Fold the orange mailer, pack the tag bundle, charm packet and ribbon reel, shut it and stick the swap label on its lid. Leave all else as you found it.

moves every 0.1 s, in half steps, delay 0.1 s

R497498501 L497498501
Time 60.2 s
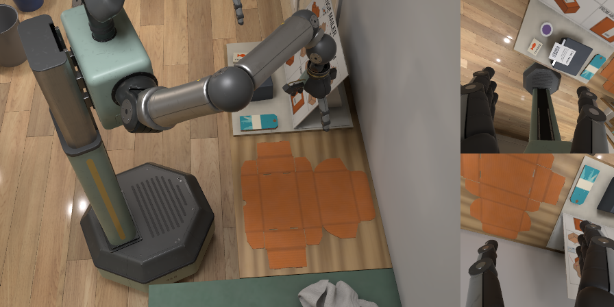C556 R545817498499600500458500591126t500425645i523574647m500574647r477574647e488737448 L485810597500600500542500409126t500576645i523426647m500426647r477426647e416728629

R497494501 L497496501
R497484501e503488504 L497486501e503488499
R496472500e503472504 L497472501e504474500
R496460500e503460504 L496458500e503462499
R496450500e501456507 L496450500e502456496
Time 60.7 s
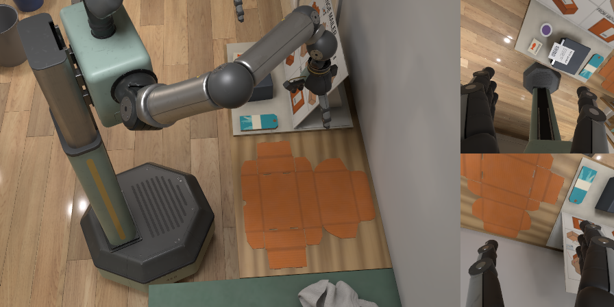C556 R545813498499600500458500591126t500425645i523574647m500574647r477574647e488734448 L485805597500600500542500409126t500576645i523426647m500426647r477426647e416725629

R497446501e501456507 L497448501e500456496
R497452501e503458506 L497454501e504458497
R497454501e503458506 L497456501e503460499
R497460501e504460505 L497460501e504462500
R497460501e503460504 L497460501e504462500
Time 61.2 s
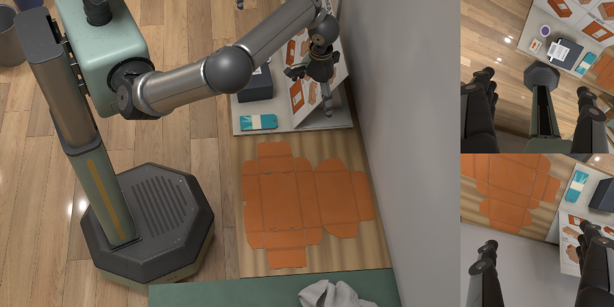C556 R545800498499600500458500591126t500425645i523574647m500574647r477574647e488722449 L485792597500600500542500409126t500576645i523426647m500426647r477426647e416713628

R497456501e502458505 L497456501e503460499
R497454501e502458505 L497456501e503460499
R496458500e504462505 L496460500e503460499
R497458501e504460505 L496460500e503460499
R497458501e504458505 L497458501e503458499
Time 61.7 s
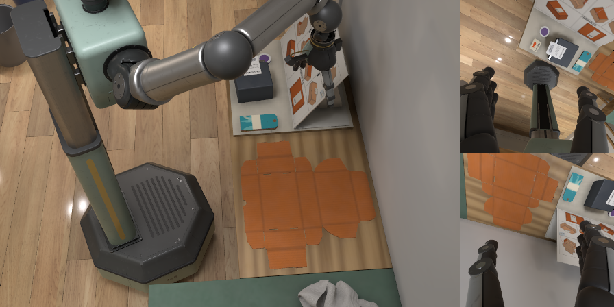C556 R545789498499600500458500591126t500425645i523574647m500574647r477574647e487711449 L485781597500600500542500409126t500576645i523426647m500426647r477426647e416702628

R497458501e504458505 L497458501e504458500
R496464500e505462503 L497466501e508464502
R497474501e506470501 L497474501e507470504
R497490501
hold
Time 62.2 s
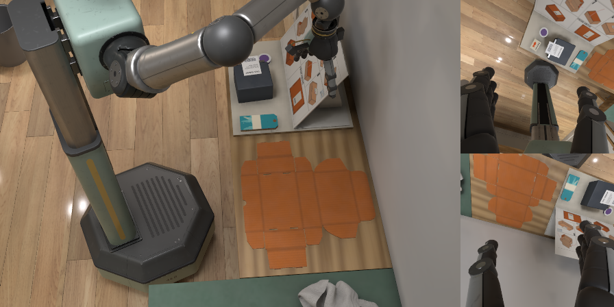C556 R545781498499600500458500591126t500425645i523574647m500574647r477574647e488701448 L485773597500600500542500409126t500576645i523426647m500426647r477426647e416691629

hold
hold
hold
B500499499
R496496500 B498494494
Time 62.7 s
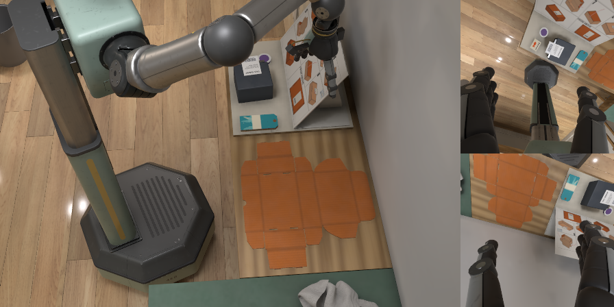C556 R545781498499600500458500591126t500425645i523574647m500574647r477574647e488700448 L485773597500600500542500409126t500576645i523426647m500426647r477426647e416691629

B494483484
B489470473
B484459463
B480451455
B478446449
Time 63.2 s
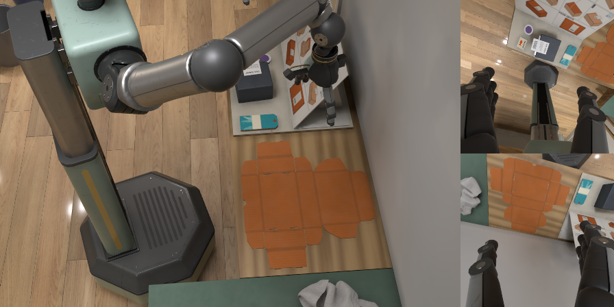C556 R543780469499600499466500594126t500425645i523574647m500574647r477574647e483700428 L493773574500600499534499406126t500576645i523426647m500426647r477426647e425691614

B477442446
B476441445
B478446449
B479450452
B483459461
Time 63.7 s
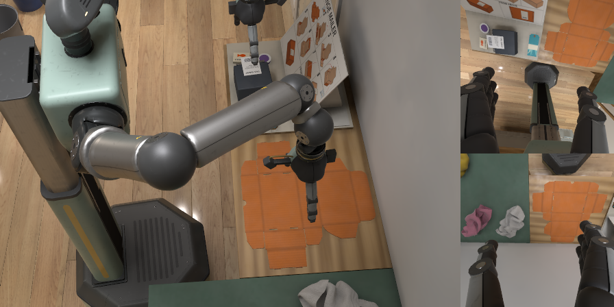C556 R529781405499600500486499599126t500425645i523574647m500574647r477574647e462700379 L500773518500600500514500401126t500576645i523426647m500426647r477426647e442691572

B487467468
B492479479
B497491491
hold
hold
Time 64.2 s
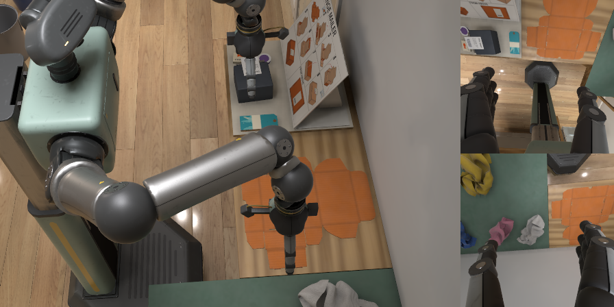C556 R519781381499600501494499600126t500425645i523574647m500574647r477574647e448700357 L499773496500600501506501400126t500576645i523426647m500426647r477426647e447691551

hold
hold
hold
hold
hold
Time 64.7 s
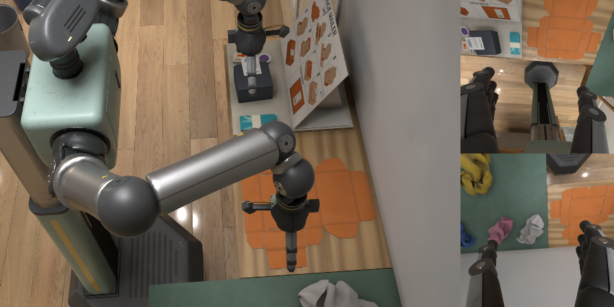C556 R519780382499600500494500600126t500425645i523574647m500574647r477574647e448700357 L500773496500600500506500400126t500576645i523426647m500426647r477426647e447691551

hold
hold
hold
R495498497
R495496493500502500500
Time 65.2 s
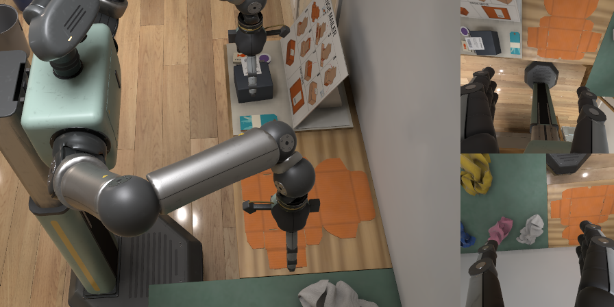C556 R519780382499600500494500600126t500425645i523574647m500574647r477574647e448700357 L500773497500600500506500400126t500576645i523426647m500426647r477426647e447691551

R493494487501504498500
R491494482499506497500
R488492476499508497500e486496493
R487490468499510497500e480494492
R484490462499512497500e476496485
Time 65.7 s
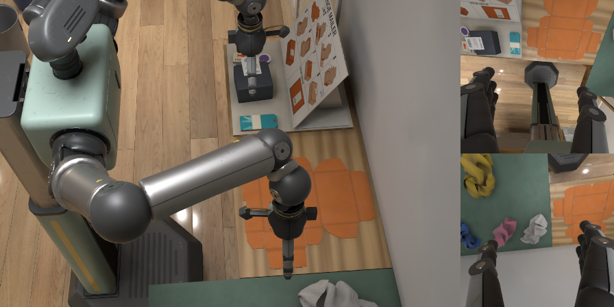C556 R518779377501600500499500600126t500425645i523574647m500574647r477574647e445700355 L500773497500600500506500400126t500576645i523426647m500426647r477426647e447691551

R480492456502514496500e473500482
R476492451502516496500e466500478
R472494449502518496500e465502477
R469494448502518496500e461504475
R464498447504518497500e458508472
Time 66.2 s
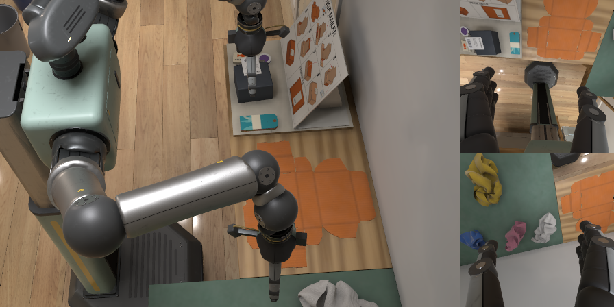C556 R512778364504600501514498599126t500425645i523574647m500574647r477574647e436700348 L500773497500600500506500400126t500576645i523426647m500426647r477426647e447691551

R462504447506520497500e455512470
R460508447508522497500e453516469
R457514453508522497500e453522469
R454520458510520498500e452526466
R454528463512520499500e452532466
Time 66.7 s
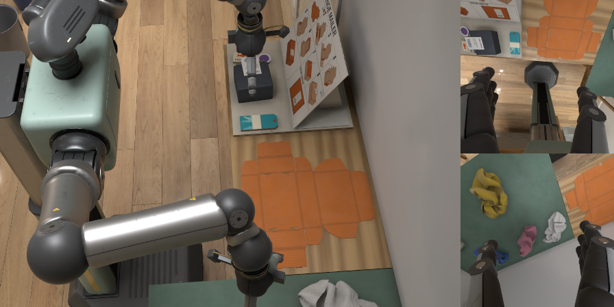C556 R502780349508599507532490594126t500425645i523574647m500574647r477574647e422704339 L500773497500600500506500400126t500576645i523426647m500426647r477426647e447691551

R456534472513520500500e457538466
R457540482515518501500e459544467
R460544490518516500500e462548469
R464550499518514500500e467554469
R469554511517512502500
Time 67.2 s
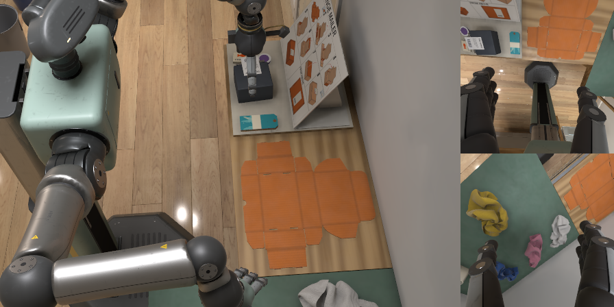C556 R491791343510597521548477585126t500425645i523574647m500574647r477574647e409716330 L500773497500600500506500400126t500576645i523426647m500426647r477426647e447691551

R474554520517510502500
R479556527515508501500e488566476
R486556536514508503500e494568477
R491554543514504503500e507568481
R496552550512502502500e515568485
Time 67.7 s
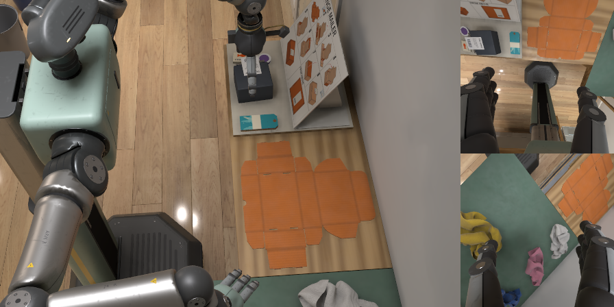C556 R486807350511593534556466576126t500425645i523574647m500574647r477574647e403733323 L500773497500600500506500400126t500576645i523426647m500426647r477426647e447691551

R501548559511498501500e520566488
R503544567510496503500e528562490
R505538573508494502500e533558493
R507532573506492501500e539550498
R509526574506490501500e545540501
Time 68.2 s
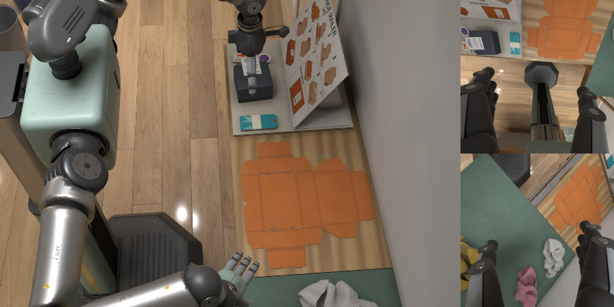C556 R487820367508590544554459574126t500425645i523574647m500574647r477574647e408749319 L500773497500600500506500400126t500576645i523426647m500426647r477426647e447691551

R506522575504488502500
R506518575500488500500
R505514573498488499500e553528507
R505510568496486498500e554520510
R504504561495486497500e554502513 Le504502497
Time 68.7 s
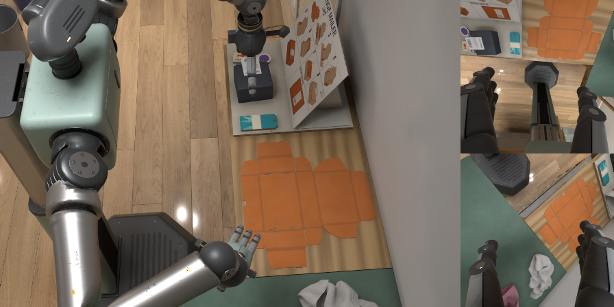C556 R489826386502589545546459579126t500425645i523574647m500574647r477574647e421759321 L500773497500600500506500400126t500576645i523426647m500426647r477426647e447691551

R502502557493486496500e553496512
R501500555491486495500e551488515
R498500546490486497500e552488518
R499498536490488497500e545486517
R498498530488490496500e542482515
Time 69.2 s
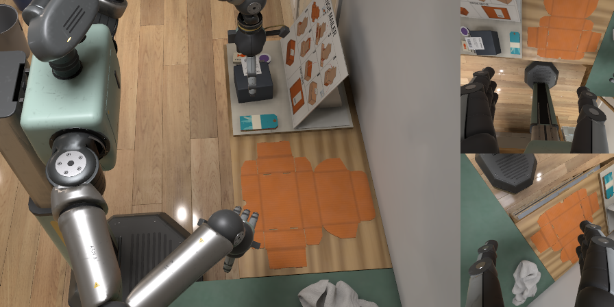C556 R490827400499592539534464587126t500425645i523574647m500574647r477574647e434758324 L500773497500600500506500400126t500576645i523426647m500426647r477426647e447691551

R498496526488490496500e539476516
R498496521488492496500e536480517
R499496515488492494500e531478518
R499498511488492494500e525474513
R500494509489494494500e522472514
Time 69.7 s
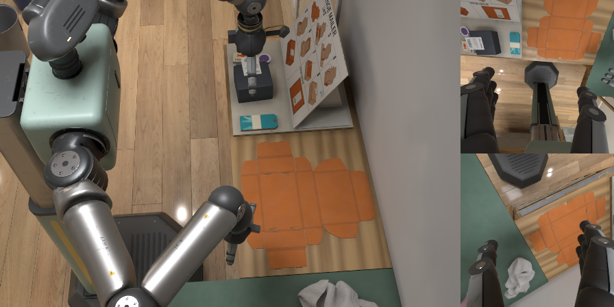C556 R491827405500596528525473593126t500425645i523574647m500574647r477574647e444752329 L500773497500600500506500400126t500576645i523426647m500426647r477426647e447691551

R499494506490496497500e522476514
R498496504490496497500
R499496502491496495500e516482513
R499496502493498496500
R497496501495498497500
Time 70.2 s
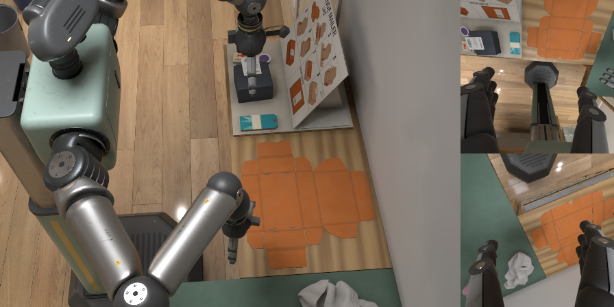C556 R491826406502598520520480596126t500425645i523574647m500574647r477574647e448746332 L500773497500600500506500400126t500576645i523426647m500426647r477426647e447691551

R497496501496498498500e507486508
hold
R499498502498500499500
hold
R497498501
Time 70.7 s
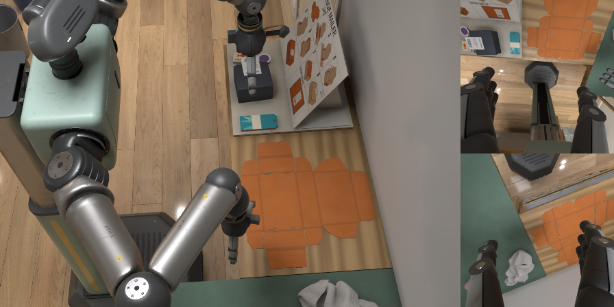C556 R491826405503598517519483597126t500425645i523574647m500574647r477574647e449743333 L500773497500600500506500400126t500576645i523426647m500426647r477426647e447691551

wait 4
R496496503
hold
hold
hold
Lt500501499i500499499m500499499r500499499
Lt500508495i500492496m500492496r500492496
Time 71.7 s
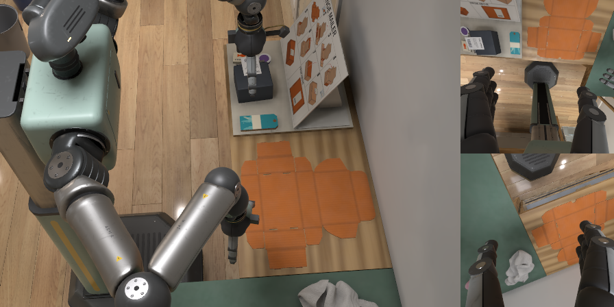C556 R491826405503598517519483597126t500425645i523574647m500574647r477574647e449743333 L500773497500600500506500400126t500576645i523426647m500426647r477426647e447691551

Lt500517489i500482490m500482490r500482490
Lt500523483i500477486m500477486r500477486
Lt500521483i500479485m500479485r500479485
hold
Lt500508493
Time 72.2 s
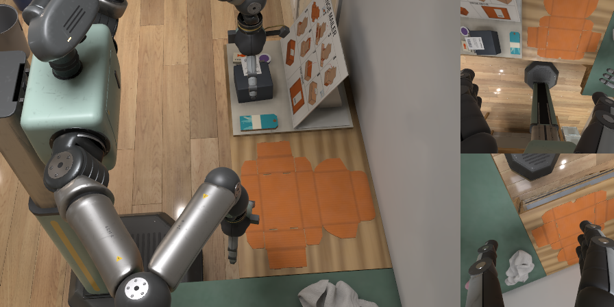C556 R491826405503598517519483597126t500425645i523574647m500574647r477574647e449743333 L500773497500600500506500400126t500597630i523402632m500402632r477402632e447691551

Li500497498m500497498r500497498
hold
Rt500498499i500502499m500502499r500502499
Rt500492495i500508496m500508496r500508496
Rt500482489i500518490m500518490r500518490
Rt500477483i500524485m500524485r500524485
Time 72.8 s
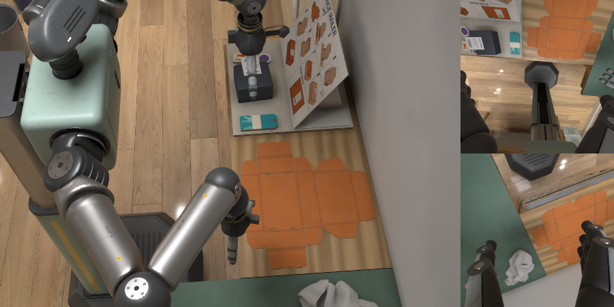C556 R491826405503598517519483597126t500421643i523578645m500578645r477578645e449743333 L500773497500600500506500400126t500602625i523397628m500397628r477397628e447691551

Rt500479483i500521485m500521485r500521485
hold
hold
Ri500503498m500503498r500503498
hold
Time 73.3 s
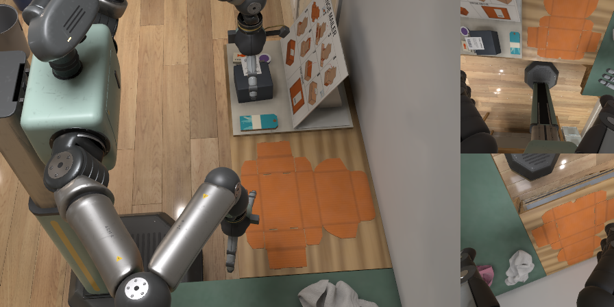C556 R491826405503598517519483597126t500399626i523600630m500600630r477600630e449743333 L500773497500600500506500400126t500602625i523397628m500397628r477397628e447691551

R498502508498502499500t500503503i500496503m500496503r500496503 L505518498500484500500t500497503i500504503m500504503r500504503
R500510522496508500500t500507506i500490506m500490506r500490506 L520560492500452500500t500494506i500508505m500508505r500508505
R502518535493512501500t500510509i500487508m500487508r500487508e545480535 L533594488500424500500t500491509i500511507m500511507r500511507
R506524539490516502500t500511509i500488507m500488507r500488507e555472547 L538602488500410500500t500488509i500512507m500512507r500512507
R506526544488520501500t500511508i500489507m500489507r500489507e563478557 L536598487499402497500t500487510i500512508m500512508r500512508
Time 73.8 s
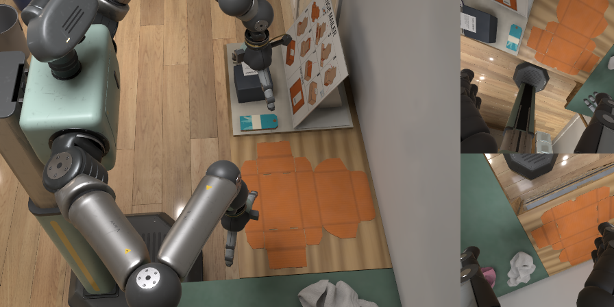C556 R491829410504599513526486596126t500404631i523592635m500592635r477592635e454742337 L505787494499600500545501411126t500597631i523406634m500406634r477406634e455698550

R505526543488522501500t500511508i500489507m500489507r500489507 L530588486499402497500t500487509i500510507m500510507r500510507
R501526541489524499500t500510507i500489507m500489507r500489507 L524584488499400497500t500489508i500510507m500510507r500510507
R502524539496524495500t500509506i500490506m500490506r500490506 L524578488501400498500t500489507i500511506m500511506r500511506e544560485
R503524538502526492500t500510506i500490504m500490504r500490504 L526578489500400500500t500488505i500512505m500512505r500512505e541560481
R503524538508528489500t500510504i500489502m500489502r500489502 L526580489500400500500t500491503i500502501m500502501r500502501
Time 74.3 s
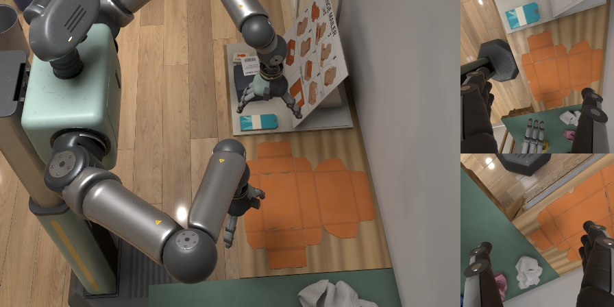C556 R494836421507600504546494589126t500418641i523576645m500576645r477576645e470739352 L514811491500600500599500483126t500580642i523422644m500422644r477422644e470715547

R503522538512528486500t500509503i500490501m500490501r500490501 L524580488501400498500t500495502i500501501m500501501r500501501
R501522537513528484500t500508502i500490500m500490500r500490500 L524582488501400498500t500506497i500503501m500503501r500503501
R499522536514526482500t500506501i500490500m500490500r500490500 L526582489499400497500t500504499i500503501m500503501r500503501
R498522535516524481500t500506500i500490500m500490500r500490500 L526582489499400497500t500499501i500503501m500503501r500503501
R495522536518524482500t500508500i500489500m500489500r500489500 L528592490500398500500t500494502i500504501m500504501r500504501e522578471
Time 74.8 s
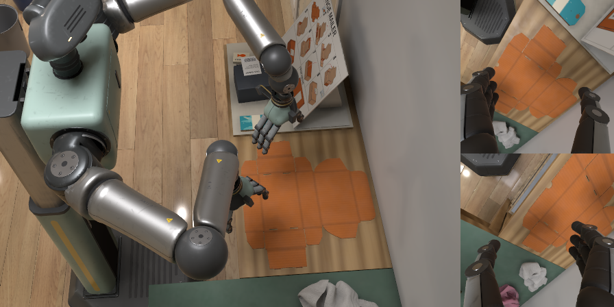C556 R495843430522597510565478573112t500430645i523560647m500560647r477560647e474744356 L522833487500600500573500568126t500578643i523427646m500427646r477427646e479734543

R496524534516524481500t500510500i500489500m500489500r500489500 L529598488500400500500t500488504i500505502m500505502r500505502
R495524531516522481500t500511500i500488500m500488500r500488500 L526596489499408497500t500478506i500511503m500511503r500511503
R494524533519518481500t500511500i500488500m500488500r500488500 L520590492499424497500t500499500i500501500m500501500r500501500
R491524531519516481500t500510500i500488500m500488500r500488500 L511566497498448499500t500498500i500501500m500501500r500501500
R488526532521514482500t500510500i500488500m500488500r500488500 L501532498500476500500t500492501i500504501m500504501r500504501
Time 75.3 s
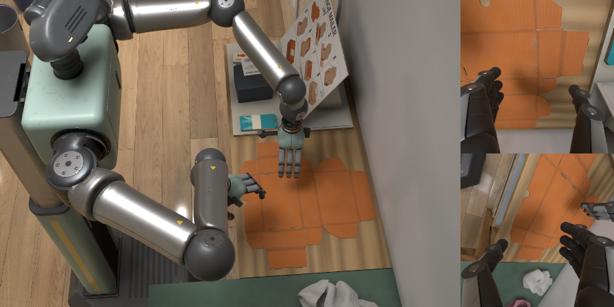C556 R495850439541589519572456553082t500443645i523543647m500543647r477543647e477754359 L529859485499600500499500600113t500564648i523434648m500434648r477434648e484756535

R489526530520514483500t500511500i500488500m500488500r500488500 L499504502501494498500t500505498i500497499m500497499r500497499
R486530527517514484500t500511499i500494500m500494500r500494500 L497498501t500506497i500497498
R486528522514512487500t500511499i500495500m500495500r500495500 Li500496498m500496498r500496498
R485528519513508489500t500511500i500496500m500496500r500496500
R485526517512506490500t500511500e479530480
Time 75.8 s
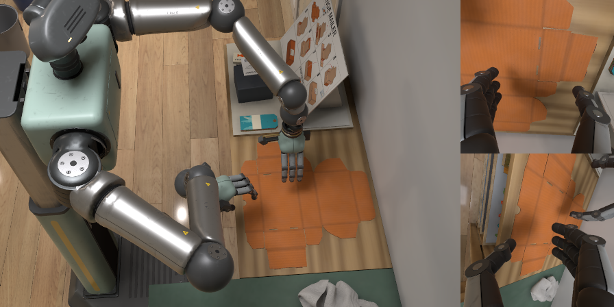C556 R492858446556579525570439536056t500457645i523531647m500531647r477531647e477769359 L529861484500600500493500600120t500569645i523432647m500432647r477432647e484760533

R481522510509506491500t500511500e493512496
R487514502505506494500t500506499i500496499m500496499r500496499e504500502 Lt500501500
Rt500501500i500499500m500499500r500499500e504496502
Rt500502500
Rt500503500i500499500m500499500r500499500
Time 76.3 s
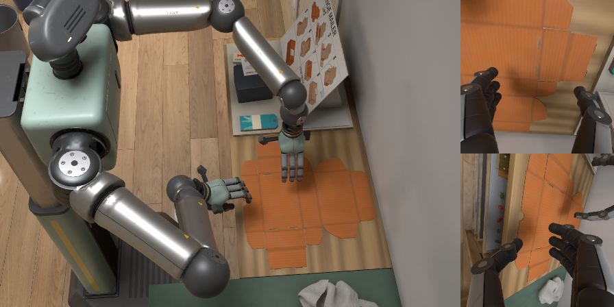C556 R490863447561575526568433530042t500467645i523527646m500527646r477527646e474773357 L530861484500600500493500600122t500571645i523431647m500431647r477431647e484760533

Rt500512498i500495499m500495499r500495499
R497498501t500502500i500501500m500501500r500501500
hold
Rt500497501 L496496503
L495496502
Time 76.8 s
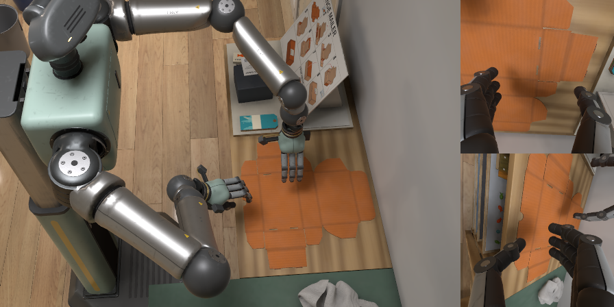C556 R490862447561575527568433530038t500472644i523527646m500527646r477527646e475773357 L529861484500600500493499600122t500571645i523431647m500431647r477431647e484760533

hold
hold
hold
R493506496e498502499 L495530509
R489510492e498502499 L492560516
R487514491e500502500 L491568518500502500500
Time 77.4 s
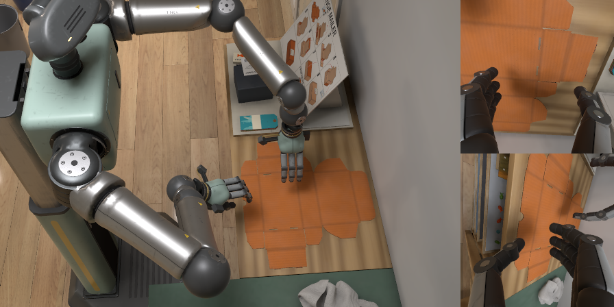C556 R490863447561574527568433530039t500471645i523528646m500528646r477528646e475773357 L529863485500600500493500600122t500571645i523431647m500431647r477431647e484761534

R487514491e501506503 L494560515
R485516490e502506505 L495544509
R482516486e504508509 L495528504
R482516486e496518503 L497518501
R482516486e488530494 L496510500
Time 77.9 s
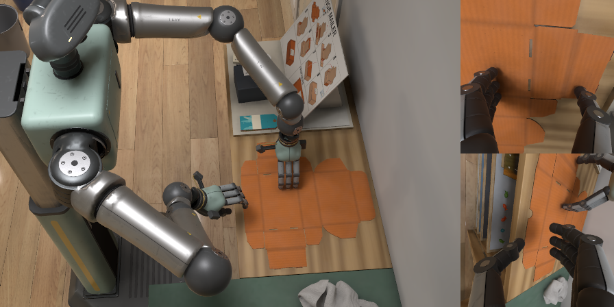C556 R487867444561575527568433530039t500470645i523528646m500528646r477528646e475774359 L528877488499600501494499600122t500571645i523431647m500431647r477431647e483770533

R484518487e481536488 L487506491
R484518487e479534484 L476506481
R486514488e480530487 L470504475
R486514488500502500500e481526488 L466504473
R486512488e483522489 L468504474
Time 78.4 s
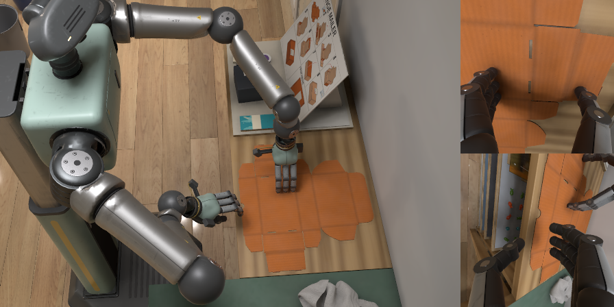C556 R483871440561574527568433530039t500470645i523528646m500528646r477528646e471783356 L525878485500600500494500600123t500572645i523431646m500431646r477431646e483770533

R487512491e483520489 L468504474
R489510492e483518489 L468504474t500498500
R489510492e483518489 L468506474
R489508494e483516489 L475508483t500498501
R489508494e483514489 L480510490t500498501
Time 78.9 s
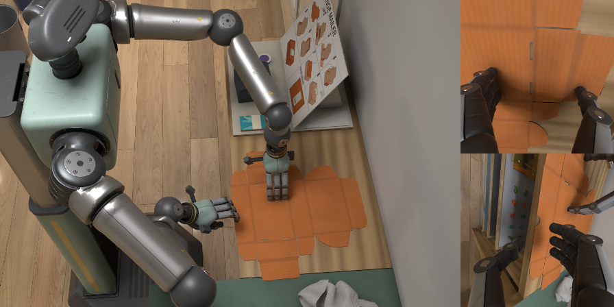C556 R480875437561575526568433530039t500470645i523528646m500528646r477528646e467789354 L518878478500600500494500600123t500571644i523431646m500431646r477431646e483771532

Re489508492 L487510495
Li500500501r500500501
Lt500497502m500500501
Lt500496502
hold
R495498502 L489510499502502501500
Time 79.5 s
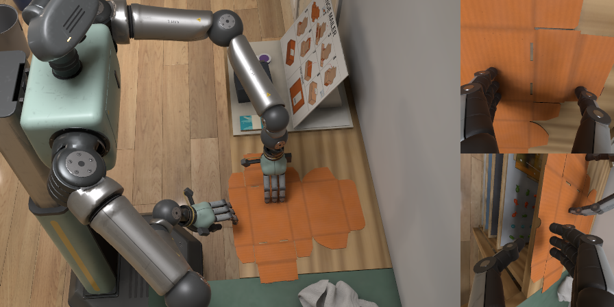C556 R479876436561575526568433530039t500470645i523528646m500528646r477528646e464791352 L517878477500600500494500600123t500572645i523431647m500431647r477431647e483771531

Re487508491 L488512498502504501500t500497501m500499500r500499500
R495498502 L486512497502506501500t500494501i500502500m500501500r500501500
R493498501e484508487 L485510499t500491502i500504501m500504501r500503501
Re483510489 L487510500501506503500t500490503r500504501
R495498502 L487510500501506503500
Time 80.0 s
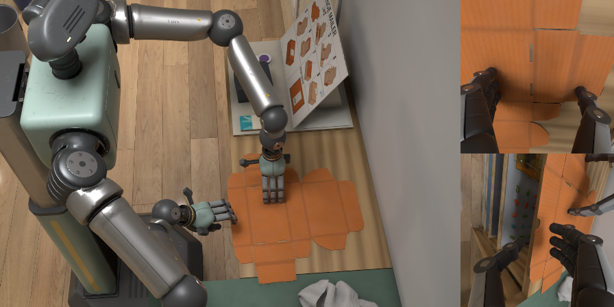C556 R478876436561575526568433530039t500470645i523528646m500528646r477528646e461793351 L516878476501600500496500600124t500572645i523430647m500430647r477430647e483771531

Lt500492502
Lt500493502i500503501m500503501r500503501
R497498501 Lt500494502
Li500502501m500502501r500502501
R500500500e492500494 Lt500495501r500502500
R512514499501500498500e487500486
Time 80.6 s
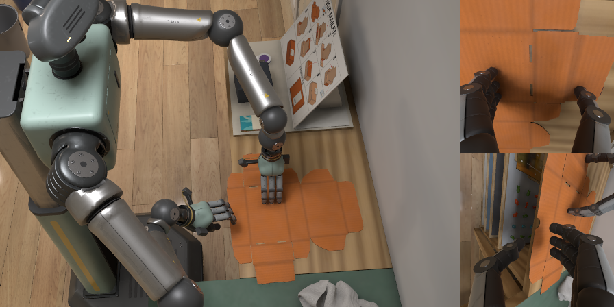C556 R478876436561575526568433530039t500470645i523528646m500528646r477528646e460794350 L515878476500600500497500600122t500571645i523431647m500431647r477431647e483771531

R522526496e481498481 Lm500502500
R527526496e481498481
R525518500e483500485 Lt500496501i500502500
R525508504e487498486 Lt500497501m500501500r500501500
R525498504e492494489
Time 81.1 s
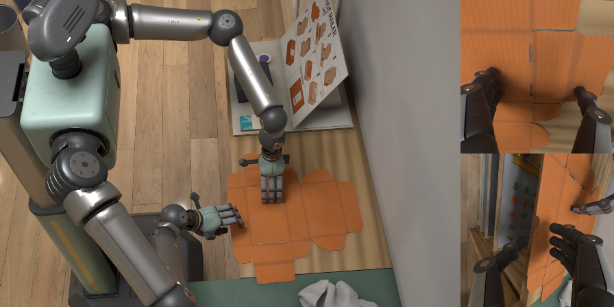C556 R484881435562574527568433530039t500470645i523528646m500528646r477528646e455795346 L515878476500600500498500600122t500571645i523431647m500431647r477432647e483771531

R512488502e492494489 Lt500498501i500501500
R504480502e489494487
R499474502 Lr500500501
R502470501 Lt500498501
R508466502
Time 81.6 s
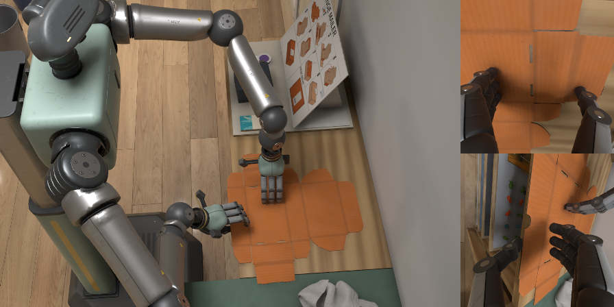C556 R488879436561574527568433530041t500469645i523528646m500528646r477528646e453793343 L515878476500600500498500600122t500571645i523431646m500431647r477432647e483771531

R513466505
R521472504t500504499
R527474505t500505499
R531476505t500506499
R536476505t500507498
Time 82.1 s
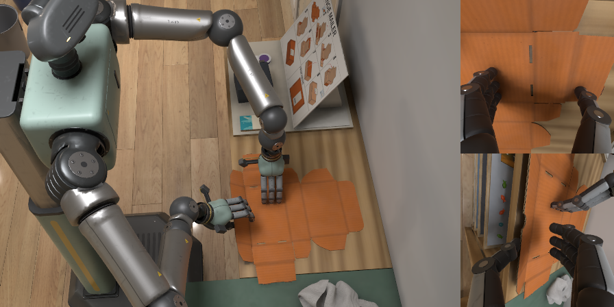C556 R492871436561574527568433529043t500466645i523528646m500528646r477528646e453788341 L515878476500600499498501600122t500571645i523431646m500431647r477431647e483771531

R537484506t500508498
R542492506e520486508
R544500507t500507499e523490512
R542506506e519496515
R533512506
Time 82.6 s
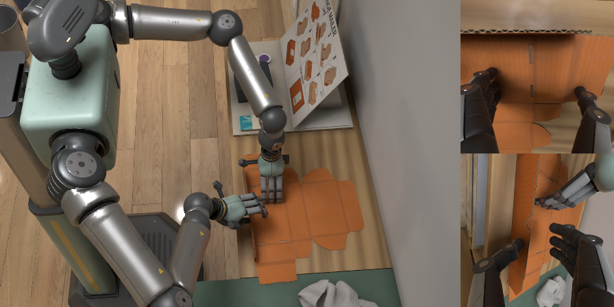C556 R502868437561575527568433529039t500471644i523528646m500528646r477528646e457784342 L515878476501600500498500600122t500571645i523431646m500431647r477431647e483771531

R527512505 Lt500499500
Rt500504500
R504500502
R486490502
R467480499t500501500
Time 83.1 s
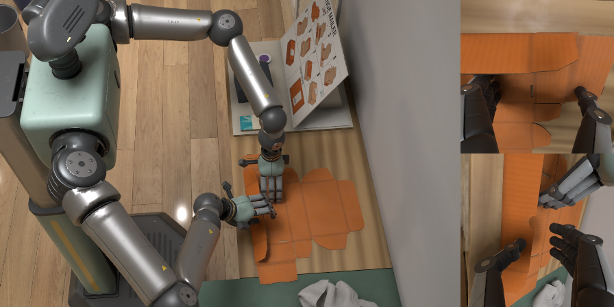C556 R507870437561575527569434529037t500473644i523528646m500528646r477528646e458785344 L515878476501600499497501600123t500571644i523431646m500431647r477431647e483771531

R456482497
R452492497t500499501
R446508499e486510493
R449514494501494498500t500497500i500501500m500501500r500501500e482510491
R463512476504472497500t500495500i500503500m500503500r500503500e459478463
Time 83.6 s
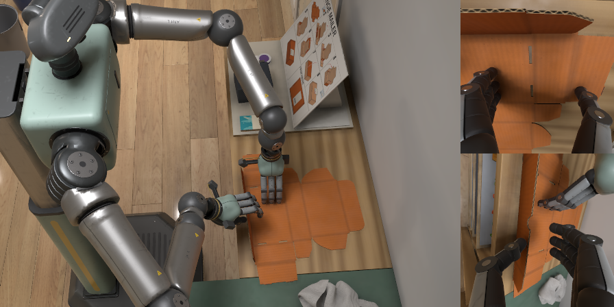C556 R496868437561575527569433529037t500473645i523528646m500528646r477528646e454785340 L515878476501600499497501600123t500572644i523431646m500431647r477431647e483771531

R477506461507448495500t500495500
R492502455508436493500
R493504458508432493500
R496506460509430496500
R498506461509430496500
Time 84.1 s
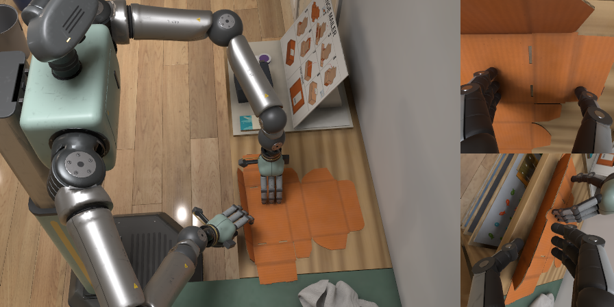C556 R490870428546569555547428552044t500468645i523530646m500530646r477530646e439775328 L515878476501600499498501600123t500572644i523431646m500431647r477431647e483771531

R499506459509432496500
R503506456509432496500e530488511
R509508453509434496500e551492522
R513510457506440497500e565496532
R509504473504462497500e546498524
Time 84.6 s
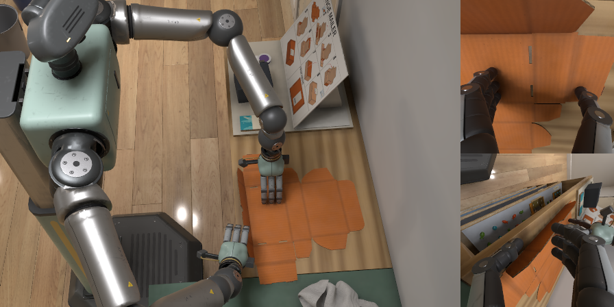C556 R489871416506562578506421561045t500468645i523531646m500531646r477531646e441770328 L515878476501600499498501600123t500572644i523431646m500431647r477431647e483771531

R504500493
R499498502500498500500
R499498502
hold
hold
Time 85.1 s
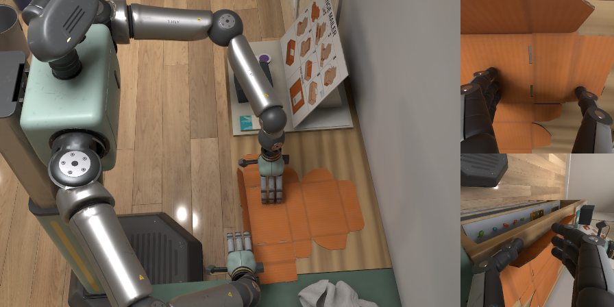C556 R490872413493560580495420560045t500468645i523531646m500531646r477531646e447770331 L515878476501600499498501600123t500572644i523431646m500431647r477431647e483771532

hold
R499500502
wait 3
R525498500500498500500
R548496498500496500500
R553492503
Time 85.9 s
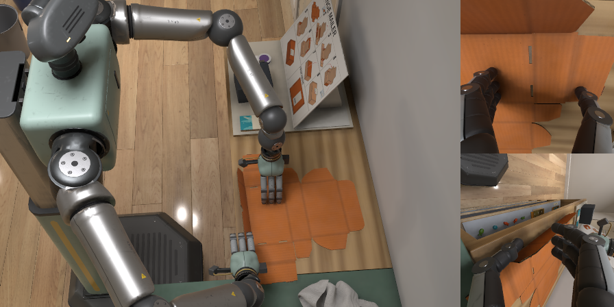C556 R494872412493560580494420560045t500468645i523531646m500531646r477531646e448770332 L515878476501600499498501600123t500572644i523431646m500431647r477431647e483771531

R545488510
R535486519
R533486528t500499500
R524488537
R514490541
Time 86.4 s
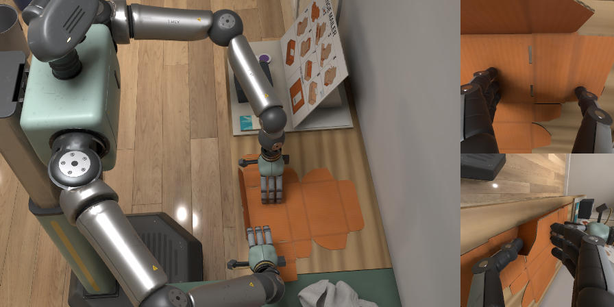C556 R505869417492560580494420559045t500467645i523531646m500531646r477531646e456770337 L515878476501600499498501600123t500572644i523431646m500431647r477431647e483771532

R504494545
R497498546e517500515
R487502543
R481504537
R476506528t500501500
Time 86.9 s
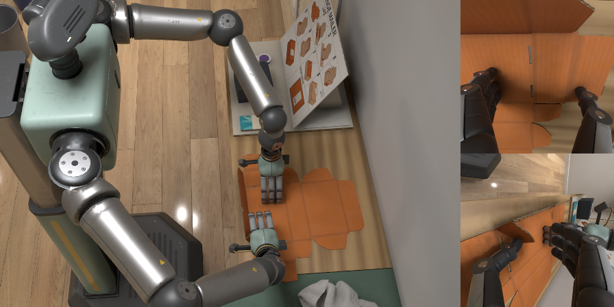C556 R505869428492560580494420560046t500467645i523531646m500531646r477531646e460771341 L515878476501600499498501600123t500572644i523431646m500431647r477431647e483771532

R477506522
R482506513
R485504508
hold
R500498500
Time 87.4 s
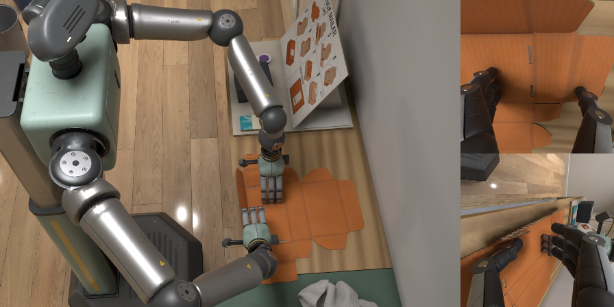C556 R501871432492560580494420560046t500467645i523531646m500531646r477531646e460773341 L515878476501600499498501600123t500572644i523431646m500431647r477431647e483771531

R517490493
R534484482
R539484460
R538488441496502498500t500502500i500499500m500499500r500499500
R549494436486514493500
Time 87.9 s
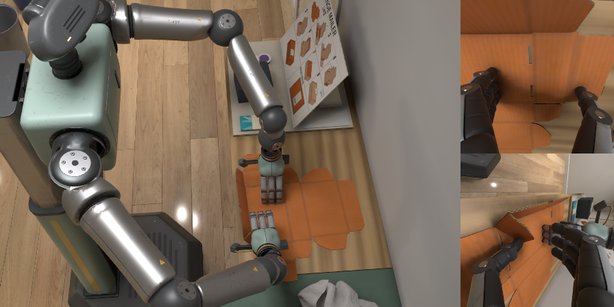C556 R507868425492560580494420560045t500467645i523531646m500531646r477531646e460771341 L515878476500600499498501600123t500572644i523431646m500431647r477431647e483771531

R566500442473528486500t500508498i500496499m500496499r500496499
R584506456465536480500t500502500i500498500m500498500r500498500e502482496
R594514472465536480500t500506499i500497500m500497500r500497500e518486514
R586528482478524486500t500498501i500500501m500500501r500500501
R567538488491510495500
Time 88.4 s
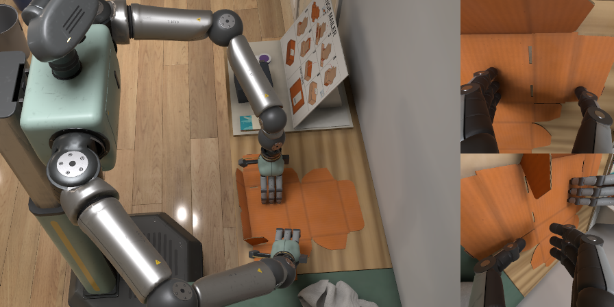C556 R529871412520577561502437578037t500473644i523528646m500528646r477528646e459767339 L515878476501600499498501600123t500572644i523431646m500431647r477431647e483771532

R536540496
R512530504t500499500
R498516504t500499500
hold
R495508504500500500500t500493502
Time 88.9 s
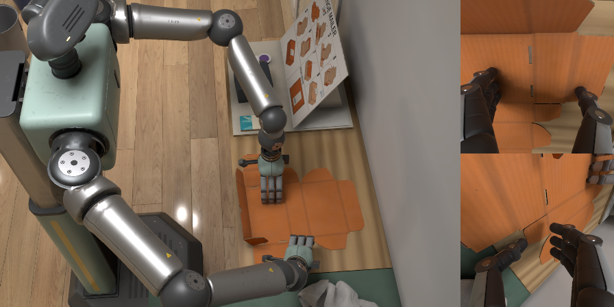C556 R536878410522578559503439579035t500476643i523528647m500528647r477528647e465771345 L515878476501600499498501600123t500572644i523431646m500431647r477431647e483771531

Rt500492503
R495508506t500490503
R494508511t500489503
R493506517t500488503
R491506522t500487503
R489506521t500487503
R489502517t500487503
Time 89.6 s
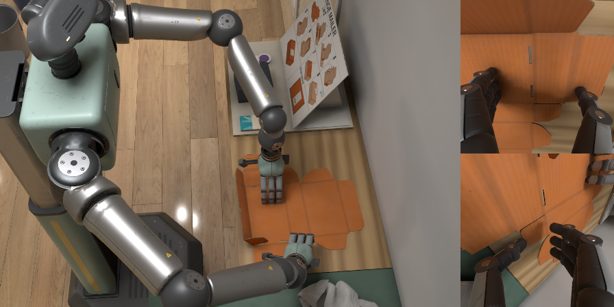C556 R536877412522578558503439580037t500474644i523528647m500528647r477528647e465771345 L515878476501600499498501600123t500572644i523431646m500431646r477431647e483771531

R490496511
R491494509t500490502
R491490509
R491486509t500495501
R493482510t500498500
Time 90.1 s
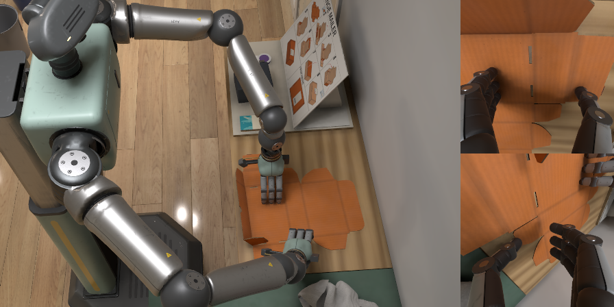C556 R535875414522578559503439579046t500464646i523528647m500528647r477528647e465770345 L515878476500600499498501600123t500572644i523431646m500431646r477431647e483771531

R497480510t500505499
R497480514t500508499
R497480519t500510498
R494480524t500511498
R494482529t500512498
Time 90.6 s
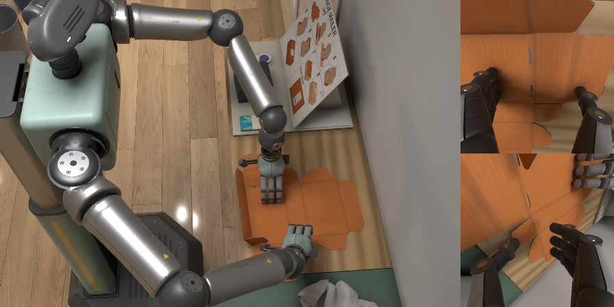C556 R535871416522578558503440580048t500462646i523528647m500528647r477528647e464768344 L515878476501600499498501600123t500572644i523431646m500431647r477431647e483771532

R495486527t500513498
R497488501t500513498 L495510502
R499494472t500512498e495492493
R503518454t500505499
R504534457t500497501
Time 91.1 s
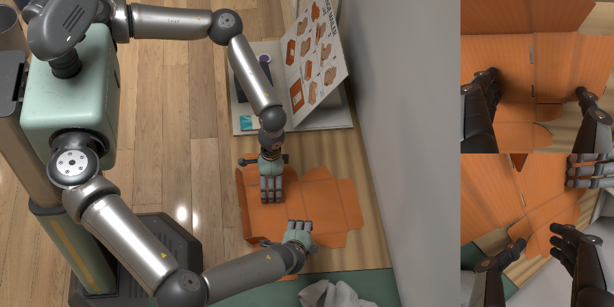C556 R535867415522578559503440580036t500474644i523528647m500528647r477528647e463766343 L515878476500600499498501600123t500573644i523431647m500432647r477431647e483771532

R502530474t500495501
Rt500495501
R499500502
hold
hold
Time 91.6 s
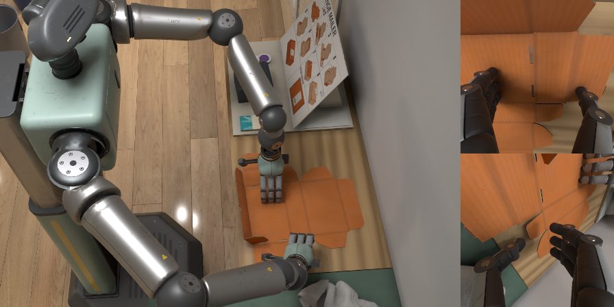C556 R535872409522578559503439579039t500471645i523528647m500528647r477528647e463768343 L515878476500600499498501600123t500573644i523431647m500432647r477431647e483771532

hold
hold
R500498500
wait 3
R498518508
R498534517
R498526521
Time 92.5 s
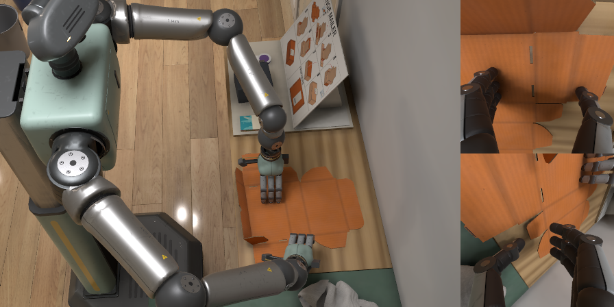C556 R535874409522578559503439579040t500471645i523528647m500528647r477528647e463769343 L515878476500600499498501600123t500573644i523431647m500432647r477431647e483771532

R499508524
R495494527
R493484530t500497501
R495474536
R494468537
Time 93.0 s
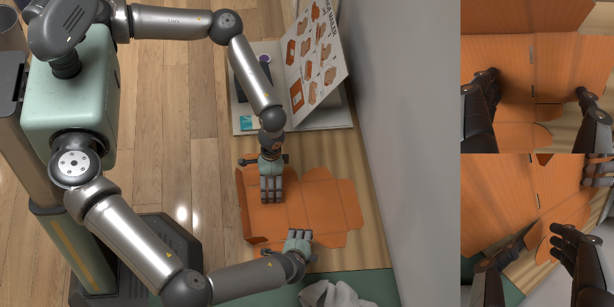C556 R535875416522578559503439579040t500470645i523528647m500528647r477528647e465771345 L515878476500600499498501600123t500573644i523431647m500432647r477431647e483771532

R492468537505498498500
R494474533513498498500
R494484533517496498500t500501500
R493490535519496499500
R492498537517496498500e506516510
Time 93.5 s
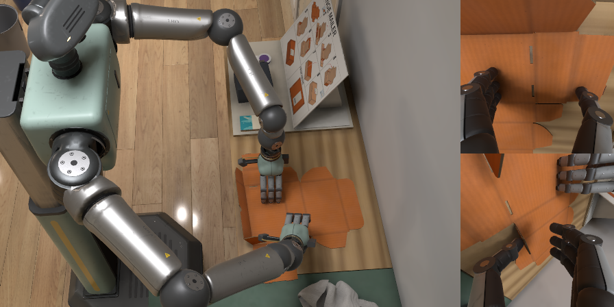C556 R534869425522573565501433574042t500469645i523528647m500528647r477528647e465771345 L515878476500600499498501600123t500573644i523431647m500432647r477431647e483771532

R492506537517496498500t500502500
R494514533517498498500t500502499
R494522529514498498500t500503499
R496528525
R496530521503500499500
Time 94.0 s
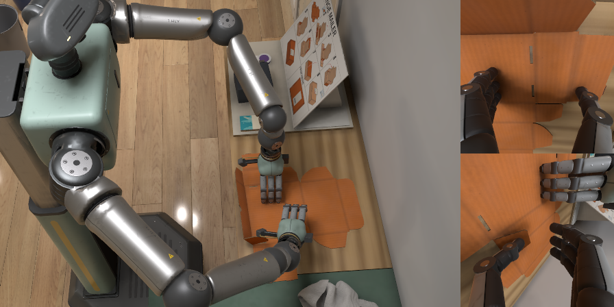C556 R532871434521562576497423564040t500470645i523528647m500528647r477528647e466777347 L515878476500600499498501600123t500573644i523431647m500432647r477431647e483771532

R498520512
R496506503
R497484496t500496502
R500464482t500495502
R506454449t500495501
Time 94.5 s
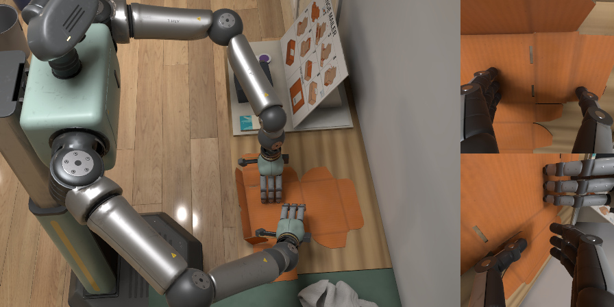C556 R532874436521561577497422563037t500474644i523528647m500528647r477528647e466779349 L515878476500600499498501600123t500573644i523431647m500432647r477431647e483771532

R508458421498498499500t500498500
R498476413494494503500e483464476
R486496414486488509500e499466488
R474510416478484511500e505464496
R463514415476480512500
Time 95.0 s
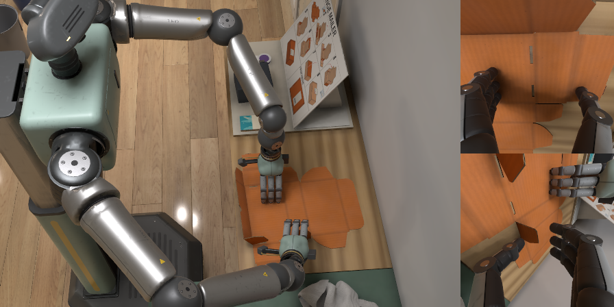C556 R531866416516565574496425566040t500470645i523528647m500528647r477528647e461770341 L515878476500600499498501600123t500573644i523432647m500432647r477431647e483771532

R455518418475480514500
R451526420475480514500e506486505
R458534438478484511500
R469538457485488508500
R482536479491492504500e513520514
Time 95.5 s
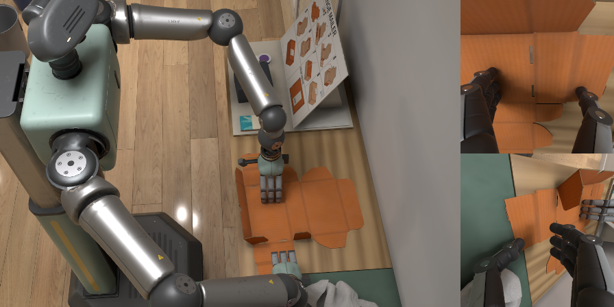C556 R520872395497580560492440579040t500470645i523528647m500528647r477528647e461765341 L515878476500600499498501600123t500573644i523431647m500432647r477431647e483771532

R492528498e508526511
R495518504
hold
Rt500493503
Rt500492503
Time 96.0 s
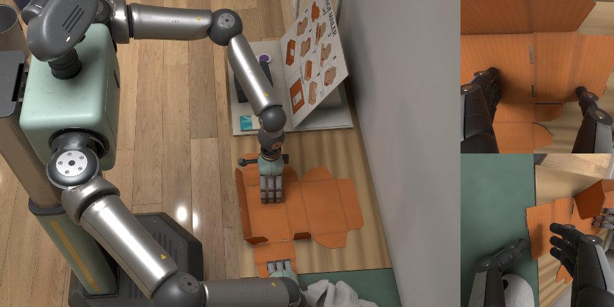C556 R518878392494582557490443582034t500476643i523528647m500528647r477528647e463767342 L515878476500600499498501600123t500573644i523431647m500432647r477431647e483771532

R495508509t500490504
R493508517t500489504 L496514500
R493508526t500488504 L496516500
R494508529t500487503 L495520502
R494508529t500487503 L495522502
R493506521t500486503
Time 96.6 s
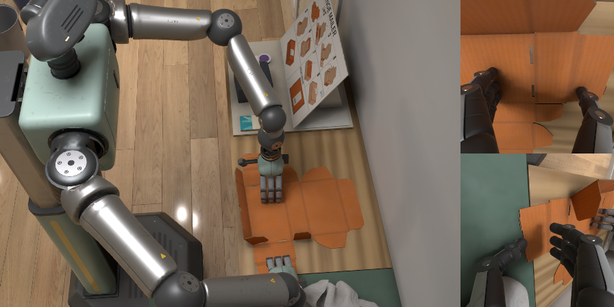C556 R518877395494582556490443582036t500474644i523528647m500528647r477528647e463767343 L515878476501600499498501600124t500573644i523432647m500432647r477431647e483771532

R494504515
R494504511t500489502
R495502509
R496502507t500492501
R496500507t500494501
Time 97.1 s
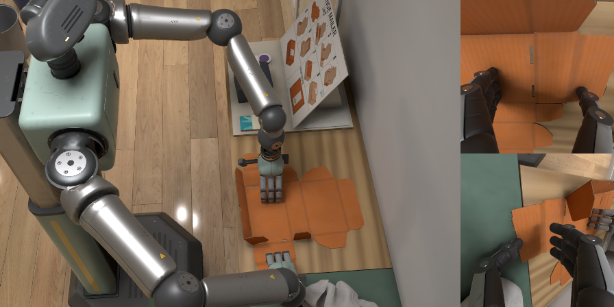C556 R517876397494582556490443582044t500467646i523528647m500528647r477528647e463767342 L515878476501600499498501600124t500573644i523432647m500432647r477432647e483771532

R496498507t500496501
R496498507t500498501
R497496505t500500499
R497494505t500502500
R499490506t500504499
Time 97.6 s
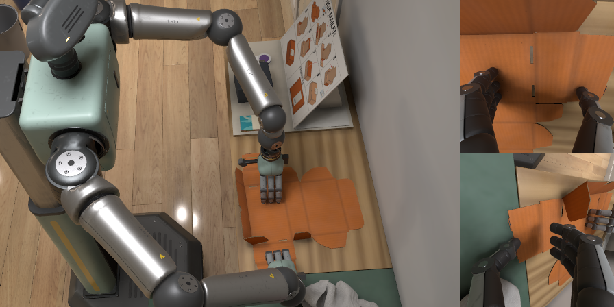C556 R517875398493582557490443581047t500463646i523528647m500528647r477528647e463766342 L515878476501600499498501600124t500573644i523432647m500432647r477432647e483771532

R499490506t500505499
R498490508t500507499
R499490511t500508499
R498490512t500509499
R497488514t500510498
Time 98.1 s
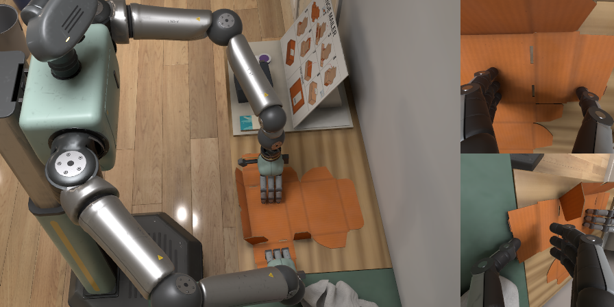C556 R517873398494582557490443582047t500464646i523528647m500528647r477528647e462765341 L515878476501600499498501600124t500573644i523432647m500432647r477432647e483771532

R498488517502500501500t500512498
R497490519t500513498
R495492522t500514498
R496492525t500515497
R494492529t500516497
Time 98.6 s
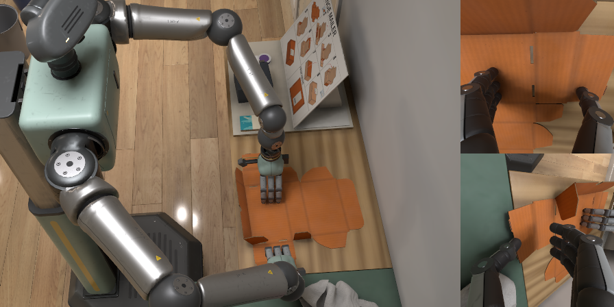C556 R517870399494583556491444582046t500464646i523528647m500528647r477528647e461764341 L515878476501600499498501600124t500573644i523432647m500432647r477432647e483771532

R495492527t500517497
R498490504t500517497
R503494472t500517497
R505518455
R504536453t500498501
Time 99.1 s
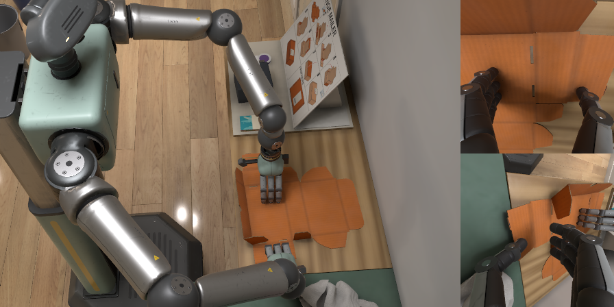C556 R517867398493583556490444582033t500477643i523528647m500528647r477528647e461763340 L515879476501600499498501600124t500573644i523432647m500432647r477432647e483771532

R503530472t500491502
Rt500490502
hold
hold
R500512504
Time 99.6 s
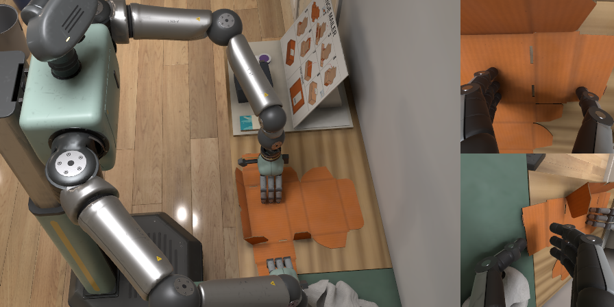C556 R518872392493582557491442581038t500473644i523528647m500528647r477528647e461765340 L515879476501600499498501600124t500573644i523432647m500432647r477431647e483771532

R499526506
R498532508e513512514
R499526506 L495522502
R500516504t500498501
Rt500495502
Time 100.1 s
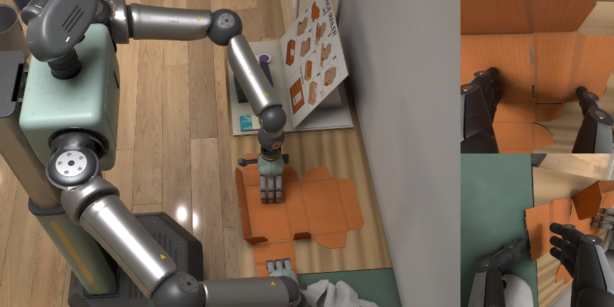C556 R518877392494582557491443581036t500474643i523528647m500528647r477528647e463767342 L515879476501600499498501600124t500573644i523432647m500432647r477431647e483771532

Rt500493503
Rt500491503
Rt500490503
Rt500488503 L495524502
Rt500487503 L495526502
Rt500486504
Rt500485504 L495528502
hold
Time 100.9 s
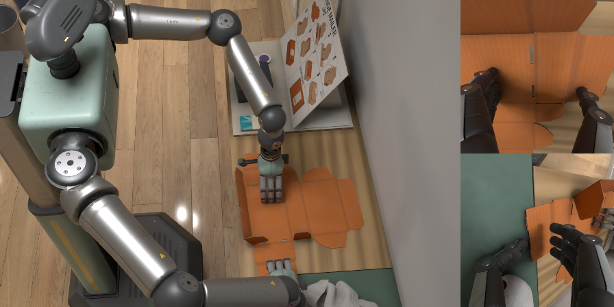C556 R518877392494582557491443582035t500475644i523528647m500528647r477528647e463767342 L515879476501600499498501600124t500573644i523432647m500432647r477432647e483771532

Rt500484503
Rt500484503
Rt500483503
R498512504t500482503
R496512512t500481503
R495512522
R494512529t500481503
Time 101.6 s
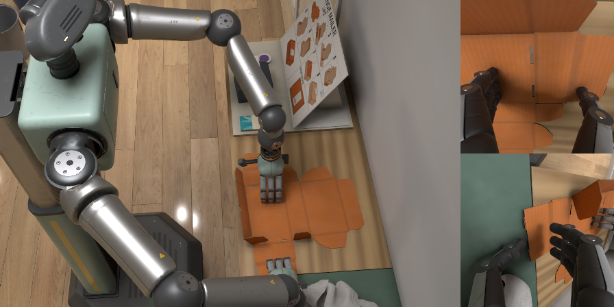C556 R518877393494582556491443582039t500472644i523528647m500528647r477528647e463767342 L515879476501600499498501600124t500573643i523432647m500432647r477432647e483772532

R493514530t500483502
R494516524
Rt500486502
Rt500488502
Rt500489502
Rt500490503
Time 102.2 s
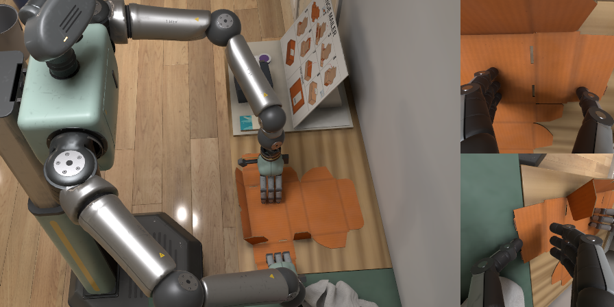C556 R518876396494583555491444583043t500467645i523528647m500528647r477528647e463767343 L515879476501600499498501600124t500574643i523432647m500432647r477432647e483772532

R494516511t500491503
R494512511t500492503
R494508511t500493502
R494506511t500494502
Rt500496501
R494508508t500498501
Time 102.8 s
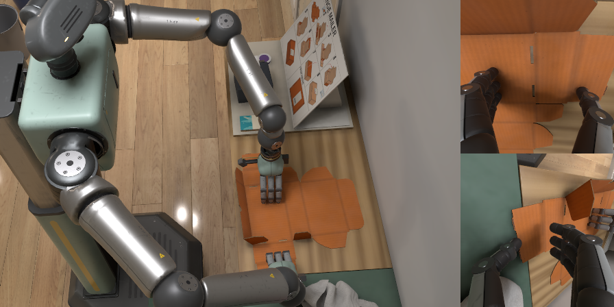C556 R517875397494583556491444582046t500465646i523528647m500528647r477528647e463767342 L515879476501600499498501600124t500574643i523432647m500432647r477432647e483771532

Rt500499501
Rt500501501
Rt500502500
R496504507t500502500
R496502507t500502500
R496498507t500503500
R496496507t500504499
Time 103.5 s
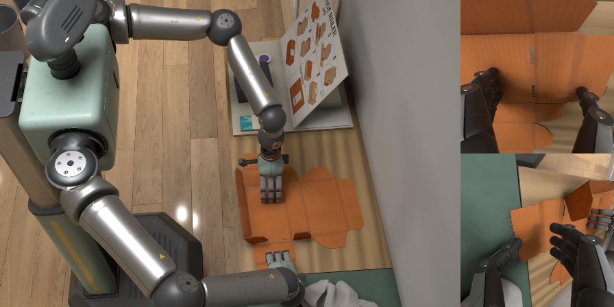C556 R517875397494582556491443582044t500466646i523528647m500528647r477528647e463767342 L515879476501600499498501600124t500574643i523432647m500432647r477432647e483771532

hold
Rt500506499
Rt500507499
Rt500508498
hold
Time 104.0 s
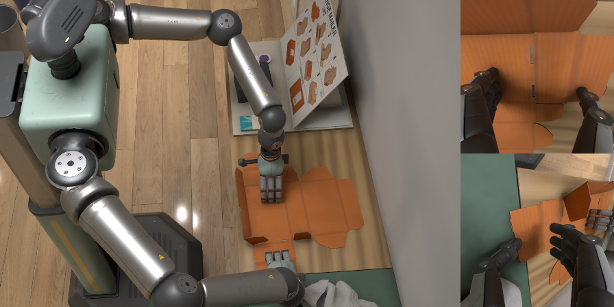C556 R517875397494582557491443582044t500466646i523528647m500528647r477528647e462766342 L515879476501600499498502600124t500574643i523432647m500432647r477432647e483771532

R498496508t500509498
R499492511t500509498
R498490512t500509498
R497492514
Rt500510498
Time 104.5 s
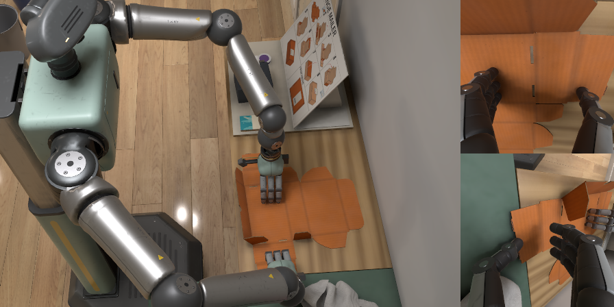C556 R517874397494582556491443582043t500468645i523528647m500528647r477528647e462766341 L515879476501600499498502600124t500574643i523432647m500432647r477432647e483771532

R498498512
Rt500511498
Rt500511498
Rt500512498
R497496514
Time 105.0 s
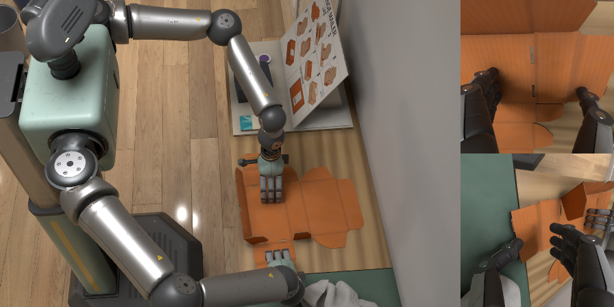C556 R517873397494583556491444582043t500468645i523528647m500528647r477528647e462765341 L515879476501600498498502600124t500574643i523432647m500432647r477432647e483771532

R496492516t500513498
R497490519
R496492521
hold
Rt500514498
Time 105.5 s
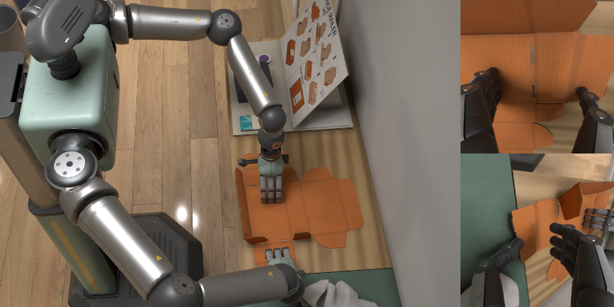C556 R517871398494583556491444582042t500469645i523528647m500528647r477528647e462764341 L515879476501600498498502600124t500574643i523432647m500432647r477432647e483771532

Rt500514498
Rt500514497
R497500519
R495498522t500514497
R496494525
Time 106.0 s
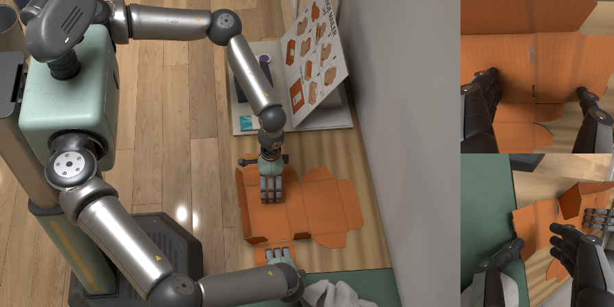C556 R517871398494583555491444583041t500470645i523528647m500528647r477528647e462764341 L515879476501600498498502600124t500574643i523432647m500432647r477432647e483771532

R495494527
R496496529
R494496533
R494494533
R497494505
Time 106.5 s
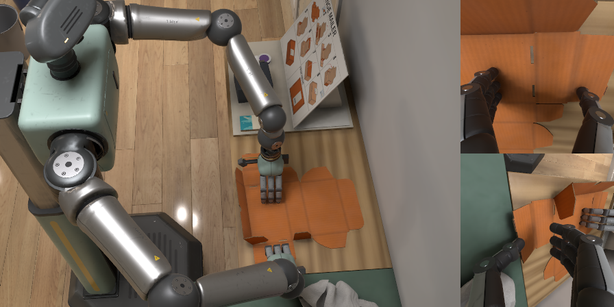C556 R517868399494584555491445583040t500471644i523528647m500528647r477528647e461763340 L515879476501600498498502600124t500574643i523432647m500433647r477432647e483771532

R501500471
R505522451t500503501
R506536454t500492502
R504528475t500489503
Rt500490502
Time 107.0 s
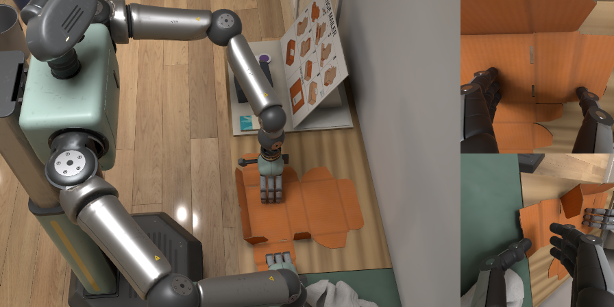C556 R517871393493582557491443581030t500481643i523528647m500528647r477528647e461765340 L515879476501600499498501600124t500573643i523432646m500432647r477431647e483771532

hold
hold
R499468506489500499500t500498500e500472496 L495504502
R497438514479500498500e494448495 L493482505t500494502i500501500r500501500
R496424534469500495500t500495500i500504500m500504500r500504500 L486460513t500487504i500505502m500505502r500505501
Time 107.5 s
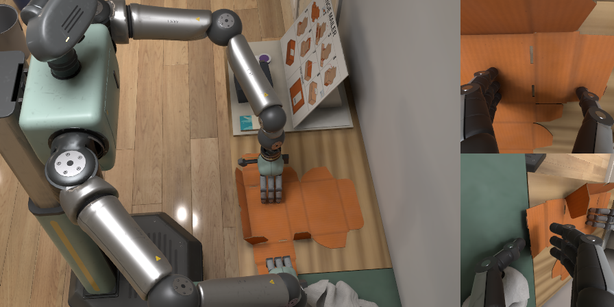C556 R517870392493583555491445583039t500471645i523528647m500528647r477528647e460763340 L515878476500600499498501600123t500573644i523432647m500432647r477431647e483771532

R488426553462500496500t500499500i500501500m500501500r500501500 L478446525t500478504i500510502m500510502r500510502
R484444570458500494500t500496500i500504500m500504500r500504500 L463448528496500500500t500468503i500516503m500516503r500516503e495466549
R485466585456500493500t500499500i500501500m500501500r500501500 L450452526489500499500t500504498i500499499m500499499r500499499e489474569
R486496587458500494500t500496500i500504500m500504500r500504500 L448460522478498500500t500510497i500498498m500497498r500497498e477488592
R490520585462500496500t500499500i500501500m500501500r500501500 L447468520469496499500t500512496i500499497m500499497r500498497e463504609
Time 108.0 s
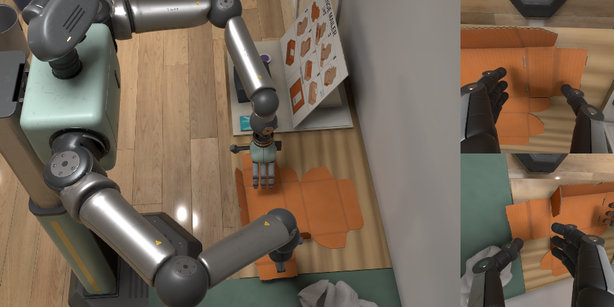C556 R516855406498597524489476596046t500468645i523531647m500531647r477531647e467750346 L508866481501600496498504600088t500549648i523443649m500443649r477443649e482763544

R492540577472500497500t500496500i500504500m500504500r500504500 L453472516462496498500t500502498i500506499m500506499r500505499e452506613
R487560563480500499500t500499500i500501500m500501500r500501500 L451480515462496498500t500496499i500504500m500509500r500509500e444516608
R490568545489500499500t500495500i500504500m500504500r500504500 L455482513462496498500t500494500i500505500m500505500r500509500
R494570529t500499500i500501500m500501500r500501500 L458486512462496498500t500494500i500506500m500505500r500504500
R494566515t500495500i500504500m500504500r500504500 L458494512462498498500t500492500i500509500m500504500r500504500
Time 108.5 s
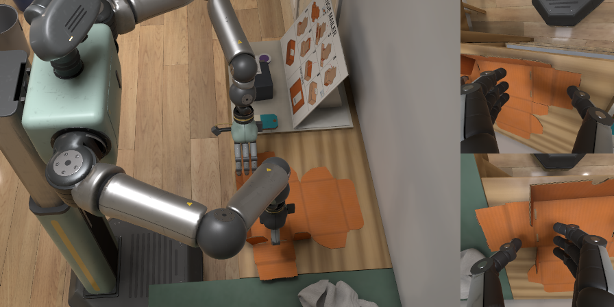C556 R514866424500600500489500599051t500465645i523534647m500534647r477534647e484754370 L495859484503594465495535593094t500558645i523444647m500446647r477447647e468766574

R499554506t500493500i500506500m500506500r500506500 L459498510462498498500t500491500i500505500m500506500r500505500
R499540502t500490500i500510500m500510500r500510500 L459502506463496497500t500492500i500505500m500508500r500509500
R498530499t500488500i500511500m500511500r500511500e504514513 L458508503463496497500t500492500i500506500m500505500r500510500
R498522499t500488500i500512500m500512500r500512500e503510511 L461520498461496498500t500493500i500509500m500506500r500510500
R497522501t500490500i500513500m500513500r500512500 L470530493463496497500t500493500i500506500m500506500r500504500
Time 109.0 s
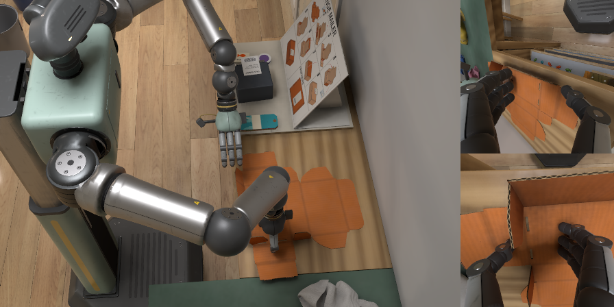C556 R514880426500600500489500599068t500456645i523542647m500542647r477542647e485762375 L484859486506576436494565576076t500548645i523454647m500455647r477456647e447774593

R499524502i500514500m500514500r500512500 L490542486474498498500t500493500i500506500m500508500r500505500
Rt500494499i500515499m500513499r500509499 L508546480482498500500t500493500i500506500m500510500r500505500
Rt500493499i500517499m500512499r500506499 L521542477t500492500m500505500
Ri500515499m500511499 L524532483t500495500i500505500m500505500r500505500
R496522498t500493500i500511500m500511500 L516516490t500495500i500505500m500504500r500505500
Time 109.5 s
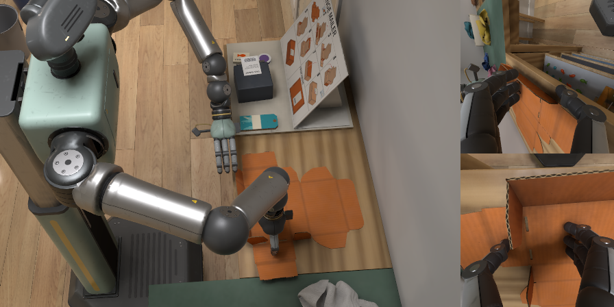C556 R514880427500600501489499599085t500448645i523552646m500551646r477555646e486762375 L482869482509560421493580560056t500538645i523463647m500465647r477464647e442785593

Ri500500501r500501500 Lt500497499i500501499m500502499r500502499
Rt500493500i500494501m500511500 Lt500490498i500505499m500505499r500505499
Ri500492501m500512500r500498500 Lt500498500i500501500m500502500r500501500
Ri500492500m500513500r500497500 Lt500497500i500501500r500502500
Rt500494500i500492500r500496500 Lt500502500i500501500r500499500
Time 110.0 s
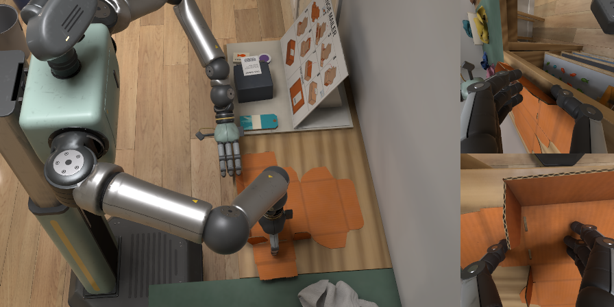C556 R514880427500600500489500599087t500446644i523559646m500550646r477557646e486762375 L484871481509560421493580560043t500530644i523468646m500469646r477470646e444787591

Rt500494501i500492501m500514500 L502500496i500501500
Ri500494501 L505500496t500502500
Ri500495501m500513500
Ri500497501m500508499 L502500496
Rt500504500m500495500r500498500
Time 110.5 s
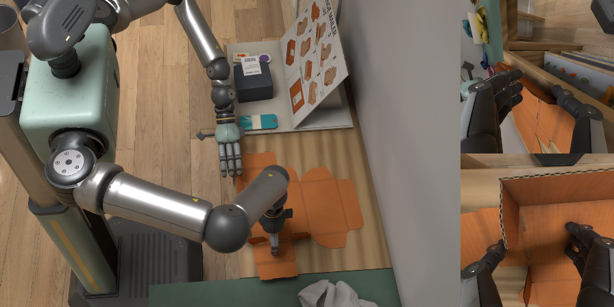C556 R514880428500600500489500599102t500443645i523552646m500563646r477553646e486762376 L485871481509560421493580560045t500532645i523469646m500469647r477469646e444787591

Rt500509500i500497501m500490501r500496501
Rt500513500i500495501m500487501r500494501 L506498497
Rt500513501 L521496495e513494493
Rt500512501m500493501 L534492495e523490487
Rt500510501i500494501r500495501 L541488494
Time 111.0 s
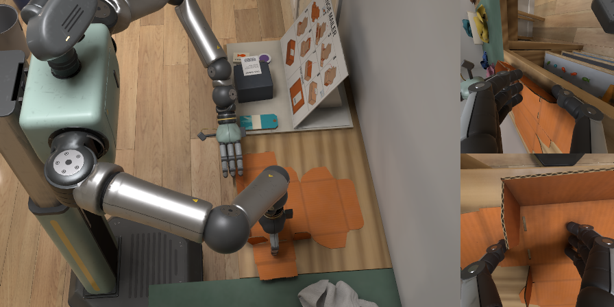C556 R514880427500600500489500599095t500445645i523553646m500557646r477553646e486762376 L487871480509560421493580560046t500533645i523469646m500469647r477469646e445787590

Rt500509501i500495501m500496501 L539486494
Rt500507501i500496501r500496501 L540484485
Rt500506501m500497501r500497501 L537486476
Rt500505501i500497501 L532486465
Rm500498501r500498501 L521490459
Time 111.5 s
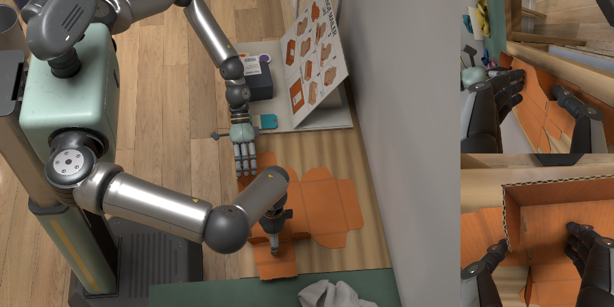C556 R514880427500600500489500599095t500445645i523553646m500557646r477553646e486762375 L497867477509560421493580560046t500533645i523469646m500469647r477469646e451785586

Rt500504501 L512494455
L503500454
Rt500505501 L495506457
Rm500497501r500497501 L491508461t500499500
Rt500506501i500496501 L487510468
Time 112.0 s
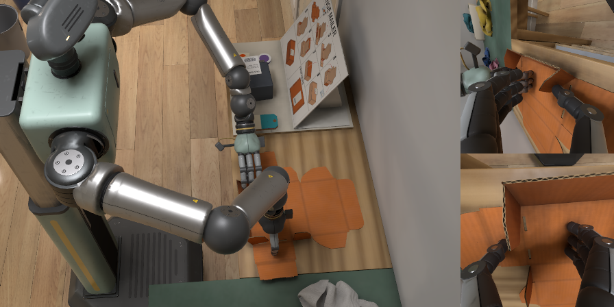C556 R514880427500600501489499599095t500445645i523554646m500557647r477553647e486762375 L500866466509560421493580560046t500533645i523469646m500469647r477469646e457788579

L485510476
Rt500507501m500496500r500496500 L485510485t500499501
L491506491
Ri500495501 Le504496497
Ri500496501 L505498503
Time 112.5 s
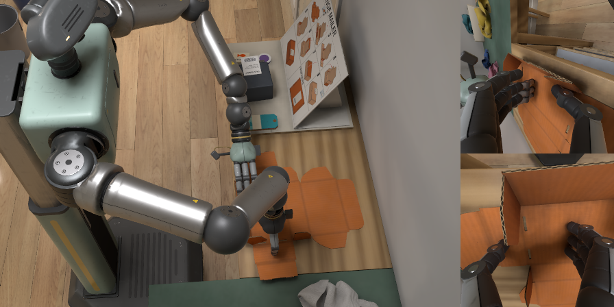C556 R514880427500600501489500599094t500445645i523554646m500557646r477553646e486762375 L497868461509560421493580560045t500532645i523469646m500469647r477469646e458791577

Rt500506501 L521488516
Rt500505501i500497501m500498501r500497501 L530480534
Rt500504501r500498501 L528480555
Rm500499501 L526488572505496498500t500498499i500502500m500503500r500502500
L540498575519482494500t500496499i500500501m500501500r500501500
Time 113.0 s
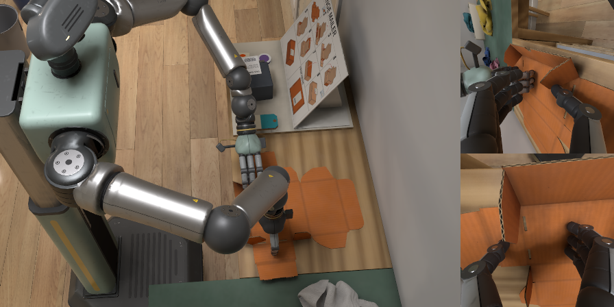C556 R514880427500600500489499599094t500445645i523554646m500556646r477553646e486762376 L501865468509560421493580560045t500532646i523469646m500469647r477469646e457786580

Rm500498500 L561506568532468490500t500492498i500502500m500503500r500503500e500470513
Rt500505500r500497500 L584514560540462487500t500499500m500501500r500502500e521474491
L587524545535468489500i500502500e532488474
Rt500505501 L579536534521482495500i500502500r500501500
Rt500504501 L558542523507494499500
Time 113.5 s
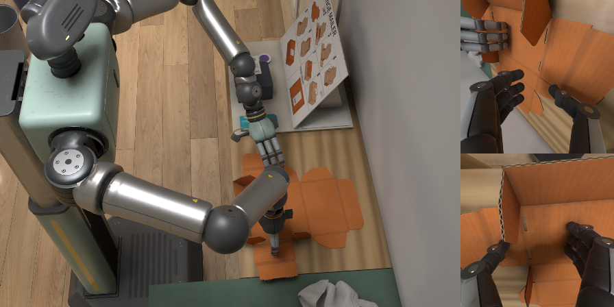C556 R514880427500600501489499599094t500445644i523554646m500556646r477553646e486762375 L519868486532576444482563576039t500528645i523471646m500472647r477471646e458780582

Ri500497501r500498501 L527540509
Rt500503501m500499501 L507530499
Ri500498501 L497516496
Rt500503501 Lt500505501
Rm500499500r500498500 Lt500507502
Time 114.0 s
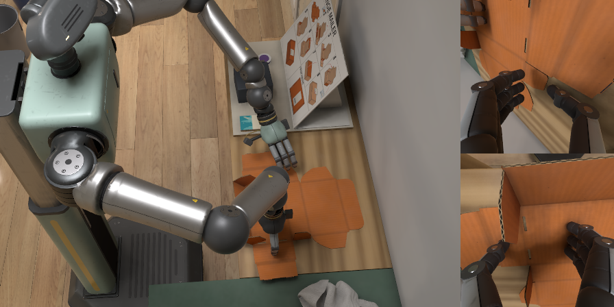C556 R514880427500600501489499599094t500445645i523554646m500556647r477553647e486762375 L527875490534578447480561577035t500524643i523472646m500472647r477472646e460783578

Rt500505501i500497501m500498500 Lt500508502
Rr500497500 L497508492t500510503
L499508484t500511503
Rt500504501 L501506476t500512503
Rr500498501 L500508473t500512503
Rt500503501i500498501m500499501 L499504477t500512503
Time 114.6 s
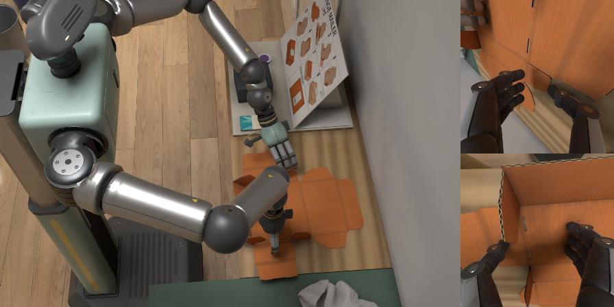C556 R514880427500600501489499599093t500445645i523553646m500556646r477553646e486762376 L527875488534578448480560577037t500526644i523472646m500472647r477472646e461784577

L496500487t500512503
Rr500499500 L495494488t500511502
Rt500504500r500498500 L494492490
Rt500505500i500497500m500498500 L496490491t500506501
Rr500497500 L500486491t500503500
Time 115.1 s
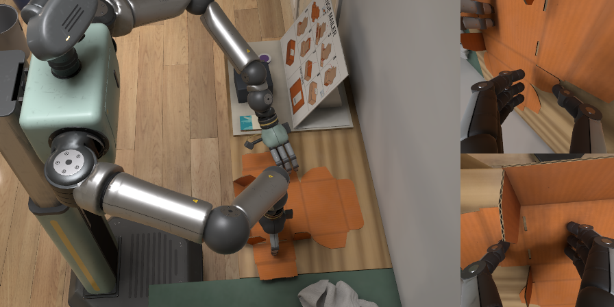C556 R514880427500600501489499599093t500445645i523554646m500556647r477553646e486762375 L527873485534578448480560577046t500535646i523472646m500472647r477472646e462783576

Rt500505501 L501482489t500498500
Rt500504501i500497501r500498501 L499482488t500493499
Rt500503501m500498501 L501482485t500491498
Ri500498501m500499501 L502482483
Rt500502501r500499501 L503484481t500496499e512488490
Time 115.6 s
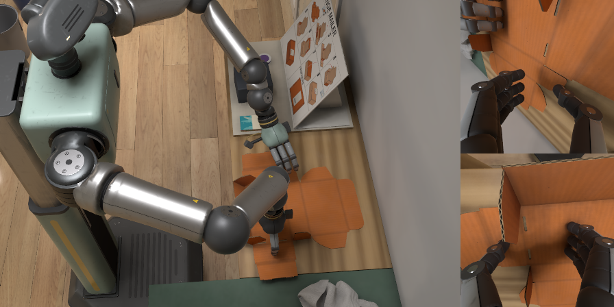C556 R514880427500600501489499599094t500445644i523554646m500556646r477553646e486762375 L527869483534578447480561577044t500534646i523472646m500472647r477472646e463782576

Rr500499500 L501486480
Rt500503501m500498500r500498500 L501488494
Rt500504501i500497501 L497486523
L496496547
L494522551
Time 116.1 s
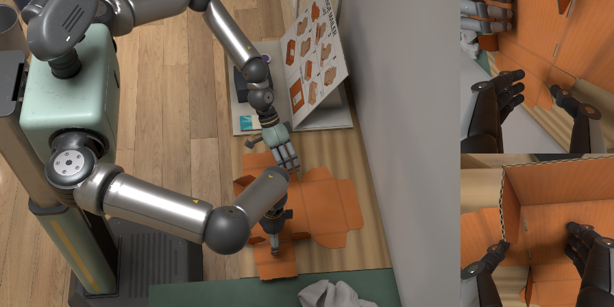C556 R514880427500600501489499599094t500445644i523554646m500557646r477553646e486762376 L527865481534578447480561577041t500530645i523472646m500472647r477472646e464779576

Rt500503501 L495538540
Ri500498501 L499526520
Rt500503501m500499501r500499501 L501506503
Rt500502501 L499500497
hold
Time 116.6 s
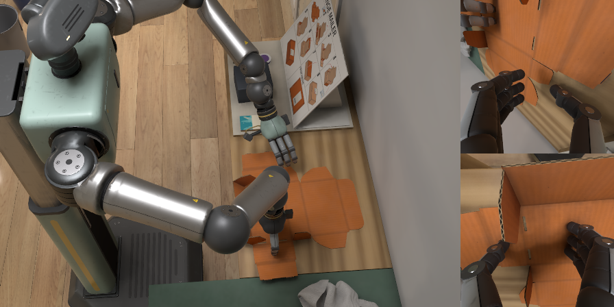C556 R514880427500600500489500599094t500445645i523554646m500556646r477553646e486762376 L527870490534578447480561577041t500530645i523472646m500472647r477472646e460781580

Rt500503501 L499506497
Rt500504501i500497501m500498501r500498501 L500518496
Rt500505501 L501528494
Ri500496501 L501528494
Rt500506500m500497500r500497500 L500524496
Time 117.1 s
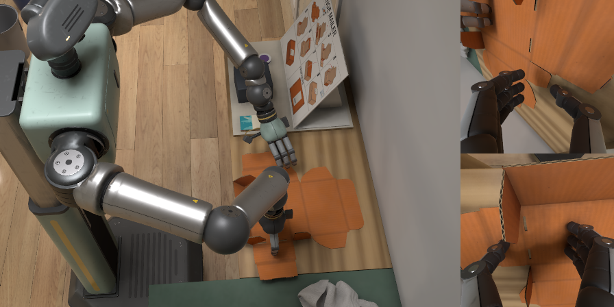C556 R514880427500600501489499599093t500445645i523554646m500556647r477553647e486762375 L526873489534578447480561577041t500530645i523472646m500472647r477472646e460783579

Rt500507500m500496500r500496500 L499514497
Lt500504501
Rt500507501 Lt500506502
Rt500505501i500497501m500498501r500498501 Lt500507502
Rt500504501m500499501 L499508493t500508502
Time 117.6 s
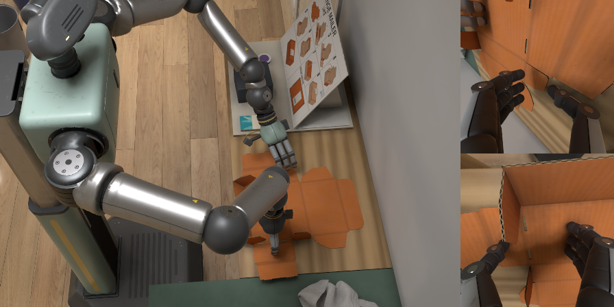C556 R514880427500600501489499599093t500445644i523554646m500556646r477553646e486762375 L527875489534578447480561577036t500525643i523472646m500472647r477472646e460784578

Rt500503501i500498501r500499501 L501508485t500509503
Rm500499500r500499500 L500508478e513502484
L500508473t500510503
Rt500504501r500498500 L500508475t500510503
R497522494 Lt500510503
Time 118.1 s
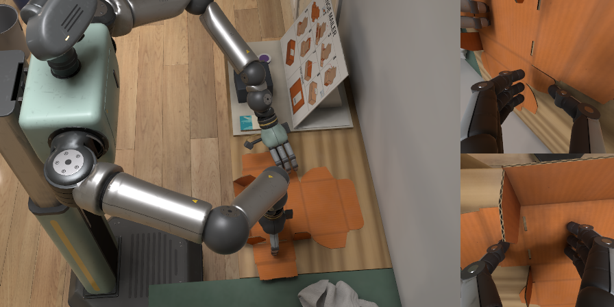C556 R514880427500600501489499599093t500445644i523554646m500556646r477553646e486762375 L527875486534578448480560577038t500527644i523472646m500472647r477472646e462783576

Rt500503501 Lt500509502
Rr500499501
Rr500499500
Rt500502500 L497512489t500508502
L498504490
L497498489
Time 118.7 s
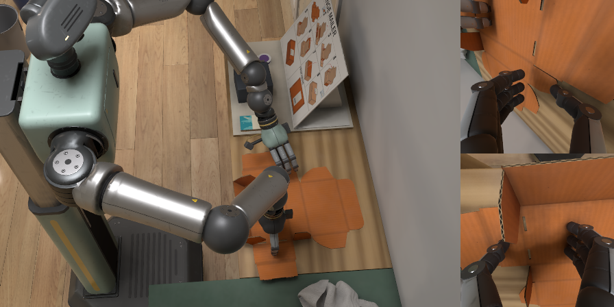C556 R514880427500600501489499599093t500445645i523553646m500556646r477553646e486762375 L527874486534579448480560578041t500530645i523472646m500472647r477472646e463783575

Ri500499501m500500501r500500501 L497494489
L497492489t500504501
Rt500501501 Lt500502501
Rt500502501m500499500r500499500 Lt500499500
Rt500504501i500496500m500498500r500497500 L497500496t500496499
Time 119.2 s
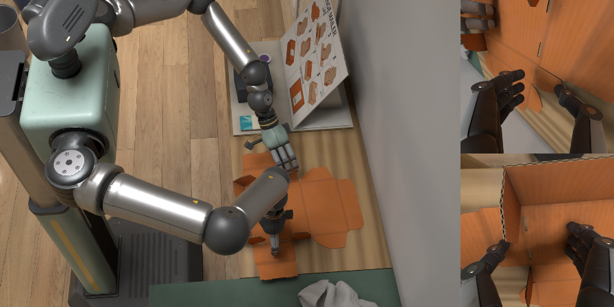C556 R514880427500600501489499599093t500445644i523554646m500556647r477553647e486762375 L527872484534578448480560577048t500537647i523472646m500472647r477472646e463783575

Rt500506501m500497500 Lt500495499
Rt500505501 L498496495t500494499
Rt500504501i500497501m500498501 L500490491t500493499
Rm500499501r500498501 L500484487t500492499
Rt500503501i500498501r500499501 L499480484t500491498
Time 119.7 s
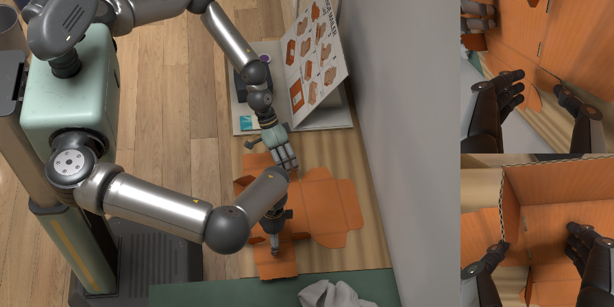C556 R514880427500600501489499599093t500445644i523554646m500556646r477553646e486762375 L527872484534578448480560577046t500535646i523472646m500472647r477472646e463782576

Rt500502501 L500482482t500490498
L500490482t500489498
hold
Lt500489498
Rt500503501 Lt500488498
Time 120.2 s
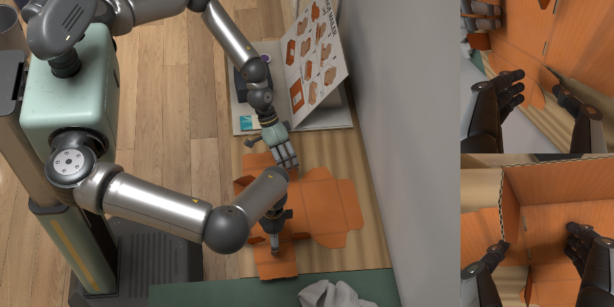C556 R514880427500600501489499599093t500445644i523553646m500556647r477552647e486762375 L527869484534579448480560578044t500534645i523472646m500472647r477472646e463781576

L499498484
L500492478t500488498
L501488471t500488498
L502488465
L500488475t500489498
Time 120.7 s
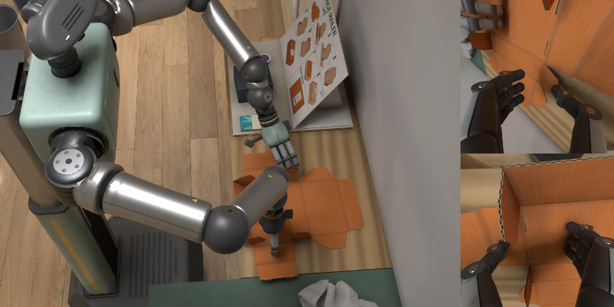C556 R514880427500600501489499599093t500445645i523553646m500555647r477552647e486762375 L528867483534579449480559578042t500531645i523472646m500472647r477472646e464780575

L495488506t500490498
Rt500502500m500501500 L492498537t500494499
L495520549t500498500e476500528
Rt500502500 L495534540t500506502
Rt500502501 L498522521t500509502
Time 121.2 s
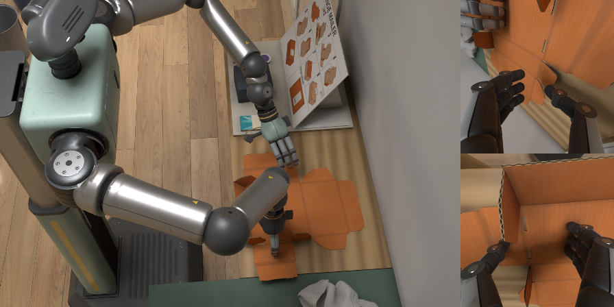C556 R514880427500600501489499599093t500445644i523553646m500556646r477552647e486762375 L527867487533578447480560577031t500520643i523472646m500472647r477472646e461779579

hold
Rt500502501 L501500498
Ri500499501
L503504495
L505514487
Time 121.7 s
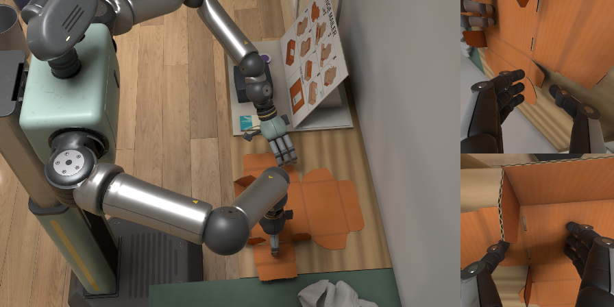C556 R514880427500600501489499599093t500445645i523553646m500555646r477552647e486762375 L526870490534578447480561577039t500529645i523472646m500472647r477472646e460780580

Rr500501500 L507520479
Rt500501500 L505514478
L503502477
L502492474
L504486471
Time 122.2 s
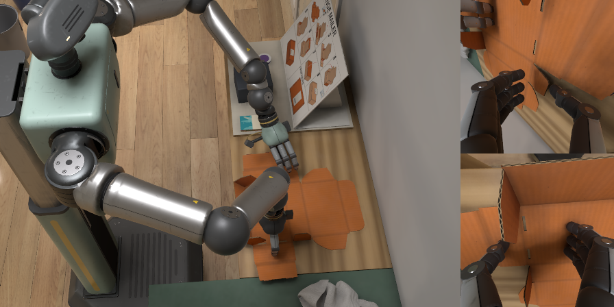C556 R514880427500600501489499599093t500444644i523553646m500555646r477552646e486762375 L527873485534578447480561577040t500529645i523472646m500472647r477472646e462783576

L503482468
L501480467498500499500
L503476468493502496500
L503480468487504495500
L502486465483504493500e496512498
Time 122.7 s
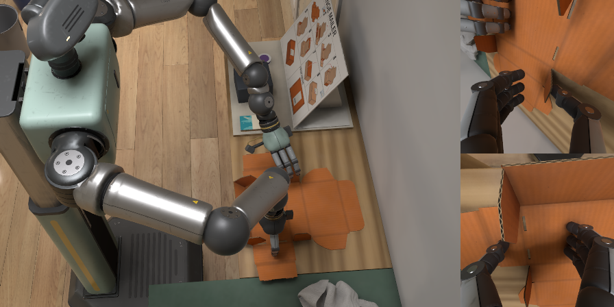C556 R514880427500600501489499599093t500444644i523553646m500555646r477552646e486762375 L528868477534576445481563576040t500530645i523472646m500472647r477472646e464783573

L502494462483502493500e498514495
L502502462483502493500
L501510464485504494500
L501518469485504494500
L502526474489502494500
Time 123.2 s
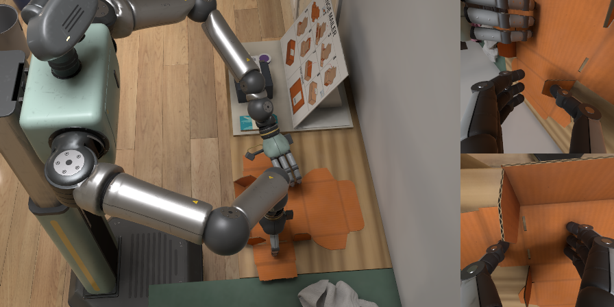C556 R514880427500600501489499599093t500444644i523553646m500555646r477552646e486762375 L529867468536565434487574566041t500530645i523472646m500472647r477472646e464788571

L500532478495500497500
L500530482
hold
L498502499
L498480508t500504501
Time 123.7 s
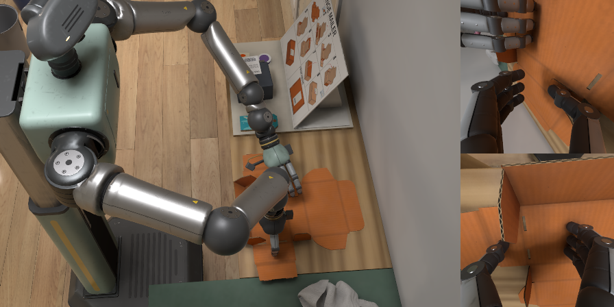C556 R514880427500600501489499599093t500444644i523553646m500555646r477552646e486762375 L529872463537561430490578562037t500526644i523472646m500472647r477472646e463793568

L500468522509498505500t500505501
L504472540532496512500t500503501
L506486544548496521500t500498500i500502500m500503500r500502500e549426471
L507500526548506525500t500499500i500501500m500501500r500501500
L508510511544514528500t500491498i500504499m500504499r500504499
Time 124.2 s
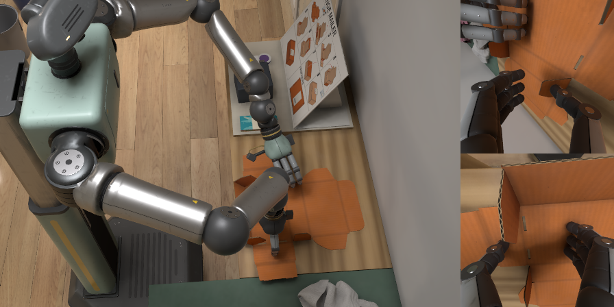C556 R514880427500600501489499599093t500444644i523553646m500555646r477552646e486762375 L529867470533576444483563576040t500530645i523472646m500472647r477472646e468783568

L506514505541516530500t500498500i500502500m500502500r500502500
L505510507542516531500t500495500i500505500m500505500r500505500
L504510509542516528500t500497501i500507501r500507501
L503510508540516528500t500494500i500510500m500506500r500510500
L501510507539516529500t500491500i500510500m500508500r500511500e515482332
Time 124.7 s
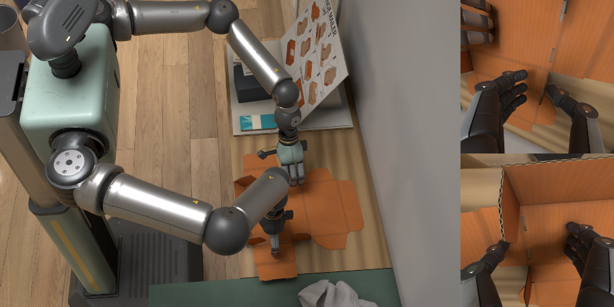C556 R514880427500600501489499599093t500444644i523553646m500555646r477552646e486762375 L530871474504597475483525595030t500524645i523477646m500477646r477477646e481772541

L502506505534514525500t500495500i500505500m500505500r500505500e503490326
L505496503520508513500t500495500i500505500m500505500r500505500
Lt500495500i500505500m500505500r500505500
Li500505500
Lt500495500i500505500m500505500r500505500
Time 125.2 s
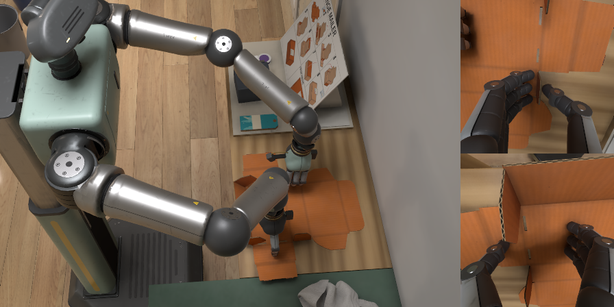C556 R514880427500600501489499599093t500445644i523554646m500556646r477553646e486762375 L531872476486599498490500599014t500517645i523488647m500485647r477487647e483769511

Lt500495500i500505500m500505500r500505500
Lt500495500i500505500m500505500r500505500
Lt500495500i500504500m500505500r500504500
Lt500501500m500505500r500501500
Lt500493497i500504498m500503499r500505498
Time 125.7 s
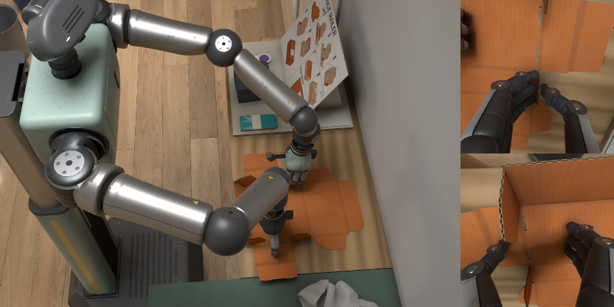C556 R514880427500600501489499599093t500445644i523553646m500556646r477552646e486762375 L531872476486599498490500600001t500511645i523494647m500492647r477493647e483769511

Lt500482490i500510495m500508496r500511495
L499500502t500472483i500515492m500512493r500515492
Lt500472483m500513493r500516492
Li500515492
Lt500474484
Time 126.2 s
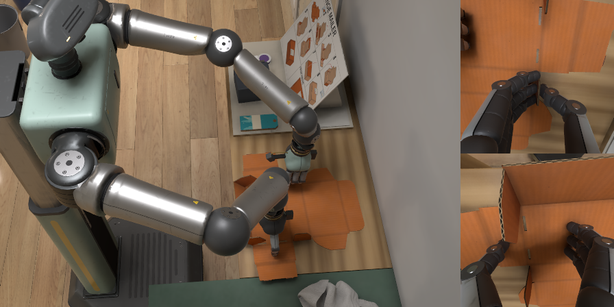C556 R514880427500600501489499599093t500445644i523553646m500556646r477552646e486762375 L531872476486599498490501600000t500509644i523495646m500494646r477494646e483769511

L498498504501500498500r500516492
L491498504505500487500
L486494502505498473500e505492581
L481492501504498466500
L478492502504500462500
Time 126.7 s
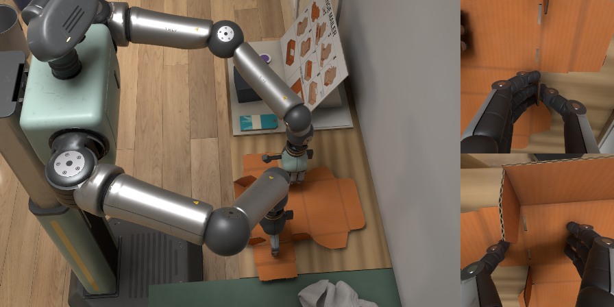C556 R514880427500600501489499599093t500445644i523554646m500556646r477553646e486762375 L530872476496600500490499600000t500508644i523496646m500494646r477494646e484768520

L478492500503500459500
L478492500503500459500
L478494500505500460500
L479496498506500458500
L479498498503500459500
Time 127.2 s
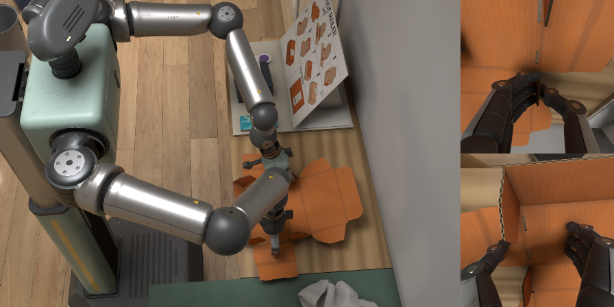C556 R514880427500600501488499599093t500445644i523554646m500556646r477553646e486762375 L525871476532595503490500600000t500508644i523496646m500494646r477494647e483767534

Rt500502501i500496500r500498500 L479502498503500459500
R496508495t500509502i500492501m500496501r500494501 L479502498504500471500e500512478
R496488495t500519501i500487501m500491501r500489501 L479502498503500486500e499508479
R497472496497502501500t500530498i500482500m500485501r500483500 L485502499501500494500e500504491
R501462498499502502500t500531495i500483499m500483500r500483499
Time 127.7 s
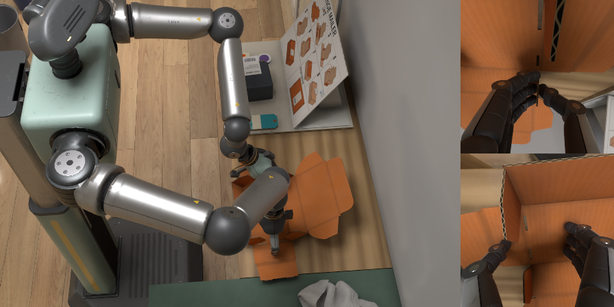C556 R514879426500600500488500599084t500451645i523548647m500553647r477548647e486761375 L521871475557582506490500599000t500508644i523496646m500494646r477495647e483769531

R507458499499502506500t500525494i500485498m500485499r500485498
R513456496498500508500t500490501i500500501m500494499r500499500 Lt500478487i500513494m500512494r500515492
R522456496499500511500t500485503i500505501r500504501 Lt500483491i500510496m500509496r500512494
R528458494499500511500t500490503i500500501m500495500r500499501
R531462493497500510500t500496501i500499500m500497500r500499500 Lt500482491i500511495
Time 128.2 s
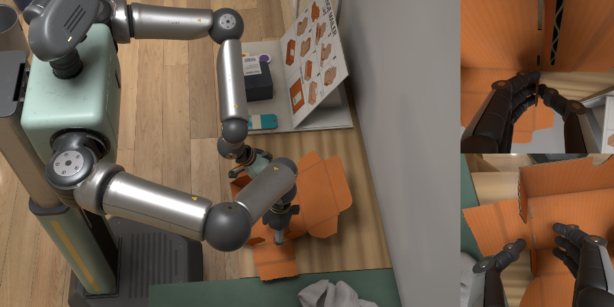C556 R517869425494600500489500599050t500469644i523534647m500536646r477534646e486755375 L520871475558581506490500599000t500508644i523495646m500494646r477495647e483770531

R531466492497502510500t500501500i500499500m500499500r500499500 Lt500479489i500513494m500511495r500514493
R531474492497502510500t500503500i500497500m500498500r500498500 Lt500477487i500515493m500513494r500516492
R532480494498500508500t500501500i500499500m500499500r500499500 Lt500475485i500515492m500514493r500517491
R529492497499500506500t500510498i500495499m500495499r500495499
R524502497500500504500t500502500i500498500m500498500r500498500
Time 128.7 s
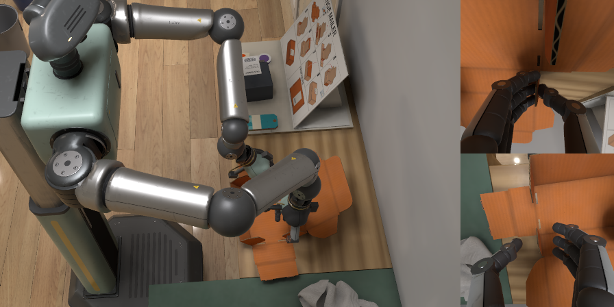C556 R526861423485599498490500599048t500467645i523532647m500533647r477532647e488752382 L520871475558581506490500599000t500508644i523495646m500494646r477495647e483769531

R514506498t500504500i500495500m500496500r500495500 Lt500478487i500513494m500512494r500515492
Rt500502501i500496501m500496501r500496501 Lt500476485i500514493m500514493r500517491
Ri500496500m500496500r500496500 Li500515493
Rt500510498i500495499m500495499r500495499
Rt500501500i500499500m500499500r500499500
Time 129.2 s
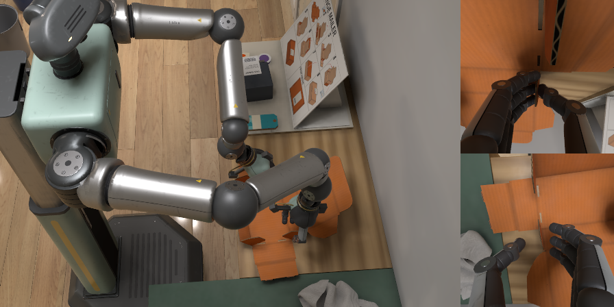C556 R530861422483598498490500599038t500472645i523527647m500528647r477527647e489753386 L520871475558581506490500600000t500508643i523496646m500494646r477495647e483769531

Rm500499500
hold
hold
hold
R495514504499498502500t500502500i500497500m500498500r500497500
R494530508499496506500t500504500i500494500m500496500r500495500
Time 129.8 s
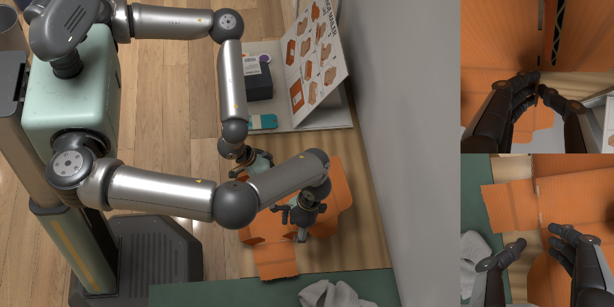C556 R530861422483598498490500599035t500473645i523526647m500526646r477526647e489753386 L520871475558581506490500600000t500508643i523496646m500494646r477495647e483769531

R495536509498496508500m500496500r500495500
R496534507499496506500t500504500i500494500m500496500r500495500
R497532505500496504500t500504500m500496500r500496500
R496526503500498504500t500503499i500498499m500499500r500498499
R497514501499498502500t500512496i500493498m500494499r500493498
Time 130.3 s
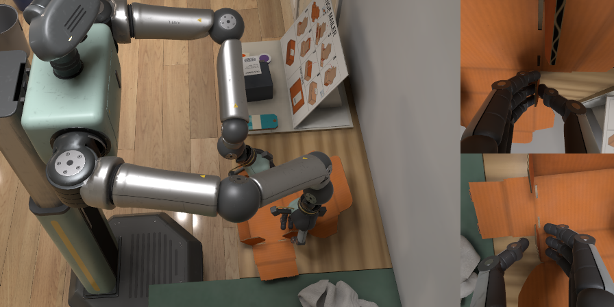C556 R529870424477597497486500599025t500478645i523519647m500521646r477519647e490760393 L520871475558581506490500600000t500508643i523496646m500494646r477495647e483770531

R497506501t500502500i500497500m500498500r500497500
R497500501500500500500t500502501i500497500m500496500r500497500
R497498501i500501501m500499501r500501501
Rt500509497i500495498m500495498r500496498 Lt500476486r500518490
Rt500500501i500499500m500499500r500500501
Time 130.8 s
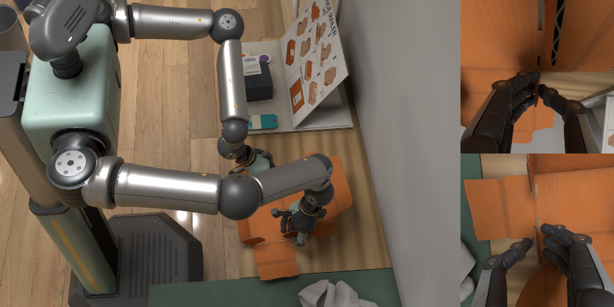C556 R529873424476597497485500599016t500483644i523515646m500517646r477515646e491762395 L520871475558581506490500600000t500508643i523496646m500494646r477495647e483770531

Rt500501500m500499500r500499500
Rt500507497i500497499m500496499r500496499
Rt500499501i500501501m500500501r500500501
Rt500501500i500500501m500500501r500500501
Rt500507498i500496499m500496499r500496499
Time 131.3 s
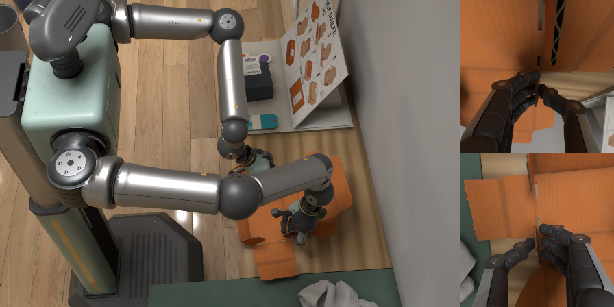C556 R529872424476597497485500599007t500489643i523512646m500513646r477512646e491762395 L520871475558581506490500600000t500508643i523496646m500494646r477495647e483770531

Rt500500501i500498500m500498500r500498500
Rt500499501
Rt500507497i500495498m500495498r500495498
Rt500498501i500500501m500500501r500499500
Rt500499501i500501500m500501500
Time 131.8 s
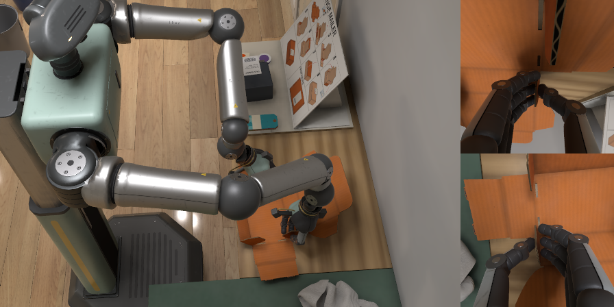C556 R529872424476597497485500599004t500490643i523510646m500511646r477511646e491762395 L520871475558581506490500600000t500508643i523496646m500494646r477495647e483770531

Rt500503499i500499500m500499500r500498499
Rt500511496i500494498m500494498r500493498 Lt500482490i500512494m500511495r500514492
Rt500520490i500489496m500489496r500489496 Lt500494498i500504499m500504499r500505498
Rt500523486i500487494m500487494r500486494 Lt500501500i500499500m500499500r500499500
Rr500486493
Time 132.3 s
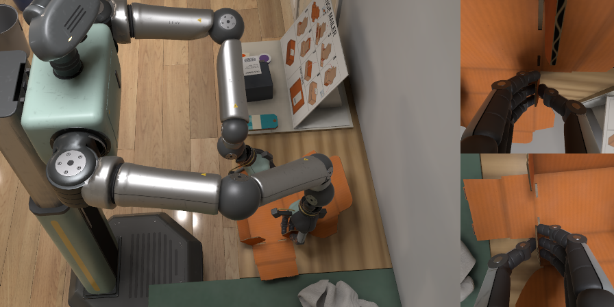C556 R529872424476597497485500599000t500493643i523508646m500509645r477509646e491762395 L520871475558581506490500600000t500508644i523495646m500494646r477495647e483770531

Rt500522486i500486493m500487494r500485493 Lm500499500r500499500
Ri500486494 Lt500500499i500499500
Lt500502500i500498500m500498500r500498500
Lt500502499i500497499m500497499r500498499
hold
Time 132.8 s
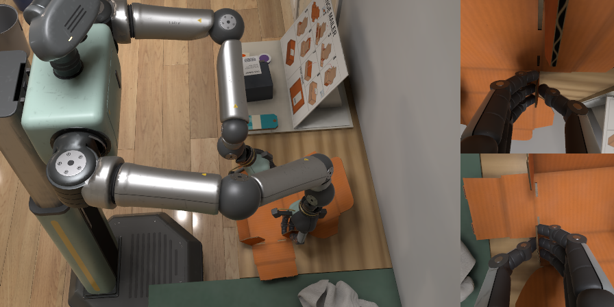C556 R529872424476597497486500599000t500494642i523508645m500508645r477508646e491762395 L520872475558581506490500599001t500510644i523493646m500491646r477492647e483770531

Lt500501500i500497500m500499500r500498500
Lt500503501i500495501m500498501r500495500
Lt500506501i500493501m500495501r500493500
Lt500505501
Lt500504501
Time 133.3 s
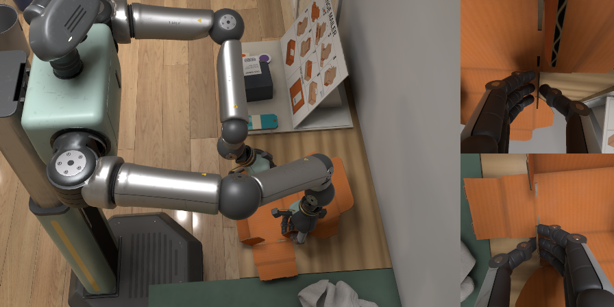C556 R529872424475597497486500599000t500494642i523508645m500508645r477508646e491762396 L520872475558581506490500599008t500513644i523488646m500488646r477488646e483770531

R496502500500500496500 L496492500i500498500m500498500
R486506497501500480500 L480462499t500505500i500496500m500495500r500496500
R478508495505500464500 L467436499t500503500i500498500m500498500r500498500
R473508495508498455500e469500387 L472446506501508498500t500505500i500495500m500495500r500495500
R472510497507500452500e466510401 L485470515499518497500t500502500i500498500m500498500r500498500
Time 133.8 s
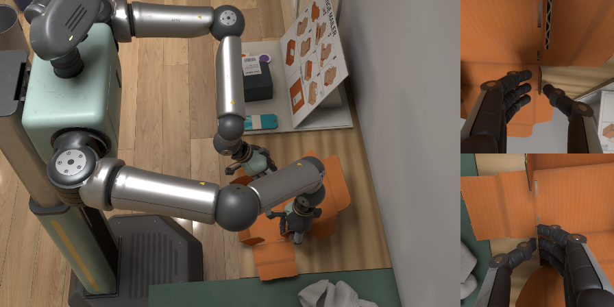C556 R528873424488599498486500599000t500494642i523508645m500508645r477508646e489760384 L517865475558581505490500600019t500519644i523482647m500482646r477482646e483767532

R474512498508500455500e467508420 L494488520499522497500t500505500i500495500m500495500r500495500
R474512498508500455500 L497492523497524496500t500502500i500498500m500498500r500498500e487476559
R474514498508500455500 L494494520496524498500t500505500i500495500m500495500r500495500
R474516498509500453500 L495492518496524498500t500502500i500498500m500498500r500498500
R476518499509500453500 L492496516499522497500t500505500i500496500m500495500r500495500
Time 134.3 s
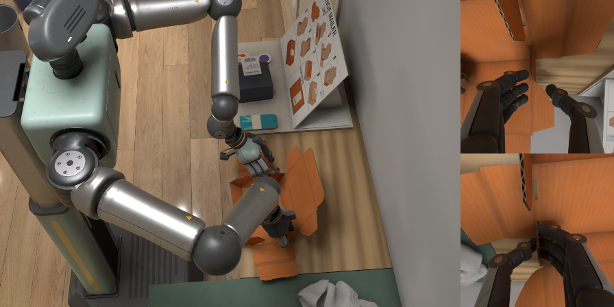C556 R523875423531595505485500599000t500494642i523508645m500508645r477508645e480762363 L514860479560579493510502599028t500523645i523478647m500478647r477478646e482760546

R478516500506500458500e459558449 L493494514497520496500t500507500i500493500m500493500r500493500
R486510497502500474500 L494496511498514499500t500510500i500490500m500490500r500490500
L497498505t500510500i500491500m500491500r500491500
hold
hold
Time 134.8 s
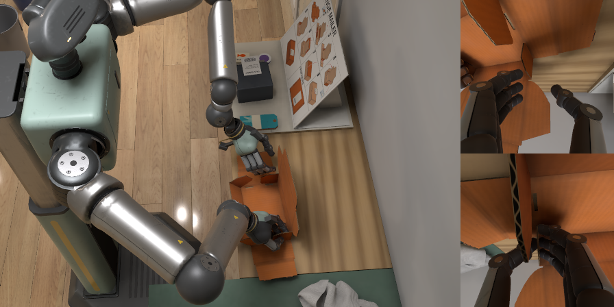C556 R520877423557582509485500599000t500494642i523508645m500508645r477507645e472771353 L513859481560578483524502597048t500533645i523468647m500468647r477468646e478757556

hold
hold
L497498501
L496498503
L496498503
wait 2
L495498506498510499500t500502500i500498500m500498500r500498500e485508533
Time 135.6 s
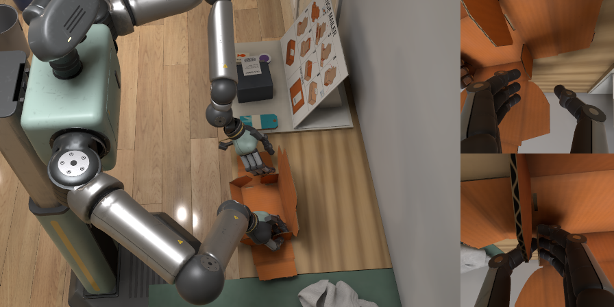C556 R520877423556582509485500599000t500494642i523508645m500508645r477508645e472771353 L513859481559579483524502597054t500537645i523465647m500465647r477465646e478757556

L492498511497518496500e473518560
Rt500521488i500485493 L491500518497522496500t500505500i500495500m500495500r500495500e465524572
L491500518497524496500t500502500i500498500m500498500r500498500e459524569
L491500513497524496500t500504500i500496500m500496500r500496500e459526562
L492500511497524496500t500502500i500498500m500499500r500499500e460524556
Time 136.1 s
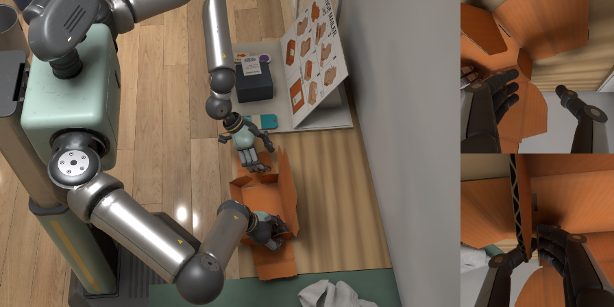C556 R520877423556582509485500599000t500494643i523508645m500508645r477507645e472771353 L511859484558577473539503592060t500540645i523462647m500462647r477462646e471761570

L492502511497524496500t500505500i500495500m500495500r500495500e464516547
L492502511497524496500t500502500i500499500m500499500r500499500e465514541
L490502511497524496500t500504500i500496500m500496500r500496500e466514539
L490502511496524498500t500501500i500499500m500499500r500499500e467514533
L490506511496524498500t500505500i500495500m500495500r500495500e473510526
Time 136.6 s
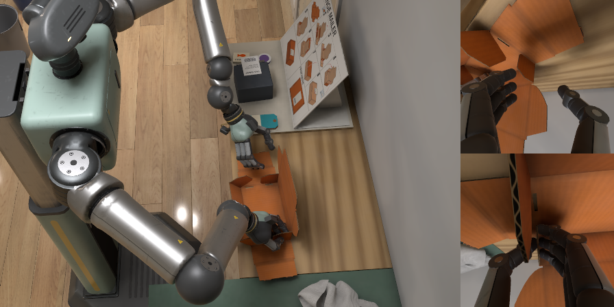C556 R520877423557582509485500599000t500494643i523508645m500508645r477507645e472771353 L509860487553575459558504581067t500543645i523459647m500459647r477459646e461766582

L493506510497522496500t500501500i500499500m500499500r500499500
L491506509499522497500t500505500i500496500m500496500r500496500
R496504498500500500500 L491504509499522497500t500501500i500499500m500499500r500499500e480508517
L490504506497524496500t500505500i500495500m500496500r500495500e481510515
L490508506497524496500t500501500i500499500m500499500r500499500e488504510
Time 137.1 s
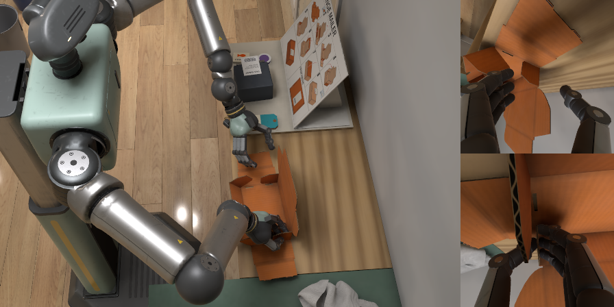C556 R520877423557582509485499599000t500494643i523508645m500508645r477507645e472771353 L507861489544573447574504567075t500547645i523455647m500455647r477455646e455768588

L490506506496522498500t500504500i500496500m500496500r500496500
L490508506498522499500t500501500i500499500m500499500r500499500e492504507
L491508504499524497500t500505500i500496500m500495500r500496500e494510503
L490508502497524496500t500501500i500499500m500499500r500499500e501504498
L491510500497524496500t500504500i500496500m500496500r500496500e505504496
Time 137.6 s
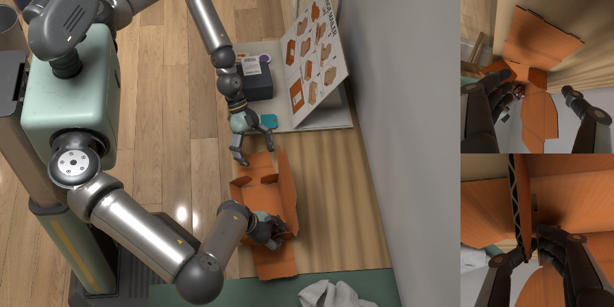C556 R520877423557582509485499599000t500493643i523508645m500508645r477507645e472771352 L504863490533571437587503549081t500550645i523451647m500452647r477451647e452769590

L492512498497522496500t500501500i500499500m500499500r500499500e509504491
L489514494498522499500t500504500i500496500m500496500r500496500e513504489
L491514491499522497500t500501500i500499500m500499500r500499500e511514488
L491514486497524496500t500504500i500496500m500496500r500496500e512518486
L491514486496522498500t500501500i500499500m500499500r500499500e519510481
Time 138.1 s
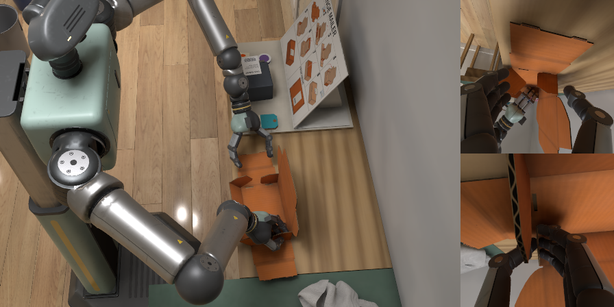C556 R520877423557582509485499599000t500493643i523508645m500508645r477507645e472771352 L502867489521569430596501529088t500553645i523448647m500448647r477448647e454771589

L494512481498518499500t500505500i500496500m500496500r500496500
L494512477499514497500t500502500i500499500m500499500r500499500
L495508475t500505500i500496500m500496500r500496500
L498506478t500507500i500494500m500494500r500494500
L498502486t500510500i500490500m500490500r500490500
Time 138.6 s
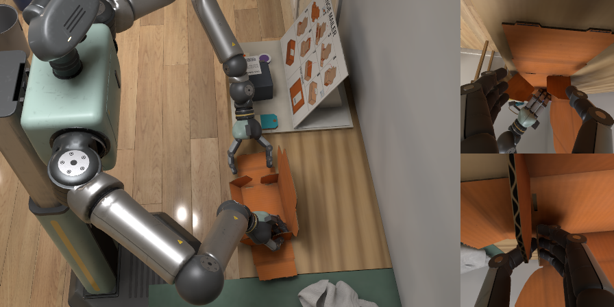C556 R520877423557582509485499599000t500493643i523508645m500508645r477507645e472771352 L501871484511567427599500515094t500557645i523445647m500445647r477445647e458773584

L498500495500500500500t500509501i500489500m500489500r500489500
L498498499t500512500i500489500m500489500r500490500
Lt500510500i500489499m500490499r500490499
Lt500512497i500489497m500489497r500489497
Lt500510496i500489495m500489495r500488495
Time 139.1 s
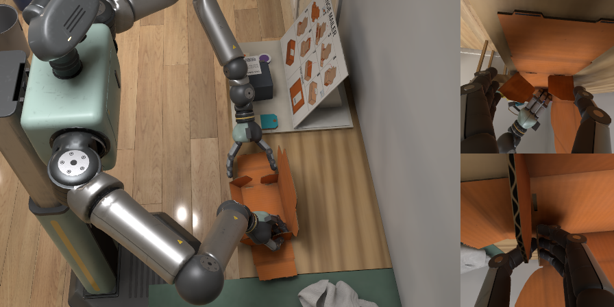C556 R520877423557582509485499599000t500493643i523508645m500508645r477507645e472771352 L501871482511567427599500515125t500571645i523428647m500429647r477429647e459774583

Lt500514492i500489493m500488493r500488493
Lt500515491i500488492m500488492r500488492
Lt500515490i500488492m500488492r500488492
Lt500511492i500490493m500490493r500490493
Lr500494496
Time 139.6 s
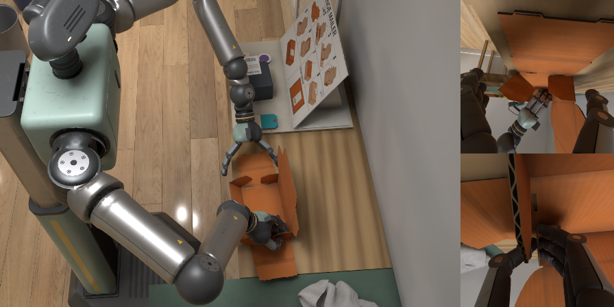C556 R520877423557582509485499599000t500493643i523508645m500508645r477507645e472771352 L501871482511567427599500515126t500589637i523412638m500412638r477412638e459774583

hold
hold
Rt500520488m500489495 L501504489
L502512474
Rt500519489m500490496r500487494 L502518461
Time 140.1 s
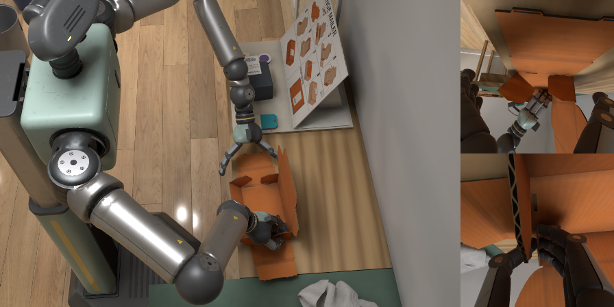C556 R520877423557582509486499599000t500493643i523508645m500508645r477507645e472771352 L501872481511567426599500515126t500595632i523406634m500406633r477407634e460774582

L506518458
L504516457
L504512462t500499500m500501500
Rt500518490i500486494 L504504475t500496503i500504503m500504503r500504503
L505498494t500497502i500502501m500501501r500502501
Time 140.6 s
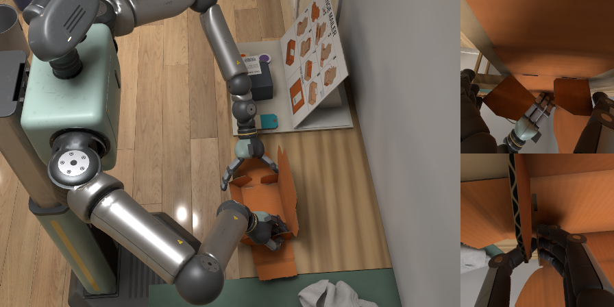C556 R520877423557582509485499599000t500493643i523508645m500508645r477507645e472771352 L502876470511567426599500515126t500594632i523406634m500407634r477407634e465779574

L504496505t500492506i500504503m500504503r500504503
Rr500488494 L503494506t500499501i500502501r500502501
L503494506t500497502i500505503m500506504r500505503
L504494505t500497503i500506504m500506504r500506504
L506496505t500493505i500509506m500509506r500508506
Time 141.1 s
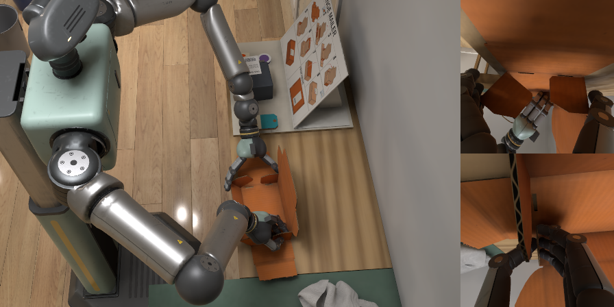C556 R520877423557582509485499599000t500493643i523508645m500508645r477508645e472771352 L504875471511567427599500515126t500590635i523411637m500412638r477412637e465779574

Rt500517491i500487494r500488495 L505496507t500490507i500510507m500505504r500499499
Rt500508496i500494497m500495498r500494497 L505496507t500488507i500511507m500507504
Rt500499500i500499500m500500501r500499500 L506496505t500498501i500499499m500501500r500503502
Ri500501500m500501500r500501500 L505496503t500494502i500500499m500504501r500508504
L505498503t500486505i500504501m500508503r500513507
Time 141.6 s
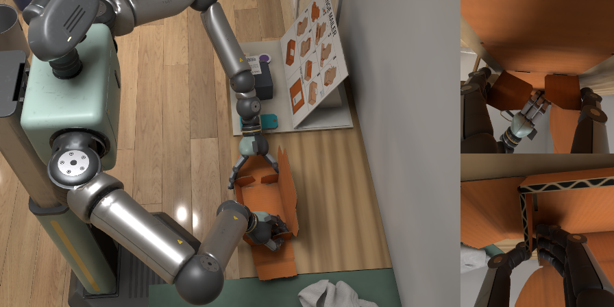C556 R520877423557582509485499599000t500492643i523508645m500508646r477508646e472771352 L506875472511567427599500515126t500580642i523421643m500419642r477413639e465778575

Rt500500499i500502500m500501499r500501499 L504500502t500485505i500506502
Rt500499500i500502501m500502500r500502500 L502502501t500481506i500509503m500510504r500513506
R497502501t500497500i500505501m500504500r500504500 L498504499t500483504i500507502m500508503r500511504
Rt500499500i500503501m500501500r500501500 L496506498i500505502
Rt500496500i500507501m500503500r500503500 Lt500477505i500514506m500516506r500515506
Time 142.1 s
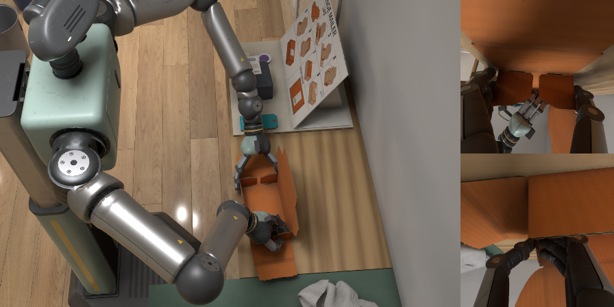C556 R519877423557582509485500599004t500489643i523509645m500511645r477511646e472771353 L507875473512567427599500515118t500564647i523429646m500429646r477428645e465778574

Rt500492501i500513502m500507501r500507501 Lt500476502i500516505m500521505r500516505
Rt500488502i500519502m500511501r500511501 Lm500521504r500516504
Rt500486502i500524502m500513501r500516501 Lr500513503
Rt500487501i500524501m500511500r500516500 L496506498i500510502m500517503r500511503
Ri500521501m500507500r500515500 Lt500476502m500516503
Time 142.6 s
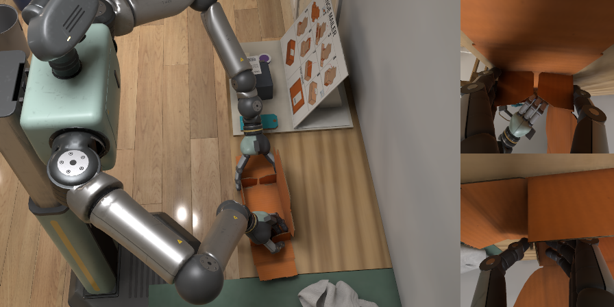C556 R519877423557582509485500599027t500478645i523524645m500523646r477522646e472771353 L507875473511567426599500515113t500563648i523435649m500433647r477433647e465778574

Ri500516501r500511500 Lm500515503r500509502
Lt500478502i500509502r500508502
Ri500507501 Lt500481502i500508502m500514503
R500500500i500504502r500502501 Lt500482502r500507502
R492486498i500502502r500500501 Lt500483502i500507501m500513503r500506502
R481462497i500500502r500498501 Lt500484502r500505501
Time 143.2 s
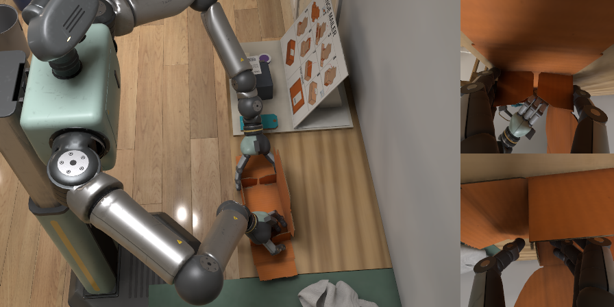C556 R519877423556582509485500599039t500471645i523537646m500528646r477534646e472771352 L507875473511567426599500515113t500563647i523435649m500432647r477432647e465778574

R473438486503500504500i500492500r500495500 Lt500485502
R471422474508496511500i500490499r500494500 Lm500512503r500505501
R478436450515492524500 Lt500486502i500506502r500504501
R491468430525490538500 Lt500487502r500503501
R504494423534488547500i500498500e429476445 Lt500488502m500511503r500502501
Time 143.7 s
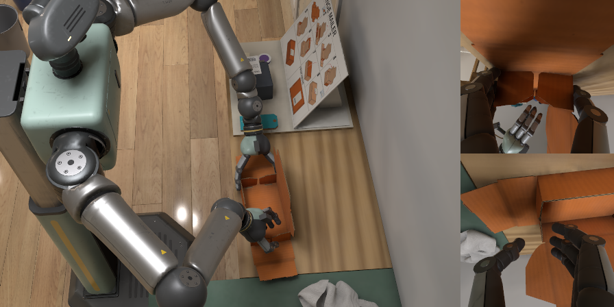C556 R513862417549586515483492598039t500471645i523530647m500528646r477529647e462762341 L507875473511567426599500515113t500563647i523434648m500432647r477432647e465778574

R512510425537486551500e460484472
R516524431537484551500 Lt500486501i500508501m500514502r500505501
R519534433537486551500
R517544441530488543500 Lt500485501i500509501
R513552453521492529500
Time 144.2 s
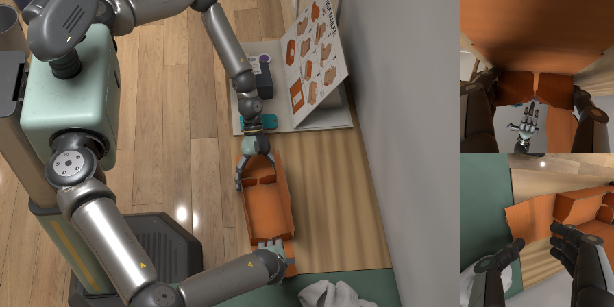C556 R515866398505587548484453587039t500471645i523528646m500528646r477528647e455760335 L507875472511567427599500515113t500563647i523435648m500432647r477432647e465778574

R508542472510496514500 L497504501t500488502i500508502m500512503r500502501
R501518489 Lt500490502i500507502m500510503
Lt500492501i500506501m500509502
Lt500493501i500505501m500510502
Lr500502500
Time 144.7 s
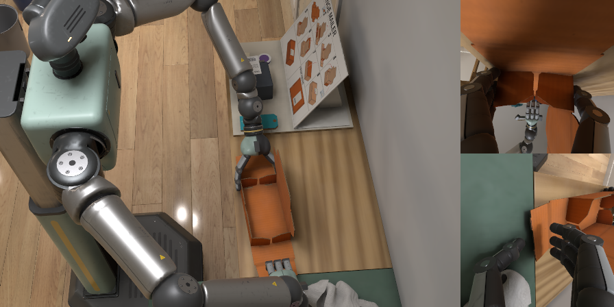C556 R517874391492582557488443581039t500471645i523528646m500528646r477528647e462766341 L507875472511567426599500515114t500563646i523434648m500432647r477431646e465778574

Lt500493501m500509502
Lt500494501i500504501m500508502
R499500502 Li500503501
Lt500495501m500507502r500501500
R499498502 Li500502501
hold
Lt500496501
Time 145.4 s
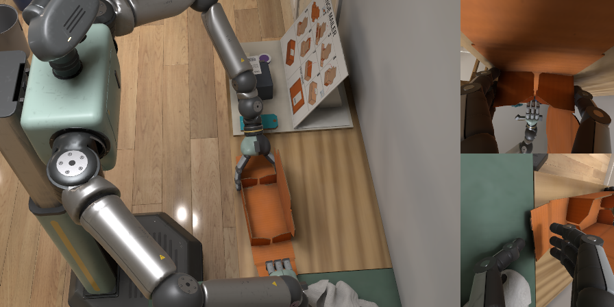C556 R517874391492582557488443581039t500471645i523528646m500528646r477528647e462766341 L507875472511567426599500515114t500564646i523434647m500432647r477432646e465778574

R498500504
R500510509502498501500
R502518517504498500500
R499512524508498502500 Lt500494501i500503500m500508501
R493504530508498502500 Li500504501r500502501
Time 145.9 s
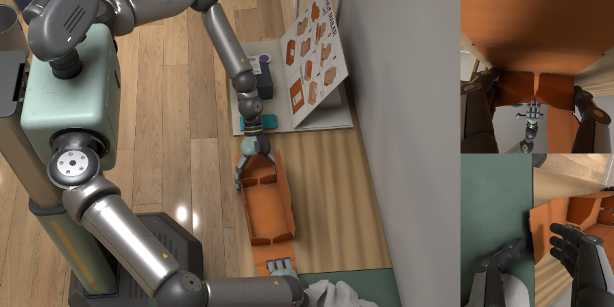C556 R518877393491581558487441580037t500473644i523528646m500528646r477528647e463768343 L507875472511567427599500515115t500565646i523434648m500432647r477432646e465778574

R491502534508500502500t500497501 Lm500508502
R490500536510500503500
R490494536511500501500t500496501 Lt500495501i500503500
R491488531511500501500t500495501
R492472523t500496501
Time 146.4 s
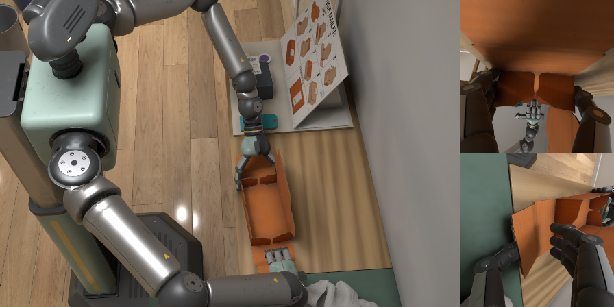C556 R516876402490576565488434575039t500471645i523528646m500528646r477528647e464770344 L507875472511567426599501515114t500565646i523435647m500433647r477432646e465778574

R494454520 Li500503501
R494446524504500500500
R491446534508500502500t500501500e497478494 Lt500496501i500502501m500507501
R491452543508500502500t500502500
R490458549509500500500t500503500
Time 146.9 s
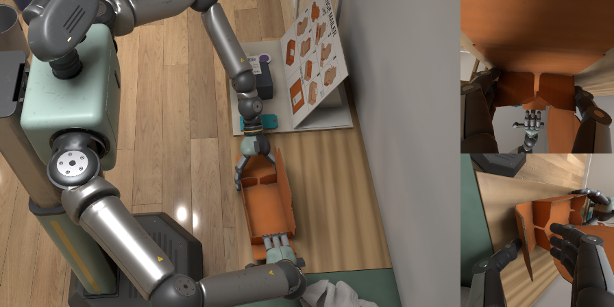C556 R515864409489572569489430571043t500467646i523528646m500528646r477528647e461766341 L507875472511567426599500515115t500566646i523435647m500433646r477432646e465778574

R487468554511500501500t500504499 Li500501500m500505501r500504501
R487478554510498503500
R489488551t500503499 Lt500496501r500503501
R492496532503500499500t500503500 Lt500497500i500501500m500503501r500502500
R501500485504502500500 Lt500499500i500500501m500501500r500501500
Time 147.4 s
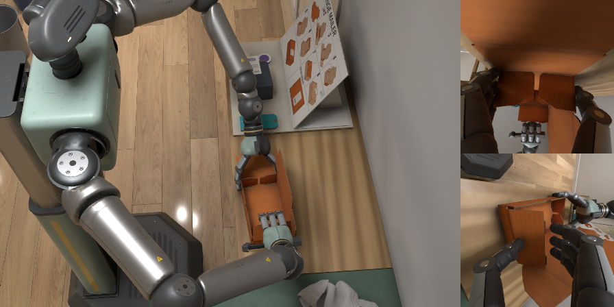C556 R513858422488567573489426566040t500470645i523528646m500528646r477528647e461766341 L507875472511567426599500515115t500566646i523434647m500433646r477433646e465778574

R510504438508500502500t500502500i500498500m500498500r500497500 Lt500501500i500500501m500499500r500499500
R514508413510500503500t500501500i500499500m500500501r500499500 Li500499500
R515512411511500501500t500506499i500497500m500497500r500496500 Lt500500501i500499500r500499501
R513516414509500500500t500507498i500497499m500497499r500497499 Lt500500501i500498500m500500501r500499501
R510520424508500502500t500508498i500496499m500496499r500496499 Lt500500501i500497500m500499501
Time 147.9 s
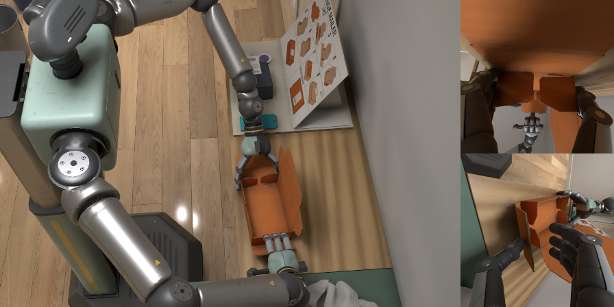C556 R516860404488561578490421560035t500474645i523527646m500526647r477526647e459767339 L507875472511567427599500515121t500569645i523433647m500430646r477430646e465778574

R508528446506500501500t500501501i500498500m500497500r500497500
R505532469504500500500t500502502i500497501m500496501r500496501 Lr500501500
R500520487502500501500i500497501r500496501
Rt500502500i500496500m500496500r500496500 Lt500498501m500501500
Rt500503499i500499499m500498499r500498499 Lt500497501i500499500r500502501
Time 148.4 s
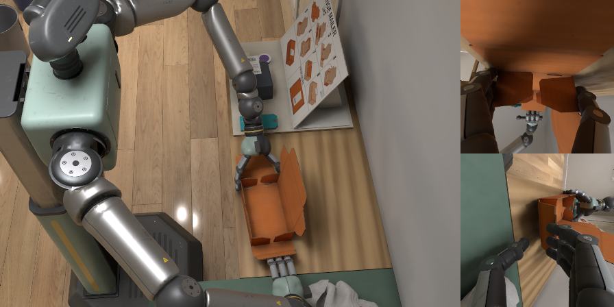C556 R518867393487557581491418556025t500478645i523522647m500521647r477520647e462772343 L507875472511567427599500515124t500571645i523431647m500429646r477428646e465778574

R497498501t500511496i500495498m500495498r500494498
R498502499t500501500i500498500m500499500r500499500 Lt500499500i500500499
R499520497496500500500t500502499i500500501r500499500 Lt500496501i500501500m500503501r500505501
R498534499494502499500t500496502i500500501r500502501 Lt500490502i500504501m500507502r500508502
R496524516t500497501 Lt500484504i500507503m500509503r500510503
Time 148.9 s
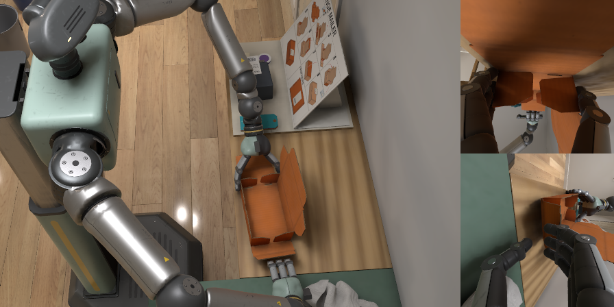C556 R518870392487559580491419558018t500483644i523520646m500519646r477517646e463773343 L507875472511567427599500515123t500570645i523432647m500430646r477429646e465779574

R492506537503500499500 Lt500486503i500507502r500507502
R493496553 Lt500490502i500508502m500508502r500507502
R494494563503500499500 Lt500493501
R495486565500500500500e503496504 Lt500495501m500506501r500505501
R494484567497500501500e506488505 Lt500496501i500503501m500505501r500504501
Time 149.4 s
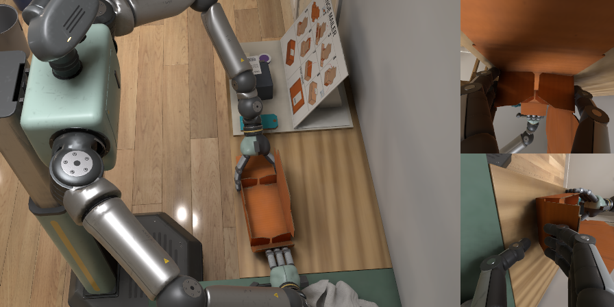C556 R517871404488558581491418557021t500480645i523519646m500519646r477518647e462776344 L507875472511567426599500515114t500565646i523434648m500433647r477433647e465778574

R496486563492500498500e508488506 Lt500497501i500502501m500503501r500502501
R495490561487502495500t500498500i500501500m500501500r500502500 Lt500499500i500501500m500501500r500501500
R496492550478506491500 Lt500501500i500501500r500500501
R497492537471512482500t500497500i500502500m500503500r500503500 Li500501500m500501500r500499500
R496496529467522472500t500498500i500504501m500504501r500504500 Lt500501500i500501500
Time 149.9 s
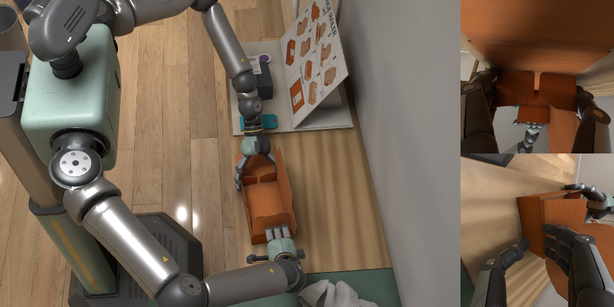C556 R517869418493569572489427568021t500479645i523517645m500518646r477519646e463772343 L507875473511567427599501515118t500568646i523432647m500432647r477432647e465778574

R496500521468528461500t500499500i500506503r500502500 Lm500500501
R495508518471532451500i500508504m500505502 Lt500498501
R497514514476532447500t500502500i500509505m500499501r500498500 Lt500496501i500502501r500502500
R499518511482530448500i500507505m500499500r500499500 Lt500494502i500503501m500502500r500503501
R498526508491530448500t500509497i500505505m500495498r500496499 Lt500491502i500504501m500505501r500504501
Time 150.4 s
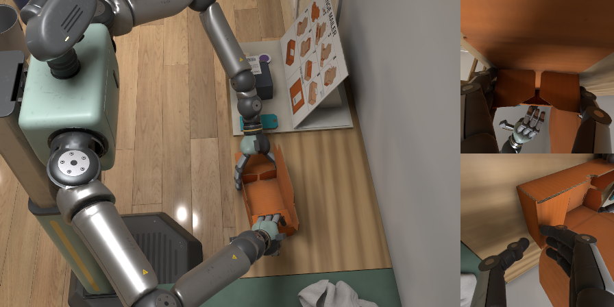C556 R517866422538578550485452586025t500478645i523513640m500521647r477521646e452770335 L507875473512567426599500517122t500570645i523432647m500431647r477432647e465779575

R501532503500528453500t500517493i500502505m500491496r500492497e481556501
R502536496503524459500t500517493i500502507m500491497r500491498e491558509
R505538491498516474500t500519491i500501507m500490497r500490497 Lt500494502m500502500
R506538489490508486500t500514492i500500507m500492497r500492497 Lt500495502i500502501m500501500r500501500
R506538492485504490500t500509495i500499507 Lt500496502r500500499
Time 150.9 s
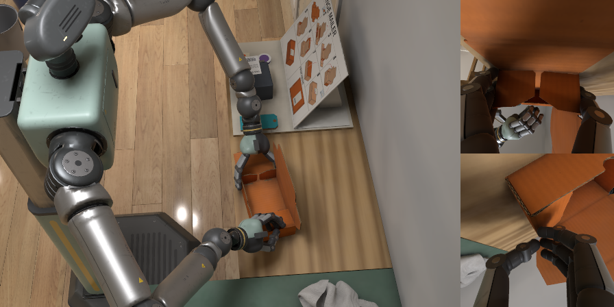C556 R517865422569560541486455588000t500497637i523509636m500511643r477510643e446779333 L507875474512566426599500517117t500569645i523433647m500434647r477434648e465779575

R509538491486504493500t500503498i500500507m500496498r500499499 Lt500497501i500501500m500499500r500499500
R509538491t500497502i500503508m500499500r500504501 Lt500497501
R509538491490502497500t500491505i500506509m500502501r500507503 Lt500498501i500500499m500499500r500498500
Rt500486506i500508510m500505502r500510503
Rt500491504m500504501r500506502 Lt500498501
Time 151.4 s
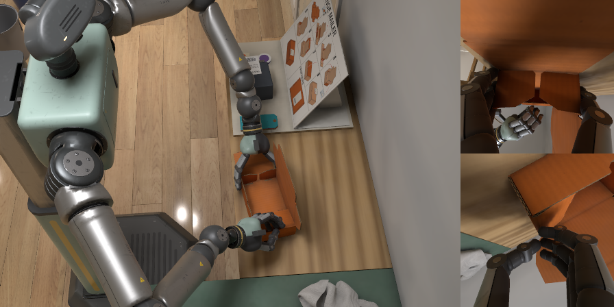C556 R517865422571560538486459590000t500495639i523511636m500512644r477512644e446780333 L507875474512566426599500517120t500571645i523432646m500432647r477432647e465779575

Rt500505497i500501508m500497499r500497499 Li500500501
Rt500517490i500497506m500490496r500490496
Rt500516491r500491497
Rt500510495m500494498 Lt500496501i500501500m500501500r500501500
R509540491t500503499i500499507m500496499r500500501 Lt500494502i500502500m500502500r500502500
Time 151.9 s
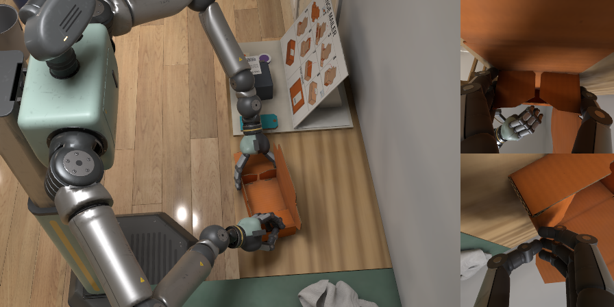C556 R517865422571560538486459590000t500499636i523510636m500511643r477507642e446780333 L507875474512566426599500516121t500571644i523432647m500432647r477432647e465779575

R509540491t500497502i500502508m500499500r500504502 Lt500493502
Rt500491504i500505509m500503501r500507503 Li500502501
Rt500486506i500508510m500506502r500510503 Lt500495502
Rt500484506i500511510m500508502r500510503 Lt500497501i500501500m500499500r500499500
Rt500498501i500505509m500501500r500501500 Lt500498501
Rt500513493i500499507m500492497r500492497 Lt500498501
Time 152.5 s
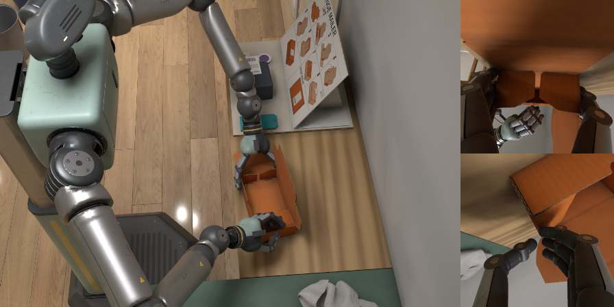C556 R517865422571560538486459590010t500488641i523512636m500516645r477516645e446780333 L507875474512567426599500516119t500570645i523432647m500434647r477434647e465779574

Rt500521489i500496506m500487496r500488496 Lt500498501i500500501m500499500r500499500
Rt500516491i500496506m500490497 Lt500498501
Rt500508496m500495498r500496498
Rt500501500i500500507m500497499r500501500 Lt500496501m500501500r500501500
Rt500495503i500503509m500499500r500505502 Lt500494502i500502500m500502500r500502500
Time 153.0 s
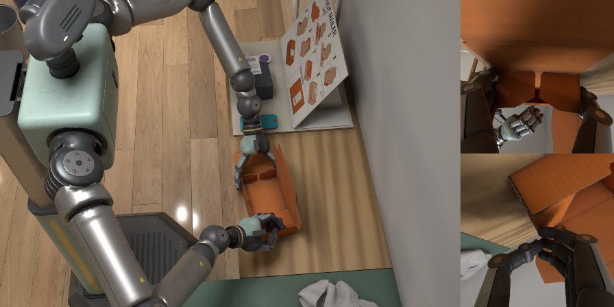C556 R517865422571560538486459590000t500500636i523510636m500511644r477506642e446780333 L507875474512567426599500516122t500571644i523432647m500432647r477432647e465779574

Rt500490505i500506509m500503501r500508503 Lt500493502
Rt500486506i500509510m500506502r500510504
Rt500494502i500506509m500502500r500505501 Lt500495502
Rt500508495i500500507m500495498r500496498 Lt500497501i500501500m500499500
Rt500517490i500496506m500490496r500490496 Lt500498501r500499500
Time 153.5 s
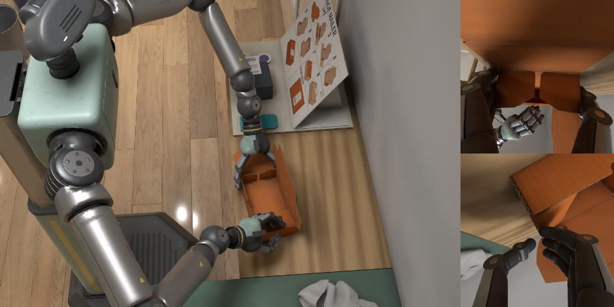C556 R517865422571560538486459590008t500489641i523512636m500515645r477515645e446780333 L507875474512567426599500516119t500570645i523432647m500434647r477434647e465779575

Rt500515492 Lt500498501
Rt500508495i500497506m500495498r500495498
Rt500501500i500500507m500497499r500501500 Lt500498501i500500501m500499500r500499500
Rt500496503i500503508m500499500r500505502 Lt500498501
Rt500490505i500506509m500503501r500508503
Rt500486506i500509510m500506502r500510504 Lt500496501i500501500m500501500r500501500
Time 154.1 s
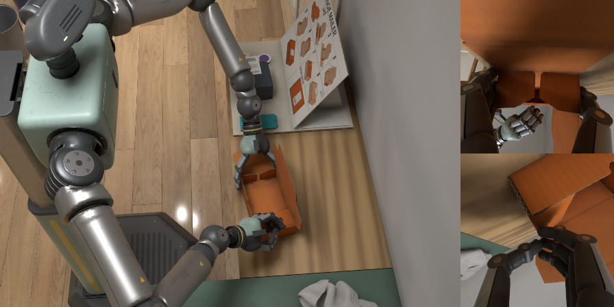C556 R517865422571560538486459590000t500498637i523510636m500512644r477508642e446780333 L507875474512567426599500516122t500571644i523432647m500432647r477432647e465779574

Rt500486505i500510510m500506502r500508503 Lt500493502i500502500m500502501r500502501
Rt500501500i500504509m500499500r500499500 Lt500498501i500500499m500501500r500501500
Rt500516492i500498507m500491497r500491497
Rt500520489i500496506m500489496r500489496
Rt500515492 Lt500497501i500501500
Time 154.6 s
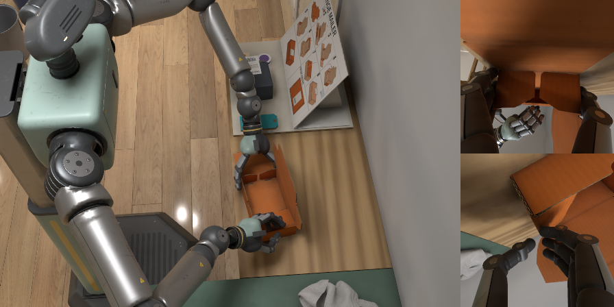C556 R517865422571560538486459590004t500491640i523512636m500513644r477514645e446780333 L507875473512567426599500516121t500571644i523432647m500433647r477433647e465779575

Rt500506496m500496498r500497498
Rt500498501i500502508m500498499r500503501 Lt500496501
Rt500492504i500505509m500501501r500507503
Rt500487506i500508510m500505502r500510504 Lt500496502
Rt500486506i500510510m500506502r500509503
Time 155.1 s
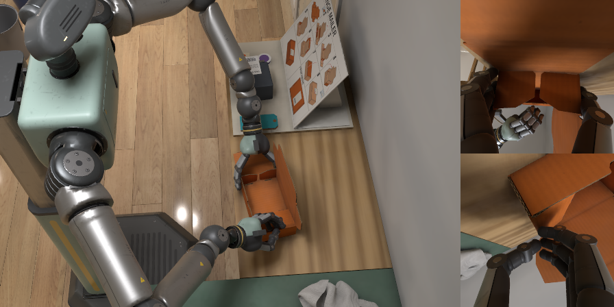C556 R517865422571560538486459590000t500496638i523510636m500512644r477511644e446780333 L507875473512567426599500516120t500571644i523432646m500433647r477433647e465779574

Rt500499501i500504509m500499500r500501500 Lt500496502
Rt500514493i500498507m500491497r500492497 Lt500495502
Rt500519490i500496506m500489496r500489496 Li500502501
Rt500514492r500492497 Lt500495502
Rt500507496m500496498r500497499 Lt500494502
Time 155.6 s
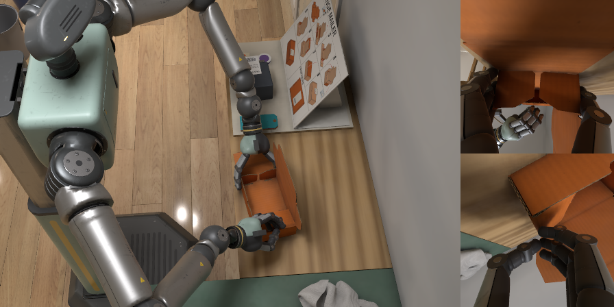C556 R517865422571559538486459590000t500499637i523510636m500511644r477508642e446780333 L507875474512566426599500516120t500571645i523432646m500433647r477433647e465779575

Rt500499500i500502508m500498499r500503501
Rt500493503i500505509m500501501r500506503
Rt500488505i500508509m500504501r500509503 Lt500495501
Rt500486506i500510510m500506502r500509503 Lt500495501i500503501
Rt500499500i500504508m500499499r500501499 Lt500495501
Rt500514493i500498507m500492497r500493497
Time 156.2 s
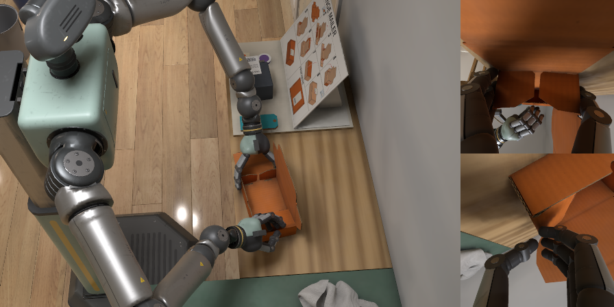C556 R517865422571560538486460590006t500490641i523511636m500515645r477514645e446780333 L507875474512567426599500516119t500569645i523432647m500433647r477433647e465779575

Rt500518490i500496506m500490496r500490496
Rt500513493
Rt500505497i500499506m500496498r500498499
Rt500498501i500502508m500498500r500503502
Rt500492504i500505509m500502501r500507503
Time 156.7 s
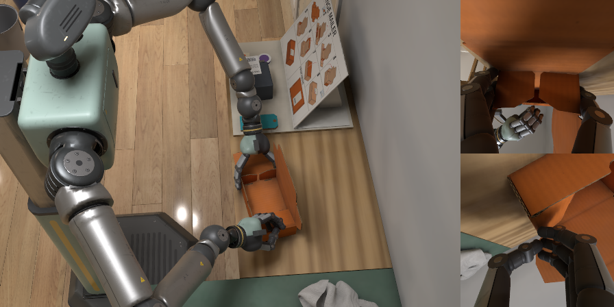C556 R517865422571559538486459590000t500499636i523510636m500512643r477507642e446780333 L507875474512567426599500516118t500569645i523432647m500433647r477433647e465779574

Rt500487505i500508509m500505502r500509503 Lt500496502r500499500
Rt500489505r500508502 Lt500497502
Rt500502499i500503508m500498499r500499499
Rt500516491i500497506m500490496r500491497 Li500503500
Lr500501500
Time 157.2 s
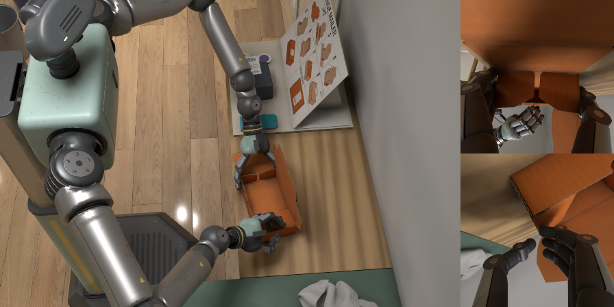C556 R517865422571560538486460590005t500491640i523512636m500514644r477514644e446780333 L507875474512567426599500516120t500570645i523432647m500433647r477432647e465779575

Rt500512494m500494498r500494498
Rt500504498i500499507m500496499r500499500 Lt500495501i500503501
Rt500497502i500502508m500499500r500504502
Rt500491504i500505509m500502501r500507503
Rt500486506i500508510m500506502r500509503
Rt500489504i500508509m500505501
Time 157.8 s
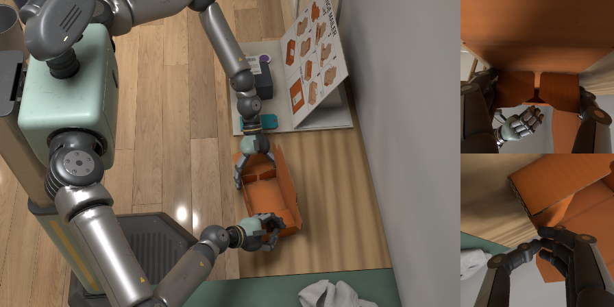C556 R517865422571559538486459590000t500497638i523510636m500512644r477510644e446780333 L507875474512567426599500516119t500569645i523432646m500433647r477432647e465779575

Rt500504498i500502508m500497499r500498499
Rt500517491i500497506m500490496r500491496
hold
Rt500511494
Rt500504498i500499507m500496499r500499500
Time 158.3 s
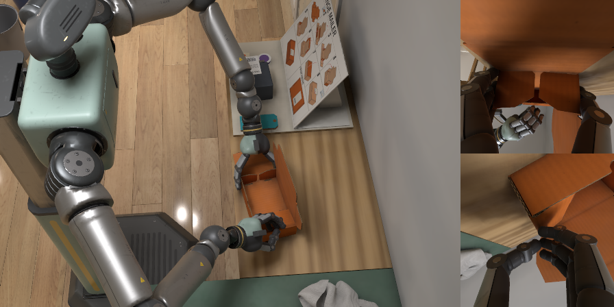C556 R517865422571559538486459590000t500499637i523510636m500511643r477508642e446780333 L507875474512567426599500516119t500569645i523433646m500433647r477432647e465779574

Rt500497501i500503508m500499500r500504502
Rt500491504i500506509m500502501r500507503
Rt500486506i500509510m500505502r500510504
Rt500489504i500508509r500507502
Rt500504498i500502507m500497499r500498499 Lt500497501i500502501
Rt500517491i500497506m500490496r500490496
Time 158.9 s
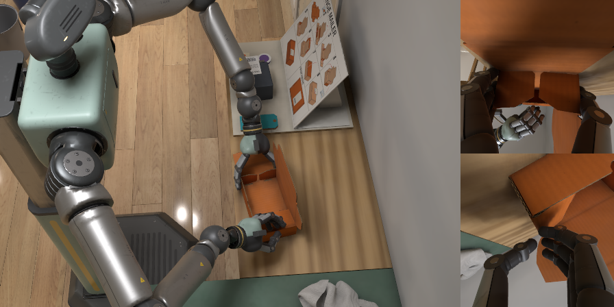C556 R517865422571559537486460590008t500489641i523511637m500515645r477515645e446780333 L507875474512567426599500516119t500569645i523433646m500433647r477432647e465779574

hold
Rt500511494r500494498 Lt500497502i500502501
Rt500504499i500499507m500496499r500499500
Rt500497502i500503508m500499500r500504502
R507540490499496502500t500495502m500501500r500506502
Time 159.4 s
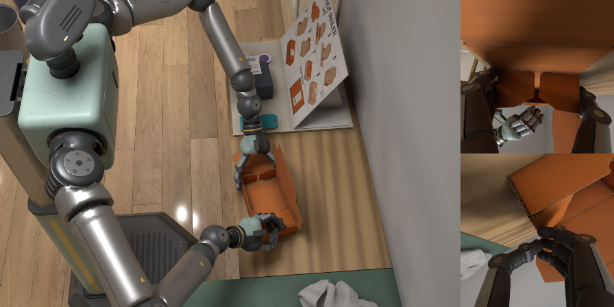C556 R517865422571559538486459590000t500499637i523509636m500512644r477506642e446780333 L507875474512567426599500516120t500570645i523432647m500433647r477432647e465779574

R508540489510488512500t500489504i500505508m500504501r500508503
R507538486517482520500t500482506i500506507m500508502r500510503 Lt500495501
R506536488520482522500t500482507i500507507m500508503r500510503
R504530493522482523500i500506507m500506502
R500526496520482522500i500505507
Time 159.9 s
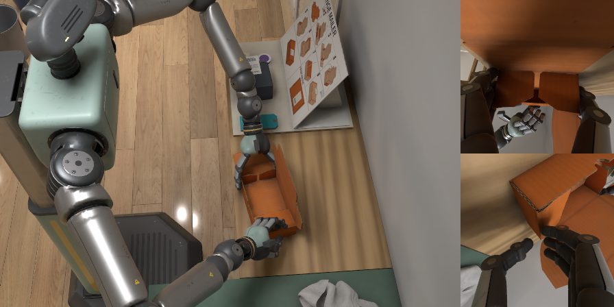C556 R518867420556561556483442580019t500482643i523515639m500519646r477519646e444776331 L507875474512567426599500516119t500569645i523432647m500432647r477432646e465779575

R498520504514482521500t500496501i500506507m500502500 L495502493
R497516514501484516500i500507508 L494502495
R497512523489486512500i500510508
R497510528485486512500i500513509 L493502496t500498501e510492489
R498512530486486513500i500516509 Li500503501e511494488
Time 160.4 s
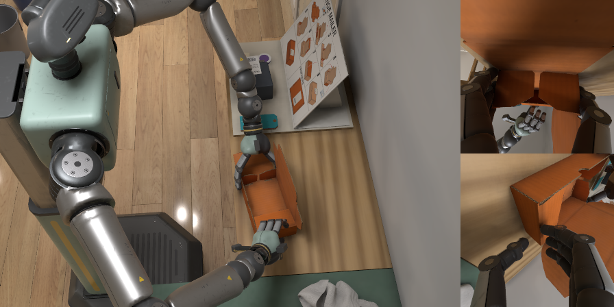C556 R519867421536566566483435574027t500477645i523513643m500521647r477521647e448773332 L507875474512567426599501517119t500569645i523432647m500432647r477432646e464779575

R499512531486486513500i500520509 Li500503501
R499512529487490511500i500524509 Lt500497501
Ri500528509
Ri500531509
Ri500534509 Li500504500
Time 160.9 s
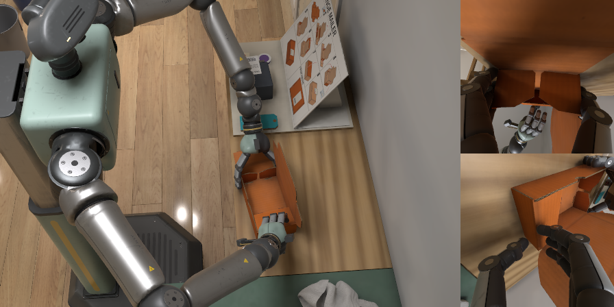C556 R519866424523574563482440578027t500477645i523509643m500522647r477521647e455770337 L507875474512566426598501518120t500570645i523432647m500432647r477432646e464778575

Ri500536508 Lt500495501
R497514514508498502500i500538508
R500512509524494510500i500538506 Lt500495502
R503508504535492516500i500538506e511518513 L495500488t500495502
R504500502536490517500i500538504e516524517 Li500504501
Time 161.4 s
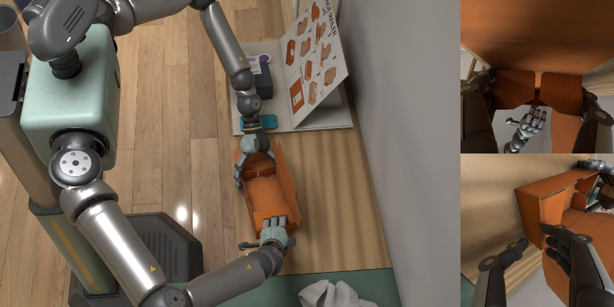C556 R519868423516569571483431570027t500477645i523517647m500522647r477521647e456771337 L507875475513566426598501518121t500571644i523432646m500432646r477432646e464778576

R503498499522492514500i500512500r500501500 Lt500495502
R500500504501494507500i500484498 Li500504502
R501500512484496501500t500505498i500512497m500498499r500498499 Li500504502
R501502512479498498500t500516494i500510498m500493498r500493498 Lt500496502m500502501
R500502509478498495500t500514495i500515498m500492498r500492498
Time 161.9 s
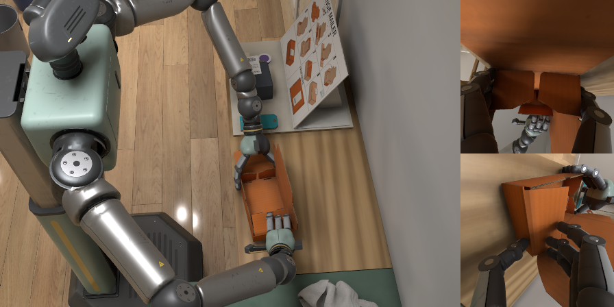C556 R520868425506565576484425565025t500478645i523545650m500521646r477521646e460773341 L507875473511567426599500515120t500569645i523432646m500431646r477432646e465778575

R500500509479500493500t500507498i500507498m500496499r500496499 Lm500503501
R498498508483500493500t500500501i500506499m500498500r500500501
Ri500503499r500501501 Lm500504501r500501501
Rt500500501r500500501
Lm500504501r500502501
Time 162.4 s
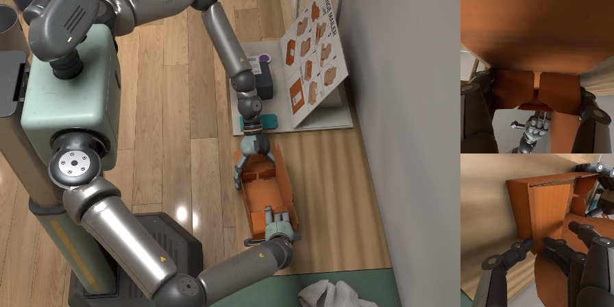C556 R521868426509574567482435574015t500485643i523557647m500517646r477516646e462769342 L507875473511567426599501515120t500570645i523432647m500432646r477431647e465778574

Rt500501500
R496500503 Lt500495501
R495502502497502501500t500499500m500499500r500501500
R490502502496504500500i500501500m500501500
R487502502t500498500r500502500 Lm500504501r500503500
R487500502498504499500t500498500i500502500m500502500r500502500
R489498503496504500500t500498500i500502500m500502500r500502500
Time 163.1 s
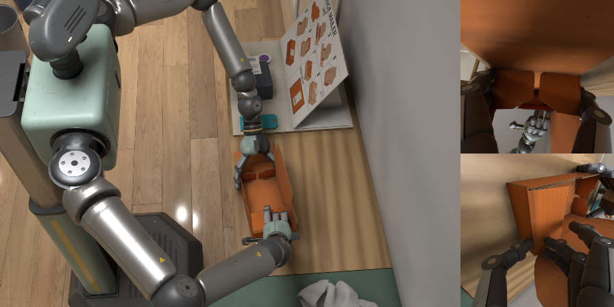C556 R519868426510575565483437576017t500484643i523557647m500518646r477517646e462769341 L506875473511567426599501515119t500569645i523432647m500432646r477432646e465778574

R491498504t500498500i500502500m500503500r500503500 Lr500502501
R495498504498502499500t500498500i500501500r500502500
Ri500499500m500502500 Lt500497501
Ri500498500 Lm500504502
Ri500497500m500501500
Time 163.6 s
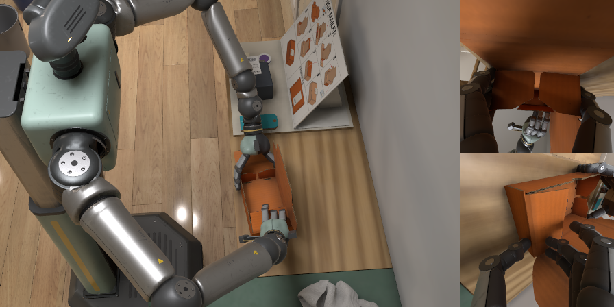C556 R518868427512576563485438577023t500480643i523559647m500521645r477519646e461769341 L506875473511567426599501515119t500569645i523432647m500432646r477432646e465778574

R497502501498502495500i500497500
R495508502483516476500i500497500
R494510503473526457500i500497500e482504486
R493506505474524455500t500501500i500497500m500499500 Li500504502
R497504505480516465500i500497500
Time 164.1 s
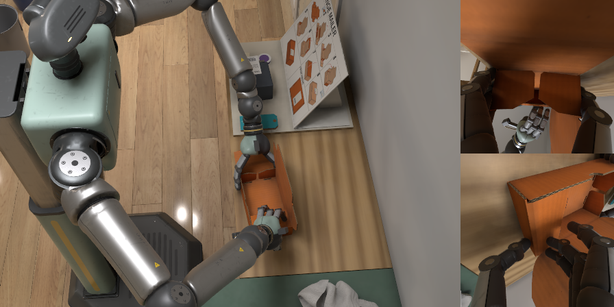C556 R518869427535579551483452586024t500480643i523554647m500522645r477520646e458769339 L506875473510567426599501515120t500569645i523432647m500432647r477432647e465778574

R497508505484514469500i500497500 Lt500497502
R499508506485512468500i500497500m500498500 Li500504501
R498508508483512459500i500497500 Lm500505501
R499508506486512459500t500497501i500500499m500502501r500499500 Lr500502501
R497504501493510474500i500497499r500496500
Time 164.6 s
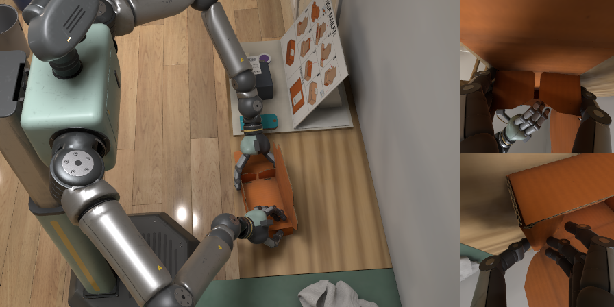C556 R518871428564569533481473594024t500481643i523550647m500523646r477520646e457777339 L506875473510567426599501515121t500571645i523432647m500432647r477432647e465778574

R498500495503506490500i500496500 Lt500494502i500505501
R502496492509502496500t500498501i500495500r500496500
R500496491511500497500i500494500r500496500 Lt500493502
R499496493510500498500i500495500m500499500r500496501 Li500505501
R498496495507500499500i500501500r500496500
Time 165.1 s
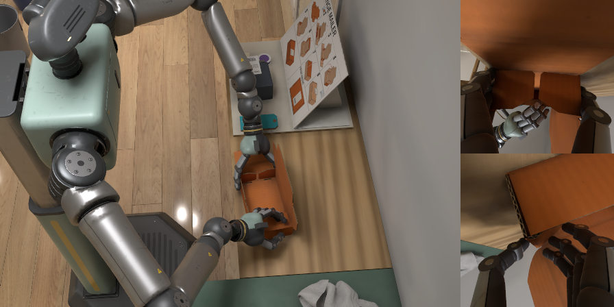C556 R518871427571562533482470594030t500478645i523546646m500525647r477514646e455781339 L506875473511567426599501515120t500570645i523432647m500432646r477432647e465778574

R499498497507500499500i500501500r500495500
Rr500495500 Li500505501
R499498502504500500500r500495500 Lt500494501
Rr500495500 Lr500503501
R500498500502500501500t500501500i500499500m500499500r500499500
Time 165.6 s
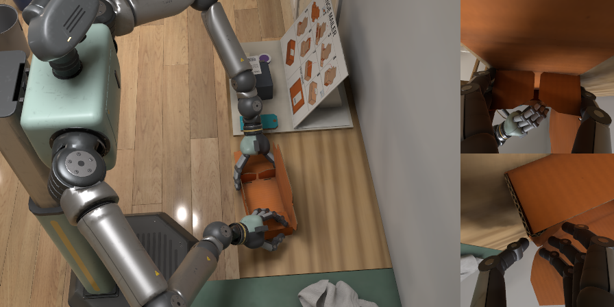C556 R519870426571560536482465592030t500477645i523547646m500525647r477508647e453782338 L506875473511567426599501515119t500569645i523432646m500432646r477432647e465778574

R498498499504500502500t500506498i500496500m500497499r500499499
R497498501504500500500m500496499r500499499
Lr500504501
Ri500497500
R500498500500500500500t500502500 Lt500496502
hold
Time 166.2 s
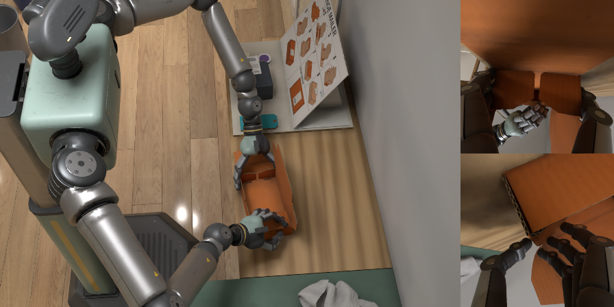C556 R519870426571560538482463591022t500483643i523544646m500523646r477506646e452781338 L506875473510567426599501515118t500568645i523432646m500432646r477432647e465778574

Ri500498500m500498500r500499500 Lt500496502m500504502
Rt500501500i500498500m500497500r500498500
R497500501t500501500
Ri500498500 Lm500505502
Li500505502
hold
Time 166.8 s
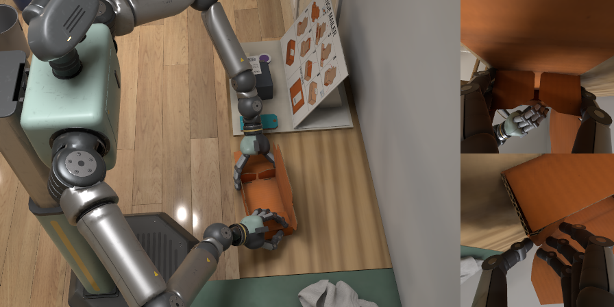C556 R519870426571560538483463591019t500485643i523542647m500522646r477504646e452781338 L506875473510567426599501515121t500570645i523432646m500431647r477433647e465778574

Lm500506502
Lm500506501r500502500
hold
Lm500506501
Lt500494502
hold
hold
hold
Li500506501
hold
Lr500501501
hold
Lm500505502
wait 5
Li500506502r500503502
hold
hold
Lr500504501
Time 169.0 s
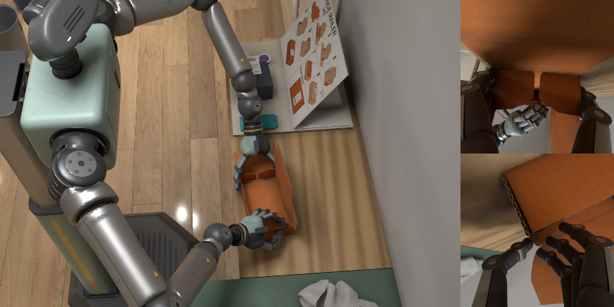C556 R519870426571560538483463591019t500485643i523542647m500521646r477504646e452782338 L506875473510567426599501515120t500569645i523432647m500432647r477431647e465778574

Lr500505501
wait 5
Lr500504500
hold
hold
hold
hold
Lt500494501m500506501r500502501
hold
hold
hold
Lt500495502m500505502
Lr500502501
Lt500496502
hold
hold
hold
hold
R500500500492500498500 Lt500496502i500504501m500504502r500500501
R499502502483500498500 Lt500497502m500503502
R499502502479500496500 Li500503501r500500501
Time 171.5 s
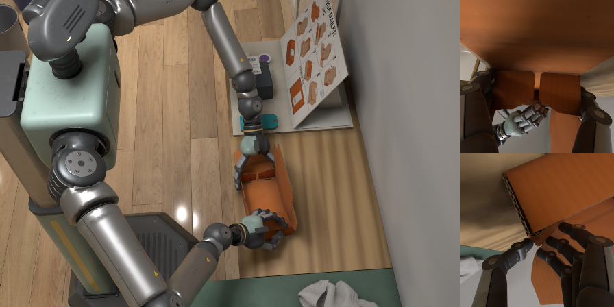C556 R519870426571560537482465592019t500485643i523542647m500522647r477504646e453782338 L506875473510567426599501515120t500570645i523432647m500432647r477432646e465778574

R497502501478500495500 Li500503502m500504502
R497504501478500495500 Lt500496502
R496504503478500495500
R497504501479500496500 Li500502501
R497504501479500496500
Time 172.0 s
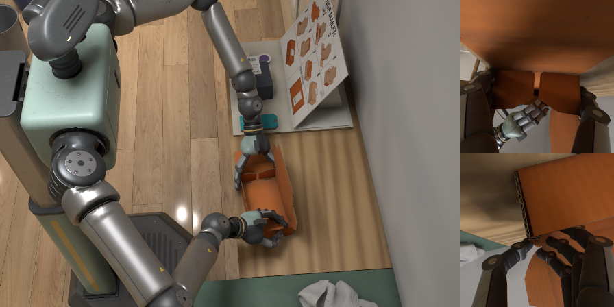C556 R519871426573563525481483597019t500485643i523541647m500521646r477504646e456783341 L507875473510567426599501515124t500572645i523432647m500430647r477430647e465777574

Lt500495502
Lr500503501
R498504499497500501500 Li500502500
Lt500496501i500501500m500503501r500502501
Lt500495502
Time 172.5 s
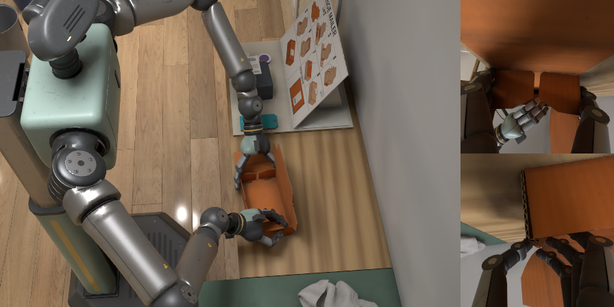C556 R519871427574564520480492598019t500485643i523541647m500521646r477503646e458784343 L507875473510567426599501515124t500572645i523432647m500430647r477430647e465777574

Lt500492502i500502501m500504501r500504501
Lt500493502
Lt500494502
Lt500496501m500503501r500503501
Lt500497501i500501500r500502501
Lt500498501m500502501
Lr500501501
Lt500499501
Li500500501
Lt500497501r500503501
Lt500495502i500501501m500503501
Lt500494502i500502500m500504501r500504501
Lt500492502i500503500m500505501r500505501
Li500504501m500505502
hold
Lt500496501i500502501m500503501r500502501
Lt500499501m500503501r500501501
Li500501501m500502501
Lt500500501r500501500
Lm500502501
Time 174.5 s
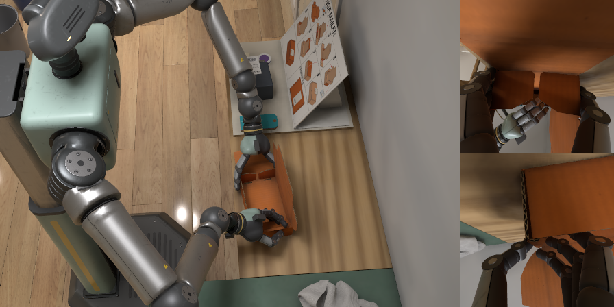C556 R519871427574564520480493598019t500485643i523541647m500521646r477503645e458784343 L507875473510567426599501515125t500572645i523431647m500429646r477429647e465778574

Lt500496501m500504501r500502501
Lt500493502i500503500m500505501r500503501
Lt500492503i500504501m500506502r500504502
Lt500493502
Lt500495502i500503501m500504502
Lr500504501
Lt500496501
hold
Lr500503501
hold
Li500502501m500503501r500502501
Lt500497501
R498504499496502500500 Lt500498501
R498504499486502497500 Li500501500m500504501
R497504501478500495500
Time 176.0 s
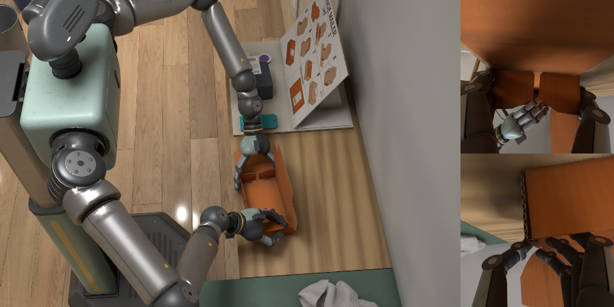C556 R519871427575564518481495598019t500485643i523541647m500521646r477503645e459784344 L506875473510567426599501515124t500571645i523431647m500429647r477430647e466777574

R497504501475500496500e526504527
R497504501475500496500
R496504500475500496500
R496504498475500496500
R496504498473502495500 Lm500502501r500502501
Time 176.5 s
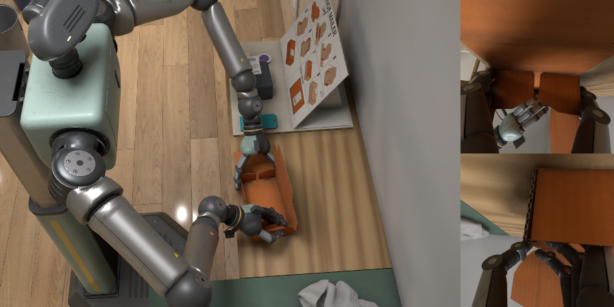C556 R519871427577563504481517597019t500485643i523541647m500521646r477502645e465785350 L506875473510567426599501515123t500571645i523431647m500430647r477430647e465778574

R496504500478502495500
hold
R496504498 Lm500503501
Li500502501m500504501
R497504496499500502500
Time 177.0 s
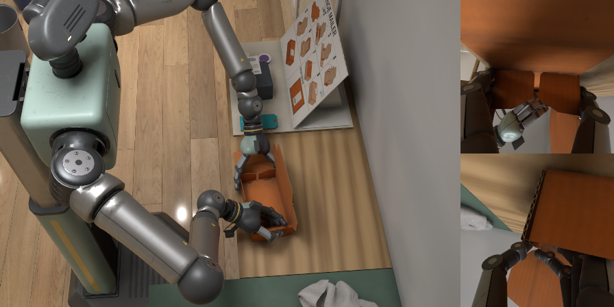C556 R519871427579561496482529594019t500485643i523541647m500521646r477501644e471784357 L506875473511567426599501515124t500571645i523431647m500429647r477429647e465778574

Lt500496501
hold
Lm500502501
hold
Lt500498501
Lm500503501
R496504498508500502500t500498501m500500499r500506502
R497502496523500508500t500489502m500508501r500519504
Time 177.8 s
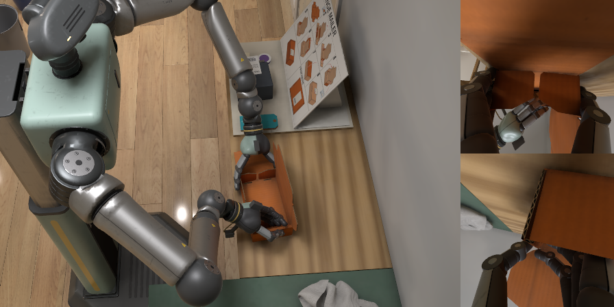C556 R519871427579562497482529594019t500485643i523541647m500521646r477501644e470785356 L506875473510567426599501515124t500571645i523431647m500430647r477429647e466777574

R498500495535500511500t500477502i500501500m500517501r500533504e440512437
R499498493539500511500t500474501m500518501r500535502
R499496497542500511500m500515500r500522499
R499498497544500511500r500515498
R500496500536498512500i500499500r500508499
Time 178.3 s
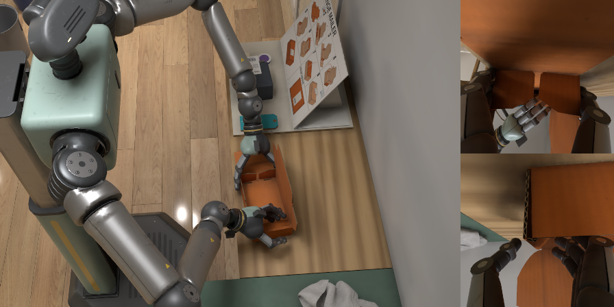C556 R519871426573566515481499598058t500462645i523543647m500538647r477534648e458786344 L506875473510567426599501515124t500571645i523431647m500430647r477429647e465778574

R499496502523496517500
R498494504512494520500
R497494505509494521500
R498492504509494521500i500499500
R497494505509494521500
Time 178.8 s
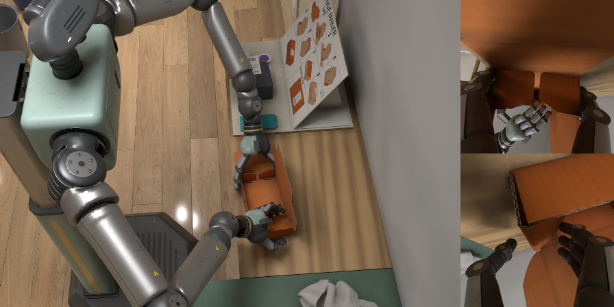C556 R519871427562572532481475595067t500457645i523543647m500542647r477542647e454781338 L506875473510567426599501515124t500571645i523431647m500430647r477429647e465777574

R497494505509494521500
R497494505509494521500
R498492504508494520500e515478506
R498492504505492521500e520480510
R499492506503492520500
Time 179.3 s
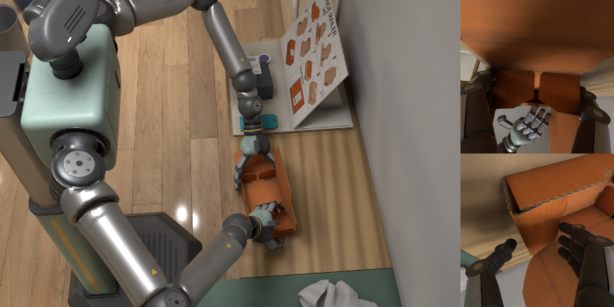C556 R518869429546579541482463591067t500457645i523542647m500542647r477542647e455776338 L506875473510567426599501515123t500571645i523431647m500430647r477430647e465777574

R498494508501492519500
R496492507501490519500
R497492505503490520500
R499492506503490520500
R498494504502490522500
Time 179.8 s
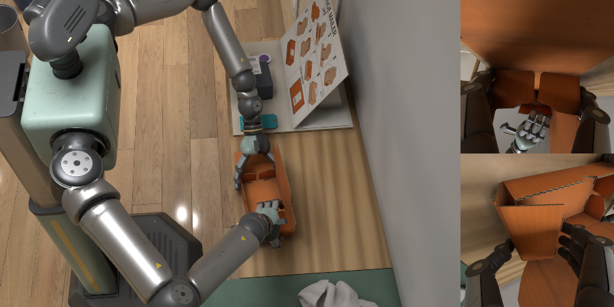C556 R518868430527584547482457588069t500456645i523542647m500542647r477542647e460773341 L506875473510567426599501515123t500571645i523431647m500430647r477430647e465777574

R499496502502492517500
hold
R497498501499500502500
hold
hold
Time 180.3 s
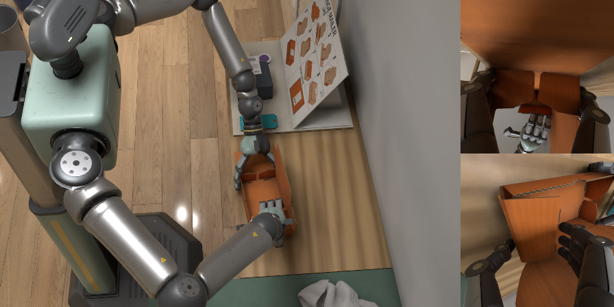C556 R517867430515586549483453587069t500455645i523542647m500542647r477542647e463771343 L506875473510567426599501515123t500571645i523431647m500430647r477430647e465777574

Rt500502500
R497498501502500501500t500501500i500499500m500499500r500499500
R497496496514498507500t500503500i500498500r500498500
R498494490528494515500t500507500i500497500m500497500r500497500
R501492485535492519500t500510500i500495500m500495500r500495500
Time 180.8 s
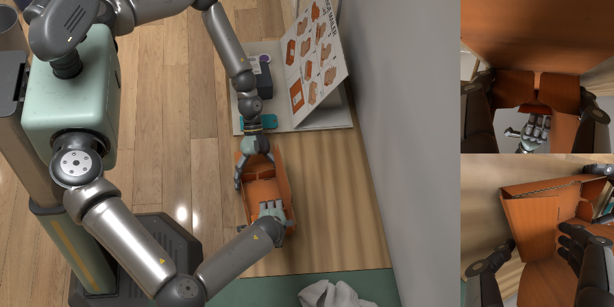C556 R517867430511583555484446583068t500456645i523541647m500542647r477541647e462772343 L506875473510567426599501515123t500571645i523431647m500430647r477430647e465777574

R502490488535492516500t500499500i500499500m500499500r500499500
R500494491526496511500i500498500m500497500r500498500 Lt500497501m500503501r500501500
R498500495512498506500t500504500
R499502497506500501500t500508499i500497500m500497500r500497500
R500504496i500498500
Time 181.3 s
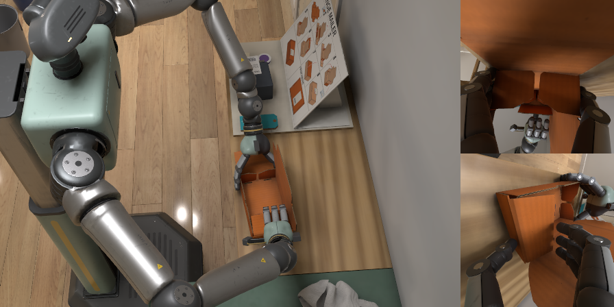C556 R517866427500569573487428568061t500459645i523538647m500538647r477538647e460775341 L506875473510567426599501515123t500571645i523431647m500430647r477430647e465777574

R499504497499502497500i500497500m500498500r500497500
R497504501495502497500t500506500i500496500m500497500r500497500
R497504501491504495500t500505500m500496500r500496500 Lt500498501
R499504502489504494500t500505500i500496500
R499506502481506488500t500505499i500496499m500496499r500496499e504486500
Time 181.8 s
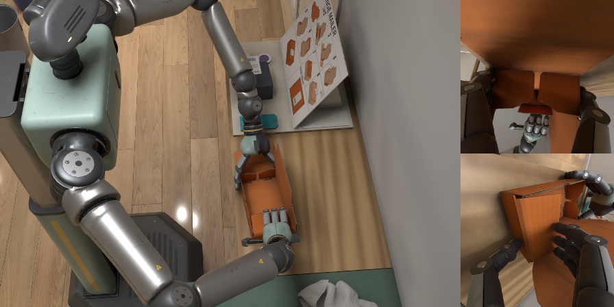C556 R518867427504571570487431571050t500466645i523534647m500534647r477533647e459776341 L507875473511567426599501515123t500571645i523431647m500430647r477430647e465777574

R498508504470510480500t500505499i500496499m500496499r500496499 Lm500502501
R497506505467520467500t500505500i500496500
R495506509472526454500t500503500
R495506506482526448500t500503500i500497500m500497500r500497500 Lt500496501m500504501
R496506503490526445500t500503500i500497500
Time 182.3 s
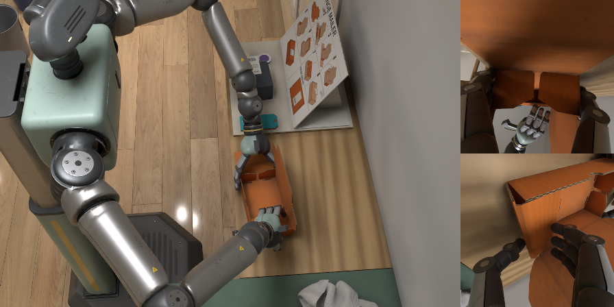C556 R518870428535580548483455588040t500472644i523530646m500530646r477529646e456774338 L506875473511567426599501515124t500571645i523431647m500430647r477430647e465778574

R498506499499524450500i500497500m500497500r500497500
R497506496506520458500 Lt500497501m500503501
R499504493504514471500t500503499i500496499m500498500r500498500 Lt500498501m500502501
R501500494501508485500t500503499m500498500r500498500
R502498496500504491500m500498500r500498500 Lt500499501
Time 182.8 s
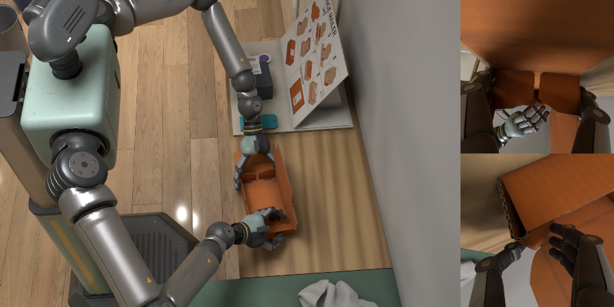C556 R518870427568562539484461591034t500475644i523528646m500526646r477526646e448785336 L506875473511567426599501515123t500570645i523431647m500430647r477430647e465778574

R500498496498502495500t500502500i500496500m500498500r500498500
R499500497
R498500499499500497500t500502500 Lt500496501
Ri500495499m500499500r500499500 Lt500494502i500504501m500503501r500502501
R500500500t500502500i500494499m500499500r500499500 Lm500504501
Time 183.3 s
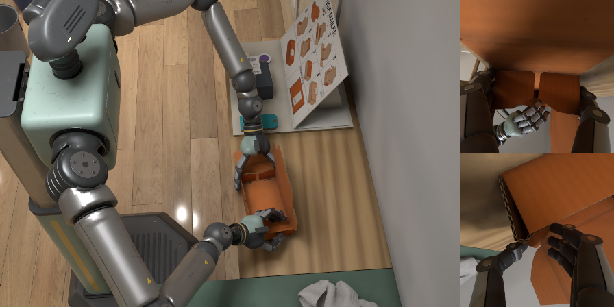C556 R519870426571560537483462591029t500477643i523528647m500524646r477524646e447786336 L507875473510567426599501515123t500571645i523431647m500430647r477430647e466778574

Rm500498500r500498500
hold
Rt500501500 Lt500496501i500503501m500503501
Rt500501500i500494499m500499500 Lt500497501
Rr500499500
Rt500501500 Lm500502501
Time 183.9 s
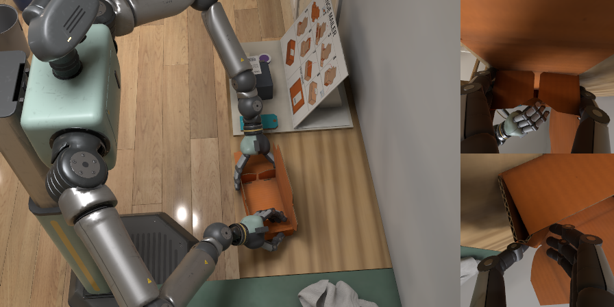C556 R519870426571560538483462591026t500479643i523527647m500522646r477522646e447786336 L506875473510567426599501515122t500570645i523431647m500431647r477430647e466778574

Rm500499500 Lt500498501
Rt500501500i500494499 Li500502501
Rt500502500i500493499m500499500r500499500
Rt500503499m500499500r500498500 Lt500497501i500503501m500503501
Rt500504499i500492499m500498500 Lt500496501i500504501
Rt500505499i500492499m500498500r500498500 Lt500495501m500504501
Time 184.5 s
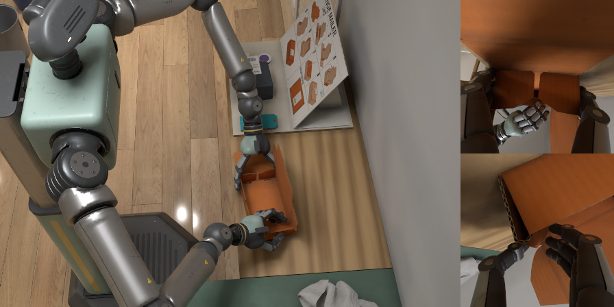C556 R519870426571560538483462591023t500480644i523526647m500521646r477520646e447786336 L507875473510567426599501515123t500571645i523431647m500430647r477430647e466778574

Rt500505499i500491499m500497500r500498500
Rt500506498i500490498m500497499r500497499 Lt500497501i500503501
Rt500507498i500489498m500497499r500497499 Lt500498501m500502501r500501500
Rt500508497m500497499r500496499 Li500502501
Rt500508498i500489498m500497500 Lt500499501m500501501
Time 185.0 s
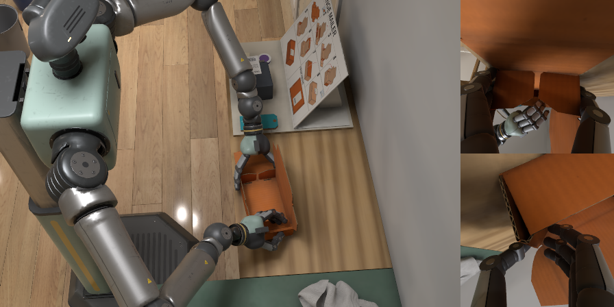C556 R519871426571560537483462591017t500482643i523525647m500517645r477517645e447786336 L506875473510567426599501515121t500570645i523431647m500431647r477430647e466778574

Rt500509497i500489497m500497500r500497500
Rt500509497i500488497m500497500r500497500 Li500502500
Rt500510497i500488497m500496499r500496500 Lt500497501m500504501
Rt500510496m500495498r500496499 Lt500495502i500503501r500502501
Rt500510496i500492498m500494498r500496499 Lm500505501
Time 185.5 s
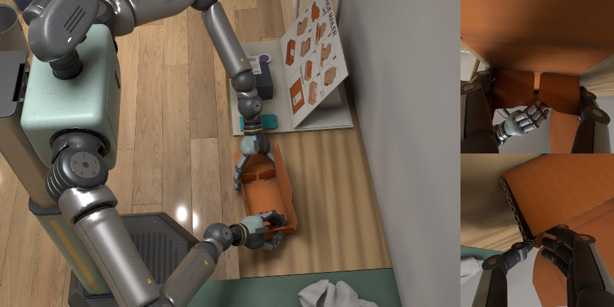C556 R519871426571560537484463591010t500487642i523518646m500514645r477512645e447786336 L506875473511567426599501515124t500571645i523431647m500429647r477430646e465778574

Rt500511496i500492498m500493498r500496499 Lm500504501
Rt500511496m500492498 Lt500496501r500503501
Rt500511496m500491497r500497499
Rt500512495i500494498m500490496r500496499 Lr500504501
Rt500513494m500489496r500495498 Lr500503501
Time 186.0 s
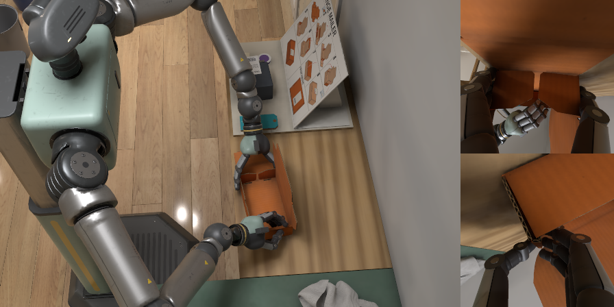C556 R519871426571560537483463591005t500490642i523512645m500513645r477509644e447786336 L506875473511567426599501515122t500570645i523431647m500430647r477429646e465778574

Rt500513494i500495498m500487495r500496499 Lt500497501
Rt500514494m500486495 Lt500498501m500503501r500501500
Ri500496499m500485494r500497499 Li500502500
Rt500515493m500484494 Lt500499500m500502501
Rt500515492m500483493r500497499 Li500501500
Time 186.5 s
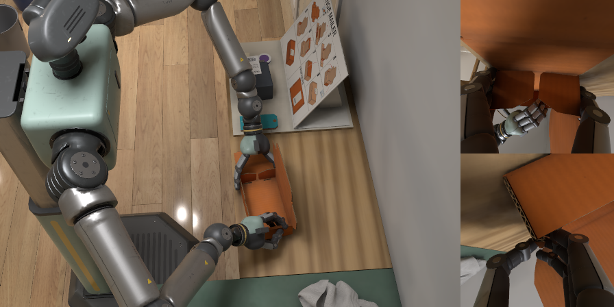C556 R519871426571560537483463591003t500492642i523508644m500513646r477503642e447786336 L506875473511567426599501515123t500571645i523431647m500430647r477430646e465778574

R498500504497498501500t500516491i500497499m500482492 Lt500499500m500501500r500501500
R500502504489496503500t500513494i500498500m500483493r500499501e518492509 Lt500500501i500500501m500501500r500499500
R502504505482496504500t500511495i500499501r500501502 Li500499500m500500501
R503506508479496505500t500510496m500485494r500502502 Lt500501500m500499500r500499500
R502510505475496505500t500509496i500499500r500502501 Li500499500r500499500
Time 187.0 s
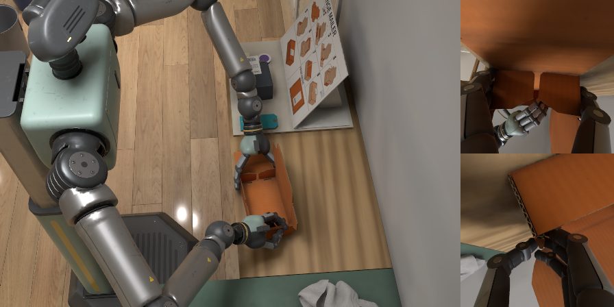C556 R519872426569564534482469593002t500492642i523508645m500513646r477501642e450785337 L507875473511567426599501515126t500573645i523430647m500429646r477429646e465778574

R498516504467496503500r500502500 Li500498500
R499524502462498500500t500508497m500487495 Lt500500501m500500501
R497532501460500499500t500509496i500494497m500492498r500503501 Li500498500
R497536501462500498500
R496536498465500498500t500509496i500493497r500505503 Lm500501500
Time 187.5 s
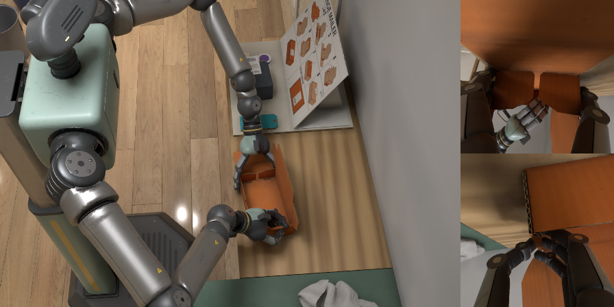C556 R520872427569571517481496598002t500492642i523511646m500512645r477500641e457785343 L506875474511567426599500515126t500575644i523429647m500427646r477428646e465778574

R497536496467500499500t500509496m500493498e533518540 Lt500497501
R497536496469498499500e530518538
R497536494471498499500 Lm500501500
R497536494471500499500 Lt500497501
R497536494470500500500
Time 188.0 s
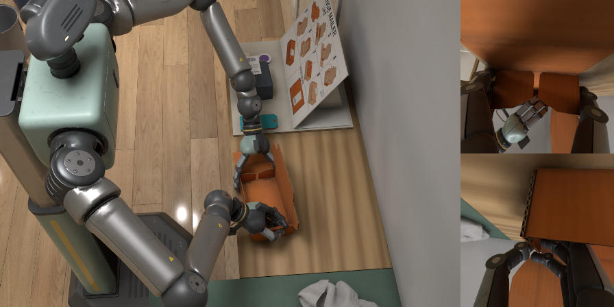C556 R520873427573569499482521596003t500490643i523514646m500511645r477495637e464788351 L506875474511567426599501516126t500574645i523429647m500428646r477427646e465778574

R497536492470498500500
R496536491477498501500 Lt500498501
R497534489486498502500
Lm500501501
Lr500500501
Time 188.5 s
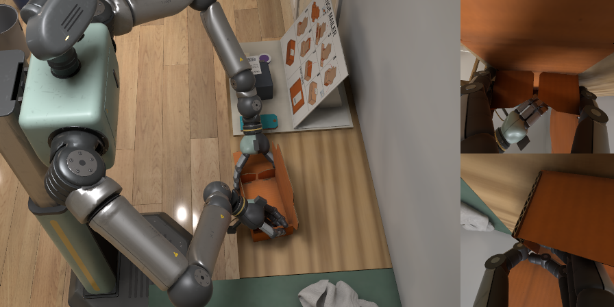C556 R520873428574566487483537592004t500488643i523516646m500510645r477491636e466794356 L506875474511567426599501515126t500573645i523429647m500428646r477427646e465778574

hold
hold
R498536487t500511495i500490498r500516509
R498538487m500496499 Lt500499501
R498538487 L502500496
R496540487t500511496 Lr500502500
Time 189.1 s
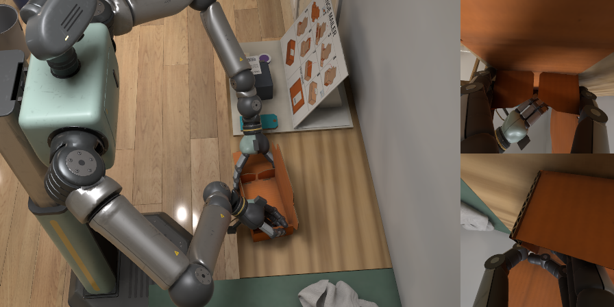C556 R520873428574566487483537591004t500487644i523515646m500510644r477490635e466793357 L506875474511567426599501515126t500574645i523429647m500428647r477426646e465778574

hold
hold
R496532487502498505500t500515494i500489498m500495499r500516510 Lt500497501r500502501
R498528487510498507500t500523488i500485495m500491497r500512508 Li500501501
R497524489514496507500t500527485i500483494m500489496r500510508 Lm500502501
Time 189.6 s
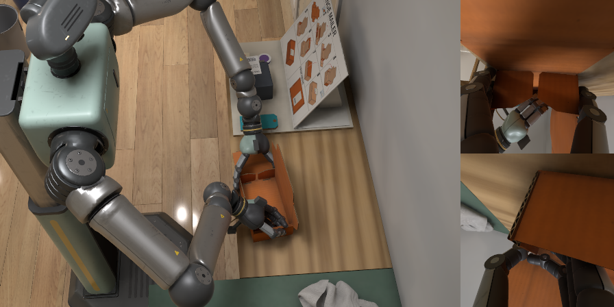C556 R520873428574566489483534592004t500487644i523514646m500509644r477489634e466793356 L506875474511567426599501515126t500574645i523428647m500427647r477427646e465778574

R498518490514496507500m500489496 Lt500497500i500501500m500502500
R499514493514498507500i500484494r500509507 Lm500503500
R498510495514498507500t500526485
R499506497517496507500 Li500502500
R500504500517496507500 Li500502501
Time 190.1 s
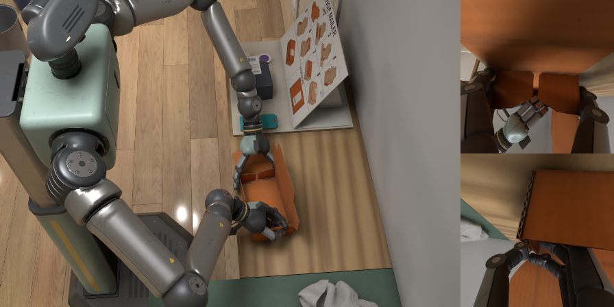C556 R520873428571570501480519596003t500489644i523512646m500509645r477491635e463790350 L506875474511567426599501515125t500572645i523428647m500429646r477427646e465778574

Lt500500501m500501501
R497504501m500487494r500506505 Li500503501
Li500503501
Lm500501501r500503501
R496506503496500500500r500505504 Li500503501
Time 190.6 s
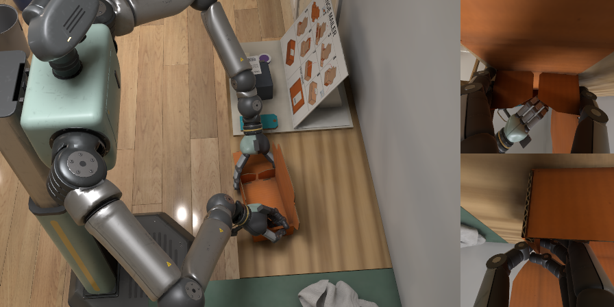C556 R520873427570571506479512597002t500490643i523512646m500510645r477492636e461788347 L506875474511567426599501515126t500574645i523428647m500428646r477427646e465778574

R496508503489500499500
R496508503488500498500
R496510503487500500500
R497512501485498499500
R497514501485498499500 Lt500497501
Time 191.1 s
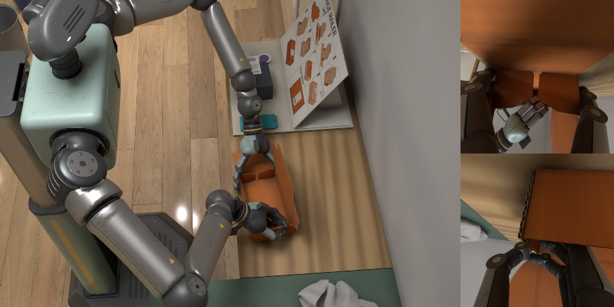C556 R520873428571570500480520596002t500490643i523513646m500510645r477491636e463789350 L506875474511567426599501515126t500574645i523428647m500428647r477428646e465778574

R496518500485498499500 Li500503502
R495522497485500499500
R494526495483498498500r500509506
R493530492483498498500 Li500503501
R494534490482498500500 Lr500501500
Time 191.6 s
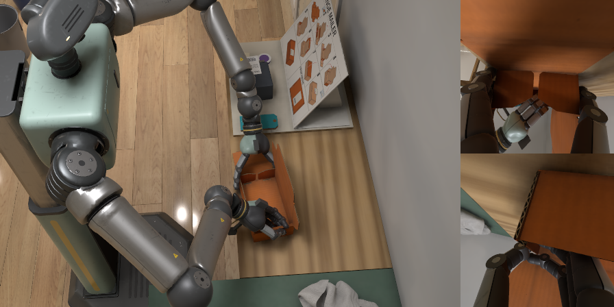C556 R520873428574567493481531593003t500489644i523514646m500510645r477489635e465791354 L506875474511567426599501515126t500573645i523429648m500428647r477428646e465778574

R492538489482498500500 Li500503500
R493538487486498502500 Lm500502500
Lt500498500
hold
hold
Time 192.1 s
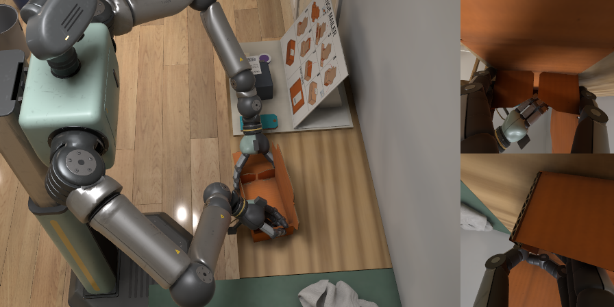C556 R520874428575566489482536592003t500488644i523515646m500509644r477488634e467792356 L506875474511566426599501515126t500572645i523429647m500429647r477428646e465778574

Lt500499500
hold
Rt500524487i500483495m500489497r500512508 Lt500501500i500502501m500499500r500499500
Rt500519491i500486496m500493498r500515509 L501500498t500505499i500498499m500495499r500495499
Rt500514494i500489498m500495499r500518510 L501498503t500510497i500492497m500491497r500491497
Rt500511496i500491499m500497500r500519511 L500498504t500513494i500488494m500490495r500489495
R494536486494498503500t500508497i500492499m500498500r500520511 L499496502t500511493i500489494m500493496r500493496
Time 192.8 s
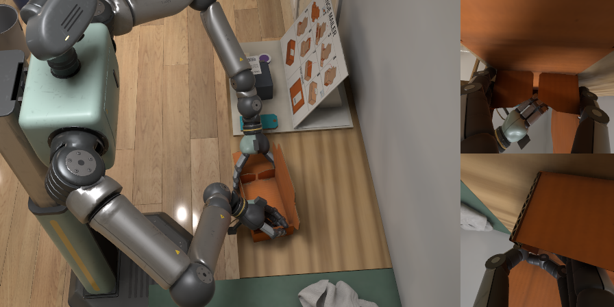C556 R520874428575566489482536592004t500488644i523515646m500509645r477488634e467792356 L506875474511567426599501515126t500576644i523427646m500424645r477423645e465778574

R496530487500498504500t500507497i500493499m500499500r500521511 L499498502t500509494i500495497r500497498
R495526488508496506500t500506498 L499498502
R497522489514496507500t500505498i500494499m500499500r500521511 L498498504r500501500
R497518492514498507500m500500501r500521511 L498496504t500500499
R497512492514498507500t500504498i500495499 L499498502t500498501
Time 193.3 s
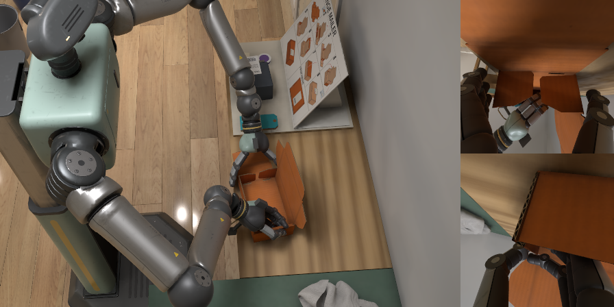C556 R520873428573568495481528594005t500487644i523514647m500510645r477489634e466790353 L506875475511567426599500515126t500588637i523418641m500418642r477417642e465777576

R498510495516498508500t500504499r500520511 Lt500497502
R499506497517498507500t500503499 Lt500497502
R501502498517500507500m500498499r500518510 Lt500497502
R500502500512500504500t500503499r500517510 Lt500497502
R499504502m500497499r500515509 Lt500497502
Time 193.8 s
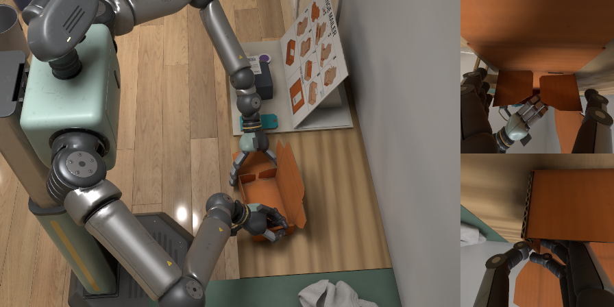C556 R520873427570571506480512597006t500488644i523513647m500512647r477494637e461788347 L506875476511567426599500515126t500585639i523418642m500418642r477418642e464777576

R497504501499498502500i500497499 Lt500497502
hold
Rr500513507
Rt500501500
hold
Lt500501500
Rt500503499i500496499m500495498r500509505
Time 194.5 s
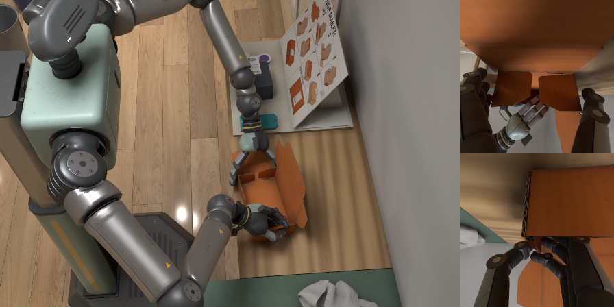C556 R521873427570571507479510597006t500489644i523513647m500513647r477495638e460788347 L506874476511567426599500515126t500582641i523418642m500418642r477418642e464777576

Rt500508497i500493498m500492497r500507504
R499506502t500513494i500490497m500489496r500504503
R497506501m500490496r500504503
R497506501t500513494m500490496r500503503
R496510500493498501500i500491497e511500513
R495514497486496497500r500503503e518500518
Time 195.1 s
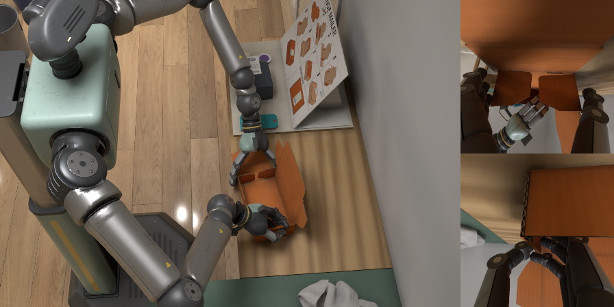C556 R521873428570571507479510597003t500490644i523512647m500511646r477494637e461788347 L506875476511567426599500515126t500583641i523418642m500418642r477418642e464777576

R495518497481496497500
R494520495481496497500
R494524495480496499500
R493526492480498499500t500515493i500488496m500491497r500511507 Lt500500499
R493530492480500499500
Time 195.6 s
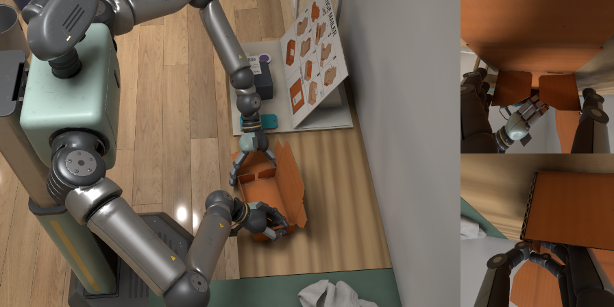C556 R521873428572569500478523595003t500490644i523514647m500511646r477491637e464788351 L506875476511567426599500515126t500583641i523418642m500418642r477418642e464777576

R492534489480498499500
R492538489480498499500 Lt500501499
R491540486480498499500 Lt500502499
R491540486484498501500
hold
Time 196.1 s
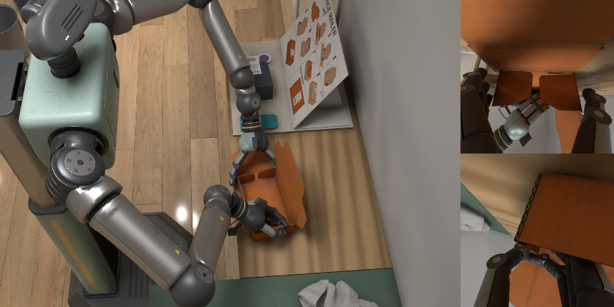C556 R520873428575566492480535592004t500489644i523516647m500511646r477489636e467790356 L506875476511567426599500515126t500583640i523418642m500418642r477418642e464777576

R492540485 Lt500501500
hold
hold
hold
R492540485487498502500t500515493i500487496m500492497r500515508
R492540485483498502500t500512495i500488497m500494498r500516509 Lt500499500
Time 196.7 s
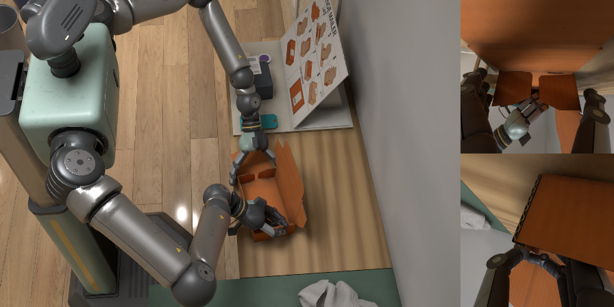C556 R520874428575565490480537591004t500489644i523516647m500510646r477489636e468790356 L506875476511567426599500515126t500585640i523418642m500418642r477418642e464777576

R493540483481496501500t500511495i500489497r500517509
R491538482481496501500t500510496i500489498m500496499r500518510
R492538480481498501500t500509496i500490498
R494538481482498500500t500509497r500520511
R492538480486498502500t500509497
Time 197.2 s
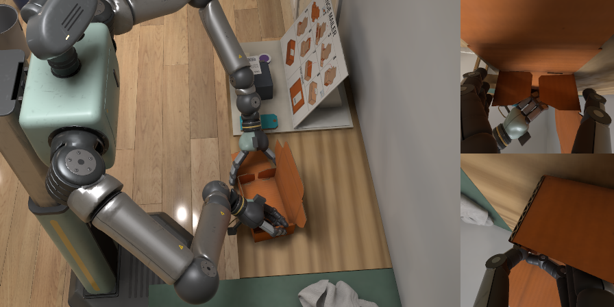C556 R520874428576563484481545587006t500487645i523517647m500510646r477487634e469792359 L506875476511567426599500515126t500583640i523418642m500418642r477418642e464777576

Rt500509497m500497500
hold
R493538478t500508497 Lt500500501
Ri500489498m500497499
hold
hold
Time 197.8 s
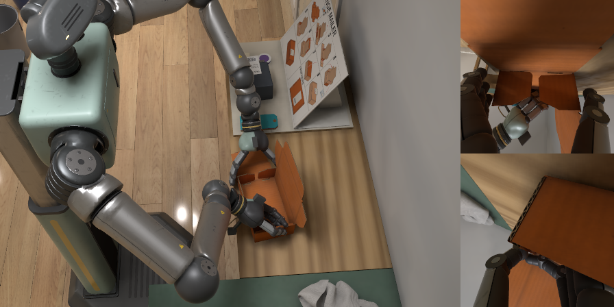C556 R520874429576563484480547586006t500486645i523518648m500510646r477486634e469793360 L506874476511567426599500515126t500584640i523418642m500418642r477418642e464777576

hold
R493538483495500506500
R494536486496502512500
R493534487499504515500
R494532486501504516500
R495530488502504514500
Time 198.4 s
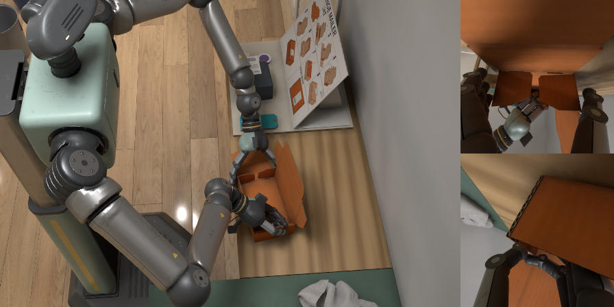C556 R520874429572567483480544587006t500486645i523516648m500510646r477485632e463800358 L506874476511567426599500515126t500583641i523418642m500418642r477418642e464777576

R495530488503504515500 Lt500500499
R496528491502504517500
R495528488502504517500
hold
R494530490
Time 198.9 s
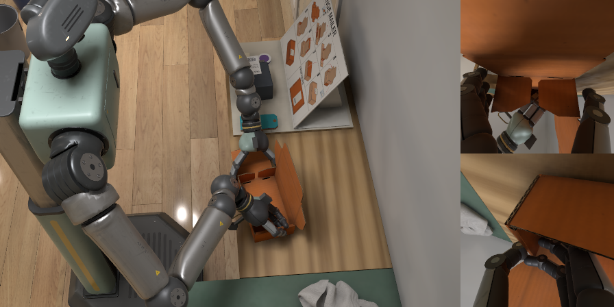C556 R520875428564575483479538590007t500485646i523515648m500509646r477485631e449815358 L506874476511567426599500515126t500583640i523418642m500418642r477418642e464777576

hold
hold
R494530490498500508500
hold
hold
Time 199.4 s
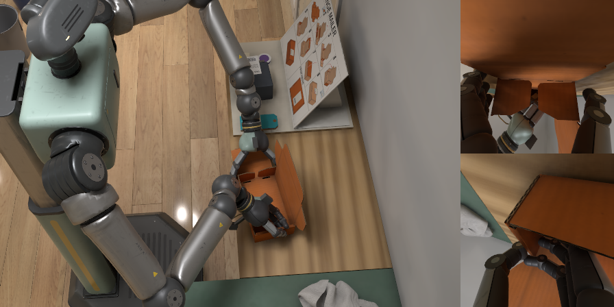C556 R520875428564575483479537590007t500485646i523515648m500509646r477484631e448816358 L506874476511567426599500515126t500583640i523418642m500418642r477418642e464777576

hold
R494530495500498504500t500513495i500490496m500497499r500522515
Rt500516493i500489495m500495498r500521514
R494530495500498504500
R493530496500498504500 Lt500501500i500501501m500501501
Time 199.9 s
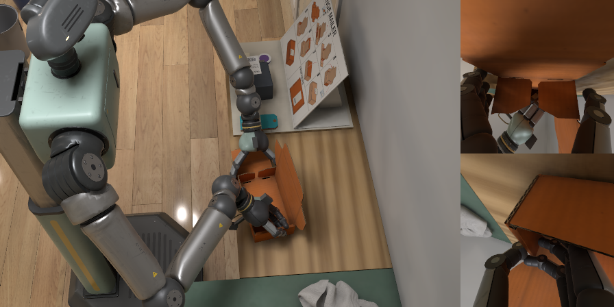C556 R520875429564575484479537591006t500485646i523514648m500508645r477484630e448815358 L506874476511567426599500515126t500583640i523418642m500418642r477418642e464777576

R493530496501498503500m500496499 L499500502500498500500t500498502i500504503m500504503r500504503
R493530496 L496500503500494500500t500497502m500505503
R493530496500498504500 L496500503500492500500t500494503i500505503m500506503
L495500502500492500500t500494503i500506503m500506503r500506503
L497502501500490500500t500496502m500504502
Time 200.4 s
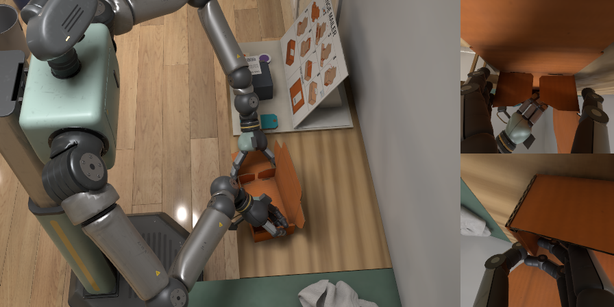C556 R520875429566574486479536591005t500485646i523512647m500508646r477485631e451812356 L505874476514567427598500518126t500581642i523421644m500422644r477421644e463777577

L496502498500492500500
Lt500498502
L500500500500498500500t500501500
Lt500495503i500504502m500504502r500504502
Lt500497501i500503500m500504500r500504500
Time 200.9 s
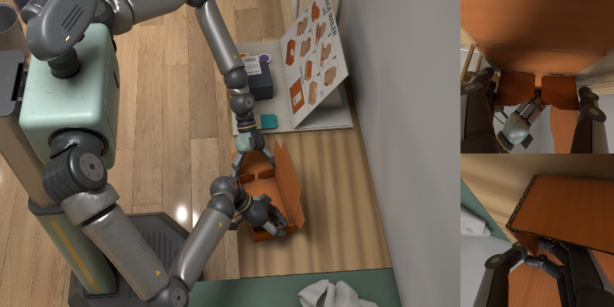C556 R520875429566574486479536591005t500485646i523512647m500508646r477485630e451812356 L505875477518567428597500524126t500578644i523426646m500426646r477426646e462778578

Lt500494501i500505500m500505500r500501500
L501502498t500495500r500499500
Lt500497500i500503500m500503500r500498500
Lt500497500i500499500m500499500r500501500
Lt500497502i500502501m500502501r500505502
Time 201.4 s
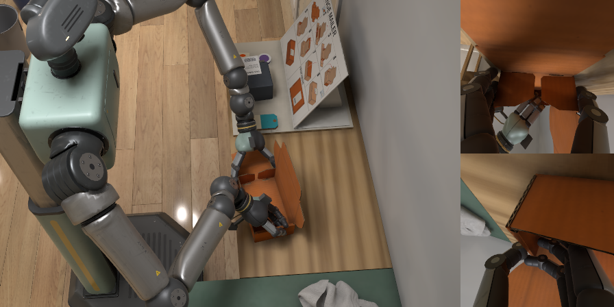C556 R520875429566574486479536591005t500485646i523512647m500508646r477485631e451812356 L505875477518567428597500524122t500572645i523431647m500432647r477426646e462778578

Lt500491503i500505501m500505501r500507502
Lt500487504i500507502m500508502r500508503
Lr500507502
Lt500489502i500506501m500507501
Lm500507502
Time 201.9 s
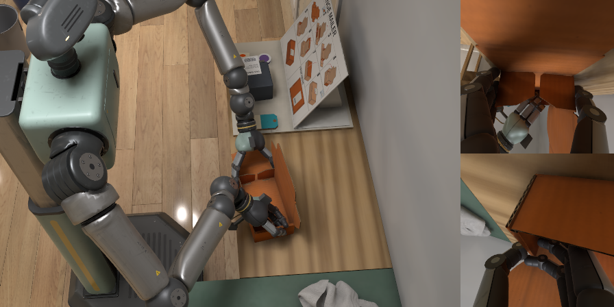C556 R520875429566574486479536591005t500485646i523512647m500508646r477485631e451812356 L505875477518567428597500524115t500567647i523434648m500434647r477431648e462778579

Lm500508502
Lt500490502i500505501m500509502r500505501
hold
R494532495
Lt500492501i500503500m500508501r500502500
Lt500494501i500502500m500507501
Lt500495501m500506501r500501500
Lt500497501i500501501m500504501r500499500
Lt500499500i500499500m500503500
Lt500500499m500502500r500498499
R496532495497500510500 Lt500501499i500498499
R497530496495504518500 Lt500501500
R498530495494508524500 Lt500501500i500497499r500501500
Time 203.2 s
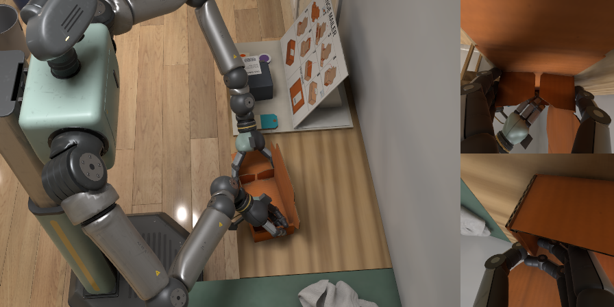C556 R520875429565574485479536591005t500485646i523512647m500507645r477485630e450813357 L505875477518567428597500524117t500568645i523436647m500433647r477431647e462778578

R499530493495508527500 Lt500501500m500501500
R498530490495508527500 Lt500499500i500499500m500502500r500502500
R499532488493510526500 Li500501500
R499532488492510528500
R499532488492510528500
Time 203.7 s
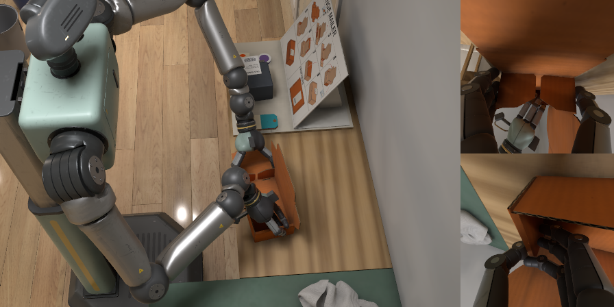C556 R519875430550584479479536591005t500485646i523511646m500507646r477484629e435833376 L504875477518567428597500524118t500569645i523434647m500434646r477433647e462778578

R497534489494508524500
R495534488496504516500
Lt500499500
hold
hold
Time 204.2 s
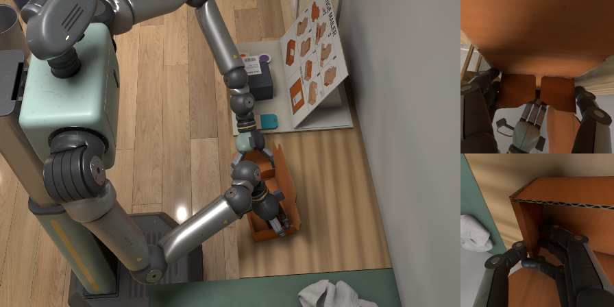C556 R519875429540588474479536591005t500485646i523510646m500507646r477481627e433838388 L505875477518567428597500524118t500570645i523434646m500434646r477433647e462778578

hold
hold
hold
hold
hold
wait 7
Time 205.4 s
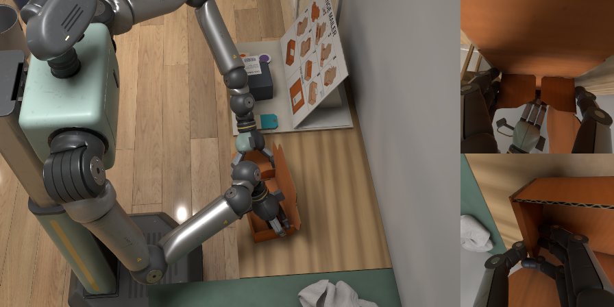C556 R520875429540588474479536591005t500485646i523510646m500507646r477481626e433838388 L505875477518567428597500524118t500570645i523434646m500434646r477433647e462778578

hold
hold
hold
hold
hold
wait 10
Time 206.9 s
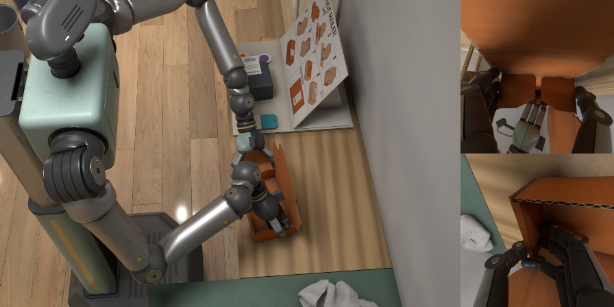C556 R520875429540588474479536591005t500485646i523510646m500507646r477481626e433838388 L505875477518567428597500524118t500570645i523434646m500434646r477433647e462778578

hold
hold
hold
hold
hold
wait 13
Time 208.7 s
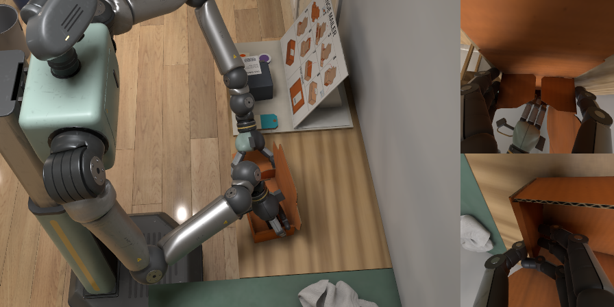C556 R520875429539588474479536591005t500485646i523510646m500507646r477481626e433838388 L505875477518567428597500524118t500570645i523434646m500434646r477433647e462778578

hold
hold
hold
hold
hold
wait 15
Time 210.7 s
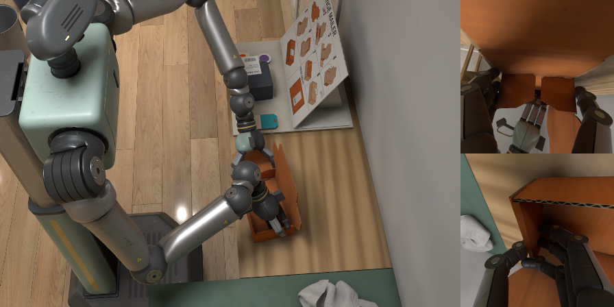C556 R520875429539588474479536591005t500485646i523510646m500507646r477481626e433838388 L505875477518567428597500524118t500570645i523434646m500434646r477433647e462778578

hold
hold
hold
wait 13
R497526496
R498518499501500507500t500514494i500495499m500498499r500525519 L498498499
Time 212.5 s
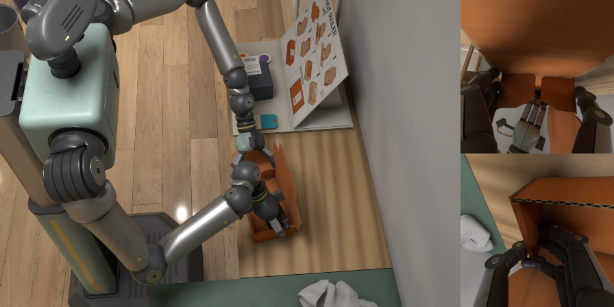C556 R520875429539588474479536591005t500485646i523510646m500507646r477481626e433838388 L505875477518567428597500524118t500570645i523434646m500434646r477433647e462778578

R497514496512498502500t500514495 L497496501
R497512494525496495500t500513495r500525518 L497496501
R497510494531494492500m500498499
R495512493531494492500t500512495i500496499
R495512493531496492500
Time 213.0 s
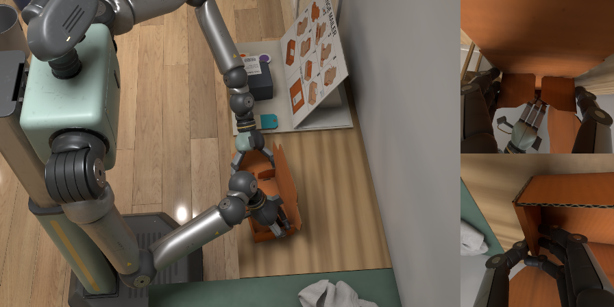C556 R520874429545589492478520595005t500486646i523510646m500508646r477485631e426840387 L504874477518567428597500524118t500570645i523434647m500434646r477433647e461778579

R495512493531498489500t500510496r500519514e456500477
R494512495531498489500e460498468
R495512493531498489500m500496499r500514510e458496472
R496512495532498490500i500497499r500512508
R496512495532500490500r500510506
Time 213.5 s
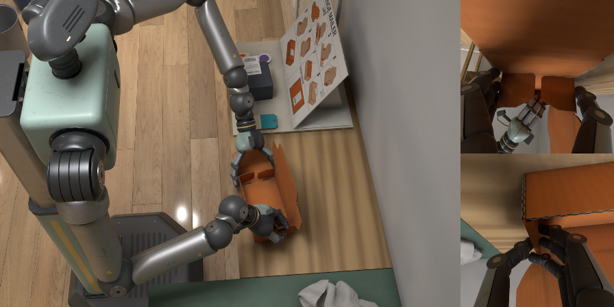C556 R520873428556581517477495597004t500488645i523509646m500510647r477492637e413841381 L504874477518567428597500524118t500570645i523435647m500434646r477433647e461778579

R495510497532502490500
R496508495529504488500i500499500 L500498500
R498506495518508491500t500506498i500500501 L512498499500506500500
R503506495505512498500i500501501r500504503 L523498499500512500500
R507504495502512501500r500502501 L532500499500514500500
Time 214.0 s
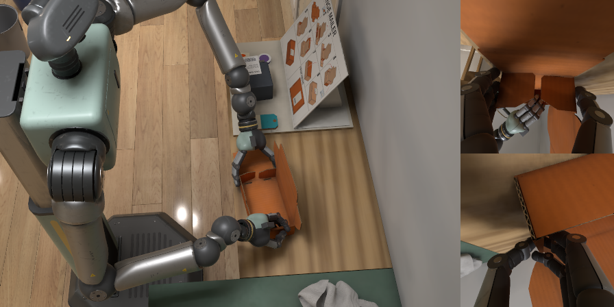C556 R520874428565569532481474595004t500490644i523509647m500512648r477496640e401840379 L506874477516567427598500521118t500570645i523435647m500434646r477433647e462778579

R508504493502514501500i500495497m500495498r500503502 L533500497500514500500
R508504493500514500500r500502501 L533498497500514500500
R505504494499514502500i500498499m500493497r500501501 L529498497500512500500
L517500498
L504500500501502498500
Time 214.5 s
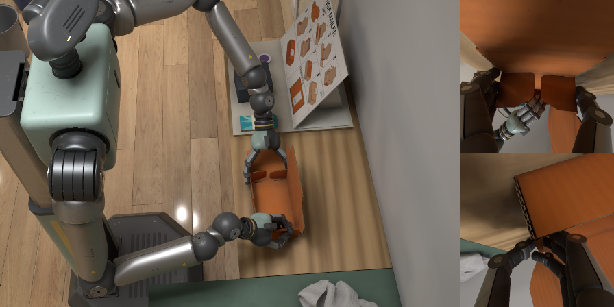C556 R523874426568569525492474596004t500490645i523509646m500512647r477496640e400841381 L514874477507567426600500509119t500570645i523435647m500434646r477433646e467777572

hold
L498498499
Rt500506498m500492498r500500501 Lm500501500
Rt500508497i500497499m500491497r500497499 Lt500499500
L497498501t500501500m500499500
R498502499m500490497 L497488514i500499500r500499500
Rt500509496i500494498m500487495r500509505 L497474528t500502500i500498500m500499500r500498500
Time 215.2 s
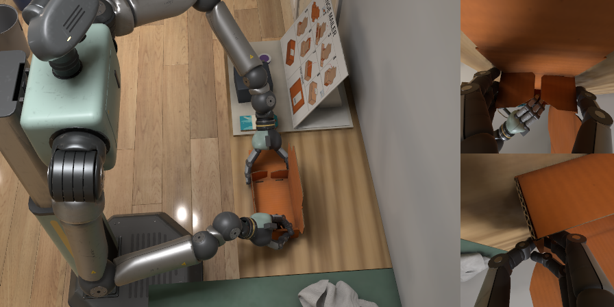C556 R523874426568570524492474596004t500491645i523509646m500512648r477494639e400841382 L514874477507567426600500509119t500570645i523435647m500433646r477433646e467776572

Rt500509496 L495470540m500499500
Rm500486494r500506503 L493470544t500503500i500495500m500495500r500496500
R500500500 L494470546t500506499i500492499m500493500r500493499
R500500500500498500500 L493470544501500503500t500500501i500499500m500499501r500500501
L490474537500498504500t500501501i500498501m500499501r500499501
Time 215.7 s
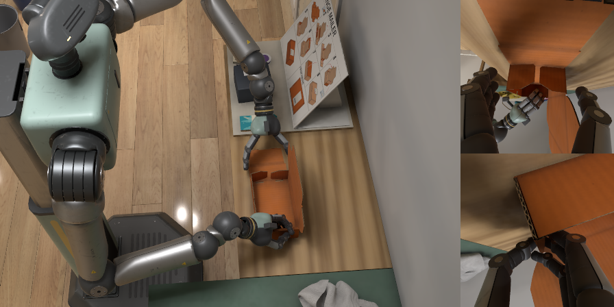C556 R523874426568570524492474596003t500491644i523508646m500512648r477495640e401841382 L513867487507567426600499509126t500574644i523429646m500428646r477427646e463771580

L483478527501494507500t500500501i500500501e482480522
R498500495 L485484517502486513500t500503499i500497499m500497499r500497499e487486516
R498500490i500496499m500485494 L487484507501478519500t500498500i500502500m500502500r500502500e489488512
R498500487 L494488499502474522500t500497501i500501500r500501500
R498500486 L497488496501474523500t500492503i500504502m500505502r500504502
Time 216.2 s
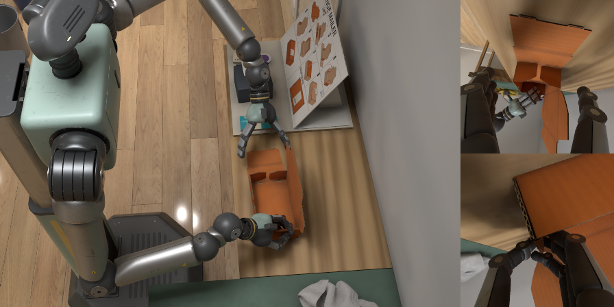C556 R523874426567570525492474596003t500491644i523508647m500512648r477495640e401841381 L510862494508568427598509519126t500576645i523427646m500426646r477426646e458766586

R498500486t500505498i500498500m500487495r500506504 L497494496501476523500t500497500i500503500m500503500r500502500
R498500487t500506497i500497499m500486494 L499494497502476522500t500496500i500505500m500505500r500505500
R497500492t500508497r500505503 L501496498502474522500r500507499
Ri500496498m500484493r500504502 L503496499502476522500t500497499i500504499m500504499r500504499
L504498500501476523500t500494499i500504499m500504499r500503499
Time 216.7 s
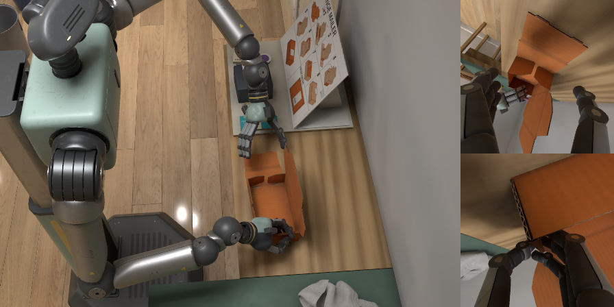C556 R523874423567570525492474596004t500491645i523508647m500512648r477496641e400840380 L511860493510571431586528542118t500569646i523433647m500434647r477433647e457766587

L504500500501474523500t500491499i500505500m500506500r500505500
Ri500497499 L504500500502474522500t500491499i500505500m500506500r500505500
L504502502502476522500t500492500i500507500m500506500r500506500
L504504505502476522500t500493500i500505500m500506500r500507500
L504504505501476523500t500494500i500506500m500506500r500506500
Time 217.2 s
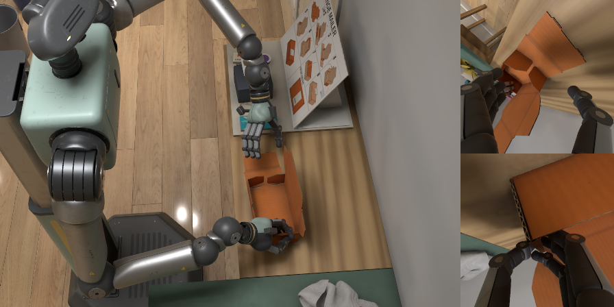C556 R522874423567570525492474596003t500491645i523508647m500512648r477496640e400840380 L512860494511575434567544561100t500559645i523440646m500441646r477440647e457767586

L504504505501474523500t500494500i500506500m500506500r500507500
L503506506502474522500t500494500i500507500m500507500r500506500
L504508509502476522500t500493500i500508500m500506500r500508500e509500491
L502510510502476522500t500493500m500507500
Rm500483492r500503501 L502510510502476522500t500493500i500506500m500506500r500507500
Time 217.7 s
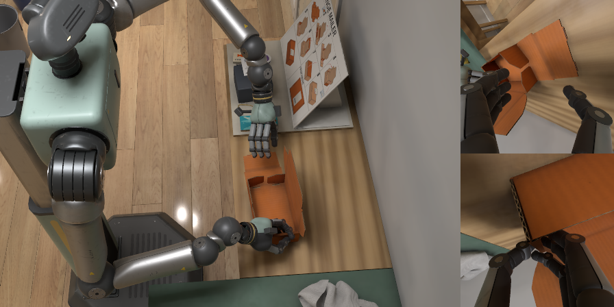C556 R522874423567570525492474596003t500491645i523508647m500512648r477496640e400840380 L514862496509578438540554574083t500551645i523450646m500451646r477450647e459768585

L499512511502476522500t500494500i500506500m500507500r500506500
L498514512502476522500t500493500i500509500r500508500
L500516513502474522500t500493500i500506500m500506500
L497518514501474523500t500493500i500507500m500505500r500507500
L494522515502476522500t500492500i500506500m500506500r500506500
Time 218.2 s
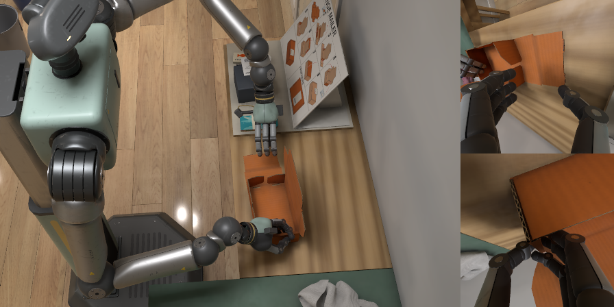C556 R522874423567570525492474596003t500491645i523508647m500512647r477496640e400840380 L514866499507581442510558581066t500542645i523460646m500459646r477460647e459770584

R498504499 L490528515502484514500t500490500i500508500m500508500r500508500
R498508499 L489532512t500495500i500505500m500505500r500505500
R498512499 L491532509501498503500t500495500i500505500m500505500r500505500
R498516499 L496526500t500496500i500505500m500505500r500505500
L497518496500500500500r500504500
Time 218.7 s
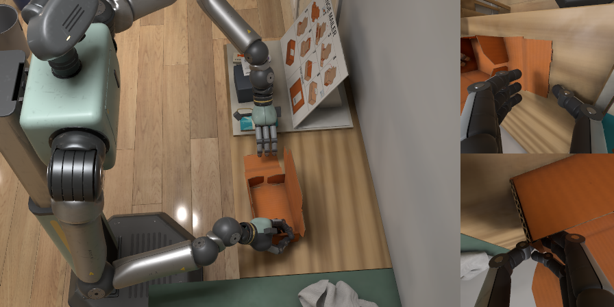C556 R522874423568569525491474596003t500491645i523508647m500512647r477496640e400840380 L512874503505582443493557582048t500532645i523468646m500467646r477468647e459774583

R498516499 Lt500498500i500502500m500502500
Lt500504501i500501500m500502500
Lt500506502
Rt500510496i500496499m500480490r500501502 L495504493t500508502
R498520499t500519490i500491497m500475487r500497500 L474504489t500509502e495500506
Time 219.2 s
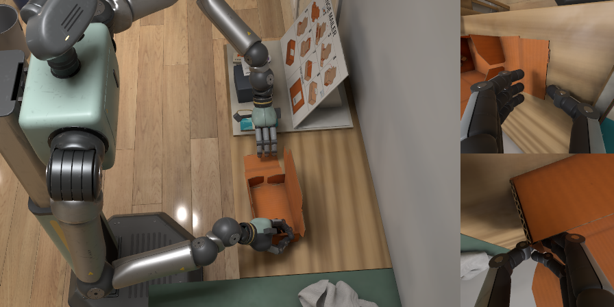C556 R523874423568569525491474596003t500491645i523508647m500512647r477496639e400840380 L512876503505582443493557582036t500524643i523471646m500471646r477472647e459775583

R498524499t500527483i500485493m500481492r500498501 L456504484t500510502e489498512
R498526499i500485492m500480492 L465504481
R498528499 L483504480t500511503
Ri500484492 L495506479t500511503
L498508478
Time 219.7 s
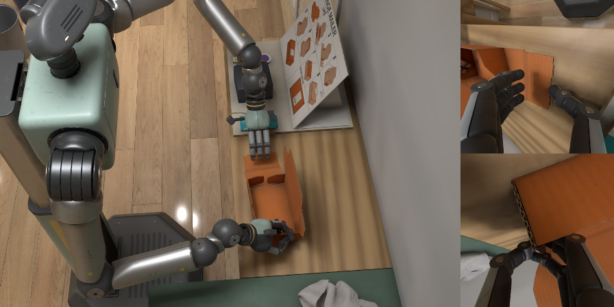C556 R523875422569568525491473596002t500495643i523508646m500514647r477493640e400840380 L507875500506582443493557582038t500528644i523471646m500472646r477472647e458774584

L498506483t500510502
L497504489
L497504492t500508502
L497502494
L497502496
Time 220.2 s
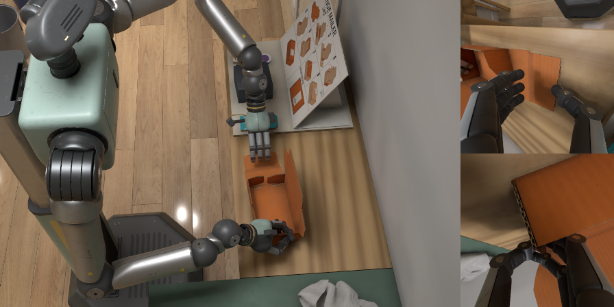C556 R523875422569568525491473596002t500495643i523509646m500514648r477493640e400840380 L507874498505582444493557582043t500532645i523471646m500472646r477472647e459774583

L496502498t500504501
L496502498t500503501
L497500496t500502501
hold
L497498496t500500501
Lt500499500
L499496497t500498499
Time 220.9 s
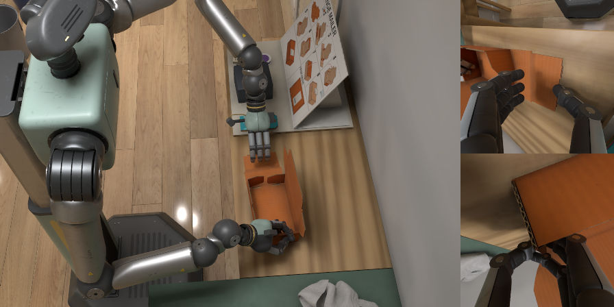C556 R523875422568568525492473596002t500495642i523509646m500514648r477493640e400840380 L507873497505582443493557582045t500535646i523471646m500472646r477472647e459774583

Lt500497499
L502496496t500496499
L502494496t500496499
L503494495t500495499
L501494494t500495498
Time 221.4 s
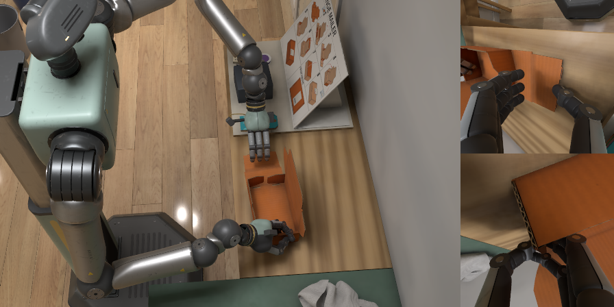C556 R523875422568568525492473596002t500495643i523509646m500514648r477492640e400840380 L506872497505582443493557582044t500534646i523471646m500472646r477472647e458774584

L501494494t500494498
L502494492
L502494492t500493499
L502494492t500493499
L502494492t500492499
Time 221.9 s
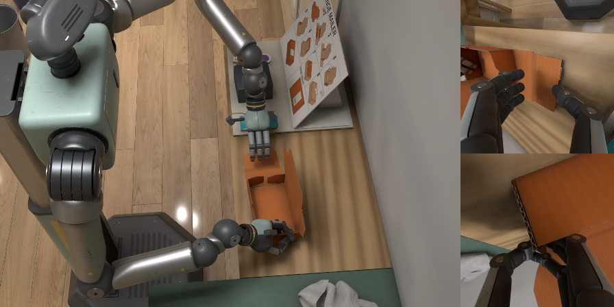C556 R523875422568568525492473596002t500495643i523509646m500514648r477492640e400840380 L506871497505582443492557582044t500533645i523471646m500472646r477472647e458773584

L503494490t500492499
L504492488t500492499
L502492488t500491499
L502494488
L502494488t500490499
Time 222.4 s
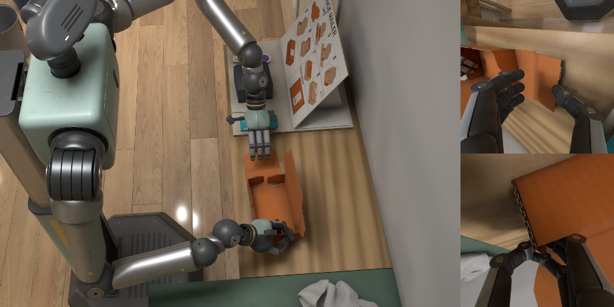C556 R523875422568568525492473596002t500495643i523509646m500514648r477492640e400840380 L507870497505583444492556582043t500532645i523471646m500472646r477472647e459772584

L503494486
L503494486
L502494483t500490498
L502494483t500489498
L503494481
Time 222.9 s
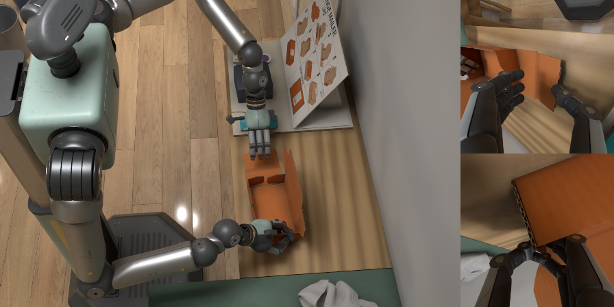C556 R523875422568568525492473596002t500495643i523509646m500514648r477492640e400840380 L507869497505583444492556582042t500532645i523471646m500472646r477472647e459772584

L503494481
L504494479t500488498
L503494477
L504492475
L504492471
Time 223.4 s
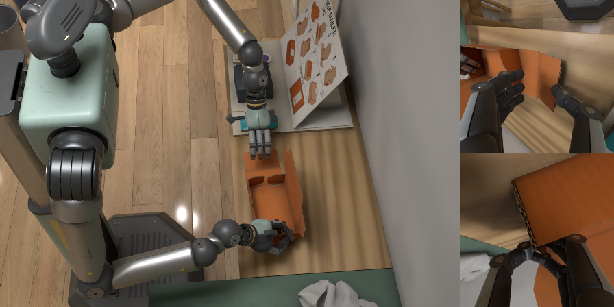C556 R523875422569568525492473596002t500495643i523509646m500514648r477492640e400840380 L507867496505583445492555583042t500532645i523471646m500472646r477472647e459771583

L503492472t500487497
L499490497
L496494529
L493518548t500496500e473498526
L492534545t500506502
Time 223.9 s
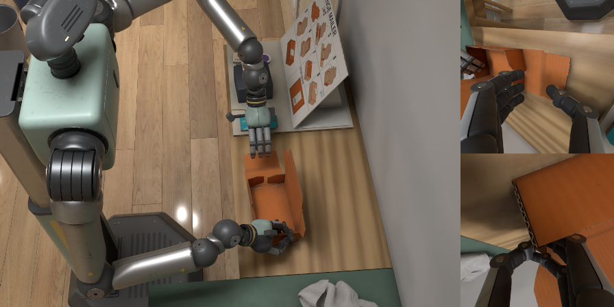C556 R523875422568568526492473596001t500495642i523509646m500515648r477492640e400840380 L507865497505583444493556582032t500522643i523471646m500472646r477472647e458770585

L495528527t500509502
hold
L500500500
hold
Lt500502500
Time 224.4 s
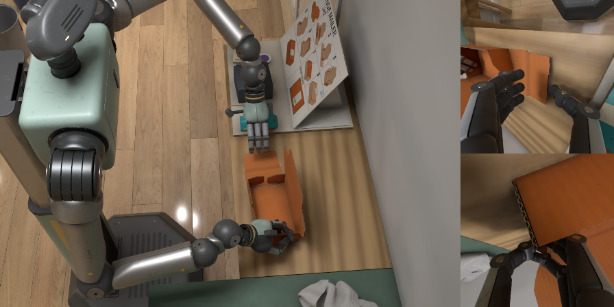C556 R523875422568568525492473596001t500496642i523509646m500515648r477492640e400840380 L506870503505582443493557582039t500528645i523471646m500472646r477472647e455771588

L501500498
L504502497
hold
hold
L501500498
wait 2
L500512496
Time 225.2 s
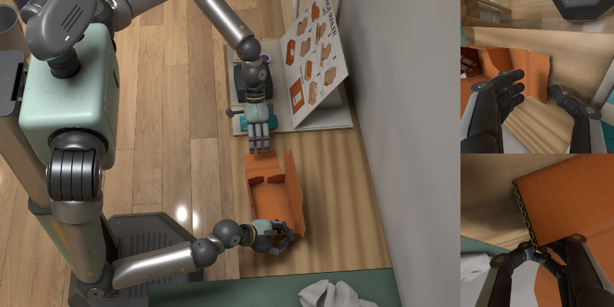C556 R523875422568568525492473596001t500496642i523509646m500515648r477492640e400840380 L506870503505582443493557582041t500530645i523471646m500472646r477472647e455771587

L501526494
L500530491
L501526489
L503516486
L502510483
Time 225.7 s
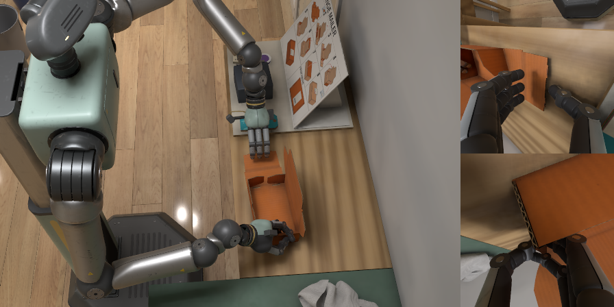C556 R523875422568568525492473596001t500495642i523509646m500515648r477492640e400840380 L507875502505582443493557582037t500526643i523471646m500472646r477472647e457774585

L502508479t500505502
L500506478t500506502
L499502484t500507503
L498500486t500507503
L499498488t500506503
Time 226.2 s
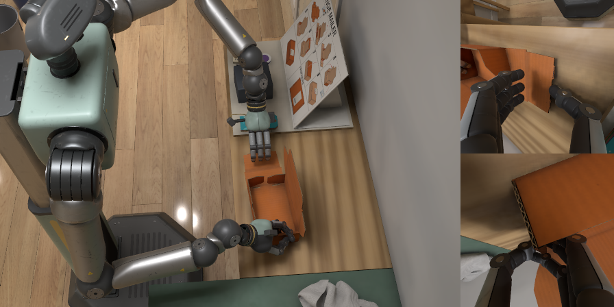C556 R523875422568568525492473596001t500495642i523509646m500515648r477492640e400840380 L507875499505583444493556582039t500529644i523471646m500472646r477472647e458775583

L498496490
Lt500504502
hold
Lt500501501
hold
Lt500500501
L499500493t500499500
L499498493
L500494491t500498500
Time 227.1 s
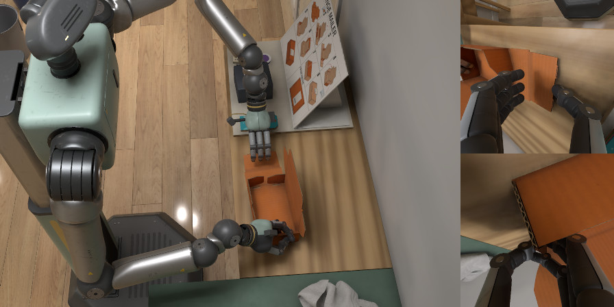C556 R523875422568568525492473596001t500495642i523509646m500515648r477492640e400840380 L507874498505582444493557582044t500533646i523471646m500472646r477472647e458774583

L500492491t500497499
L500490491t500495499
L500490491t500494499
Lt500493499
L500496491t500493499
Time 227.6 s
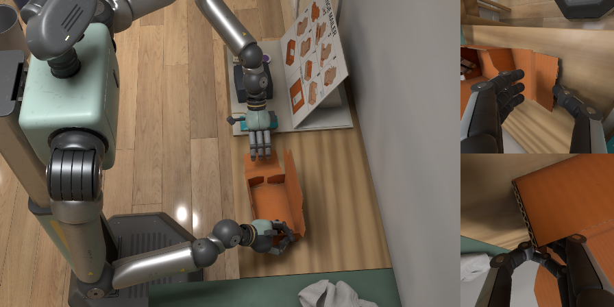C556 R523875422568568525492473596001t500495642i523509646m500515648r477492640e400840380 L507872498505582444493557582045t500534646i523471646m500472646r477472647e458774584

Lt500492498
hold
Lt500492498
L501496489
L502494488t500493499
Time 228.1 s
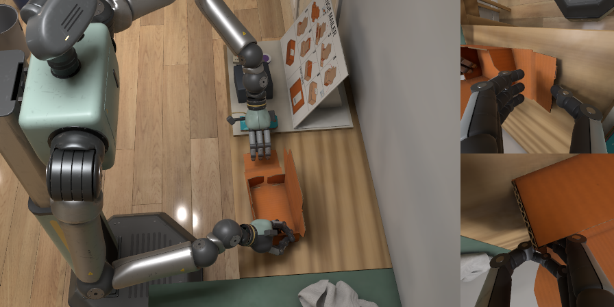C556 R523875422568568525492473596001t500495642i523509646m500515648r477492640e400840380 L507872498505582444492557582041t500531644i523471646m500472646r477472647e458773584

L500490487
L501488485
L502490483t500494500
L502490483t500494500
L501492485
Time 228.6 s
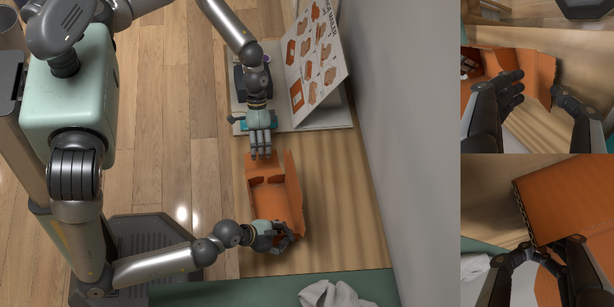C556 R523875422568568525492473596001t500495642i523509646m500515648r477492640e400840380 L507869497505583444492556582041t500530644i523471646m500472646r477472647e459773584

hold
L500500487t500494500
hold
Lt500495500
L500500487
L500496482
L502492479
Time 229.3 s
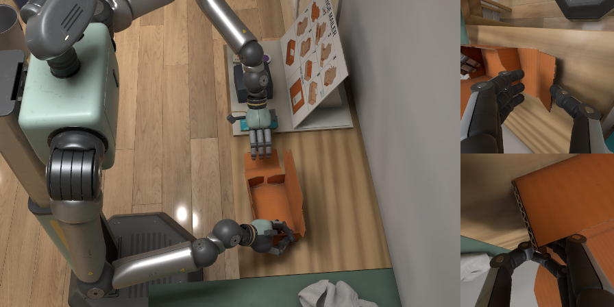C556 R523875422568568525492473596001t500495642i523509646m500515648r477492640e400840380 L507868497505583444492556582040t500530645i523471646m500472646r477472647e459772584

L501492476
L502494474e509496491
L501492471
L499492493t500497500
L494488533t500499500
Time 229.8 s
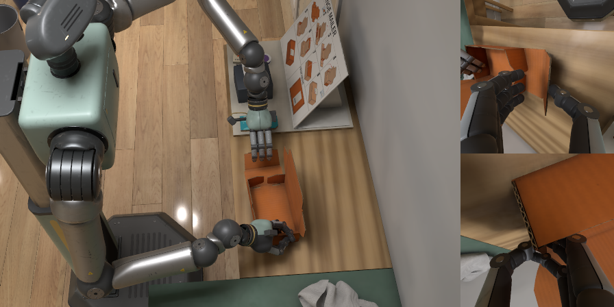C556 R523875422568568525492473596001t500496642i523509646m500515648r477492640e400840380 L508866493505582444493557582037t500527645i523471646m500472646r477472647e461771582

L491502556t500501500
L492530554
L494536533t500503500
L499516511t500503500
Lt500503500
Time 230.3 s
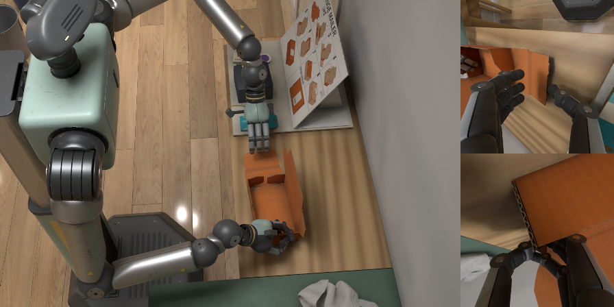C556 R523875422568568525492473596001t500496642i523509646m500515648r477492640e400840380 L506869503505582443493557582038t500527645i523471646m500472646r477472647e455772587

L500500500
hold
hold
L501518494498494499500
L502534488496488500500
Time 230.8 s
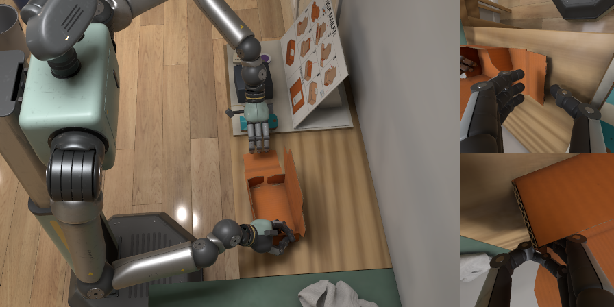C556 R523875422568568525492473596001t500496642i523509646m500515648r477492640e400840380 L506870503505582443493557582040t500530645i523471646m500472646r477472647e455772587

L502528479494490499500
L504508471492496498500
L504502466492498498500e507510490
L505500464491500500500e511508488
L504496466489500499500t500502501
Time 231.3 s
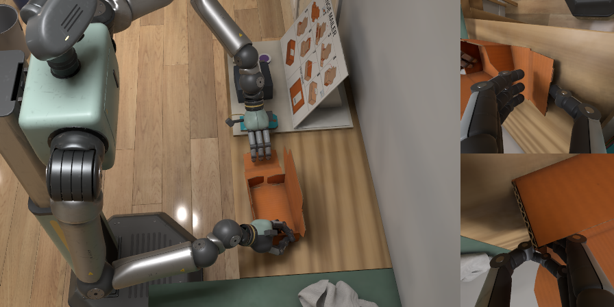C556 R523875422568568525492473596001t500496642i523509646m500515648r477492640e400840380 L507874498509578439488562578039t500529644i523471646m500472646r477472647e455777586

L504488471490500497500
L501472476t500502501
L502456479
L504448475496500500500
L507448470491500500500
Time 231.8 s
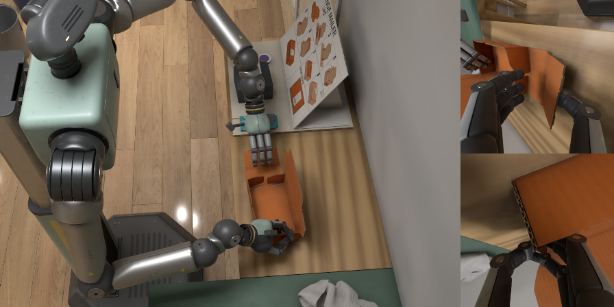C556 R523875422568568525492473596001t500496642i523509646m500515648r477492640e400840380 L508869490510575434489567574042t500532646i523471646m500472646r477472647e456777585

L507454461491500500500t500499499
L507460452492500498500t500498499e516492486
L508470446490500497500t500497499
L508478441489500499500
L507488452
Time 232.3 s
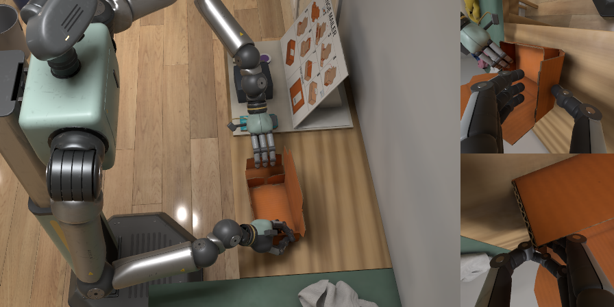C556 R523875422568568525492473596001t500496642i523509646m500515648r477492640e400840380 L510857479511569428490572568042t500532645i523471646m500472646r477472647e459775583

L504496466t500498499
L498504512496500498500
L491506556492500498500t500498500i500501500m500501500r500502500
L487508586489500499500t500496500i500505500m500504500r500504500
L486512592489500499500i500503500m500502500r500503500e447494549
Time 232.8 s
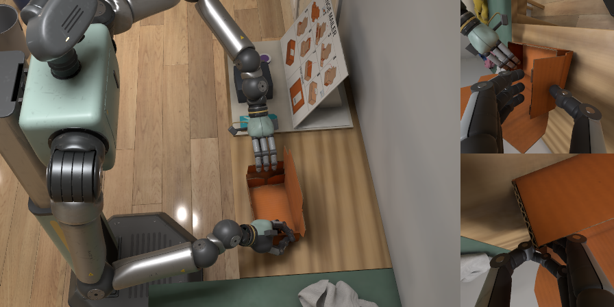C556 R523875422568568526491473596001t500496642i523509646m500515648r477492640e400840380 L510856478512565425490576565039t500529644i523471646m500472646r477472647e457777584

L487516590492500498500t500494499i500503499m500503499r500503499
L487520581492500498500t500493498i500503499m500504499r500504499
L489530560493500501500t500501500i500501500m500501500r500501500
L494536537494500499500t500499501i500503501m500503501r500504501
L497524514t500498502i500503501m500503501
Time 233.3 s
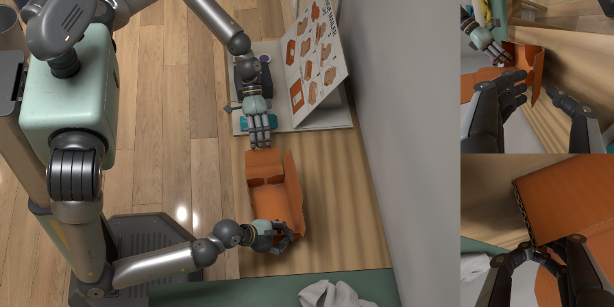C556 R523875422568568525492473596001t500496642i523509646m500515648r477492640e400840380 L507861500512559420491581558029t500523643i523476646m500476646r477477646e445777594

Lt500497501i500504500r500504500
Lt500499500i500501500m500501500r500501500
Lt500491497i500506499m500505499r500506498
L500502500t500499500i500501500m500502500r500502500
L500522504504500502500t500497500i500502500r500502500
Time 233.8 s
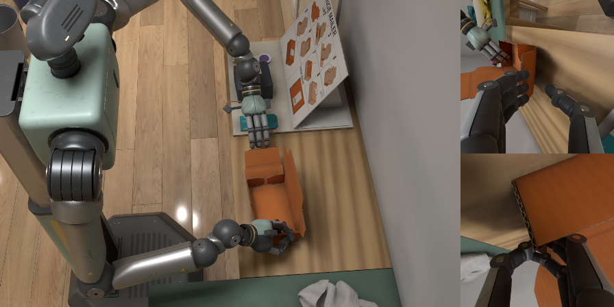C556 R523875422568568525492473596001t500496642i523509646m500515648r477492640e400840380 L506864502513557419492582557024t500521644i523480646m500479646r477480646e444778594

L499540506508502502500t500492498i500504499m500505499r500504499
L501530489504502500500t500501501i500500501m500501500r500499500
L505510469498500499500
L509498448496498500500i500498501m500498501
L515494438e529510475
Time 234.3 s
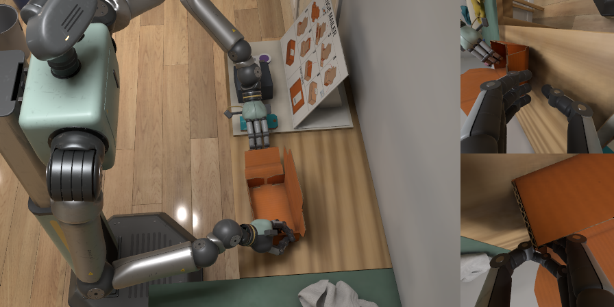C556 R523875422568568525492473596001t500496642i523509646m500515648r477492640e400840380 L507870500512559420492581558017t500517644i523482647m500483646r477483646e447781592

L519488433e536504469
L519482433503500499500t500501500
L517484437509500500500
L516490439515500501500t500502500i500499500m500498500r500499501
L514494451523494499500i500498500
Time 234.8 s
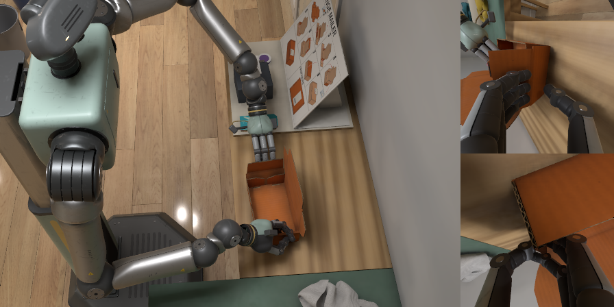C556 R523875422568568525492473596001t500496642i523509646m500515648r477492640e400840380 L511867483512560421491580560020t500520645i523482647m500482647r477482646e455783584

L510494463532488494500r500499500
L508498472538480484500t500502500i500494501m500496501r500497500
L505504478542472475500t500501500i500493502m500498500r500499500e533482467
L503508486543468466500i500495502e532494460
L500508491542470459500t500498500i500498501m500502500r500502500
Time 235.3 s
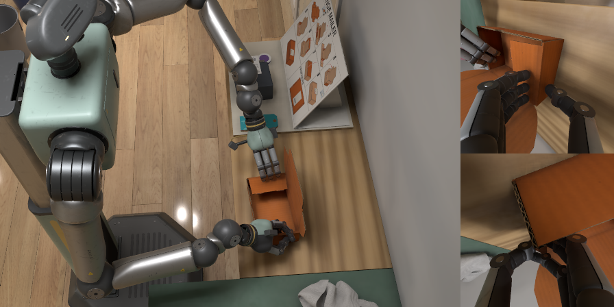C556 R523875422568568525492473596001t500496642i523509646m500515648r477492640e400840380 L514866475529578444488561579025t500522645i523479646m500479647r477480647e464778576

L497508496535470455500t500497500i500501500m500502500r500501500
L497508496527472453500t500494498i500504499m500503499r500502499e521532450
L496510500516476456500r500502499e525514452
L498508504508480459500t500495498i500505499m500503499r500503499e538486436
L500504509506486471500e532480447
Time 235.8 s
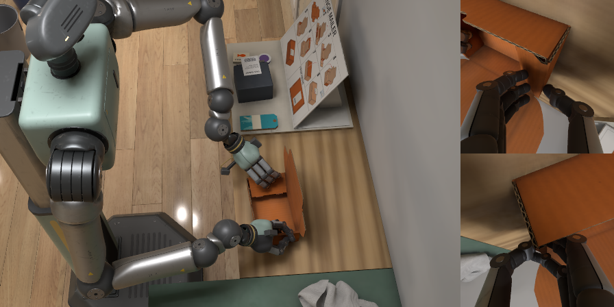C556 R523875422568568526492473596001t500496642i523509646m500515648r477492640e400840380 L515867473569569477487543589018t500518644i523478647m500482646r477482646e471783563

L502502510510492485500
L502502505510496494500t500497499i500504499
L500502504511498497500t500497499i500505499m500502500r500502500
Lt500497499i500506499
Lt500496500m500502500r500503500
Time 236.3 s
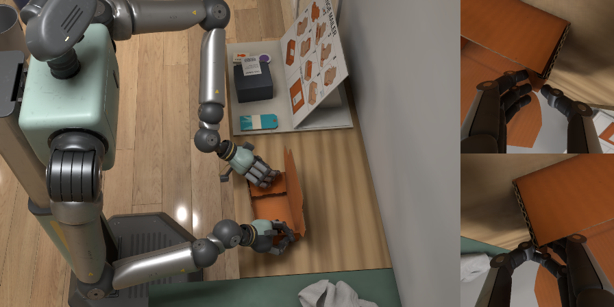C556 R523875422568568526492473596001t500496642i523509646m500515648r477492640e400840380 L515867475579560487486539591013t500514643i523478647m500484646r477484646e474782556

Lt500496499i500508498m500503499
Lt500495499i500509498m500503499r500503499
Lt500495498i500510498m500504499r500503499
Lt500494498i500510498r500503499
Lt500493497i500511497m500504499r500503499
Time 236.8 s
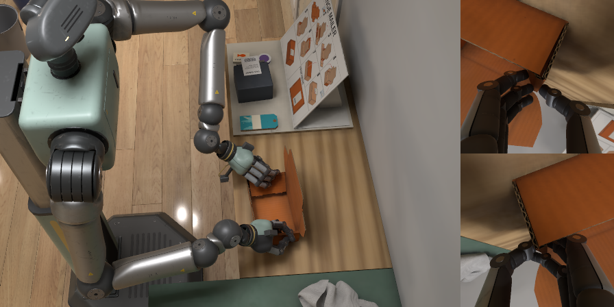C556 R523875422568568526492473596001t500496642i523509646m500515648r477492640e400840380 L515868475579560487486538592007t500511642i523479647m500487645r477488645e474782556

L501502503t500492497m500505499r500503499
Lt500492497i500511497r500503499
Lt500492496m500507498r500503499
Lt500491496i500511497m500508497
Lt500490496m500509497r500503500
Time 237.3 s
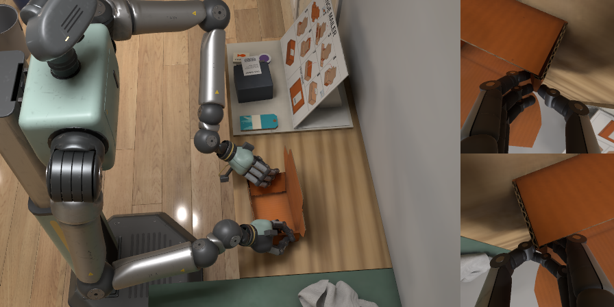C556 R523875422568568526492473596001t500496642i523509646m500515648r477492640e400840380 L515868475579560487486538592004t500509642i523482647m500487646r477492644e474782556

Li500510497m500510497
Lt500489495r500503499
Lt500488495i500511497m500512496r500503499
Lt500488494m500514495r500503499
Lt500487493r500503499
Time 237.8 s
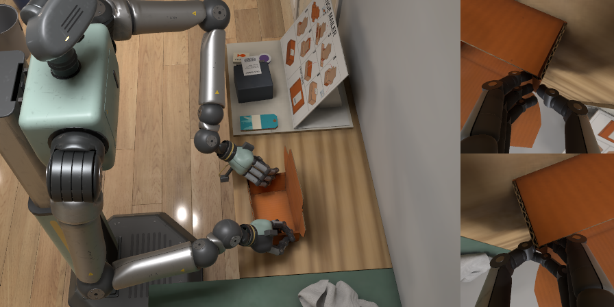C556 R523875422568568526492473596001t500496642i523509646m500515648r477492640e400840380 L515868475579560488486538592003t500507642i523485646m500487646r477495643e474782556

Lt500486493i500511496m500515494r500503499
Lt500485492m500516494
Lt500484492m500517493r500502499
Li500511496
L500500500t500485492i500510496r500501500
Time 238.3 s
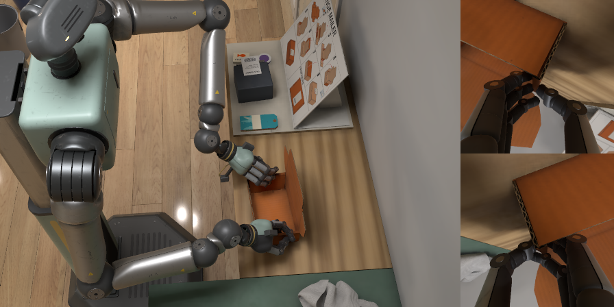C556 R523875422568568526492473596001t500496642i523509646m500515648r477492640e400840380 L515868475579560488486538592002t500507642i523487646m500487646r477499642e474782556

Lt500486493i500509497
L500500500504500500500t500482490i500511496m500519492r500502500
L499502497512500502500t500481489i500512495m500520491r500503499
L500502496521500504500
L499504497524500506500t500479488i500513495m500521491r500503499
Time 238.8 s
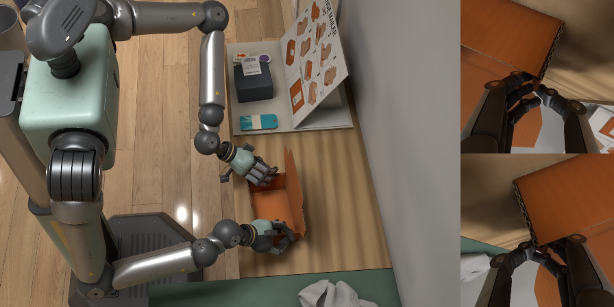C556 R523875422568568526492473596001t500496642i523509646m500515648r477492640e400840380 L515868475579561491486532594002t500507642i523487647m500487646r477501641e473785556

L499506497525500504500i500514494
L499508497525500504500i500515494
L499510497521500504500
L498510499512500502500
hold
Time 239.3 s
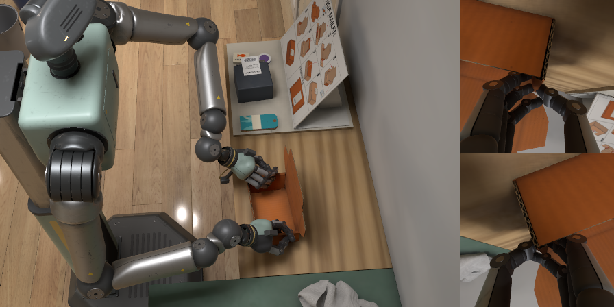C556 R523875422569568526492473596001t500496642i523509646m500515648r477492640e400840380 L515868475577564503484514598002t500507643i523484647m500488646r477504641e465801556

hold
L500512500505502503500t500480488i500516494m500517493r500499500
L500512500510502503500t500485492i500513496m500515495r500496502
L499514502510502503500t500488494i500511497m500513496r500494503
L499514502510502503500t500490495i500510497m500512496r500494503
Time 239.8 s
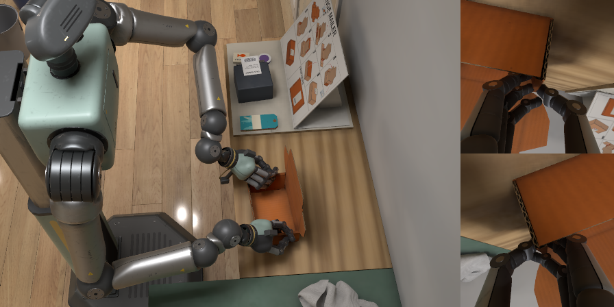C556 R523875422569568525492473596001t500496642i523509646m500515648r477492640e400840380 L515868475577564505484511598003t500508643i523484647m500488646r477502641e464803555

L499516502510502503500t500491496i500509498m500511496r500495502
L499518502511500501500t500492496m500510496
Li500510497m500507498r500497501
L500516504505502503500t500492497i500509497
L500516504t500492497m500506498
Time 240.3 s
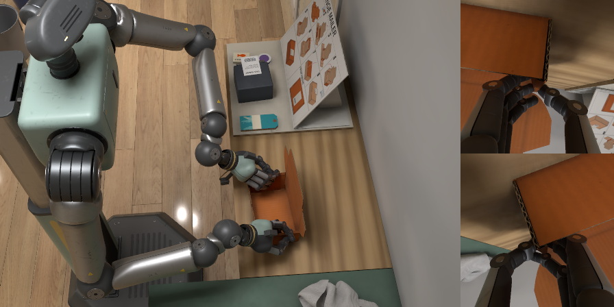C556 R523875422569568526492473596001t500496642i523509646m500515648r477492640e400840380 L515868474577564508484507599004t500509643i523484647m500488646r477496644e463806554

Lt500493497
Lt500490496i500511497m500508498r500501500
L498510504t500482490i500515494m500513495r500505497
L500504504502500501500t500475485i500519492m500516493r500509495
L500504504494500499500m500517493r500508496
L500504504483502498500i500520493
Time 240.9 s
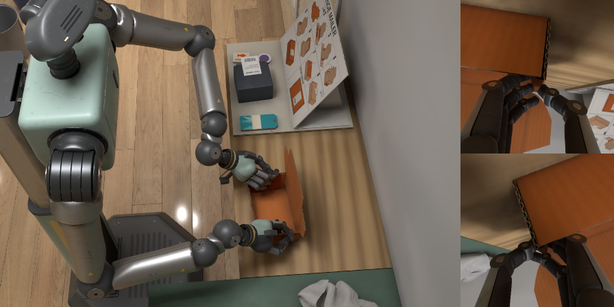C556 R523875422568568526492472596001t500496642i523509646m500515648r477492640e400840380 L515867475576564508485507599003t500508643i523483647m500488646r477499642e462807554

L500502504479502498500t500477486r500502500
L498502504477500497500m500518492
L498500504477500497500
L501500503477502497500
L501498503478502495500
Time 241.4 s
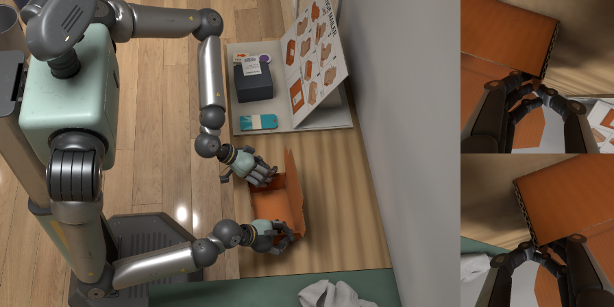C556 R523875422568568526492473596001t500496642i523509646m500515648r477492640e400840380 L515868475578562495485527595002t500507643i523486647m500487647r477504641e470792558

L499498502477500497500t500479487i500516493m500520491
L498498504477500497500e530438468
L500498504477500497500
L501498503486500497500m500522490r500501500
hold
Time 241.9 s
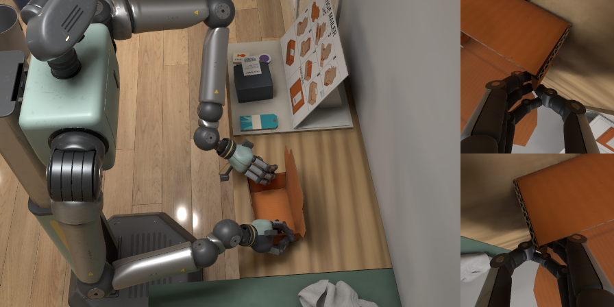C556 R523875422568568526492472596001t500496642i523510646m500515648r477492640e400840380 L515867475580557481487548587001t500505642i523488647m500487647r477504641e478774551

Lt500482490i500513494r500499500
Lt500488494i500509496m500519492r500496502
Lt500485492i500511495m500520491r500497501
Lt500482490i500512495m500522491r500500501
Lt500485492i500510496m500517493r500502499
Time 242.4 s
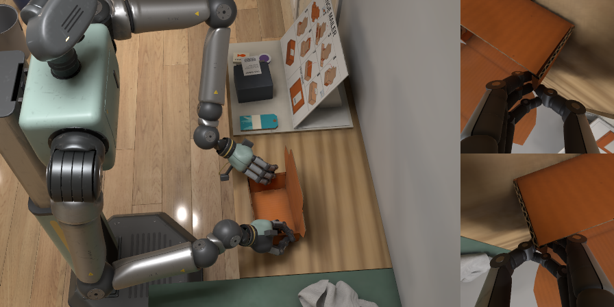C556 R523875422568568526492472596001t500496642i523510646m500515648r477492640e400840380 L515867476581556480487550586001t500505642i523489647m500487647r477502642e479772549

L499498497503502504500t500495498i500503499m500506498r500501500
L500496496504502505500t500501500i500499500m500500499r500499500
L500494491503502504500m500499500
L500496491503502504500t500500499i500500499r500498500
L499496493504502505500t500499499i500501499m500498500r500498500
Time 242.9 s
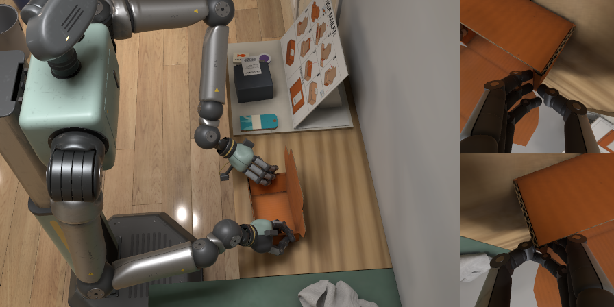C556 R523875422568568526492473596001t500496642i523509646m500515648r477492640e400840380 L515867475579558480487548587006t500509643i523485648m500486647r477502642e478774553

L499498493505502503500t500500499i500499499m500496500r500496500
L500500496505502503500t500505499i500495499m500493500r500488502
L500500496504502505500t500509500i500494499m500495500r500484504
Lt500509500i500495499m500498500r500485504
L498502499503500504500t500509501r500490503
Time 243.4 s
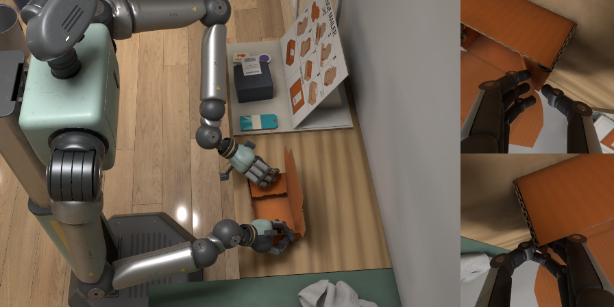C556 R523875422568568526492473596001t500496642i523509646m500515648r477492640e400840380 L515866474577561482486544589019t500517644i523480646m500480647r477489644e475779557

L498502499504502505500t500504501i500498500r500494502
L498502499506502505500i500498500m500501500r500498501
L497504496508506515500t500496499i500501500m500503499r500501500
L496508495508510527500t500494499i500503500m500504499r500503500e467554524
L496508500510510532500
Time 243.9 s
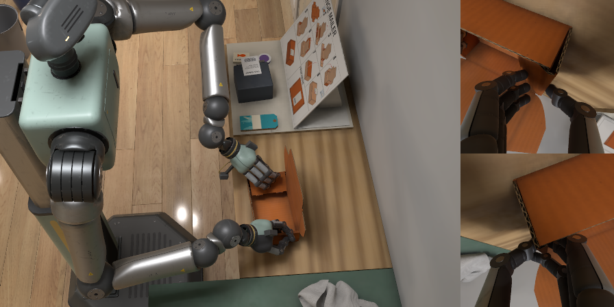C556 R523875422568568526492473596001t500496642i523509646m500515648r477492640e400840380 L514867473570569483486538592022t500522644i523477646m500482647r477483646e471785561

L494508499512512533500i500504499r500502499
L493510496513510532500i500504499
L496512495516508531500r500501500
L495512497517506532500t500499500i500502500
L495512497517506532500i500502500
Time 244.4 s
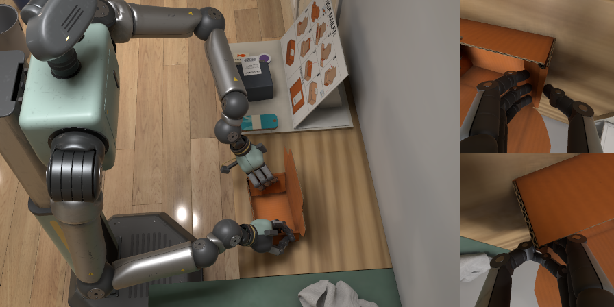C556 R523875422568568526492473596001t500496642i523509646m500515648r477492640e400840380 L513870473546588486485523596016t500518644i523480646m500484646r477485646e470792557

L495516497523504530500e533478427
L496518498526502527500t500497500i500503500m500502500r500501500e538462414
L500510500521502516500t500491497i500505499m500505499r500505499e530460439
L500504504511500506500t500484493i500508497m500509497r500509497e516474470
L498502508504500502500t500483492i500509497m500510496r500509496
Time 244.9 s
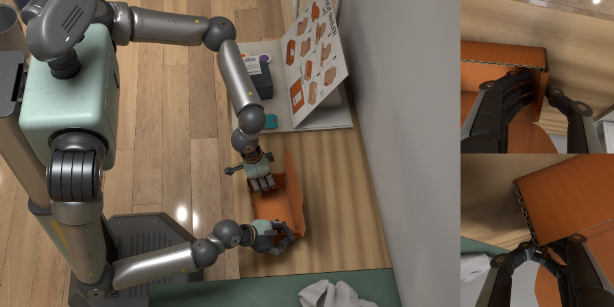C556 R523875422568568526491472596001t500496642i523510646m500515648r477492640e400840380 L511873472526597502485502599014t500516644i523482646m500485646r477487646e478785539

L499502511504500502500t500481491i500510497m500512496r500511496e505486494
Lt500480490i500512496m500513495r500513495
R495524502 L498502508500500500500t500478488i500514495m500516494r500515494
L499500511490500497500
L499500511479500496500
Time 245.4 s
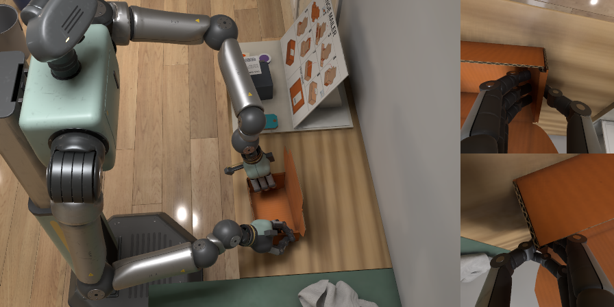C556 R523875422568568526491472596001t500496642i523510646m500515648r477493640e400840380 L511873473525597502485502599011t500514643i523483646m500485646r477487646e480782538

L498500512472500497500
L499498511471500496500e464524587
L501496512469498495500t500480489i500511496m500515494r500517493
L500496509471498494500r500517493
L501496507482500495500t500482491m500514495r500518493
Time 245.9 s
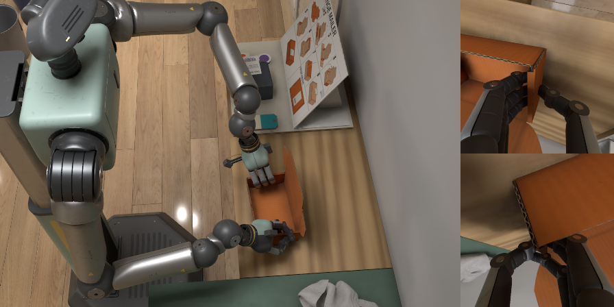C556 R523875422568568526492472596001t500496642i523510646m500515648r477492640e400840380 L511873474529593478486527595002t500508641i523489644m500489645r477488646e472786557

Li500507497m500515494r500519492
Lt500483491
hold
hold
L502500501517498502500
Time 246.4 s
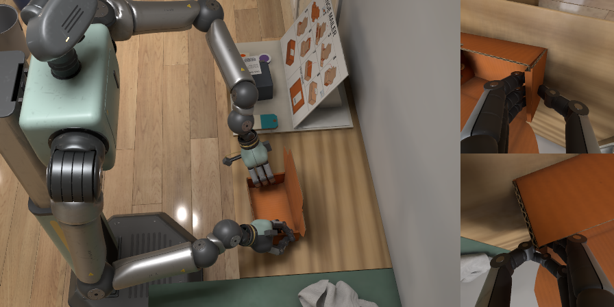C556 R523875422568568526492472596001t500496642i523510646m500515648r477492640e400840380 L511873474530592473487532594002t500508641i523489644m500489646r477487646e469788562

L501502498536498505500
L503504495544498507500
R496524500 L503506495542498506500e542472384
L502512496534498504500e531472401
L501516498525498504500e517482423
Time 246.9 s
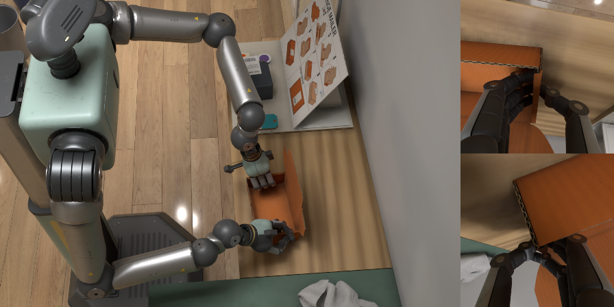C556 R523875422568568526491472596001t500496642i523510646m500515648r477492640e400840380 L511874474526597503486501599002t500509642i523489644m500490645r477490645e478783541

L500522500521498504500i500507498m500513494r500515493e509492435
L502526501518500505500e505496442
L501524503512500504500t500479488i500508498m500511496r500511496e502502462
hold
L500524504
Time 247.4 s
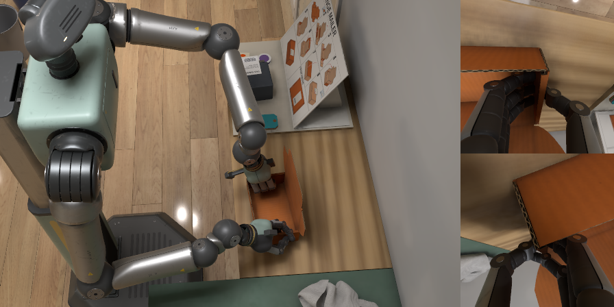C556 R523875422568568526491472596001t500496642i523510646m500515648r477493640e400840380 L511874473524596517485486598002t500511642i523490644m500491644r477492644e482778525

hold
L500524504502500501500
L500526504506500501500
L501528503512500504500e500502457
L499530502516500504500e498498447
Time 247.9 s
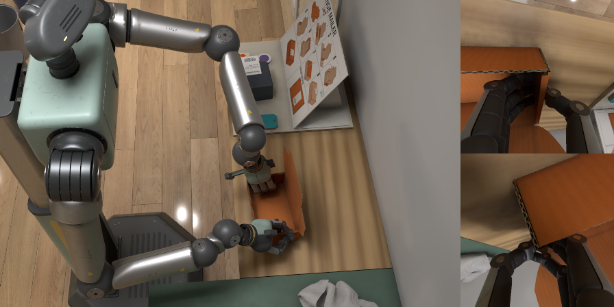C556 R523875422569568526491472596001t500496642i523510646m500515648r477493640e400840380 L511874473524595520485483597002t500511642i523490644m500491644r477492644e482778524

L499530502516500504500e496500446
L500532504516500504500e494506447
L500532504515500506500e491510448
L500530504509500505500e493512467
L499530506
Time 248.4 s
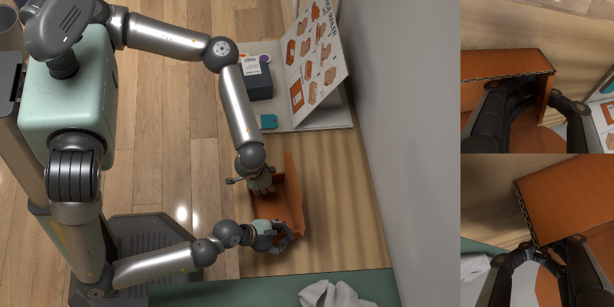C556 R523875422569568526491472596001t500496642i523510646m500516648r477493640e400840380 L511875473521592533485469594003t500513642i523490643m500492643r477494643e481775510

hold
hold
L500520509486500502500e507490538
L501510512470500500500t500481491i500506498m500507498r500506498e515468580
L500508513468500501500t500494497i500502499m500502499r500502499e511472587
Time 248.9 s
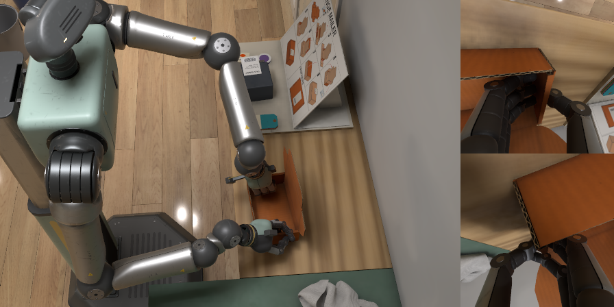C556 R523875422568568526491472596001t500496642i523510646m500516648r477493640e400841380 L511874473522594527485476596003t500513642i523490644m500492644r477493644e482773512

L501506512472500501500t500501500i500500499m500500499r500501499
L500504509475500500500t500502500i500500499m500500499r500501499
L500496509477500501500i500500499
L498476508484500510500t500502501r500501500
L499454506491500518500t500504503i500494503m500495503r500495503
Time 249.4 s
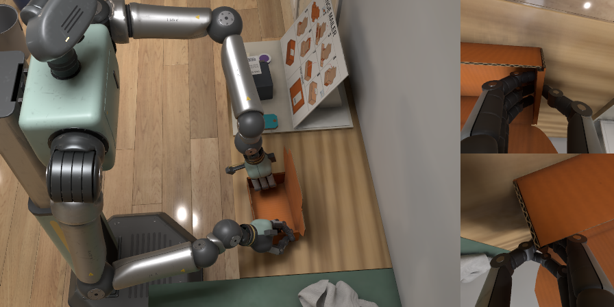C556 R523875422568568526491472596001t500496642i523510646m500516648r477492640e400841380 L511873474521598505485498599008t500514642i523488644m500488644r477489645e483769532

L498444508493500521500t500501503i500494503m500495502
L496450512493500519500t500499502
L496470507494500512500t500496501
L499492502496500507500t500495500
L501500498499500506500t500495500
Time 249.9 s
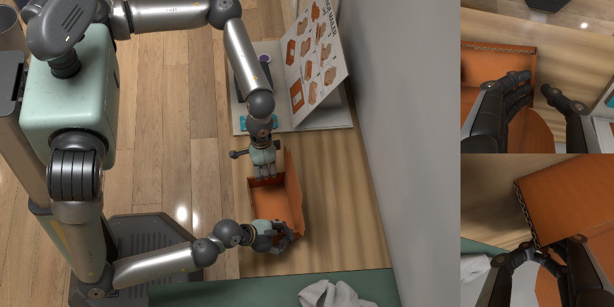C556 R523875422568568526492473596001t500497642i523510646m500516648r477492640e400840380 L510862476506600499485502599013t500514645i523482647m500483646r477485647e483763539

L502502501t500495500
L499510502t500495500
L499520502t500495498i500503499m500502499r500504498
L500528500t500485492i500509497m500509497r500511496
L500532500t500498500i500503500m500502500r500504500
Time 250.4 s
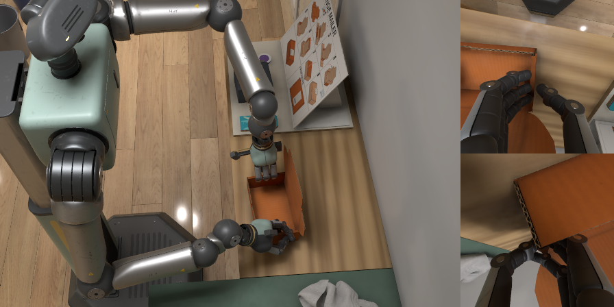C556 R523875422568568526491473596001t500497642i523510647m500516648r477492640e400840380 L510865476504600499485502599005t500507644i523483646m500484646r477486646e483765538

L497534505i500500501m500498501r500497502
L498536508t500501501i500499501m500498501r500498502e500516491
L498538508m500501500e500514491
L498536508502500505500
L498536508
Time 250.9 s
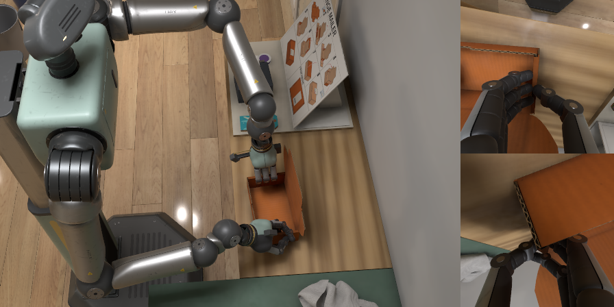C556 R523875422569568526491473596001t500497642i523510647m500516648r477492640e401840380 L511866475506600498486503599000t500502641i523485646m500485646r477488643e483765537

hold
hold
R497522501 L497510505
L497486505503498504500t500500501m500501500r500499502
R499520502 L493478505497498492500i500501500m500501500r500501500
L488476505491496477500t500499499r500502498
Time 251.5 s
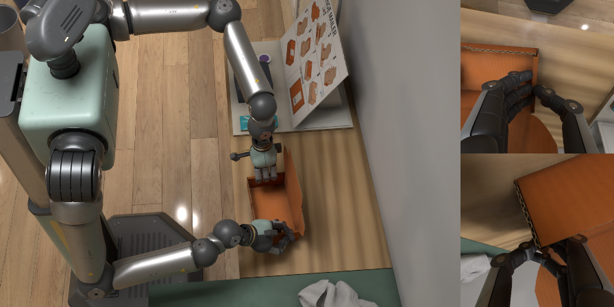C556 R523875422568568526491472596001t500497642i523510646m500516648r477492640e400841380 L510865475505600499486502599000t500503642i523484647m500485646r477487645e483765538

R499518502 L485480508488496471500t500508501i500497500m500497500r500496500
L486482506486496470500t500510502i500499500m500498500r500495501
L486484506486496470500t500514502i500496500m500495500r500491502
L486486506487498473500t500514502i500493500m500493500r500490502
L491490504493500483500i500495500m500494500
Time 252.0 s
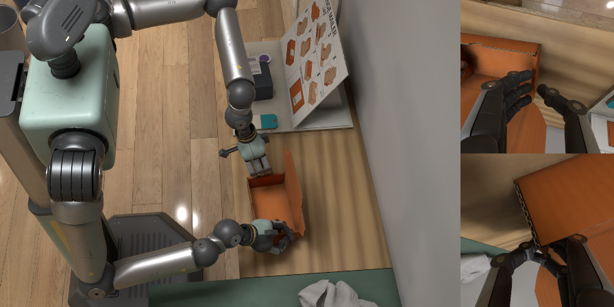C556 R523875422568569526491473596001t500497642i523510647m500516648r477492640e401840380 L507859477530595489484516597010t500510644i523483646m500483646r477484645e479764552

Lm500497500r500496501
Li500501500m500501500r500499500
Lt500502500i500502500r500501500
Lr500502500
Lr500503500
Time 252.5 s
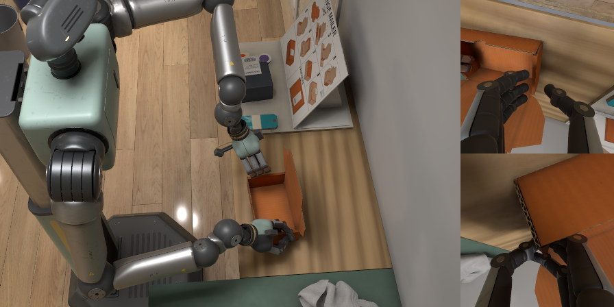C556 R523875422568569526491473596001t500497642i523510647m500516648r477492640e401840380 L506858477537592486486520597024t500521645i523479646m500479646r477477646e478764555

hold
L499502502r500502500
hold
hold
hold
L495484506482488482500t500504500i500496500m500497500r500496500e484504544
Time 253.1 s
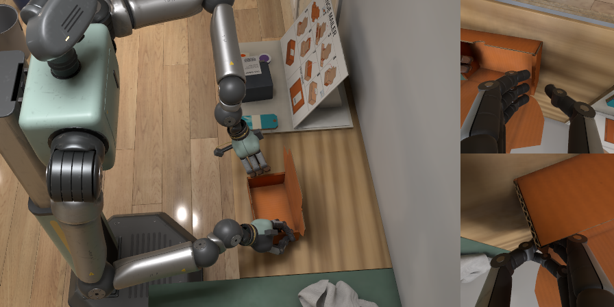C556 R523875422568569526491473596001t500497642i523510647m500516648r477492640e401840380 L506858477537592486486520597024t500521645i523480646m500480646r477480646e478764555

L490470511464478465500t500502500i500498500m500498500r500498500e458518580
L489472512464478465500t500505500i500495500m500495500r500495500e453534581
L494482511474482473500t500506500i500494500m500494500r500494500e455548569
L497488505476486476500i500495500r500495500e446554564
L498488504478486477500t500501500i500499500m500499500r500499500e444552559
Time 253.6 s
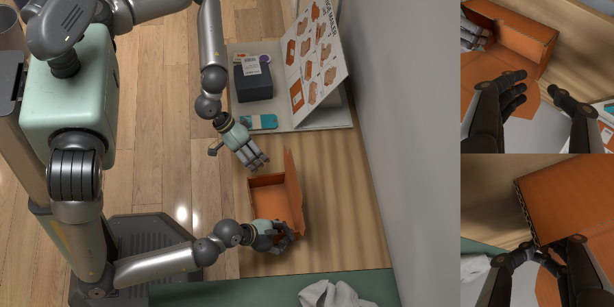C556 R523875422568569526492473596001t500497642i523510646m500516648r477492640e401841380 L505852479561574473480548585035t500527645i523474647m500474646r477475647e470770570

L497488505482488479500t500502500i500498500m500498500r500498500e458534541
L498490504484492483500i500499500e478516520
L502492501486492484500e491516504
L502492501485492485500e500522491
L501492503485490485500e506530480
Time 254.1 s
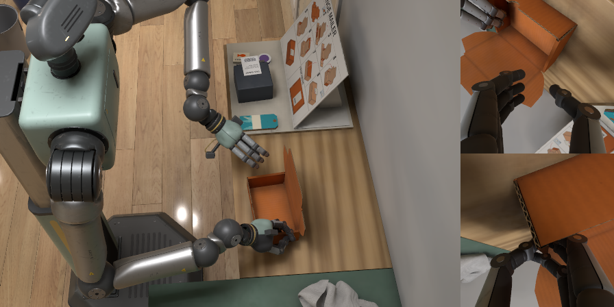C556 R523875422568569526491473596001t500497642i523510646m500516648r477492640e401841380 L505850480575559469480564575040t500529645i523472647m500472646r477472647e461779579

L503490504484490483500e508540472
L504486505480486492500e489544490
L506478505470482502500e465540520
L507476504468482513500e457516539
L505482503476488519500e471482539
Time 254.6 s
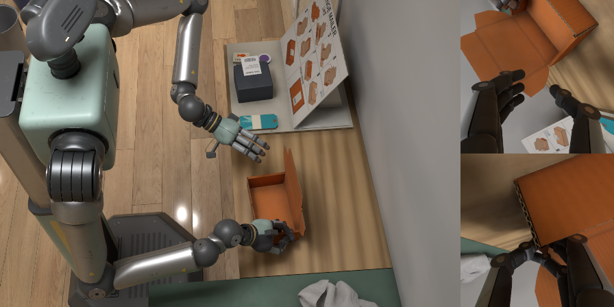C556 R523875422568569526491473596001t500497642i523510647m500516648r477492640e401841380 L505846481581550468475578557040t500529645i523472647m500472646r477472647e458788578

L508484502482492522500e481462537
L505486503483494523500e483464532
L504486505484494526500e490468524
L504488505482494529500e500468513
L507486508480492535500e508464506
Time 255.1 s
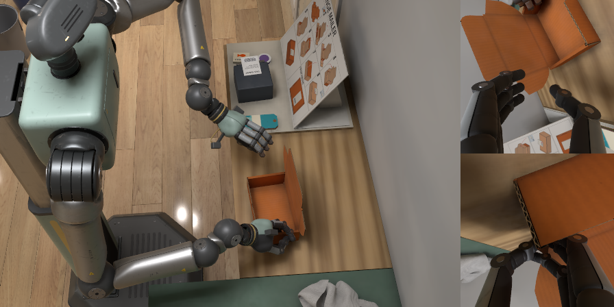C556 R523875422568569526491473596001t500497642i523510646m500516648r477492640e401840380 L507842482572560465455579541040t500529645i523472647m500472646r477472647e452782587

L509486509479490536500e512462504
L511482508473488542500e509458505
L513476509469486551500
L515474510465486558500
L516476508463486558500
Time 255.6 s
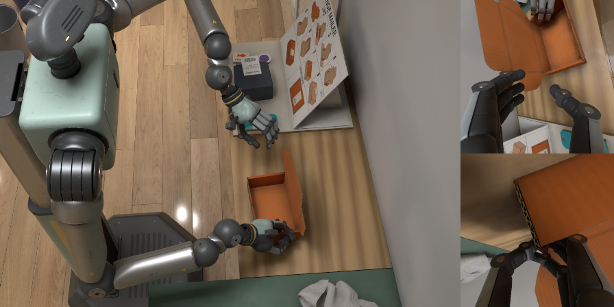C556 R523875422568569526491473596001t500497642i523510646m500516648r477492640e401841380 L509837484550574454423562517040t500529645i523472647m500472646r477472647e454772589

L520474508461486557500
L523474508463486558500
L526474507463486558500
L529474504461486557500e512502490
L545474496471488543500
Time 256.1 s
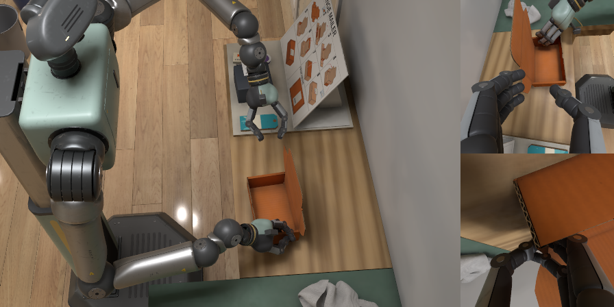C556 R523875422568569526491473596001t500497642i523510646m500516648r477492640e401841380 L515830486518572433402515490040t500529645i523472647m500472646r477472647e453769590

L562474485486494522500
L552480482496500507500
L524490488
hold
hold
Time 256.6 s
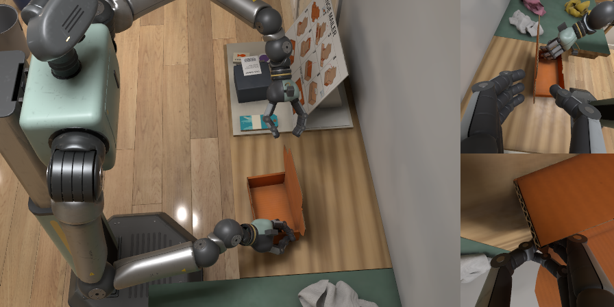C556 R523875422568569526491473596001t500497642i523510647m500516648r477492640e401840380 L525825484509567426401498486040t500529645i523472647m500472646r477472647e460768583

L501500494
L508502463t500496500i500504500m500503500r500504500
L513506428t500497499i500502500m500501500r500502500
L515514406t500487497i500507499m500506499r500507499e544510442
L515520402t500498500i500502500m500502500r500502500e542514436
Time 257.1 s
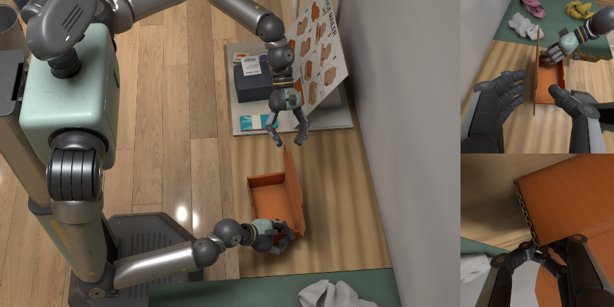C556 R523875423568569526492473596001t500497642i523510647m500516648r477492640e401841380 L527826474509567426401498486036t500527644i523475647m500473646r477474647e464770579

L515524420501498498500t500498501i500503500m500504500r500503500e534518443
L508528437t500496500i500503500r500503500e524518454
L504518466t500486495i500508498m500507498r500508498
L502506488t500499500i500502500m500501500r500502500
L500500500t500501502i500502501m500503501r500502501
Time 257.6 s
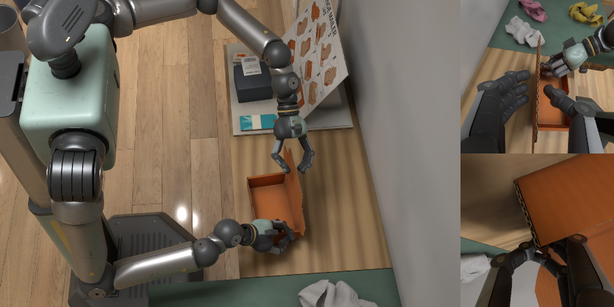C556 R523875423568569526491473596001t500497642i523510647m500516648r477492640e401841380 L530832458510567427401499486019t500516643i523481646m500479645r477481646e472773565

Li500500501
Lt500497500i500502500m500501500r500502500
Lt500486495i500508498m500506498r500508498
L500500500t500498500i500503500m500503500r500503500
Lt500500501i500502500m500503500r500503500
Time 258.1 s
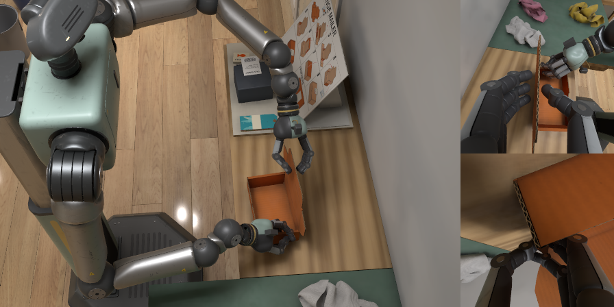C556 R523875423568569526491473596001t500497642i523510647m500516648r477492640e401841380 L530832458510567427401499486013t500513643i523485646m500483646r477485646e472773565

Li500500501m500502501
Lt500495498i500503499m500502499r500503499
Lt500500501i500500501m500500501r500501500
Lt500497501i500503501m500503501r500503501
Li500503501m500503501r500503501
Lm500505500
Lt500491496i500506498m500506498r500505498
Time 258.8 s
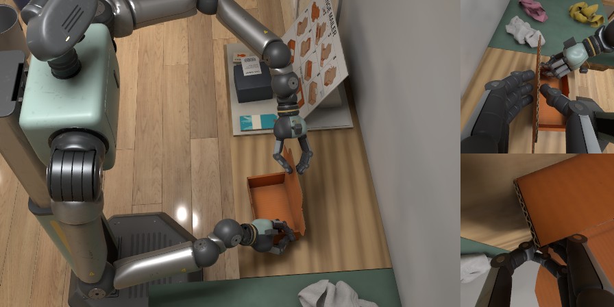C556 R523875423568569526491473596001t500497642i523510647m500516648r477492640e401841380 L530832458510567427401499486009t500513645i523488647m500486647r477488647e472773565

Lt500498500i500503500m500502500r500502500
Lt500496500i500505500m500504500r500505500
L500500500t500502501i500499500m500504500
Li500499500m500505500r500505500
Lt500495498i500504499m500502499r500503499
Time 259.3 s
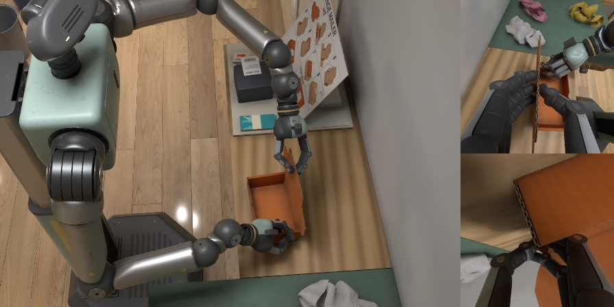C556 R523875423568569526491473596001t500497642i523510647m500516648r477492640e401841380 L530832458510567427401499486000t500510645i523492647m500492647r477492647e472773565

Lt500483492i500510496m500506497r500507496
Lt500473484i500516493m500511494r500512493
Lt500472482i500516492m500513493r500514492
L500500500499500497500t500473483m500514493r500515493
L500500500501500485500
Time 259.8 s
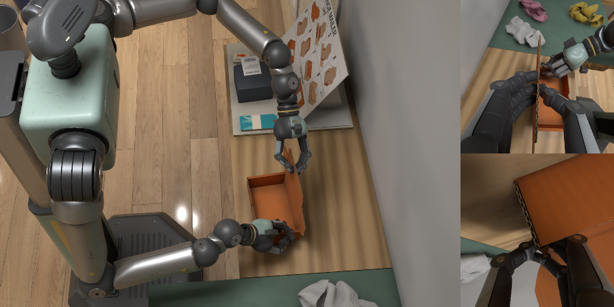C556 R523875423568569526491473596001t500497642i523510647m500516648r477492640e401841380 L530832458510567427401499486000t500508644i523493646m500493646r477494646e472774565

L498500499504500471500
L497502501507500456500
L497504501508500446500
L499508502510500442500i500518492r500512494e476518528
L499512502510500438500e475522526
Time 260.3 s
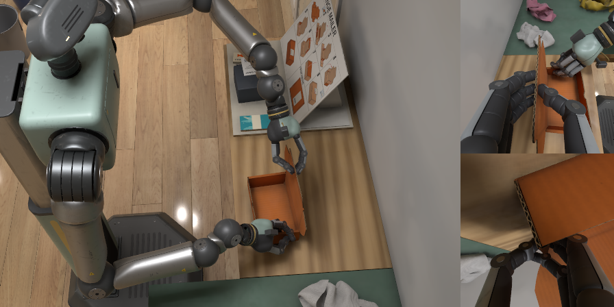C556 R523875423568569526491473596001t500497642i523510647m500516648r477492640e401841380 L530832458530564429405529486000t500508644i523491647m500494646r477496646e468776571

L502518501511500436500t500474484i500521490r500510495
L502524501512500434500
L504528500511500436500
L504532500512500434500
L500534500513500428500e477572479
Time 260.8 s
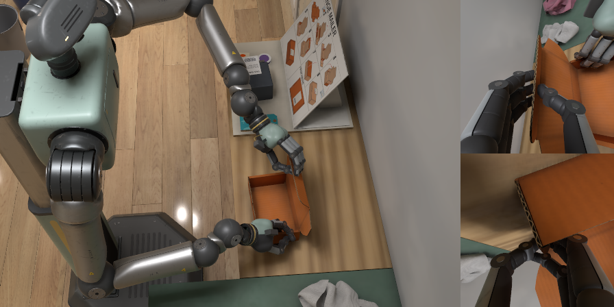C556 R523875423568569526492473596001t500497642i523510647m500516648r477492640e401840380 L531835458562541433438577490000t500507643i523491647m500493646r477496646e461787575

L494536499514500422500e480578465
L493536501515498420500e481584450
L497536501514498417500t500476485r500514493e481584436
L502536501516498414500e483582421
L502532501514498422500t500480489i500516493m500512495r500512495e487570417
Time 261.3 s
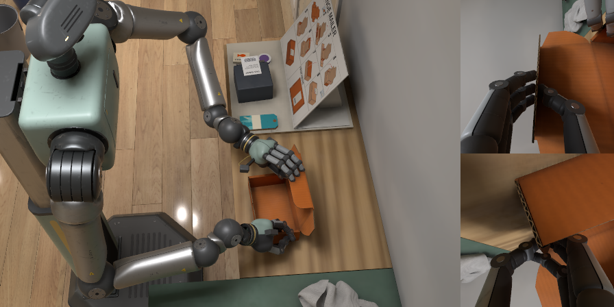C556 R523875423568569526492473596001t500497642i523510647m500516648r477492640e401841380 L531841458577498436503600500000t500507643i523492647m500493646r477493646e456807565

L496512500505500478500t500492496i500506497m500505498r500505498e502516474
L489490499496500543500t500499500i500499500m500501500r500501500e513458545
L487476500489500578500t500500499m500499500r500500499e514428577
L488470498488502588500t500499499i500501500m500501499r500502499e515416575
L488470501488502584500t500499499i500501500m500501499r500502499e515412566
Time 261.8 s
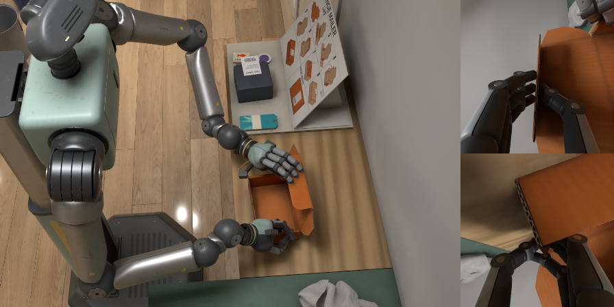C556 R523875423568569526492472596001t500497642i523510647m500516648r477492640e401841380 L530841458577497437504600500000t500508644i523491647m500491647r477491647e456807565

L487470504491500574500t500500499i500500499m500501499r500502499e514416550
L480470517492500559500t500503499i500496499m500497499r500498499e505424546
L470468532494500542500t500503500i500499500m500499500r500499499e490436549
L463464541496500529500t500505500i500496500m500496500r500496500
L463462546498502521500t500507501i500494501m500494501r500493501
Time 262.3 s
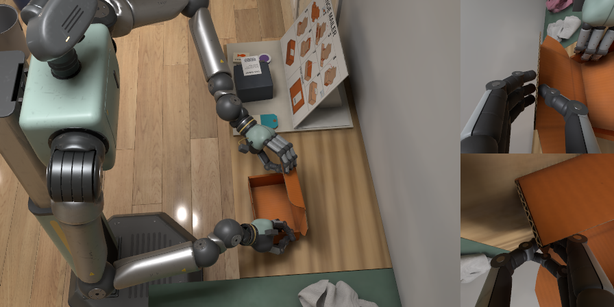C556 R523875423568569526492472596001t500497642i523510647m500516648r477492640e401841380 L524834461567536435446584492004t500511644i523489646m500489646r477490646e457787580

L473472534498502512500t500510501i500491500m500491500r500490500
L489488512499500506500t500512501i500489500m500489500r500489500
Lt500513501i500489500m500488500r500488500
Lt500510500i500491500m500490500r500490500
Lt500507500i500494500
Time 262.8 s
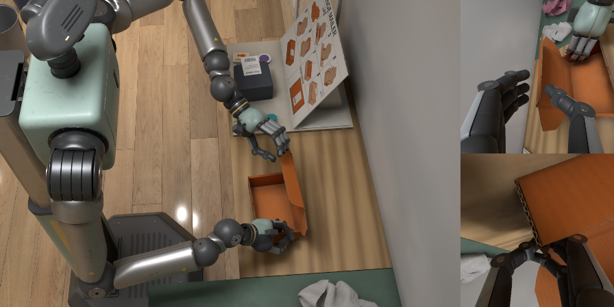C556 R523875423568569526492473596001t500497642i523510647m500516648r477492640e401841380 L518828468562542434438578491028t500523645i523478647m500478646r477478647e453780587

Lm500497500
hold
hold
hold
R499512502482494500500t500514492i500488495m500484494r500501500 L492500541t500502500i500498500m500497500r500498500
R503504504470490498500t500503498i500497499m500496499r500501500 L485506585m500498500
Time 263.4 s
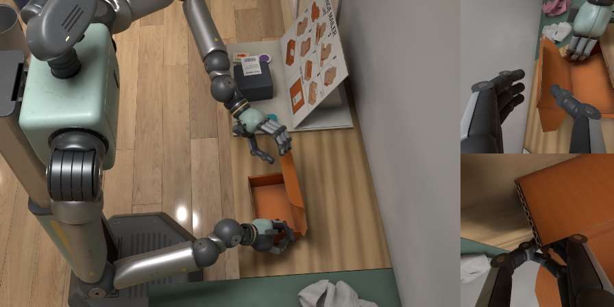C556 R523875423568569525491473596001t500497642i523511647m500516648r477492640e401841380 L518828468562542434438578491040t500530645i523472647m500472646r477471646e453780587

R503502506463492497500t500499500i500499500m500501500 L481524605505504498500t500505500i500495500m500495500r500495500e423476561
R503500508460498495500i500499500 L483540597512510495500t500502500i500499500m500499500r500499500e436476545
R500500509460500495500t500500499m500501500r500504502 L490534567525522491500t500504500i500496500m500496500r500496500
R497500510460500495500t500500499i500498499m500501500r500505502 L495522540540534487500t500501500i500499500m500499500r500499500
R496500507462500496500t500498499i500500499m500504500r500509503 L498514526549540485500t500505500i500495500m500495500r500496500
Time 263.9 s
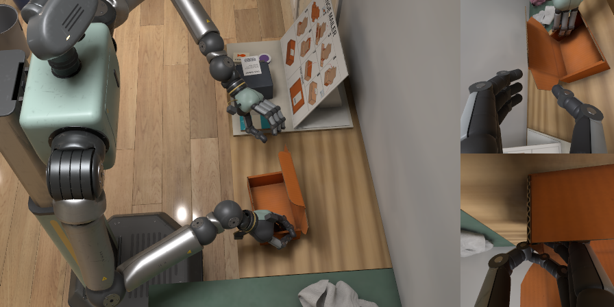C556 R524874424570572504487507599007t500493643i523515648m500517648r477490637e408838372 L514836491557548433442581509048t500534645i523468647m500468646r477467646e437774599

R494500503463500497500t500492500i500503498m500505499r500521506 L497512523551542484500t500501500i500499500m500499500r500499500
R493498501472500497500t500486501i500507498m500506499r500531509 L496512521552542482500t500504500i500496500m500496500r500496500
R494498499485500499500t500481502i500510498m500507499r500541510 L494510520552542482500t500501500i500499500m500499500r500499500
R496498500493500501500t500485502i500510498m500507499r500540509 L493510517554542483500t500505500i500496500m500496500r500496500
R495498502t500491501i500506498m500505499r500541508 L496510516551542484500t500501500i500499500m500499500r500499500e544460476
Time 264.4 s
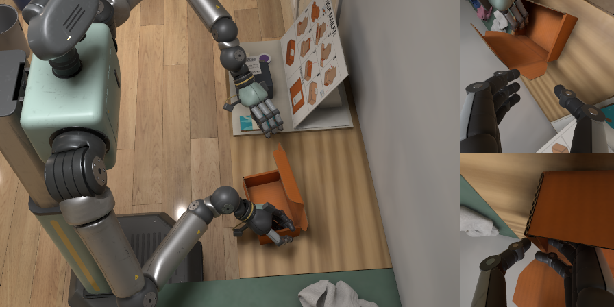C556 R524872423572568488488530595031t500478644i523529647m500527648r477505640e429830364 L513840498542570443469570564055t500537645i523464647m500464646r477465646e442766598

R496500503i500501498m500500498r500545505 L498510517551542484500t500504500i500496500m500496500r500496500
R495500504i500496499r500544504 L498510517552544482500t500501500i500499500m500499500r500499500
R495498504i500492499m500491498r500544503 L496512516543550486500t500504500i500496500m500496500r500496500
R496498503i500489499m500487497r500542502 L498512517532558494500t500501500i500499500m500499500r500499500
R496496503499498502500i500488499m500482497r500539501 L497512519528562499500t500504500i500496500m500496500r500496500
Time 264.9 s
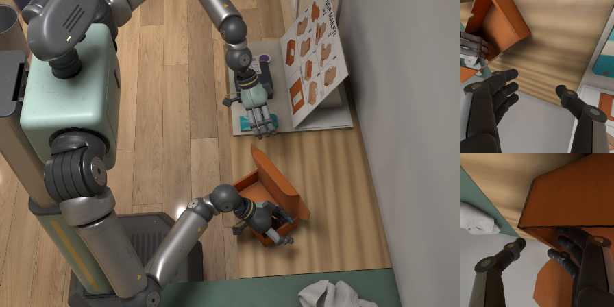C556 R524870424572568488488530595052t500472645i523535646m500542647r477526644e431829364 L512843503532586461514536592062t500540645i523461647m500461646r477461646e452757591

R496492500i500490499m500478497r500535501 L497510519527562500500t500501500i500499500m500499500r500499500e531474471
R497484501504498502500i500489499m500474496r500533501 L496510516527562500500t500505500i500496500m500496500r500496500e537466463
R499474497510498503500i500488499m500470496 L496510516527564500500t500501500i500499500m500499500r500499500
R492468494515500506500i500489499m500467494r500529500 L497510514523554499500t500504500i500496500m500496500r500496500
R488464489517500511500m500464493r500527500 L496508512519542499500t500507500i500494500m500494500r500494500
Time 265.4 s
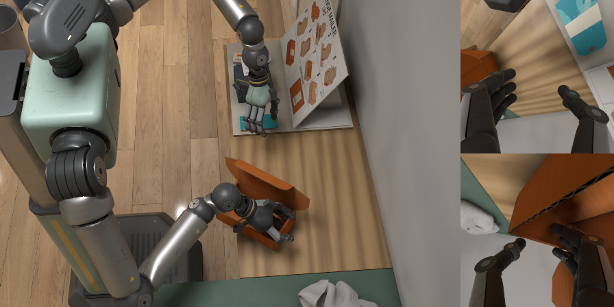C556 R524867424570571492487523596054t500472645i523527646m500544647r477533647e426830365 L512847508512595470565515575068t500543645i523458647m500458646r477458646e460749584

R488462485517502515500i500496500m500462492r500525500e418560593 L494506511516538499500t500510500i500491500m500491500r500490500
R488474480513502514500i500503501m500461491r500523500e437550603 L495508513518540500500t500502500i500499500m500499500r500499500
R492486485505502507500m500461490r500522500e469526563 L496514516522552500500t500502500i500498500m500498500r500498500
Ri500504501m500476494r500518500e497504514 L497516519525560500500t500502500i500498500m500498500r500499500
Rm500491499r500501500 L496518521527564500500t500506500i500494500m500494500r500494500
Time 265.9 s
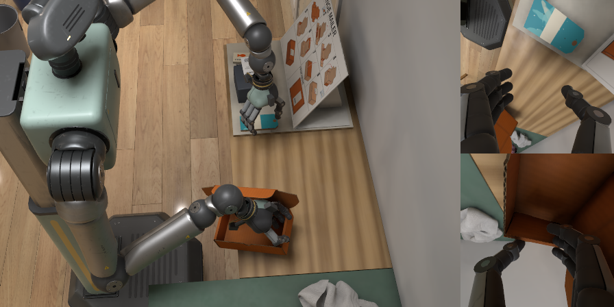C556 R521860422561579501486510599031t500471645i523524646m500520644r477541649e408842385 L511850512503599485590504543079t500549645i523452647m500452646r477452647e467745575

Rm500512504r500496498 L492524532523556499500t500502500i500498500m500498500r500498500
Rr500494498 L488540557516538499500t500504500i500496500m500496500r500496500
Rm500506502r500497499 L484552578510522498500t500506500i500494500m500494500r500494500e486534531
Rr500493500 L483554584t500510500i500491500m500491500r500491500
Rr500490500 L485542567t500512500i500489500m500489500r500489500e473536542
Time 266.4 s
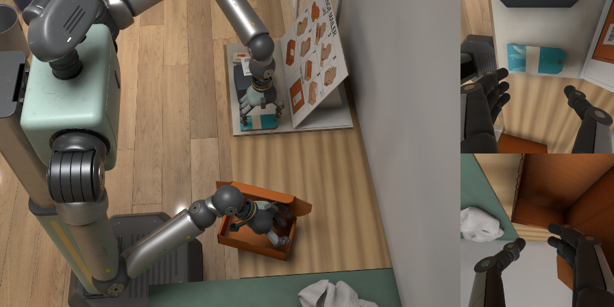C556 R521860421562578500487511599036t500472645i523525646m500525646r477539647e409841383 L508860526500600500600500507092t500555645i523445647m500445647r477445647e469746572

Rm500501500r500488500e500502504 L490522536t500512500i500489500m500489500r500489500e486524522
Rt500505499i500498499m500499499r500500499 Lt500510500i500489499m500490500r500489500
Rt500501500i500501500m500501500r500499500 Lt500511500i500489499m500492500r500491500
Ri500501500r500497500 Lt500512498i500489498m500489498r500489498
R498498499r500494500 L500498500500500500500t500511497i500489496m500488496r500489496
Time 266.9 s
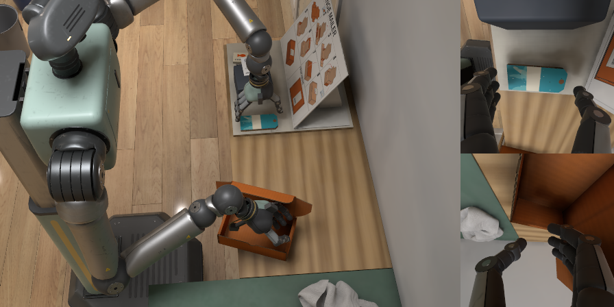C556 R521860421562578500487511599034t500474645i523525646m500525646r477532647e409841383 L507865533500600500600500507125t500572645i523428646m500429647r477428647e466751577

Lt500510495r500492496
R498498499
R496498498
hold
hold
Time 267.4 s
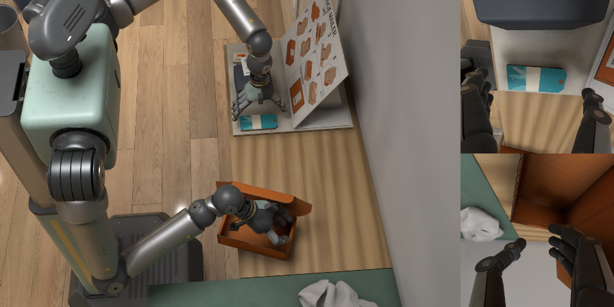C556 R521860421562578500487511599035t500473645i523526646m500526647r477526647e408841383 L507865533500600500600500507126t500583641i523419643m500419643r477419643e466751577

hold
hold
Re503500499
Re505498491
Re507496486
Re510496485
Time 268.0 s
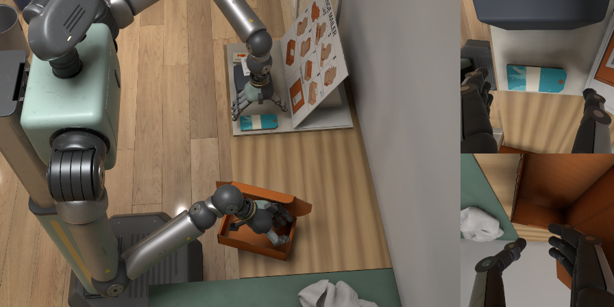C556 R521860421562578500487511599035t500473645i523526646m500526647r477526647e409841381 L507865533500600500600500507126t500584640i523419643m500419643r477419643e466751577

Re513496489
Re514496491
Re515494492
Re518494491
Re521494491
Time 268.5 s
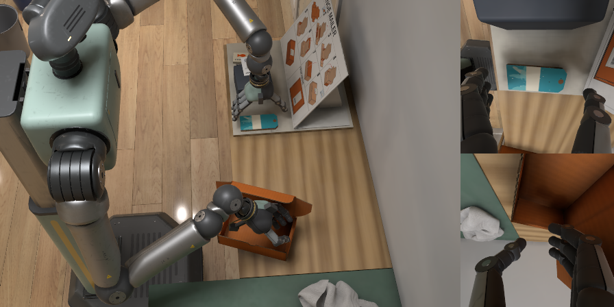C556 R521860421562578500487511599035t500473645i523526646m500526647r477526647e412839376 L507864533500600500600500507126t500584640i523419643m500419643r477419643e466751577

R500498500e523492490
Re526492489
Re527490487
Re531488484
Re534484482
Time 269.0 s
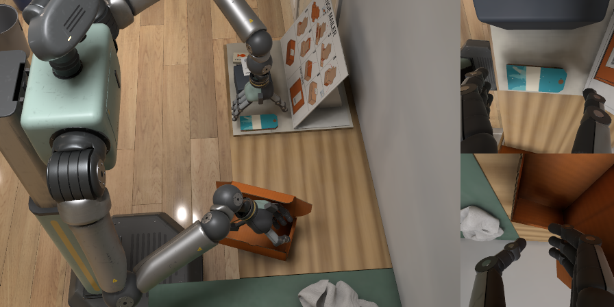C556 R521860421562578500487511599035t500473645i523526646m500526647r477526647e418836371 L507865533500600500600500507126t500584640i523419643m500419643r477419643e466751577

R497500501e536482478
Re537478476
R499500502e542474472
R499500502500498500500e545468469
Re546462468
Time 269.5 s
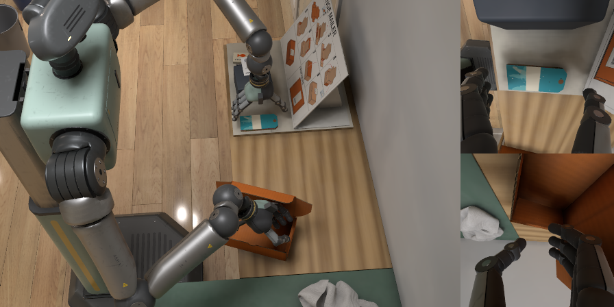C556 R521860421562578500487511599035t500473645i523526646m500526647r477526647e428829363 L507865533500600500600500507126t500584640i523419643m500419643r477419643e466751577

R497498501e546458468
R497498501e549452467
Re547450470
R499500502e546448472
Re545446474
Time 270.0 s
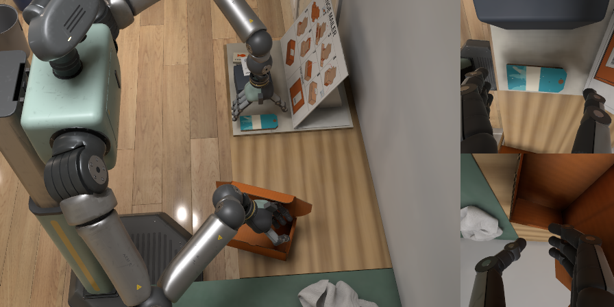C556 R521860421562578500487511598035t500473645i523526646m500526647r477526647e440817354 L507865533500600500600500507126t500584640i523419643m500419643r477419643e466751577

R497498501e543446477
R496498498503500504500t500501500i500499500m500499500r500499500e542446484
R490498488510506514500e536458492
R485498476517514527500e531464493
R482498475523518534500e528456490
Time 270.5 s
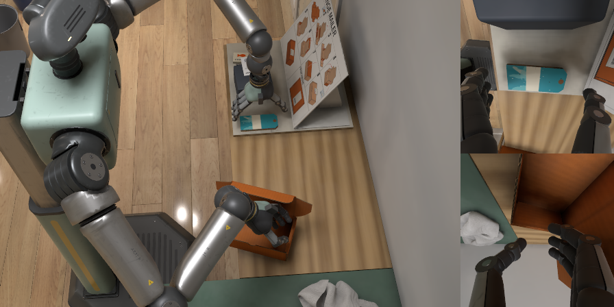C556 R520860419557582502490505599034t500474645i523525646m500525647r477525647e450804348 L507865533500600500600500507126t500584640i523419643m500419643r477419643e466751577

R480498478524518537500e520460488
R479498480522518536500
R480500483524518537500
R479504484524518537500
R479506484524518537500
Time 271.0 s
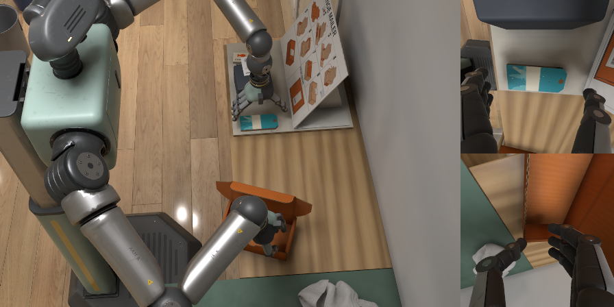C556 R514861414528595514510483598034t500474645i523525646m500525647r477525647e454795345 L507865533500600500600500507126t500584640i523419643m500419643r477419643e466751577

R480512487523518534500
R480516490518516530500e497494494
R488512494511508517500e502492496
hold
R497498501500500500500
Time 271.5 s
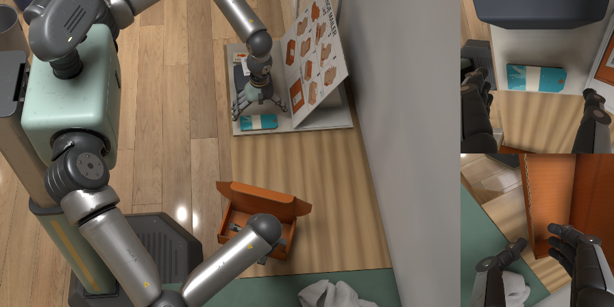C556 R510864411508596527527472592034t500474645i523525646m500525647r477525647e452793343 L507865533500600500600500507126t500584640i523419643m500419643r477419643e465751577

hold
R497498501500500500500 L497498501
R497500501t500501500i500499500m500498500r500498500
R498512499t500503500i500496500m500496500r500496500e504496502
R498524499t500503499i500499500m500498499r500498499e504492500
R498528499t500501500m500499500r500499500e505490498
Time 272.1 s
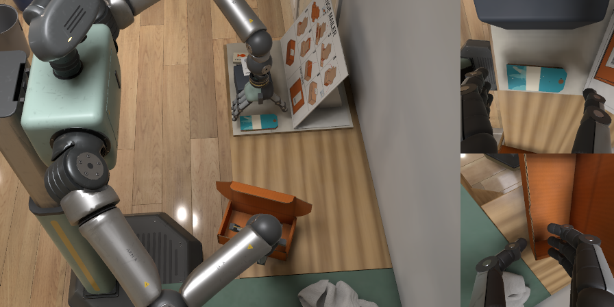C556 R510865412508596527527472592031t500475645i523524646m500524647r477524647e452793343 L507864533500600500600500507126t500584640i523419643m500419643r477419643e465751578

R498528499t500503500i500498500m500497500r500497500e504494500
R499526497t500504500i500496500m500496500r500496500e502498501
R497526496m500496500r500496500
R496516498t500504500i500496500m500497500r500496500
R497504501t500502500i500499500m500499500r500499500
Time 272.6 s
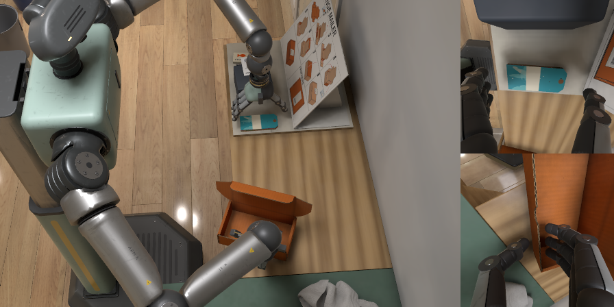C556 R510873411508596526528472592023t500479644i523520646m500519646r477519646e452792342 L507864533500600500600500507126t500584640i523419643m500419643r477419643e465751577

Rt500507498i500497499m500497499r500497499
Rt500501500i500498500m500498500r500498500
R497498501t500503501i500496501m500496501r500496501
Rt500502501i500497501m500497501r500497501
Rt500503500i500496500m500496500r500496500
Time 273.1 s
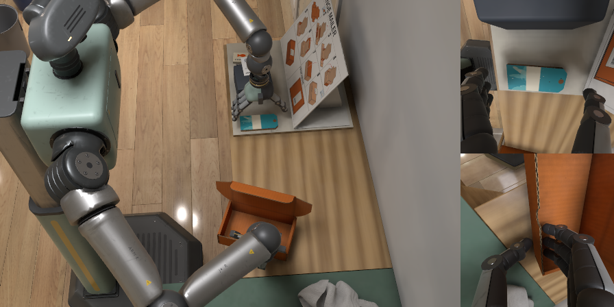C556 R510873411508596527527472592015t500483644i523516647m500516647r477516647e452792342 L507864533500600500600500507126t500584640i523419643m500419643r477419643e465751577

Rt500504500i500495500m500494500r500494500
Rt500504500i500495500
Rt500504500i500495500m500495500r500495500
Rt500504501i500495500m500494500r500494500
Rt500504501i500495500m500494500r500494500
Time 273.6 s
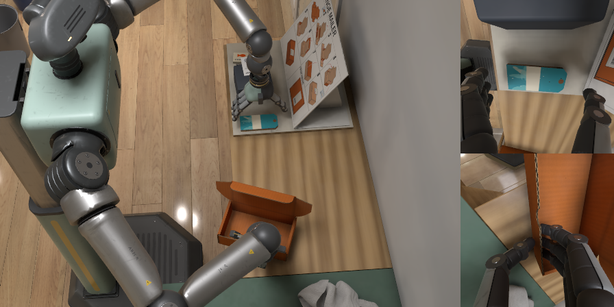C556 R510873411508596527527472592004t500488645i523510647m500509647r477509647e452792342 L507864533500600500600500507126t500584640i523419643m500419643r477419643e465751577

Rt500505500i500495500
Rt500503498i500499499m500498499r500498499
Rt500508496i500497498m500496497r500496497
Rt500512493i500495497m500494496r500494496
Rt500512494m500493497
Rt500512494i500494497r500493497
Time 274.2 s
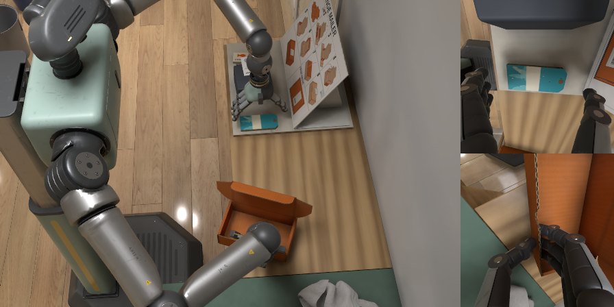C556 R510874411508596526527472592000t500491644i523507646m500506646r477506646e452792342 L507864533500600500600500507126t500584640i523419643m500419643r477419643e465751577

hold
R498500504500502500500
R494500515500514500500i500494498m500493497
R491498527500526500500
R488498532500532500500
R487498534502538501500
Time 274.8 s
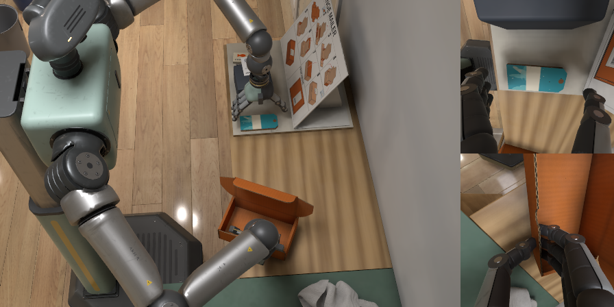C556 R509874414510596525536473589000t500491644i523507646m500506647r477506646e452793343 L507864533500600500600500507126t500584640i523419643m500419643r477419643e465751577

R489498530502540501500
R490498528501538498500
R490498528501538498500
R490498528500540500500
R491498527500540500500e519510524
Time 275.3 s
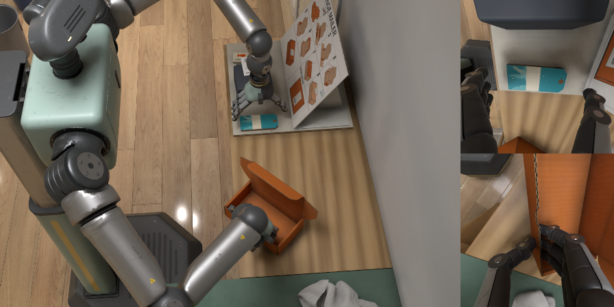C556 R507874422519596520565472571000t500491644i523507646m500506647r477506646e453798346 L507864533500600500600500507126t500584640i523419643m500419643r477419643e465751577

R491498527500540500500e528494519
R490498528502540501500e535484523
R491498527502540501500e541480526
R490498528500540500500e544480532
R490498528500538500500e546480537
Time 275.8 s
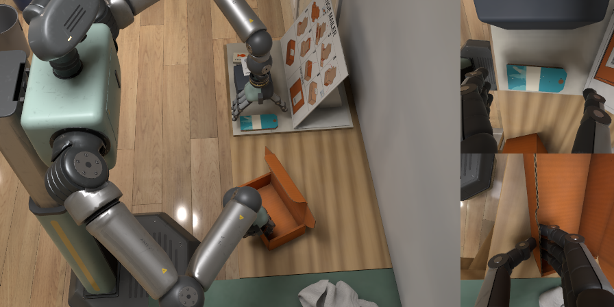C556 R505874429524596512587473542000t500491644i523507646m500506647r477506646e461796352 L507864533500600500600500507126t500584640i523419643m500419643r477419643e466751577

R489498530502536501500e543482543
R489498530502536501500e541486546
R490498528500532500500e540486548
R492498525500524500500e534484543
R495498513500514500500e519488524
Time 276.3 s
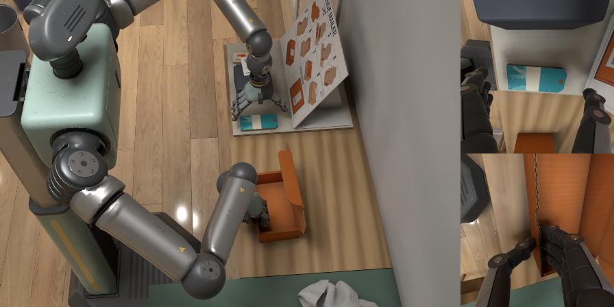C556 R503874437527596503595473511000t500491644i523507646m500506647r477506646e472791364 L507865533500600500600500507126t500584640i523419643m500419643r477419643e465751577

hold
hold
R496498498
hold
Rt500509496i500496498m500494498r500495498
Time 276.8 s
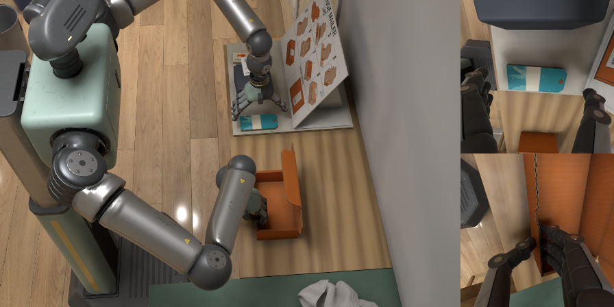C556 R502874438527596502596473505000t500491644i523507646m500506647r477506646e475790367 L507864533500600500600500507126t500584640i523419643m500419643r477419643e465751577

Rt500503498i500498499m500498499r500498499
Rt500499500i500501500m500501500r500501500e506490501
hold
Rt500499500i500501500m500501500r500501500
Ri500501500m500501500r500501500
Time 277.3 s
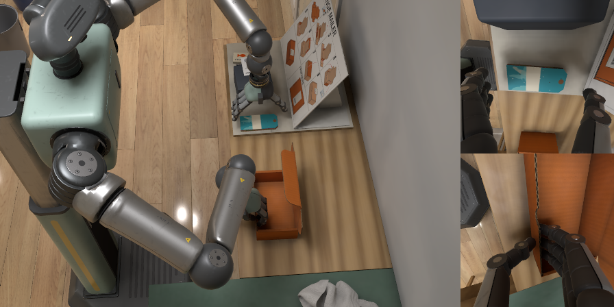C556 R502874438527596502596473506001t500489645i523508647m500508647r477507647e476789367 L507864533500600500600500507126t500584640i523419643m500419643r477419643e465751578

Rt500497500i500503500m500503500r500503500
Rt500493500i500507500m500508500r500508500
Rt500489500i500510500m500511500r500511500
Rt500488500i500512500m500512500r500513500
Rt500489500i500511500m500511500r500511500
Rt500493500r500508500
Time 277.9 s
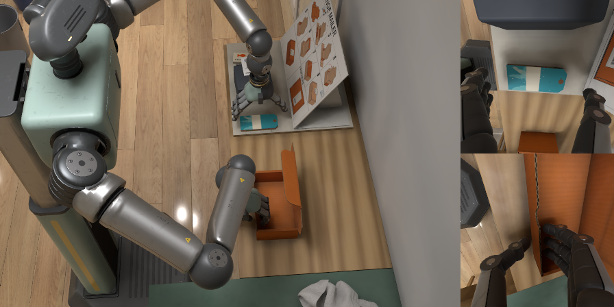C556 R502874438527596502596473506023t500478645i523519647m500519647r477519647e476789367 L507864533500600500600500507126t500584640i523419643m500419643r477419643e465751578

hold
hold
hold
Re504492502
hold
Re508484502
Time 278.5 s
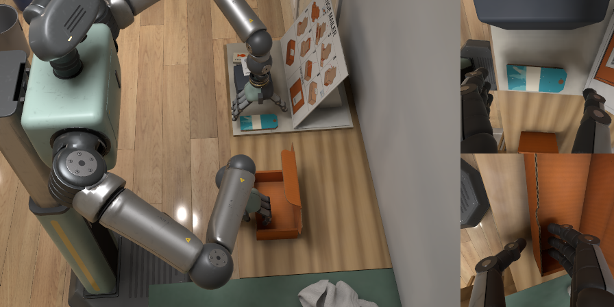C556 R502874438527596502596473505034t500473645i523525647m500525647r477525647e476788367 L507864533500600500600500507126t500584640i523419643m500419643r477419643e465751578

hold
Re508484502
R496496500e510480503
R494482499e512468502
R492466498e516454504
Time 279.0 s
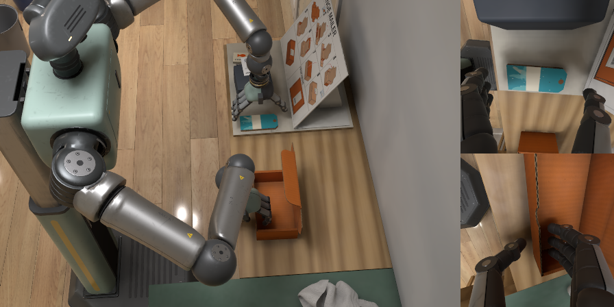C556 R502873438528596502596472505034t500473645i523525647m500525647r477525647e478784367 L507865533500600500600500507126t500584640i523419643m500419643r477419643e465751578

R487452495e518440505
R483446489500494500500e509442491
R495454479497472496500e490460463
R509468469497448494500e467478438
R516476465497436494500e456482425
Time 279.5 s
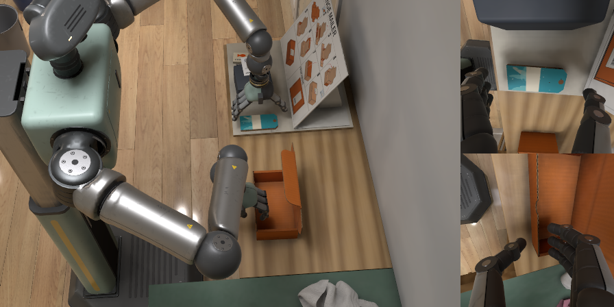C556 R500862436529596504595471514034t500473645i523525647m500525647r477525647e480771364 L507865533500600500600500507126t500584640i523419643m500419643r477419643e465751578

R517478468497432492500e449490426
R514478473497432492500e450494436
R513480475497434492500
R513480480497434492500
R514480478496432491500
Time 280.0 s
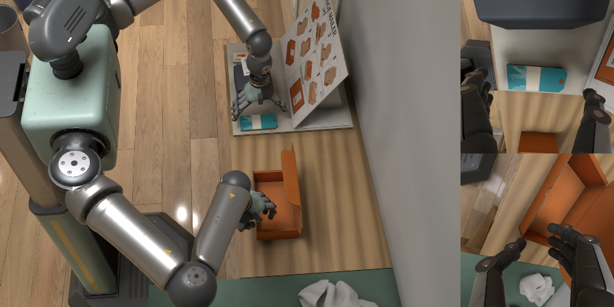C556 R505856429528594519568467565034t500473645i523525647m500525647r477525647e467768346 L507864533500600500600500507126t500584640i523419643m500419643r477419643e465751578

R512480477496432491500
R513482480497434492500
R513482480497434492500e485482485
R513482480498434490500e489482490
R510482480499434484500e488484489
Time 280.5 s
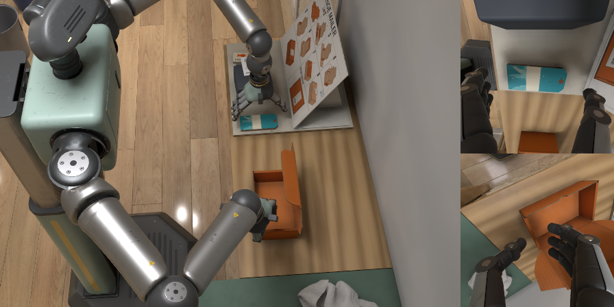C556 R508852423518593532515465592034t500473645i523525647m500525647r477525647e459764339 L507864533500600500600500507126t500584640i523419643m500419643r477419643e465751578

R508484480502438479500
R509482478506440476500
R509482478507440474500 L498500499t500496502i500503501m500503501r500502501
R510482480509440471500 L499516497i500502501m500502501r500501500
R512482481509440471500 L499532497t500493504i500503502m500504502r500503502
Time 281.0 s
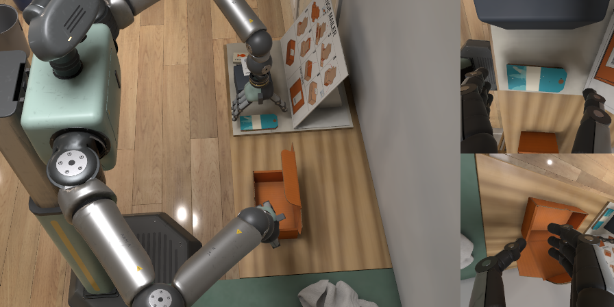C556 R511847418514588545455465582034t500473645i523525647m500525647r477525647e453761334 L507865533500600500600500507126t500583640i523419643m500419643r477419643e466751577

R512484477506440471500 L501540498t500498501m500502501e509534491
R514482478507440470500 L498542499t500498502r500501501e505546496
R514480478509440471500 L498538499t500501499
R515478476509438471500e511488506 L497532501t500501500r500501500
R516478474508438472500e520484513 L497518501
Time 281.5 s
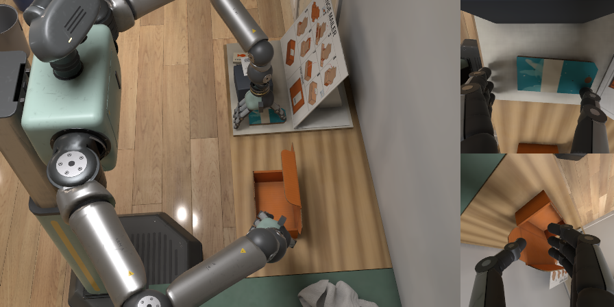C556 R515842412508581558412479542034t500473645i523525647m500525647r477525647e449761331 L508874532500600500600500507126t500580643i523422645m500422644r477421644e467759576

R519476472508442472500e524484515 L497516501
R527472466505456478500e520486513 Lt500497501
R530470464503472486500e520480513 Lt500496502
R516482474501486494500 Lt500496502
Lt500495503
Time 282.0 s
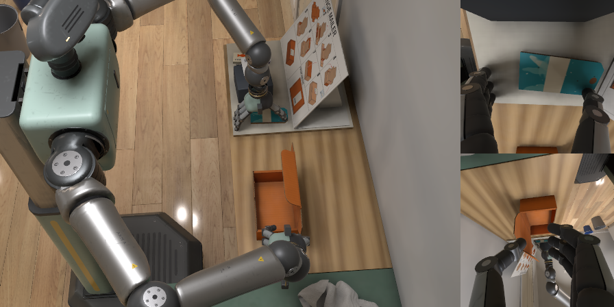C556 R521836403498577564400498498034t500473645i523525647m500525647r477525647e453756334 L508876532504600501600496507126t500582641i523422645m500422644r477422644e466760577

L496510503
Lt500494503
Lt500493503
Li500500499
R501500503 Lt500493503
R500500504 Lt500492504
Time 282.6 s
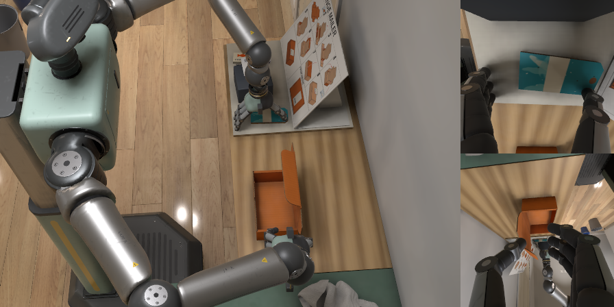C556 R522835402497577564400500496034t500473645i523525647m500525647r477525647e453755334 L508876532504600501600496507126t500582641i523422644m500422644r477422644e467760577

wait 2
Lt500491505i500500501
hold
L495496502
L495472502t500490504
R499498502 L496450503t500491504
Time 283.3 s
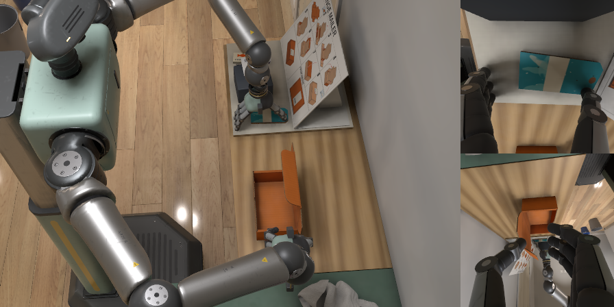C556 R522835402497577564400500496034t500473645i523525647m500525647r477525647e453756334 L508875532504600500600496507126t500580643i523422644m500422644r477422644e466760577

L497438501t500498500
L495448502t500505498
Lt500506497
L497494501t500505497
Lt500503498
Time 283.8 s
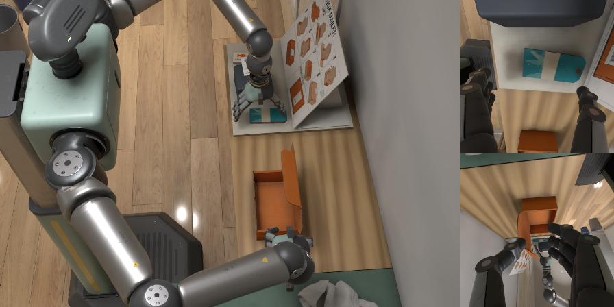C556 R522835402497577564400500496034t500473645i523525647m500525647r477525647e453756334 L507864532501600500600499507126t500576644i523422645m500422644r477422644e465753579

Lt500502499
hold
L497498501
L496498503
L496498503
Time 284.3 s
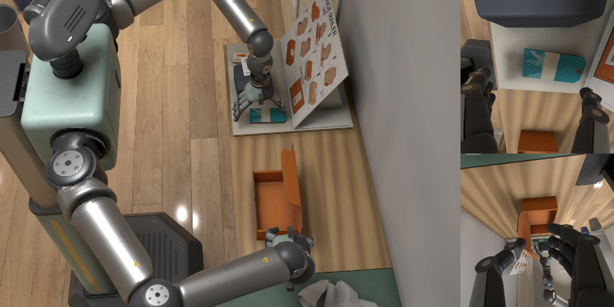C556 R522835402497577564400499496034t500473645i523525647m500525647r477525647e453756334 L508864532500600500600500507126t500580642i523422645m500422644r477422644e465753578

hold
hold
L513512518500504500500
L527526534500508500500
L527536534500508500500
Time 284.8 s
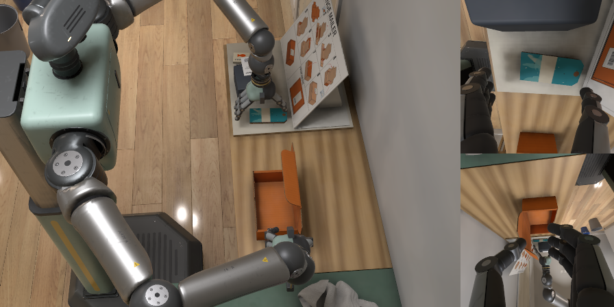C556 R522835402497577564400500496034t500473645i523525647m500525647r477525647e453756334 L510865535500600500600500505126t500580642i523422645m500422644r477422644e465754578

L524536528500508500500
L511528517
L502520505
L497516501
L497514501
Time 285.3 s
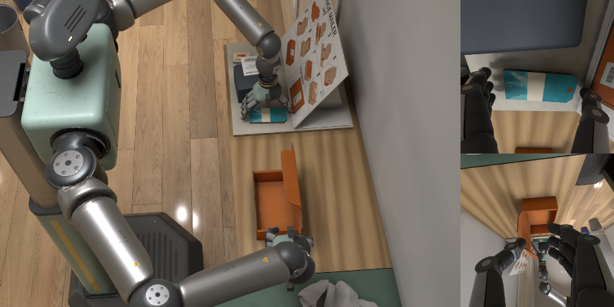C556 R522835402497577564400499496034t500473645i523525647m500525647r477525647e453756334 L514873540500600500600500500126t500580642i523422645m500422644r477422644e466758577

L497516501
L500516500
hold
hold
L497502501i500501500
hold
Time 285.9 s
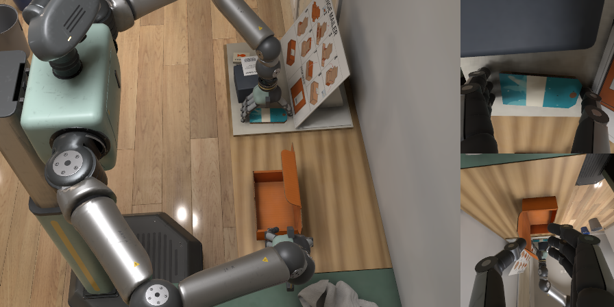C556 R522835402497577564400500496034t500473645i523525647m500525647r477525647e453756334 L514877540500600500600500500126t500579643i523421644m500422644r477422644e467761576

Lt500498502i500504502r500500501
L497498501t500497502m500504502r500503502
L497496501t500495502i500506502r500504502
L497496501t500494501i500506501m500504502r500506502
Lt500496501i500505501m500503501
Li500504501m500503501
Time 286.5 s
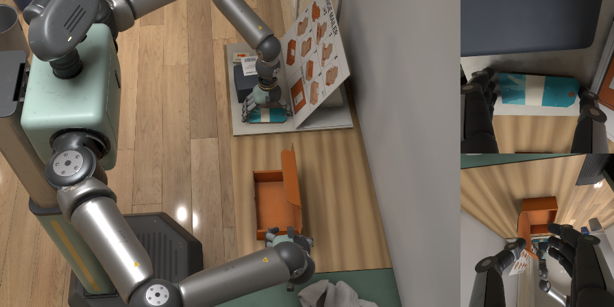C556 R522835402497577564400499496034t500473645i523525647m500525647r477525647e453756334 L514876540500600500600500500126t500575644i523427646m500425646r477426646e467760576

Li500506501m500506501r500505501
Lt500498501m500506501r500506501
Lt500495500i500505500m500506500r500506500
Lt500494500i500505500m500505500r500505500
Lt500498500i500500499m500505500r500505500
Lt500498501i500501500m500501500r500501500
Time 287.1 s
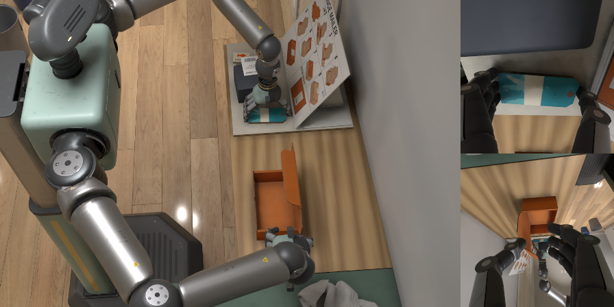C556 R522835402497577564400499496034t500473645i523525647m500525647r477525647e453756334 L514876540500600500600500500122t500573644i523433646m500433646r477432646e467760576

Lt500493503i500504501m500503501r500504501
Lt500486504i500507502m500505502r500506502
Lt500484504i500509502m500508502r500508502
L497490501
L495478502t500484504i500510502m500509502r500509502
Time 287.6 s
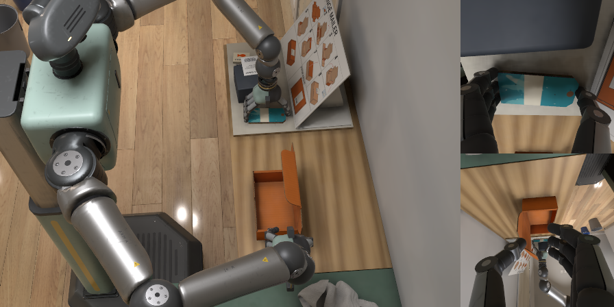C556 R522835402497577564400499496034t500473645i523525647m500525647r477525647e453756334 L514876540500600500600500500121t500571645i523433646m500433646r477433646e467760576

L493458501
L490446502
L491460500
hold
L497498501
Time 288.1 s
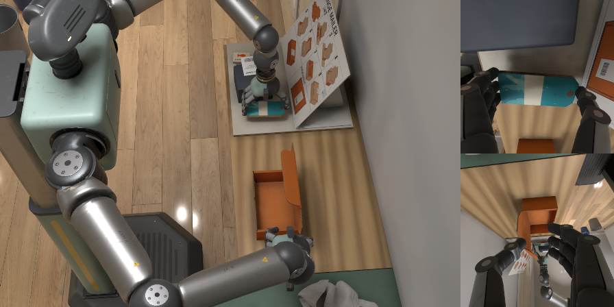C556 R522835402497577564400500496034t500473645i523525647m500525647r477525647e453756334 L512867540500600500600500500120t500572645i523434646m500434647r477433646e464755579

hold
L497496494500498500500
L479492458500480500500e513496484
L465486416500458500500
L466482392500444500500
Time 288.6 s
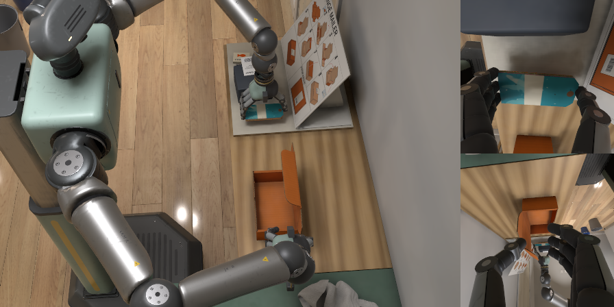C556 R522835402497577564400499496034t500473645i523525647m500525647r477525647e453756334 L510866534500600500599500511120t500572645i523434646m500434647r477434646e465755578

L478482391500440500500
L488484394500436500500
L492486403500436500500e539510434
L495486402500434500500
L497486406500436500500
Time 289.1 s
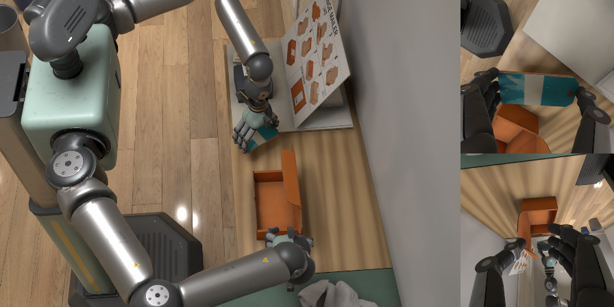C556 R522835402497577564400499496034t500473645i523525647m500525647r477525647e453756334 L506861505500600501578499563120t500572645i523434646m500434647r477434646e474758565

L499488407498436499500
L501488403498436499500e530496416
L504490398500434500500e530480399
L508490394500436500500e524486393
L512498391500442500500e516508391
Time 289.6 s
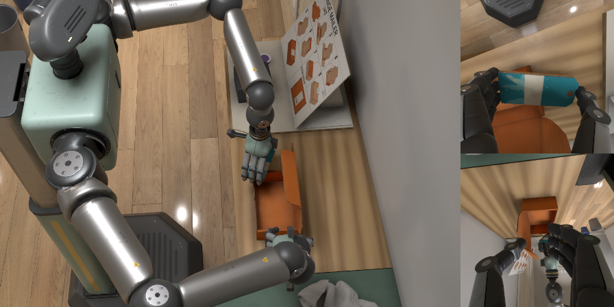C556 R522835402497577564400499496034t500473645i523525647m500525647r477525647e453756334 L507859479500600501529499596120t500572645i523434646m500434647r477434646e482758542

Re505500503 L517504389498446499500e508504380
L527518406498466499500e501508390
L533528427498486499500
L520544461
L506550489
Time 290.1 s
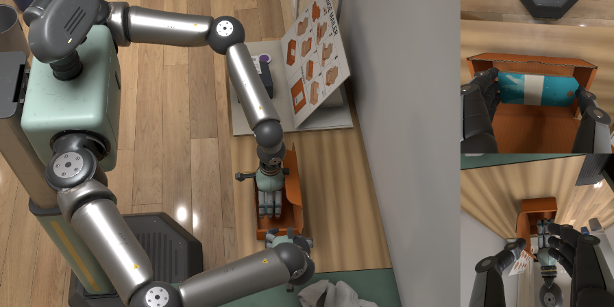C556 R522835402497577564400499496034t500473645i523525647m500525647r477525647e453756334 L514864453499600501496499600120t500572645i523434646m500434647r477434646e484760514

L498552504
L495546504
L496536503
L496528503
L497516501
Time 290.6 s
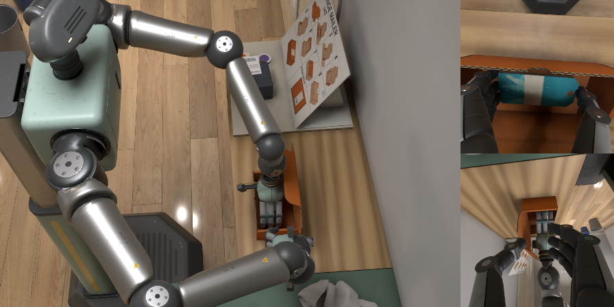C556 R522835402497577564400500496034t500473645i523525647m500525647r477525647e453756334 L514876453499600500497500600120t500572645i523434646m500434647r477434646e482769509

L499506502
L499502502
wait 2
Lt500493502i500505501m500504501r500504501
Lt500501500i500501500m500500501r500501500
L496498503i500499500m500499500r500499500
Li500499500m500499500r500499500
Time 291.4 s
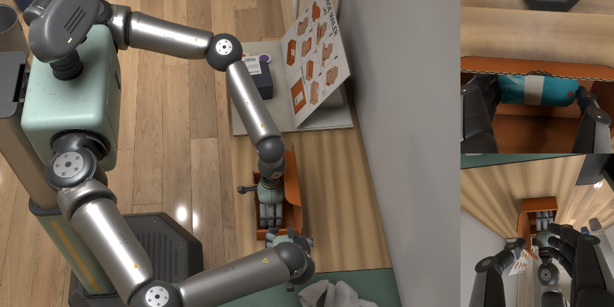C556 R522835402497577564400499496034t500473645i523525647m500525647r477525647e453756334 L514878453499600500497500600122t500573645i523433646m500433647r477433646e482771509

Lt500500501i500499500m500499500r500498500
Lt500501500i500499500m500498500
Lt500504499i500495500m500494500r500495500
Lt500505498i500493500m500493499r500494500
Lt500504499
Lt500501500m500499500
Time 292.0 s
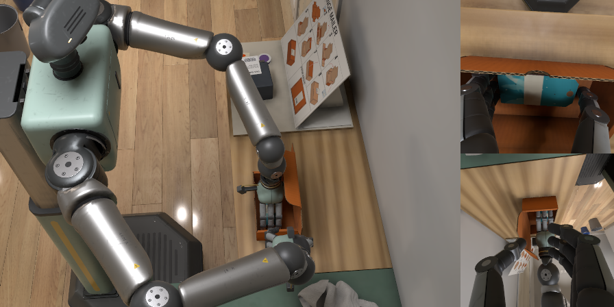C556 R522835402497577564400499496034t500473645i523525647m500525647r477525647e453756334 L514878453499600500497500600126t500576644i523427646m500427646r477427646e482771509

Lt500498501
hold
Lt500500501i500499500m500499500r500499500
Lt500501500
L499488502
L498470504
L496446503
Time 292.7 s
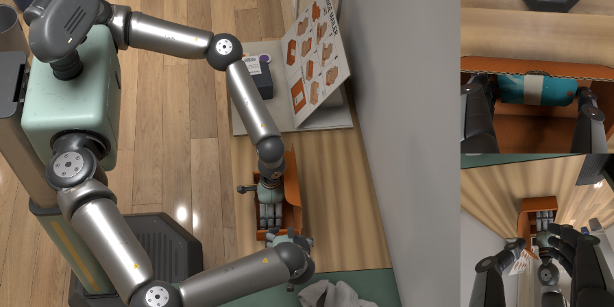C556 R522835402497577564400499496034t500473645i523525647m500525647r477525647e453756334 L514878453499600500497500600126t500577644i523424646m500424646r477424646e482770509

L495424502
L483428525500504500500t500498501i500502501m500502501r500502501
L465454567500514500500t500494503i500504502m500504502r500504502
L457474604500524500500t500497501i500503501m500503501r500503501
L459474621500532500500t500495500i500505500m500505500r500505500
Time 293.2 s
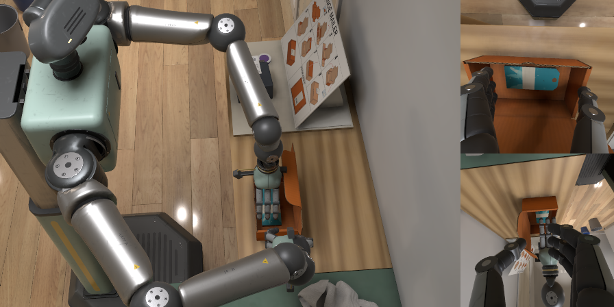C556 R522835402497576564400499496034t500473645i523525647m500525647r477525647e453756334 L510863459500600500501500600126t500576645i523425646m500426647r477425647e484761520

L467472620502534501500t500496499i500505500r500504499
L471470620502536501500t500493499m500503499r500503499e478460608
L476470620502540501500t500492499i500505499m500505499r500505499e470458601
L477468621502542501500i500504500r500505500e461458601
L480470625501544503500i500506500m500506500r500507500
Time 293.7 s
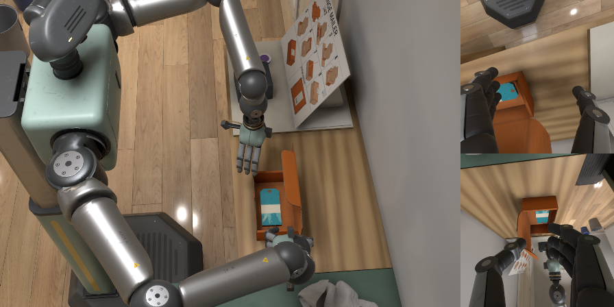C556 R522835402497577564400499496034t500473645i523525647m500525647r477525647e453756334 L502855491501600500534499594117t500567645i523432647m500432647r477432647e479751552

L481470628499544502500t500495500i500505500m500505500r500505500
L481472628500546500500t500493500i500508500m500508500r500507500
L483472627500546500500t500492500i500509500m500505500
L486474626502546501500t500493500i500510500m500507500r500507500e427476579
L485476628502548501500t500494500i500505500m500506500e425480571
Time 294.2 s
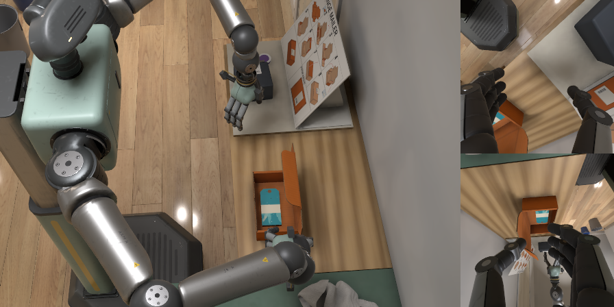C556 R522835402497577564400499496034t500473645i523525647m500525647r477525647e453756334 L497848524500600500569500573099t500558645i523442647m500442646r477442646e463743580

L487478624502546501500t500494500i500505500r500505500e423488566
L486482626502544501500m500506500r500505500e421496560
L488486627500544500500t500500499i500503500m500504500r500505500e423506552
L491490626500542500500t500500499e430508543
L491496626503540499500t500503500r500501500e440510532
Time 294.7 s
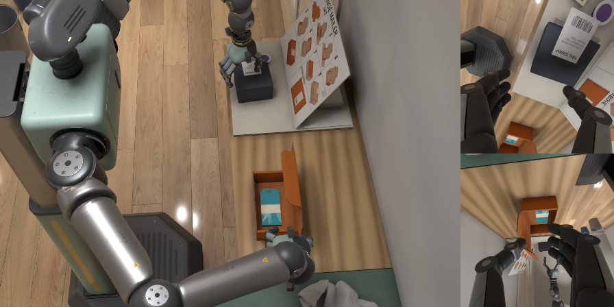C556 R522835402497577564400499496034t500473645i523525647m500525647r477525647e453756334 L494843558500600499593500538084t500552645i523450647m500450646r477449646e440741598

L492502627503540499500t500497500i500503500m500503500r500503500e447522529
L493512622502536501500t500499500i500501500m500501500r500501500e459530522
L494524623502534501500t500497500i500501500m500501500r500501500
L497544614503528499500t500499500i500499500m500499500r500499500e486530509
L501564598501518498500e503542504
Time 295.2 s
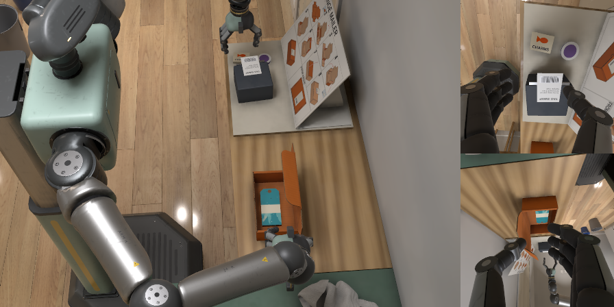C556 R522835402497577564400499496034t500473645i523525647m500525647r477525647e453756334 L492845591500600499600500504082t500552645i523452647m500452646r477452646e426747605

L503578576501510498500e518546496
L504580545e524540492
L504560518e522528493
L501528503
hold
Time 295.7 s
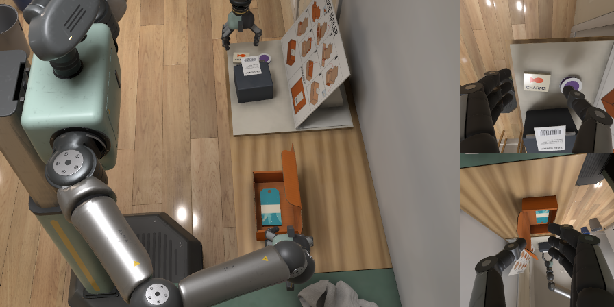C556 R522835403497577564400499496034t500473645i523525647m500525647r477525647e453756334 L493864609500600500600500495082t500551645i523451647m500451646r477451646e428757605

hold
hold
hold
hold
L501498498
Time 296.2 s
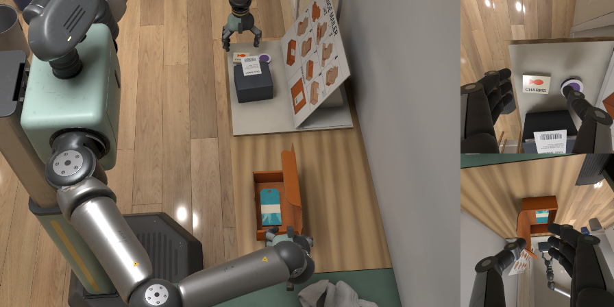C556 R522835402497577564400500496034t500473645i523525647m500525647r477525647e453756334 L493864609501600500600499495082t500551645i523451647m500451646r477451646e428757605

hold
hold
hold
L496508491t500496500i500503500m500504500r500504500
L494518486i500501500m500502500r500502500
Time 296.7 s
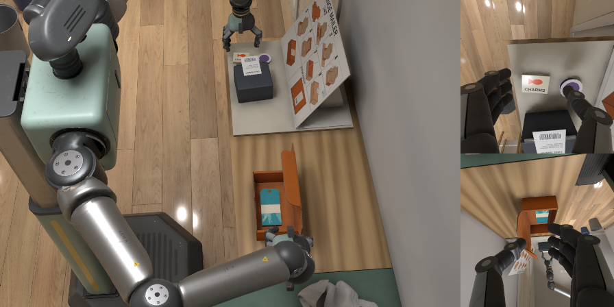C556 R522835402497577564400499496034t500473645i523525647m500525647r477525647e453756334 L494865609501600500600499495082t500551645i523451647m500451646r477451646e429757605

L495522488t500492500i500504500m500504500r500504500
L497522492500500500500t500498500i500502500
L496524495i500501500
L497524496t500495500i500504500m500504500r500504500
L498526499t500499500i500502500m500501500r500501500
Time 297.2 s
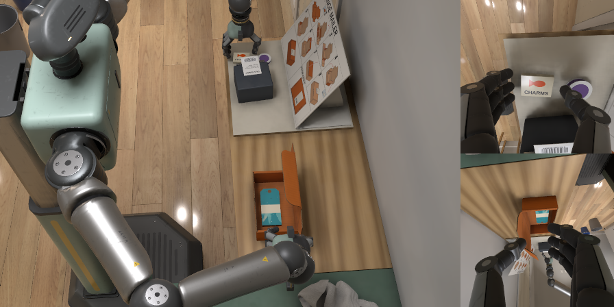C556 R522835402497577564400499496034t500473645i523525647m500525647r477525647e453756334 L493871606500600500600500495074t500547645i523454647m500455646r477455646e430759604

L498524499t500497500i500503500m500502500r500502500
L498514499t500502500i500499500m500499500r500499500
Li500499500
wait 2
L498500499t500498500i500502500m500502500r500502500
L498502499t500497500i500501500
Lt500492500i500504500m500504500r500504500
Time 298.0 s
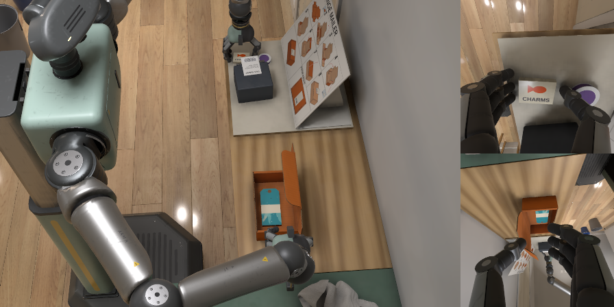C556 R522835402497577564400499496034t500473645i523525647m500525647r477525647e453756334 L493876606500600500600500495072t500546645i523456647m500456646r477456646e432761604

Lt500488499i500507500m500507500r500507500
Lt500486499i500508500m500508500r500509500
Lt500487498i500510499m500509499r500510499
Lt500489498i500510499m500510499r500510499
L500500500t500490498i500508499m500512499r500511499
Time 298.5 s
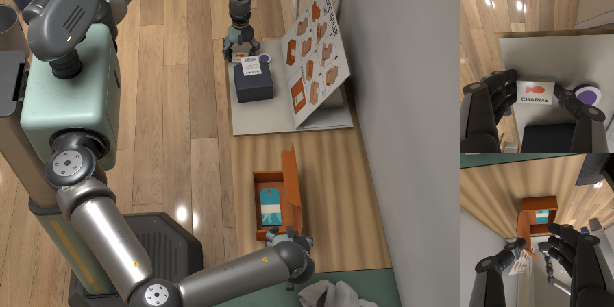C556 R522835402497577564400500496034t500473645i523525647m500525647r477525647e453756334 L493876606500600500600500495056t500534644i523462646m500460646r477461646e432761603

L500492500t500490498i500506500m500513499
L500480500t500489498r500511499
L497458505
L497444510
L496460507
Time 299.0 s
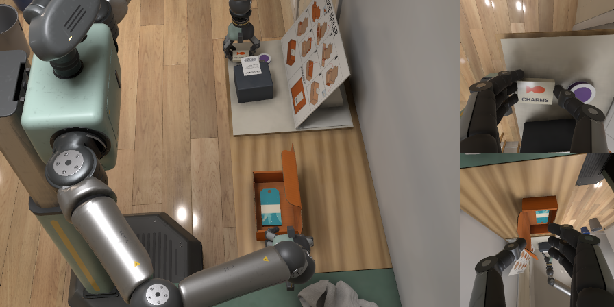C556 R522835402497577564400499496034t500473645i523525647m500525647r477525647e453756334 L493871607500600500600500495054t500534644i523471646m500462646r477463646e430760604

L496484503
hold
hold
L448498484500490500500
L396498466500480500500
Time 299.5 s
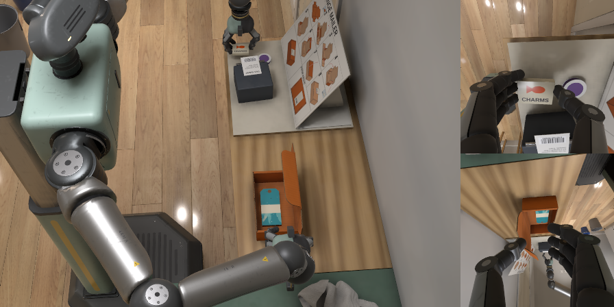C556 R522835402497577564400499496034t500473645i523525647m500525647r477525647e453756334 L493866608501600500600499495054t500534644i523472646m500462646r477463646e428758605

L377496447500474500500
L389496431500474500500
L404498416500472500500
L420498402500468500500
L435498392499468502500
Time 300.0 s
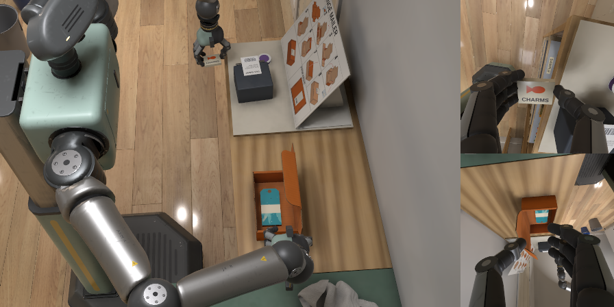C556 R521834402497577564400500496034t500473645i523525647m500525647r477525647e453756334 L465866592501600501598499518054t500534644i523472646m500462646r477463646e403760611

L444498383499466502500
L454496377499464502500
L465496373498462499500
L477496371498460499500e608500484
L487496369497460501500
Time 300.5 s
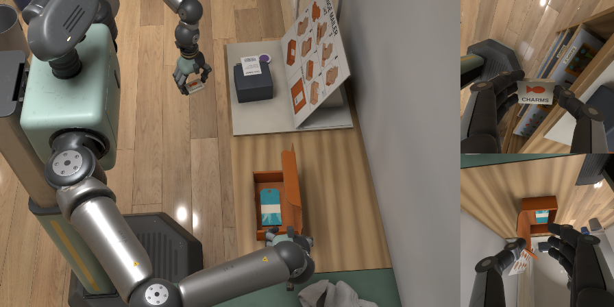C556 R522835402497577564400499496034t500473645i523525647m500525647r477525647e453756334 L452866561501600501588499548054t500534644i523472646m500462646r477463646e409761610

L499496368499460502500
L504498367499458502500
L510496368500458500500e666516397
L517496371498460499500e648506381
L525496373498460499500e629498369
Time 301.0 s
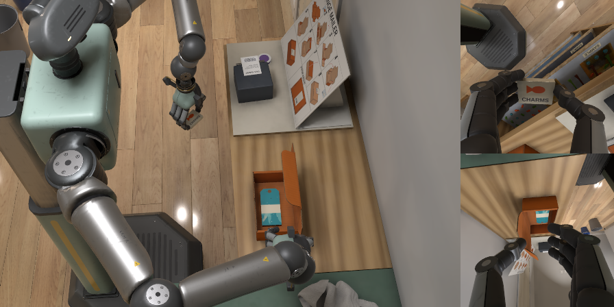C556 R522835402497577564400499496034t500473645i523525647m500525647r477525647e453756334 L452865527500600501564499577054t500534644i523472646m500462646r477463646e451765592

L533496377500462500500e604502369
L541494379500462500500e583494367
L548496378497462501500e564484373
L554496388498466499500e548472383
L564496391498468499500e535480394
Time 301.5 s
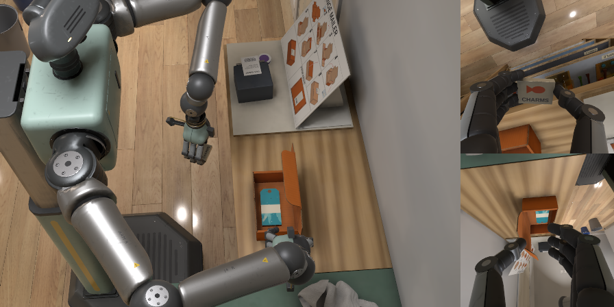C556 R522835402497577564400499496034t500473645i523525647m500525647r477525647e453756334 L462864493499600501533499594054t500534644i523472646m500462646r477463646e478763556

L572496400498468499500e521498412
L580496407498470499500e514504422
L591498412498472499500
L599498423498476499500
L608496437498484499500
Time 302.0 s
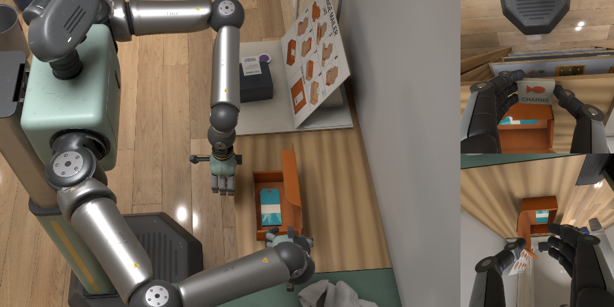C556 R522835402497577564400500496034t500473645i523525647m500525647r477525647e453756334 L483864466499600501505499600054t500534644i523472646m500462646r477463646e484761531

L610496449499492497500
L608498466
L592502483e497502442
L555522495e497514458
L521540499e496526473
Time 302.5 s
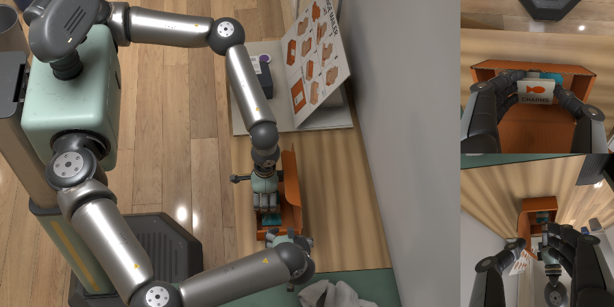C556 R522835402497577564400499496034t500473645i523525647m500525647r477525647e453756334 L511864453499600501497499600054t500534644i523472646m500462646r477463646e484762513

L498540504e497524485
L496524503e498516487
L496522503e497522492
L496522503e497526492
L498514504e498520495
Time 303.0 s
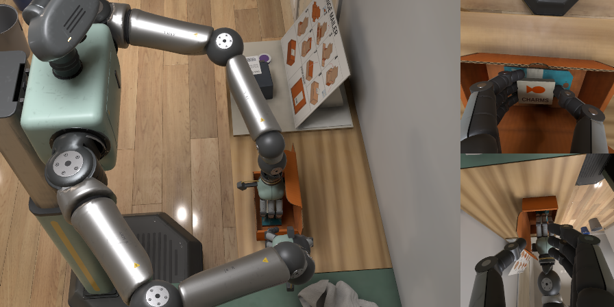C556 R522835402497577564400500496034t500473645i523525647m500525647r477525647e453756334 L514873453500600500497500600054t500534644i523472646m500462646r477463646e483767510

L499506502
hold
L497500501
hold
L496498503
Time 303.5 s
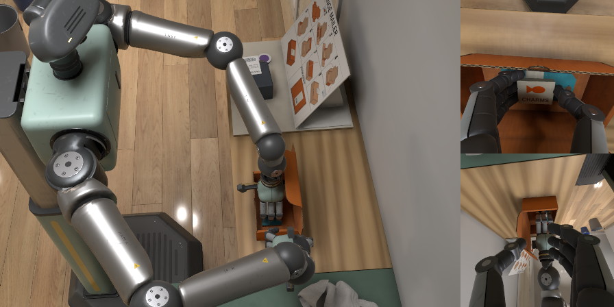C556 R522835402497577564400499496034t500473645i523525647m500525647r477525647e453756334 L514875453500600500497500600054t500534644i523472646m500462646r477463646e482770510

hold
Lt500491499m500508500r500507500
Lt500497500m500503500r500502500
Lt500501500m500499500r500499500
Li500499500
Li500498500m500499500r500499500
Lt500501500m500499500r500499500
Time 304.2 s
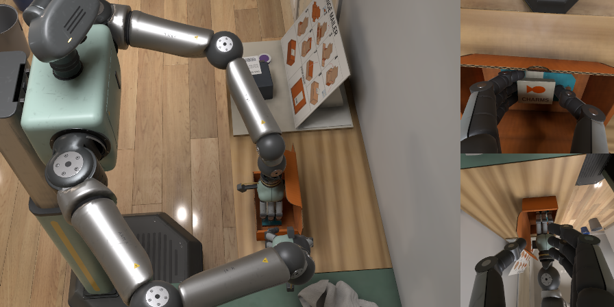C556 R522835402497577564400499496034t500473645i523525647m500525647r477525647e453756334 L514875453500600500497500600058t500537645i523471646m500461647r477461647e482770510

Lt500503500i500496500m500497500r500497500
Lt500508500i500491501m500492500r500493500
Lt500510500i500487501m500490500r500492500
Lt500507500m500490500r500494500
Li500492500
Lt500501500i500494500m500501500r500501500
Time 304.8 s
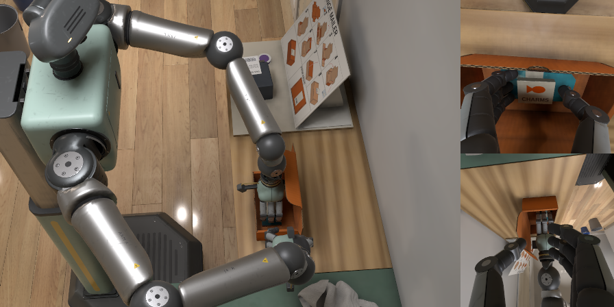C556 R522835402497577564400499496034t500473645i523525647m500525647r477525647e453756334 L514875453500600500497500600075t500545645i523460647m500452647r477454647e482770510

Lm500504500
Li500497500m500505500r500502500
Lm500504500r500502500
Lm500503500
L499494502
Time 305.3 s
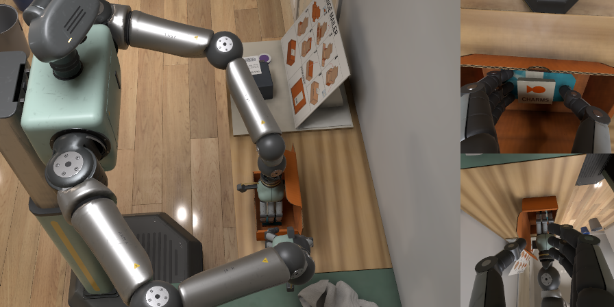C556 R522835402497577564400499496034t500473645i523525647m500525647r477525647e453756334 L514875453500600500497500600073t500545645i523455647m500454647r477455647e482770510

L499478502i500501500
L496460503i500502500
L496446503
L491436504
L476418517e508438529
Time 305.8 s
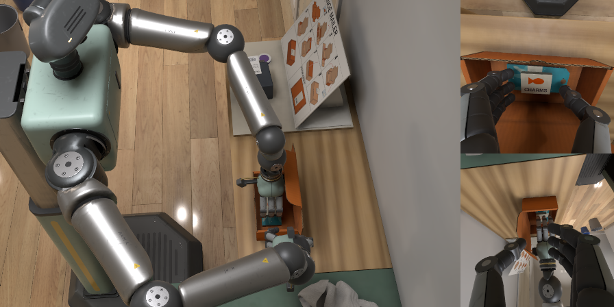C556 R522835402497577564400499496034t500473645i523525647m500525647r477525647e453756334 L514866453500600500497500600072t500545645i523456647m500456647r477456647e483765512

L459404535e505412550
L453404559e499406567
L456410581e491416583
L462418600501498503500e482426599
L466432609e472430601
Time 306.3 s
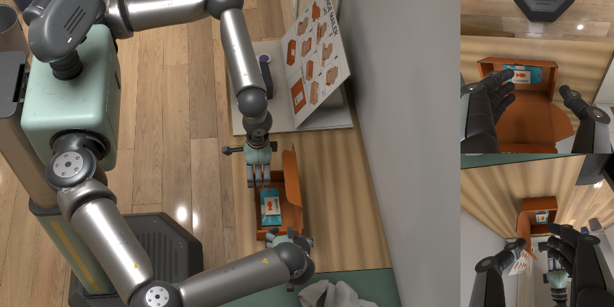C556 R522835402497577564400499496034t500473645i523525647m500525647r477525647e453756334 L504842467501600500497500600072t500545645i523456647m500456647r477456647e483744528

L472442618e464440603
L476452623501506503500e458458607
L482464621501528503500e454470602
L486470621500552500500
L488480609500564500500
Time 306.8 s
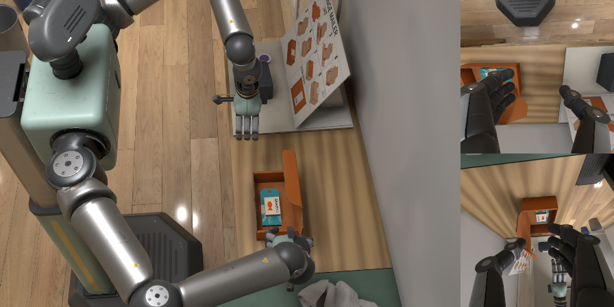C556 R522835402497577564400499496034t500473645i523525647m500525647r477525647e453756334 L498829498500600500511500599072t500545645i523456647m500456647r477456647e473730558

L491484599502568501500
L493490591502570501500
L495494588502572501500e455492551
L497496584501570498500e457500548
L499498580501568498500e460510547
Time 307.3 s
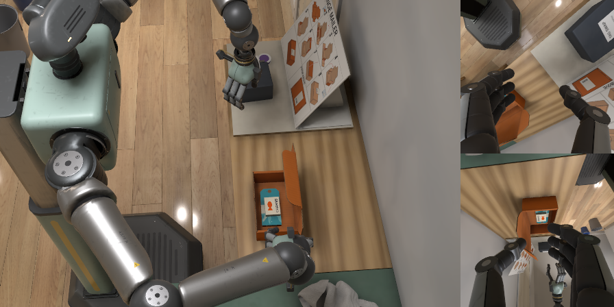C556 R522835402497577564400499496034t500473645i523525647m500525647r477525647e453756334 L496827523500600500568500573072t500545645i523456647m500456647r477456647e459727577

L499500583502570501500e459508544
L499502583502572501500e461506536
L500504581500572500500e463506532
L503508581500570500500e463506532
L504512583501570498500
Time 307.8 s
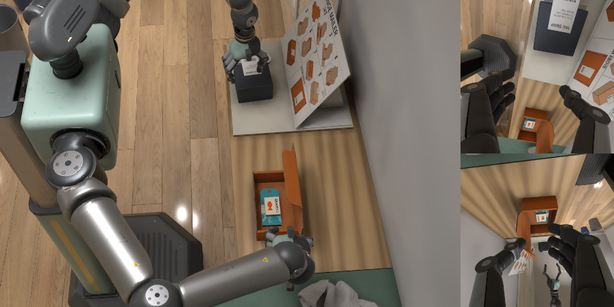C556 R522835402497577564400499496034t500473645i523525647m500525647r477525647e453756334 L497827545500600500598500517072t500545645i523456647m500456647r477456647e447729590

L506514589501572498500
L506520596502570501500e472530528
L511526605502568501500
L515536609500550500500e482540522
L521546615501532498500e491546518
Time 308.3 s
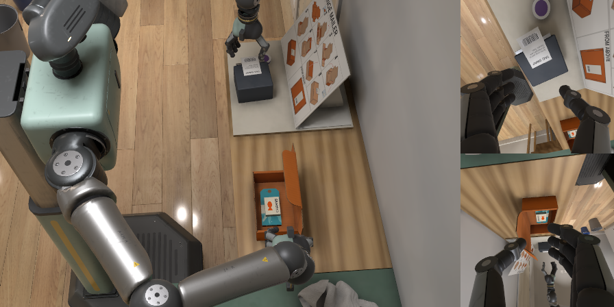C556 R522835402497577564400499496034t500473645i523525647m500525647r477525647e453756334 L500833570500600500590500456072t500545645i523456647m500456647r477456647e437734598

L524558610501514498500e504548509
L530568603e518550500
L534580590e538558488
L540588570503502499500e549562480
L539586547e554564474
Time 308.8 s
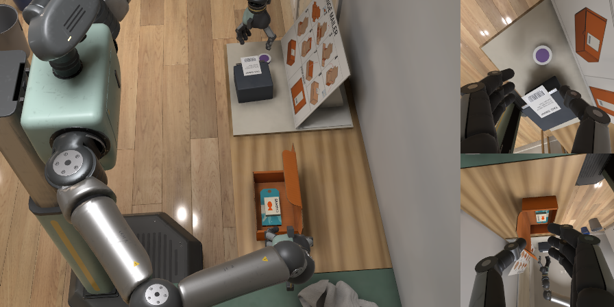C556 R522835402497577564400500496034t500473645i523525647m500525647r477525647e453756334 L508852598500600499585500448072t500545645i523456647m500456647r477456647e439748600

L533574528501500498500e550550470
L520540510e533524479
L506512501e514510490
Le505502496
hold
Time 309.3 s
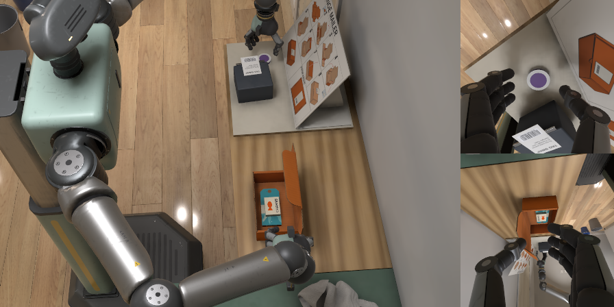C556 R522835402497577564400499496034t500473645i523525647m500525647r477525647e453756334 L514864604500600500585500447072t500545645i523456647m500456647r477456647e448758595

L499500497t500498500i500502500m500502500r500502500
L500510496i500501500m500501500r500501500
L501518494t500494500i500503500m500503500r500503500
L499522493t500498500
L498522495t500495500i500503500m500503500r500503500
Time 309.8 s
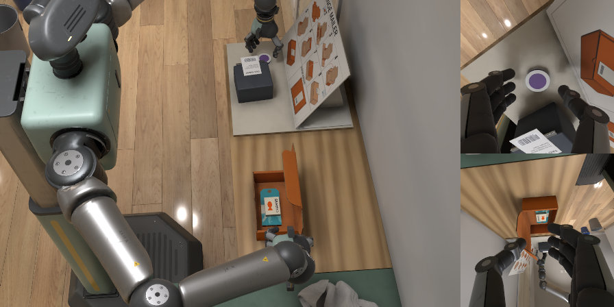C556 R522835402497577564400499496034t500473645i523525647m500525647r477525647e453756334 L514867603500600500585500448068t500543645i523458647m500457647r477458647e449759594

L499522497t500501500i500501500m500501500r500501500
L498524499t500501500
L498526499
L498526499
L498514499
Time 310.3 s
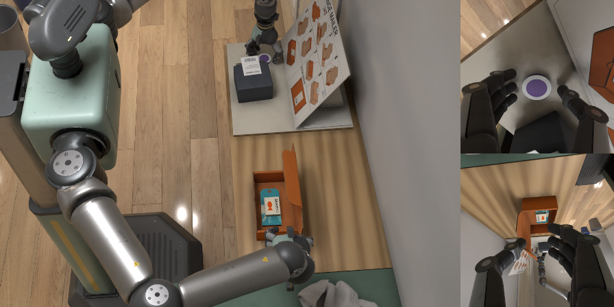C556 R522835402497577564400499496034t500473645i523525647m500525647r477525647e453756334 L514874603500600500585500448066t500542645i523459647m500459647r477459647e451763592

hold
hold
Lt500496500i500503500m500504500r500504500
Lt500497500i500501500m500501500r500501500
Lt500493500i500504500m500504500r500504500
L499498497t500488499i500507500m500507500r500507500
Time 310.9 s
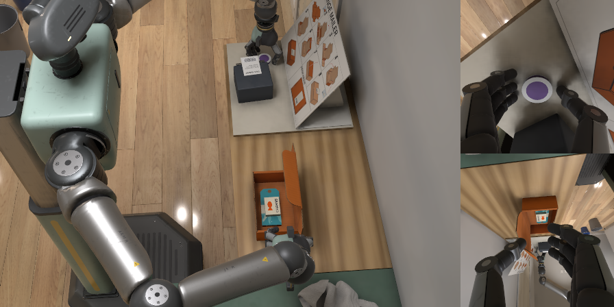C556 R522835402497577564400500496034t500473645i523525647m500525647r477525647e453756334 L514875603500600500585500448063t500540645i523460647m500460647r477460646e451764592

Lt500486498i500508499m500508499r500508499
Lt500502500i500501500m500501500r500501500
Lt500501501i500501500m500501500r500501500
Lt500501501i500503501r500503501
Lt500500501i500505500m500500501r500505500
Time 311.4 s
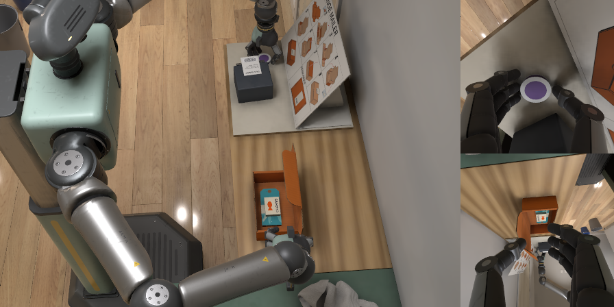C556 R522835402497577564400499496034t500473645i523525647m500525647r477525647e453756334 L514875603500600500585500448051t500534645i523465646m500465646r477465646e451764592

Li500505500r500505500
Lt500501500i500505500r500505500
Li500505500r500505500
Li500505500r500505500
Li500505500r500505500
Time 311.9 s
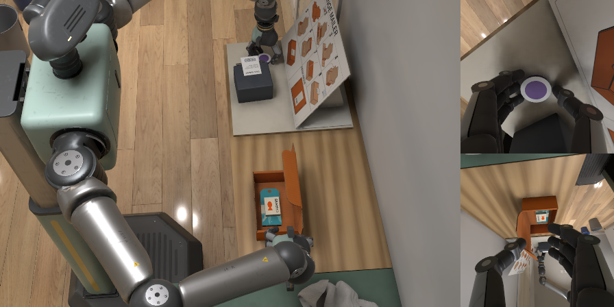C556 R522835402497577564400499496034t500473645i523525647m500525647r477525647e453756334 L514875603500600500585500448051t500534645i523473647m500465647r477472646e451764592

Li500505500r500505500
Li500505500r500505500
Li500505500r500505500
Li500505500r500499500
Li500505500r500499500
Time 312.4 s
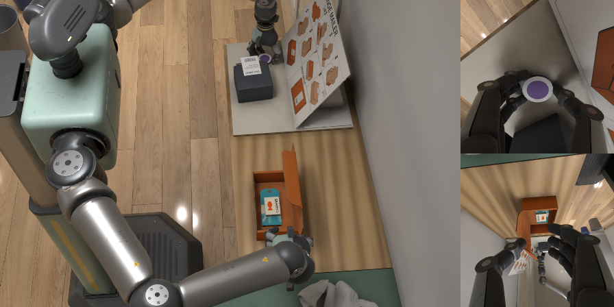C556 R522835402497577564400499496034t500473645i523525647m500525647r477525647e453756334 L514875603500600500585500448052t500534645i523480647m500465647r477477647e451764592

Li500505500
Lt500498500i500501500m500502500r500502500
Lt500492499i500502499m500504499r500505499
Lt500487497i500505498m500507499r500507498
Lt500486497i500506498m500507499r500507498
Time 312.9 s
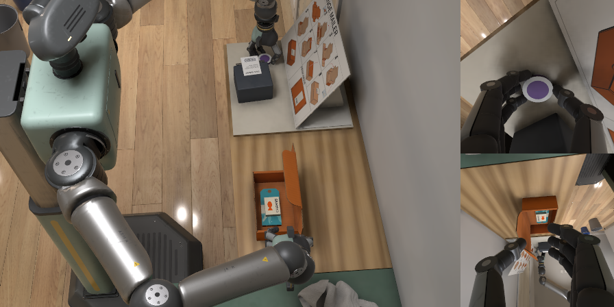C556 R522835402497577564400499496034t500473645i523525647m500525647r477525647e453756334 L514875603500600500585500448049t500533645i523482647m500467647r477477647e451764592

Lt500486497i500509497m500506499r500509498
L497490501
L497476501
L498456508
L495446513
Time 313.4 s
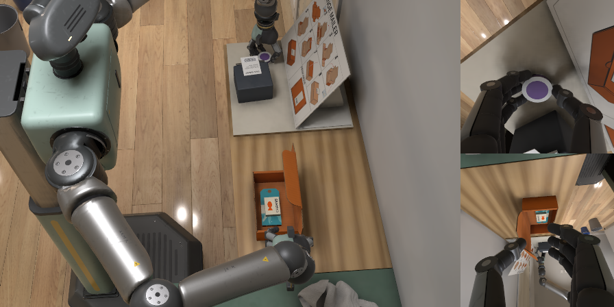C556 R522835402497577564400499496034t500473645i523525647m500525647r477525647e453756334 L514872603501600500585500447045t500532645i523482647m500469646r477478647e450763593

L497460510
hold
hold
L498498499
L498492499
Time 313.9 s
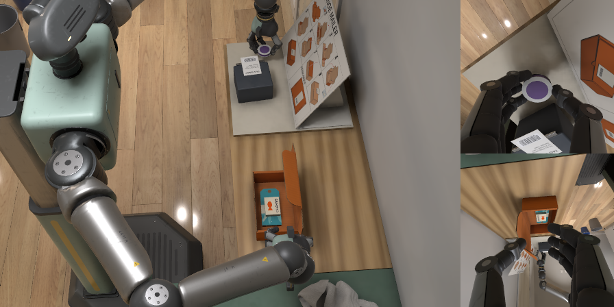C556 R522835402497577564400499496034t500473645i523525647m500525647r477525647e453756334 L514866605501600500585500447045t500532645i523482647m500469646r477478647e449759594

L497462501
L497432494500498500500
L488422462500484500500
L478428425500468500500
L477450398500458500500
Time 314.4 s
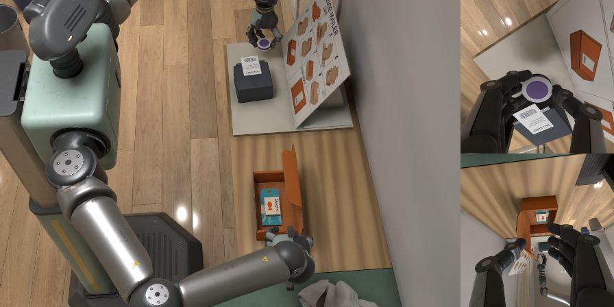C556 R522835402497577564400499496034t500473645i523525647m500525647r477525647e453756334 L513853599501600500589499455045t500532645i523482647m500469646r477478647e445754597

L481472384499454502500
L485490377499450502500e520498488
L488498376500446500500e531500480
L488502372500440500500e543492470
L487506374497438501500e552492462
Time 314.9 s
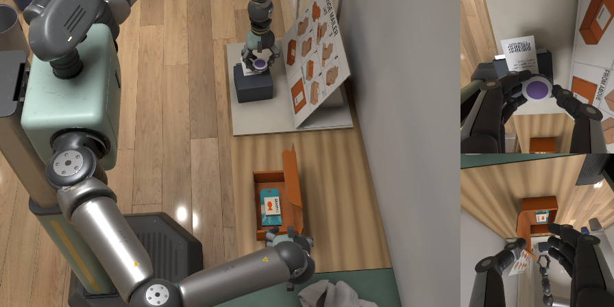C556 R522835402497577564400499496034t500473645i523525647m500525647r477525647e453756334 L509848568501600501600499499045t500532645i523482647m500469646r477478647e445751596

L490510377498438499500e553502460
L490514373500434500500e559506452
L492514376499434502500e566502438
L493512375497434501500e565502432
Re506492505 L494516377498436499500
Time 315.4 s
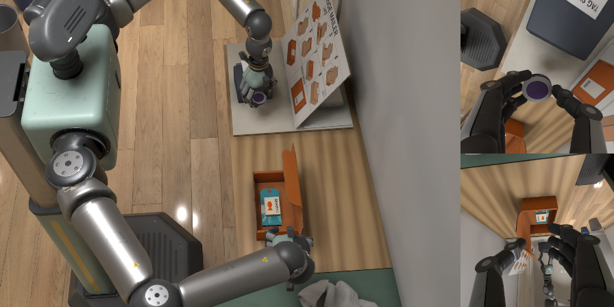C556 R522835402497577564400499496034t500473645i523525647m500525647r477525647e453756334 L507851534500600501584500555045t500532645i523482647m500469646r477478647e459751584

L494518377500434500500
L498516379500436500500
L498520379498440499500e552524410
L500518378498444499500e547514401
L500518378500446500500e545518393
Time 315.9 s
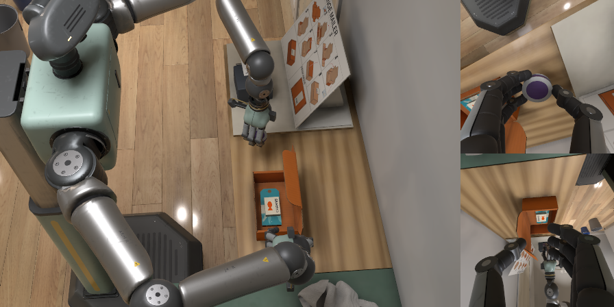C556 R522835402497577564400499496034t500473645i523525647m500525647r477525647e453755334 L506856501500600501540500592045t500532645i523482647m500469646r477478647e475755563

L503520377500448500500e537522386
L507520379498454499500e529512384
L515516381498464499500e520512380
L519516386499476497500e512522378
L524512393498486499500
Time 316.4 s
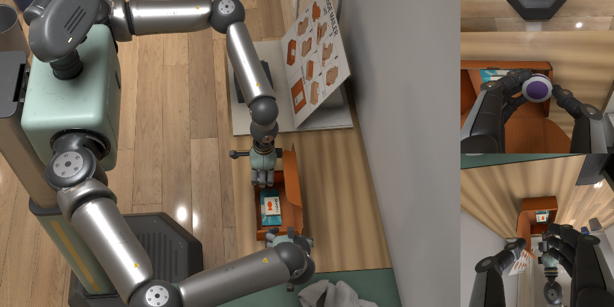C556 R522835402497577564400500496034t500473645i523525647m500525647r477525647e453756334 L509862468499600501500499600045t500532645i523482647m500469646r477478647e484759532

L527510413
L519518451
L506530485
L500532504
L497526505
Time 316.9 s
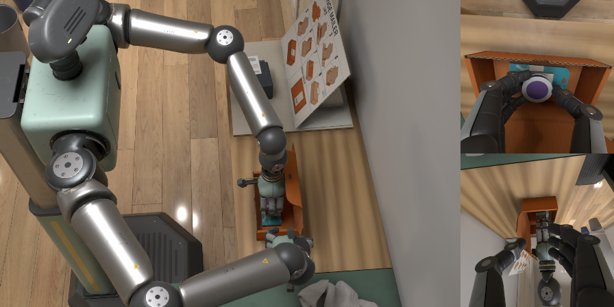C556 R522835402497577564400499496034t500473645i523525647m500525647r477525647e453756334 L514868452499600500496500600045t500532645i523482647m500469646r477478647e483765511

L496516503
L497508501
hold
hold
hold
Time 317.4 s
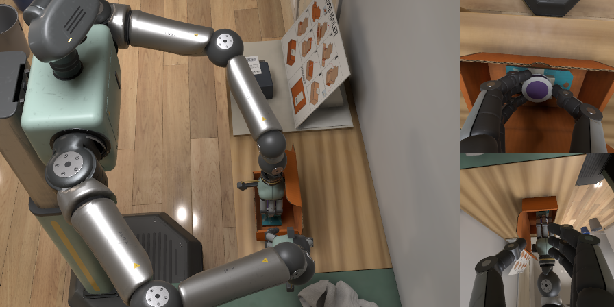C556 R522835402497577564400499496034t500473645i523525647m500525647r477525647e453756334 L514871452499600500496500600045t500532645i523482647m500469646r477478647e483768510

hold
hold
L496498503
L495498504
hold
hold
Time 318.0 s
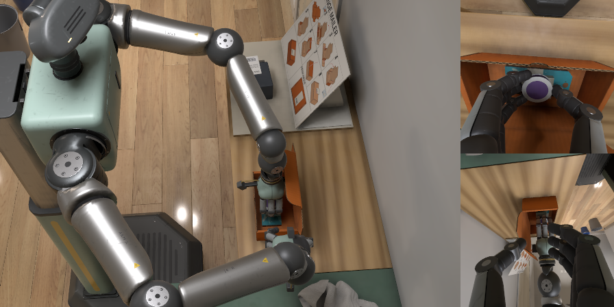C556 R522835402497577564400499496034t500473645i523525647m500525647r477525647e453756334 L514871453499600500496500600045t500532645i523482647m500469646r477478647e483768511

hold
Lt500494499i500504499m500503500r500505499
Lt500499500i500501500m500501500r500501500
Lt500501500i500499500m500499500r500499500
hold
Lt500501500i500499500m500498500r500499500
Li500498500m500498500r500499500
Lt500505500i500494500m500495500r500494500
Lt500508500i500486499m500492500r500486499
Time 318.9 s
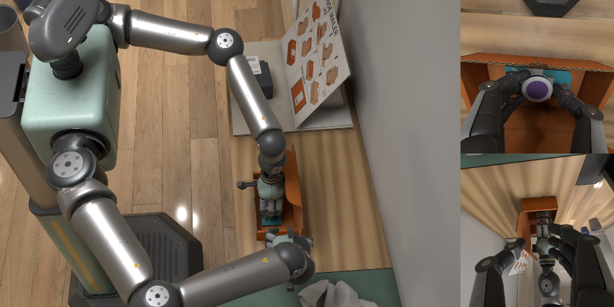C556 R522835402497577564400499496034t500473645i523525647m500525647r477525647e453756334 L514871453499600500496500600050t500534645i523480647m500467647r477476647e483768511

Lt500509500i500482499m500491500r500485499
Lt500506500i500485500m500494500r500490500
Lt500502500m500498500
Lm500501500r500499500
Lt500499500i500499500m500502500
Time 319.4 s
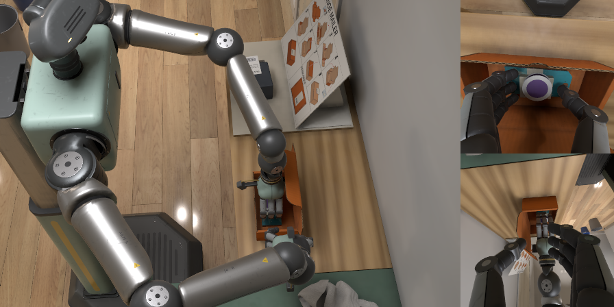C556 R522835402497577564400499496034t500473645i523525647m500525647r477525647e453756334 L514871453499600500496500600066t500542645i523461647m500459647r477461647e483768511

Lm500502500
Lm500502500
Lt500499500
L498486504
L498468504
L496460503
L495464502
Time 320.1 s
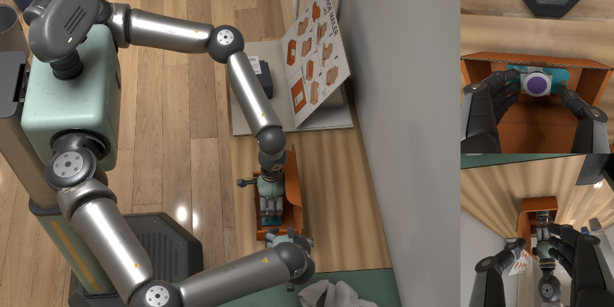C556 R522835402497577564400499496034t500473645i523525647m500525647r477525647e453756334 L514867453499600500496500600063t500541645i523461647m500461647r477461647e483766512

L485474519496512495500t500497500i500504500m500503500r500504500
L471480550490530488500t500498500i500501500m500501500r500501500e506474591
L467480573483544485500t500499500e501470627
L472474580480554483500t500497500i500503500m500503500r500503500
L485470576479556480500t500493500i500505500m500507500r500505500
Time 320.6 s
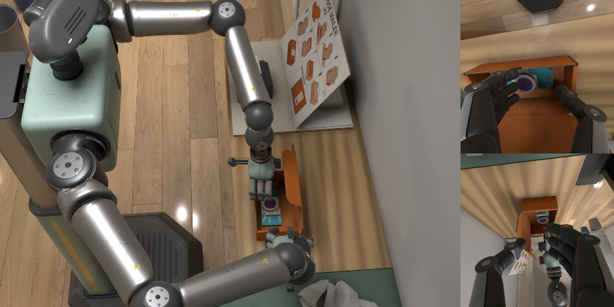C556 R522835402497577564400499496034t500473645i523525647m500525647r477525647e453756334 L509861463507599491521508597060t500540645i523463647m500462647r477463647e484759530

L496470568479556480500t500490500m500510500
L502470564479556480500t500489500i500507500m500511500r500507500
L510468559479556480500t500495500m500505500
L514468559479556480500t500495500i500505500m500504500r500505500e448486595
L519468559479556480500i500505500r500505500
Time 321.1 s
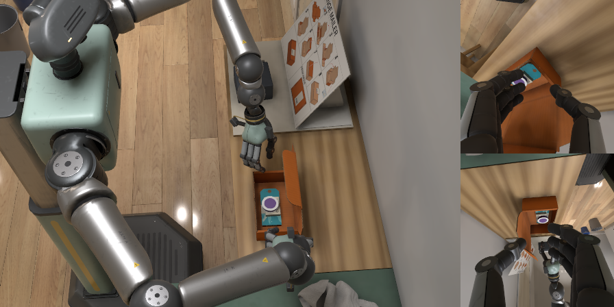C556 R522835402497577564400499496034t500473645i523525647m500525647r477525647e453756334 L510852480514593465569516571039t500530645i523470647m500473647r477471647e474754564

R511504508499500502500 L526466559479558480500t500495499i500502500m500503500r500502500
R542516520500500504500 L531466557479558480500t500498500i500501500m500501500
R562524528500500504500 L544464554479556480500i500502500r500502500
R566524530 L558460553479556480500
R548518521499500502500 L566462539481548484500
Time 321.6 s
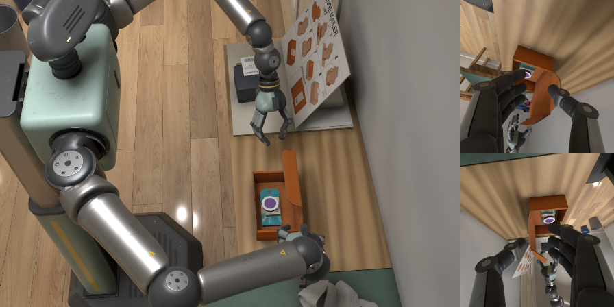C556 R531839406495576564400497496034t500473645i523525647m500525647r477525647e462757341 L519843494506581442597509523034t500526645i523474647m500475647r477474647e462752581

R520506508 L568470513488530489500
R502500501 L553480494496514495500
L525488491499504497500
L505496496
hold
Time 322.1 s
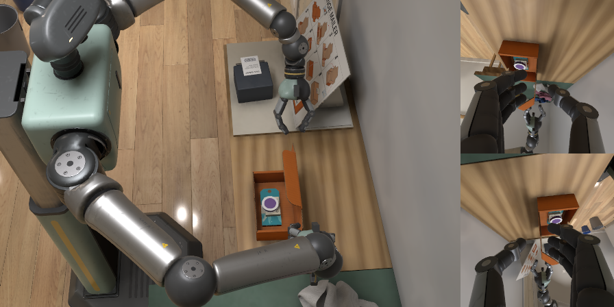C556 R536841407494577564400496496034t500473645i523525647m500525647r477525647e468758347 L532837496499577436600504503034t500527645i523475647m500475647r477475647e467751575

hold
hold
R497498501
R496498498 L498500499
hold
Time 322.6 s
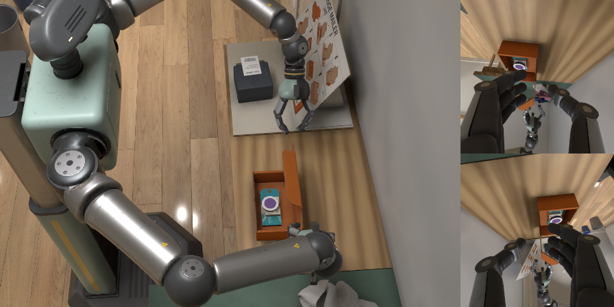C556 R536841408494577564400496496034t500473645i523525647m500525647r477525647e468758347 L532838497500577436600504504034t500527645i523475647m500475647r477475647e467751575

hold
hold
R495512513t500503500i500496500m500496500r500497500 L497514489t500496500i500503500m500503500r500503500
R493528526t500502500i500498500m500498500r500499500 L495530475t500496499i500502500m500502500r500502500e517512480
R494538533t500509498i500495499m500495499r500495499 L496540469t500489497i500505499m500505499r500505499e520520474
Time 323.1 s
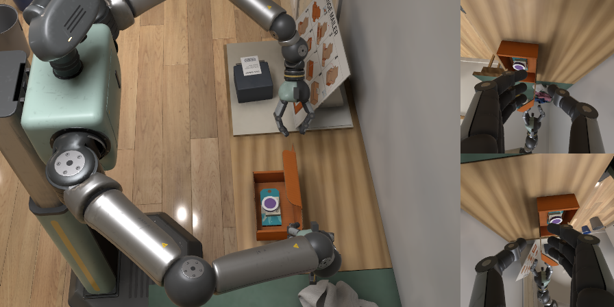C556 R536843409494577564400496496032t500474645i523523647m500523647r477524647e468758347 L532840495500577436600504504031t500525645i523476647m500476647r477477647e468752575

R497538532501502498500t500502500i500498500m500497500r500498500 L498538470501500498500t500497500i500502500m500502500r500502500
R496534529t500501500m500498500r500499500 L496534473t500496499i500503499m500503499r500503499
R494524524t500506498i500495499m500495499r500496499 L494524477499500497500t500492498i500505499m500505499r500505499
R496512516t500500501i500499500m500499500r500499500 L496514487t500499500i500502500m500502500r500502500
R496504507t500503501i500496500m500496500r500496500 Lt500499501i500503501m500503501r500503501
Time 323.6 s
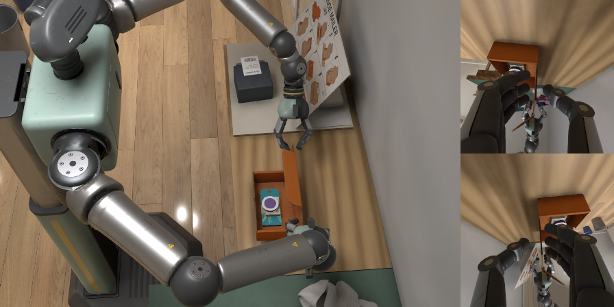C556 R535852417495577564400497497021t500480644i523519646m500519646r477521646e470764349 L532849487500577436600502504018t500517643i523481646m500481646r477481646e471757570

Rt500502501 Lt500499500i500501500m500501500r500501500
Rm500498500r500496500 Lt500491497i500505499m500505499r500505499
Rt500507498i500496499m500496499r500497499 Lt500501501i500502500m500502500r500501500
Rt500501500i500499500m500499500r500500501 Lt500498500i500502500m500502500r500502500
Rt500503500i500496500m500496500r500497500 Lt500504502i500499501m500499501r500499501
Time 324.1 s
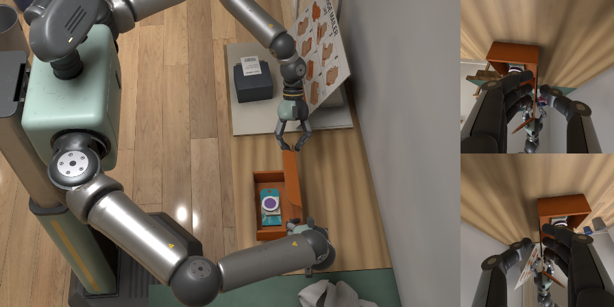C556 R535852417495577564400497497014t500483644i523515646m500515646r477517646e470765349 L532849487501577436600502504012t500514643i523485646m500485646r477484646e471757569

R497498501t500502501r500496501 Lt500499501i500503500m500503500r500503500
Rt500499500i500501500m500501500r500499500 Lt500498500i500502500m500502500r500501500
Rt500506498i500497499m500497499r500497499 Lt500489496i500506498m500506498r500506498
Rt500513495i500493498m500493498r500493498 Lt500499500i500502500m500501500r500502500
Rt500516493i500491497m500490497r500492497 Lt500497499i500502500m500502500r500502500
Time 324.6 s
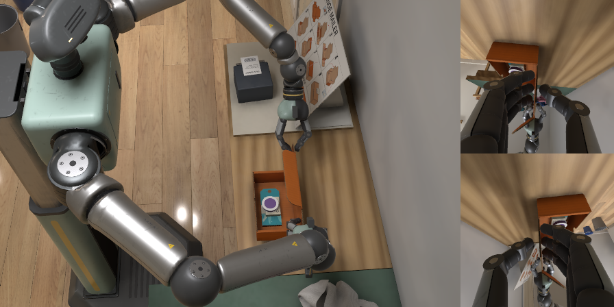C556 R535852417495577564400497497009t500486644i523513646m500513646r477514646e470764349 L532849487501577436600502504005t500510643i523488646m500488645r477487645e471757569

Rt500512495 Lt500493497i500504499m500504499r500504499
Rt500510495i500494498m500492497r500494497 Lt500502502i500501501m500501501r500501501
Rt500511494i500495498m500490496r500493497 Lt500500502i500503501m500503501r500503501
Lt500506503i500502501m500498501
Ri500495498r500493498 Li500505500r500504500
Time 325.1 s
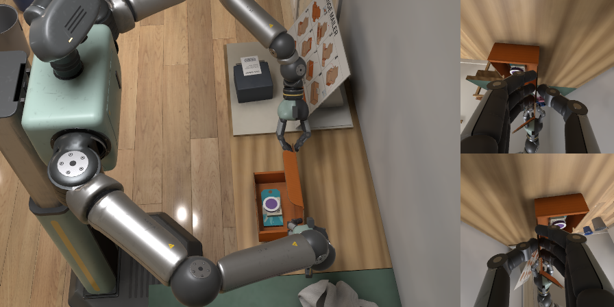C556 R535852417495577564400497497000t500494641i523506644m500509645r477509644e470765349 L532849487501577436600502504002t500510644i523490647m500490647r477490647e471757569

Rr500494498 Li500505500r500505500
R497498501 Lt500496499i500501499m500503499r500502499
R496498500499504497500t500512495 L496500503500496500500t500489496i500503498m500507498r500503498
R486498502498526499500 L487500500500472500500t500497500i500501500m500503500r500502500
R475496505498552499500e437512440 L475498496502446501500t500502501m500504501r500500501
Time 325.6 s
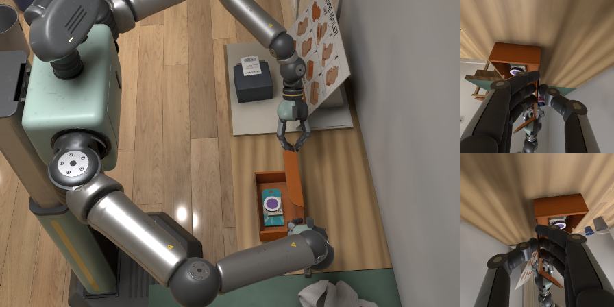C556 R535852417498577564400498500000t500494641i523506644m500509645r477508645e469765349 L532850487503577436600502507000t500509644i523495645m500492646r477493646e471757570

R464496508498572499500t500512494i500493498m500490496r500494498 L465496493503428499500t500497499i500499500m500501500r500503499
R464496513500582500500 L464496486503420499500t500488494i500504497m500505497r500507496
R469496520500586500500 L470498480502416501500t500480489i500508495m500508495r500510494e496516503
R474496525501588498500 L474500475502412501500t500480489r500511494e522510471
R478498525499582497500t500513494i500493497m500489496r500492497 L480500474503418499500t500483491i500505498m500509496r500511495e540516444
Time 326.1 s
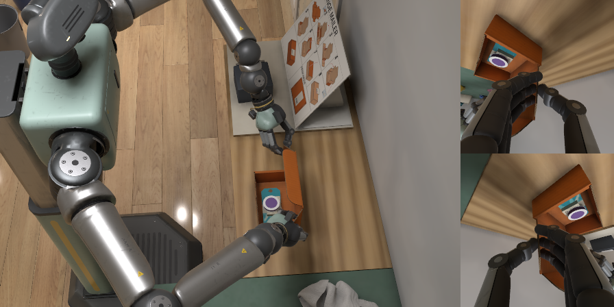C556 R528852420539578549423498564000t500494642i523505645m500509646r477509645e452768334 L524849484542578454572502570000t500507643i523500643m500492646r477493646e464762580

R482500522498574499500 L484498474503426499500t500485492m500511495e550528427
R486498522500568500500 L488496476502432501500m500512495e556524405
R491498522500564500500e563530557 L490498477500436500500e557518386
R493498521498560499500e570548577 L494498477501440498500
R497496523498546499500t500507496i500496498m500494497r500495498e562550580 L497496476503454499500t500493497m500506498r500506498
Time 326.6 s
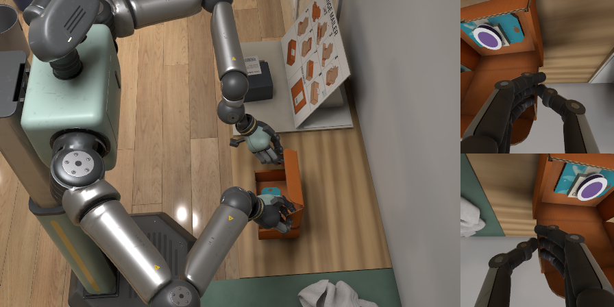C556 R525852425560579515478499598000t500494642i523505645m500509646r477510646e460774341 L522849478561579490516501599000t500506643i523503642m500491646r477493646e476767559

R497496523498522499500t500500499i500501500m500499500r500499500 L496498478503476499500t500501500m500501500r500501500e524500424
R496498525t500499500m500501500r500501500 L495498479i500499500m500499500r500499500e513488453
R493498526i500501500 L495498479r500497500e510482464
R496498525t500500499i500501500m500501500r500502500 L498498478t500500499i500498500m500499499r500497500e508482468
R500498522t500500499i500502500m500501500r500502500 L501498480t500500499i500498500m500499499r500497500e508484477
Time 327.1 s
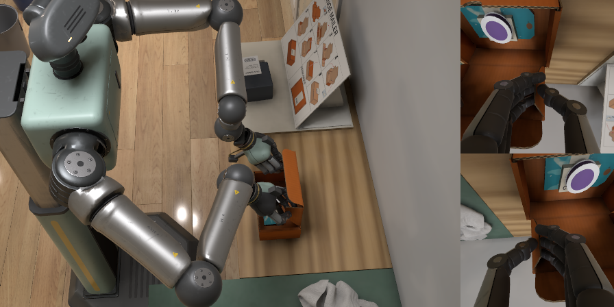C556 R524852431562578505493500600001t500492643i523506645m500510646r477510646e470781354 L522849472562578500500499600002t500509644i523503642m500490646r477493646e483766539

R501498519t500498500i500503500m500504500r500503500 L501498485t500503499i500495500m500496499r500495500e505488482
Ri500503500m500503500r500502500 L500498491m500495500e503486486
R496498498500496500500t500499499i500503500r500502500 L495498504498504499500i500497501m500497500e500486509
R492498485500490500500t500493500i500508501m500505500r500505500 L492498520498512499500t500506500i500489503m500495501r500494501e494488542
R492500473500474500500t500494501i500505501m500503500r500503501e450480431 L491498531499526502500t500507501i500488504e485488580
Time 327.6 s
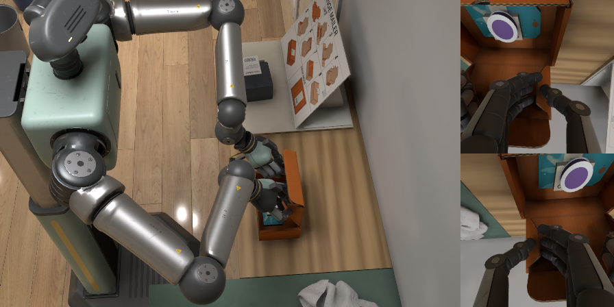C556 R524852433562579506491500600007t500488643i523510645m500514647r477513646e472782357 L522849470562578499502500600010t500513643i523498642m500485646r477488646e483762535

R494500468502454501500t500489501i500508501m500506500r500506500e424468408 L494500537499546502500t500512501i500484504m500493501r500492501e468484621
R500494462502442501500t500493502i500504501m500502500r500503501e413464407 L499498545498558499500t500508501i500491502m500497500r500497500
R509488453501440498500t500492501i500507501m500505500r500506500 L505490555498560499500t500507501i500491501m500495500r500495500
R508478450502448496500i500506500m500505500r500505500 L504476556498552499500t500503501i500493501m500496500r500496500
R492464455503464499500t500497500i500505500m500504500 L489462546496536498500m500497500r500496500
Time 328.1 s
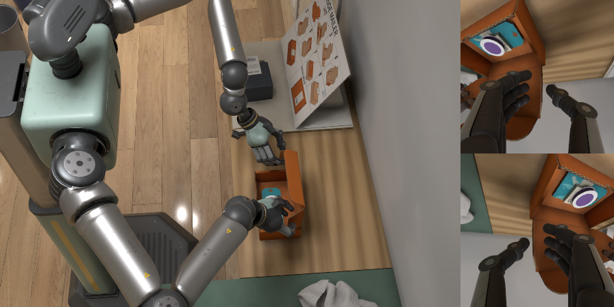C556 R525851423553579532449499586024t500477645i523519647m500520647r477520646e454774337 L522848481555579473544500590028t500524645i523481646m500479646r477480646e474757565

R477450461502474501500 L476450537497526501500m500499500
R474446459500476500500 L471446539499524502500
R480454465500478500500 L477454535500522500500
R490474481 L487476520
hold
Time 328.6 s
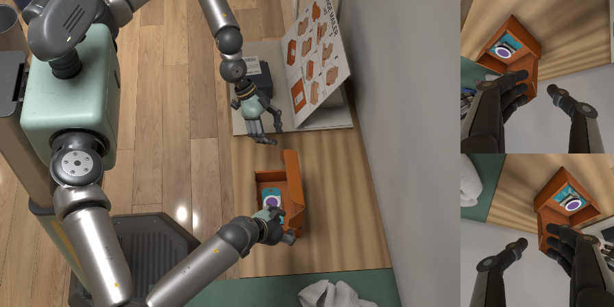C556 R520839413544578545431498572029t500475645i523523646m500523647r477522646e440766327 L516836490548578459564501577031t500525645i523477647m500477646r477477646e460750584

R502500501500500500500
hold
hold
hold
L496496503
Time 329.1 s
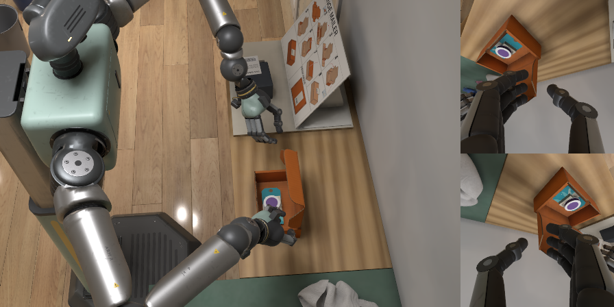C556 R520839413544578545431498572029t500475645i523523646m500523647r477522646e439766327 L516837490547578459564501577031t500525645i523477647m500477646r477477646e459750585

R496498503
hold
hold
hold
R495452504t500498500i500502500m500502500r500502500 L496452495t500501500i500498500m500499500r500498500e496468500
R494410511500504504500r500503500 L496410491497496505500e498444490
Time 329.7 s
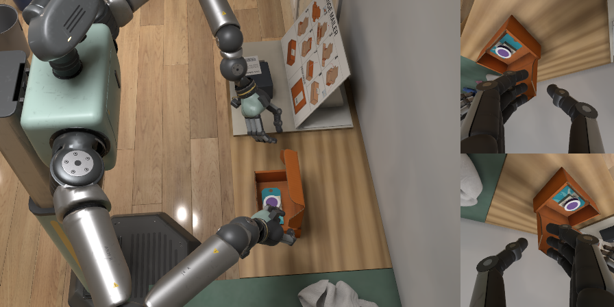C556 R520839413544578545431498572029t500475645i523523646m500523647r477522646e439766327 L516836490547578459564501577031t500525645i523477647m500477646r477477646e459750585

R501416516501522521500t500495500i500505500m500506500r500506500 L499414484493478521500t500505500i500495500m500495500r500495500e513436471
R509452523505540539500t500498500i500502500m500502500r500502500 L507452479491460538500t500501500i500499500m500499500r500499500
R517486524507548547500t500496500i500504500m500504500r500504500 L518484478489450546500t500504500i500496500m500496500r500496500
R521504525506548548500t500498500i500502500m500501500r500501500e584488555 L522502480489448546500t500501500i500499500m500499500r500499500
R520508522506550548500t500495500i500505500m500505500r500505500e577488556 L520510483488448548500t500505500i500495500m500495500r500495500
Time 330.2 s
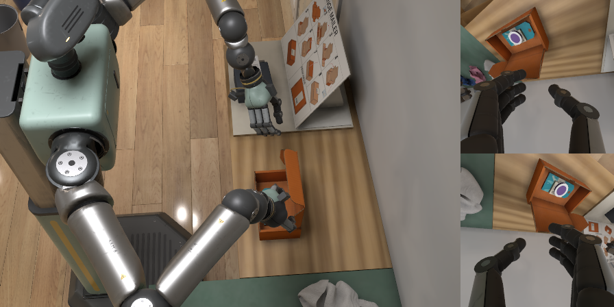C556 R521824417535586538452481586037t500472645i523527647m500527647r477527646e451761333 L518821486538586465541519589036t500528645i523474647m500474646r477474646e463737577

R519506519506550548500t500498500i500502500m500502500r500501500e572486556 L519508485488450548500t500501500i500499500m500499500r500499500
R519510515506550548500t500495500i500504500m500504500r500504500e563478557 L521510491489450546500t500504500i500496500m500496500r500496500e521510473
R523510512506550548500t500493500i500506500m500506500r500507500e556464556 L523510494489450546500t500506500i500494500m500494500r500494500e529520457
R526516507506550548500t500490500i500509500m500510500r500510500e549464553 L525516500489450546500t500510500i500491500m500491500r500491500
R527520500505548546500t500490500i500510500m500510500r500510500e544474554 L527520505489452546500t500511500i500489500m500489500r500489500
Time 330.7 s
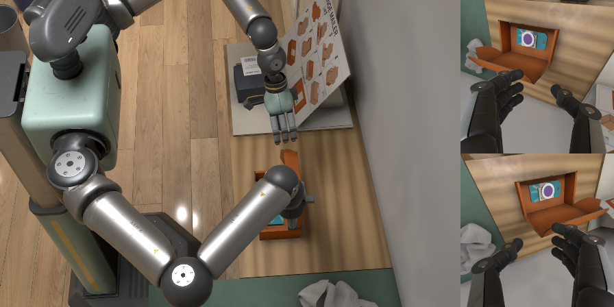C556 R527827422509594534509466594047t500467645i523532647m500532647r477532646e468755347 L524824482512594468483534592046t500532645i523469647m500469646r477469647e472739564

R527524496506548548500i500507500e544484559 L524526510489450546500r500492500
R525526495506548548500e543492561 L521528511489450546500
R521532495505548546500e539504559 L520532513490450545500
R519540494506546541500e536514557 L518538514489454542500
R513560500504528527500e531532552 L509558505493472526500
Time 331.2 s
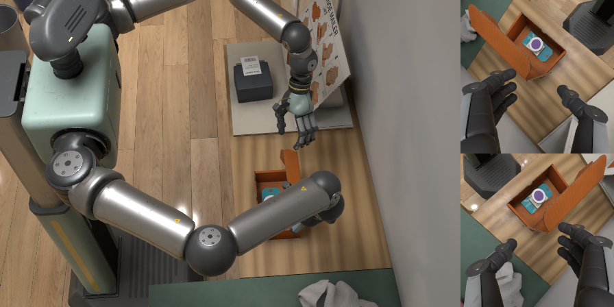C556 R534834421484590541562477575066t500457645i523541647m500541647r477541646e479751361 L530832484488590458431523568066t500542645i523459647m500459646r477459647e478749556

R507574508e523542543 L504574497
R500548509 L498550495
L498516499
hold
R495498502
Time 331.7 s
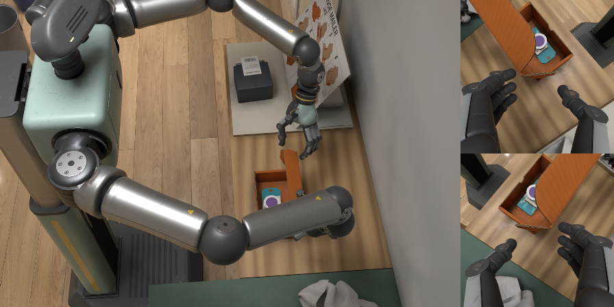C556 R537847421479587545573484566067t500457645i523541647m500541647r477541646e483758368 L533844484483587454421516559067t500543645i523458647m500458646r477459647e480758552

hold
R497500501
L500500500
hold
hold
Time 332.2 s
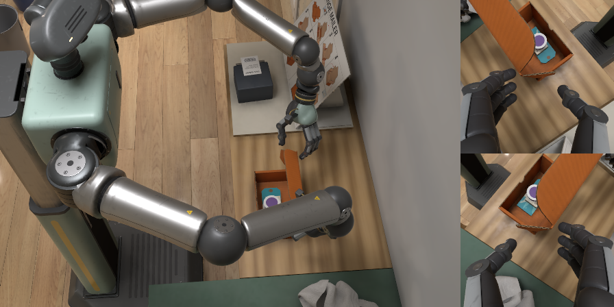C556 R537847421479587545573484566067t500457645i523541647m500541647r477541646e483758368 L533844484484587454421516559067t500543645i523458647m500458646r477459647e480759552

hold
R491498509503506499500t500504500i500497500m500497500r500496500 L494500495497494501500t500497500i500503500m500504500r500504500
R488498514504512500500i500498500m500498500r500498500 L490500488496488500500i500502500m500502500r500502500
R487498516506514501500t500511499i500495500m500495500r500495500 L488500485494484499500t500489499i500505500m500505500r500505500
R488496519506514501500t500502500i500498500m500498500r500498500 L492498485493486501500t500498500i500502500m500502500r500502500
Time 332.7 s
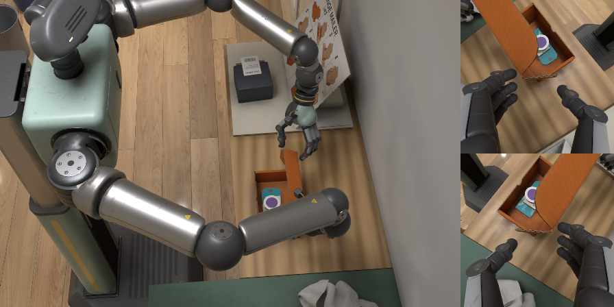C556 R536847423481586547576483563063t500459645i523540647m500540647r477540646e481759365 L532845483485587452418517555063t500541645i523460647m500460646r477460647e479760554

R490498515509510505500t500503500i500498500m500498500r500498500 L493498487489490503500t500498500
R494498511514506507500t500506500i500496500m500496500r500495500 L494498490485494508500t500494499i500505499m500505500r500505500
R494500508517508511500t500508499i500495499m500495499 L494500495482492509500t500492499
R493500505519512512500t500508499i500495500m500494500r500495500 L495500497480486508500t500489498i500507499m500507499r500507499
R493500505520514510500t500498500i500499500m500499500r500499500 L492500498477484509500t500489498i500507499m500506499r500506499
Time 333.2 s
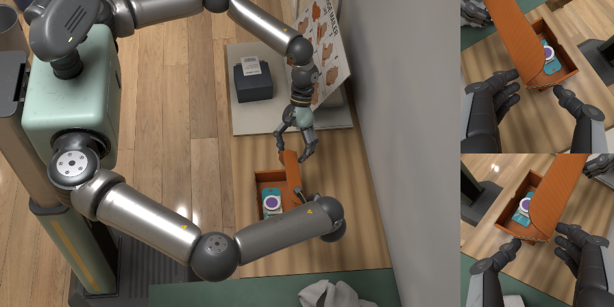C556 R534847426481580557582481554052t500466645i523536647m500535647r477535647e479763361 L531845479487580442413518545052t500534645i523464646m500465647r477465647e477766558

R492500507520516508500t500497501i500498500m500499500 L493500496478486507500t500493499i500506500
R492500507522516509500t500496501i500498500 L493500496478486507500t500498500i500503500m500501500r500501500
R494500503520514508500i500499500 L493500496479484505500t500505501i500499501m500498501r500498501
R496500503513508505500 L496500498486490502500t500508502i500497501m500497501r500496501
Rt500499500 Lt500508501
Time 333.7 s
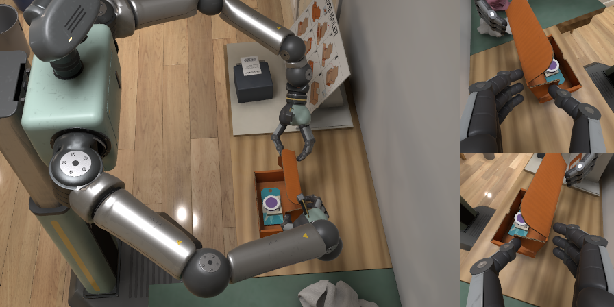C556 R533847428484566573590480538051t500464645i523533647m500533646r477533647e474771356 L530845478492566426406519528040t500528644i523469646m500470646r477470646e471775567

R497496501501502498500 Lt500507501m500498500
R497498501 Lt500505500
R496498500500500500500 L496500500
R496498503t500501500
hold
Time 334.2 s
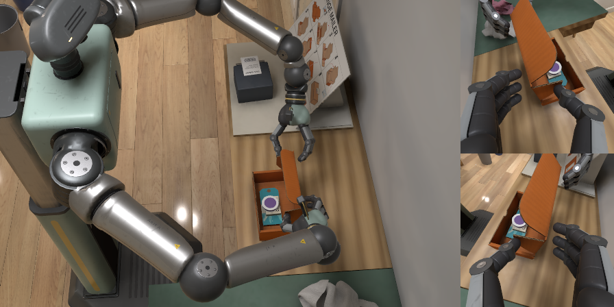C556 R533847428485564575591480536052t500463645i523533647m500533646r477533647e473772355 L530845478492564424406520527052t500536645i523467647m500467646r477467647e470777568

hold
Rt500502500
Lt500499500
L496496500
Lt500498500
hold
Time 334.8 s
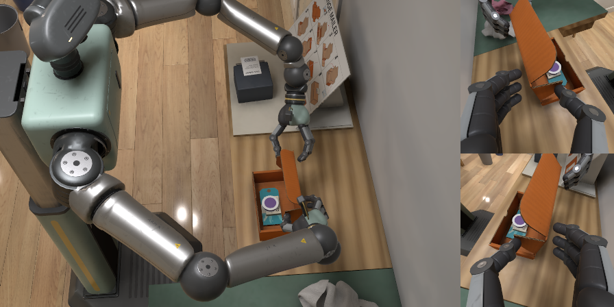C556 R533847428484564575591480536050t500465645i523533647m500533646r477533647e473772355 L530845478492564424406520527053t500537645i523467647m500467646r477467647e470777568

Rt500501499 Lt500498500
Lt500498500
R487502502503494490500t500501500 L487504500498502490500t500496500i500502500m500503500r500503500
R471510503509482473500t500505500i500498500m500498500r500498500 L464512499494508472500t500497500m500501500r500502500
R461518502515476463500t500511498i500495499m500495499r500495499 L451516499491512461500t500492498i500505499m500504499r500505499e454522553
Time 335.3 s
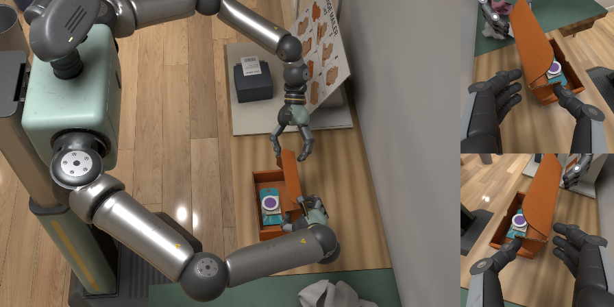C556 R532848428485564575590477537050t500466645i523533647m500533646r477533647e473772354 L529845477494564424406523527051t500535645i523467647m500467646r477467647e469777569

R462518498519480460500t500517496i500491499m500491499r500490499 L457516500488512458500t500485496i500509498m500508498r500508498e455520547
R470518498520484461500t500516495i500490498m500491498r500491498 L469520499486514459500t500479494i500513497m500511498r500511498
R474522498520484461500t500514496i500490499m500493499r500492499 L475524500487516460500t500483496
R483518498516488470500t500504499i500496499m500498500r500498500 L482518500492514469500t500490498i500510499m500507500r500507500
R491508500507494486500t500499502i500495500m500498501r500498501 L490510502495506484500t500500502i500506500m500503501r500503501
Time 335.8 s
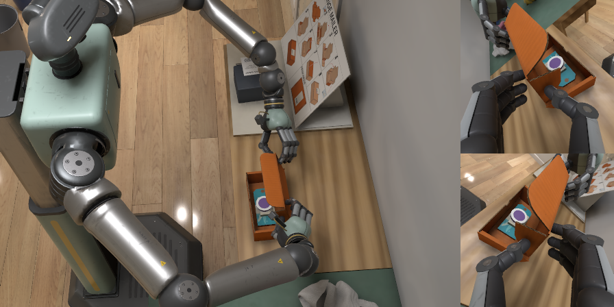C556 R524853428492556583567441546024t500481641i523527646m500523645r477524645e462777344 L519850477506556417426558534023t500518641i523475645m500477645r477478645e458783581

Rt500495503i500497500m500500501r500500501 Lt500505503m500501501r500501501
Li500504500
R497500501t500497502 L498498499t500503502i500504500m500501501
Lt500502501i500503500m500500501
Li500502500
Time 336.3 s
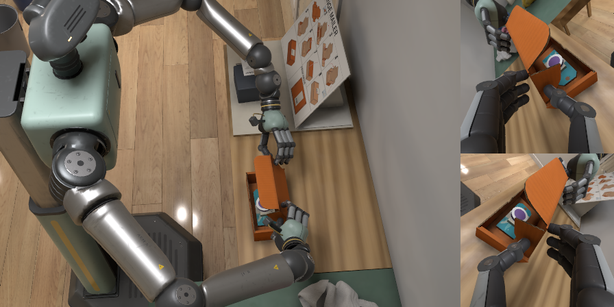C556 R523854428493553584562436546026t500479643i523524646m500523646r477523646e461779343 L519851477508554416431564534022t500520643i523479646m500480646r477480646e456785582

Ri500499501
R484504501501496494500t500499501 L482504500499504493500i500501500
R461512498507486483500t500497501i500501501m500502501r500502501 L455514499498510483500t500499500i500500499
R453520496508480477500t500495501i500502500 L446522499499514477500t500501500i500499500r500499500
R464522495506480476500m500503501r500503501 L460524499500516475500m500499500
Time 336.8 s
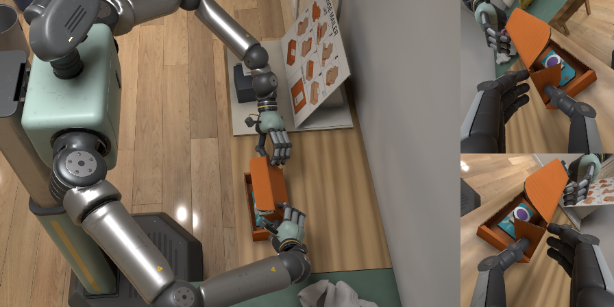C556 R519856427492552585556432547028t500478644i523524647m500523646r477523646e459779342 L515853477508553415436568536023t500520644i523479646m500480646r477480646e454785584

R477526497503482477500i500500499m500501500r500501500 L478526500501516476500t500501500i500501500
R485528499500482478500e511498508 L485528499503518477500t500501500i500501500r500499500
R489522499500486482500t500498500i500498500 L488522501504514484500t500503500i500499500m500497500r500498500
R496510500 L495510502502506492500m500498500r500498500
R497504501499498497500t500497501 Lt500503500i500500499
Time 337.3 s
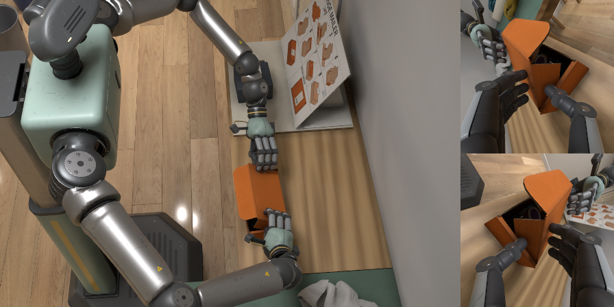C556 R513862426488552585532421553032t500475644i523526646m500525646r477525647e459779342 L508859477506552415457578545025t500521644i523476647m500479646r477479646e452787584

Ri500497500 Lt500501500
Rt500495502 Li500502499
Ri500497499
R498498499t500493501i500498499m500502500r500502500
R504486493t500489501i500501499m500504500r500504500 L499502502i500502500
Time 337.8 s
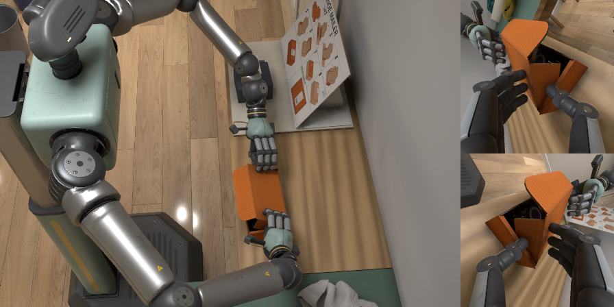C556 R513862426488552585531421553032t500476644i523526647m500525646r477525647e459779342 L508860477506552415458579545029t500524644i523475646m500477646r477478646e452788584

R508468484t500492501i500499499m500501500r500501500 L497506501i500503500
R508448480t500493500i500504500m500503500r500503500 L498508499
R505436482499504502500t500499500i500504501m500503500r500503500 L498510499
R492436503491520513500 Li500504499
R478446525483536525500t500502500
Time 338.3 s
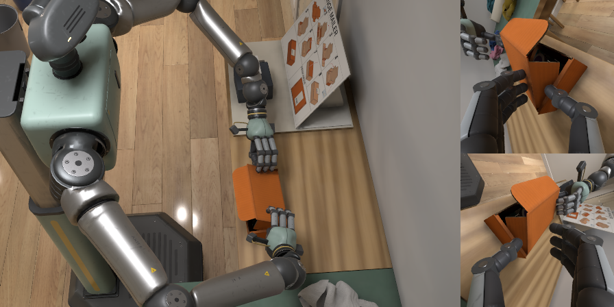C556 R515851422490553584534422553045t500467645i523528647m500529647r477529647e457774339 L508861477506552415458579545026t500521642i523474647m500477646r477478646e452788584

R470462536480546530500i500501500 Lt500504502i500505499
R471474539479548532500e475488483 Lt500505502
R471484539477548531500e490490493
R471492539477550531500e505494503 Lt500506502i500505499
R467496541478550534500e516494508
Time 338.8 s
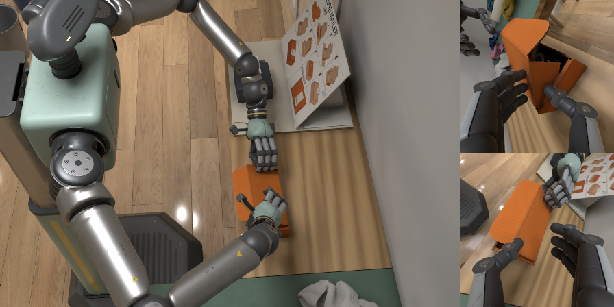C556 R508843432507569572574448543044t500468645i523530647m500530647r477530647e449771332 L508861477506552415458579545026t500521643i523475646m500477646r477478646e452788584

R465500541479548532500 Lt500507502i500505499
R461508545480546530500 L497506501
R459512548482542527500 Lt500508503i500506499
R466524543488526519500
R477534531 Lt500509503
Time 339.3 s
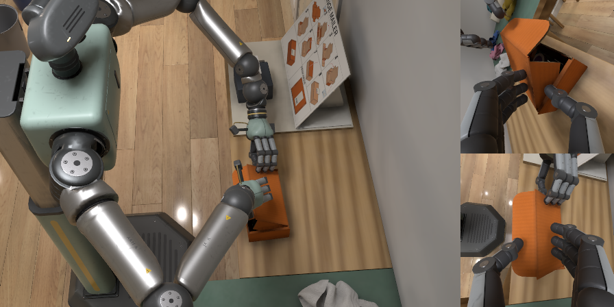C556 R499846444512583554596477514044t500468645i523530647m500530647r477530647e457771338 L508861477506552415458579545026t500521643i523476646m500477646r477478646e452788584

R489536517501502498500
R499528506502500492500 Lt500510502
R503520499505498482500
R504514500508498472500
R502518501512498464500 Lt500510503
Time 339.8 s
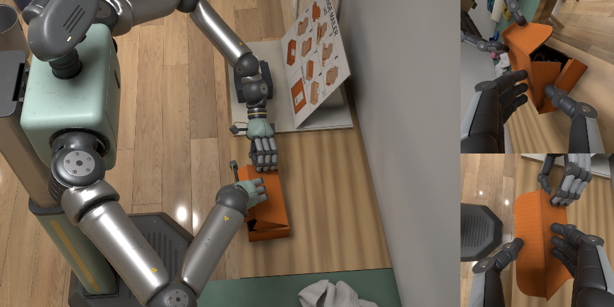C556 R497854447519581555594470512044t500468645i523530647m500530647r477530647e458776340 L508861477506552415458579545027t500521643i523477646m500477646r477478646e452788584

R504522500513498462500 Lt500511503
R510520498509498473500t500500499 Li500503499
R515516501505500487500 Li500501500
R519516503502500496500 Lt500512503
R516518504499500502500 Li500499500
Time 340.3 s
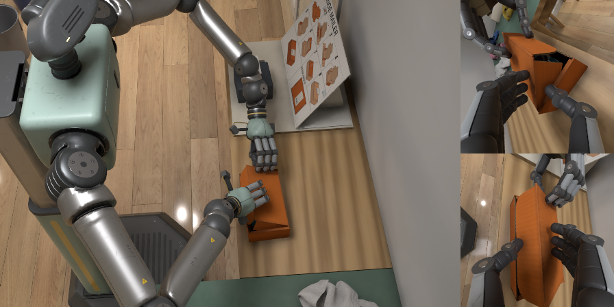C556 R500859447535571561585448511044t500468645i523530647m500530647r477530647e449782336 L508861477506552415459579545027t500522643i523479646m500477646r477478646e452788584

R506516501499500506500e515500510 Li500497501
R497512501498502508500 Lt500513503
R494508499496502512500
R492508498493502517500t500501501r500499500
Rt500501501i500499500r500498500 Lt500514503i500499500
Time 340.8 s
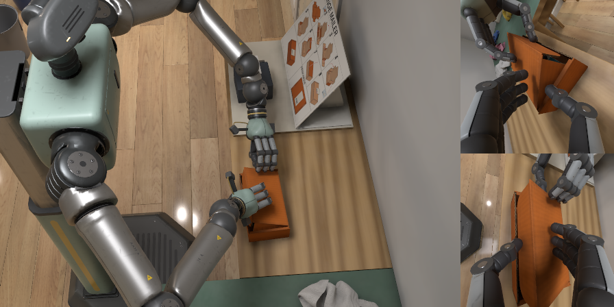C556 R501862447530575559589455511046t500467644i523530647m500530647r477533647e452783338 L508861477506552415459579545027t500522643i523477647m500477646r477478646e452788584

R497504501497500505500t500504499i500497499m500498499r500495499
Rt500505499m500497500
Rt500505499
L496508503t500515503
R498502499i500499500 L493506517
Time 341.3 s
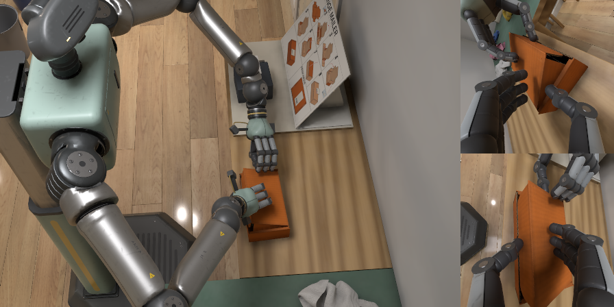C556 R500862447528577558590458512042t500468645i523527646m500528646r477534647e454782339 L508861477506552415459579545027t500522643i523476647m500477646r477478646e452788584

Rt500503500 L491500534t500515502
Rt500501500i500500501m500501500r500495500 L490482545e482474527
R498502499498500504500i500501501r500496500 L494460542t500499500m500499500r500499500
R498500499493498514500t500501500m500502500 L497468528t500493499i500499500m500498500r500498500
R500500500486496527500i500501500 L495488509t500492499r500498501
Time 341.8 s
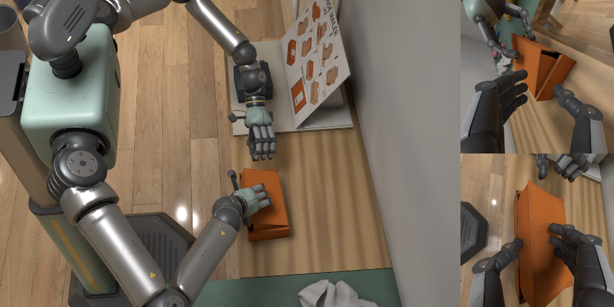C556 R500862447526578557591460513042t500468645i523527647m500528647r477534647e454782339 L507856486507553415458579545039t500533646i523476647m500477647r477477646e448783589

R502500501483496532500t500499500r500497500
R503500499482494534500t500499500
R501502498477490535500t500499500i500502500m500501500r500496500
R501506498473484535500t500501500r500495500 L498498499t500499500
R499510497472482528500t500501500
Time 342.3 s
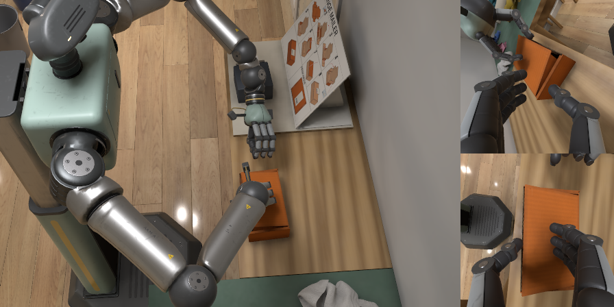C556 R501862447499590544597490523044t500468645i523529647m500529647r477533647e468778350 L506855486506552415458579545034t500527645i523475647m500475647r477475647e448783590

R496514498477482517500r500494500
R493514496487488507500
hold
R493484496499500502500r500496500e505486503
R495458493500498500500
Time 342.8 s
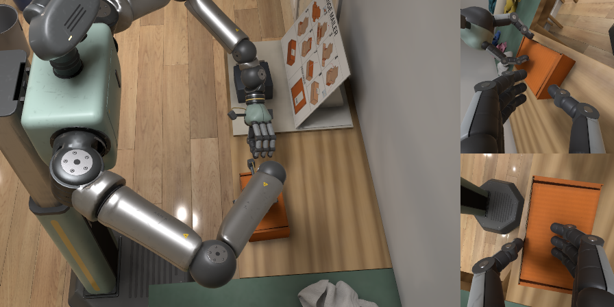C556 R501864447485594531594504534044t500468645i523530647m500530647r477530647e478775363 L507855486506552415458579545034t500527645i523475647m500475647r477475647e448782590

R504424475504480493500r500500499
R507406452506460485500r500502500
R509402439507446479500r500503500e480422456
R510402433507438474500e472414454
R510406433508436472500e463428458
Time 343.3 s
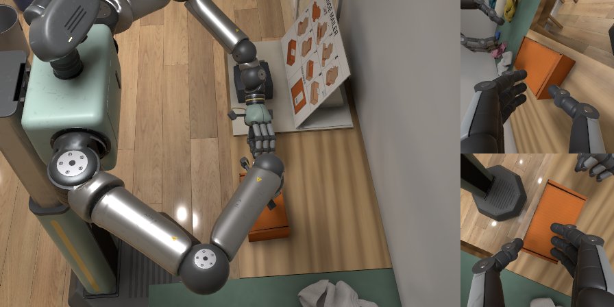C556 R503842436487594531579491561044t500468645i523530647m500530647r477529646e474762355 L507856486506552415458579545034t500527645i523475647m500475647r477475647e448783590

R510414438507436474500e463432463
R510418438507436474500e461440466
R513416437507436474500e458438469
R513414432507436474500e454438471
R514412430507438474500e451434477
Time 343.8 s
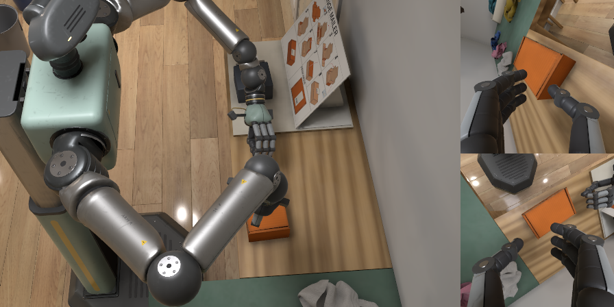C556 R506819419493594532527471592044t500468645i523530647m500530647r477530646e463744343 L507856486506552415458579545034t500527645i523475647m500475647r477475647e448782590

R512416434505448478500e453436482
R509430444504462484500e465448493
R505458469502478492500e484468501
R503484490499492497500
hold
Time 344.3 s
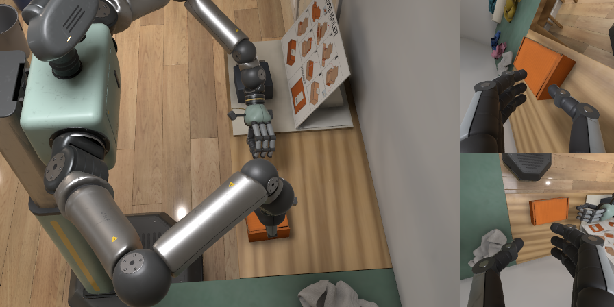C556 R509802405496594535488465593044t500468645i523530647m500530647r477530646e451730338 L506855486506552415458579545034t500527645i523475647m500475647r477475647e448782590

hold
hold
R496498500
hold
R498500499
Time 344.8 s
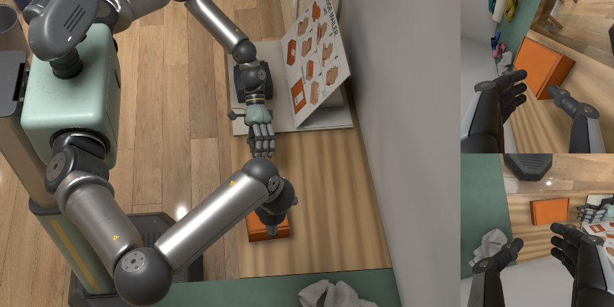C556 R509802405495594534488466593044t500468645i523530647m500530647r477530646e451729338 L507856486506552415458579545034t500527645i523475647m500475647r477475647e448782590

R498500499
hold
hold
L494490551500502496500i500501500r500501500
L490480601499504493500t500496499i500502499m500502499r500503499
L488474627500504491500t500499500i500502500m500501500r500502500
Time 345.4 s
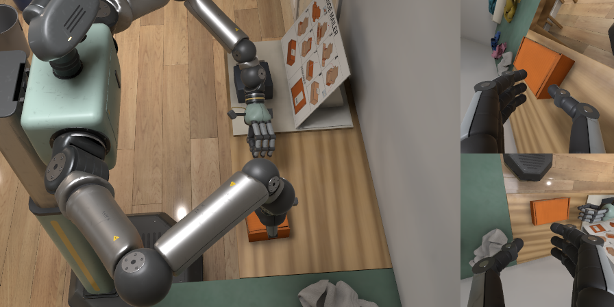C556 R510802405495594534488466593044t500468645i523530647m500530647r477530646e451730338 L506855490506553415459579546034t500527645i523475647m500475647r477475647e446781592

L486472630499504488500t500498500m500501500
L487474629499504488500t500494498i500504499m500503499r500503499
L489474630499506488500t500499500i500501500m500500501r500501500
L489476630498506486500i500499500m500500501r500499500
L488478627498506486500e468472517
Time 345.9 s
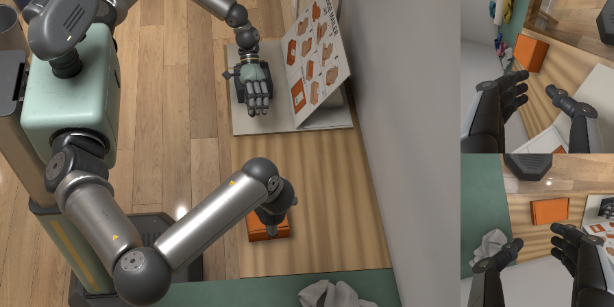C556 R509802405495594534488466593044t500468645i523530647m500530647r477530646e451730338 L503848524509551415469583547027t500522644i523479646m500478646r477479646e430772603

L486482630500506487500t500502501e480472512
L487482629500506487500e492476507
L488484631500506487500
L488490627499506488500
L489496630499506488500
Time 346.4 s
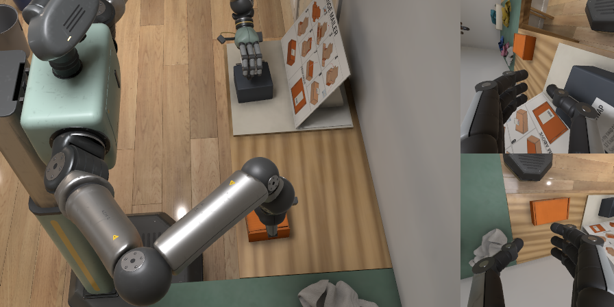C556 R509802406495594534488466593044t500468645i523530647m500530647r477530646e451730338 L500843559511549414483587547030t500524645i523477646m500477647r477477646e424765606

L490502628499504488500
L490512628500504491500
L492524620501504494500e572534461
L494540594502504496500e561570457
L490552562e544596455
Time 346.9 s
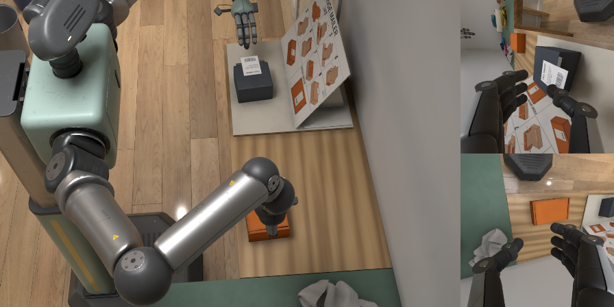C556 R510802406495594534488466593044t500468645i523530647m500530647r477530646e451730338 L498846594513547412493589546030t500524645i523477646m500477647r477477646e438766600

L493538526
L494516503
hold
L497498496
hold
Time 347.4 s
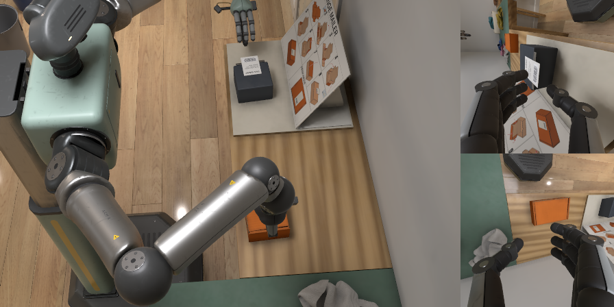C556 R509802406495594534488466593044t500468645i523530647m500530647r477530646e451730338 L497853603512547413493588546030t500524645i523477646m500477647r477477646e443779595

hold
hold
hold
L497498494
L497496494
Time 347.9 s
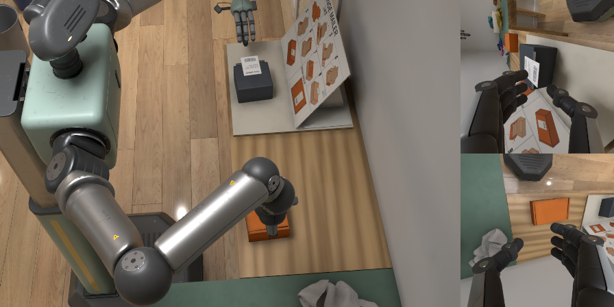C556 R509802406495594534488466593044t500468645i523530647m500530647r477530646e451730338 L497853603512547413493588547030t500524645i523477646m500477647r477477646e443780594

hold
hold
L497498496
hold
L499502488t500497500i500503500m500504499r500503500
L498510474t500498500i500501500m500502499r500501500
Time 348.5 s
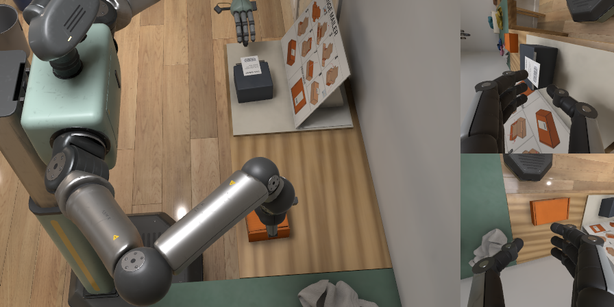C556 R509802406495594534488466593044t500468645i523530647m500530647r477530646e451730338 L497853603512547413493588547030t500524645i523477646m500477647r477477646e443779595

L496514464t500495499i500502500m500504499r500502500
L498516461500498500500t500498500i500502500m500502500r500502500
L502516462i500501500m500501500r500501500
L501516464t500495498i500503499m500502499r500503499
L500510475t500501500i500499500m500499500r500499500
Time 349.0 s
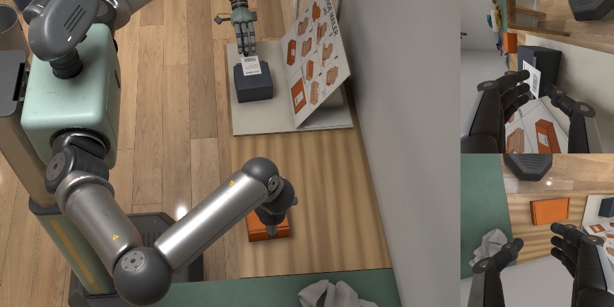C556 R509802406495594534488466593044t500468645i523530647m500530647r477530646e451730338 L498858593513547413493588546023t500521645i523479646m500480646r477480646e441776597

L499504488t500497499i500501500m500501500r500502500
Lt500494499i500503500m500503500r500503500
Lt500491497i500505499m500505499r500505499
Lt500500501i500501500m500501500r500501500
Lt500500502i500503501m500503501r500503501
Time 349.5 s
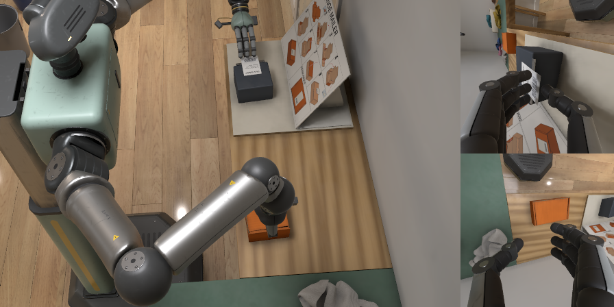C556 R509802406495594534488466593044t500468645i523530647m500530647r477530646e451730338 L498859591513547413493588547013t500514643i523483646m500484646r477483646e440776597

Lt500500502i500503501r500503501
Lt500498501m500504500r500504500
Lt500496500i500505500m500505500r500505500
Lt500496500i500505500m500505500r500505500
Lt500496500i500505500m500505500r500505500
Lt500496500i500505500m500505500r500505500
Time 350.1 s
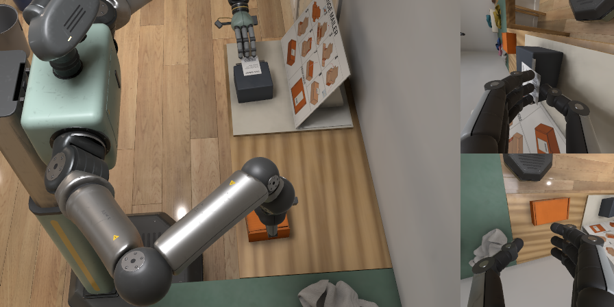C556 R509802406495594534488466593044t500468645i523530647m500530647r477530646e451730338 L498859591513547413493588547007t500513645i523488647m500489647r477488647e440776597

Lt500496500i500505500m500505500r500505500
Lt500496500i500505500m500505500r500505500
L498492499500498500500t500497500i500502500m500501500r500501500
L498486499t500496498i500502499m500502499r500502499
L497476501t500492496i500503498m500504498r500504498
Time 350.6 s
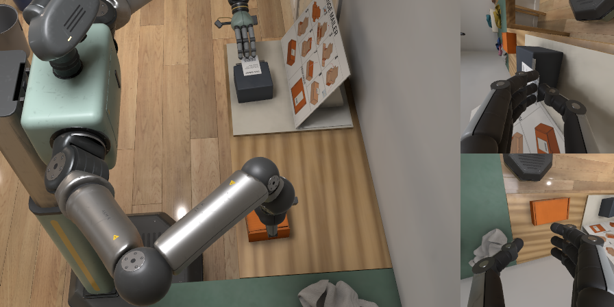C556 R509802406495594534488466593044t500468645i523530647m500530647r477530646e451730338 L498859591513547413492588546000t500510645i523493647m500493647r477493647e440776598

L496464503t500490495i500504497m500506497r500505497
L497452505
L496442503i500503499m500508496r500504498
L497432501t500495498m500508497r500502500
L497428501t500496499i500500501r500501500
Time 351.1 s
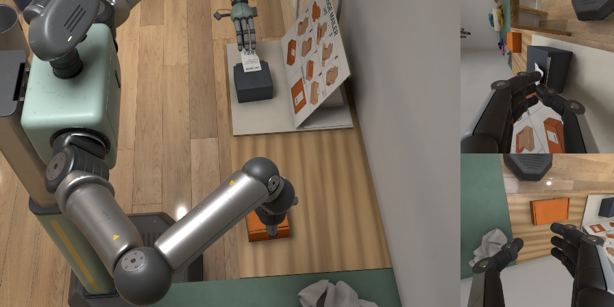C556 R509802406495594534488466593044t500468645i523530647m500530647r477530646e451730338 L498849592514547413492588546000t500506644i523497644m500492647r477497645e437768601

L497428501
L498432504
L498450504
L497476501
hold
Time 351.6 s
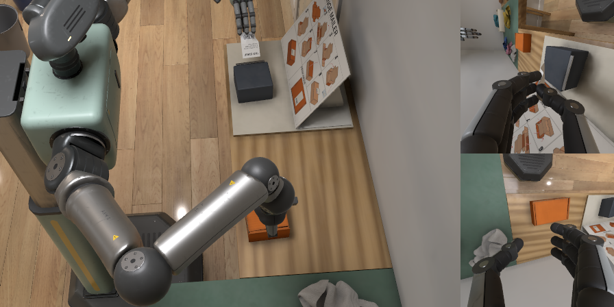C556 R509802406495594534488466593044t500468645i523530647m500530647r477530646e451730338 L498832593514547413492588546000t500507644i523497645m500493647r477497645e433756603

hold
L498498499
B497498500
B488493500
B476485500
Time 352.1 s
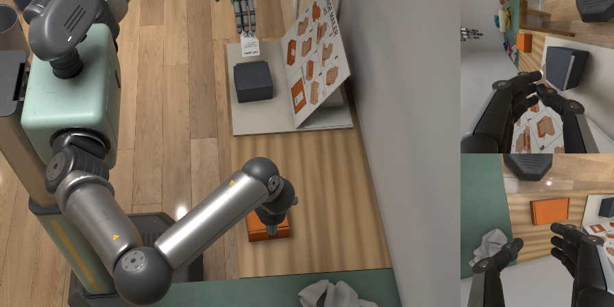C556 R509802406495594534488466593044t500468645i523530647m500530647r477530646e451730338 L497832594514547413492588546000t500507644i523497645m500493647r477497645e433756603

B464478500
B456472499
B450469499
B449468500
B452470500
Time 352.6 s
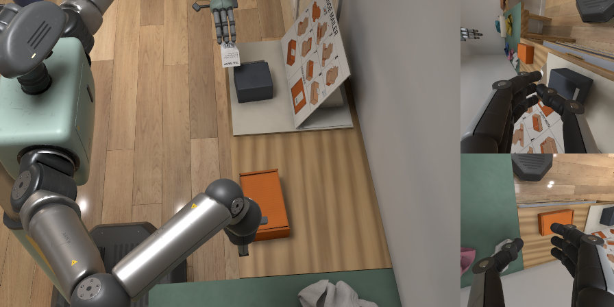C556 R490802392496594534488466593044t500468645i523530647m500530647r477530646e431730324 L478831580513547413493588546000t500507644i523497645m500493647r477497645e414755590

B458474500
B467480500
L501502503500500500500 B478486500
Li500501500m500509496r500501500 B490494500
hold
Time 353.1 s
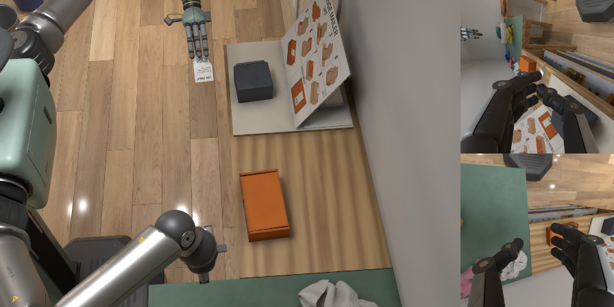C556 R470802377496594534488465593044t500468645i523530647m500530647r477530646e413730311 L459831565514547413493588547000t500507644i523497645m500493647r477497645e395756575

hold
hold
hold
hold
hold
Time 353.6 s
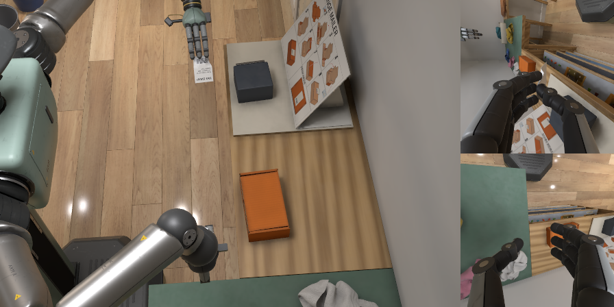C556 R471802378495594534488466593044t500468645i523530647m500530647r477530646e412730311 L459832566513547413492588546000t500507644i523498645m500493647r477497646e394756576

hold
hold
hold
L510500463500490500500
L523500426500482500500
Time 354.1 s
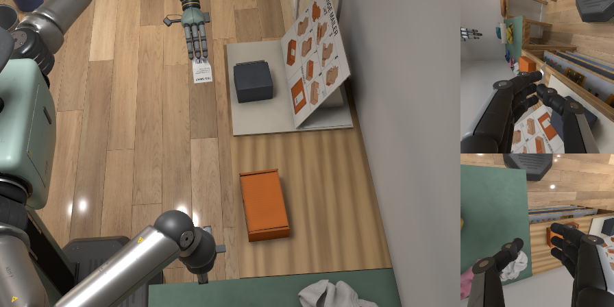C556 R470802378495594534488466593044t500468645i523530647m500530647r477530646e412730310 L459832566514547413492588546000t500507644i523498645m500493647r477497646e394756575

L526500412500476500500e405532531
L531502406500470500500t500494497i500501499m500510495r500502499
L538502400501466498500t500492496i500502499m500511495r500503499
L543504396501460498500
L544506390499456497500
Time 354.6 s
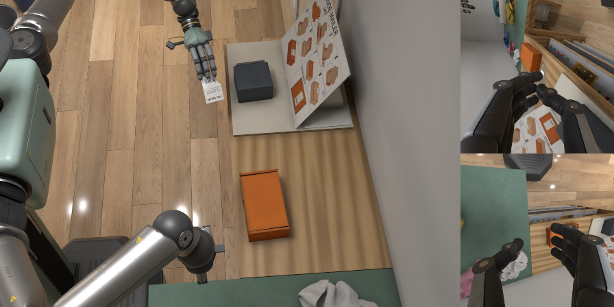C556 R470802378496594534488466593044t500468645i523530647m500530647r477530646e412730310 L467833544532548418482588544000t500506644i523499645m500493647r477497646e373762582

L540506388499454497500t500493497r500501500
L538506389498454499500
L537508391498454499500
L539512387498452499500e552518491
L540512385499450497500
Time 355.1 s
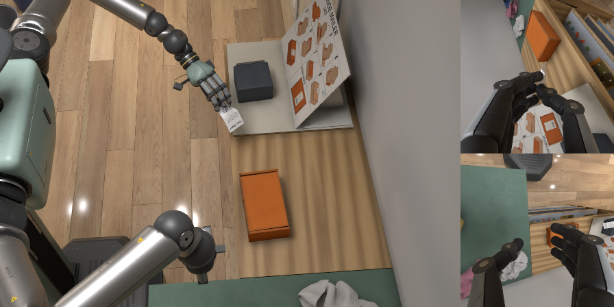C556 R470802378495594534488466593044t500468645i523530647m500530647r477530646e412730311 L479836516561548437467588534000t500506644i523500644m500493647r477498646e370765582

L540512385501450498500
L537516391500454500500
L539514387500454500500
L540516385500454500500e631570413
L540516385500456500500e629574391
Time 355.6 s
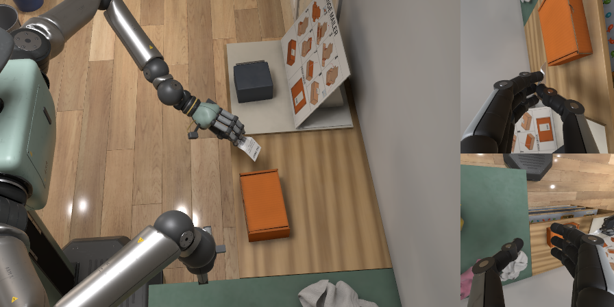C556 R470802378495594534488466593044t500468645i523530647m500530647r477530646e412730311 L491840487582547469456588517000t500506644i523500644m500493647r477498646e395777573

L538520389501458498500e617570376
L538522389501462498500e603564362
L538524389500464500500e588556352
L533526402500468500500r500502499e564548360
L525530423500476500500
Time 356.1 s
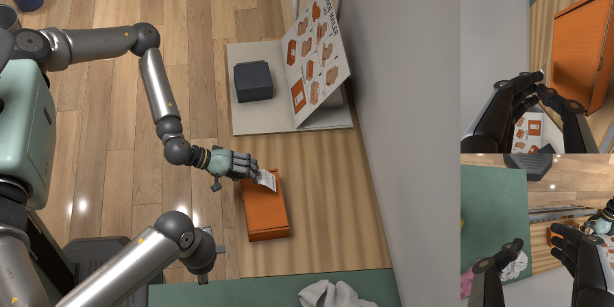C556 R470802378495594534488466593044t500468645i523530647m500530647r477530646e412730310 L503846459588547500453588500000t500506644i523500644m500493647r477498646e424794540

L517526450500486500500
L507514479
L498502499
L495498504499500497500
hold
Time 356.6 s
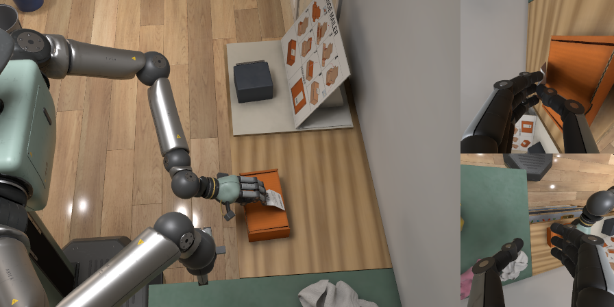C556 R470802377495594534488466593044t500468645i523530647m500530647r477530646e412730310 L507851447587548511453588494000t500506644i523500644m500493647r477498646e430800522

L500498500500500500500
hold
hold
L493496501
L488496498
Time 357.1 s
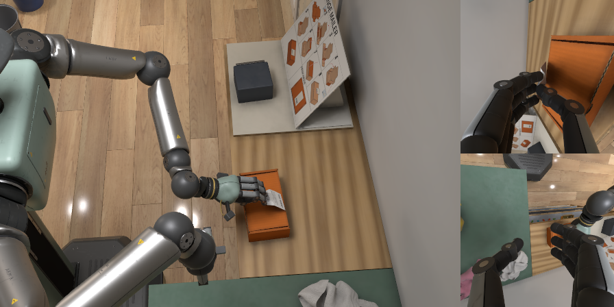C556 R470802377495594534488466593044t500468645i523530647m500530647r477530646e412730310 L507851447587547511453588494000t500506644i523500644m500493647r477498646e430799522

L485496494
L486496493
hold
hold
L496498503
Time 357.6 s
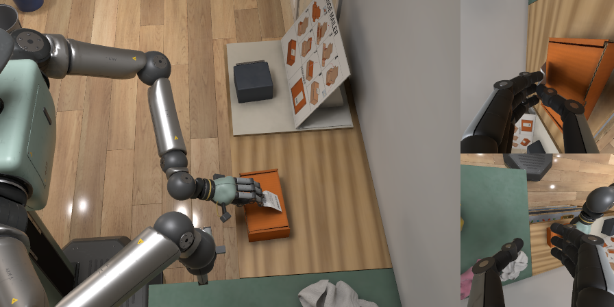C556 R470802377495594534488466593044t500468645i523530647m500530647r477530646e412730310 L505851446587547511453588494000t500506644i523500644m500493647r477498646e431799521

hold
hold
L497504501
L497512501
L495516502
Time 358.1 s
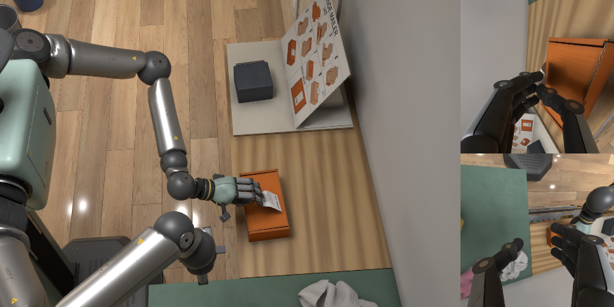C556 R470802377495594534488466593044t500468645i523530647m500530647r477530646e412730310 L504851446587547511453588494000t500506644i523500644m500493647r477498646e431799521

L493514501t500494498m500512495
L489516499499500506500
L485518499498500512500
L482520500496500521500
L482518500497500528500
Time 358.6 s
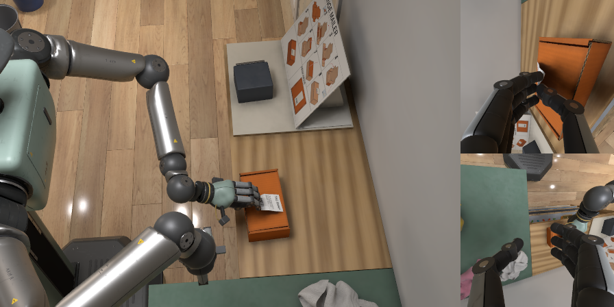C556 R470802377495594534488466593044t500468645i523530647m500530647r477530646e412730310 L503856445585551511449586494000t500507644i523500644m500493647r477498646e428803521

L483522502495500531500
L484524501495500527500
L489516503498500517500
Lt500493497m500513494r500504498
hold
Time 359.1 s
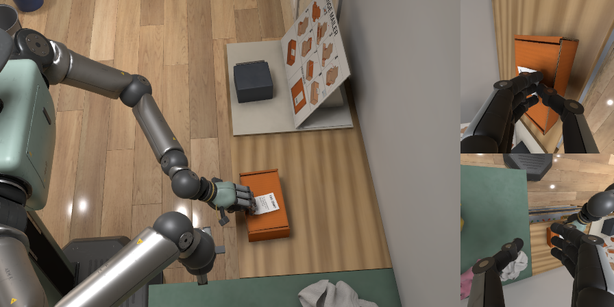C556 R470802377496594534488466593044t500468645i523530647m500530647r477530646e412730310 L498862445571570509431572491000t500507645i523499645m500493647r477497646e414821518

hold
L506496501497498514500t500494498m500509496r500502499
L512494502496498529500t500498499m500503499r500501500
L512498502496500538500t500501500i500499500m500499500r500499500
L516498504494500546500
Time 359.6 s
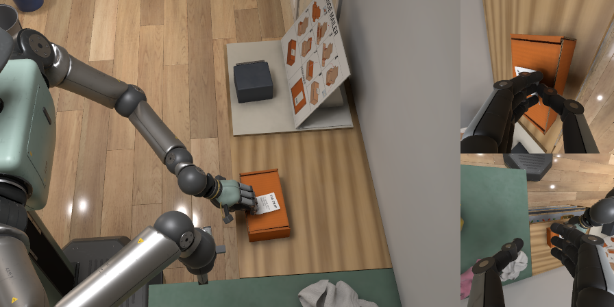C556 R470802378495594534488466593044t500468645i523530647m500530647r477530646e412730310 L500862445563577508423564490000t500507645i523499645m500493647r477497646e408827511

L518500505493500553500t500499500
L518504505493500553500t500499499
L518504505494500551500t500500499i500498500m500498500r500498500
L514504503494500551500t500505500i500493501m500495500r500493501
L508504502494500546500t500509500i500488502m500492500r500489501
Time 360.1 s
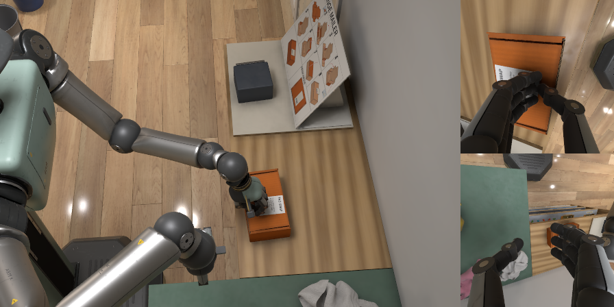C556 R470802377495594534488466593044t500468645i523530647m500530647r477530646e412730311 L504864446522598503403522488000t500509645i523498645m500492647r477496646e411825481

L500508500497500528500t500514500i500486502m500490500r500487501
L495512502t500503500i500497501m500499500r500498500
L492512503t500501500i500496501m500497501r500496501
L490512502t500502500i500493501m500494501r500493501
Lt500506500i500488501m500489501r500488501
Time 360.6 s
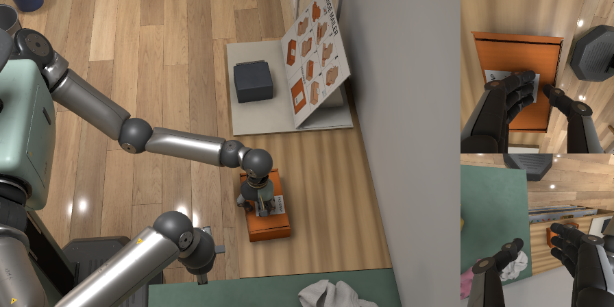C556 R470802378496594534488466593044t500468645i523530647m500530647r477530646e412730310 L505864446500600500401500488013t500517645i523488646m500486646r477488646e420815474

Lt500509500i500485501m500486501r500484501
Lt500507500i500484501m500486501r500484501
Lt500502500i500489502m500490502r500489502
L498512504t500505501i500488502m500489502r500488502
L494512503t500509501i500486502m500487502r500486502
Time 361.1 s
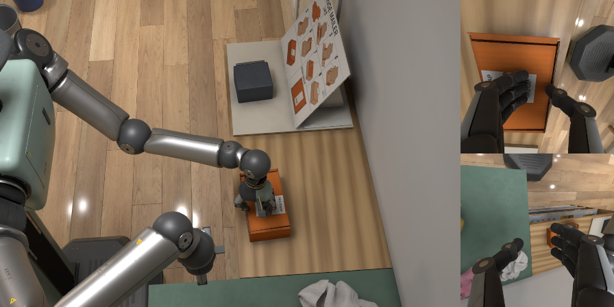C556 R470802377496594534488466593044t500468645i523530647m500530647r477530646e412730311 L504864445500600500401500488027t500522644i523477645m500477645r477477645e419816474

L491512504t500511501i500485502m500486502r500486502
Lt500512501i500487501m500487502r500487502
Lt500513501
Lt500508500i500491501m500490501r500490501
L497514505t500503500i500491501m500489501r500490501
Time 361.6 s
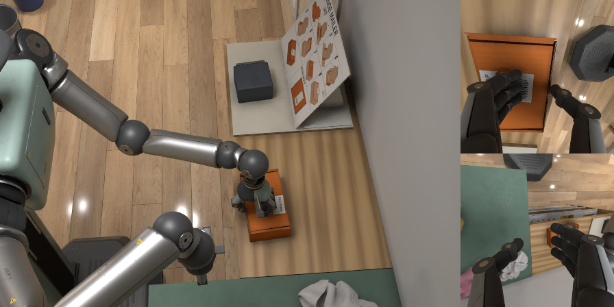C556 R470802377496594534488466593044t500468645i523530647m500530647r477530646e412730311 L502864445500600500401500488045t500531645i523466646m500468646r477468646e418817474

L493514505t500503500i500490501m500486501r500487501
L491514504t500503500i500489501m500486501r500487501
L493514505499498502500
Li500493501
L499516506i500496501
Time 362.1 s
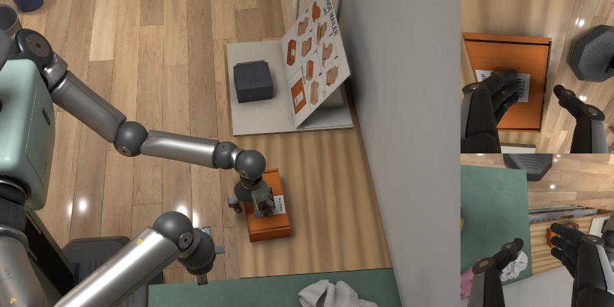C556 R470802377496594534488466593044t500468645i523530647m500530647r477530646e412730311 L501864445501600500401501488058t500536645i523460646m500461646r477461646e416819474

Lm500494501r500494501
Li500498501m500495501r500495501
Li500499501m500496501r500496501
Li500500501m500497501r500497501
Li500501500m500498501r500497501
Li500501500m500498501r500498501
L499514506i500502500m500499501r500498501
L499502506i500502500m500499501r500499501
L496484507i500503500m500500501
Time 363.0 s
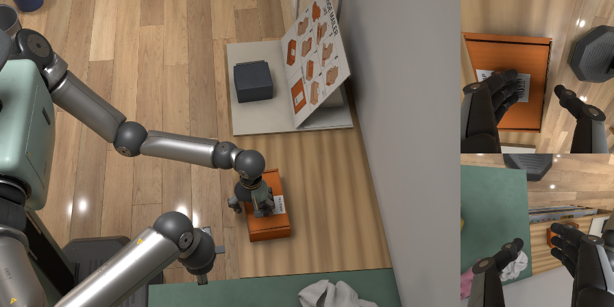C556 R470802377496594534488466593044t500468645i523530647m500530647r477530646e412730311 L501864445502600500401502488058t500537645i523461647m500461647r477462647e416819474

L488478505499498506500r500500501e502498501
L475486500499500511500i500502500m500503500r500503500
L471506499500500509500m500504499r500504499
L484522501
L496522503
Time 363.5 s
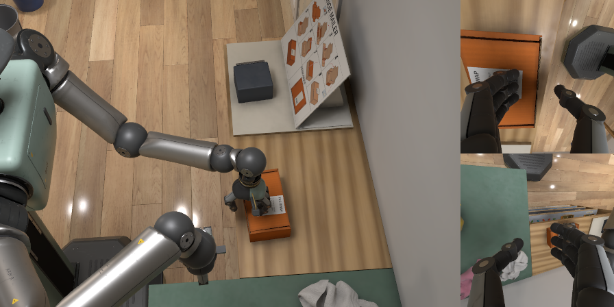C556 R470802377495594534488466593044t500468645i523530647m500530647r477530646e412730310 L497862445495600500401495487057t500537645i523464647m500462647r477463647e415820474

hold
L498502504
L503490504
L532486508
L570488512
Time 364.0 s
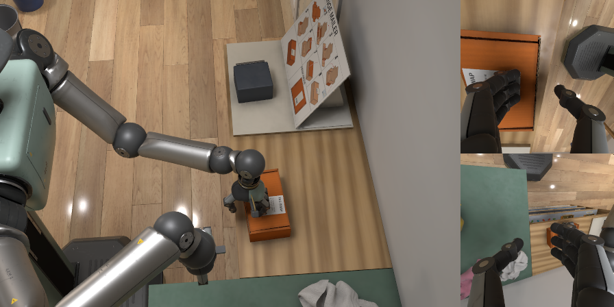C556 R470802377495594534488466593044t500468645i523530647m500530647r477530646e412730311 L497863445495600500401495487055t500537645i523465647m500465646r477465646e415819474

L578498511
L546512506
L513520505
L498518504
L494512503m500497501
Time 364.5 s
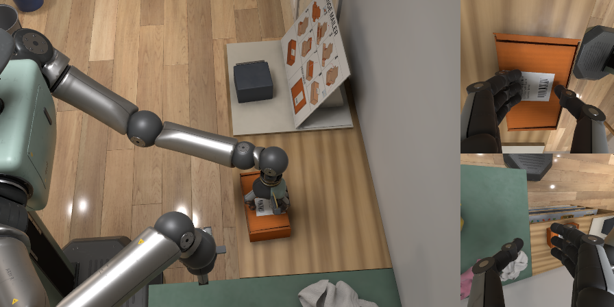C556 R470802377495594534488466593044t500468645i523530647m500530647r477530646e412730310 L512863446495600500401495487052t500537645i523467646m500467646r477467646e427805473

L496496503i500496501r500497501
L496486503i500496501m500497501r500497501
Lm500497501
Li500499500m500499500r500500501
L494496503i500501500m500501500r500501500
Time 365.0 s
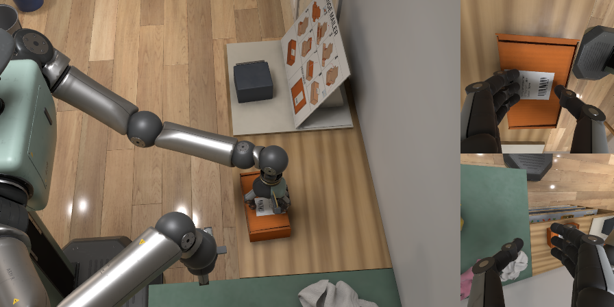C556 R471802377495594534488466593044t500468645i523530647m500530647r477530646e412730311 L512862446495600500401495487056t500537645i523464647m500464647r477464647e427805473

hold
hold
hold
L497498505
L496498507
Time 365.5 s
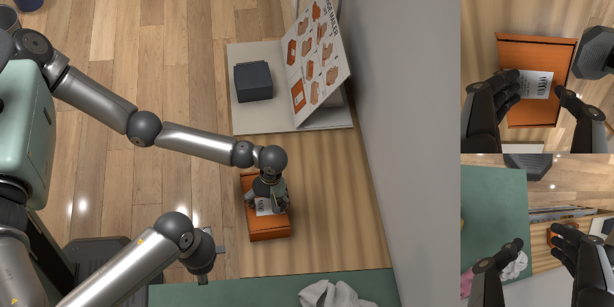C556 R470802377495594534488466593044t500468645i523530647m500530647r477530646e412730310 L512861447495600500401495487055t500537645i523464647m500464647r477465647e427805473

hold
hold
hold
L495480504494530495500t500502500i500498500m500498500r500498500
L495460506489558487500i500499500
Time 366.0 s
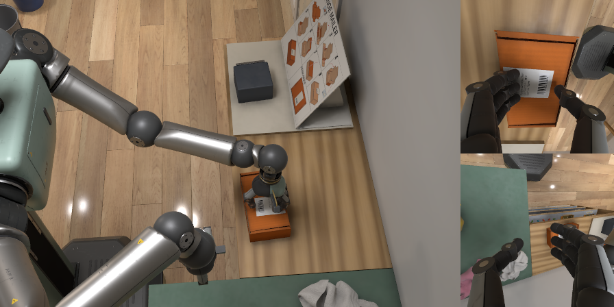C556 R470802377495594534488466593044t500468645i523530647m500530647r477530646e412730310 L511861447495600499401495489055t500537645i523464647m500464647r477465647e427806473

L492456511488568485500t500505500i500495500m500495500r500495500
L490464511489564487500t500507500i500493500m500493500r500493500
L494480508493540492500
L496492503
L497498501500502500500
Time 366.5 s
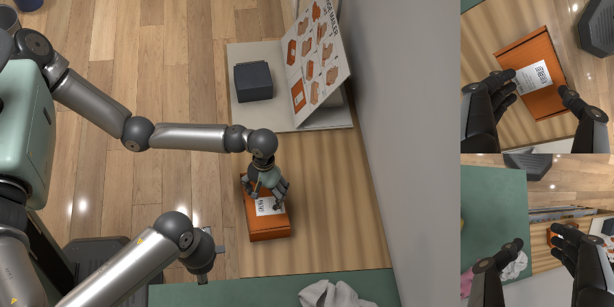C556 R470802377495594534488466593044t500468645i523530647m500530647r477530646e412730310 L510853449504600491408507538068t500543645i523458647m500458647r477458647e422813474

hold
hold
L497494505498508499500t500503500i500498500m500498500r500498500
L493484510495534493500t500504500i500496500m500496500r500496500e493510505
L492478511492550489500t500504500e488516505
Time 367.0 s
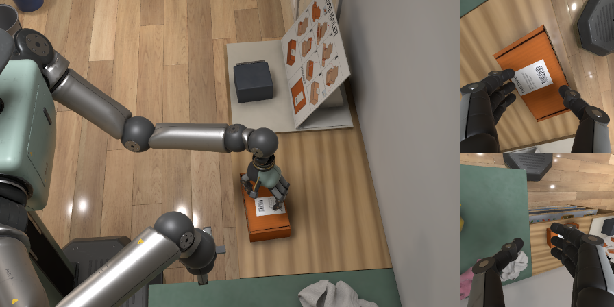C556 R470802377495594534488466593044t500468645i523530647m500530647r477530646e412730310 L510852449503600491410507543072t500545645i523456647m500456647r477456647e422813474

L491482509493538492500e494508503
Le504498502
hold
hold
L495492504496518495500t500504500i500496500m500496500r500496500e504496502
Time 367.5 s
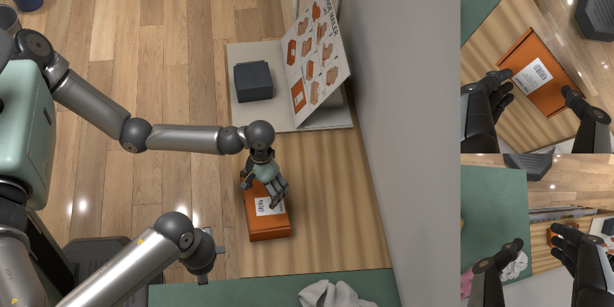C556 R470802377495594534488466593044t500468645i523530647m500530647r477530646e412730310 L509850450505599486421513560077t500548645i523453647m500453647r477453647e420815475

L491480513492546489500
L491480513492544489500t500504500r500496500
L494490508496522495500
hold
L495494504499512497500t500502500i500498500m500498500r500498500e507494504
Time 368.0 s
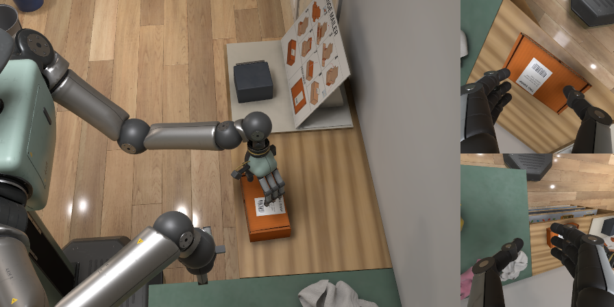C556 R470802377496594534488466593044t500468645i523530647m500530647r477530646e412730310 L508847452507598480439520577085t500552645i523450647m500450647r477449647e419817475

L492484511493538492500t500502500i500497500m500497500r500498500
L486474522489558487500t500502500
L481470528490568486500e501500503
L482470527491558486500e505498507
L490482515495532493500
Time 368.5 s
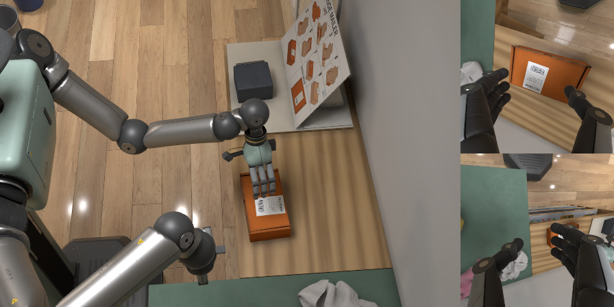C556 R470802377495594534488466593044t500468645i523530647m500530647r477530646e412730310 L505841456505596471479529593089t500554645i523447647m500447647r477448647e418817475

hold
hold
hold
hold
hold
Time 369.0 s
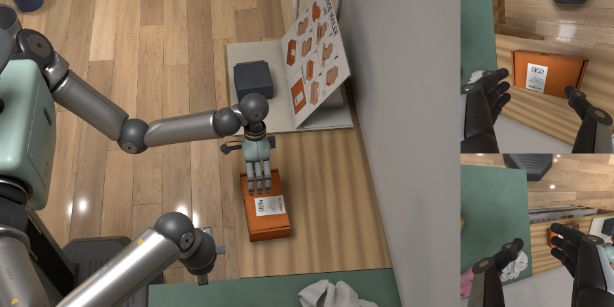C556 R470802377495594534488466593044t500468645i523530647m500530647r477530646e412730310 L505840457504595470488531594089t500554645i523447647m500447647r477448647e418817476

hold
hold
hold
hold
hold
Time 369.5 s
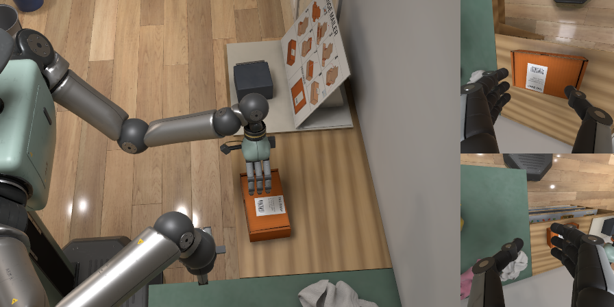C556 R470802377495594534488466593044t500468645i523530647m500530647r477530646e412730310 L505840457504595470488531594089t500554645i523447647m500447647r477448647e418817476

hold
hold
hold
hold
hold
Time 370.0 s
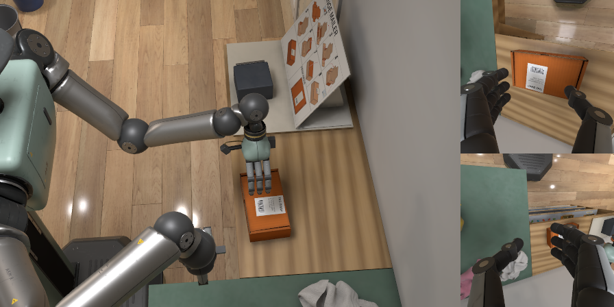C556 R470802377495594534488466593044t500468645i523530647m500530647r477530646e412730310 L505840457504595470488531594089t500554645i523447647m500447647r477448647e418817476

done
